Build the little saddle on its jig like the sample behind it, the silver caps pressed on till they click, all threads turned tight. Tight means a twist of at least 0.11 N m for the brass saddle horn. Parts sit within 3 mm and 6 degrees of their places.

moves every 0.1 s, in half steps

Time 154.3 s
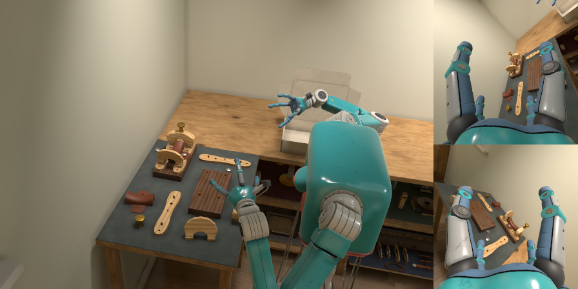C534 R577702618413507451452516586126t500427623i572500623m500572623r428500623e691722631 L522695486480508598598503519126t500573623i573500623m500427623r427500623e556754410

R500498500 L500498500
R500494500e507478502 L500494500
R502484499e511452502 L502484499e503484490
R502474499e509454501 L502472499e507468485
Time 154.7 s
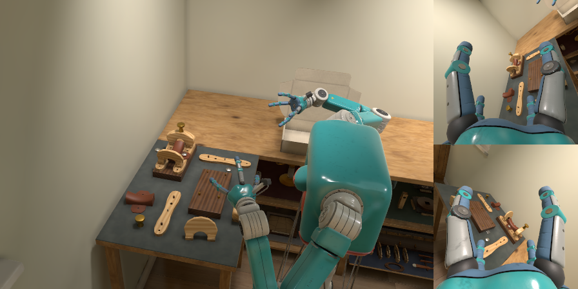C534 R577701618413507451452516586126t500427623i572500623m500572623r428500623e692717631 L522693486480508598598503519126t500573623i573500623m500427623r427500623e556753410

R502462499e498472501 L502462499e510456486
R501452502e492482501 L500452500e506448487
R500444500e488484502 L500444500e500442487
R500444500e487484505 L500444500e498442488
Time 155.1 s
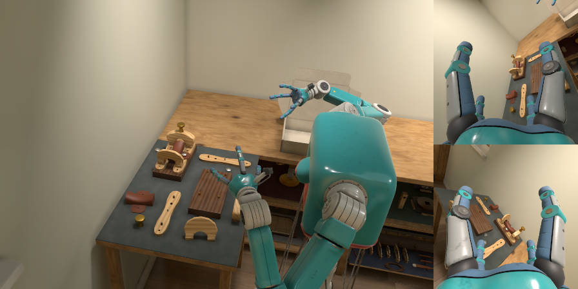C534 R577690618413507451452516586126t500427623i572500623m500572623r428500623e691711632 L522682485480508598598503519126t500573623i573500623m500427623r427500623e556741407

R500450500e490480501 L500450500e501450491
R500456500e491478499 L500456500e504456494
R500456500e493478498 L502456499e504456494
R502456499e493476498 L502456499e504456494
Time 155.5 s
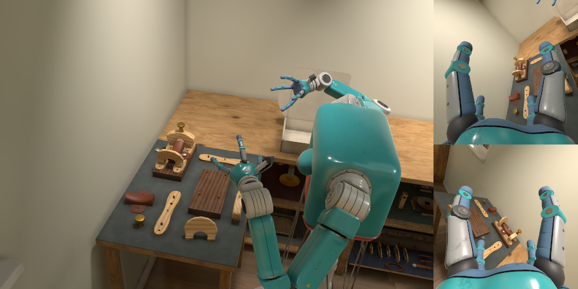C534 R577681618413507451452515586126t500427623i572500623m500572623r428500623e688707632 L522674485480508598598503519126t500573623i573500623m500427623r427500623e556730405

R502456499e493474498 L500456500e504456494
R500456500e494472500 L500456500e504456494
R500458500e494470500 L500458500e505456496
R500458500e496468499 L500458500e504456494
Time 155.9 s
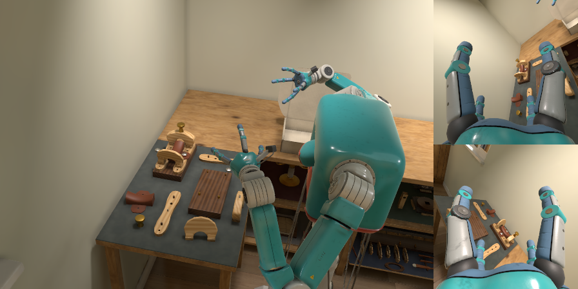C534 R577671618413507451452516586126t500427623i572500623m500572623r428500623e687700632 L522664486480508598598503519126t500573623i573500623m500427623r427500623e557721404

R500456500e496468499 L500456500e502456495
R500456500e496468499 L502456499e502456495
R500458500e497468499 L500458500e504456494
R502462499e499468496 L500462500e506458494
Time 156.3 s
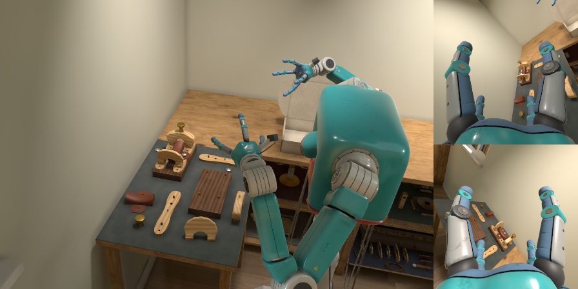C534 R576662618413507451452516586126t500427623i572500623m500572623r428500623e686693632 L522655486480508598598503519126t500573623i573500623m500427623r427500623e557711403

R502468499e500470494 L500468500e511464496
R500480500e500480494 L502480499e511476496
Le507490495
hold
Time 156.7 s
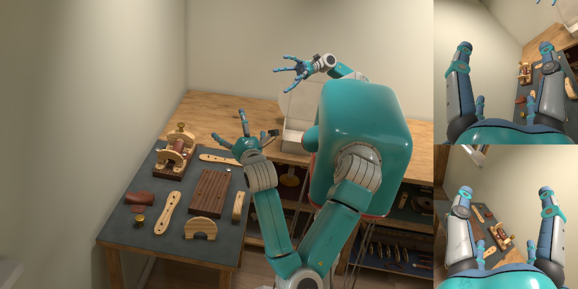C534 R577660618413507451452515586126t500427623i572500623m500572623r428500623e686689631 L522652485480508598598503519126t500573623i573500623m500427623r427500623e560705401

hold
hold
hold
B500500498
B502500489
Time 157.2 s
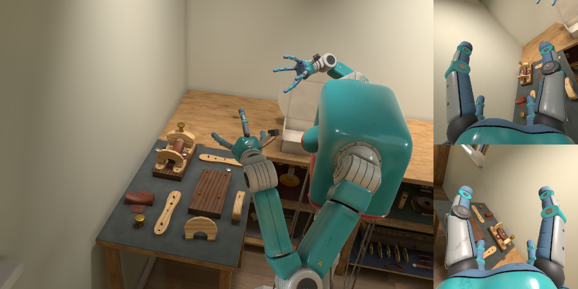C534 R576659618413507451452515586126t500427623i572500623m500572623r428500623e686689631 L522652485480508598598503519126t500573623i573500623m500427623r427500623e559705401

B504500474
R501498502 L499498503 B506500458
B508499445
L499498503 B510499434
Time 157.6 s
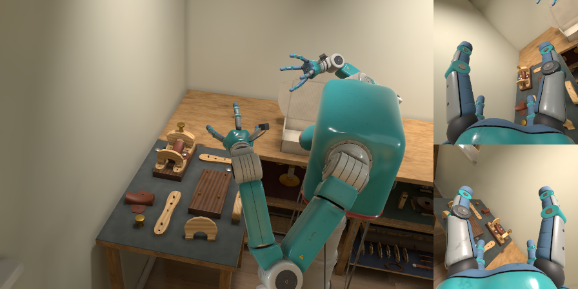C534 R585659622409507460461515591126t500427623i572500623m500572623r428500623e695689624 L517652496490508599600503509126t500573623i573500623m500427623r427500623e545705409

R500498500 B511498428
R500498500 B512498425
B512497426
B511496431
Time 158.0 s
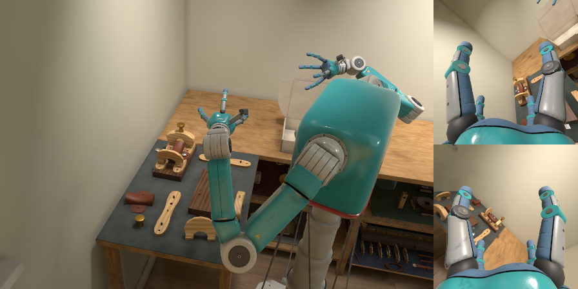C534 R604659628402507480482515597126t500427623i572500623m500572623r428500623e712689606 L510652520512508599599503488126t500573623i573500623m500427623r427500623e519705428

B509495441
B508494452
B506493466
B504492480
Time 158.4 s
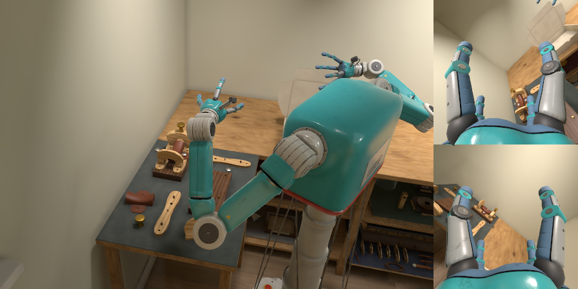C534 R617659629400507496497516599126t500427623i572500623m500572623r428500623e720689591 L508652537527508596596503473126t500573623i573500623m500427623r427500623e503705445

L501496497 B503492492
R501496497 L504496492 B510491501
B525491509
B541493528
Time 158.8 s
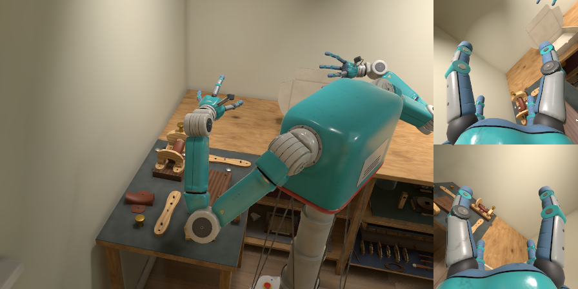C534 R619659631400506500500515599126t500427623i572500623m500572623r428500623e720689590 L507651542530507595595504469126t500573623i573500623m500427623r427500623e497705452

B552496545
R485500505 B557497552
B556498553
B550500548
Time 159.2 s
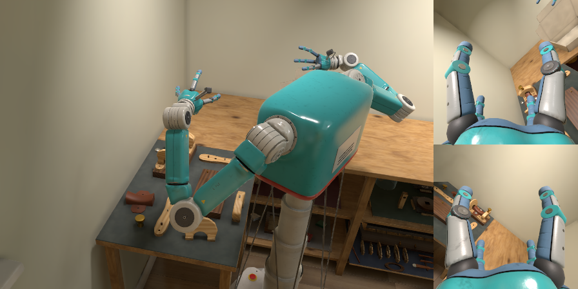C534 R593659648401507492494516599126t500427623i572500623m500572623r428500623e698689613 L487652551524508597597503476126t500573623i573500623m500427623r427500623e486705459

B539501539
B524501527
hold
R514494493
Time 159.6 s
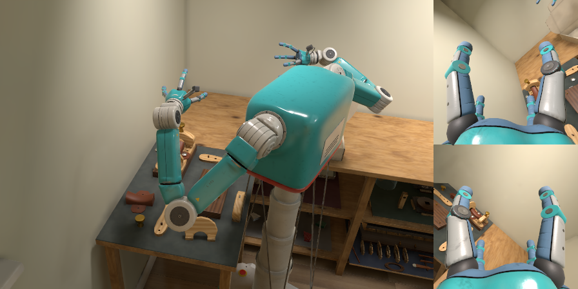C534 R576660655401507485487516598126t500427623i572500623m500572623r428500623e684689627 L478652552517508598598503483126t500573623i573500623m500427623r427500623e483705459

hold
R500498500
L493500505
hold
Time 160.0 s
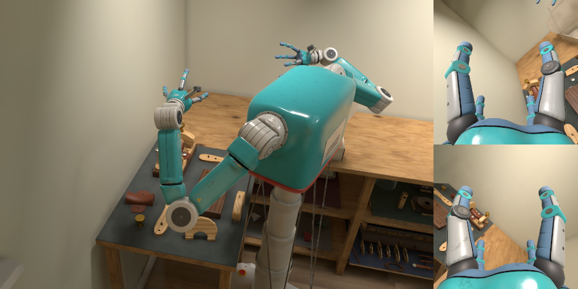C534 R577659655401507485487516598126t500427623i572500623m500572623r428500623e684689628 L478652551517508598598503483126t500573623i573500623m500427623r427500623e483705459

hold
hold
hold
hold
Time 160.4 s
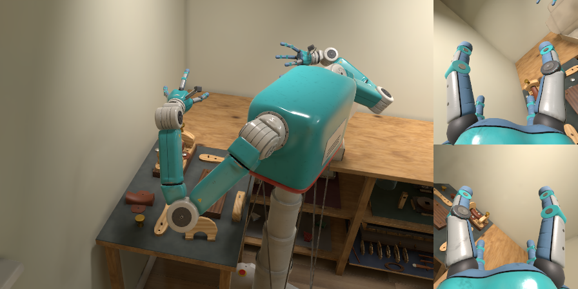C534 R577659654401507485487515598126t500427623i572500623m500572623r428500623e684689628 L479652551517508598598503483126t500573623i573500623m500427623r427500623e483705459

L491516499490498489500t500492500i491500500m500509500r509500500 B500500500
L482536498479496478500t500488500i488500500m500512500r512500500
L469560496468494465500t500489500i489500500m500511500r511500500
L459576498459490455500t500491499i490500499m500510499r510500499
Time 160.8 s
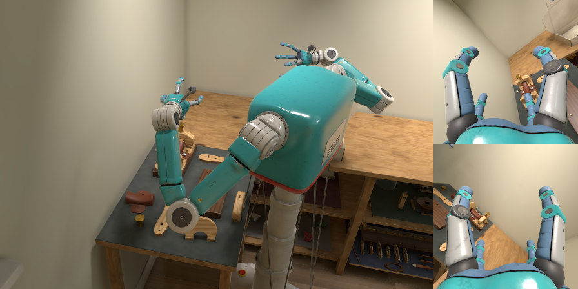C534 R577659654401507485487515598126t500427623i572500623m500572623r428500623e684689628 L475660551516519597598486486111t500562623i562500623m500438624r438500623e483703455

L454584497455484450500t500494500i489500500m500511500r511500500
L456584496455480452500t500495500i489500500m500511500r511500500
L464584494454476455500t500495500i495500500m500505500r505500500
L472584493454474455500t500494500i495500500m500505500r505500500
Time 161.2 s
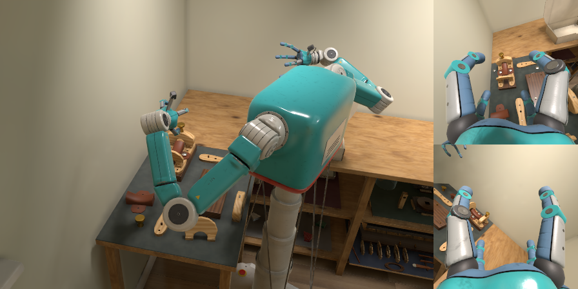C534 R577659654401507485487515598126t500427623i572500623m500572623r428500623e684689628 L466679549515545588587451510093t500555623i551500623m500449623r449500623e482697450

L482584491455470457500t500492500i496500500m500504500r504500500
L490584489456466460500t500501500i494500500m500506500r506500500
L499584485457462462500t500493500i482500498m500518498r518500498e498490494
L505584483458460464500t500498500i499500500m500501500r501500500
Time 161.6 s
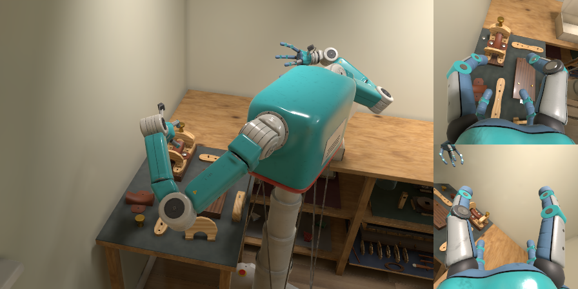C534 R577659655401507485487515598126t500427623i572500623m500572623r428500623e684689627 L463696547513565575566438543084t500551623i547500623m500453623r453500623e480693448

L509584484459456468500t500496500
L509586482458454470500
L509586482458452472500
L507584483460450476500
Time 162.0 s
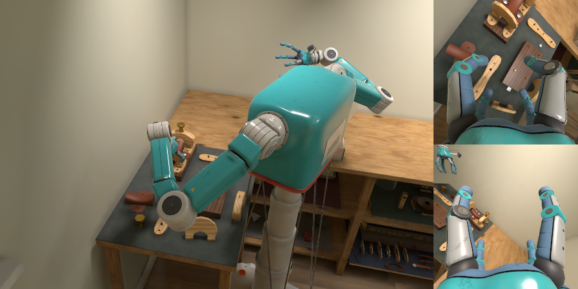C534 R577659654401507485487515598126t500427623i572500623m500572623r428500623e684689627 L465718542509585552526448581079t500547623i546500623m500454623r454500623e480693449

L503584484459448481500
L497586486460446482500
L492586488461444486500e499536540
L490588489462442490500
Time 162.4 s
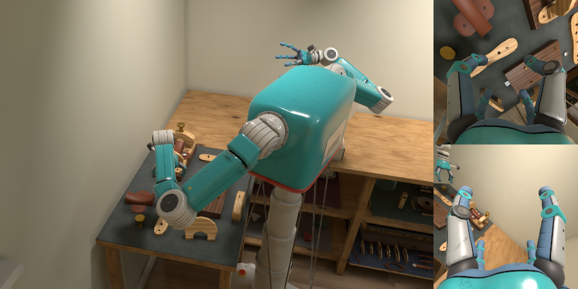C534 R577659655401507485487515598126t500427623i572500623m500572623r428500623e684689627 L465737538505596527485474595080t500547623i546500623m500454623r454500623e479698456

L488590489463442496500
L488592491466446499500
L492584494475460500500
L494568496484474502500
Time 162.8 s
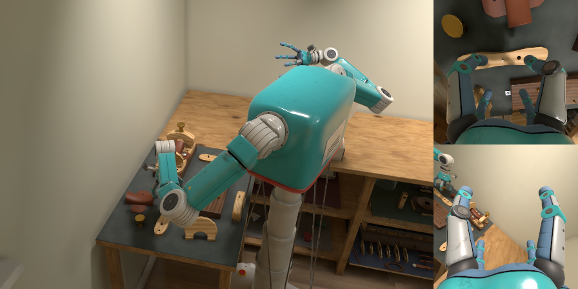C534 R577659655401507485487516598126t500427623i572500623m500572623r428500623e684689628 L462757536501600503450498586080t500547623i546500623m500454623r454500623e480706465

L497548497
L501532497
L502514499500500500500
L500502500
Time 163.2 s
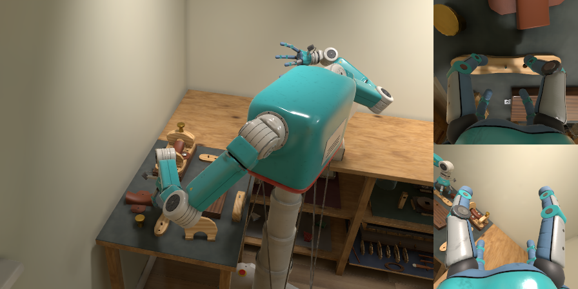C534 R577659654401507485487515598126t500427623i572500623m500572623r428500623e684689628 L462765535500600500445500584080t500547623i546500623m500454623r454500623e482708467

L500498500
hold
hold
hold
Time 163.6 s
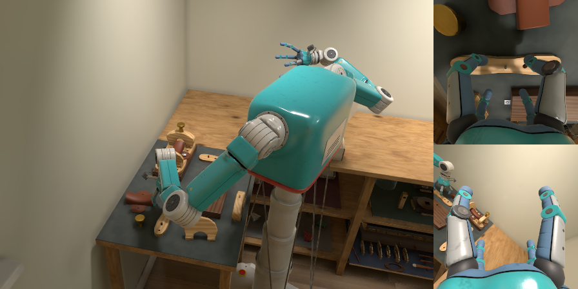C534 R577659655401507485487515598126t500427623i572500623m500572623r428500623e684689628 L462765536500600500445500584080t500547623i546500623m500454623r454500623e482708467

hold
L500496500
L500494500
hold
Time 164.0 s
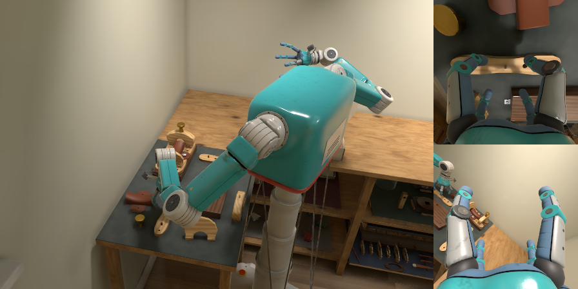C534 R577659655401507485487515598126t500427623i572500623m500572623r428500623e684689628 L462765536500600500445500584080t500547623i546500623m500454623r454500623e482708467

hold
hold
L502514499t500495500i495500500m500505500r505500500
L504532499
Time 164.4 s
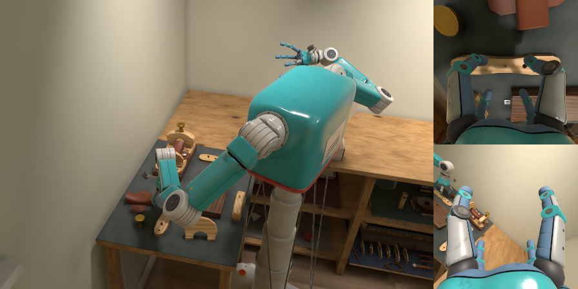C534 R577659655401507485487515598126t500427623i572500623m500572623r428500623e684689628 L462766536500600500445500584079t500546623i546500623m500454623r454500623e482708467

L504544499499500498500t500495500i495500500m500505500r505500500
L502548499t500495500i495500500m500505500r505500500
L502542499t500495500i495500500m500505500r505500500e516518509
L502532499t500495500i495500500m500505500r505500500
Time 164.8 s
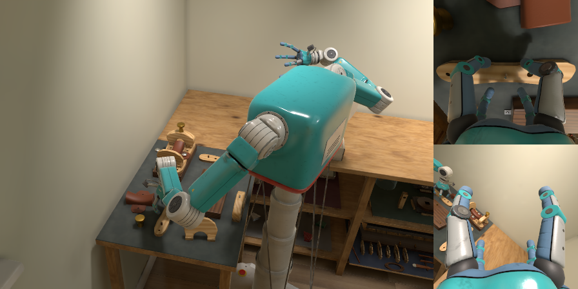C534 R577659655401507485487515598126t500427623i572500623m500572623r428500623e684689628 L462775535501600499445501584068t500540623i541500623m500459623r459500623e485712468

L500520500t500495500i495500500m500505500r505500500
L500512500t500495500i495500500m500505500r505500500
Lt500494500i495500500m500505500r505500500
Lt500500499i495500500m500501500r500500499
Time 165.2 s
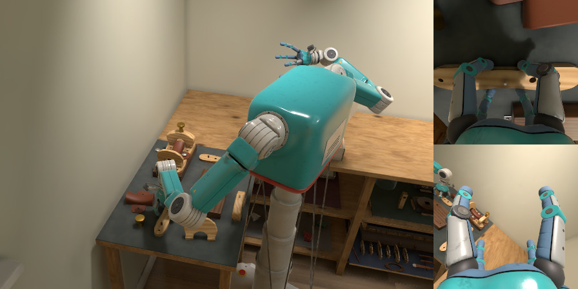C534 R577659655401507485487515598126t500427623i572500623m500572623r428500623e684689628 L462779535501600500445501584057t500535623i535500624m500464624r464500623e486713469

Lt500491498i488500497m500512497r513500497
Lt500482494i476500491m500525491r525500491
Lt500475490i468500485m500534485r534500485
hold
hold
Lt500478491m500531486r531500486
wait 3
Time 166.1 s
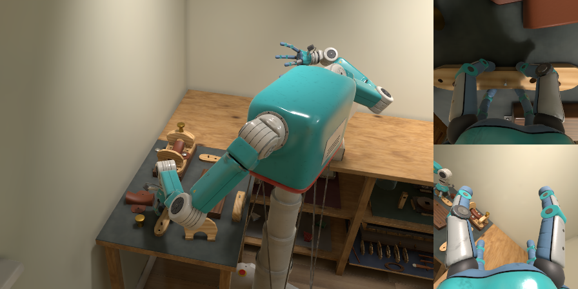C534 R577659655401507485487515598126t500427623i572500623m500572623r428500623e684689628 L462779535501600500445501584051t500532622i532500622m500467623r467500622e486713469

L502486499500502500500
L503472501500504500500
L506460506500516500500
L512452511500532500500
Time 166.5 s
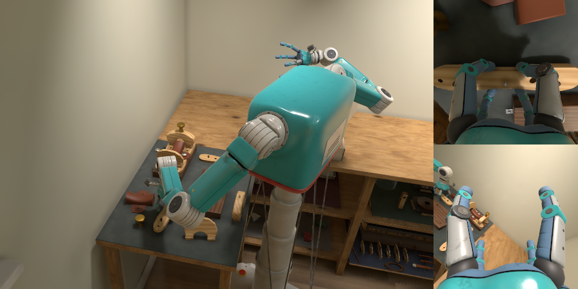C534 R577659654401507485487515598126t500427623i572500623m500572623r428500623e684689628 L464773536501600500453501588051t500532622i532500622m500467623r467500622e484711468

L519450517500550500500
L524452521500562500500
L525458523500568500500
L526464525500568500500
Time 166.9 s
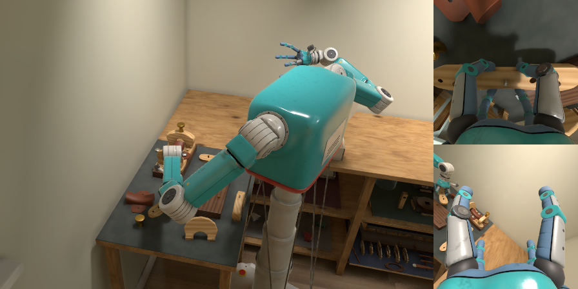C534 R577659655401507485487515598126t500427623i572500623m500572623r428500623e684689628 L468764541501600499497501600051t500532622i532500622m500467623r467500622e479706470

L526470525500568500500
L525474523500568500500e483486519
L525480523500568500500
L526484525500568500500
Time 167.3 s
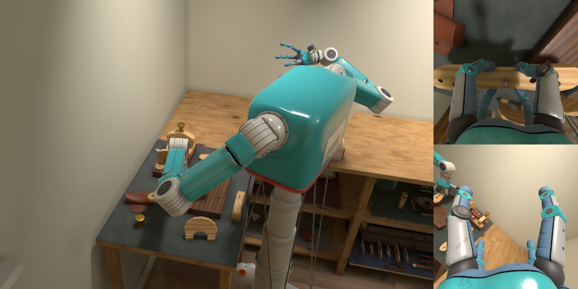C534 R577659654401507485487515598126t500427623i572500623m500572623r428500623e684689628 L474759546501600500546500589051t500532622i532500622m500467623r467500622e475702474

L526486525500568500500
L526490525500568500500
L525494523500568500500
L525496523500568500500
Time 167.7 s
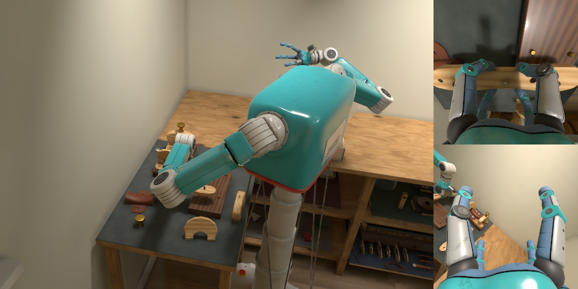C534 R577659655401507485487515598126t500427623i572500623m500572623r428500623e684689627 L479758551501600499584500554051t500532622i532500622m500467623r467500622e471699479

L526496525500568500500
L526498525500568500500
L525498523500568500500e493494528
L525498523500568500500
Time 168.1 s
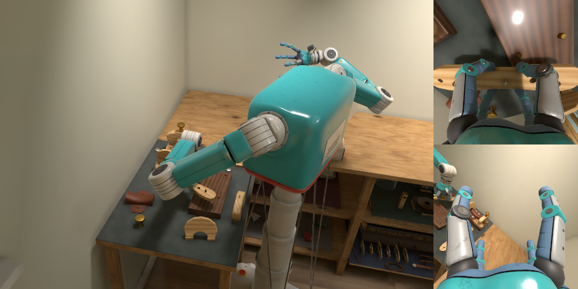C534 R577659655401507485487516598126t500427623i572500623m500572623r428500623e684689628 L485758556501600500600499506051t500532622i532500622m500467623r467500622e469696486

L526498525500568500500
L526498525500568500500
L527500522500568500500
L525500523500568500500
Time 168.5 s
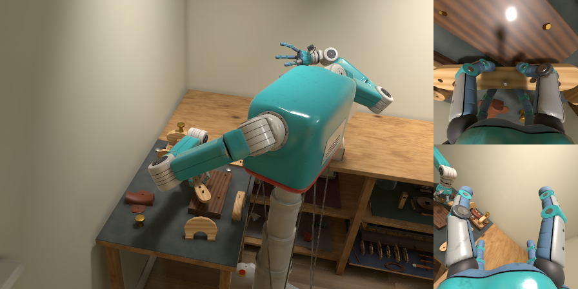C534 R577659655401507485487516598126t500427623i572500623m500572623r428500623e684689628 L490759561501600500590499457051t500532622i532500622m500467623r467500622e467694493

L525502523500568500500m499531485
L525506523500566500500m499531485
L522510520500556500500m499531485
L516514516500544500500m499531486e506504523
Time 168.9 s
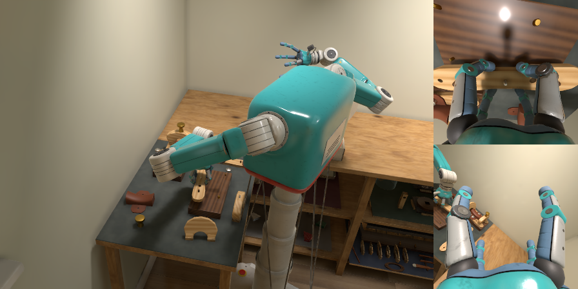C534 R577659655401507485487516598126t500427623i572500623m500572623r428500623e684689628 L495761566501600500562499422051t500532622i532500622m500467622r467500622e466692501

L510520509500526500500m499531486
L505522502500512500500m499531486
L502512499m499531486
Lm498531486
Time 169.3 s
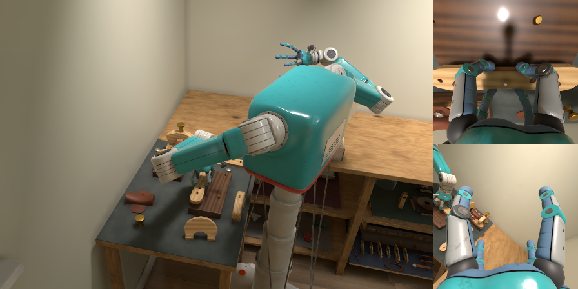C534 R577659655401507485487515598126t500427623i572500623m500572623r428500623e684689628 L496765567501600500555499416051t500532622i532500622m500467622r467500622e468693503

L500498500m498531486
Lm498531486
Lm498531486
Lm498531486
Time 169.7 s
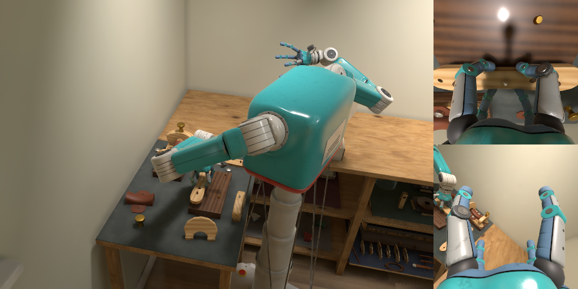C534 R577659655401507485487515598126t500427623i572500623m500572623r428500623e684689628 L496765567501600500555499416051t500532622i532500622m500467622r467500622e468693503

Lm498531486
Lm498531486
Lm498531486
L500502500498502501500m498531486
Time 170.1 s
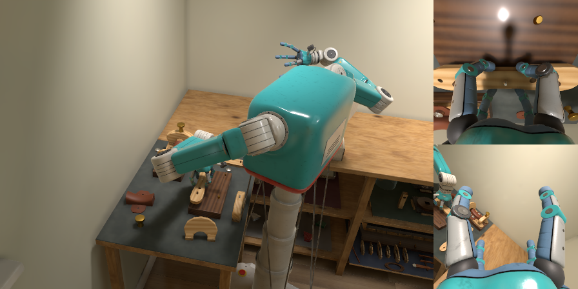C534 R577659655401507485487515598126t500427623i572500623m500572623r428500623e684689628 L496765567501600500555499416051t500532622i532500622m500467622r467500622e468693503

L501508502m498531486
L501510502498500501500m498531486
L502508499m498531486
L502504499m498531486
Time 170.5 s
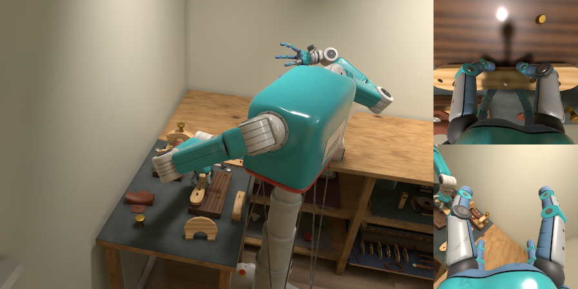C534 R577659655401507485487516598126t500427623i572500623m500572623r428500623e684689628 L496767567500600499555499416051t500532622i532500622m500467622r467500622e469694504

Lm498531485
L500502500m498531485
L499506498m498531486
L499508498m498531486
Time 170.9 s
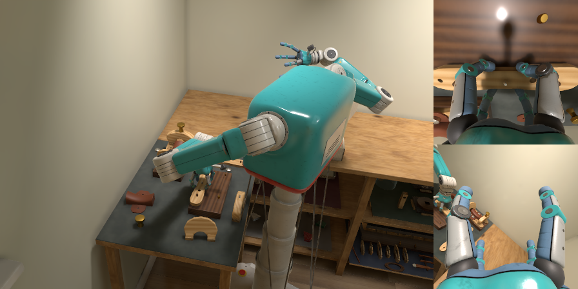C534 R577659655401507485487516598126t500427623i572500623m500572623r428500623e684689628 L496768567500600498555498416051t500532622i532500622m500467622r467500622e469695504

L502508499m498531486
L503508501m498531485
L500508500m498531485
L500504500m498531486
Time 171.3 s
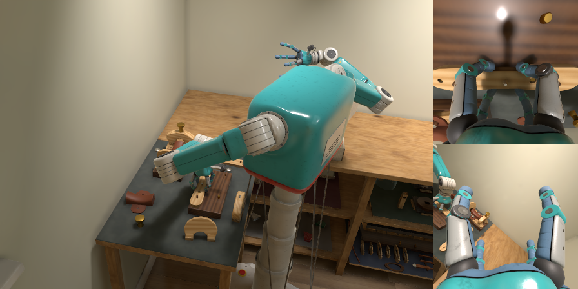C534 R577659655401507485487515598126t500427623i572500623m500572623r428500623e684689628 L496770567501600499555499416051t500532622i532500622m500467622r467500622e470696504

Lm498531486
Lm498531486
Lm498531486
Lm498531486
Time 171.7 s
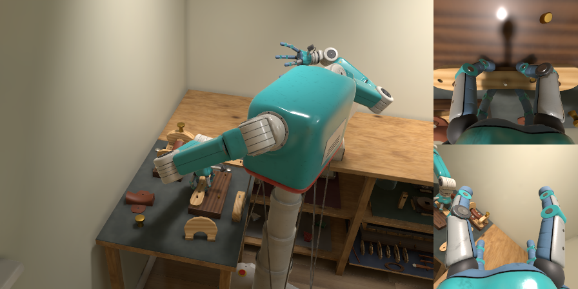C534 R577659655401507485487515598126t500427623i572500623m500572623r428500623e684689628 L496770567501600499555498416051t500532622i532500622m500467622r467500622e470696504

Lm498531486
Lm498531486
Lm497531486
Lt500483494i477500491m498524491r524500491
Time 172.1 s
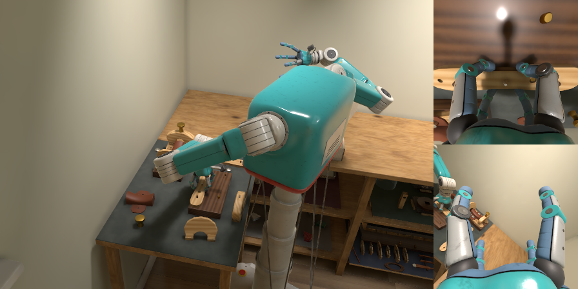C534 R577659655401507485487515598126t500427623i572500623m500572623r428500623e684689628 L496770567501600499555499416051t500532622i532500622m500467622r467500622e470696504

Lt500494499i492500498m499509498r509500498
Lt500501500i501500500m500499500r499500500
Lt500502500i502500500m500498500r498500500
L500498500t500503500i503500500m500497500r497500500
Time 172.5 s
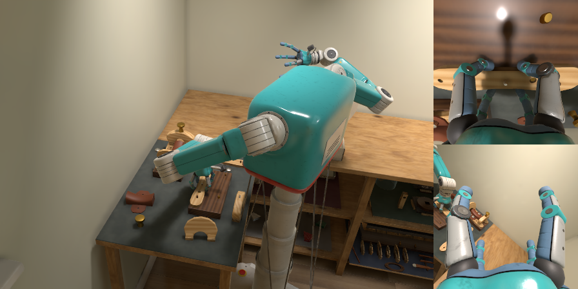C534 R577659655401507485487515598126t500427623i572500623m500572623r428500623e684689628 L496770567501600499555498416056t500534623i534500623m500465623r465500623e470696504

L500480500t500504500i504500500m500497500r497500500
L497456499503500501500t500511500i512500500m500489500r489500500
L487430500509496507500t500512500i513500500m500488500r488500500
L475418502515494514500t500508500i509500500m500492500r492500500
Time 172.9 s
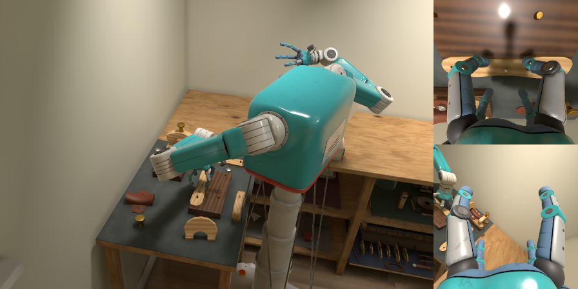C534 R577659655401507485487516598126t500427623i572500623m500572623r428500623e684689628 L494760568497600503556504417077t500545623i545500623m500455623r455500623e467692502

L466426506522492515500t500502500i503500500m500497500r497500500e480470467
L460442506526492519500r501500500e485482459
L457450505528492520500
L458450506528492520500
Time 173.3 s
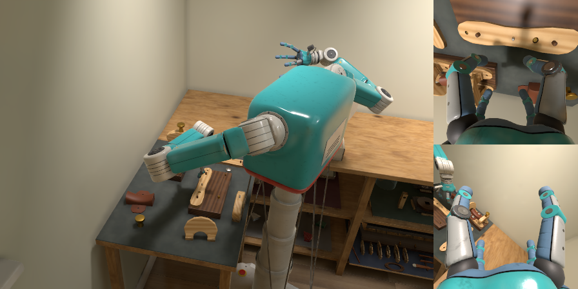C534 R577659655401507485487516598126t500427623i572500623m500572623r428500623e684689628 L484748569483596522559528424079t500546623i546500623m500454623r454500623e463686495

L458450506530492519500
L458452506530492519500
L458452506529492517500
L458452506529492515500
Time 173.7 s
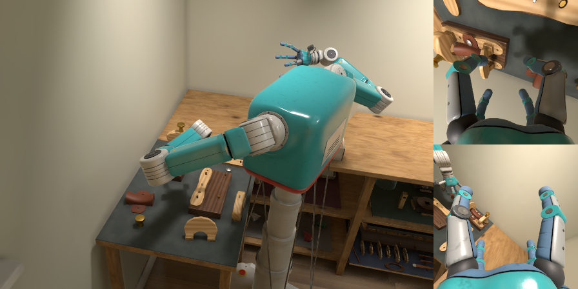C534 R577659655401507485487515598126t500427623i572500623m500572623r428500623e684689628 L475737572469586540558551436078t500546623i546500623m500454623r454500623e462683486

L466460506524494513500
L476472504517496511500
L487484500509498507500
hold
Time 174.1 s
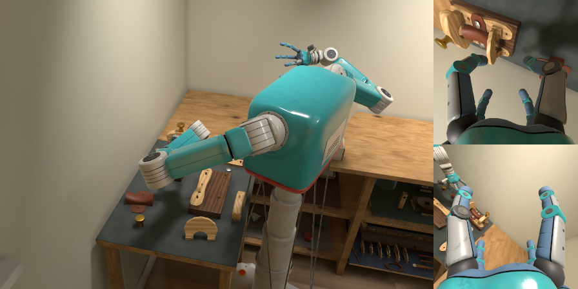C534 R577659655401507485487515598126t500427623i572500623m500572623r428500623e684689628 L470732572462579548556561444078t500546623i546500623m500454623r454500623e462682481

hold
hold
hold
B500500499
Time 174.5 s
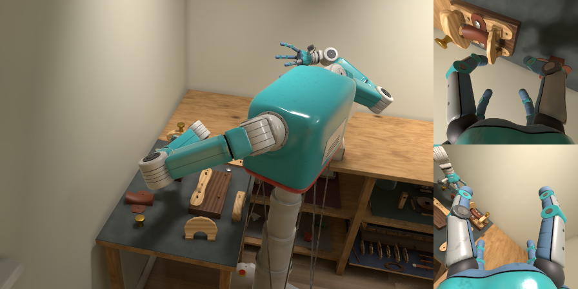C534 R577659655401507485487515598126t500427623i572500623m500572623r428500623e684689628 L470732572462579548556561444078t500546623i546500623m500454623r454500623e462682481

B499500491
B498500475
R504498499 L503498501 B497500457
R506498498 B496499444
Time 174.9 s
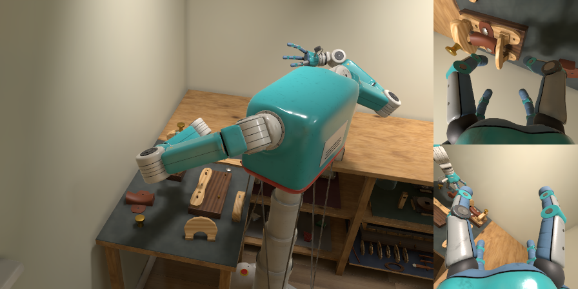C534 R587659653400507493494515599126t500427623i572500623m500572623r428500623e689689620 L473732580466579551551561439078t500546623i546500623m500454623r454500623e458682488

B495498435
L501498502 B495497432
B495496436
B496495447
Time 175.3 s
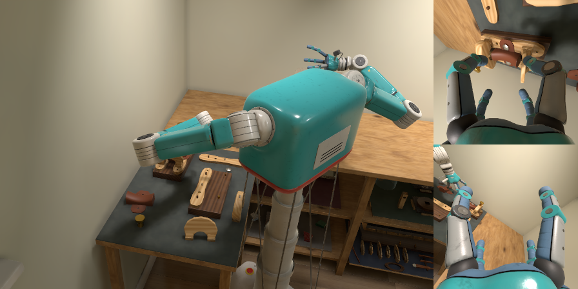C534 R607659648401507510511515598126t500427623i572500623m500572623r428500623e702689598 L482732596475579556540561432078t500546623i546500623m500454623r454500623e452682508

B497494461
B498493478
R498498501 L497498499
L499498496
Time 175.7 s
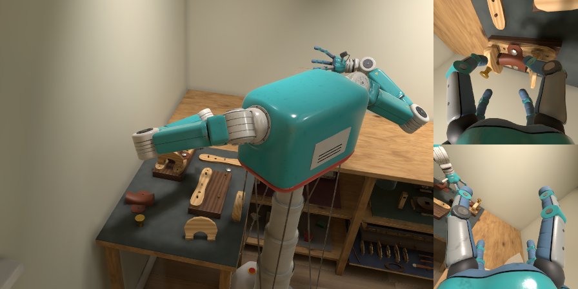C534 R612659647401507515516516597126t500427623i572500623m500572623r428500623e706689589 L485733601478579557536561430078t500546623i546500623m500454623r454500623e450682516

R501496497 L501496496
hold
hold
hold
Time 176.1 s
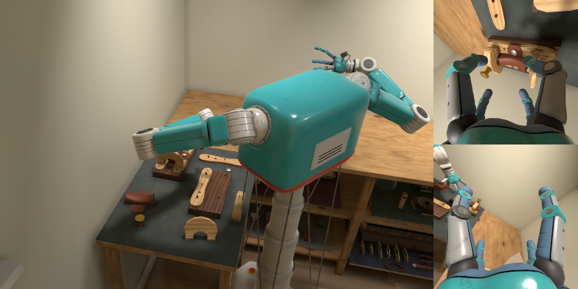C534 R612659646401507516517516597126t500427623i572500623m500572623r428500623e706689589 L485732601478579557536561429078t500546623i546500623m500454623r454500623e450682516

L511504507499490490500t500501500r499500500 B500500500
L522512515495476480500
L535520526493462468500
L541526532491450463500
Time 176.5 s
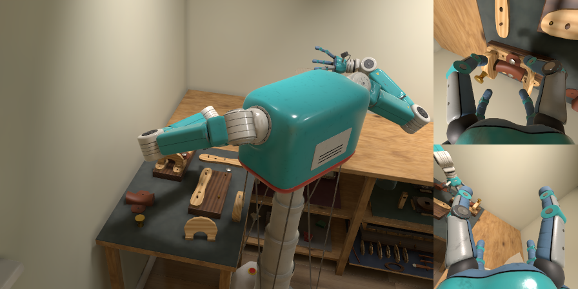C534 R613659646402507516517515597126t500427623i572500623m500572623r428500623e706689588 L491736604481585550560550438079t500546623i546500623m500454623r454500623e453687521

L546530535489444462500
L548530534489442462500
L549530536487442464500
L547530536486440467500
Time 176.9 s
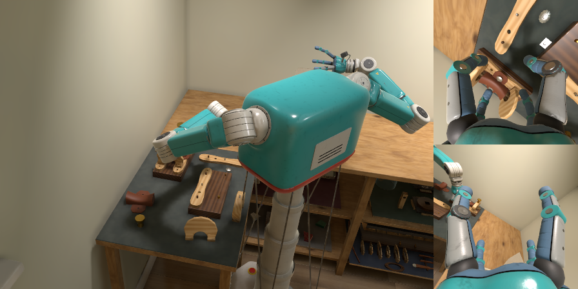C534 R613659646402507516517515597126t500427623i572500623m500572623r428500623e706689588 L500742611486592536589528463079t500546623i546500623m500454623r454500623e464697534

L546530535486440471500
L548530534484438474500e571534551
L548528534483438476500e576530552
L546530535482436479500e574516552
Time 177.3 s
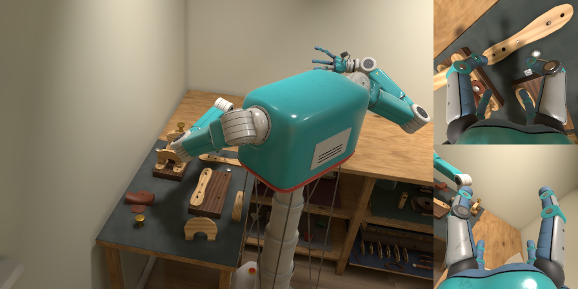C534 R612659646402507516517515597126t500427623i572500623m500572623r428500623e706689588 L512750619494598516599504511079t500546623i546500623m500454623r454500623e479704546

L547534536481436483500e562496556
L544540535482438485500e564490554
L535548528486450490500
L526548519489464493500
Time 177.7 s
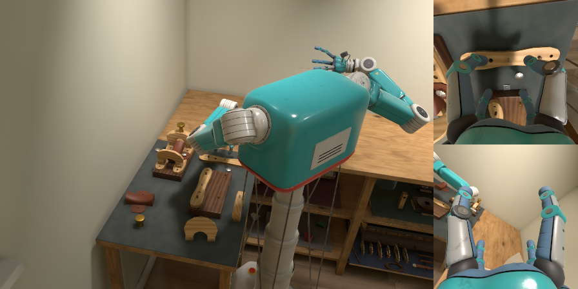C534 R612659647402507516517516597126t500427623i572500623m500572623r428500623e706689588 L520760625499600502586500550079t500546623i546500623m500454623r454500623e494703557

L513542508495480498500
L503530503
L498516501500500500500
hold
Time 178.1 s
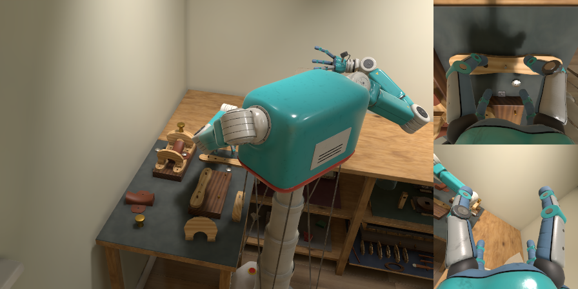C534 R612659646402507516517515597126t500427623i572500623m500572623r428500623e706689588 L521766626500600500583500555079t500546623i546500623m500454623r454500623e499704559

hold
hold
hold
L499512498t500496500i496500500m500504500r504500500
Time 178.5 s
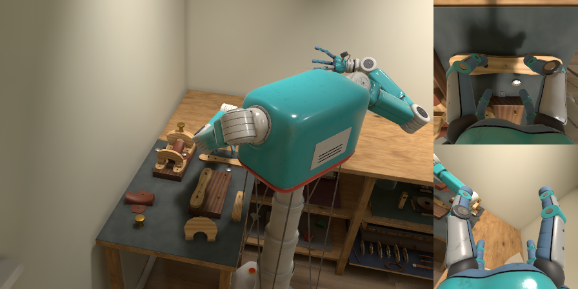C534 R612659646401507516517515597126t500427623i572500623m500572623r428500623e706689588 L521766626500600500584500555079t500546623i546500623m500454623r454500623e498704559

L501528497t500495500i495500500m500505500r505500500
L502540499498500501500t500495500i495500500m500505500r505500500
L500544500t500495500i495500500m500505500r505500500
L500538500498502501500t500495500i495500500m500505500r505500500
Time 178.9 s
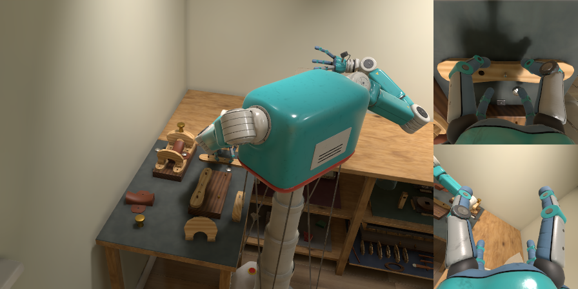C534 R612659646402507516517516597126t500427623i572500623m500572623r428500623e706689588 L521775626500600498584501555068t500540623i541500623m500459623r459500623e502704559

L499528498t500495500i495500500m500505500r505500500
L500518500t500495500i495500500m500505500r505500500
L500510500t500495500i495500500m500505500r505500500
L500504500t500501500i496500500m500505500r505500500
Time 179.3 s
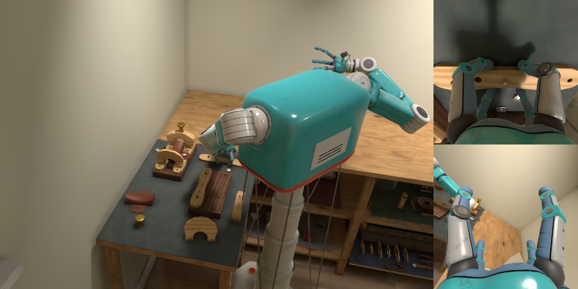C534 R612659646402507516517515597126t500427623i572500623m500572623r428500623e706689588 L521779626500600498584501554058t500535623i536500623m500464623r464500623e505704560

Li499500500m500499500r499500500
Lt500491498i488500497m500512497r512500497
Lt500480494i476500492m500523492r523500492
Lt500475491i467500486m500533486r533500486
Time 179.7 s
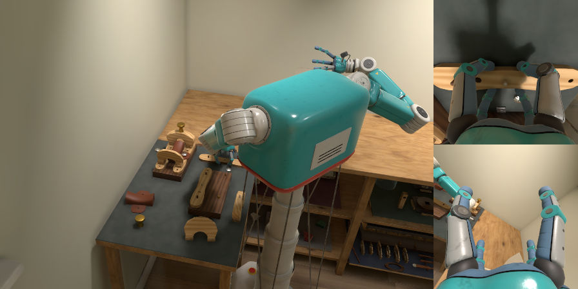C534 R612659646401507516517516597126t500427623i572500623m500572623r428500623e706689588 L521779626500600498584501554053t500533623i533500622m500467622r467500622e505704560

hold
hold
hold
hold
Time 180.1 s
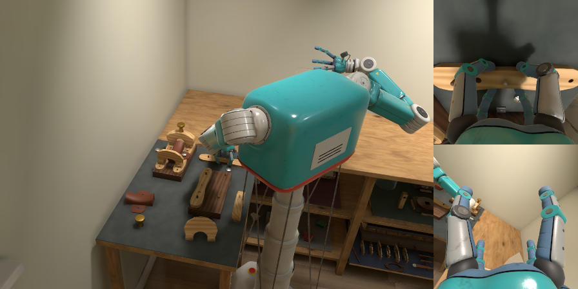C534 R612659646401507516517515597126t500427623i572500623m500572623r428500623e706689588 L521779626500600498584501554051t500532622i532500622m500467622r467500622e505704560

L501486497
L501474496500498500500
L500460487502492499500
L500448475502482499500e467518472
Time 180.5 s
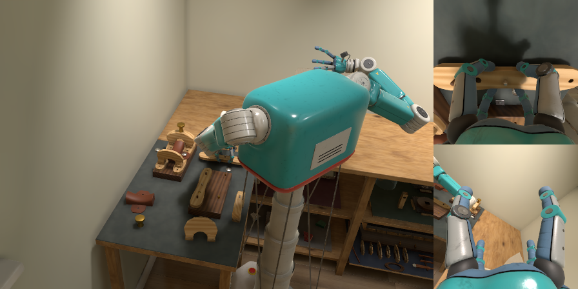C534 R612659647401507516517516597126t500427623i572500623m500572623r428500623e706689588 L521773624500600499582501558051t500532622i532500622m500467622r467500622e501705558

L496440453500466500500e458528453
L496438434500452500500e441522447
L493446420500442500500e429510444
L495456415502438499500e428500447
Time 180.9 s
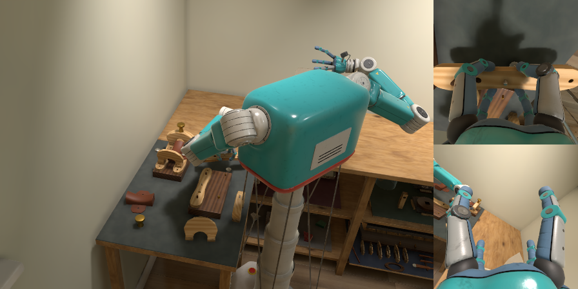C534 R612659646401507516517516597126t500427623i572500623m500572623r428500623e706689589 L520761610500600499555501583051t500532622i532500622m500467622r467500622e489709548

L496470412500438500500e436498446
L496480412499438498500e446500445
L495490413499438498500e450496443
L495498413500438500500e459500438
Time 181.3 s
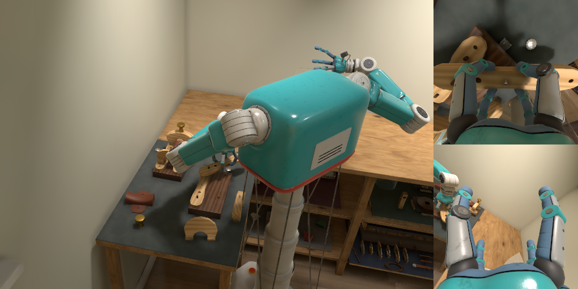C534 R612659646401507516517515597126t500427623i572500623m500572623r428500623e706689589 L518758591500600500512500599051t500532622i532500622m500468622r467500622e476709535

L493500413500438500500e467504435
L495500413500438500500i470499487r530499487e470506432
L495502415502438499500i470499487r530499487e468498435
L494506417502440499500i470499487r530499487e479504429
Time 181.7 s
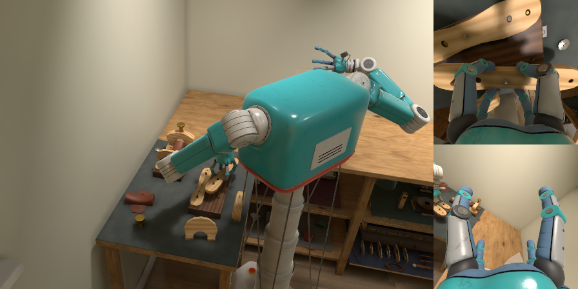C534 R612659646401507516517516597126t500427623i572500623m500572623r428500623e706689589 L517759574500600500472500596051t500532622i532500622m500468622r467500622e469709521

L494514430499448498500i470498487r530498487
L496520446499460498500i470498487r530498487
L498522471500478500500i470498487r530498487
L499522490i470498487r530498487
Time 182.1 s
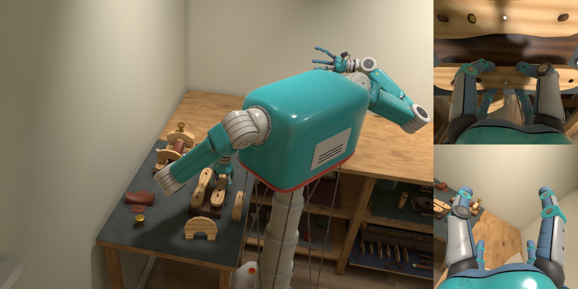C534 R612659646401507516517515597126t500427623i572500623m500572623r428500623e706689589 L516763563500600500445500584051t500532622i532500622m500468622r467500622e469712508

L499514498i470498487r530498487
Li470498487r530498487
Li470498487r530498487
Li470498487r530498487
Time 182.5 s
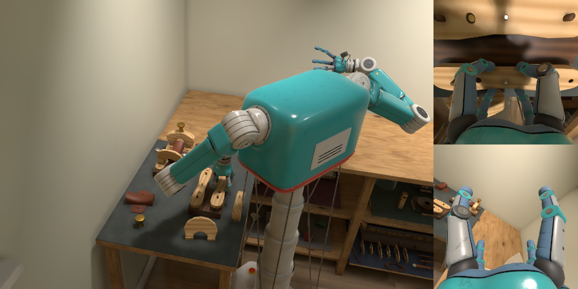C534 R612659646401507516517515597126t500427623i572500623m500572623r428500623e706689589 L516765562500600500445500584051t500532622i532500622m500468622r467500622e469713508

Li470498487r530498487
Li470498487r530498487
Li470498487r530498487
Li470498487r530498487
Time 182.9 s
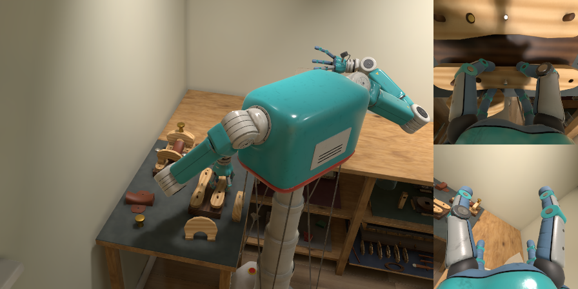C534 R612659646401507516517515597126t500427623i572500623m500572623r428500623e706689589 L516765563500600500445500584051t500532622i532500622m500468622r467500622e469713508

L500498500i470498487r530498487
L501502502497498499500i470498487r530498487
L499506503496498499500i470497487r530497487
L498508501i470497487r530497487
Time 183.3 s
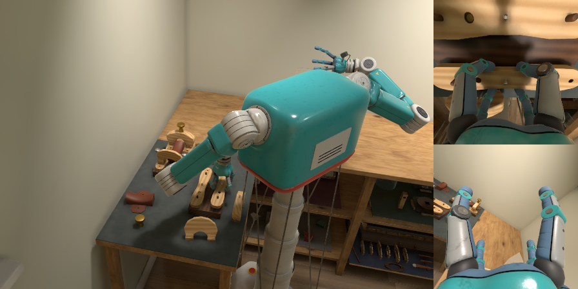C534 R612659646401507516517515597126t500427623i572500623m500572623r428500623e706689589 L516766563500600498445502583051t500532622i532500622m500468622r467500622e470713508

L498506501498500501500i470497486r530497487
Li470497486r530497487
L500500500i470497486r530497487
L500504500i470497487r530497487
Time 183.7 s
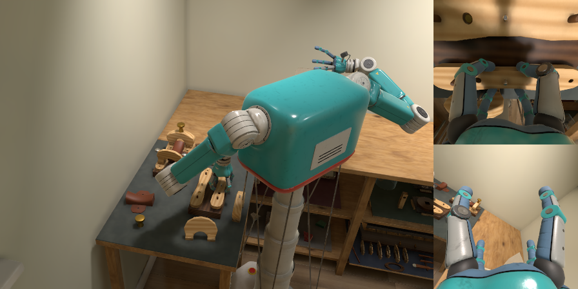C534 R612659646401507516517515597126t500427623i572500623m500572623r428500623e706689589 L516767563500600498445502583051t500532622i532500622m500468622r467500622e470713509

L502508499i470497487r530497487
L501508497i470497486r530497487
L499508498i470497486r530497487
L500508500i470497486r530497487
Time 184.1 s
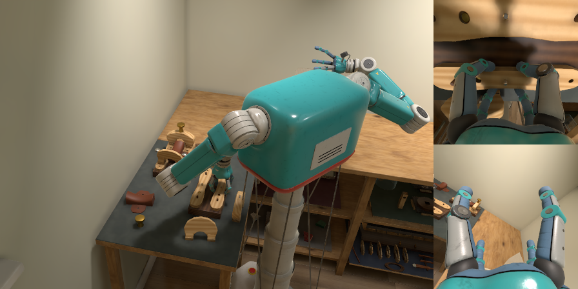C534 R612659646401507516517515597126t500427623i572500623m500572623r428500623e706689589 L516769563500600498445502583051t500532622i532500622m500468622r467500622e471714508

L500506500i470497486r530497487
L500504500i470497486r530497487
Li470497486r530497487
Li470497486r530497487
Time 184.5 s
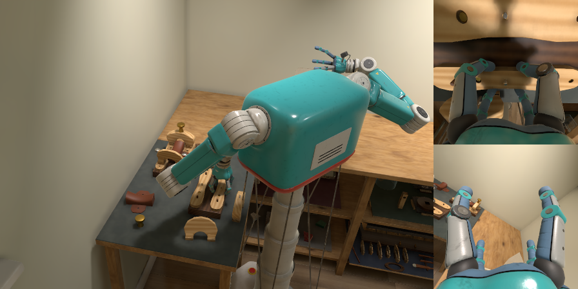C534 R612659646401507516517515597126t500427623i572500623m500572623r428500623e706689589 L516770563500600498445502583051t500532622i532500622m500468622r467500622e471714508

Li470496486r530496487
Li470496486r530496487
Li470496486r530496487
Li470496486r530496487
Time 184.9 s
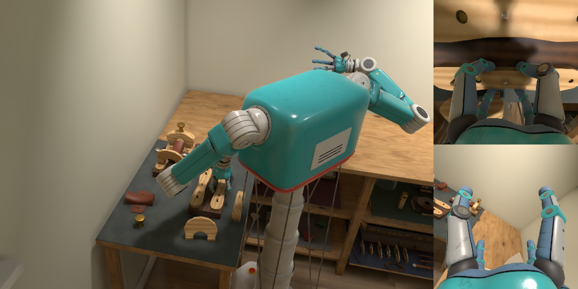C534 R612659646401507516517515597126t500427623i572500623m500572623r428500623e706689589 L516770563500600498445502583051t500532622i532500622m500468622r467500622e471714508

Li470496486r530496487
Lt500484494i476498491m500524491r523498491
L500502500500500500500t500494499i491499498m500509498r508499498
Lt500501500i501500500m500499500r499500500
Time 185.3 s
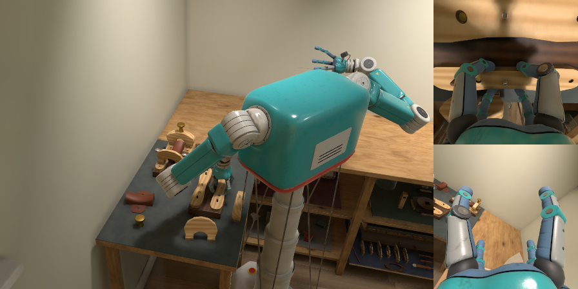C534 R612659646401507516517515597126t500427623i572500623m500572623r428500623e706689589 L516770563501600498445502583053t500533623i533500622m500467622r467500622e471714508

Lt500502500i502500500m500498500r498500500
L500498500t500503500i503500500m500497500r497500500
L499478498t500504500i504500500m500497500r497500500
L490456497500504500500t500513500i513500500m500487500r487500500
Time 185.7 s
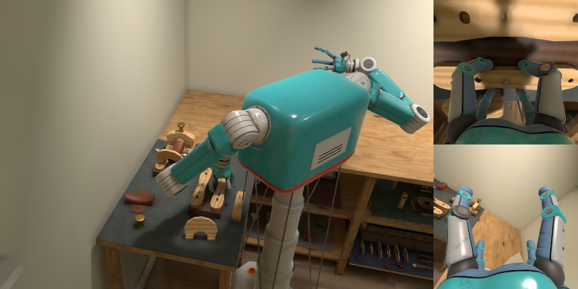C534 R612659646401507516517516597126t500427623i572500623m500572623r428500623e706689589 L516769563501600498445502583060t500537623i536500622m500464622r464500622e470714508

L461444492500520500500t500520500i520500500m500480500r480500500
L428446489500536500500t500515500i515500500m500484500r484500500
L406462487500546500500t500507500i508500500m500492500r492500500
L397482484500550500500
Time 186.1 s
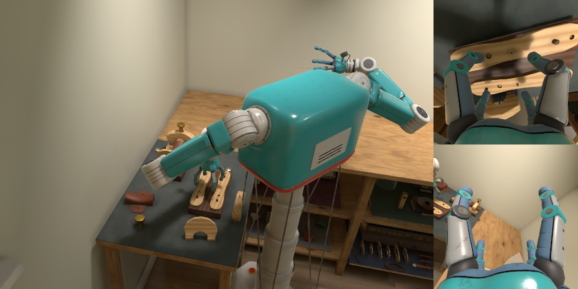C534 R612659646401507516517515597126t500427623i572500623m500572623r428500623e706689589 L500758561500600498470502595093t500554623i553500623m500447623r447500623e460702504

L392490483500552500500t500499500
L392490483500552500500
L392490483502554499500
L393492485502554499500
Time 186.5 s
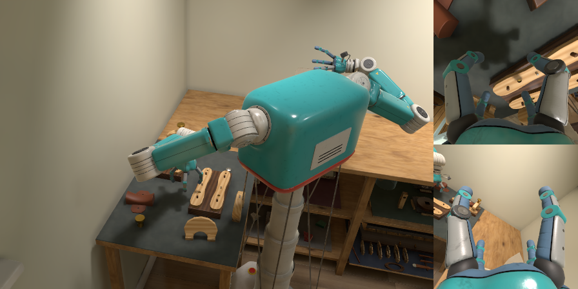C534 R612659646401507516517515597126t500427623i572500623m500572623r428500623e706689589 L476757557500600499508501600092t500553623i553500623m500447623r447500623e451686494

L392492483500554500500
L394492482501554502500
L394492482501554502500
L392492483500554500500
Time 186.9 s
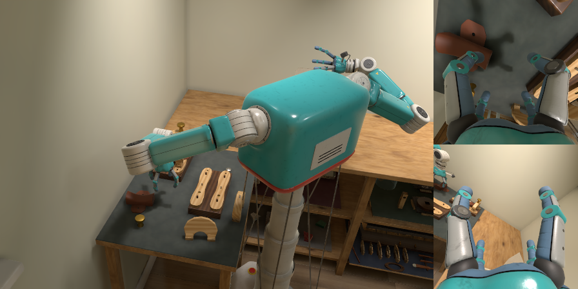C534 R612659646401507516517515597126t500427623i572500623m500572623r428500623e706689589 L453756554500600499546500589092t500553623i553500623m500447623r447500623e448675488

L393494485500554500500
L399502485501552502500
L421518486501540502500
L446530492501528502500
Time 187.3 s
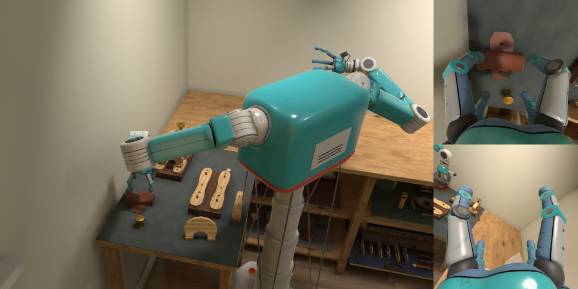C534 R612659646401507516517515597126t500427623i572500623m500572623r428500623e706689589 L434759551500600500572500569092t500553623i553500623m500447623r447500623e447672487

L475532496500516500500
L493526498
L500514500
hold
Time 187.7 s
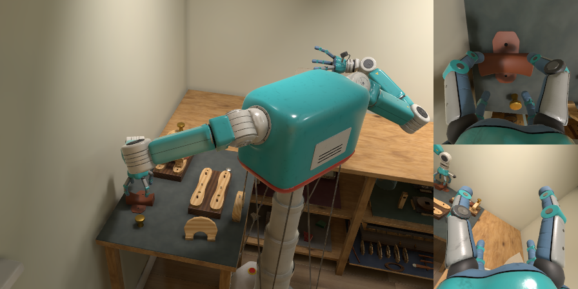C534 R612659646401507516517516597126t500427623i572500623m500572623r428500623e706689589 L432763551500600500575500566092t500553623i553500623m500447623r447500623e448675489

L502498499
hold
hold
hold
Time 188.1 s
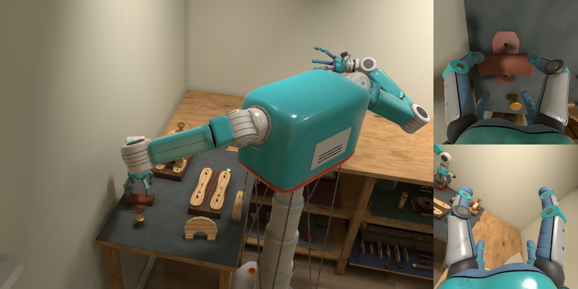C534 R612659646401507516517515597126t500427623i572500623m500572623r428500623e706689589 L432763551500600500575500566092t500553623i553500623m500447623r447500623e448675489

L500514500t500495500i494500500m500506500r506500500
L500530500
L502544499r506500500
L500546500i494500500m500506500r506500500
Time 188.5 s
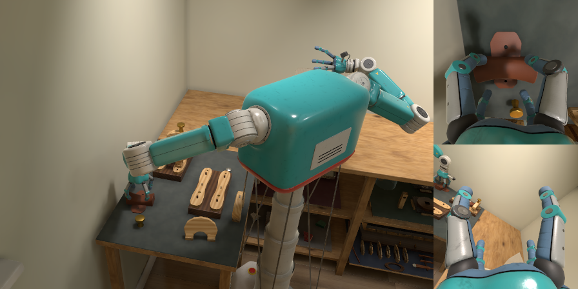C534 R612659646401507516517515597126t500427623i572500623m500572623r428500623e706689589 L432771551500600500575500566083t500548623i548500623m500452623r452500623e448679491

L501540502t500499500i495500500m500505500r506500500
L501530502t500499500i495500500m500505500
L500520500t500497500i495500500m500505500r505500500
L501512497t500495500i495500500m500505500r505500500
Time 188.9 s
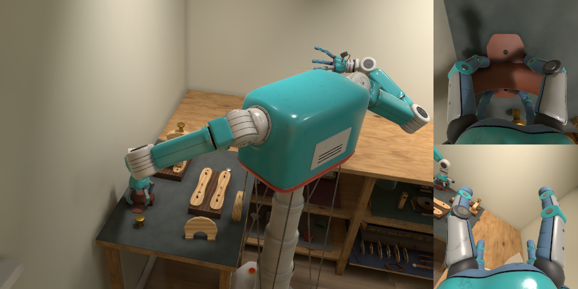C534 R612659646401507516517515597126t500427623i572500623m500572623r428500623e706689589 L432777551500600500575500566075t500546623i542500623m500458623r458500623e450684493

L500504500t500495500i495500500m500505500r505500500
L500500500t500495500i495500500m500505500r505500500
Lt500495500i501500500m500500501r500500501
Lt500495500i501500500m500499500r499500500
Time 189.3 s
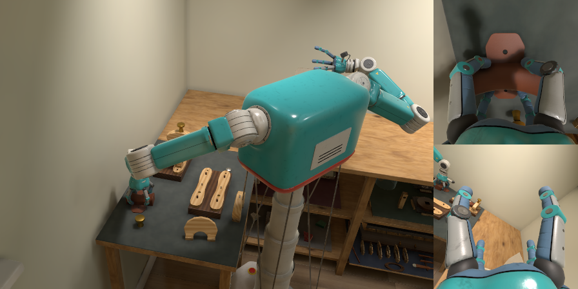C534 R612659646401507516517515597126t500427623i572500623m500572623r428500623e706689589 L432778551500600500575500566068t500541623i541500623m500460623r460500623e450684493

Lt500496500i493500499m500507499r507500499
Lt500491498i482500496m500518496r518500496
Lt500484496i474500493m500528492r527500492
Lt500483496i474500493m500527492r526500492
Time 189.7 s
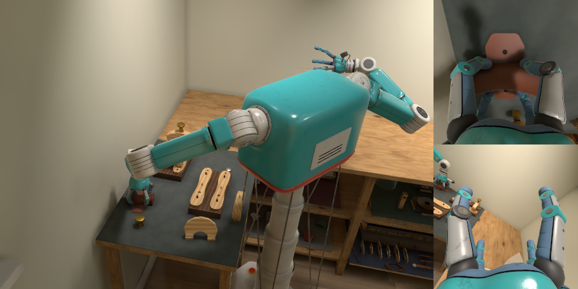C534 R612659646401507516517515597126t500427623i572500623m500572623r428500623e706689589 L432778551500600500575500566063t500539623i539500623m500463623r463500623e450684493

hold
hold
Lt500484496
hold
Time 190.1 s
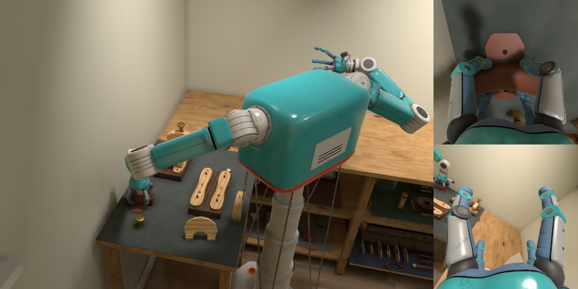C534 R612659646401507516517515597126t500427623i572500623m500572623r428500623e706689589 L432778551500600500575500566063t500539623i538500623m500463623r463500623e450684493

hold
L500486500
L500472500
L500452500
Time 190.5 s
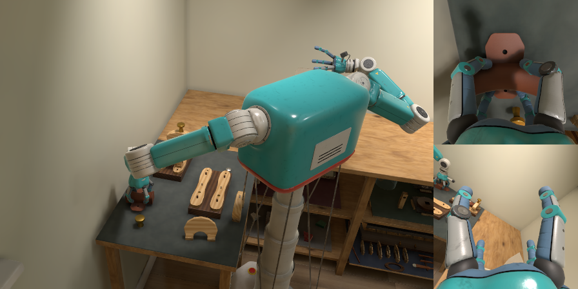C534 R612659646401507516517515597126t500427623i572500623m500572623r428500623e706689589 L432774551500600500575500566063t500539623i538500623m500463623r463500623e449683493

L509440501500498500500
L542446506502478499500
L579458514501456497500
L600470518499446498500
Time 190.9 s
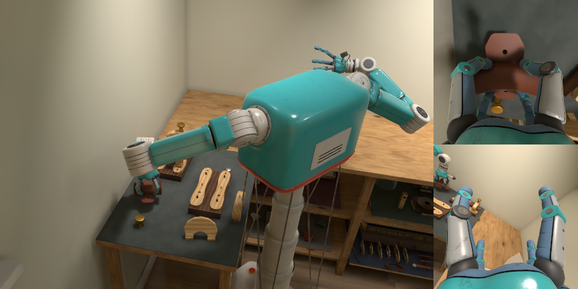C534 R612659646401507516517515597126t500427623i572500623m500572623r428500623e706689589 L441765552501600501564499577063t500539623i538500623m500463623r463500623e448677489

L605478520500442500500
L607484520500440500500
L605484520499440498500
L605482522499440498500
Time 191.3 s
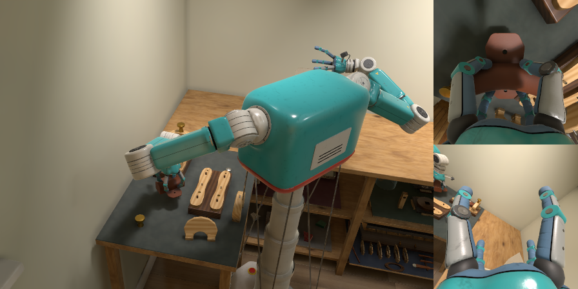C534 R612659646401507516517515597126t500427623i572500623m500572623r428500623e706689589 L466761557500600500520500598063t500539623i538500623m500463623r463500623e449682490

L605482522499440498500
L605482520500440500500i475499493m499525492r525499492
L606482518500440500500i475499493m499525492r525499492e521550541
L607484520502440499500i475499493m499525492r525499492
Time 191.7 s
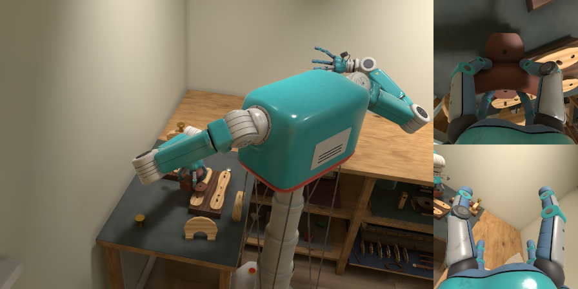C534 R612659646401507516517515597126t500427623i572500623m500572623r428500623e706689589 L488757561500600500477500597063t500539623i538500623m500463623r463500623e453692498

L603486521499442498500i475499493m499525492r525499492
L586496516499450498500i475499493m499525492r525499492
L566506513500462500500i475499493m499525492r525498492
L538516506500478500500i475499493m498525492r525498492
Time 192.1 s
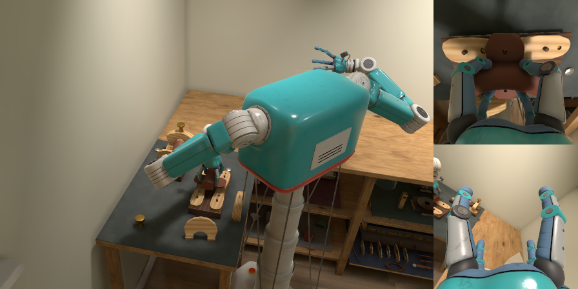C534 R612659646401507516517516597126t500427623i572500623m500572623r428500623e706689589 L505757565500600500447500584063t500539623i538500623m500463623r463500623e461704507

L516520503i475499493m498525492r525498492
L504512501500498500500i475499493m498525492r525498492
L502502499i475498493m498525492r525498492
Li475498493m498525492r525498492
Li475498493m498525492r525498492
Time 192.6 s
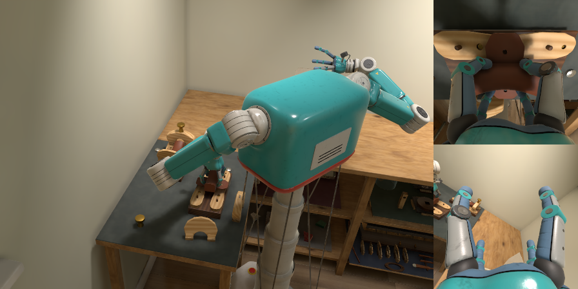C534 R612659646401507516517515597126t500427623i572500623m500572623r428500623e706689589 L506760565500600500445500583063t500539623i538500623m500463623r463500623e463706508

Li475498493m498525492r525498492
Li475498493m498525492r525498492
Li475498493m498525492r525498492
Li475498493m498525492r525498492
Li475498493m498525492r525498492
L497502499498500501500i475498493m498525492r525498492
L496506499498502501500i475498493m498525492r525498492
L498506501498502501500i475498493m498525492r525498492
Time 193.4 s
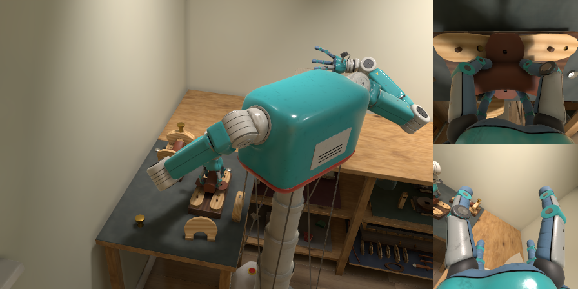C534 R612659646401507516517515597126t500427623i572500623m500572623r428500623e706689589 L506761565500600498446501584063t500539623i538500623m500463623r463500623e463706508

L498504501i475498493m498525492r525498492
L500502500i475498493m498525492r525498492
Li475498493m498525492r525498492
L502504499i475498493m498525492r525498492
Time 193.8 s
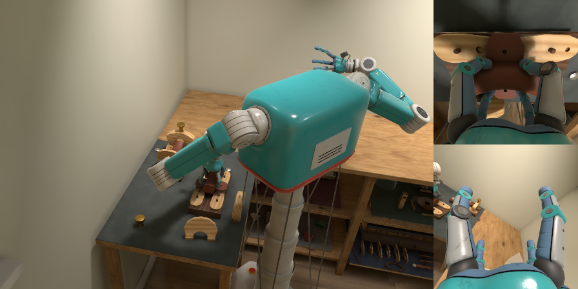C534 R612659646401507516517515597126t500427623i572500623m500572623r428500623e706689589 L506762565499600498446501584063t500539623i538500623m500463623r463500623e464707508

L500506500i475498493m497525492r525497492
L500508500i475498493m497525492r525497492
L500506500i475498493m497525492r525497492
L500506500i475498493m497525492r525497492
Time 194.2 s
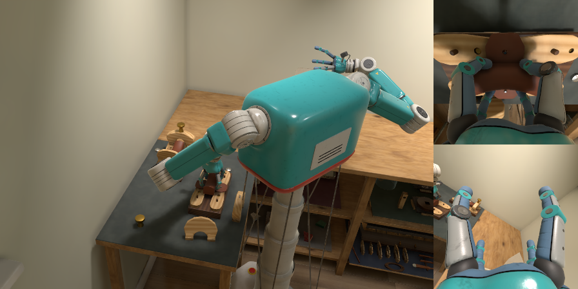C534 R612659646401507516517515597126t500427623i572500623m500572623r428500623e706689589 L506764565499600498446501584063t500539623i538500623m500463623r463500623e464707507

L500506500i475497493m497525492r525497492
Li475497493m497525492r525497492
L502500499i475497493m497525492r525497492
Li475497493m497525492r525497492
Li475497493m497525492r525497492
L499500498i475497493m497525492r525497492
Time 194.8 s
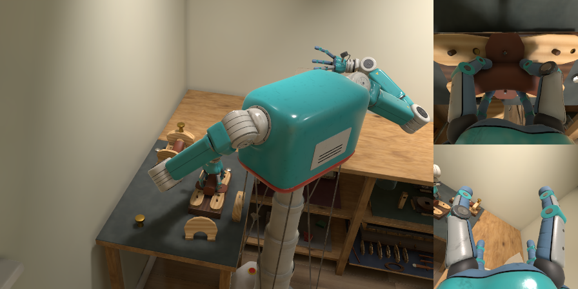C534 R612659646401507516517515597126t500427623i572500623m500572623r428500623e706689589 L506765565499600498446501584063t500539623i538500623m500463623r463500623e464708507

Li475497493m497525492r525497492
Li476497493m497526492r525497492
Li476497493m497526492r525497492
Lt500488497i481498495m498520494r519498494
Lt500496499i493499499m499507499r507499499
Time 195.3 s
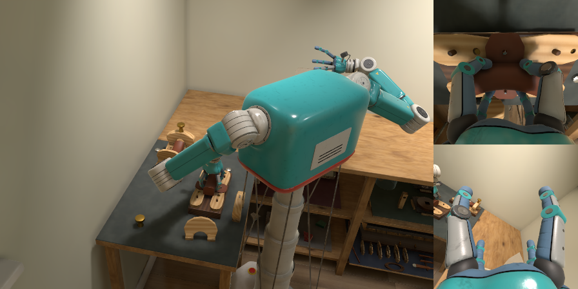C534 R612659646401507516517515597126t500427623i572500623m500572623r428500623e706689589 L506765565499600498446501584063t500539623i538500623m500462623r463500623e464708507

L500500500500502500500t500501500i501500500m500499500r499500500
Lt500502500i502500500m500498500r498500500
L499498498500500500500t500503500i503500500m500497500r497500500
L499480498t500504500i504500500m500496500r496500500
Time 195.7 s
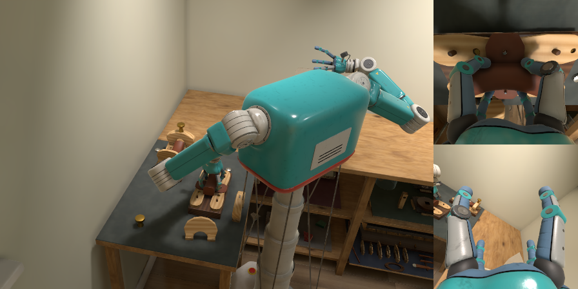C534 R612659646401507516517516597126t500427623i572500623m500572623r428500623e706689589 L506765565499600498446501584069t500542623i541500623m500459623r460500623e464707507

L499456503503498501500t500509500i509500500m500490500r490500500
L490434520510500503500
L478426540517500507500t500504500i505500500m500494500r494500500
L469436556524500508500m500498500
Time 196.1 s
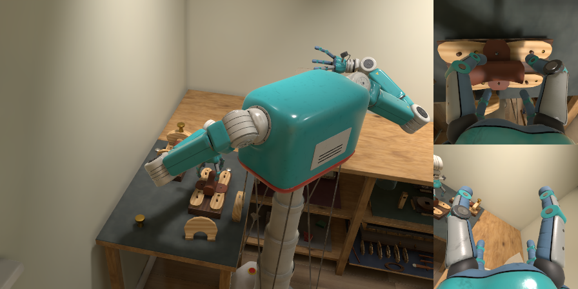C534 R612659646401507516517515597126t500427623i572500623m500572623r428500623e706689589 L502751571496600507446492584085t500550623i549500623m500451623r452500623e461704510

L464450566529500511500
L462456566532500512500
L463458564534500513500
L465458557534502513500
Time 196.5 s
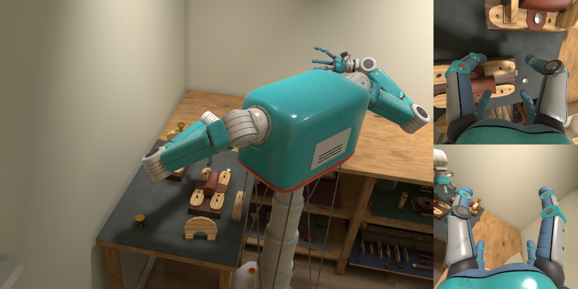C534 R612659646401507516517515597126t500427623i572500623m500572623r428500623e706689589 L494743586487594531448467579085t500549623i549500623m500451623r452500623e459699512

L466458554534502511500
L469458551532500512500
L472462546532500512500
L477468536527500510500
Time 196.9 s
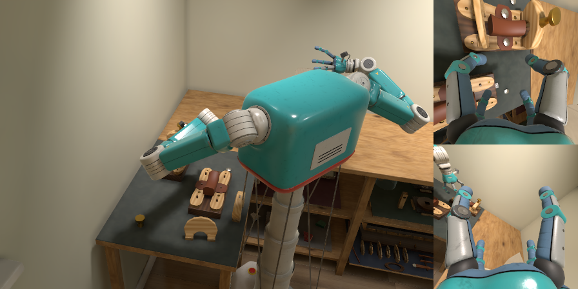C534 R612659647401507516517516597126t500427623i572500623m500572623r428500623e706689589 L487734597480583552452446569085t500549623i549500623m500451623r452500623e457698511

L483476523519500506500
L491486512510500503500
hold
hold
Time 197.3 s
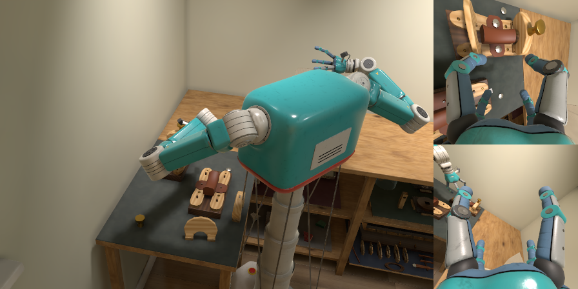C534 R612659646401507516517515597126t500427623i572500623m500572623r428500623e706689589 L485732600478579557453440565085t500549623i549500623m500451623r452500623e457697510

hold
L502498499
hold
L502498499
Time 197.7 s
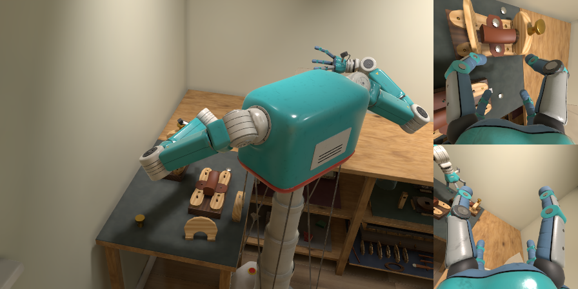C534 R612659646401507516517515597126t500427623i572500623m500572623r428500623e706689589 L486732600479579557453441565085t500549623i549500623m500451623r452500623e457697510

hold
hold
B500500502
B499500509
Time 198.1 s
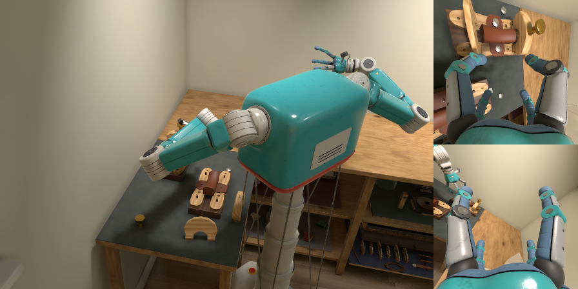C534 R612659646401507516517516597126t500427623i572500623m500572623r428500623e706689589 L486732600478579557453441565085t500549623i549500623m500451623r452500623e457698510

B497500519
L501498497 B495500530
L502498495 B494501540
R500498500 B493502548
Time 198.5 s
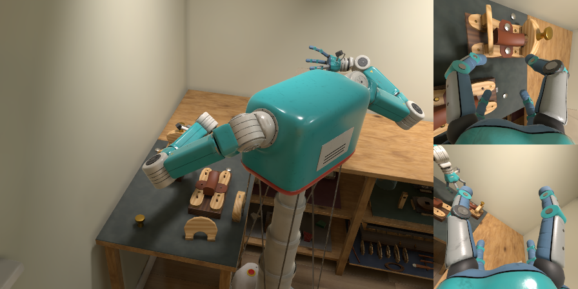C534 R605659647400507507508515598126t500427623i572500623m500572623r428500623e704689596 L483732589474579555448441561085t500549623i549500623m500451623r452500623e461698500

B491502557
R498498501 B490502566
L501496497 B490503574
B489504580
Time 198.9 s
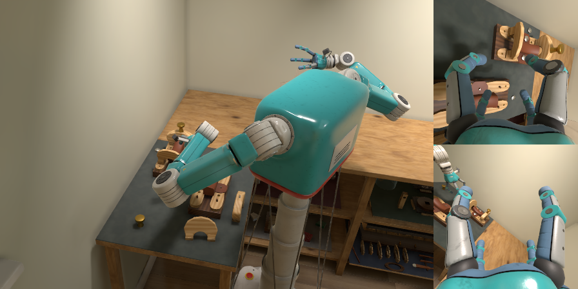C534 R590659647401507490491515598126t500427623i572500623m500572623r428500623e696689613 L479732569465579549438441551085t500549623i549500623m500451623r452500623e472698479

R496498499 B488505587
B487505593
B487507595
R498498501 L500498500500498500500 B486508597
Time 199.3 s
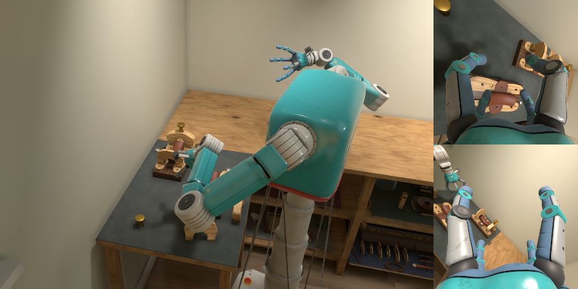C534 R569659644405507469470515594126t500427623i572500623m500572623r428500623e682689634 L479732543455579540428441536085t500549623i549500623m500451623r452500623e492697454

B485508598
R500498500 B485510598
B486512594
B486513591
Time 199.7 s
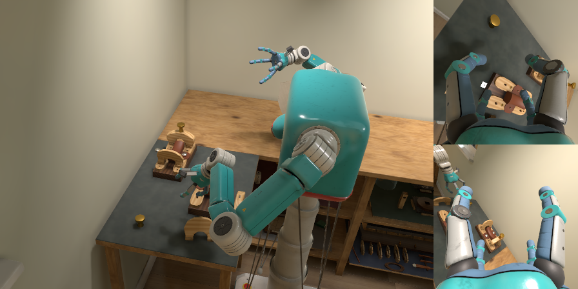C534 R553659637413507451452515586126t500427623i572500623m500572623r428500623e662689651 L484732521447579530422441521085t500549623i549500623m500451623r452500623e517698433

B487514586
B488515581
B490517571
R500498500 B492518563
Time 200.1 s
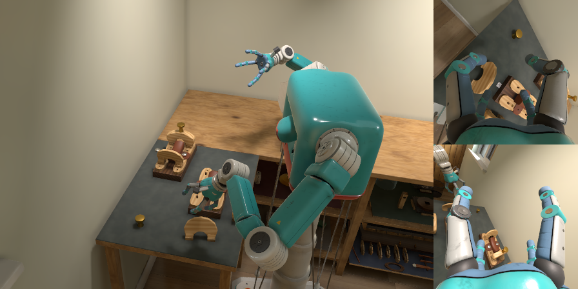C534 R538659627425507435436515575126t500427623i572500623m500572623r428500623e644689662 L493732500442579520420441505085t500549623i549500623m500451623r452500623e540698421

B494518555
B496519543
R503498501 L499498503 B498519530
L498498501500502500500 B501520520
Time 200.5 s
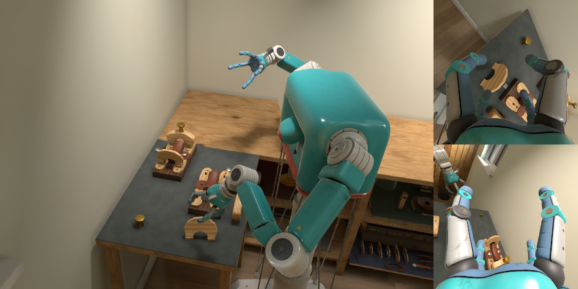C534 R532659622430507429430516570126t500427623i572500623m500572623r428500623e634689666 L498732492441579515420441499085t500549623i549500623m500451623r452500623e554698417

B507521521
L500498500 B514521529
B521521532
B527519533
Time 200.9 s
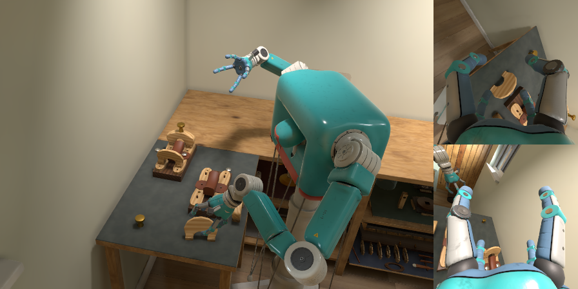C534 R516659610441507420421515560126t500427623i572500623m500572623r428500623e614689668 L499732476440579507420441488085t500549623i549500623m500451623r452500623e565698411

B531519542
B533519547
B532519548
B529519544
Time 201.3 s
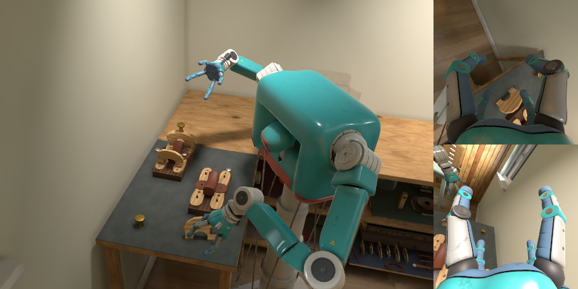C534 R490659590457507410411515543126t500427623i572500623m500572623r428500623e577689666 L499732456440580496424441473085t500549623i549500623m500451623r452500623e575698404

B525520532
B519521515
B512522498
R505498502 L503498501
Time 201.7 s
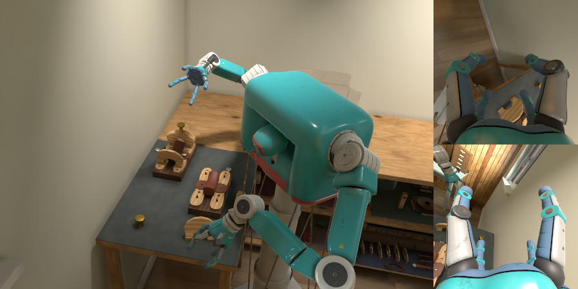C534 R479659581464507407408516536126t500427623i572500623m500572623r428500623e555689662 L499733447440580491426441467085t500549623i549500623m500451623r452500623e582698401

hold
hold
hold
hold
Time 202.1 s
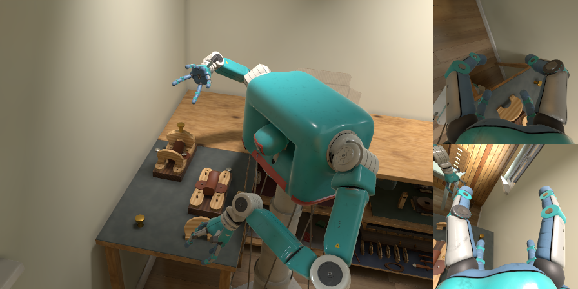C534 R481659584462507408409515539126t500427623i572500623m500572623r428500623e559689662 L498732450440579492426441469085t500549623i549500623m500451623r452500623e578698401

hold
hold
R503496501 L503496501
hold
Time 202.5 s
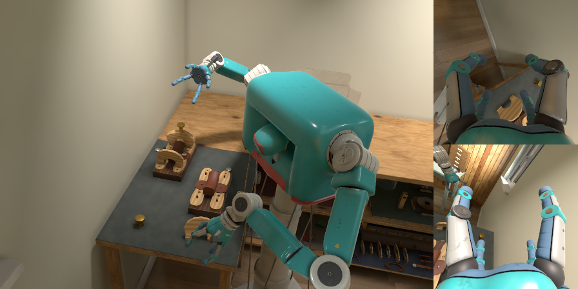C534 R481659584462507408409515539126t500427623i572500623m500572623r428500623e559689662 L498732450440579492426441469085t500549623i549500623m500451623r452500623e578698401

Rt500501500i499500500m500499500r501500500 B500500500
R498506505503500497500t500509500i491500500m500491500r509500500
R495516517508500493500t500512500i488500500m500488500r512500500
R487530528515500488500t500511500i489500500m500489500r511500500
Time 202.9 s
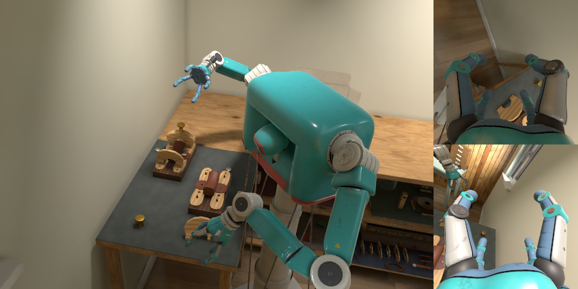C534 R480662586462512408410517539112t500437624i563500624m500563624r437500624e559688662 L498732450440579492426440469085t500549623i549500623m500451623r452500623e578698401

R479542535522500484500t500508499i490500499m500490499r510500499
R474548541525502481500t500506500i490500500m500490500r510500500
R476550545527502480500t500505500i489500500m500489500r511500500
R477552544527502480500t500506500i488500500m500488500r512500500
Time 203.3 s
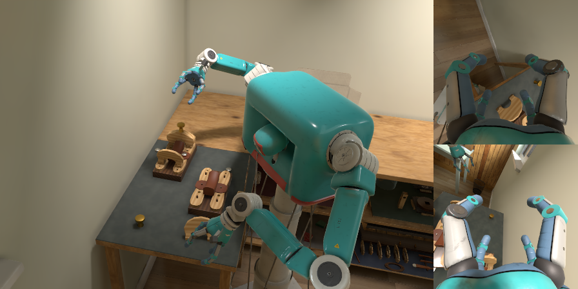C534 R475673595465534413413522544093t500445623i551500623m500551623r449500623e558681665 L498732450440579492426441469085t500549623i549500623m500451623r452500623e578698401

R477552542527502480500t500507500i489500500m500489500r511500500e483470512
R477552542527504480500t500508500i489500500m500489500r511500500e480478509
R475550543527504482500t500508500i488500500m500488500r512500500e475478509
R475550543527504482500t500508500i488500500m500488500r512500500e470488506
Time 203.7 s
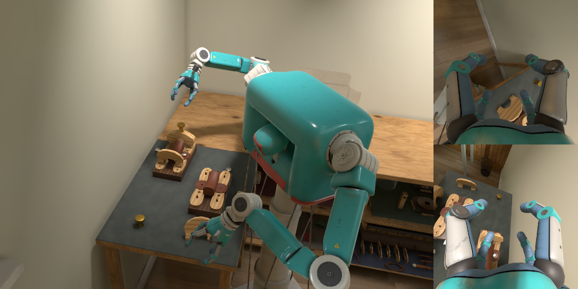C534 R469686604469555423417525550071t500454623i538500623m500538624r462500624e553675668 L497732450440579492426441469085t500549623i549500623m500451623r452500623e578698401

R474550541527504480500t500508500i488500500m500488500r512500500e468484507
R474550541527506480500t500511500i488500500m500488500r512500500
R474548541527506482500t500512500i494500500m500494500r506500500
R475548543526508482500t500512500i495500500m500495500r505500500
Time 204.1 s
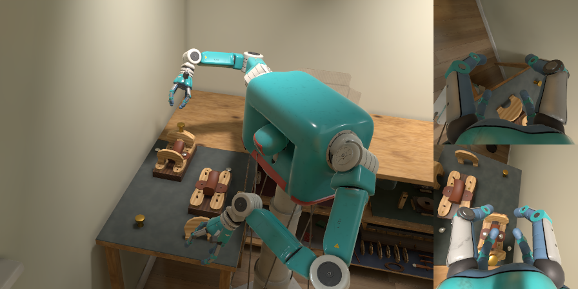C534 R464697613476573436423525559047t500466623i527500624m500527624r473500624e546669669 L497732450440579492426441469085t500549623i549500623m500451623r452500623e578698401

R473546544526508482500t500505500i497500499m500497499r503500499
R472546542528508484500t500503498i491500497m500491497r509500497
R470546542528508484500t500504500i499500500m500499500r501500500
R470546542526510484500t500504499i497500499m500497499r503500499
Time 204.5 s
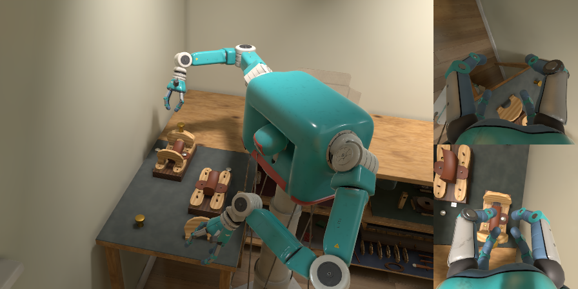C534 R458708623483587454430522568036t500472623i522500622m500522622r478500622e538662670 L497732450440579492426441469085t500549623i549500623m500451623r452500623e578698401

R470544540526510484500t500506499i494500498m500494498r506500498
R470544540528510484500t500502501i502500501m500502501r498500501e444454490
R470544540529510486500t500501500i499500500m500499500r501500500e442452487
R469548539527510486500t500499501i505500502m500505502r495500502
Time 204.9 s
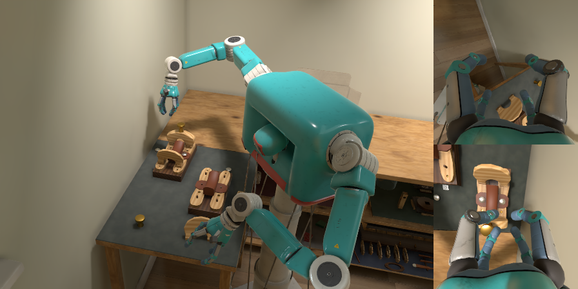C534 R451719632491596474438515577032t500475623i521500622m500521622r479500622e526653668 L497732450440579492426441469085t500549623i549500623m500451623r452500623e578698401

R469554539527510486500
R471556538526510489500e435470472
R475552532521508493500e448510480
R480552526517506494500e464548489
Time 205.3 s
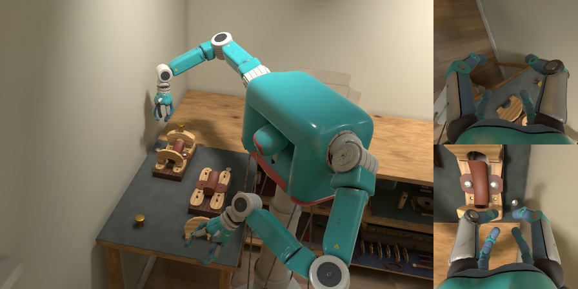C534 R445731641497600491444506583036t500475623i524500623m500524623r476500623e513648663 L497732449440579492426441469085t500549623i549500623m500451623r452500623e578698401

R482554521515504495500e475566494
R484556514511502496500
R486550507508500497500
R489542504506500498500
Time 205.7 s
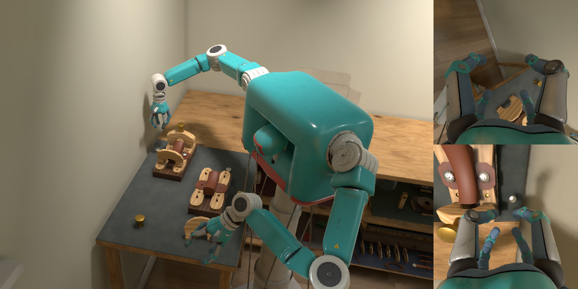C534 R441742644500600499445501584036t500475623i524500623m500524623r476500623e508662661 L497732450440579492426441469085t500549623i549500623m500451623r452500623e578698401

R493532505
R497522503503500501500
R499510503
hold
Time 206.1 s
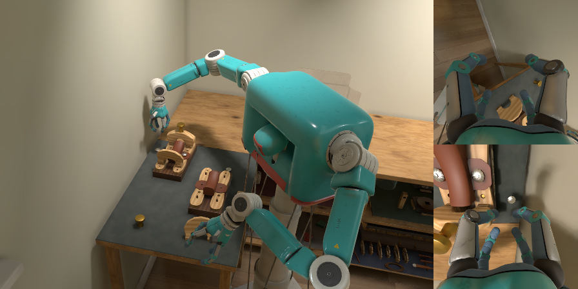C534 R440747644500600500446500584036t500475623i524500623m500524623r476500623e506667660 L497732450440579492426441469085t500549623i549500623m500451623r452500623e578698401

hold
R502498499
hold
hold
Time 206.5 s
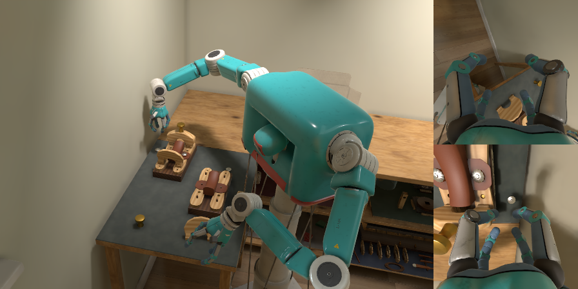C534 R440747644500600500445500584036t500475623i524500623m500524623r476500623e506667660 L497732450440579492426441469085t500549623i549500623m500451623r452500623e578698401

hold
hold
R501496502
hold
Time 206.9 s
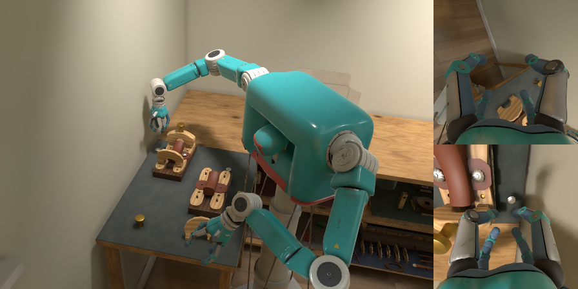C534 R440746644500600500445500584036t500475623i524500623m500524623r476500623e506667660 L497732450440579492426441469085t500549623i549500623m500451623r452500623e578698401

hold
hold
R496510501
R492524503
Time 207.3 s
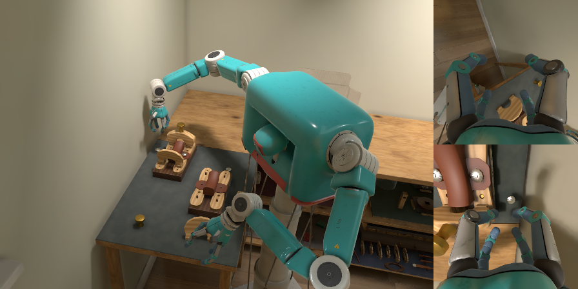C534 R440748645500600500446500584036t500475623i524500623m500524623r476500623e506667659 L497732450440579492426441469085t500549623i549500623m500451623r452500623e578698401

R489538506
R487546507
R489550504
R491550503500500500500
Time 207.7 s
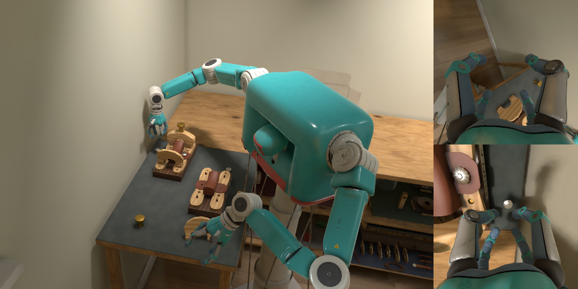C534 R437759646500600500445500584036t500475623i524500623m500524623r476500623e504676656 L497732450440579492426441469085t500549623i549500623m500451623r452500623e578698401

R494552502
R497552503
R499552503
R501550502500500500500
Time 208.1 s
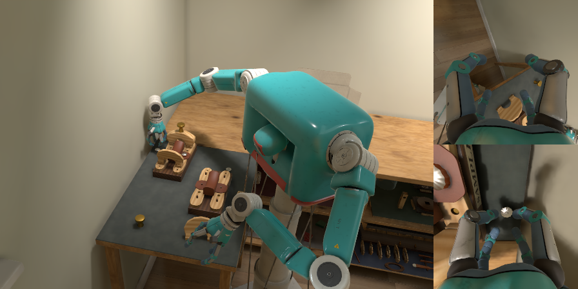C534 R436770646500600500446500584036t500475623i524500623m500524623r476500623e501684651 L497732450440579492426441469085t500549623i549500623m500451623r452500623e578698401

R500542500
R500534500
R502522499
R503512501
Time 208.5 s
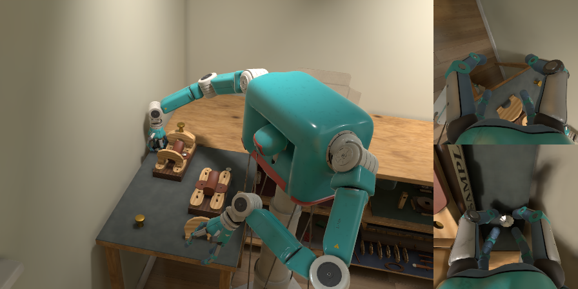C534 R436777646500600500446500584036t500475623i524500623m500524623r476500623e500689648 L497732449440579492426441469085t500549623i549500623m500451623r452500623e578698401

R500506500
R500500500
hold
hold
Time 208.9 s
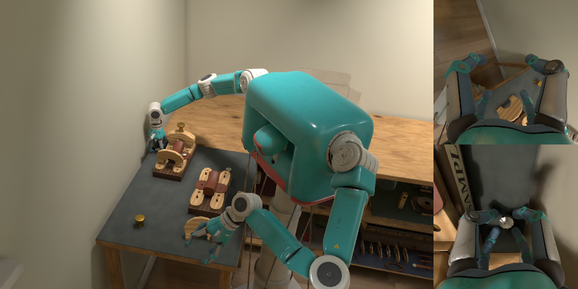C534 R436778646500600500446500584036t500475623i524500623m500524623r476500623e500690647 L497732449440579492426441469085t500549623i549500623m500451623r452500623e578698401

Rt500504500i495500500m500495500r505500500
Rt500505500
Rt500505500i494500500m500494500r506500500
Rt500505500i494500500m500494500r506500500
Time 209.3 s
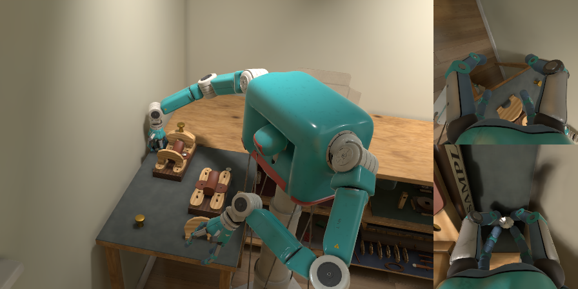C534 R436778646500600500446500584026t500480623i519500623m500519623r481500623e500690647 L497732449440579492426441469085t500549623i549500623m500451623r452500623e578698401

Rt500505500i494500500m500494500r506500500
Rt500505500i494500500m500494500r506500500
Rt500502500i498500499m500498499r502500499
Rt500503498i493500496m500493496r507500496
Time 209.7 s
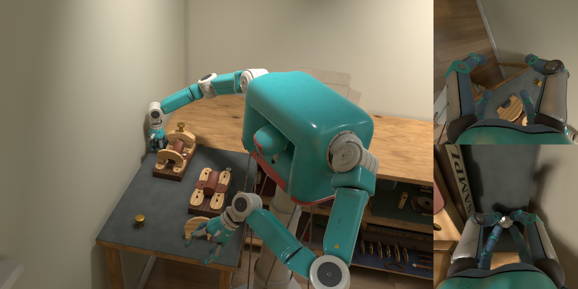C534 R436778646500600500446500584021t500483624i517500624m500517624r483500624e500690647 L497732449440579492426441469085t500549623i549500623m500451623r452500623e578698401

Rt500507496i488500493m500488493r512500493
Rt500509495i485500492m500485492r515500492
Rm500486493r514500493
Rt500506498i490500496m500490496r510500496
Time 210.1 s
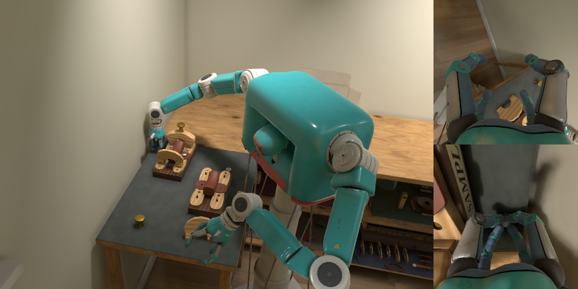C534 R436777646500600500446500584013t500487621i514500622m500513621r486500622e500690647 L498732449440579492426441469085t500549623i549500623m500451623r452500623e578698401

Rt500502499i493500497m500494497r507500497
Ri491500496m500493497r509500496
Rt500504498i490500495m500491496r510500495
R502504499i489500495m500490495r511500495
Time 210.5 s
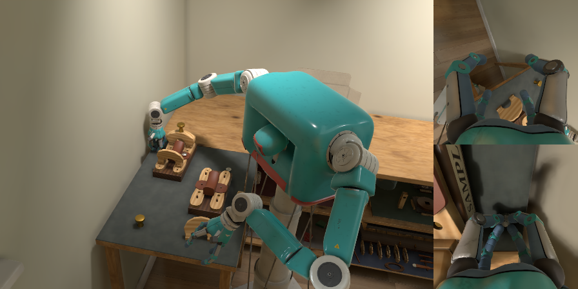C534 R436777646500600500446500584012t500487621i514500622m500513622r486500622e500690647 L498732449440579492426441469085t500549623i549500623m500451623r452500623e578698401

R502504493t500505498
R500502487
R499502479i488500494
R496502470
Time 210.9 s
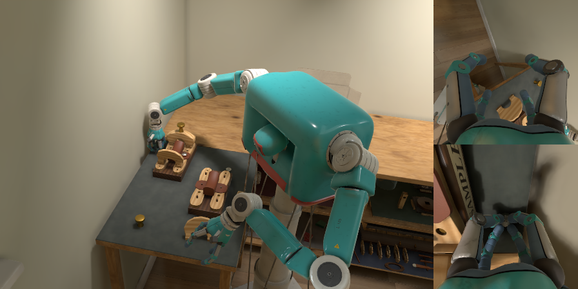C534 R435777643500600500446500584012t500487621i514500622m500513622r486500622e499690647 L498732449440579492426441469085t500549623i549500623m500451623r452500623e578698401

R492502460r512500494
R492502454
R491502446
R489502440
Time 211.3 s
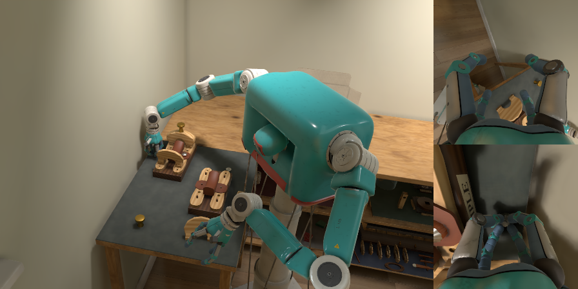C534 R433777633500600500446500584012t500487621i513500622m500512622r486500622e497691645 L498732449440579492426441469085t500549623i549500623m500451623r452500623e578698401

R488502436
R488502436e486520473
R490502436
R491502438
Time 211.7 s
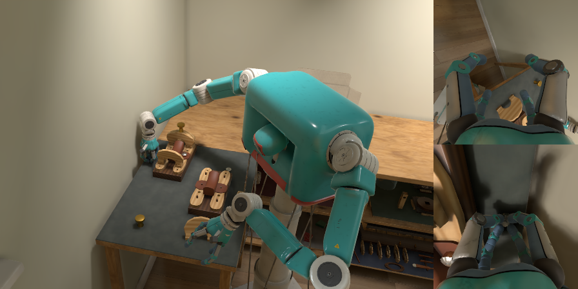C534 R430777620500600500446500584012t500487621i513500622m500512622r486500622e494694640 L498732449440579492426441469085t500549623i549500623m500451623r452500623e578698401

R489502438
R489502438
R488502436
R490502436
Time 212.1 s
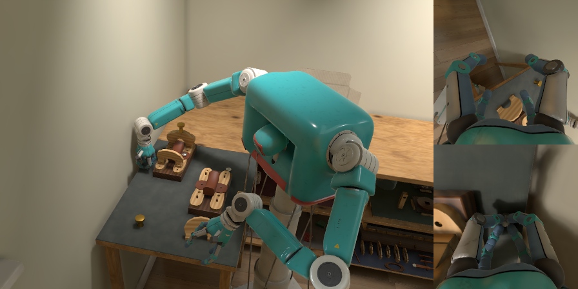C534 R428777607500600500446500584012t500487621i513500622m500512622r486500622e490696634 L498732449440579492426441469085t500549623i549500623m500451623r452500623e578698401

R491502438
R491502438
R491502438
R493502437
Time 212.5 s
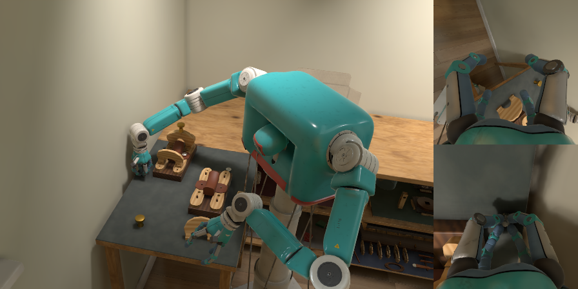C534 R425777595500600500446500584012t500487621i513500622m500512622r486500622e486698626 L498732449440579492426441469085t500549623i549500623m500451623r452500623e578698401

R501504438
R510504439
R524502443
R534502446e509518490
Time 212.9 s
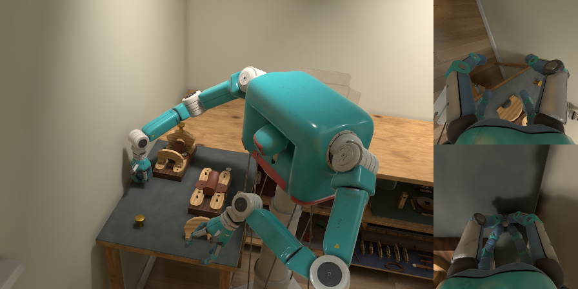C534 R428777582500600500446500584012t500487621i514500622m500512622r486500622e484700621 L497732449440579492426441469085t500549623i549500623m500451623r452500623e578698401

R538504457
R534504465
R527502475
R521502482
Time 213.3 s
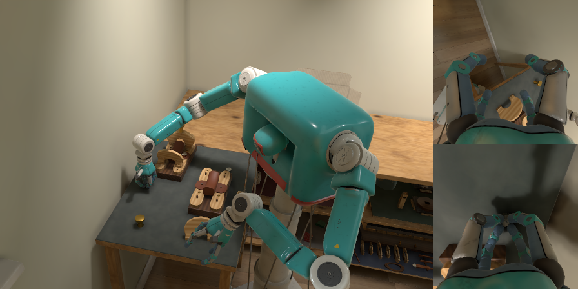C534 R434777575500600500446500584012t500487621i514500622m500512622r486500622e486702621 L497732449440579492426441469085t500549623i549500623m500451623r452500623e578698401

hold
R508504497
hold
hold
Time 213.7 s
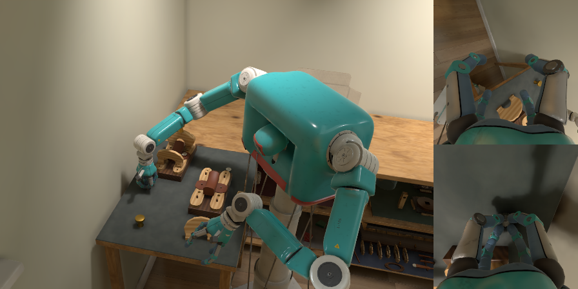C534 R435777575500600500446500584012t500487622i514500622m500512622r486500622e486702621 L498732449440579492426441469085t500549623i549500623m500451623r452500623e578698401

Ri489500494r511500494
Rt500500498i495500496m500496497r506500496
Rt500492500i505500499m500506500r495500499
R503500501t500487502i512500501m500514502r488500501
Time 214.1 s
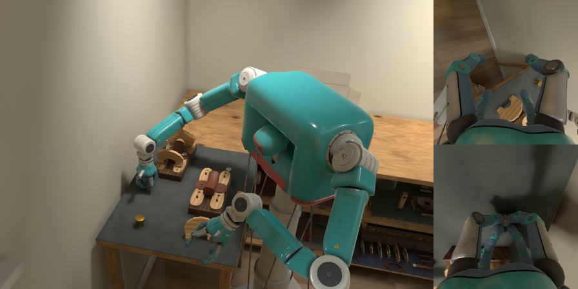C534 R435777575500600500446500584017t500483621i515500621m500513621r485500621e486702621 L497732449440579492426441469085t500549623i549500623m500451623r452500623e578698401

R502478499t500487503i513500502m500516503r486500502
R501452496499500503500t500492502i512500502m500511502r489500502
R498426484495500510500i506500501r495500501
R501412466490500520500i502500500
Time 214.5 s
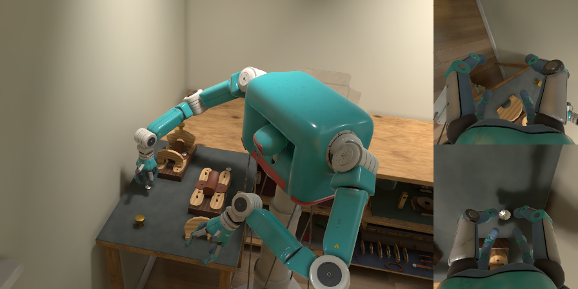C534 R434766572495600497446499584040t500473623i527500623m500527623r473500623e486699624 L497732449440579492426441469085t500549623i549500623m500451623r452500623e578698401

R502416453488500527500e508490523
R502426444485500531500t500501500
R500434441483500531500
R500436439484500533500
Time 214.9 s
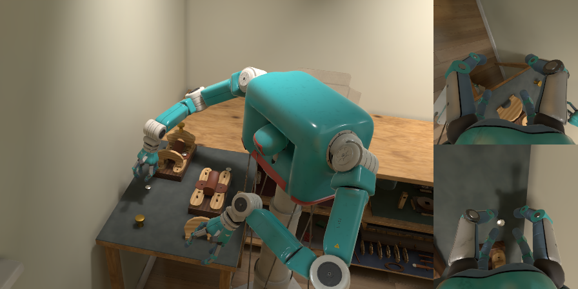C534 R434751560472595487446496584040t500474623i527500623m500527624r473500623e487698628 L497732449440579492426441469085t500549623i549500623m500451623r452500623e578698401

R501436438484500533500
R501434438484500533500
R500434441483500536500
R501438442484500533500
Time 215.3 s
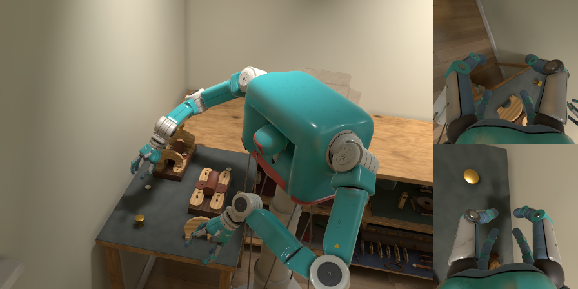C534 R433737546449583476447492585040t500474623i527500623m500527624r473500623e487699626 L497732449440579492426441469085t500549623i549500623m500451623r452500623e578698401

R502450453488500526500
R501462466490500520500
R502480482
R502492495
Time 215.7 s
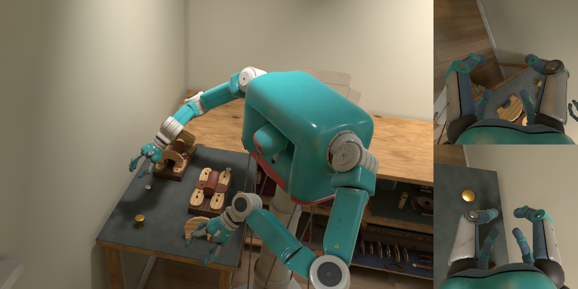C534 R433730540440575472449491585040t500474623i527500623m500527624r473500623e487701623 L497732449440579492426441469085t500549623i549500623m500451623r452500623e578698401

hold
hold
B499500499
B495500489
B489500473
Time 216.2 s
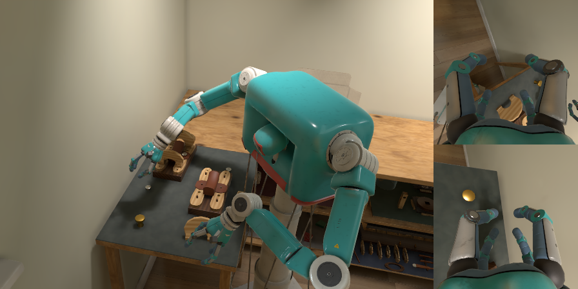C534 R434730541440575472449491586040t500474623i527500623m500527624r473500623e488701624 L497732450440580493425441470085t500549623i549500623m500451623r452500623e578698401

R504496505 B484500459
L506496504 B483499457
L501498502 B487497466
hold
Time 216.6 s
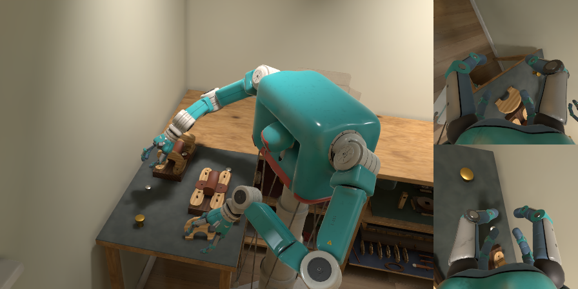C534 R443730557437575478458491590040t500474623i527500623m500527624r473500623e504701634 L497732461439579498423440477085t500549623i549500623m500451623r452500623e572698404

hold
R499500496 L499498498
Re502508495 L506496500
hold
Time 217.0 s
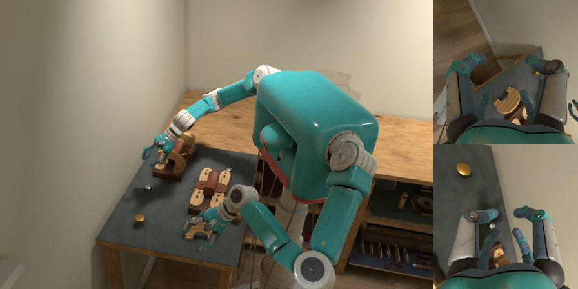C534 R442731559437575479459491591040t500474623i527500623m500527624r473500623e506702635 L495732462439580500422441478085t500549623i549500623m500451623r452500623e570698404

hold
hold
hold
hold
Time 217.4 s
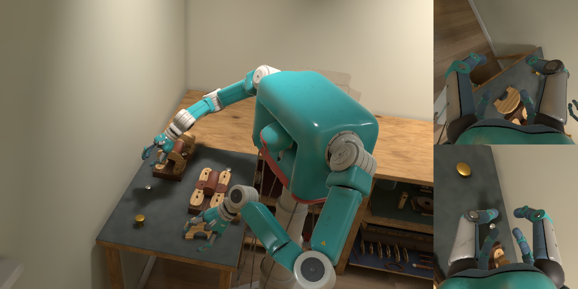C534 R442731559437575479459491591040t500474623i527500623m500527624r473500623e506702635 L495732462439579500422441478085t500549623i549500623m500451623r452500623e570698404

B500500500
Rt500496501i506500502m500504501r494500502
Rt500483504i524500504m500516504r480500504
Rt500469503i546500499m500532503r456500500
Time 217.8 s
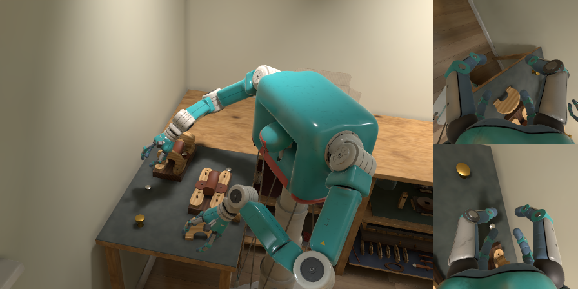C534 R442731559437575479459491591048t500469625i533500625m500531625r467500625e506702635 L495732461439580500422441478085t500549623i549500623m500451623r452500623e569698404

Rt500463500i555500490m500540499r441500487
Rt500469496i544500486m500532496r451500483
Rt500481496i525500488r470500484
Ri512500492
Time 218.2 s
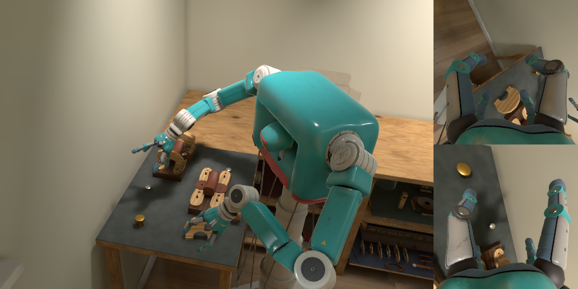C534 R442730559437575479459491591126t500430624i587500616m500569624r411500614e506702635 L495732462439579500422441478085t500549623i549500623m500451623r452500623e569698404

Ri508500493r493500494
Rt500501500i507500494m500500499
R496510508501504491500t500511500m500491500
R491528516500508477500t500512500m500488500r499500499
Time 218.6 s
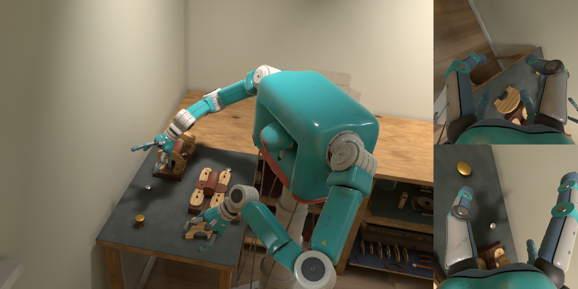C534 R442731559439577480460492591126t500430624i595500609m500569623r404500609e506702635 L495732462439579500422441479085t500549623i549500623m500451623r452500623e570698404

R483548529503514461500t500511500m500489500
R478560540507520447500t500508499m500490499
R475560543508526440500t500506500m500489500
R475558543510528437500t500505500m500489500
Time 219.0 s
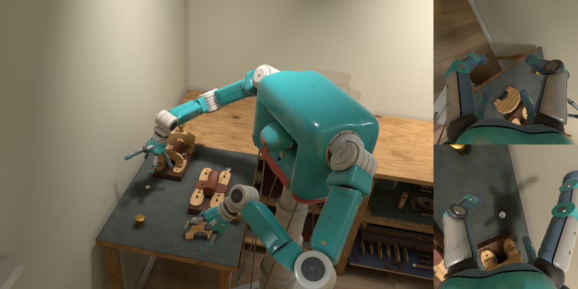C534 R439742566463592488470500595101t500442623i596500608m500557623r404500608e500700629 L495732462439579500423441479085t500549623i549500623m500451623r452500623e570698404

R480568539512524445500t500505500m500488500
R483582531513518457500t500507499m500488497
R490584520508512476500t500508499m500488494e489514445
R499574509503506490500t500508500m500488490e504522463
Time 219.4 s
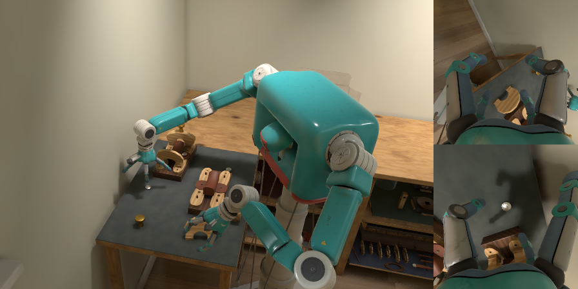C534 R435761574499600500487500599076t500451623i596500608m500541621r404500608e494699616 L495732462439579500422441478085t500549623i549500623m500451623r452500623e570698404

R502554506t500508499m500488490
R501536504t500507497m500489493
R501518502t500509494m500496497
R502506499t500511491m500497499
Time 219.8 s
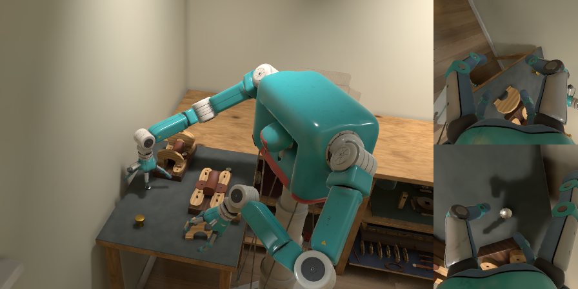C534 R435770574500600500487500599056t500459621i596500608m500529612r404500608e495702613 L495732462439579500422441479085t500549623i549500623m500451623r452500623e569698404

Rt500512491m500497500
Rt500510494
Rt500506498m500499500
Rt500498502i499500501m500494497r501500501
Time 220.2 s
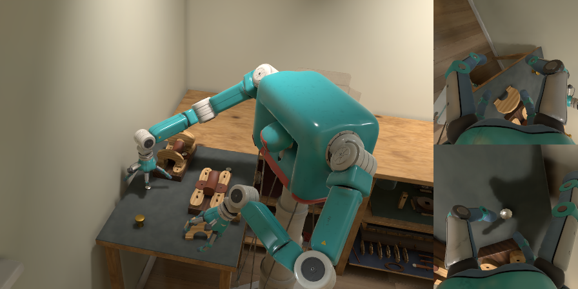C534 R435770574500600500487500599039t500473612i596500608m500526611r404500608e495702613 L495732462439579500422441479085t500549623i549500623m500451623r452500623e569698404

Rt500495501i501500500m500499500r499500500
Rt500500499
hold
Rr501500501
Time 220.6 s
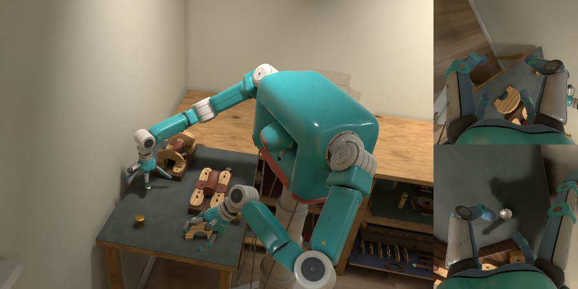C534 R435770574500600500487500599039t500472612i596500609m500524611r404500609e495702613 L495732462439579500422441479085t500549623i549500623m500451623r452500623e569698404

Rt500504499
R503506501r499500499
R501516502
R500528500
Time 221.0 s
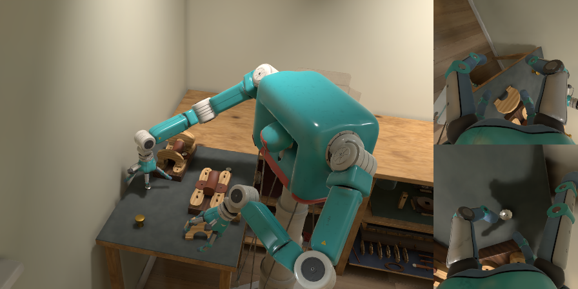C534 R435772575500600500487500599036t500475611i595500609m500525611r404500609e495703612 L495732462439579500422441479085t500549623i549500623m500451623r452500623e569698404

R500532500
R502530499
R502522499
R502516499
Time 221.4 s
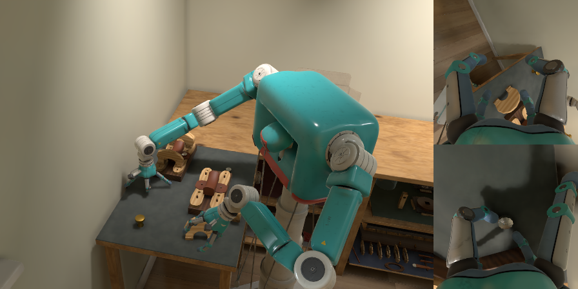C534 R435779575500600500487500599036t500475611i595500609m500525611r405500609e495704609 L495732462439579500422441478085t500549623i549500623m500451623r452500623e569698404

R502510499
hold
hold
R501498502t500501500i501500499m500498500r499500499
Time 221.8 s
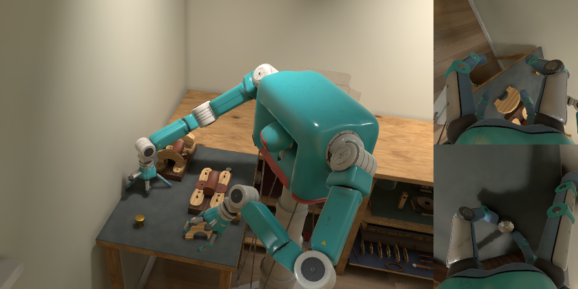C534 R435781574500600500487500599036t500475611i595500609m500525611r405500609e495704608 L495732462439579500422441479085t500549623i549500623m500451623r452500623e569698404

Rt500509500m500490500
Rt500511500m500488500
Rt500511500m500489500
Rt500500499i501500499m500496498r499500499
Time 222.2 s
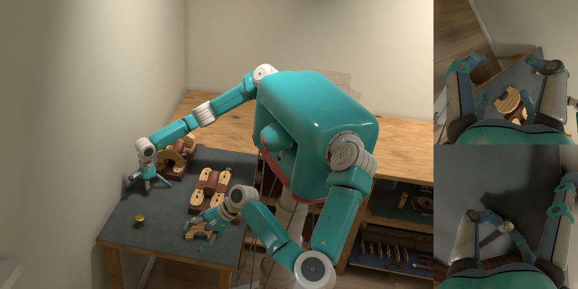C534 R435781574500600500487500599020t500484612i595500610m500517613r405500610e495704608 L495732462439579500422441478085t500549623i549500623m500451623r452500623e569698404

Rt500503495i499500501m500490492r501500501
Rt500507492i496500503m500485487r504500503
Rt500509493i494500505r506500505
Rt500511493i494500505m500485490r506500505
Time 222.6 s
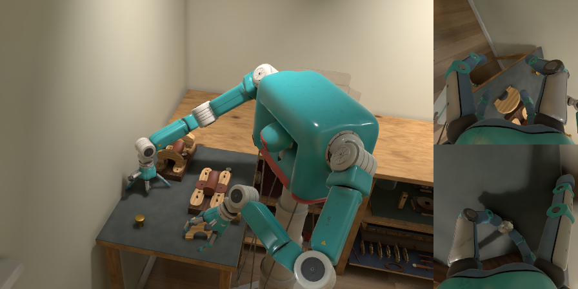C534 R435781574500600500487500599020t500482610i591500613m500516610r409500613e495704608 L495732462439579500422441478085t500549623i549500623m500451623r452500623e569698404

Ri495500504r505500504
Ri495500503r505500503
Ri496500503r504500503
hold
Ri495500503m500484489r505500503
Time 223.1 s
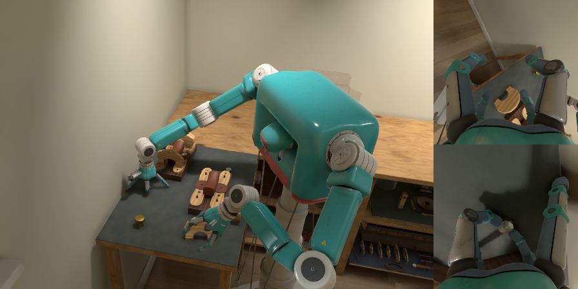C534 R435781574500600500487500599020t500483611i588500616m500516611r413500616e495704608 L495732462439579500422441479085t500549623i549500623m500451623r452500623e569698404

R503492501i497500502r502500502
R503484501
R504476501i497500502r503500502
R508468497
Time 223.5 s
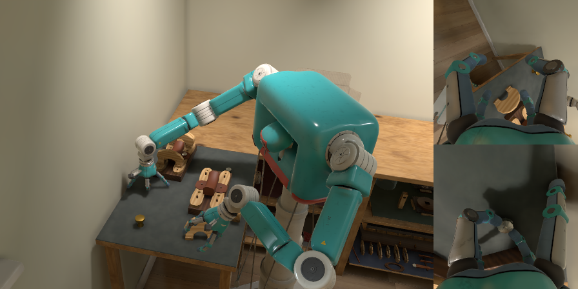C534 R435777574500600500487500599020t500483611i584500618m500516611r416500618e495704610 L495732462439579500422441478085t500549623i549500623m500451623r452500623e569698404

R520462497500502500500
R537456497500506500500
R562452495500510500500r499500500e531514551
R584450492500514500500e541520556
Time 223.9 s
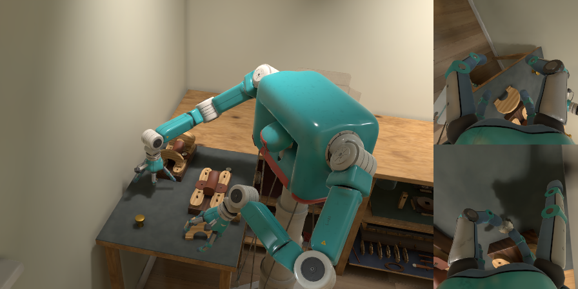C534 R445768573500600500493500600020t500483611i583500619m500516611r417500619e499705619 L495732462439579500422441479085t500549623i549500623m500451623r452500623e569698404

R599454491500518500500e545520554
R605460490500518500500r498500499e546520545
R607466490499516498500e547520536
R606470488499518498500
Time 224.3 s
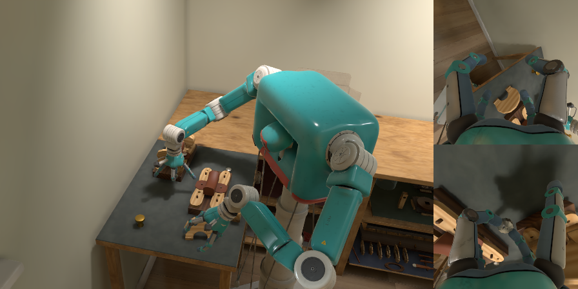C534 R468761571500600500506500600020t500483611i583500619m500516611r416500618e509709629 L495732462439579500422441479085t500549623i549500623m500451623r452500623e570698404

R606472488500518500500e532508531
R606474488500518500500e522498532
R594484490499516498500e512492528
R578496492501512497500e514500516
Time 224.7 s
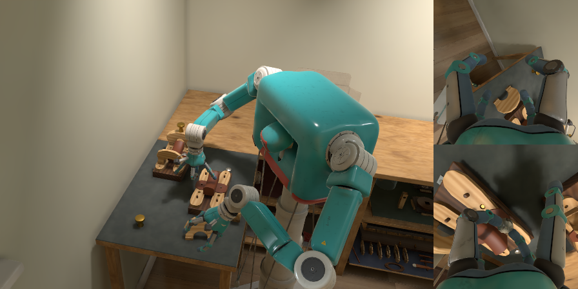C534 R489757569500600500518500598020t500483611i583500619m500516611r415500618e515710636 L495732462439579500422441479085t500549623i549500623m500451623r452500623e569698404

R551508495501508497500
R525518498500504500500
R508516499
R502506499
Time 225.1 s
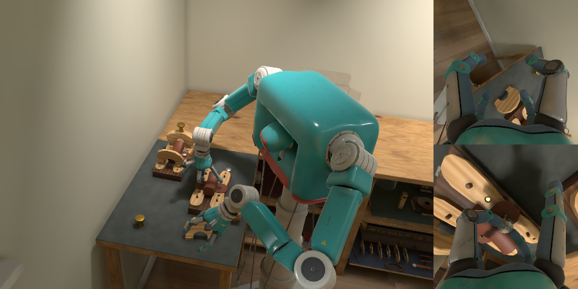C534 R494760568500600500521500598020t500483611i583500619m500516611r415500618e518711636 L495732462439579500422441479085t500549623i549500623m500451623r452500623e569698404

hold
hold
Ri504500497r496500497
hold
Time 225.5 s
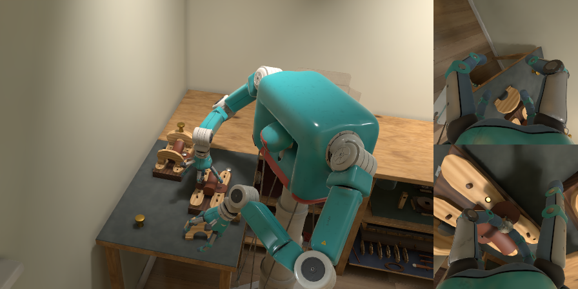C534 R494760568500600500521500598020t500483611i583500619m500516611r415500617e518711636 L495732462439579500422441479085t500549623i549500623m500451623r452500623e569698404

Ri505500497
Ri506500496r496500497
Ri506500496r496500497
Rr496500496
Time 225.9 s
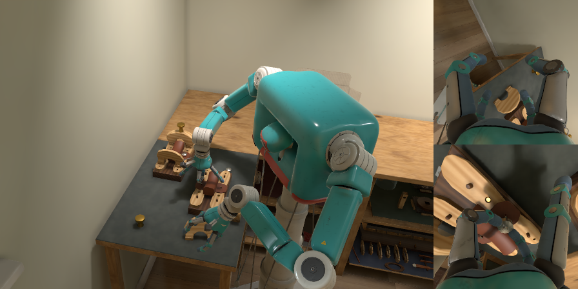C534 R494760568500600500521500598020t500483611i590500614m500516611r410500614e518711636 L495732462439579500422441479085t500549623i549500623m500451623r452500623e569698404

Ri504500497r497500497
Ri504500497r496500496
hold
hold
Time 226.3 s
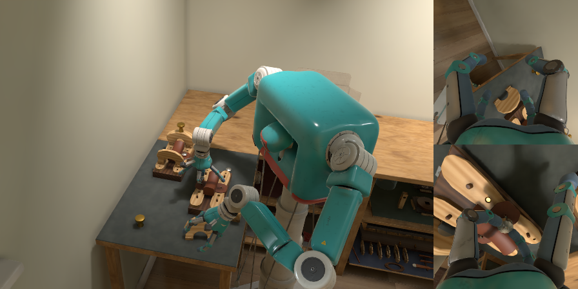C534 R494760568500600500521500598020t500483611i594500611m500516611r406500610e518711636 L495732462439579500422441478085t500549623i549500623m500451623r452500623e569698404

R503506501
R503514503498500501500
R503518503496500499500
R503518503
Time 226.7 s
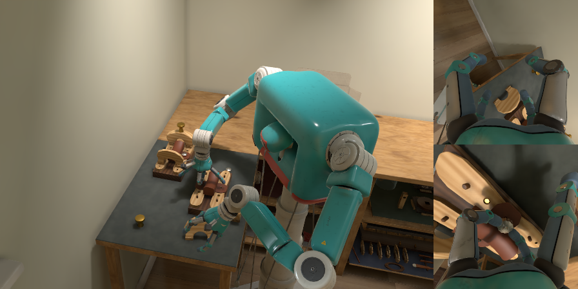C534 R494763568500600498521501598020t500483611i595500610m500516611r405500609e519712637 L495732462439579500422441479085t500549623i549500623m500451623r452500623e569698404

R503516501498500501500
R502512499
R502506499
R503502501
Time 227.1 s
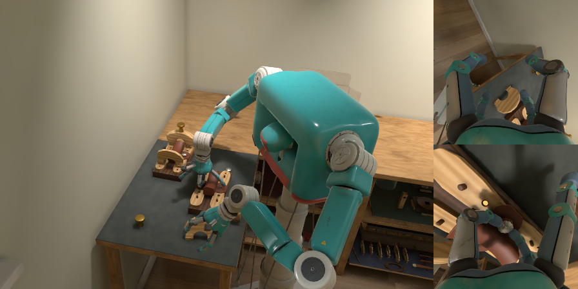C534 R494766568500600498521502598020t500483611i595500610m500516611r405500609e520712637 L495732462439579500422441479085t500549623i549500623m500451623r452500623e569698404

R501502502
R501502502
R502504499
R502504499
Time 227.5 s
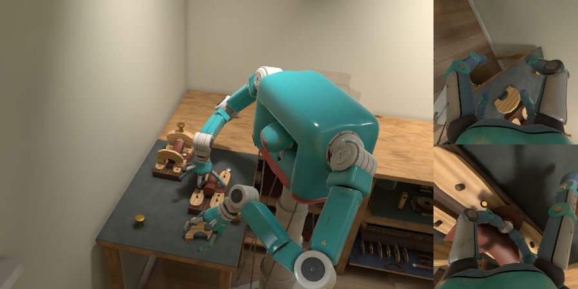C534 R494767568500600498521502598020t500483611i595500610m500516611r405500609e521712637 L495732462439579500422441479085t500549623i549500623m500451623r452500623e569698404

R500502500
R500502500
hold
hold
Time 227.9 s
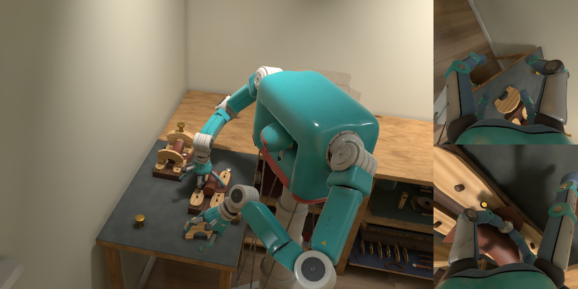C534 R494768568500600498520502598020t500483610i595500610m500516611r405500609e521713637 L495732462439579500423441479085t500549623i549500623m500451623r452500623e569698404

hold
Rt500507496m500488493
Rt500515490i498500502m500477482r502500502
Rt500521482i495500504m500471470r504500503
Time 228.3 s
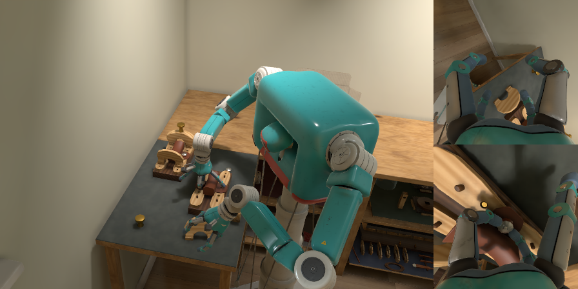C534 R494768568500600498520502598020t500483610i594500611m500516611r406500610e521713637 L495732462439579500422441478085t500549623i549500623m500451623r452500623e570698404

Rr505500504
R503504501i494500504m500470470r505500504
R503508501i495500504r505500504
R503514501t500521483i494500504r506500504
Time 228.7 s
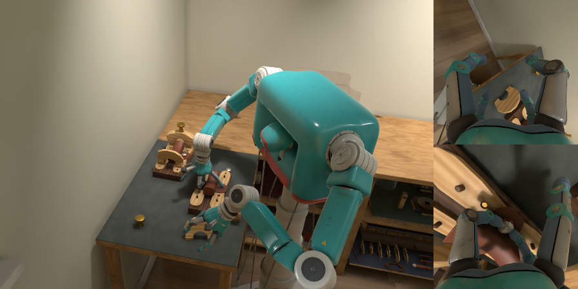C534 R494768568500600498520502598020t500483610i588500615m500517611r409500612e521713637 L495732462439579500423441478085t500549623i549500623m500451623r452500623e569698404

R501520502i494500504
R501526502
R501530504i496500502
R501532504t500520484i496500502m500469472
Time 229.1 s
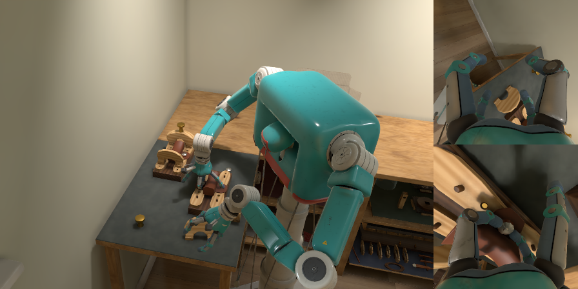C534 R494769568500600497520503598021t500484609i582500619m500518609r409500612e521713637 L496732462439579500423440478085t500549623i549500623m500451623r452500623e570698404

hold
R501526504t500520486i496500502m500469474r505500504
R501518504
R501510504
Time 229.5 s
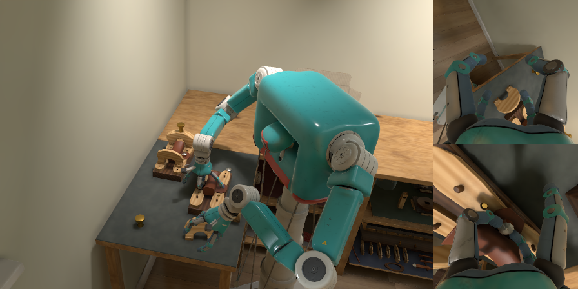C534 R494768568500600497520503598020t500484609i578500621m500518609r408500612e521713637 L496732462439579500423441478085t500549623i549500623m500451623r452500623e570698404

R501504504
R501500504t500520485i498500501m500469473
hold
Rt500520482m500469470r506500504
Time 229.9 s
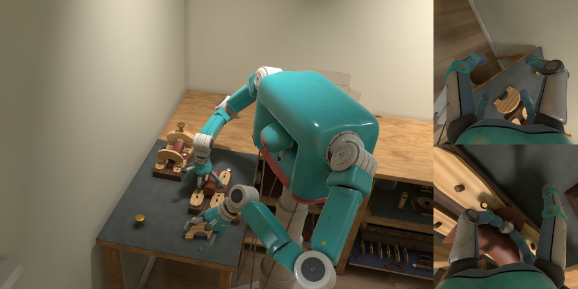C534 R494768568500600498521502598020t500484611i576500622m500517611r409500613e520712637 L495732462439579500423441478085t500549623i549500623m500451623r452500623e569698404

hold
hold
Rt500518486i499500500m500473476
R501502502t500514489i498500500m500477482
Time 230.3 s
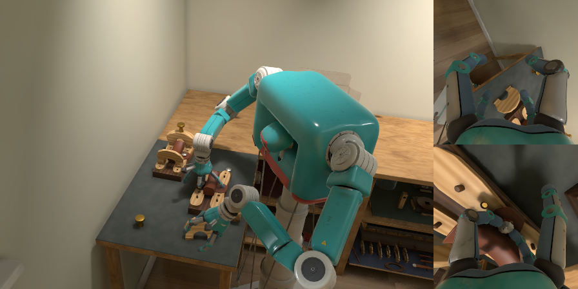C534 R494768568500600498521502598020t500484611i575500622m500517611r409500613e520712637 L495732462439579500423441478085t500549623i549500623m500451623r452500623e569698404

R501500502t500511492m500481487
R501498502t500508494i499500500m500485490
R501496502t500507495m500487492
Rt500506496i501500500m500489493
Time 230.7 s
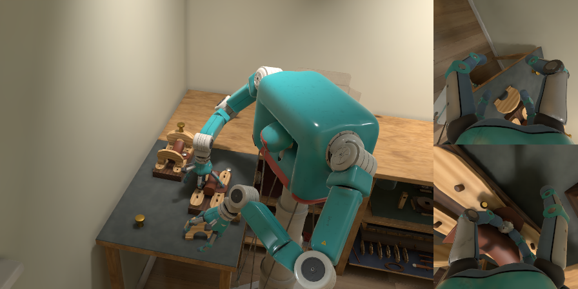C534 R494768568500600498521502598020t500483611i574500622m500516611r410500613e520712637 L495732462439579500422441478085t500549623i549500623m500451623r452500623e569698404

Rt500505496m500490494
Rt500505497m500491495r506500504
Rt500504497m500492495
R501496502m500492496
Rm500493496
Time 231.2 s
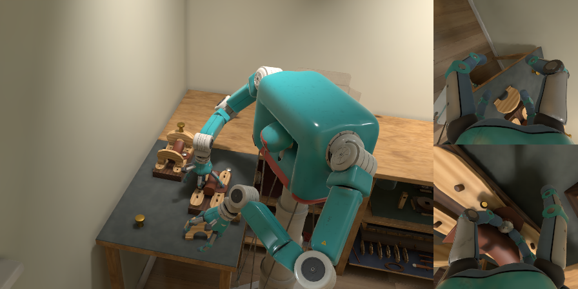C534 R494768568500600498521502598020t500483611i575500622m500516611r410500614e520712637 L495732462439579500422441478085t500549623i549500623m500451623r452500623e569698404

Ri501500500
Rt500504498
Ri502500499
Rt500503498m500495497r504500503
Rt500501499i500500499m500498499r501500501
Rt500499500i499500500m500501500r501500500
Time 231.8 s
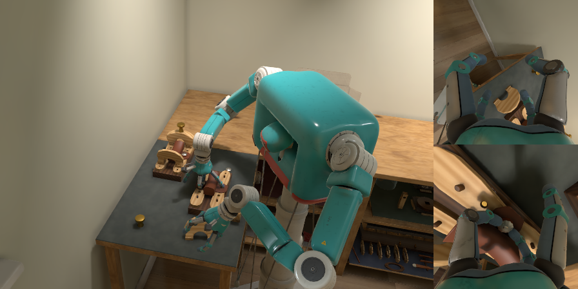C534 R494768569500600498521502598020t500483611i576500621m500516611r410500613e520712637 L495732462439579500422441478085t500549623i549500623m500451623r452500623e569698404

Rt500498500m500502500r501500500
R500494500t500496500m500504500r501500500
R500478500t500495500m500505500
R497458497499500503500t500494500i508500496m500507500r497500499
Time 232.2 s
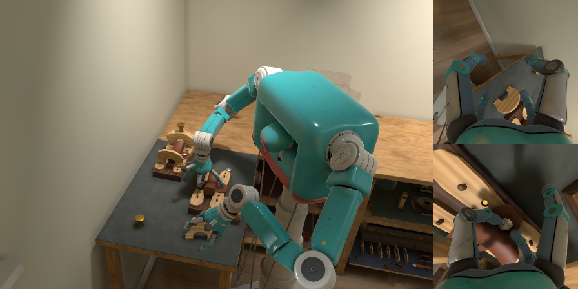C534 R494765568500600498520502598029t500478611i576500621m500520611r411500613e520712637 L495732462439579500422441478085t500549623i549500623m500451623r452500623e569698404

R486436490496500508500t500496500i515500492r495500497
R470424481492500513500i515500491r495500496e479488495
R454432472490500520500i511500492
R443444465487500528500i505500495r497500497
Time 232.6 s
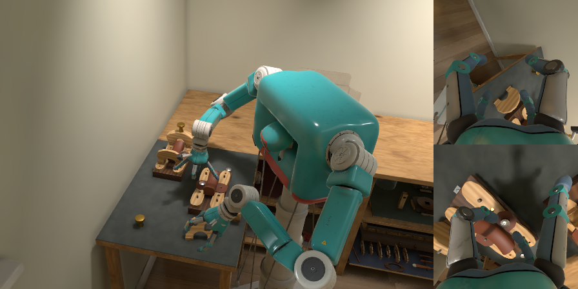C534 R486751564487599492520510597036t500475611i590500614m500525611r408500612e515709636 L495732462439579500422441478085t500549623i549500623m500451623r452500623e570698404

R440450462485500531500i507500494r497500497
R440452462485500529500
R444452462485500529500
R450454467485502531500i503500497
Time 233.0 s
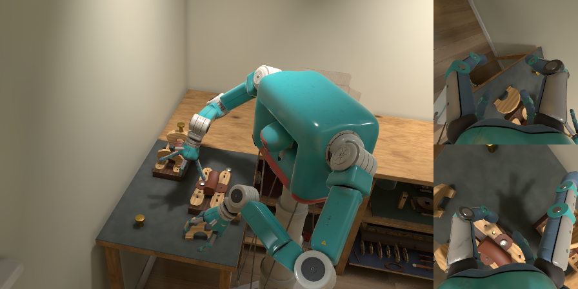C534 R473740555466592481516525595036t500475611i596500609m500525611r408500612e511707633 L495732462439579500422441478085t500549623i549500623m500451623r452500623e570698404

R460452470485502531500i501500499r495500495
R470454475487500528500
R479462482489500523500i502500498
R485472488491500518500r497500497
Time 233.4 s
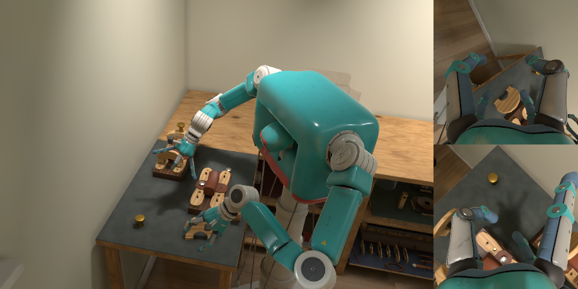C534 R466732550449582474511536593036t500475611i595500610m500525611r407500611e509707632 L495732462439579500422441478085t500549623i549500623m500451623r452500623e570698404

R494486494495500510500r497500497
R499494498
hold
hold
B496500496
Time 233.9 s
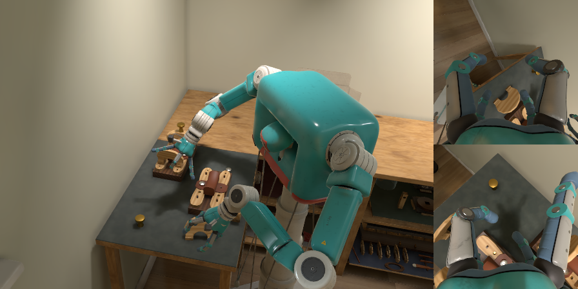C534 R465731549447580472509538592036t500475611i595500610m500525611r407500612e509707632 L495732462439579500422441478085t500549623i549500623m500451623r452500623e570698404

B486500484
B473501465
R511494507 B460501449
L508494506 B452500439
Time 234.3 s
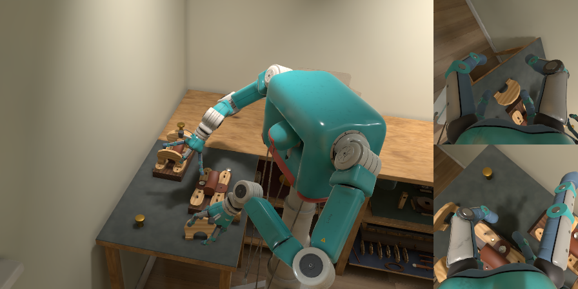C534 R478731561445580477517538591036t500475611i595500610m500525611r407500612e528707640 L501732471440580504421441485085t500549623i549500623m500451623r452500623e571698407

B448499431
B449499426
R498500501 B456498427
B467497437
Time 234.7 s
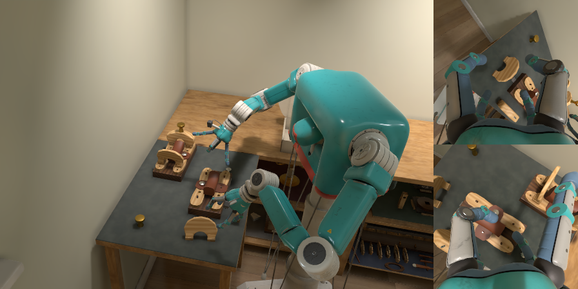C534 R504731580442580484529538588036t500475611i595500610m500525611r407500612e564707651 L514732488440579513420440496085t500549623i549500623m500451623r452500623e574698415

B479496450
hold
hold
R499498496
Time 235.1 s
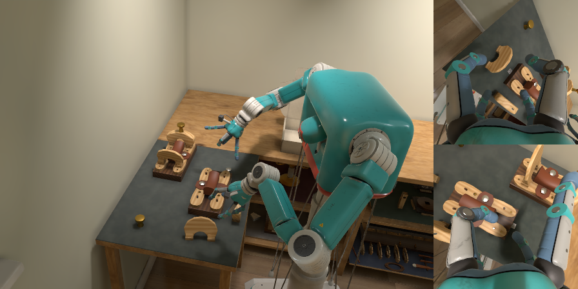C534 R512731590441580489536538585036t500475611i595500610m500525611r407500612e579707656 L515732497442579518420441503085t500549623i549500623m500451623r452500623e568698420

R501496496 L502498495
hold
hold
L498498501
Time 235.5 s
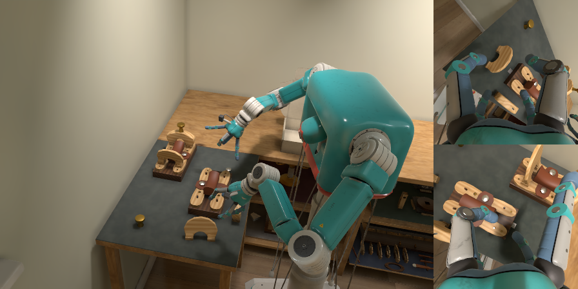C534 R513731590441580490537538585036t500475611i595500610m500525611r407500612e579707656 L515732497442579518420440503085t500549623i549500623m500451623r452500623e568698420

R500498500
hold
hold
R505510509500502494500 B500500500
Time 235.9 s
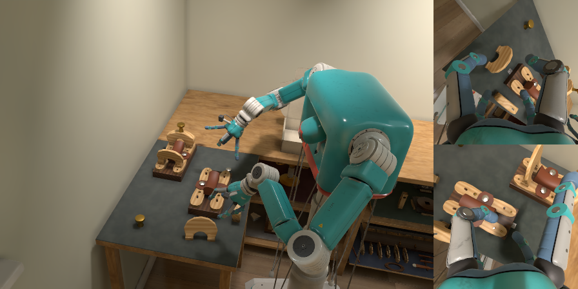C534 R513731590441580490537538585036t500475611i595500610m500525611r407500612e579707656 L515732497442579518420441503085t500549623i549500623m500451623r452500623e568698420

R510524518500504483500
R516540528500508475500
R521550535499510468500
R525556540500512464500
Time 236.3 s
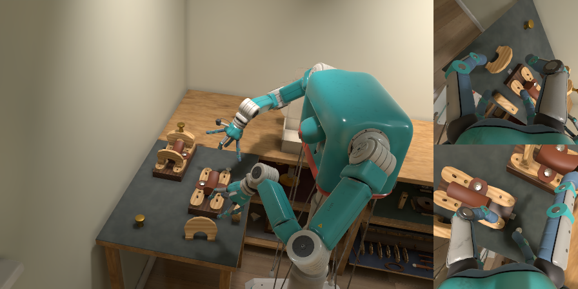C534 R516739596456589492547531583036t500475611i595500610m500525611r407500612e581707657 L515732497442579518420441503085t500549623i549500623m500451623r452500623e568698420

R523556541502512463500
R522556539503512465500
R522558539503512465500
R523560541504512464500
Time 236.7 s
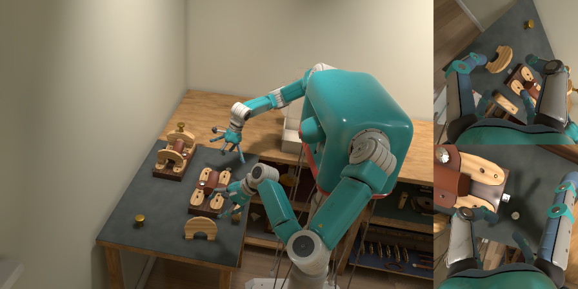C534 R521751603477597496559517579036t500475611i595500610m500525611r407500612e582707658 L515732497442579518420441503085t500549623i549500623m500451623r452500623e568698420

R522562539505512466500
R516562526504508475500
R510560516503504484500
R506546506
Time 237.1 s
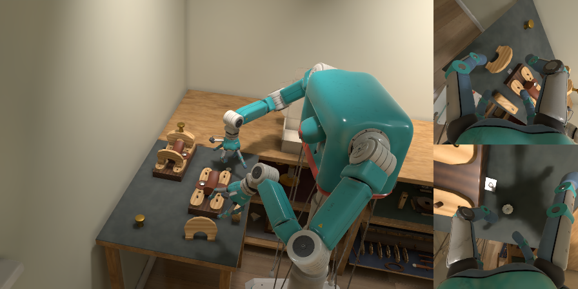C534 R525766611500600500567500574036t500475611i595500610m500525611r407500612e582709656 L515732497442579518420441503085t500549623i549500623m500451623r452500623e568698420

R503530503e509514488
R503514501
hold
hold
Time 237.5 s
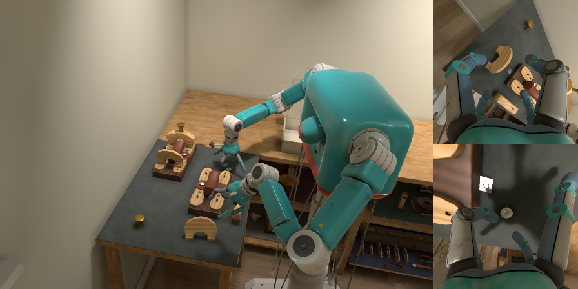C534 R525771611500600500567500574036t500475611i595500610m500525611r407500612e583710654 L515732497442579518420441503085t500549623i549500623m500451623r452500623e568698420

hold
hold
R500508500500502500500
R498520501
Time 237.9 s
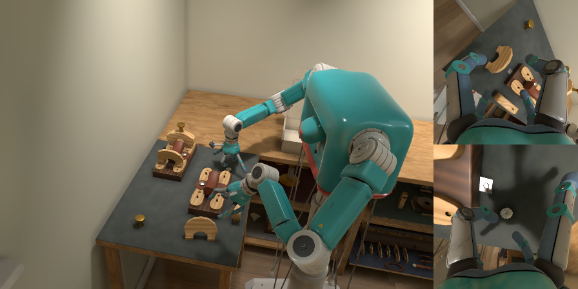C534 R525771611500600500568500574036t500475611i595500610m500525611r407500612e583711654 L515732497442579518420441503085t500549623i549500623m500451623r452500623e568698420

R496530501
R496532501
R500528500
R500520500
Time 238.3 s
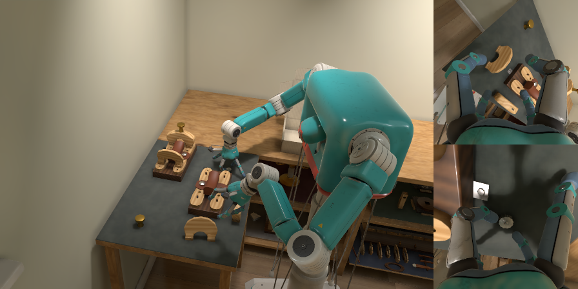C534 R524778611500600500568500574036t500475611i595500610m500525611r407500612e583712652 L515732497442579518420441503085t500549623i549500623m500451623r452500623e568698420

R503514501
R502508499
hold
R500498500
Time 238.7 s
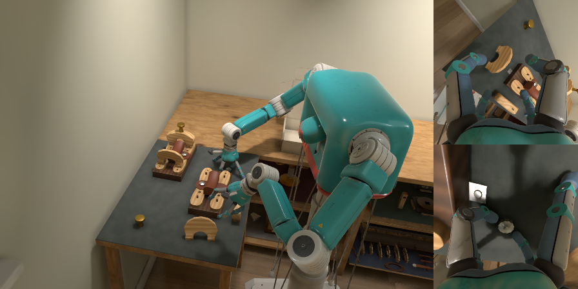C534 R524781611500600500568500574036t500475611i595500610m500525611r407500612e583713651 L515732497442579518420441503085t500549623i549500623m500451623r452500623e568698420

hold
hold
Rt500504500i501500499m500495500
Rt500512500m500488500
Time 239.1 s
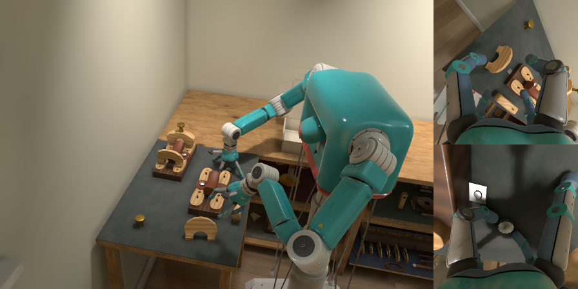C534 R524781611500600500568500574036t500475611i595500610m500525611r407500612e583713651 L515732497442579518420441503085t500549623i549500623m500451623r452500623e568698420

Rm500488500
Rt500503500m500496499
Rt500500497i501500499m500494495r497500498
Rt500505494i499500501m500488490r499500500
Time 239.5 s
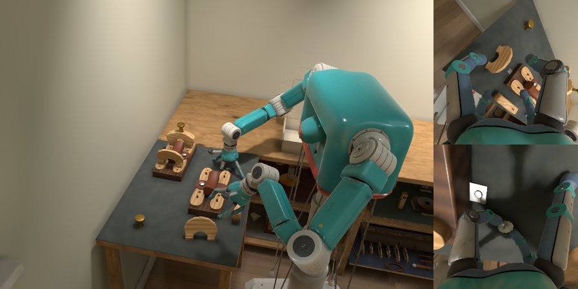C534 R524781611500600500568500574021t500482611i594500610m500517612r407500612e583713651 L515732497442579518420441503085t500549623i549500623m500451623r452500623e568698420

Rt500509492i496500503m500484488r503500502
Ri494500505m500486491r506500505
Rt500511494i494500505m500485491r506500505
Ri495500504r504500503
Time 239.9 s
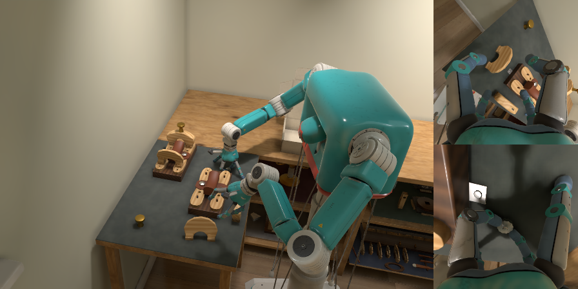C534 R524781611500600500568500574020t500483610i589500614m500516611r412500615e583713651 L515732497442579518420441503085t500549623i549500623m500451623r452500623e568698420

Ri496500503m500484490
Rm500483488
R503490501
R502482499
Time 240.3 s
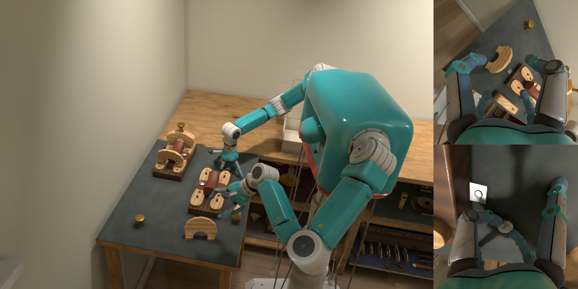C534 R524780611500600500568500574020t500483611i587500616m500517611r414500617e583713652 L515732497442579518420441503085t500549623i549500623m500451623r452500623e568698420

R499474498
R498466494500498500500
R497454486500494500500
R495442474500490500500
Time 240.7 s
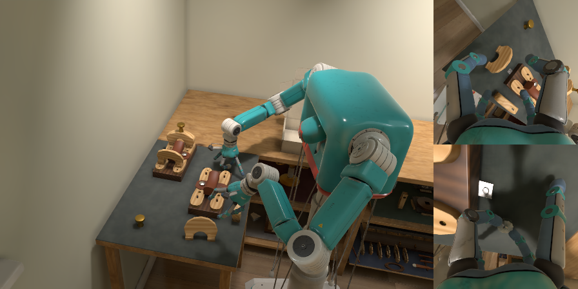C534 R524773610500600500566500575020t500483611i586500617m500517611r414500617e582711653 L515732497442579518420441503085t500549623i549500623m500451623r452500623e568698420

R492430454500482500500
R488424436500474500500e455492476
R485434421500468500500
R484450412500466500500
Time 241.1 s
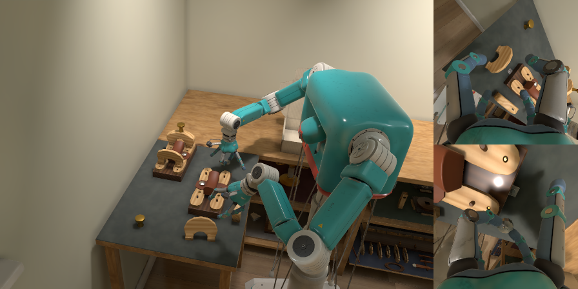C534 R521759597500600500552500585020t500483611i586500617m500517611r414500617e573709648 L515732497442579518420441503085t500549623i549500623m500451623r452500623e568698420

R483468409500464500500
R483484409500464500500
R483494409500464500500
R483500410500464500500e460498429
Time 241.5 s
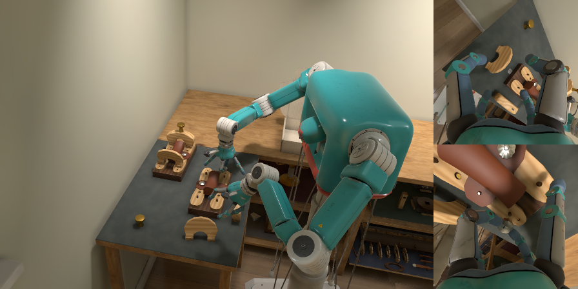C534 R517755578500600501527499596020t500483611i586500617m500517611r414500617e560707635 L515732497442579518420441503085t500549623i549500623m500451623r452500623e568698420

R486506424498468501500
R490514442498476501500
R494518466500486500500
R499520485
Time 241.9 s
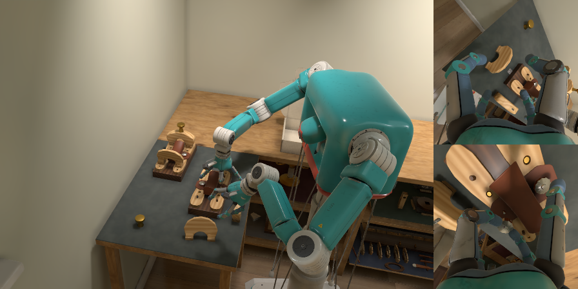C534 R515758565500600500509500600020t500483611i586500617m500517611r414500617e555707624 L515732497442579518420441503085t500549623i549500623m500451623r452500623e568698420

R501512497
hold
hold
hold
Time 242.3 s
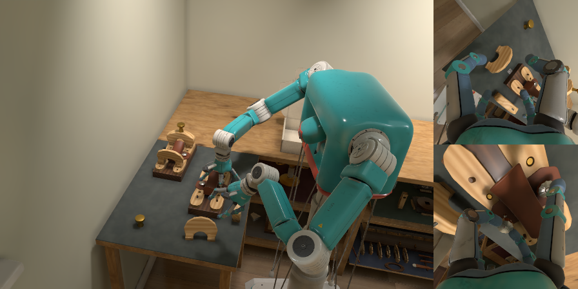C534 R514760565500600500509500600020t500483611i586500617m500517611r414500617e556707624 L515732497442579518420441503085t500549623i549500623m500451623r452500623e568698420

Rt500510492i504500497r496500497
hold
hold
Rt500510493i504500497r496500497
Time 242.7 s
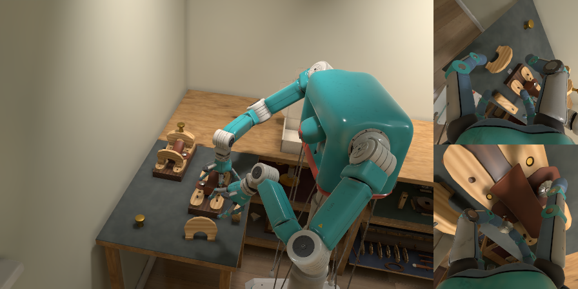C534 R514760565500600500509500600020t500483611i587500616m500517611r413500616e556707624 L515732497442579518420441503085t500549623i549500623m500451623r452500623e568698420

hold
Ri504500497r496500497
Ri504500497r496500497
hold
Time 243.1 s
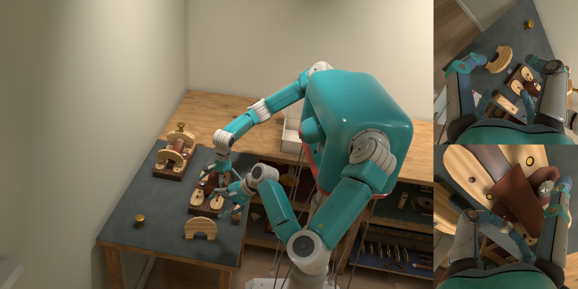C534 R514760565500600500509500600020t500483611i591500613m500517611r409500613e556707624 L515732497442579518420441503085t500549623i549500623m500451623r452500623e568698420

hold
R502506499498500501500
R501514497496500501500
R501518497496500501500
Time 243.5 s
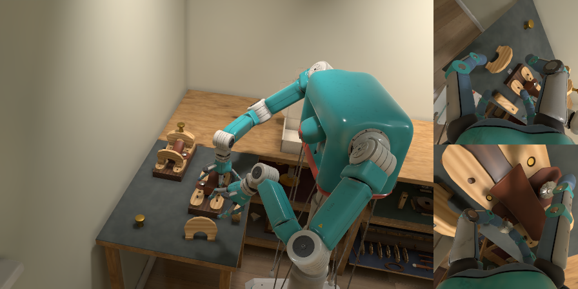C534 R514762564500600499509501600020t500483611i592500612m500517611r407500612e556708624 L515732497442579518420441503085t500549623i549500623m500451623r452500623e568698420

R502516499496500501500
R502512499
R502508499498500501500
R502504499
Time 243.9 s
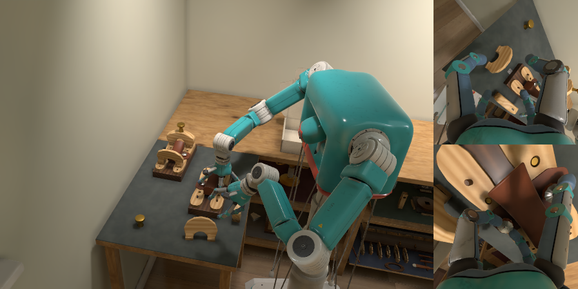C534 R514765564499600497509503600020t500483611i592500612m500517611r407500612e557709624 L515732497442579518420441503085t500549623i549500623m500451623r452500623e568698420

R500502500
R501502502
R502504499
R503504501
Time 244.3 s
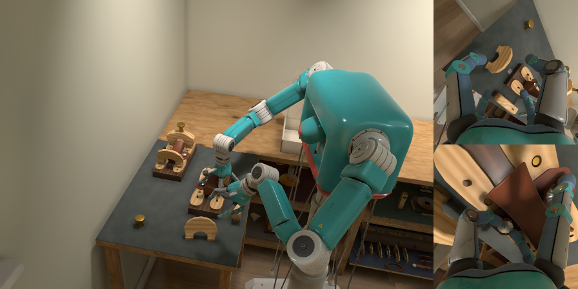C534 R514766564499600497509503600020t500483611i592500612m500517611r407500612e558709624 L515732497442579518420441503085t500549623i549500623m500451623r452500623e568698420

R502504499
hold
R502502499i503500497r497500497
Ri503500497
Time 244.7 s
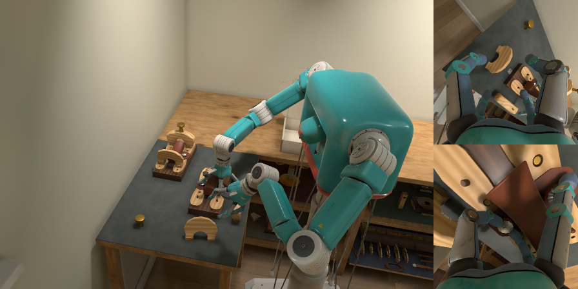C534 R514767564499600497509503600020t500483611i594500611m500517611r407500611e558709624 L515732497442579518420441503085t500549623i549500623m500451623r452500623e568698420

Ri503500497r497500497
Ri504500497r496500497
hold
hold
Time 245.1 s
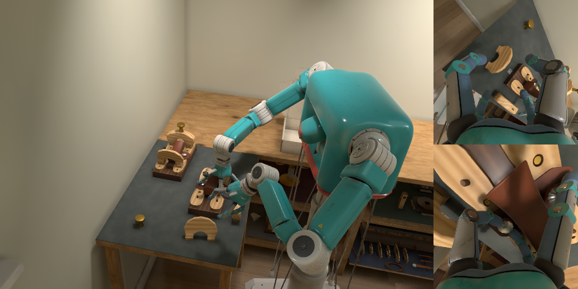C534 R514767564499600497509503600020t500483611i596500609m500517611r405500610e558709624 L515732497442579518420441503085t500549623i549500623m500451623r452500623e568698420

Rt500508495i499500501m500487492r500500499
R502500499t500516489i495500504m500477481r504500503
Rt500521482m500470470r505500504
Ri495500504r505500504
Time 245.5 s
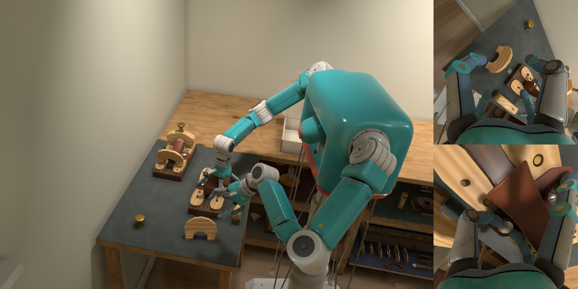C534 R514767564499600497509503600020t500484611i594500610m500517611r407500611e558709624 L515732497442579518420441503085t500549623i549500623m500451623r452500623e568698420

R500504500i495500504m500470469r505500504
R500508500i495500504r505500504
R503514501i495500504m500469469r506500504
R503520501
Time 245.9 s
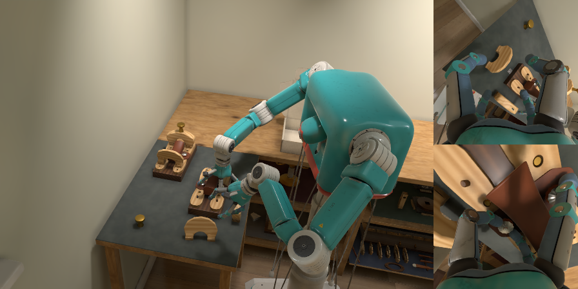C534 R514767564499600497509503600020t500484610i593500611m500517611r412500615e558709624 L515732497442579518420440503085t500549623i549500623m500451623r452500623e568698420

R503526501i495500504r506500504
R503530501m500469470r506500503
R503532501
Rt500520485m500468472r506500503
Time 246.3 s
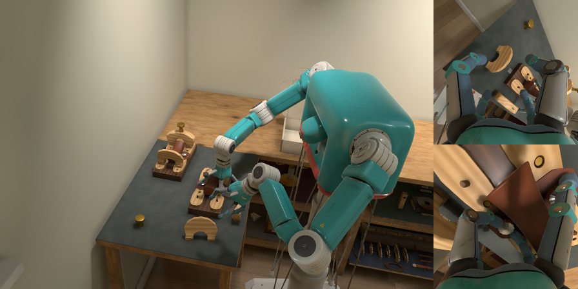C534 R514768564498600497509504600021t500485608i593500611m500519610r419500619e558709623 L515732497442579518420440503085t500549623i549500623m500451623r452500623e568698420

R501526502r505500503
R501516504
R501510504
R501504502
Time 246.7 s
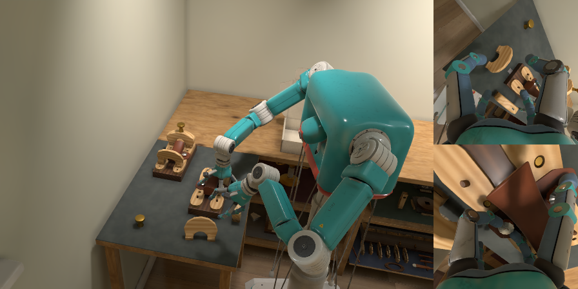C534 R514768564498600497509503600021t500485609i593500611m500519610r424500622e558709624 L515732497442579518420441503085t500549623i549500623m500451623r452500623e568698420

R501500502
hold
Rt500520482i495500504m500468469
hold
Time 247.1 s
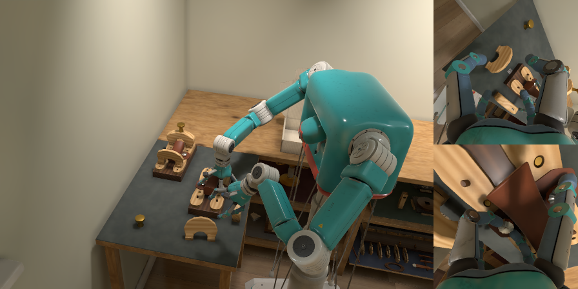C534 R514768564499600497509503600020t500485611i593500611m500518611r424500622e558709624 L515732497442579518420441503085t500549623i549500623m500451623r452500623e568698420

hold
R501502502t500517485m500471475r501500500
R501500502t500514489m500475481
Rt500511492m500480487r501500500
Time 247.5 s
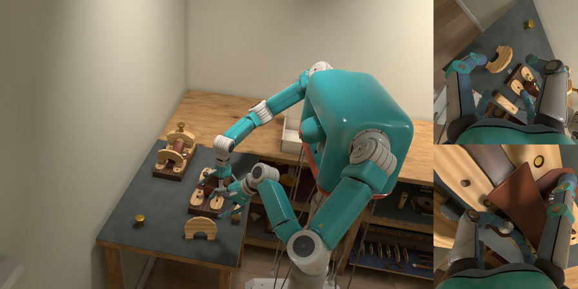C534 R514768564499600497508503600020t500485611i593500612m500518611r425500622e558709624 L515732497442579518420441503085t500549623i549500623m500451623r452500623e568698420

R501498502t500508494m500484490
R501496502t500507495m500486492
R501494502t500506496m500488493e505504496
Rt500505496m500489494e505504496
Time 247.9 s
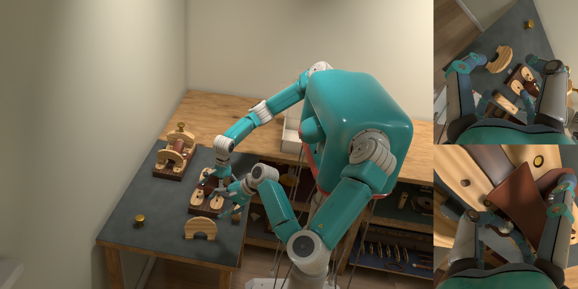C534 R514767564499600497508503600020t500484611i592500612m500518612r426500622e558709624 L515732497442579518420441503085t500549623i549500623m500451623r452500623e568698420

Ri495500504m500490494r499500500
Rt500504497m500491495
Ri494500504
Ri493500505m500492495
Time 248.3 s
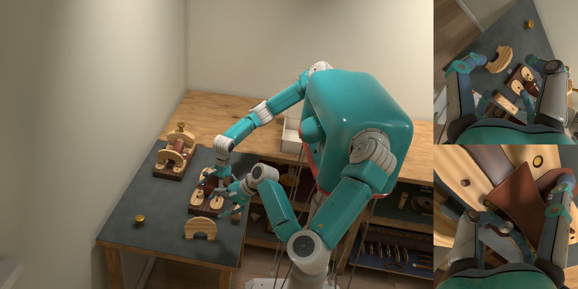C534 R514767564499600497508503600020t500484611i592500612m500517612r425500622e558710623 L515732497442579518420441503085t500549623i549500623m500451623r452500623e568698420

hold
Ri495500504r499500499
hold
Rt500503498i497500503m500494497 Lt500495500i495500500m500504500r505500500
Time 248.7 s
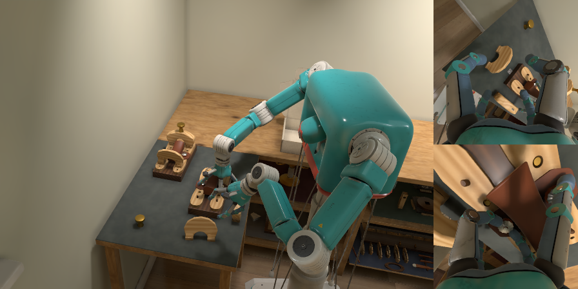C534 R514767564499600497508503600020t500484611i592500612m500517612r424500622e558710624 L515732497442579518420441503085t500549623i549500623m500451623r452500623e568698420

Rt500501499i498500501m500498499 Lm500505500
Rt500499500i499500501m500501500r501500501 Lt500495500i495500500m500505500r505500500
Rt500498500i498500501m500502500r501500501 Lt500497500i495500500m500505500r505500500
R504494501t500496500i498500502m500504500 L503498501499502498500t500489499i484500498m500516498r516500498
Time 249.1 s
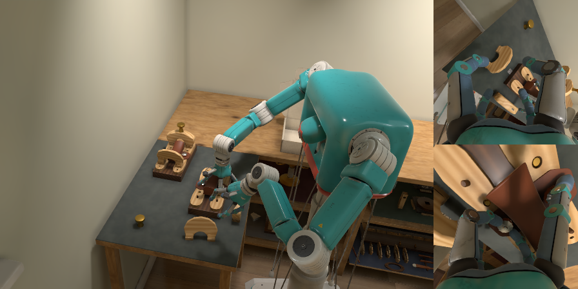C534 R514767564499600497508503600021t500483611i592500613m500518612r424500622e558709624 L515732497442579518420441503075t500544623i544500623m500456623r457500623e568698420

R503476501t500495500i499500500m500505500 L508502512496510495500t500496500i494500500m500507500r506500500
R501452502499500503500t500493500i503500498m500506500r490500495 L515506524492520488500t500501500i502500500m500498500r497500500
R491426512500500511500i505500496r488500493 L521512541489534481500r492500501
R483410525498500520500m500503499r488500493 L525516553487546475500
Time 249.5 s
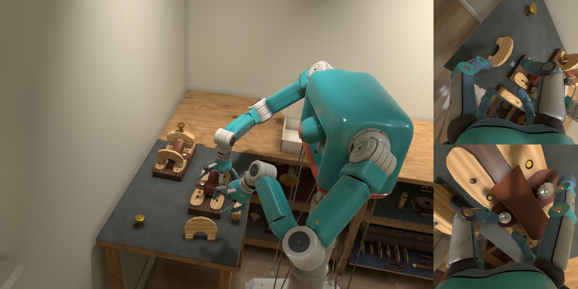C534 R514758565496600497509504600034t500476611i593500611m500524612r418500619e557707627 L518734502452585521416448518068t500541623i540500623m500460623r460500623e564696422

R475410537497502529500r491500494 L530520560488552472500
R473418544495502534500i501500499r491500493e507482555 L531520559491554474500
R471424544496500536500r493500494e513484555 L533520558496556476500
R471424544496500536500r496500497 L531520559500556477500
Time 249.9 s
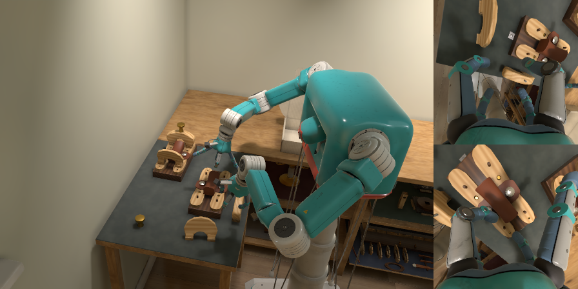C534 R507740574473596494508509599036t500475611i595500610m500525611r408500612e558702638 L525740515480593529423466554072t500543623i542500623m500457623r457500623e556693430

R469424545496500537500i502500498r494500495 L530522560505554477500
R470426547496500537500i502500498 L529528558508552480500
R469426545496502537500r498500498 L524536549506538487500
R470428542496502536500 L516542534504522492500
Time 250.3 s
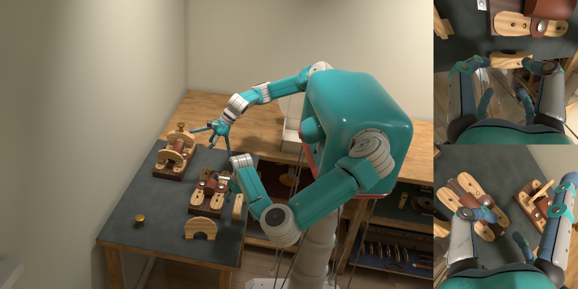C534 R500724583447584491505513599036t500475611i595500610m500525611r404500609e561696650 L531746527505593536442473577072t500543623i542500623m500457623r457500623e552694440

R479442535497500529500 L509536520
R484456527497500522500r498500498 L504524511
R492476513 L502510506
hold
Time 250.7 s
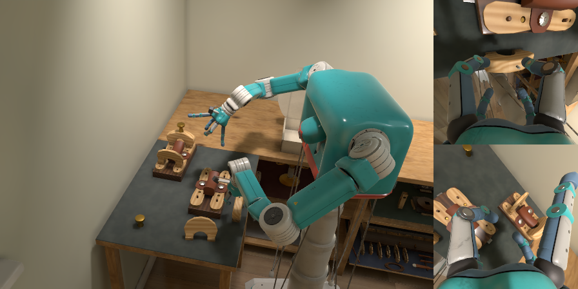C534 R496714589434575490503516599036t500475611i595500610m500525611r406500611e564693656 L532752531508593537445474579072t500543623i542500623m500457623r457500623e552697443

hold
R502498499
hold
hold
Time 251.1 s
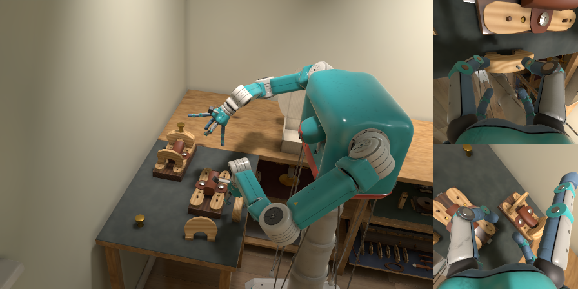C534 R496715589434575490503516599036t500475611i595500610m500525611r406500610e564693656 L532752531508593537445474579072t500543623i542500623m500457623r457500623e552697443

hold
hold
hold
hold
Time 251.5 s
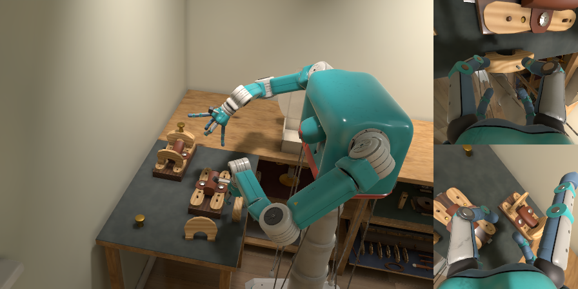C534 R496715589434575490503516599036t500475611i595500610m500525611r406500610e564693656 L532752531508593537445474579072t500543623i542500623m500457623r457500623e552697443

L502512506500502500500t500495500i495500500m500505500r505500500
L505530513
L507542521r505500500
L508546523501500497500t500496500i495500500m500505500r505500500
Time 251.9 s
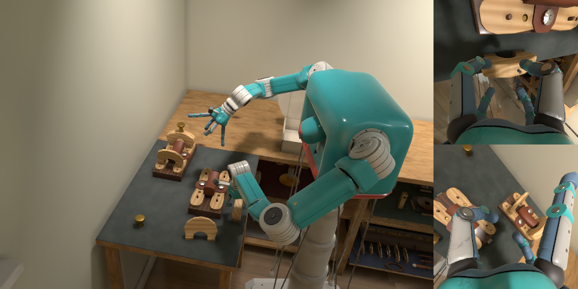C534 R496715589434575490503516599036t500475611i595500610m500525611r406500610e564693656 L533758533509593537445474580064t500538623i538500623m500461623r461500623e553700446

L506540517t500496500i495500500m500505500r505500500
L505530513500500500500t500496500m500505500r505500500
L503520509t500496500i496500500m500505500r505500500
L502512506t500496500i496500500m500505500r505500500
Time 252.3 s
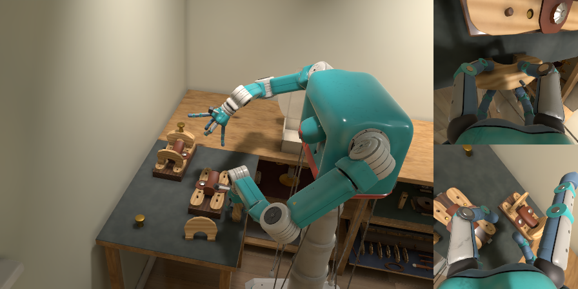C534 R496715589434575490503516599036t500475611i595500610m500525611r406500610e564693656 L534765536510593537445474579054t500534623i534500623m500466623r467500623e555703450

L501504504t500496500i496500500m500505500r505500500
Lt500496500i496500500m500505500r505500500
Lt500501500i496500500m500500501r502500500
Lt500496499i494500499m500507498r507500498
Lt500487495i482500493m500519492r519500492
L502498499t500479491i471500486m500530485r530500485
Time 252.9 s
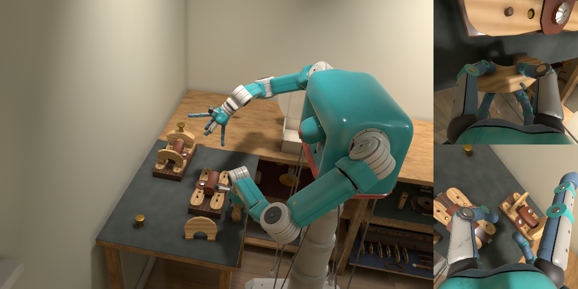C534 R496715589434575490503516599036t500475611i595500610m500525611r406500610e564693656 L534766537509593537445474579045t500530623i530500623m500471623r472500623e555703451

Lt500478490i469500484m500531484r531500484
R502496499 Lt500479491m500529485
Li471500485r529500485
hold
hold
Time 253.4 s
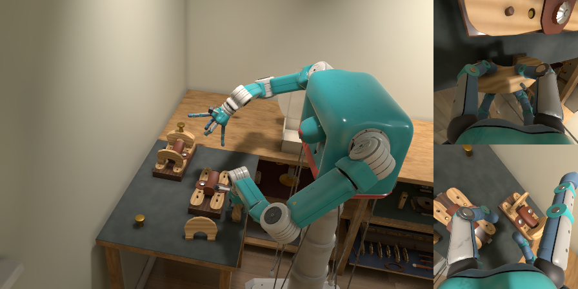C534 R496714589434575490503516599036t500475611i595500610m500525611r406500610e564693656 L534766537509593537445474579042t500528622i528500622m500473622r473500622e555703451

L500484500
L500470500
L496452501498492501500
L493436505496482499500
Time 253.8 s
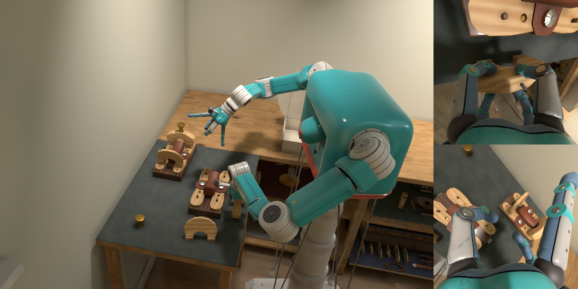C534 R496714589434575490503516599036t500475611i595500610m500525611r406500610e564693656 L533759537508593536442475577042t500528622i528500622m500473622r473500622e553701450

L484416508493466498500
L474404511490450497500
L467414514489440498500
L465432515489434500500
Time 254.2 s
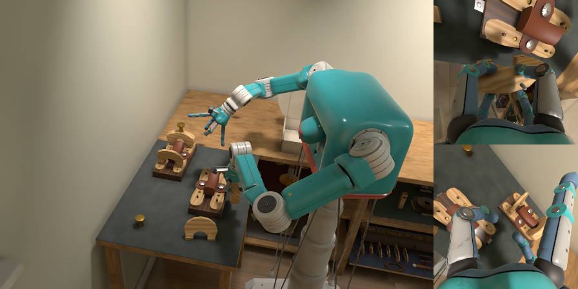C534 R496714589434575490503516599036t500475611i595500610m500525611r406500610e564693656 L526742539497596529417481552042t500528622i528500622m500473622r473500622e548695453

L465452515492432501500
L465468515497432503500
L464482513498432505500
L464490513500432506500
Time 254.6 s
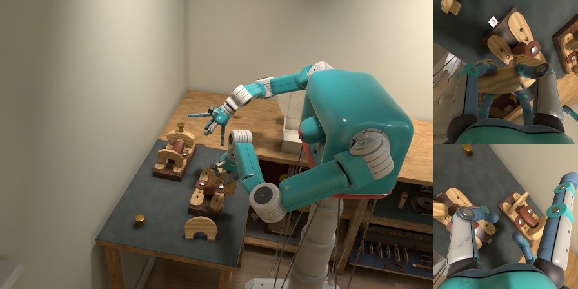C534 R496714589434575490503516599036t500475611i595500610m500525611r406500610e564693656 L518736542481596520402480506042t500528622i528500622m500473622r473500622e546693461

L463496515503432508500
L465500515505432509500
L464506513508434510500
L466516512510438511500
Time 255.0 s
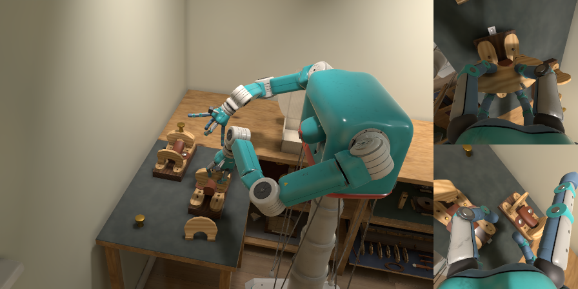C534 R496714589434575490503516599036t500475611i595500610m500525611r406500610e564693656 L509738544467594511413475458042t500528622i528500622m500473622r473500622e547695469

L479534507507460508500
L493550505504484505500e507510508
L500546500501496502500e502502499
L499530498
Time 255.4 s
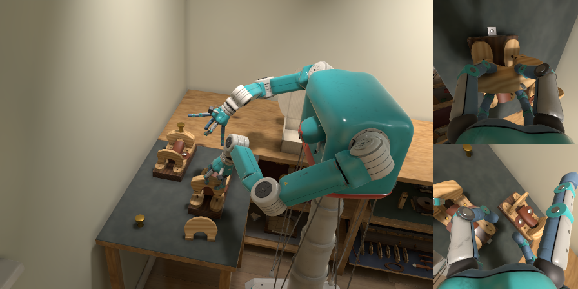C534 R496714589434575490503516599036t500475611i595500610m500525611r406500610e564693656 L507746545463593508420473446042t500528622i528500622m500473622r473500622e549697472

L502512499
hold
L503496501
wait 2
L502502499
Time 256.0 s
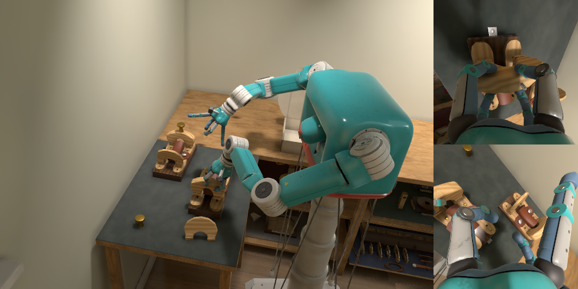C534 R496715589434575490503516599036t500475611i595500610m500525611r406500610e564693656 L507749545464593508420473446042t500528622i528500622m500473622r473500622e549698472

L499508498502498499500
L499510498
L500506500
L502502499
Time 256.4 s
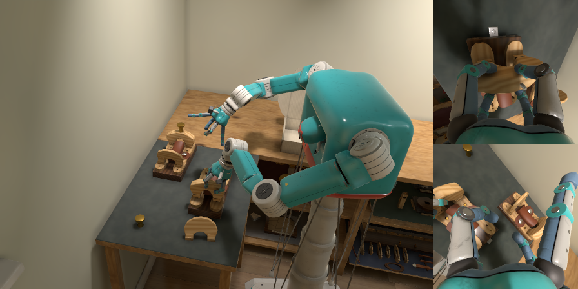C534 R496714589434575490503516599036t500475611i595500610m500525611r406500610e564693656 L506751545464593508420474445042t500528622i528500622m500473622r473500622e550699472

L502500499
L502502499
L503506501
L503508501
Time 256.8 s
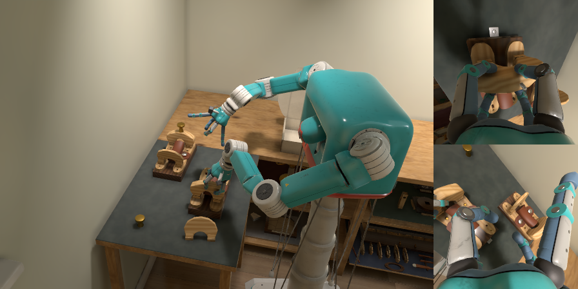C534 R496714589434575490503516599036t500475611i595500610m500525611r406500610e564693656 L506752545464593509420474445042t500528622i528500622m500473622r473500622e550699473

L502508499
L502506499
L502506499
hold
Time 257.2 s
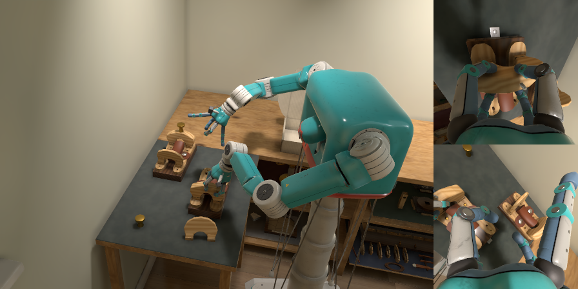C534 R496714589434575490503516599036t500475611i595500610m500525611r406500610e564693656 L506755545464593509420474445042t500528622i528500622m500473622r473500622e551700473

L502500499
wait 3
Rt500498502i501500499m500502502r498500499
Rt500489509i496500503m500512509r504500503
Rt500474513i487500509m500529514r513500509
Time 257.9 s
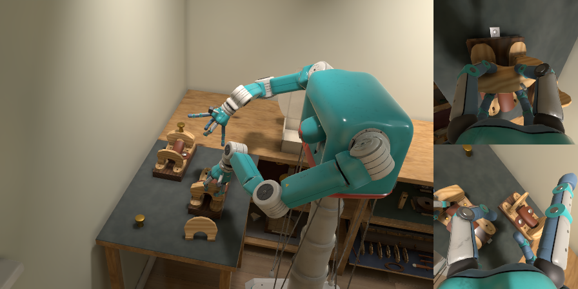C534 R496714589434575490503516599048t500469617i591500613m500531616r407500611e564693656 L506755545464593508420474445042t500528622i528500622m500473622r473500622e551700473

Rt500463511i482500511m500539511r520500512
Rt500466504i484500508m500536504r518500510
Rt500475499i491500504m500524499
Ri497500500m500511498
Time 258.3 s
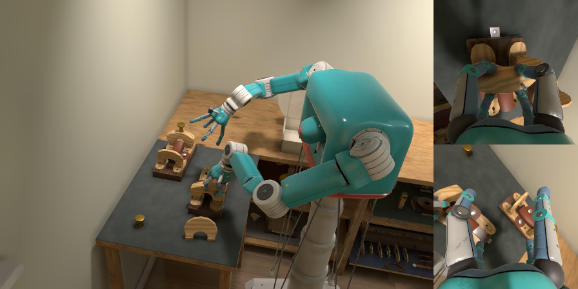C534 R496714589434575490503516599126t500430624i570500625m500571624r426500622e564693656 L506755545464593508420474445042t500528622i528500622m500473622r473500622e551700473

Ri501500498
Ri503500497
Rt500509500i496500497m500492500r510500501 L502500499t500489496i484501494m500515494r516501494
Rt500512500i491500497m500488499r513500500 Lt500501500i499500500m500501500r501500500
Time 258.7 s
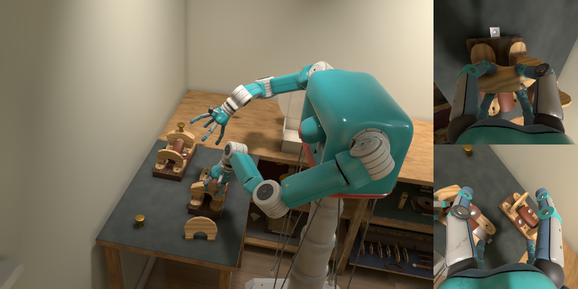C534 R496714589434575490503516599123t500432624i566500625m500568624r432500624e564693656 L506755545464593509420474445043t500529622i528500622m500472622r472500622e551700473

Rt500511500m500490499r512500500 Lt500502500i501500500m500499500r499500500
Rt500509499i492500498m500491499r510500499 Lt500502500i502500500m500498500r498500500
R503502490503498501500t500507500i490500500m500489500r511500500 L506488498t500503500i503500500m500497500r497500500
R507510472504494501500i488500500m500488500r512500500 L513468495t500508500i508500500m500491500r491500500
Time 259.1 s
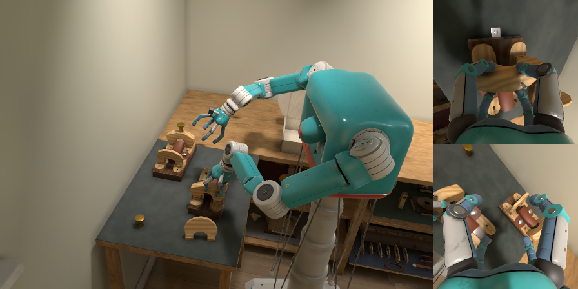C534 R496715587434575490502515599098t500444623i555500623m500555623r446500623e564693655 L507753545464593508420474445050t500532622i532500622m500469622r469500623e551700472

R515518448506488500500t500505500i488500500m500488500r512500500e484520466 L517450475499500503500t500514500i514500500m500485500r485500500
R521526427510482499500t500506500i488500500m500488500r512500500e476524451 L514442444498500507500t500510500m500487500r487500500
R524532411512480498500t500508500i488500500m500488500r512500500 L507448417497498510500t500506501i507500501r492500501
R524534407512478498500t500508500i488500500m500488500r512500500 L497466401498498511500t500501501m500498501
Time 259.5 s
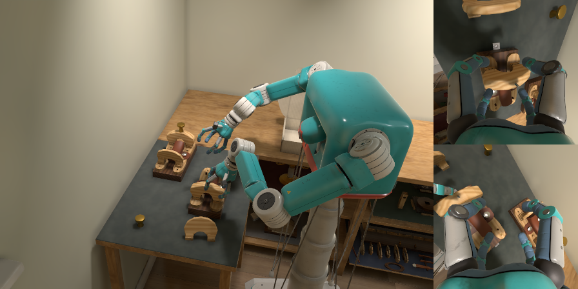C534 R500722571437576487489508599077t500451624i541500623m500541623r459500623e559698646 L509743531459591507422469445075t500544623i544500623m500456623r456500623e549698461

R526534410510478499500t500509500i488500500m500488500r512500500 L491478397496498512500
R526534412510478499500t500508500i489500500m500489500r510500500 L489482396496498512500
R526532410511478500500t500511500i495500500m500495500r505500500 L489482396496500512500r501500500
R525534408511480500500t500512500i496500500m500496500r504500500 L488482394496500512500
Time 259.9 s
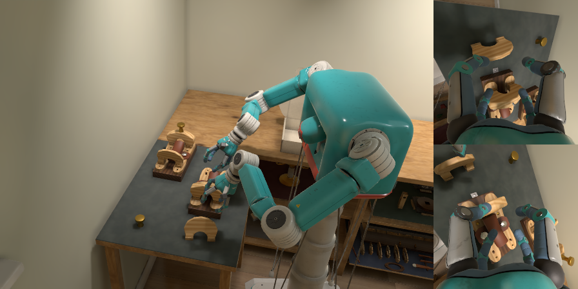C534 R505730552440578483473500596055t500462624i531500623m500531623r469500623e553701632 L506739509451587504426461446074t500544623i544500623m500456624r456500624e553696440

R525534408510478499500t500507500r501500500e477502430 L488484394496498514500
R526534410510478499500t500506498i488500497m500488497r511500497e470484432 L489484396495498515500
R526534410511478500500t500504500i499500500m500499500r501500500e465470432 L489482398494498513500
R524534411509478501500t500508498i491500497m500491497r509500497e472474427 L489482396496498512500
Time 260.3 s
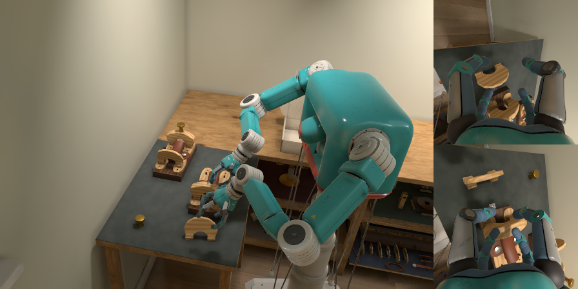C534 R509737535442579481460493591042t500469623i525500622m500524622r475500622e547698616 L503736489443582501430452446074t500544623i544500623m500456624r456500624e561691422

R522536412508478499500t500515495i484500493m500484493r517500493e477474423 L489484396496500512500
R521540414508478499500t500500501i504500501m500504501r497500501e487480420 L489482396496500514500
R510540426507482502500t500496502e489478427 L490484406496498512500
R498542446504488501500e496486442 L494486428497498510500
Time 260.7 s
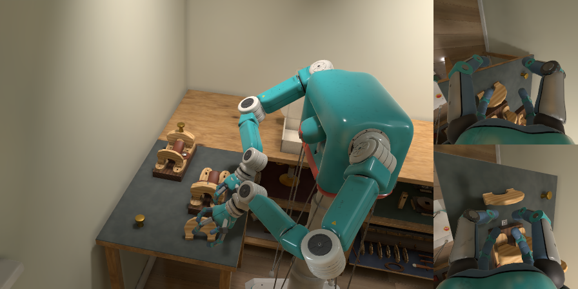C534 R512747515445581477446486583038t500473623i525500622m500525622r476500622e543693600 L500733465435576498436444447074t500544623i544500623m500456624r456500624e572684407

R489536468502494499500 L497492456
R488526485 L498494482499500503500
R492514494500498500500 L501496496
Rr499500500
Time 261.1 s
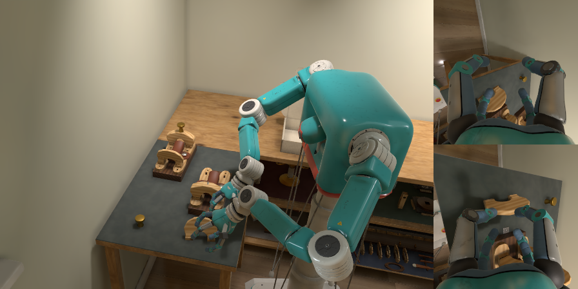C534 R510753512446581477444486582043t500472623i529500623m500529623r472500623e544693594 L500732461434575497437443448074t500544623i544500623m500456624r456500624e576681404

hold
hold
R501498502
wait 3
R492512496t500506500i495500500m500495500r505500500
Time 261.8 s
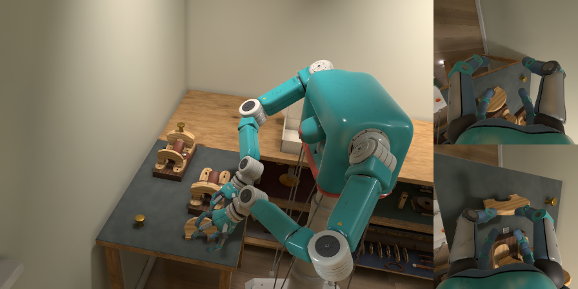C534 R510753512446581477444486582044t500472623i529500623m500529623r471500623e544694594 L500733461434575497437443447074t500544623i544500623m500456624r456500624e576681404

R483526493
R477536489t500506500i495500500m500495500
R474540488501498502500t500506500i495500500m500495500r505500500e509502471
R478534491t500506500i495500500m500495500r505500500e503492471
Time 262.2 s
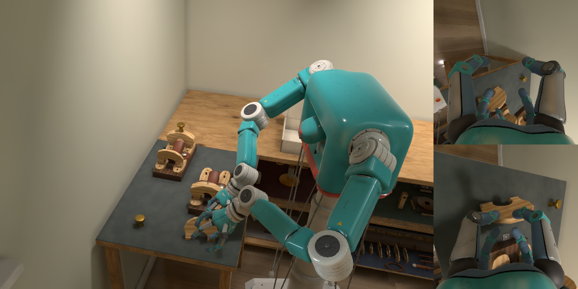C534 R505761510446581477444486581032t500479623i524500623m500524623r476500623e546695590 L500732461434575497437443447074t500544623i544500623m500456624r456500624e576681404

R480524492t500506500i495500500m500495500r505500500
R487516494t500506500i495500500m500495500r505500500
R493510498t500506500i495500500m500495500r505500500
R499504498t500506500i495500500m500494500r505500500
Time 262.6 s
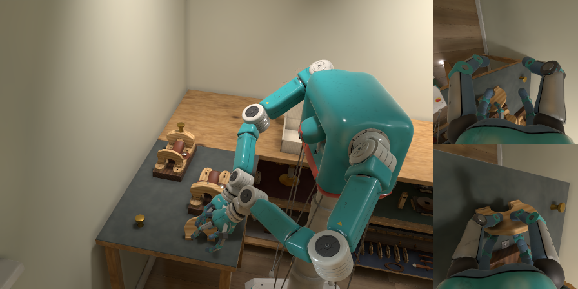C534 R501765509446581477443486581020t500485624i518500623m500518624r482500623e547694586 L500733461434575497437443447074t500544623i544500623m500456624r456500624e576681404

Rt500500499i495500500m500494500r501500500
Ri494500500m500499499
Rt500504498i498500499m500496498r503500499
R501498502t500513495i487500493m500486493r515500493
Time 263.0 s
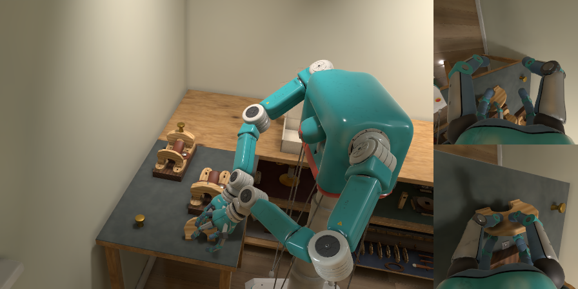C534 R501765508446581476443486581018t500485623i515500624m500517624r482500624e547695586 L500733461434575497437443447074t500544623i544500623m500456624r456500624e576681404

Rt500520489i476500484m500474484r526500484
Rt500524485i470500478m500468478r532500478
hold
Ri472500480
hold
Rr530500479
hold
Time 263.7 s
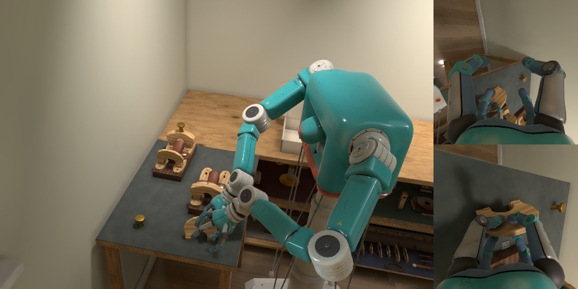C534 R501765509446581477443485581013t500489623i513500622m500515623r484500623e547695586 L500733461434575497437443447074t500544623i544500623m500456624r456500624e576681404

hold
R502486499
R503472501
R501456510500502500500
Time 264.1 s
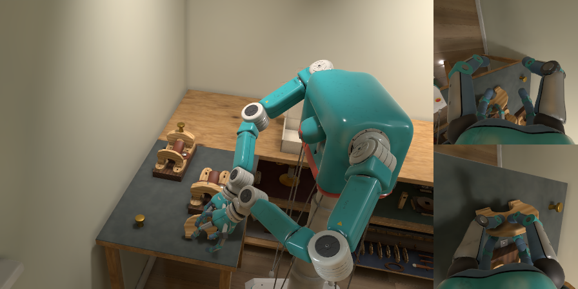C534 R501763509446581477443485581013t500489623i513500622m500515623r484500623e546693587 L500733461434575497437443447074t500544623i544500623m500456624r456500624e576681404

R504444518
R506428534500502500500
R509416550500504500500
R511412560500504500500
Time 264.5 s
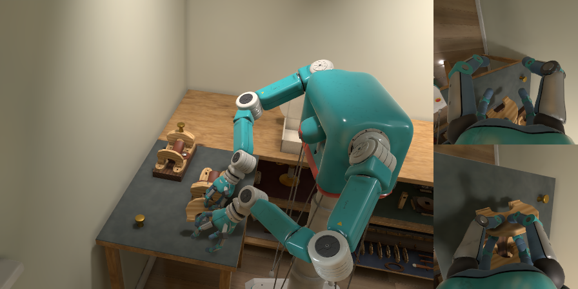C534 R503746517445581478445486582013t500489623i513500622m500515623r484500623e540687597 L500733461434575497437443447074t500544623i544500623m500456624r456500624e576681404

R511414562500504500500
R513420566500506500500
R513428574
R515442584500506500500
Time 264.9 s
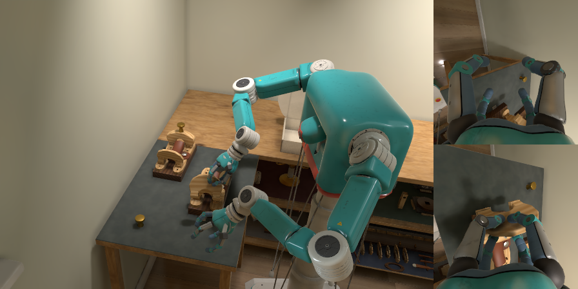C534 R505730533445581479448486584013t500489623i513500622m500515623r484500623e536678613 L500733461434575497437443447074t500544623i544500623m500456624r456500624e576681404

R516458592500506500500
R517478596500506500500m499470479
R518492600500508500500m499470479
R519504601500508500500m499470479
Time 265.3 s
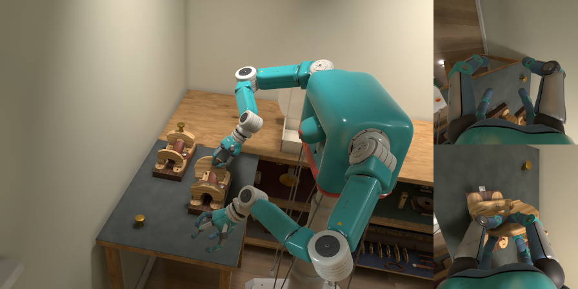C534 R509727554444581482453486587013t500489623i513500622m500515623r484500623e539674632 L500733461434575497437443447074t500544623i544500623m500456624r456500624e576681404

R518514600500506500500m499470479
R519528597502506499500m498470479
R518538593502506499500m498470479
R516546588500506500500m498470479
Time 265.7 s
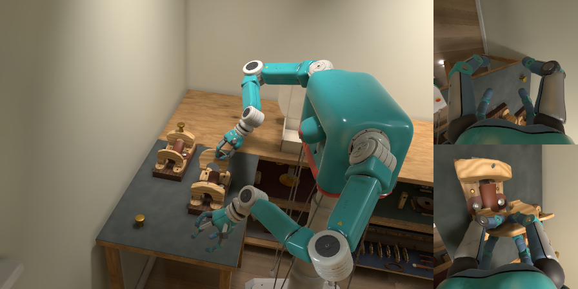C534 R513734574443581485456486589013t500489623i513500622m500515623r484500623e549674650 L500733461434575497437443447074t500544623i544500623m500456624r456500624e576681404

R516554581500506500500t499522486m498470479
R513552566m498470479
R508546546501504502500i472499480m498470479r530499479
R504536524t499522486i472499480m498470479
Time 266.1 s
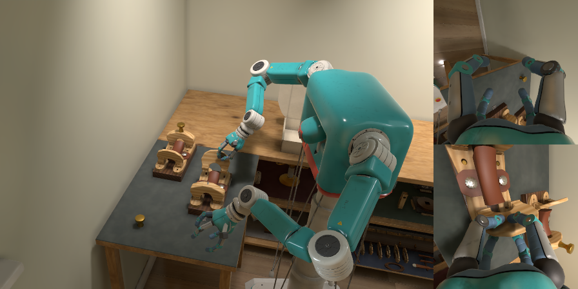C534 R515745587443581487459486590013t500489623i513500622m500515623r484500623e559677660 L500732461434575497437443448074t500544623i544500623m500456624r456500624e576681404

R503526508t499522486i472499480m498470479
R503512501t499522486i472499480m498470479r530499479
Rt499522486i472499480m498470479r530499479
Rt499522486i472499480m498470479r530499479
Rt499522486i472499480m498470479r530499479
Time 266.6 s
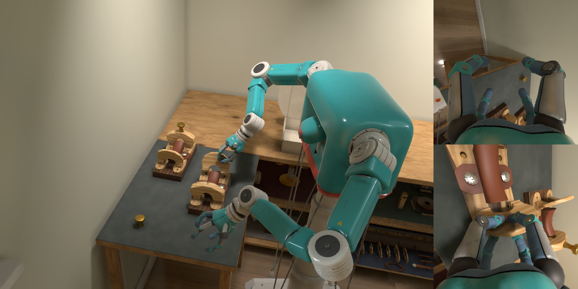C534 R515748587442581487460486590013t500489623i513500622m500515623r484500623e560680661 L500733461434575497437443447074t500544623i544500623m500456624r456500624e576681404

Rt499522486i472499480m498470479r530499479
Rt499522486i472499480m498470479r530499479
Rt499522486i472499479m498470478
Rt499522486i472499479m498470478
Rt499522486i472499479m497470478r530499478
R501502497500502500500t499522486i472499479m497470478r531499478
R502506495t499522486i472499480m497470479r530499479
R502508495498502501500t499522486i472499480m497470479r530499479
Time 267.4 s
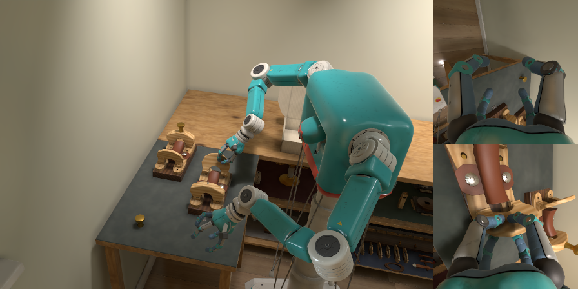C534 R515749587442581487460486591013t500489623i513500622m500515623r484500623e560681660 L500733461434575497437443447074t500544623i544500623m500456624r456500624e576681404

R504506499t499522486i472499479m497470478r530499478
R502502499t499522486i472499479m497470478r531499478
R500500500t499522486i472499479m497470478r530499478
R500504500t499522486i472499479m497470478r530499478
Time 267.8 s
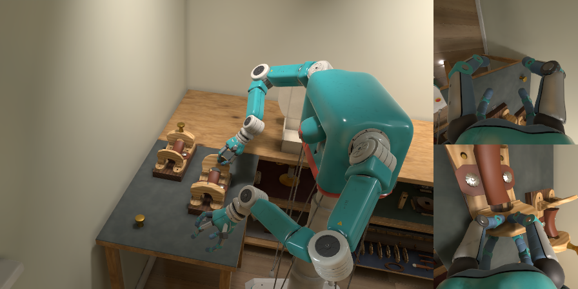C534 R515750586442581487461486591013t500489623i513500622m500515623r484500623e560682660 L500733461434575497437443447074t500544623i544500623m500456624r456500624e576681404

R502506499t499522486i472499479m497470478r530499478
R502508499t499522486i472499479m497470478r530499478e506514498
R503510501t499522486i472499480m497470479r530499479e517528500
R503512501t499522486i472499480m497470479r530499479e526538501
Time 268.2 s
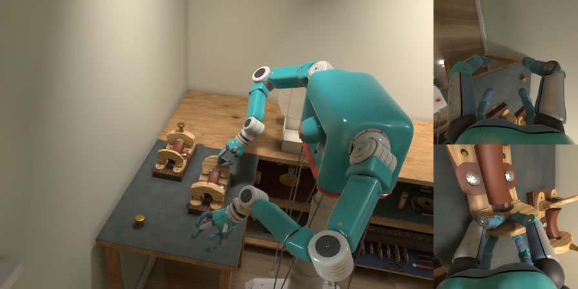C534 R515752587442581487461486591013t500488623i513500622m500515623r485500623e562685660 L500733461434575497437443447074t500544623i544500623m500456624r456500624e576681404

R500508500t499522486i472499480m497470479r530499479e528538501
R501502502500502500500t499522486i472499480m497470479r530499479e517524500
Rt499522486i472499480m497470479r530499479
Rt499522486i472499480m497470479r530499479
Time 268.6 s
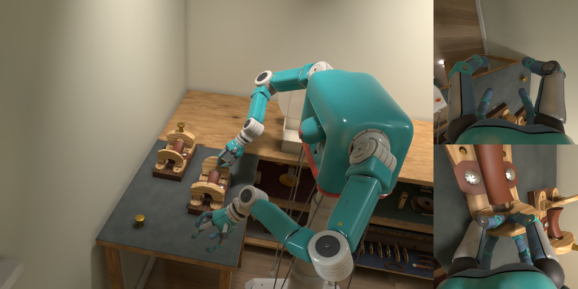C534 R515753587442581488461486591013t500488623i513500622m500515623r485500623e566690660 L500733461434575497437443447074t500544623i544500623m500456624r456500624e576681404

Rt499522486i472499480m497470479r530499479
Rt499522486i472499480m497470479r530499479
R503498501t499522486i472499480m497470479r530499479
Rt499522486i472499480m497470479r530499479
Rt499522486i473499480m497470479r530499479
Rt499522486i473499480m497470479r530499479
Rt499522486i473499480m497470479r530499479
Rt499522486i473499480m497470479r530499479
Rt499522486i473499480m496470479r530499479
Rt499522486i473499480m496470479r530499479
Rt499522486i473499480m496470479r530499479
Rt499522486i473499480m496470479r530499479
Rt499522486i473499480m496470479r530499478
Rt499511494i485499491m498483491r517499491e504504501
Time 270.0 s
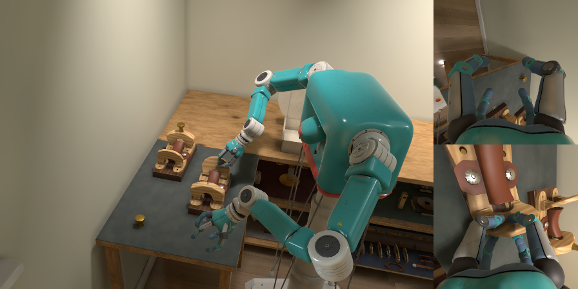C534 R515753587442581488461486591013t500488623i513500622m500515623r485500623e566690660 L500733461434575497437443447074t500544623i544500623m500456624r456500624e576681404

Rt500499500i499500500m500499500r501500500
Rt500499500i501500500m500501500r499500500
Rt500498500i503500500m500503500r497500500e504506499
R507490502t500497499i503500499m500503499r497500499
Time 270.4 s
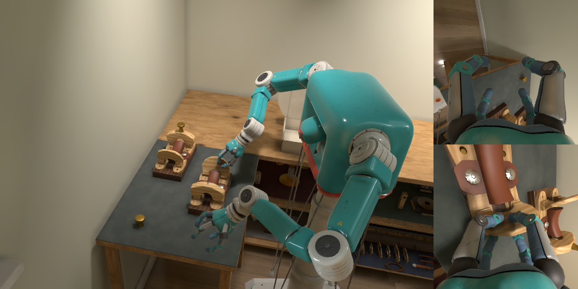C534 R516753587442581488461486591018t500486624i515500623m500517623r482500623e566691660 L500733461434575497437443447074t500544623i544500623m500456624r456500624e576681404

R521472505t500491500i508500500m500508500r492500500
R526446501t500481499i518500500m500517499r483500499
R519424493t500485500i514500501m500513500r486500500
R496420472496498499500t500491500i509500500m500508500r493500500
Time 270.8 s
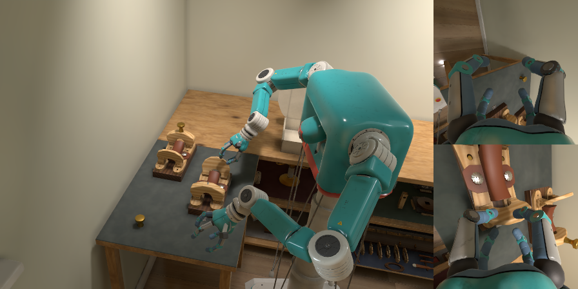C534 R520743587442581488461486591045t500471623i528500623m500529623r470500623e566687662 L500732461434575497437443448074t500544623i544500623m500456624r456500624e576681404

R467436444491496499500t500499500i503500500m500502500 L500498500
R461452431489496500500
R478462438492498501500
R496472459494498502500
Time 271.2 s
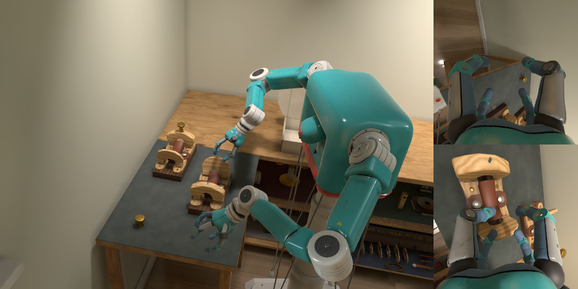C534 R513732574443580481459492591048t500469623i531500623m500531623r469500623e558685655 L499733461434575497437443447074t500544623i544500623m500456624r456500624e576681404

hold
hold
hold
hold
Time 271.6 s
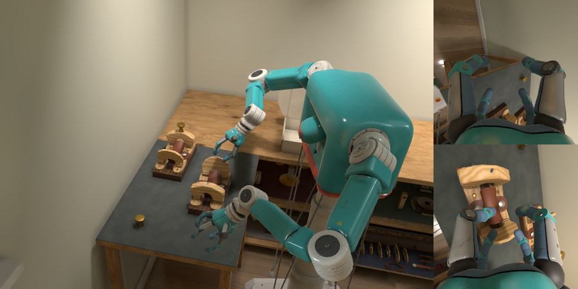C534 R513731572442579480459493591048t500469623i531500623m500531623r469500623e557685654 L500733461434575497437443448074t500544623i544500623m500456624r456500624e576681404

R502498499 B501500497
B506500487
B512500471
L497500503 B518499455
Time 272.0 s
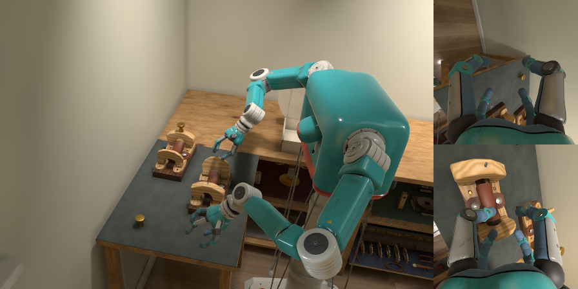C534 R512731577441579483463493593048t500469623i531500623m500531623r469500623e558685656 L493732467434575501435443451074t500544623i544500623m500456624r456500624e569681405

R497500503 L495500504 B523498442
L497498503 B527497435
R501498502 B530495434
B531493437
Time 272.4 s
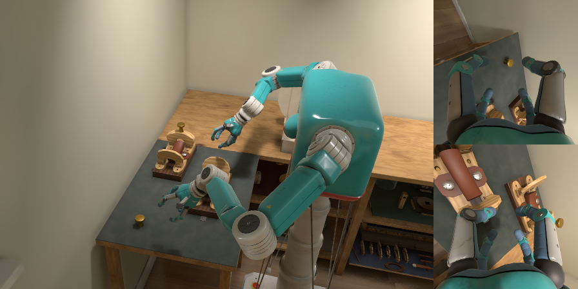C534 R512731600439579496485493599048t500469623i531500623m500531623r469500623e573685665 L468732497436575515425443466074t500544623i544500623m500456624r456500624e531682418

B530491442
B528490452
B525488463
B521486474
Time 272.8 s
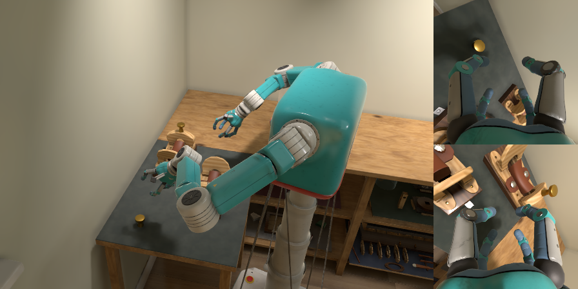C534 R514731619440579508505493600048t500469623i531500623m500531623r469500623e588685672 L450733527440575528420443482074t500544623i544500623m500456624r456500624e495682439

B516484487
R499496498 L502496495 B510483501
R502494495500500500500
hold
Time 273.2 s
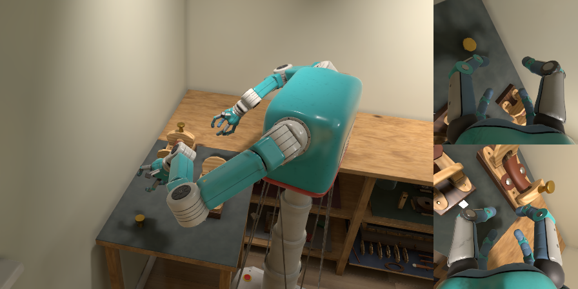C534 R511731621440579508505493600048t500469623i531500623m500531623r469500623e588685673 L448733528440575528420443483074t500544623i544500623m500456624r456500624e488681443

L506496500
L501498502
hold
R499498498 L499498498
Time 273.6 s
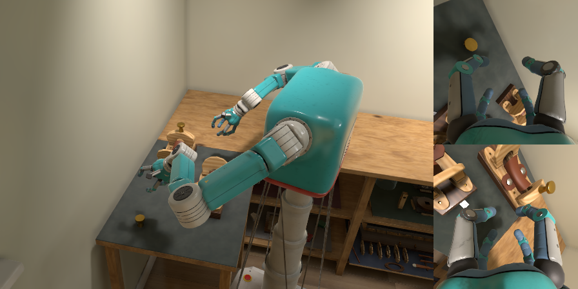C534 R512731621440580509506493600048t500469623i531500623m500531623r469500623e588685673 L448733529440575528420443483074t500544623i544500623m500456624r456500624e489681443

hold
hold
hold
L500498500
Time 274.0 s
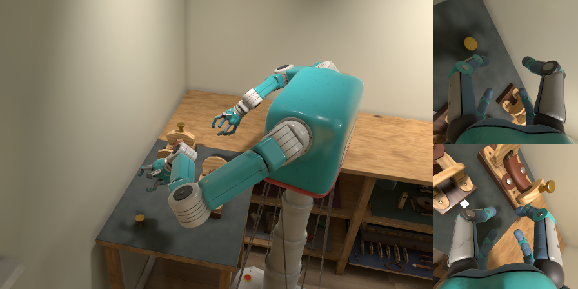C534 R512731621440579509506493600048t500469623i531500623m500531623r469500623e589685673 L448733529440575529420443483074t500544623i544500623m500456624r456500624e489681443

L499500498499500498500t500495500i495500500m500505500r505500500 B500500500
L496504495497498492500
L497510491497496484500t500495500i495500500
R499498498 L486520486493492475500m500503499r503500499
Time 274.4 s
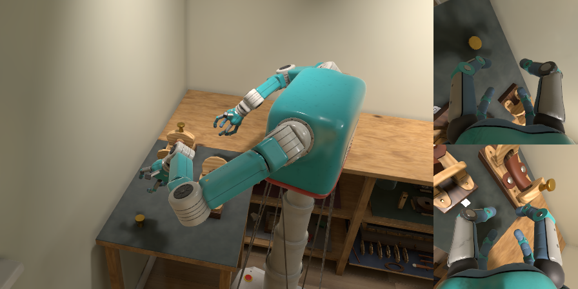C534 R514731621440579509507493600048t500469623i531500623m500531623r469500623e590685673 L448735528446580526416449483065t500539623i539500623m500460624r460500624e488681444

R494500500 L478528485491490469500t500494499i491500498m500509498r509500498
L481528481491490467500t500498499i497500499m500503499r503500499
R503496497 L484526480491490467500t500493498i490500498m500510498r510500498
L486526484491490469500t500501501i502500501m500498501r498500501
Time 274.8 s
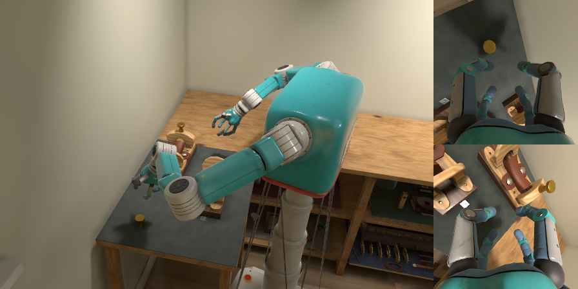C534 R512731620440579509506493600048t500469623i531500623m500531623r469500623e589685673 L443742524466593516407470478053t500534622i532500622m500467622r467500622e485679448

R502496499 L483528487489490470500t500502501i503500501
R501498502 L481528488489492468500
R503498501 L480530486487492469500
L482532485487490471500
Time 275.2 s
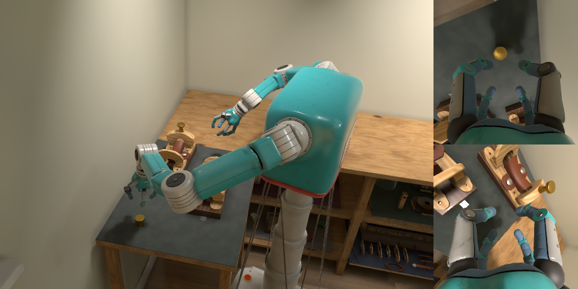C534 R512731621440579509506493600048t500469623i531500623m500531623r469500623e588685673 L439749521488599506404490474059t500537623i536500623m500464623r464500623e482680455

R504496501 L485538488489490474500
L489546493491494482500
R502498499 L494548496494496489500
L499536496
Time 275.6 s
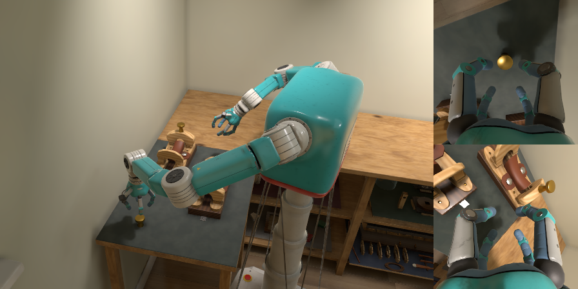C534 R512731621440579509506493600048t500469623i531500623m500531623r469500623e588685673 L438759519500600500405500470059t500537623i537500623m500464623r464500623e481684465

L501522497
hold
L502500499
L502498499500500500500
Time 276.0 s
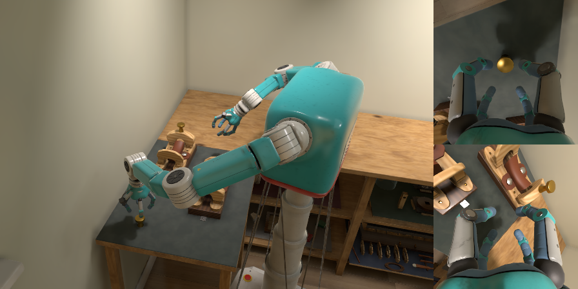C534 R512731621440579509506493600048t500469623i531500623m500531623r469500623e588685673 L438761519500600500405500470059t500537623i537500623m500464623r464500623e482686466

hold
hold
L501510497t500497500i497500500m500503500r503500500
L501524497t500495500i495500500m500505500r505500500
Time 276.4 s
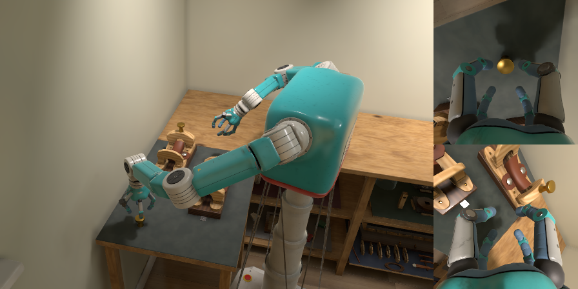C534 R512731621440579509506493600048t500469623i531500623m500531623r469500623e588685673 L438763519500600500405500470057t500535623i536500623m500465623r465500623e482686466

L501536496t500495500i495500500m500505500r505500500
L500540494t500495500i495500500m500505500r505500500
L501534497t500495500i495500500m500505500r505500500
L502524499t500495500i495500500m500505500r505500500
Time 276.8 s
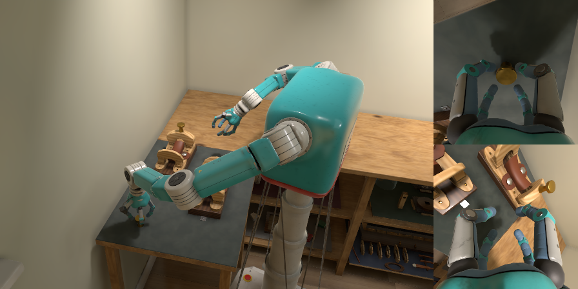C534 R512731621440579509506493600048t500469623i531500623m500531623r469500623e588685673 L438771518500600500405500470045t500529623i530500623m500471623r470500623e483690469

L500516500t500495500i495500500m500505500r505500500
L502510499t500495500i495500500m500505500r505500500
Lt500495500i495500500m500505500r505500500
L502498499500502500500t500495500i495500500m500505500r505500500
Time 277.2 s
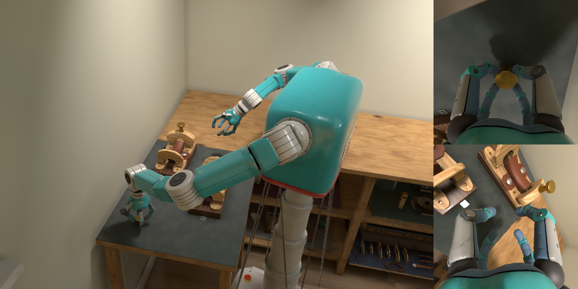C534 R512731621440579509506493600048t500469623i531500623m500531623r469500623e588685673 L438773518500600500405500470036t500524623i525500623m500475623r475500623e484691470

Lt500501500i495500500m500505500r501500500
L499498498500500500500t500498499i498500499m500503499r503500499
Lt500493497i491500496m500510496r510500496
Lt500487495i485500493m500516493r517500493
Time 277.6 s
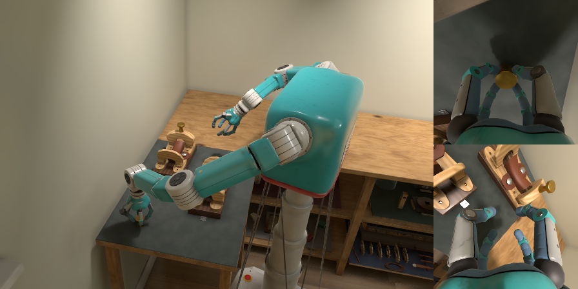C534 R512731621440579509506493600048t500469623i531500623m500531623r469500623e588685673 L437774518500600500405500470033t500523623i523500623m500477623r476500623e484691470

L502498499t500489496i486500494m500515494r516500494
Lr515500494
Lm500514494r514500494
hold
Li486500494m500515493r515500493
hold
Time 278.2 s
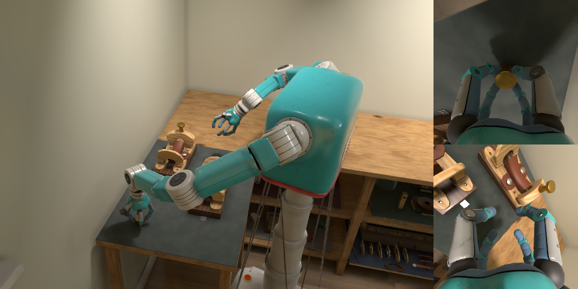C534 R512731621440579509506493600048t500469623i531500623m500531623r469500623e588685673 L438774518500600500405500470032t500523623i523500623m500477623r477500623e484691470

L502496499t500489495i485500493m500516493r516500493
L502486499t500488495
L504474501i484500493
L515458505m500517493r517500493
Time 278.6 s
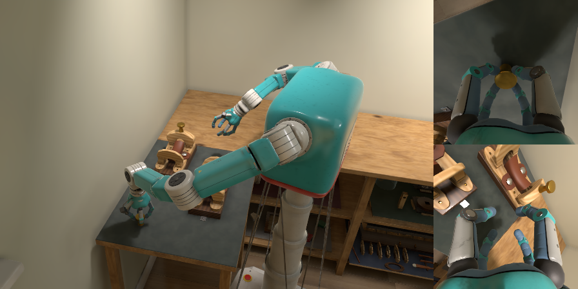C534 R512731621440579509506493600048t500469623i531500623m500531623r469500623e588685673 L438771518500600500405500470032t500522623i522500623m500477623r477500623e483690469

L530446513
L552440522t500486494i482500492m500519491r519500491
L572440530r520500491
L584444534
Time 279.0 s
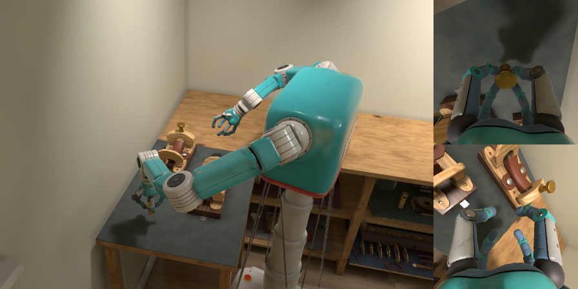C534 R512731621440579509506493600048t500469623i531500623m500531623r469500623e588685673 L450758523500600500405500470032t500522623i522500623m500477623r477500623e483686462

L587446535m500520491
L587448537
L587448537
L587446537
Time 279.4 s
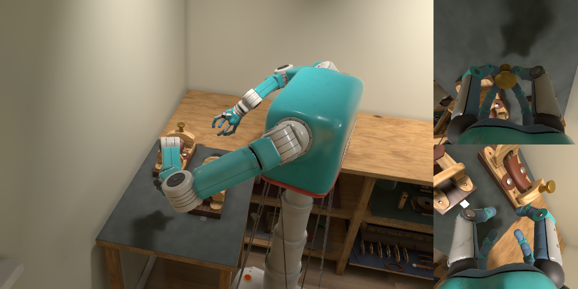C534 R512731621440579509506493600048t500469623i531500623m500531623r469500623e588685673 L469748531500600500405500470031t500522623i522500623m500477623r477500623e482685461

L587446537
L587448537
L587448535e490496533
L587448535e489496542
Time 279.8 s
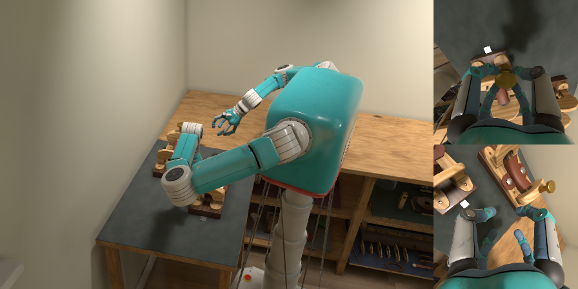C534 R512731621440579509506493600048t500469623i531500623m500531623r469500623e588685673 L487737539499600500405499470031t500522623i522500623m500477623r477500623e481684466

L587450535e491500548
L576464530
L559482524
L535502515
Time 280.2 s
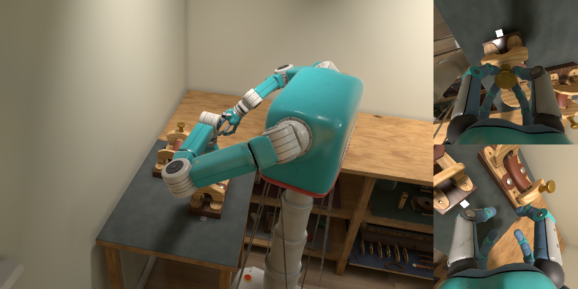C534 R512731621440579509506493600048t500469623i531500623m500531623r469500623e588685673 L502731545500600500405500470031t500522623i522500623m500477623r477500623e480685476

L515514505
L504512501
hold
hold
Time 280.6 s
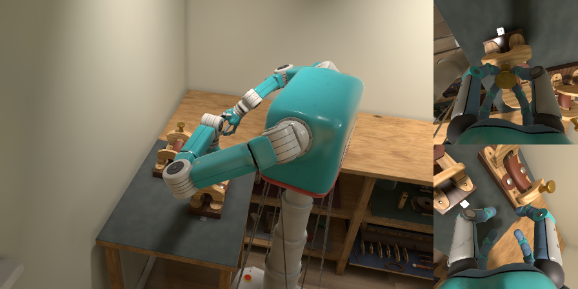C534 R512731621440579509506493600048t500469623i531500623m500531623r469500623e589685673 L502733545500600500405500470031t500522623i522500623m500477623r477500623e481687477

hold
hold
L499504498
L497512497503498501500
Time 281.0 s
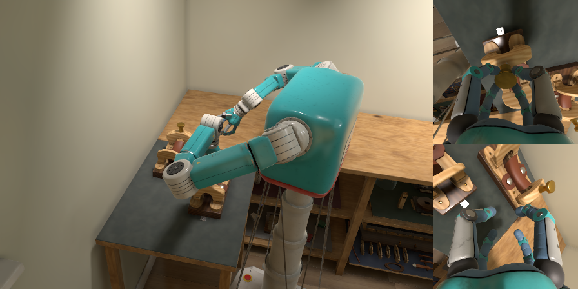C534 R512731621440579509506493600048t500469623i531500623m500531623r469500623e589685673 L502734545500600500405500470031t500522623i522500623m500477623r477500623e481687477

L497512497
L501508497500500500500
L502504499
L502502499
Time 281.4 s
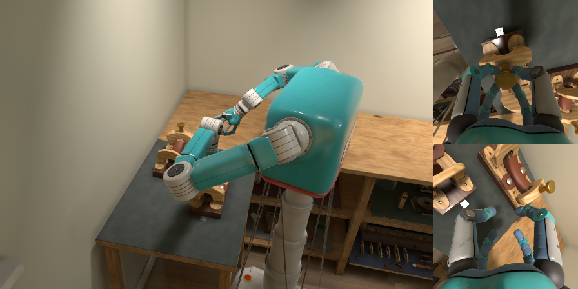C534 R512731621440579509506493600048t500469623i531500623m500531623r469500623e589685673 L502736545500600500405500470031t500522623i522500623m500477623r477500623e481688476

L502504499
L502506499
L502506499
L502504499
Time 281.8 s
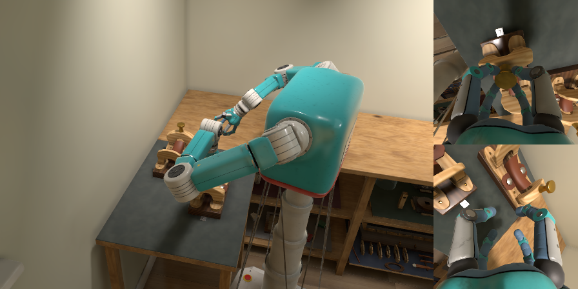C534 R512731621440579509506493600048t500469623i531500623m500531623r469500623e589685673 L502738545500600500405500470031t500522623i522500623m500477623r477500623e482689476

L502504499
L502504499
hold
hold
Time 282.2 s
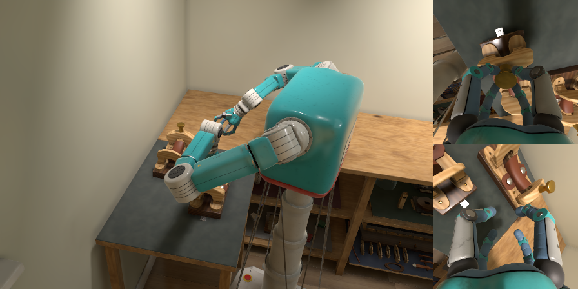C534 R512731621440579509506493600048t500469623i531500623m500531623r469500623e589685673 L502739545500600500405500470031t500522623i522500623m500477623r477500623e482689476

L502498499
hold
hold
L502498499500526500500i482501492m500519491r519501491
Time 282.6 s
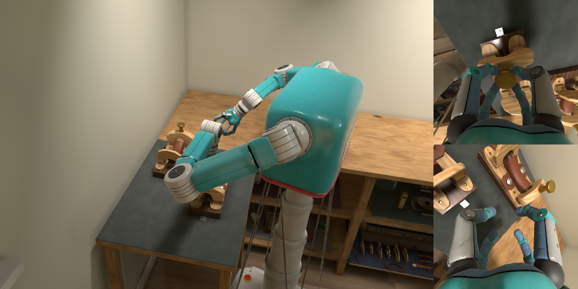C534 R512731621440579509506493600048t500469623i531500623m500531623r469500623e589685673 L502739545500600500404500472031t500522623i522500623m500477623r477500623e482690476

L502498499500556500500i483501492r519501491
L500498500498582501500i483501493r519501492
L502498499498600501500i483501493r518501492
L502498499498606501500t500487494i483501493r518501492
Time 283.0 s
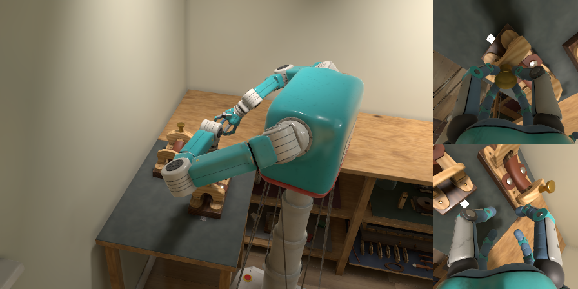C534 R512731621440579509506493600048t500469623i531500623m500531623r469500623e589685673 L502739545500600500403500525031t500522623i522500623m500477623r477500623e480685477

L502498499500608500500i483501493m500518492r518501492
L502498499500608500500i483501493r518501492
L502498499498608501500i483501493r518501492
L502498499498608501500i483501493r518501492
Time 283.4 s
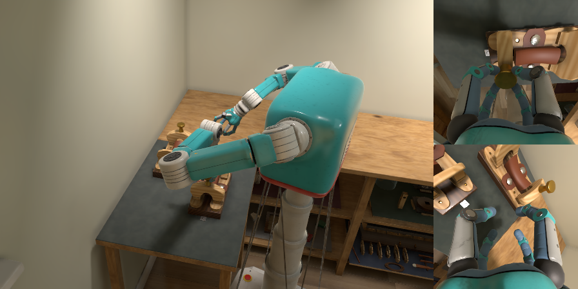C534 R512731621440579509506493600048t500469623i531500623m500531623r469500623e589685673 L502740545500600500450500587031t500522623i522500623m500477623r477500623e477678478

L503498501498610501500i483501492r518501492
L502498499499610503500i483502492r518502492
L502498499498608501500i483502492r518502492
L502498499498608501500i483502492r518502492e492472507
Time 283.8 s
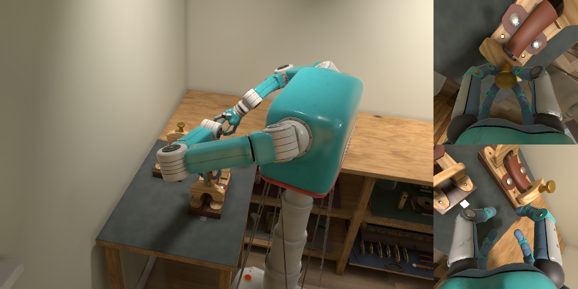C534 R512731621440579509506493600048t500469623i531500623m500531623r469500623e589685673 L502740545500600499538500593031t500522623i522500623m500477623r477500623e476673479

L502498499498608501500i483502492r518502492
L504498499498608501500i483502492r518502492
L504498499498608501500i483502492r518502492
L502498499498608501500i483502492r518502492
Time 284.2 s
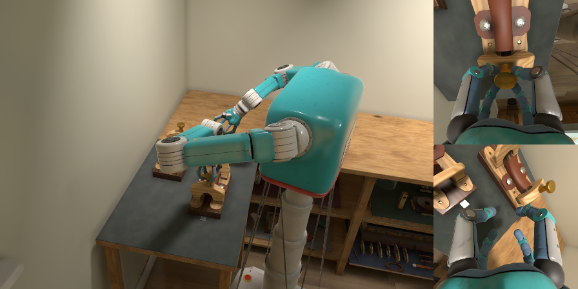C534 R512731621440579509506493600048t500469623i531500623m500531623r469500623e589685673 L502740545500600499593500537031t500522623i522500623m500477623r477500623e474667482

L502500499500608500500i483502492r518502492
L501500497500610500500i483502492r518502492e497476510
L501498497499610503500i483502492r518502492
L502498499499608503500i483502492r518502492
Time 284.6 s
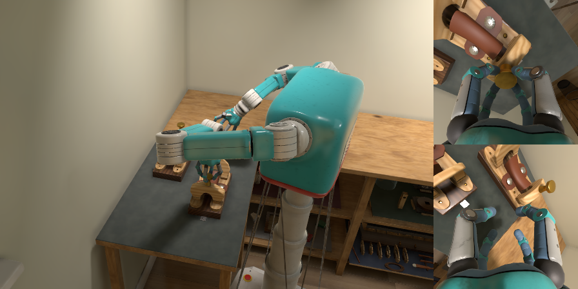C534 R512731621440579509506493600048t500469623i531500623m500531623r469500623e589685673 L502740545500600499595500468031t500522623i522500623m500477623r477500623e473662483

L502498499498608501500i483502492r518502492
L501500497498608501500i483502492r518502492
L502498499499606503500i483502493m500519491r518502492
L502498499499590503500i483502493r518502492
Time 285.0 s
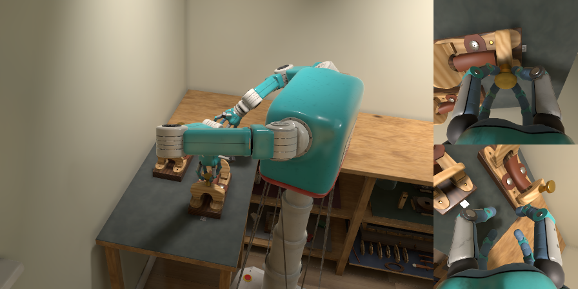C534 R512731621440579509506493600048t500469623i531500623m500531623r469500623e589685673 L502740545499600500544500410031t500522623i522500623m500477623r477500623e473658485

L502498499500570500500i484502493r518502492
L502498499500540500500i483502493r518502492
Li483502493r518502492
Li483502493r518502492
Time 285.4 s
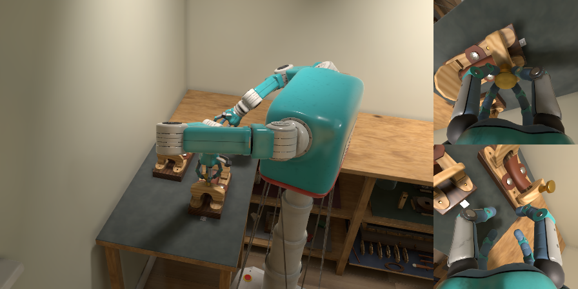C534 R512731621440579509506493600048t500469623i531500623m500531623r469500623e589685673 L502740545499600500513500401031t500522623i522500623m500477623r477500623e473656486

L502498499500500500500i483502492r518502492
Li483502492r518502492
Li483502492r518502492
L502500499t500490496i487501495m500514494r514501494
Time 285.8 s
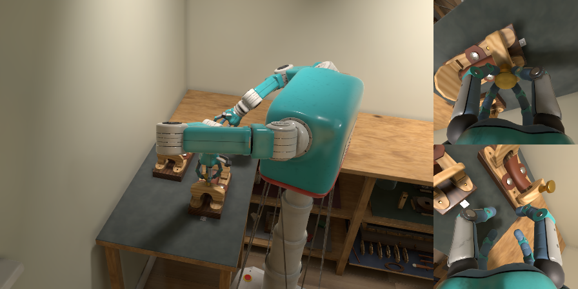C534 R512731621440579509506493600048t500469623i531500623m500531623r469500623e589685673 L502740545499600500513500401031t500522623i522500623m500477623r477500623e473656486

Lt500497499i496500499m500505499r505500499
L502500499500502500500t500501500i501500500m500499500r499500500
Lt500502500i502500500m500498500r498500500
L501500497500496500500t500503500i503500500m500497500r497500500
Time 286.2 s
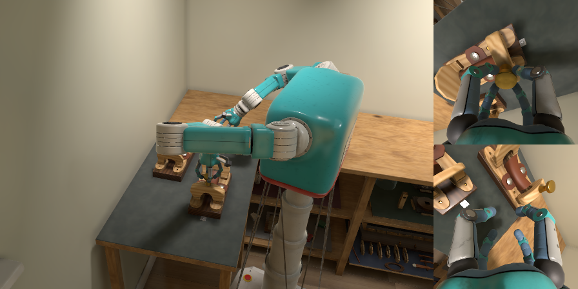C534 R512731621440579509506493600048t500469623i531500623m500531623r469500623e589685673 L502740545500600500512500401036t500524623i524500623m500475623r475500623e473656486

L501500497500472500500t500504500i504500500m500496500r496500500e499500498
L500498500503444501500
L500496500503418501500
L502496499502402499500
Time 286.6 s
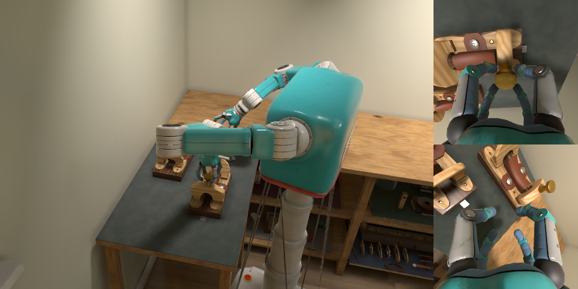C534 R512731621440579509506493600048t500469623i531500623m500531623r469500623e589685673 L502740545499600500547500412042t500528623i527500623m500472623r472500623e473658485

L502498499502394499500i501500500
L500498500502390499500t500501500i501500500
L500496500502390499500
L502496499502392499500
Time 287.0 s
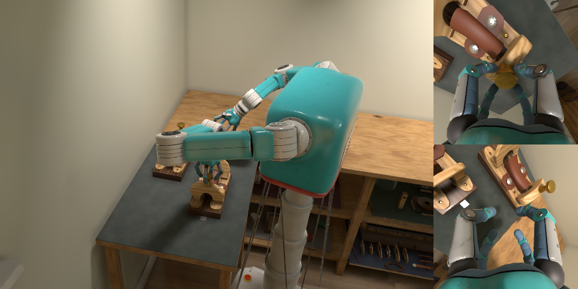C534 R512731621440579509506493600048t500469623i531500623m500531623r469500623e589685673 L502740545499600499598500482044t500529623i528500623m500472623r471500623e474663483

L502498499502392499500e502516493
L502498499502390499500
L502496499502390499500
L502496499502392499500
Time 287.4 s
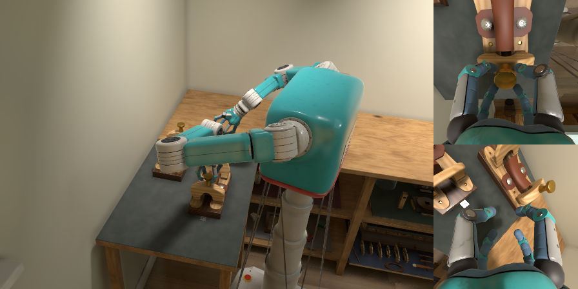C534 R512731621440579509506493600048t500469623i531500623m500531623r469500623e589685673 L502740545500600500581500559044t500529623i528500623m500472623r471500623e474667481

L501498497502392499500
L502498499502390499500
L502498499502390499500
L502498499502392499500
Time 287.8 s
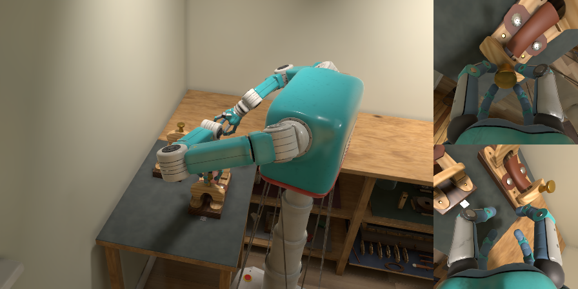C534 R512731621440579509506493600048t500469623i531500623m500531623r469500623e589685673 L502740545500600500513500599044t500529623i528500623m500472623r471500623e476673479

L502496499502392499500
L502496499502392499500
L502498499502392499500e507520495
L503498501502390499500
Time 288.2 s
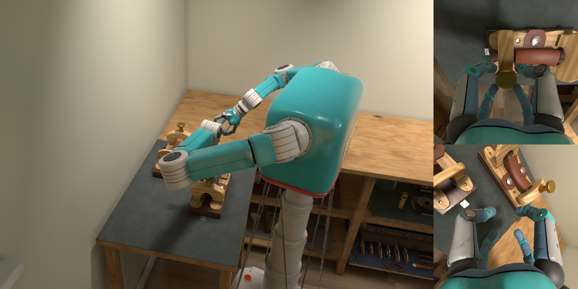C534 R512731621440579509506493600048t500469623i531500623m500531623r469500623e589685673 L502740545500600501438500578044t500529623i528500623m500472623r471500623e477678477

L503496501500390500500
L502498499500392500500
L499498498502392499500
L502498499502394499500
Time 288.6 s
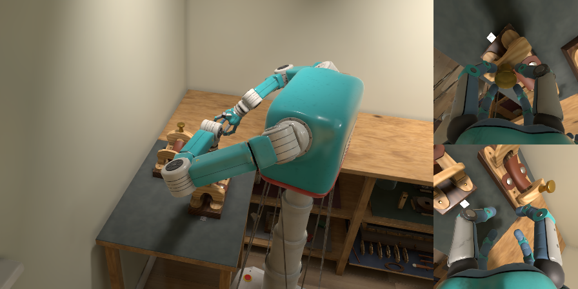C534 R512731621440579509506493600048t500469623i531500623m500531623r469500623e589685673 L502740545500600500400500510044t500529623i528500623m500472623r471500623e480685476

L502496499502408499500
L502496499502428499500
L502498499500460500500
hold
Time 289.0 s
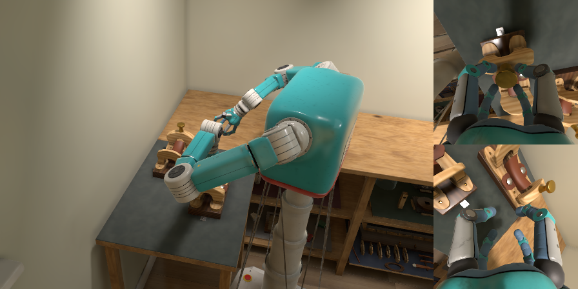C534 R512731621440579509506493600048t500469623i531500623m500531623r469500623e589685673 L502739545500600500406500467044t500529623i528500623m500472623r471500623e482689476

hold
Lt500496500i496500500m500505500r505500500
Lt500495500i495500500m500506500r506500500
Lt500495500
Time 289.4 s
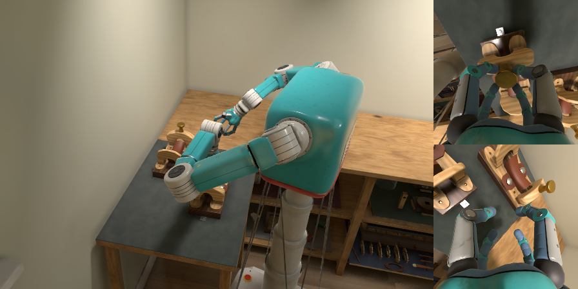C534 R512731621440579509506493600048t500469623i531500623m500531623r469500623e589685673 L502739545500600500406500467036t500525623i525500623m500475624r475500624e482689476

Lt500495500i495500500m500506500r506500500
Lt500499500i495500500m500506500r501500500
L502498499500504500500t500498499i497500499m500504498r504500498
L502498499500526500500t500493497i490500496m500511495r511500495
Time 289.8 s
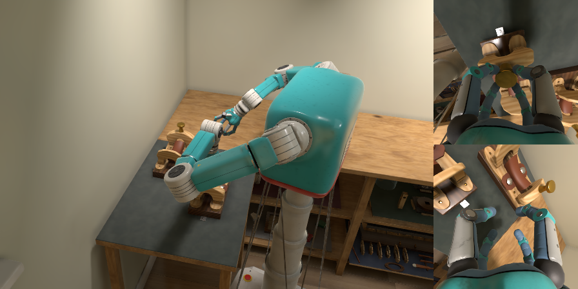C534 R512731621440579509506493600048t500469623i531500623m500531623r469500623e589685673 L502739545500600500404500471034t500525623i523500624m500477624r476500624e482689476

L500498500500554500500t500488495i484500493m500516492r518500492
L502498499500580500500t500490496i487500494m500513494r514500494
L502496499498598501500r513500495
L502496499498608501500i488500495
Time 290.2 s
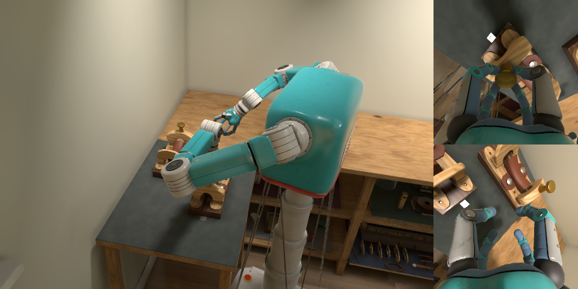C534 R512731621440579509506493600048t500469623i531500623m500531623r469500623e589685673 L502739545500600500405500532032t500523623i523500623m500478623r477500623e480685477

L500496500498610501500
L502496499500610500500
L502498499501608502500
L502496499499608503500
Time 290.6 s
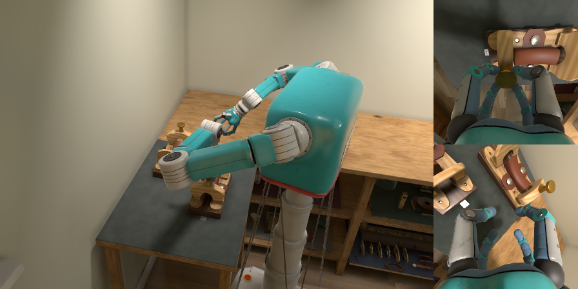C534 R512731621440579509506493600048t500469623i531500623m500531623r469500623e589685673 L502740545500600501457500590032t500523623i523500623m500478623r477500623e477678478

L502496499498610501500
L502498499498610501500
L502498499498610501500e491468510
L502496499498610501500
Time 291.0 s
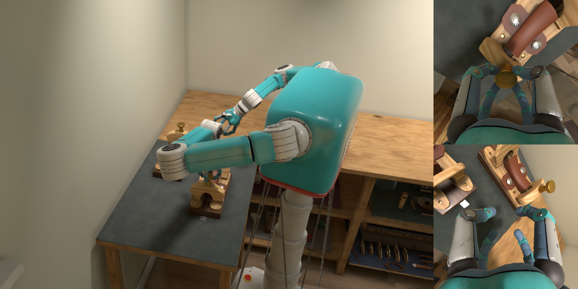C534 R512731621440579509506493600048t500469623i531500623m500531623r469500623e589685673 L502740545500600500537500593032t500523623i523500623m500478623r477500623e475672480

L502498499498608501500
L502498499498608501500
L502498499500610500500
L502498499500610500500
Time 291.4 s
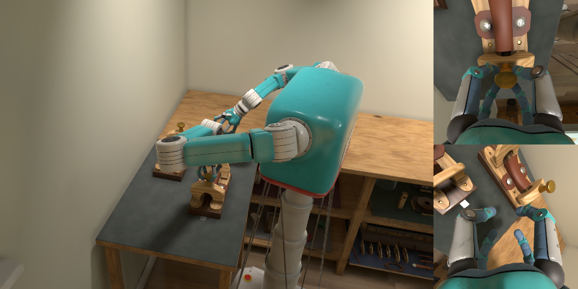C534 R512731621440579509506493600048t500469623i531500623m500531623r469500623e589685673 L502740545500600500593500538032t500523623i523500623m500478623r477500623e474667482

L502498499499610503500
L502498499499610503500
L502498499498610501500i487501494m500514494r514501494
L502498499498608501500
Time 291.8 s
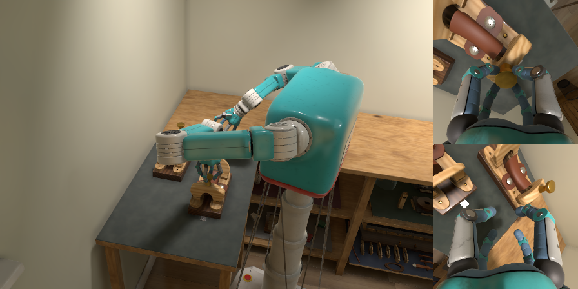C534 R512731621440579509506493600048t500469623i531500623m500531623r469500623e589685673 L502740545500600499591500459032t500523623i523500623m500478623r477500623e474662483

L502498499498608501500t500490496i486501494r514501494
L502496499500610500500i486501494m500515494r515501494e498470513
L502496499500606500500i486501494r515501494
L502496499499590503500i485501494r515501494
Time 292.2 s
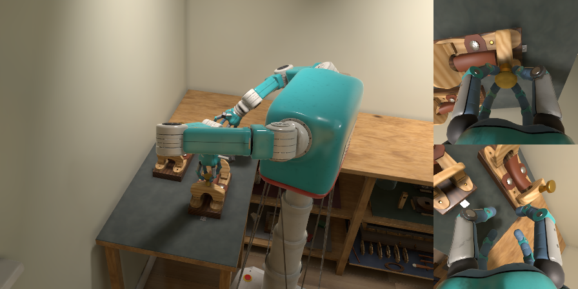C534 R512731621440580509506493600048t500469623i531500623m500531623r469500623e588686673 L502740545500600500544500410032t500523623i523500623m500478623r477500623e473657486

L502496499499572503500
L502498499500542500500t500489496i485501494m500516493r516501494
Li485501494r516501494
L502496499i485501494r516501494
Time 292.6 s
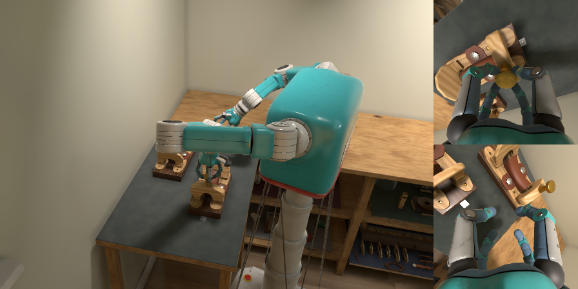C534 R512731621440579509506493600048t500469623i531500623m500531623r469500623e588685673 L502740545500600500511500401032t500523623i522500623m500478623r477500623e473655487

Li485501493r516501493
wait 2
Lt500494498i492501497m500508497r508501497
Lt500501500i500500501m500501500r500500501
Lt500502500i502500500m500498500r499500500
L502498499500496500500t500503500i503500500m500497500r498500500
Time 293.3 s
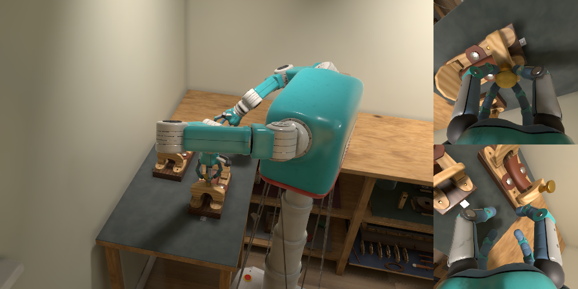C534 R512731621440579509506493600048t500469623i531500623m500531623r469500623e588685673 L502740545499600500512500401035t500525623i524500623m500476624r476500624e473655487

L502498499500472500500t500503499i504500499m500496499r497500499
L502498499502446499500t500503500r496500500
L502498499502418499500m500497500r497500500
L501498497502400499500m500497500r497500500
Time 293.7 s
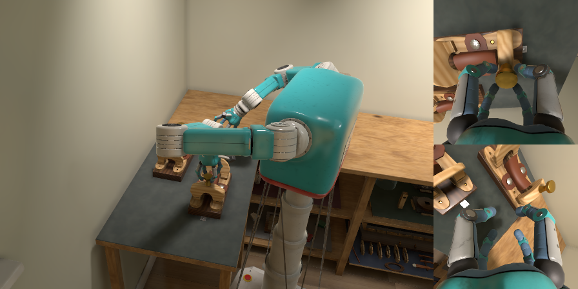C534 R512731621440579509506493600048t500469623i531500623m500531623r469500623e588686673 L502740545500600500555500417042t500528623i527500623m500473623r472500624e473657486

L502498499502392499500i501500500
L502498499500390500500
L502498499500388500500
L500496500502388499500
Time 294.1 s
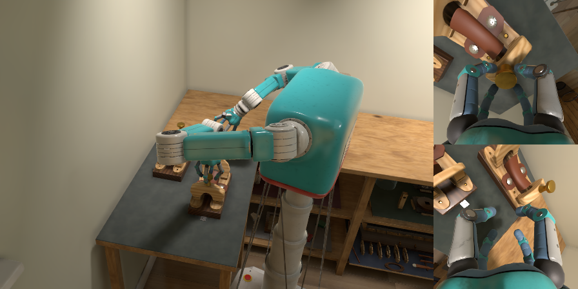C534 R512731621440579509506493600048t500469623i531500623m500531623r469500623e588686673 L502740545500600499599500483044t500528623i528500623m500471623r471500624e473662484

L499498498502390499500
L501498497502390499500r501500500
L502498499502390499500
L502498499502390499500e504516494
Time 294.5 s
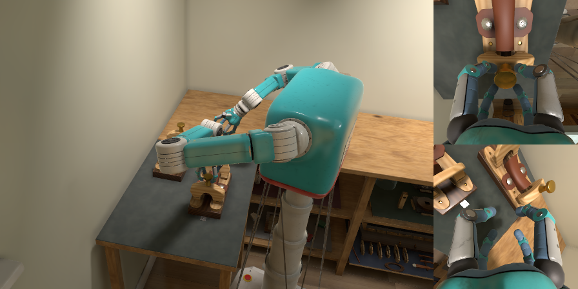C534 R512731621440579509506493600048t500469623i531500623m500531623r469500623e588686673 L502740545501600499580500560044t500528623i528500623m500471623r471500624e474668481

L502498499502390499500
L500496500502390499500
L502498499502388499500
L502498499500388500500
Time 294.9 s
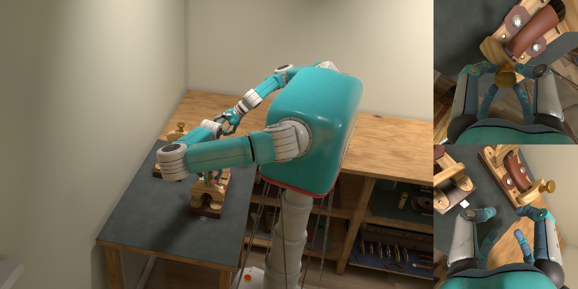C534 R512731621440579509506493600048t500469623i531500623m500531623r469500623e589685673 L502740545501600500510500600044t500528623i528500623m500471623r472500623e475672479

L502498499500390500500
L502498499502390499500
L502498499502390499500
L502498499502390499500
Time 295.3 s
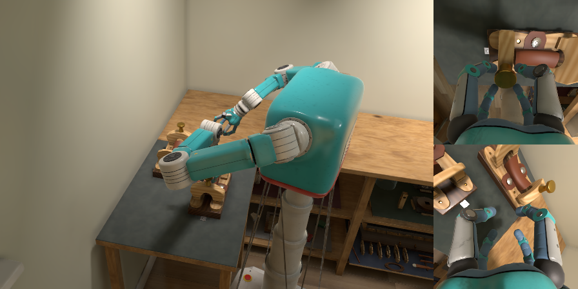C534 R512731621440579509506493600048t500469623i531500623m500531623r469500623e589685673 L502740545501600500434500575044t500528623i528500623m500471623r472500623e477679478

L502496499502390499500
L502498499500390500500
L502498499500390500500
L502498499502392499500
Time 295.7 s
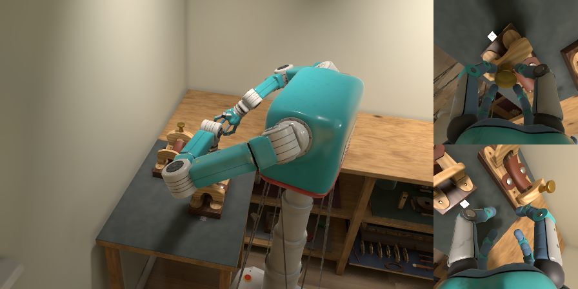C534 R512731621440579509506493600048t500469623i531500623m500531623r469500623e589685673 L502740545500600500400500504044t500528623i528500623m500471623r472500623e480686477

L502498499502408499500
L501498497500428500500
L502498499500460500500
L502498499500486500500
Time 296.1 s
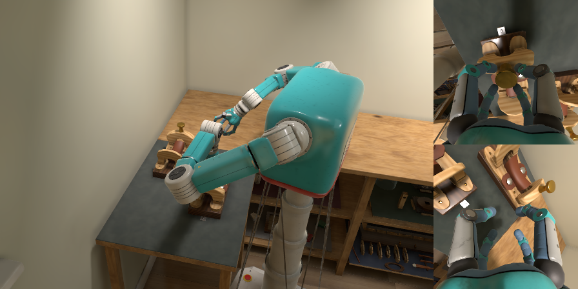C534 R512731621440579509506493600048t500469623i531500623m500531623r469500623e589685673 L502740545500600500408500462044t500528623i528500623m500471623r472500623e483691476

hold
hold
Lt500496500i497500501m500504500r505500500
Lt500495500i496500501m500505500r506500500
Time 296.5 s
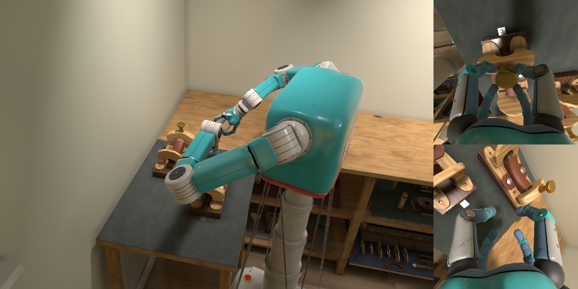C534 R512731621440579509506493600048t500469623i531500623m500531623r469500623e589685673 L502740545500600500408500461041t500527623i527500623m500472623r473500624e483691476

L500496500t500495500i496500500r506500500
Lt500495500i494500500m500505500r506500500
Lt500500499i494500500m500505500r501500499
L502498499500504500500t500501500i499500500m500505500
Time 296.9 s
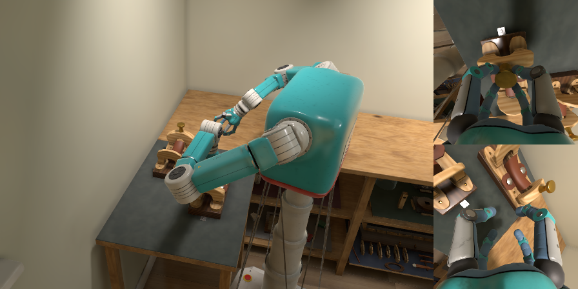C534 R512731621440579509506493600048t500469623i531500623m500531623r469500623e589685673 L502740545500600500408500462035t500524623i524500624m500476624r476500624e483690476

L502498499501526502500t500494498i493500497m500506498r509500497e492484503
L502498499501554502500t500489496i488500494m500511495r515500494
L502498499498582501500t500488496i487500494m500512494r516500494
L502498499498602501500
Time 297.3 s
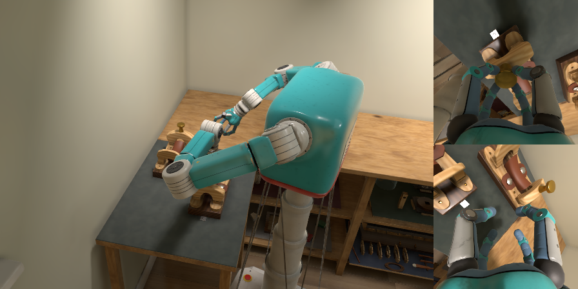C534 R512731621440579509506493600048t500469623i531500623m500531623r469500623e589685673 L502740545500600500400500507032t500523623i523500623m500478623r477500623e480686476

L502498499498610501500t500490496
L502498499498610501500
L502498499498610501500
L502498499498610501500
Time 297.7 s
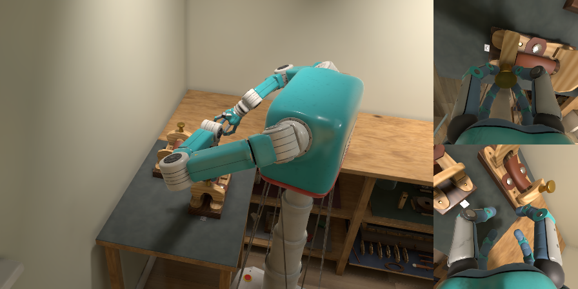C534 R512731621440579509506493600048t500469623i531500623m500531623r469500623e589685673 L502740545500600500429500571032t500523623i523500623m500478623r478500623e478680478

L502498499498610501500
L502498499498610501500
L502498499498610501500
L502498499498610501500
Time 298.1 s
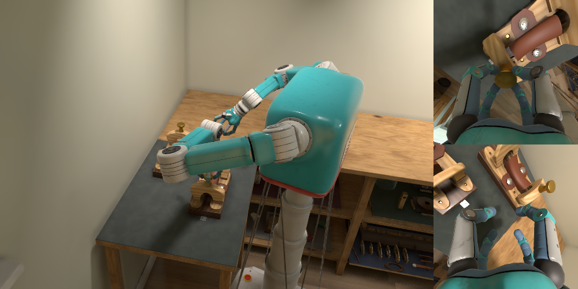C534 R512731621440579509506493600048t500469623i531500623m500531623r469500623e589685673 L502740545500600500513500599032t500523623i523500623m500478623r478500623e476674479

L502498499498610501500
L502498499498612501500
L502498499498612501500
L502498499498610501500
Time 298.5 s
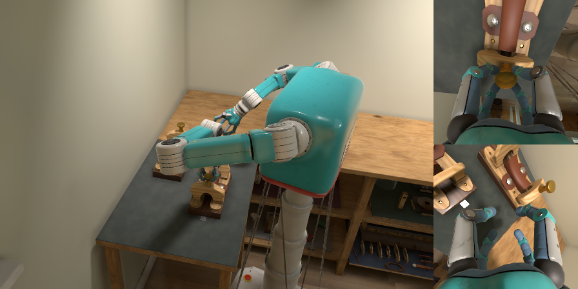C534 R512731621440579509506493600048t500469623i531500623m500531623r469500623e589685673 L502740545500600499581500558032t500523623i523500623m500477623r478500623e475669481

L502498499498610501500e494474508
L502498499501610502500
L502498499501610502500
L502498499498610501500i487501495r514501495
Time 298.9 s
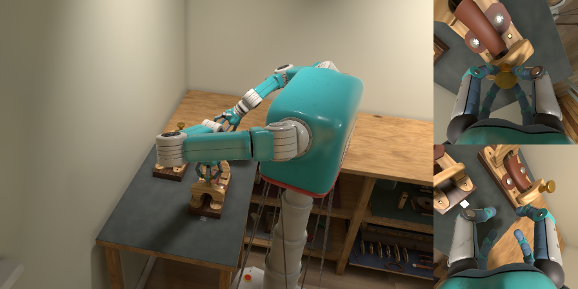C534 R512731621440579509506493600048t500469623i531500623m500531623r469500623e589685673 L502740545500600500598500481032t500523623i523500623m500477623r478500623e474663483

L503498501498612501500t500490496i486501494m500513494r515501494
L503498501499612503500i486501494r515501494
L502498499499610503500i486501494r515501494
L502498499498606501500t500489496i485501494m500514494r516501494e498474513
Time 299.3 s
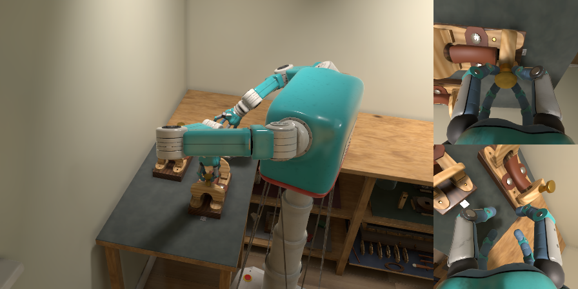C534 R512731621440579509506493600048t500469623i531500623m500531623r469500623e589685673 L502740545499600499561500421032t500523623i523500623m500477623r477500623e473659485

L502498499500592500500t500489495i484501493m500515493r517501493
L503498501500572500500i484501493r517501493
L502498499500542500500t500490496i486501494m500513494r515501494
Lt500491497i487501495m500512495r514501495
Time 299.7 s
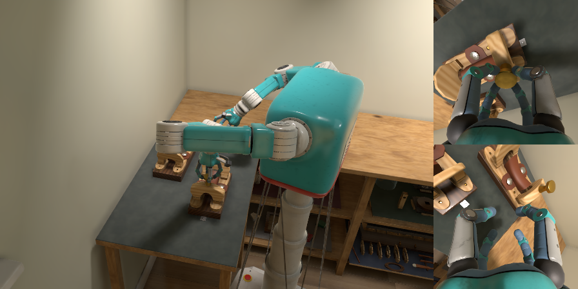C534 R512731621440579509506493600048t500469623i531500623m500531623r469500623e589685673 L502740545500600500512500401032t500523623i523500623m500478623r477500623e473655487

Lt500490496i486501494m500513494r515501494
Li487501495m500512495r514501495
Lt500492497i490501496m500510496r512501496
Lt500497499i496500499m500503499r504500499
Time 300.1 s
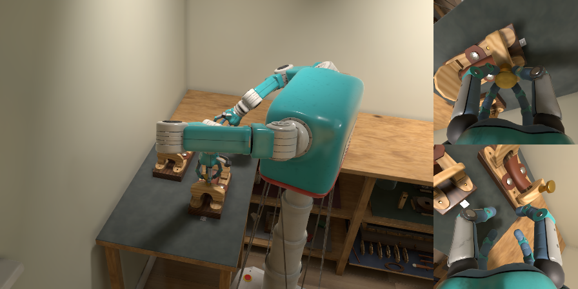C534 R512731621440579509506493600048t500469623i531500623m500531623r469500623e589685673 L502740545500600500512500401032t500523623i523500623m500477623r477500624e473655487

Lt500501500i501500500m500499500r499500500
Lt500502500i502500500m500498500r498500500
L502498499500496500500t500503500i503500500m500497500r497500500
L502498499500472500500t500504500i504500500m500496500r496500500
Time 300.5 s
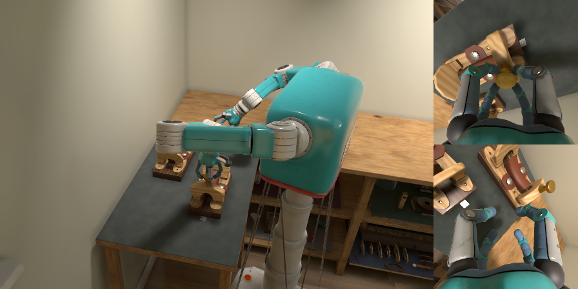C534 R512731621440579509506493600048t500469623i531500623m500531623r469500623e589685673 L502740545500600500516500401037t500526623i525500623m500475623r474500624e473655487

L502498499500444500500
L502498499502416499500r497500500
L500496500502396499500
L500496500502388499500i501500500m500499500r499500499
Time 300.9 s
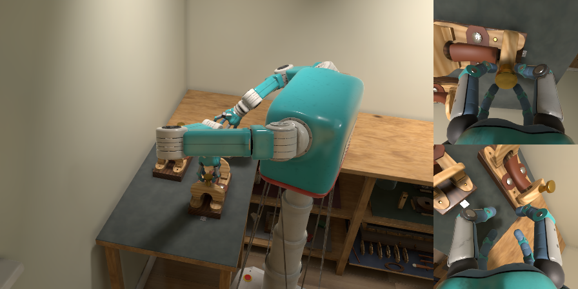C534 R512731621440579509506493600048t500469623i531500623m500531623r469500623e589685673 L502740545500600500573500431043t500528623i528500623m500472623r471500624e473659485

L500498500502386499500
L502498499502386499500
L501498497500386500500
L501498497500388500500e502516495
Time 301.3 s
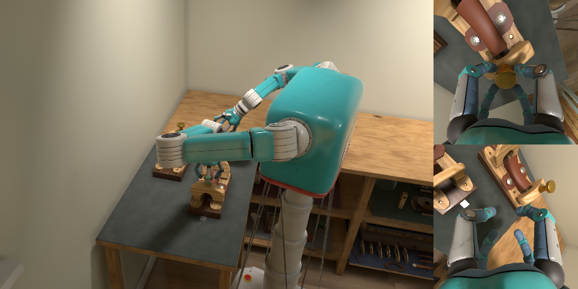C534 R512731621440579509506493600048t500469623i531500623m500531623r469500623e589685673 L502740545500600499600500509043t500528623i528500623m500472623r471500623e474664483

L502498499502388499500
L502498499502386499500
L502498499502386499500
L502498499503386501500
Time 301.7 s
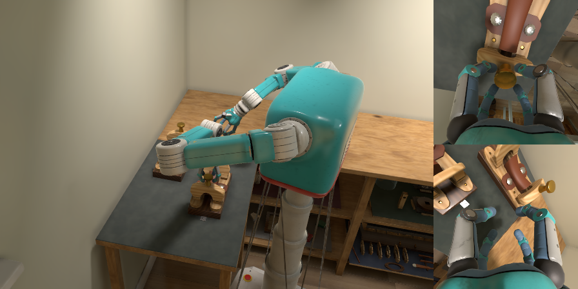C534 R512731621440579509506493600048t500469623i531500623m500531623r469500623e589685673 L502740545500600500560500580043t500528623i528500623m500471623r471500623e475669481

L502498499503386501500
L502496499502386499500
L502496499502388499500
L502498499502388499500
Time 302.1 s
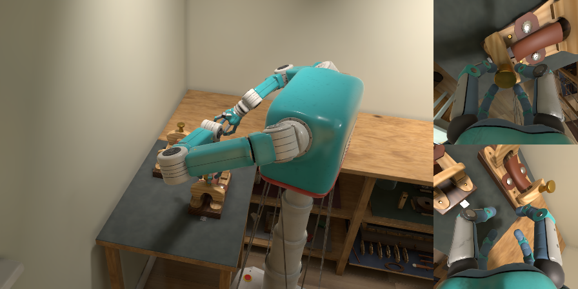C534 R512731621440579509506493600048t500469623i531500623m500531623r469500623e589685673 L502740545500600500481500598043t500528623i528500623m500471623r471500623e476675479

L502498499502386499500
L502498499502386499500e509524495
L502498499502386499500
L502498499502386499500
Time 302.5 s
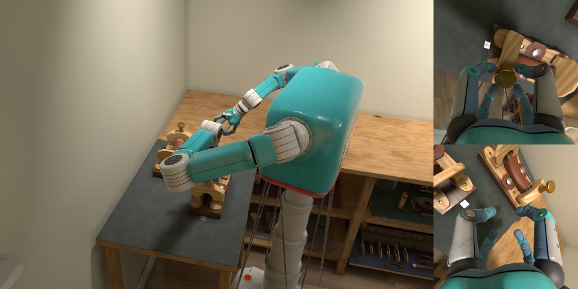C534 R512731621440579509506493600048t500469623i531500623m500531623r469500623e589685673 L502740545500600501414500551043t500528623i528500623m500471623r471500623e478681477

L502498499502386499500
L502498499502388499500
L502498499502390499500
L502498499502406499500
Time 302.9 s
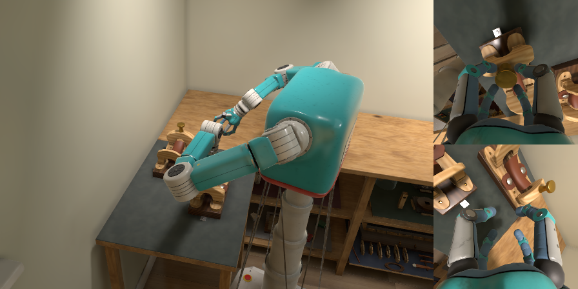C534 R512731621440579509506493600048t500469623i531500623m500531623r469500623e589685673 L502740545499600501404500472043t500528623i528500623m500471623r471500623e482688476

L502498499500426500500
L502498499500458500500
hold
hold
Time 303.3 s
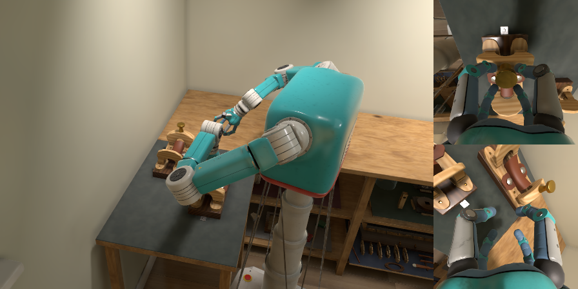C534 R512731621440579509506493600048t500469623i531500623m500531623r469500623e589685673 L502740545499600500414499449043t500528623i528500623m500471623r471500623e483692476

Lt500496500i495500500m500504500r504500500
Lt500495500m500505500
Lt500495500i495500500m500505500r504500500
Lt500495500i494500500m500505500r504500500
Lt500500499i494500500m500505500r504500500
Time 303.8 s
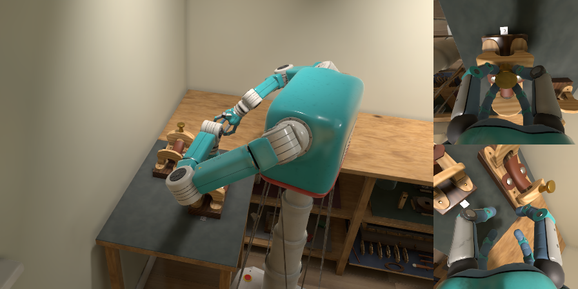C534 R512731621440579509506493600048t500469623i531500623m500531623r469500623e589685673 L502740545499600500414499449034t500524624i524500624m500476623r475500623e483692476

L502496499500504500500i499500500m500501500r505500500
L502498499500528500500t500494498i494500497m500506498r505500498
L500498500500556500500t500487496i485500493m500514494r513500494
L500498500498584501500t500483494i478500489m500520490r519500491
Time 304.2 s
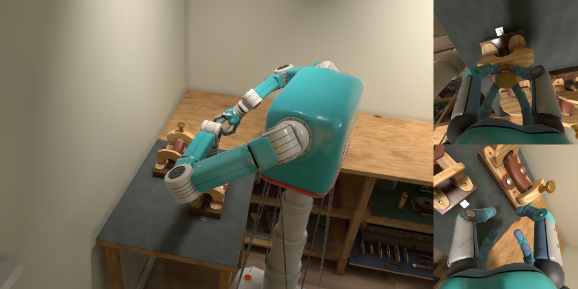C534 R512731621440579509506493600048t500469623i531500623m500531623r469500623e589685673 L502740545499600501403500475032t500523623i523500623m500477623r477500623e482690476

L502498499498602501500t500487495i482500492m500517492r515500493
L502496499498610501500t500488495
L502496499498614501500m500516493
L502498499498614501500
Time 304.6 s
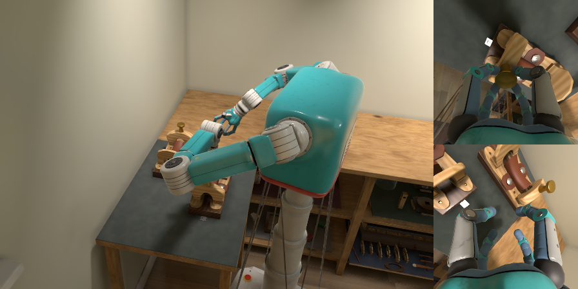C534 R512731621440579509506493600048t500469623i531500623m500531623r469500623e589685673 L502740545500600500416500554031t500523623i522500623m500478623r477500622e479683477

L502498499498614501500e486462507
L502498499498614501500
L502498499498614501500
L502498499498612501500
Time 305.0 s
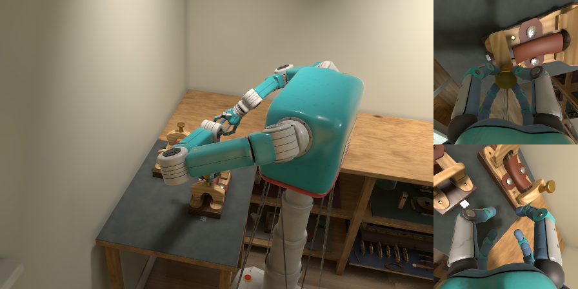C534 R512731621440579509506493600048t500469623i531500623m500531623r469500623e589685673 L502740545500600500484500599031t500523623i522500623m500478623r477500622e476675479

L502498499498612501500
L502498499498614501500
L502498499498614501500
L502498499498614501500
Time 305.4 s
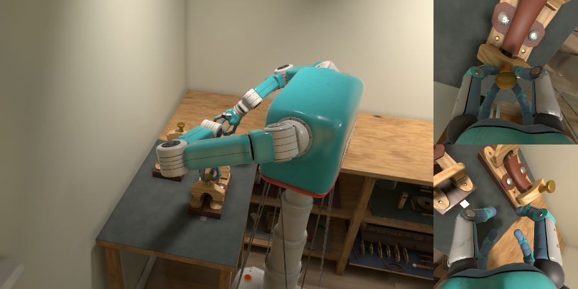C534 R512731621440579509506493600048t500469623i531500623m500531623r469500623e589685673 L502740545500600500562500578031t500523623i522500623m500478623r477500622e475670480

L502498499498614501500
L502498499498614501500
L502498499498612501500t500487495i481500492m501517492r515500494
L502498499499612503500t500488495i483500492r514500494
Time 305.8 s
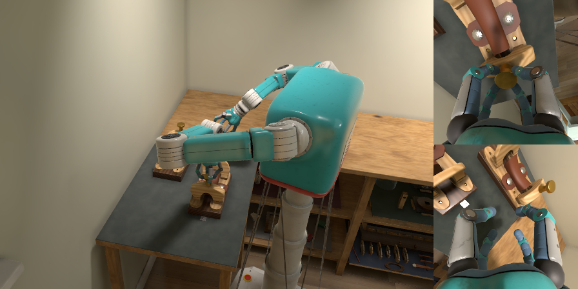C534 R512731621440579509506493600048t500469623i531500623m500531623r469500623e589685673 L502740545500600499600500506031t500522623i522500623m500478623r477500622e474665483

L502498499499614503500m501516492
L502498499498614501500m501516492
L502498499498614501500t500487494i481500490m501519491r517500492
L502498499498614501500t500485493i478500489m501521489r519500491e497474510
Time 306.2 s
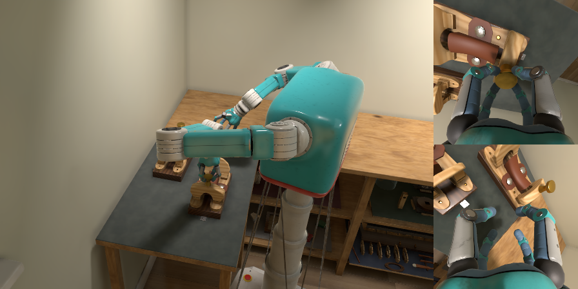C534 R512731621440579509506493600048t500469623i531500623m500531623r469500623e589685673 L502740545500600499572500430031t500522623i521500622m500478623r477500622e473660485

L500498500498612501500t500484493i478500489m501523488r522500489
L500498500498598501500m501523488
L500498500501576502500m501523489
L500500500501544502500
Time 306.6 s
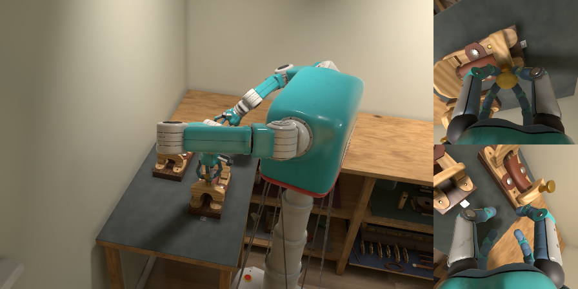C534 R512731621440579509506493600048t500469623i531500623m500531623r469500623e589685673 L502740545499600500518500402030t500522623i520500622m500478622r476500622e473656487

L500500500500518500500
hold
hold
L500500500500504500500t500488494i485500493m500517492r518500492
Lt500496498i495500498m500506498r506500498
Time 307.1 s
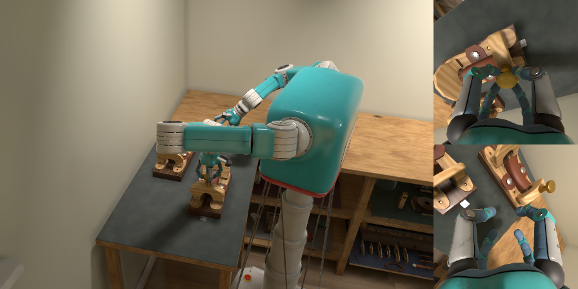C534 R512731621440579509506493600048t500469623i531500623m500531623r469500623e589685673 L502740545500600500515500401031t500522623i520500622m500478622r476500622e473655487

Lt500501500i501500500m500499500r499500500
L500496500t500502500i502500500m500498500r498500500
L499478498t500503500i503500500m500497500r497500500
L496456499503498503500t500504500i503500500m500496500r496500500
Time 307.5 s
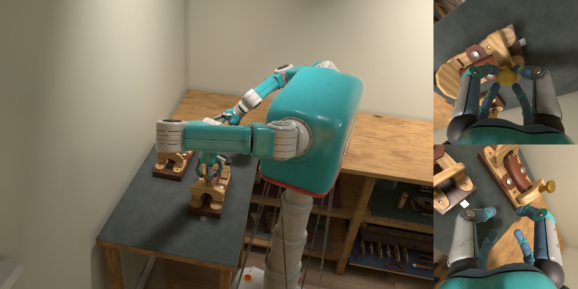C534 R512731621440579509506493600048t500469623i531500623m500531623r469500623e589685673 L502738545500600500514500401036t500525623i523500623m500476623r474500623e473654486

L481448507515486514500t500507500i508500500m500493500r494500500
L462454513527474522500r496500500
L449476518537466527500
L442498521542464530500m500497500
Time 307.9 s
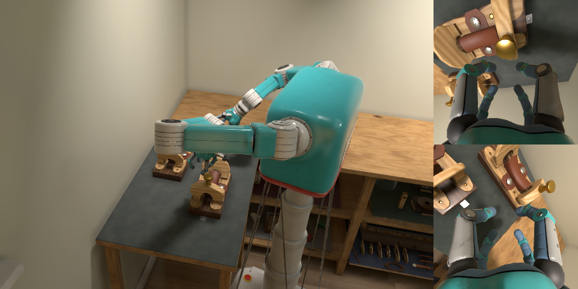C534 R512731621440579509506493600048t500469623i531500623m500531623r469500623e589685673 L492730549481596519531524408049t500532623i530500623m500470623r469500623e473651480

L440506521548464528500r499500500
L442506521548466523500
L454506514541472519500
L469504509531480515500i501500500
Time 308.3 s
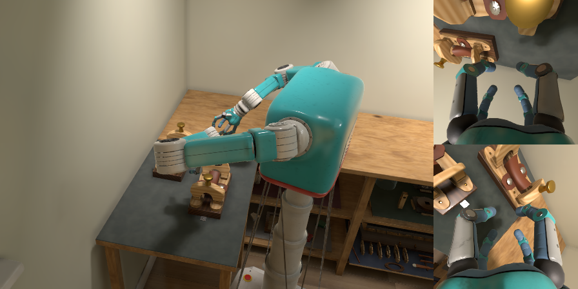C534 R512731621440579509506493600048t500469623i531500623m500531623r469500623e589685673 L481732553459582540544556430050t500532623i531500623m500468623r469500623e474661471

L485500505518490509500
L494498502
hold
hold
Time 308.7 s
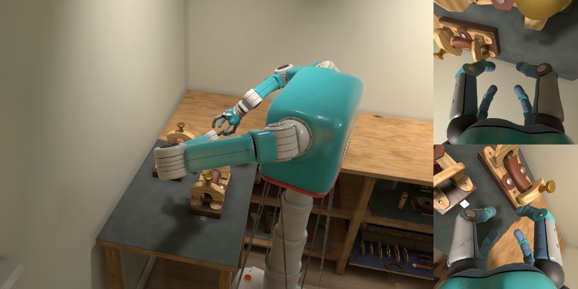C534 R512731621440579509506493600048t500469623i531500623m500531623r469500623e589685673 L479732554456579543544561434050t500532623i532500623m500468623r468500623e475664469

R504480501 L497482491501498497500
R507458502 L491462480503494497500
R511436507 L482446462506488494500
R515422512 L475440447509484490500
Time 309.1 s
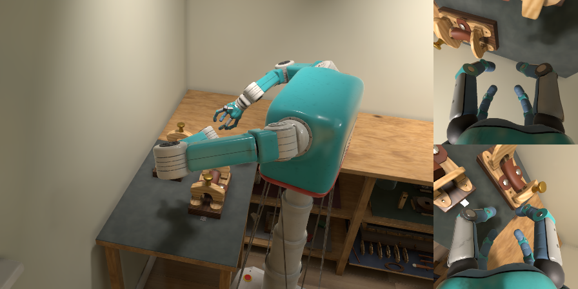C534 R513723622440579509506493600048t500469623i531500623m500531623r469500623e589681675 L477726550456579543549561438050t500532623i532500623m500468623r468500623e475659463

R521414516 L472448433511482490500
R524416519 L471458423511482490500
R527418522 L471468417511482490500e545452410
R528422524 L471472419509482490500
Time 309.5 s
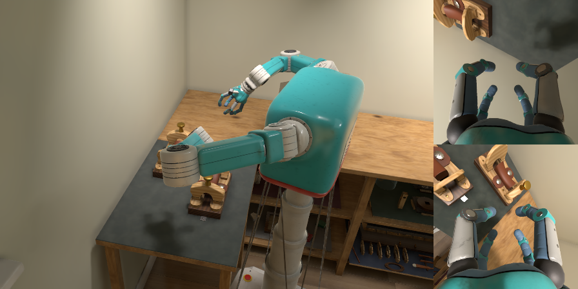C534 R519704626440579509506493600048t500469623i531500623m500531623r469500623e592669680 L469716532457579543563561452050t500532623i532500623m500468623r468500623e483648444

R524436519 L479478433508484493500
R517452513 L486482454506488494500
R509474507 L491490475
hold
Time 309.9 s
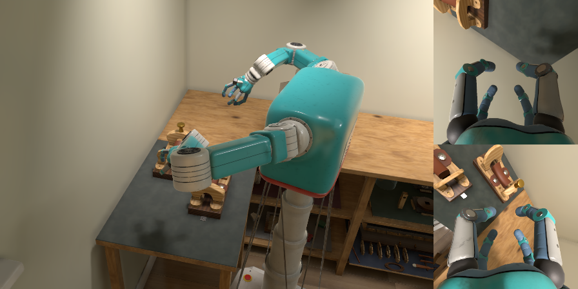C534 R522696629440579509506493600048t500469623i531500623m500531623r469500623e596661682 L466713524457579543568560459050t500532623i532500623m500468623r468500623e490643434

hold
hold
hold
hold
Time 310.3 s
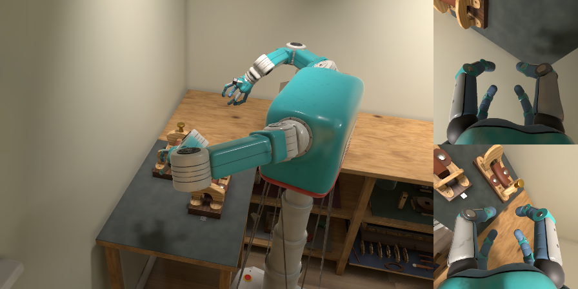C534 R522696629440579509506493600048t500469623i531500623m500531623r469500623e596661682 L466713524457579543568560459050t500532623i532500623m500468623r468500623e490643434

hold
hold
hold
hold
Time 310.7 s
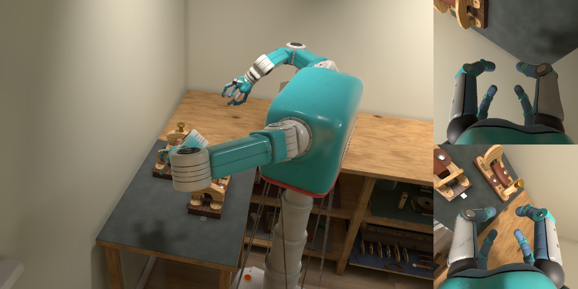C534 R522696629440579509506493600048t500469623i531500623m500531623r469500623e596661682 L466713524457579543568560459050t500532623i532500623m500468623r468500623e490643434

done
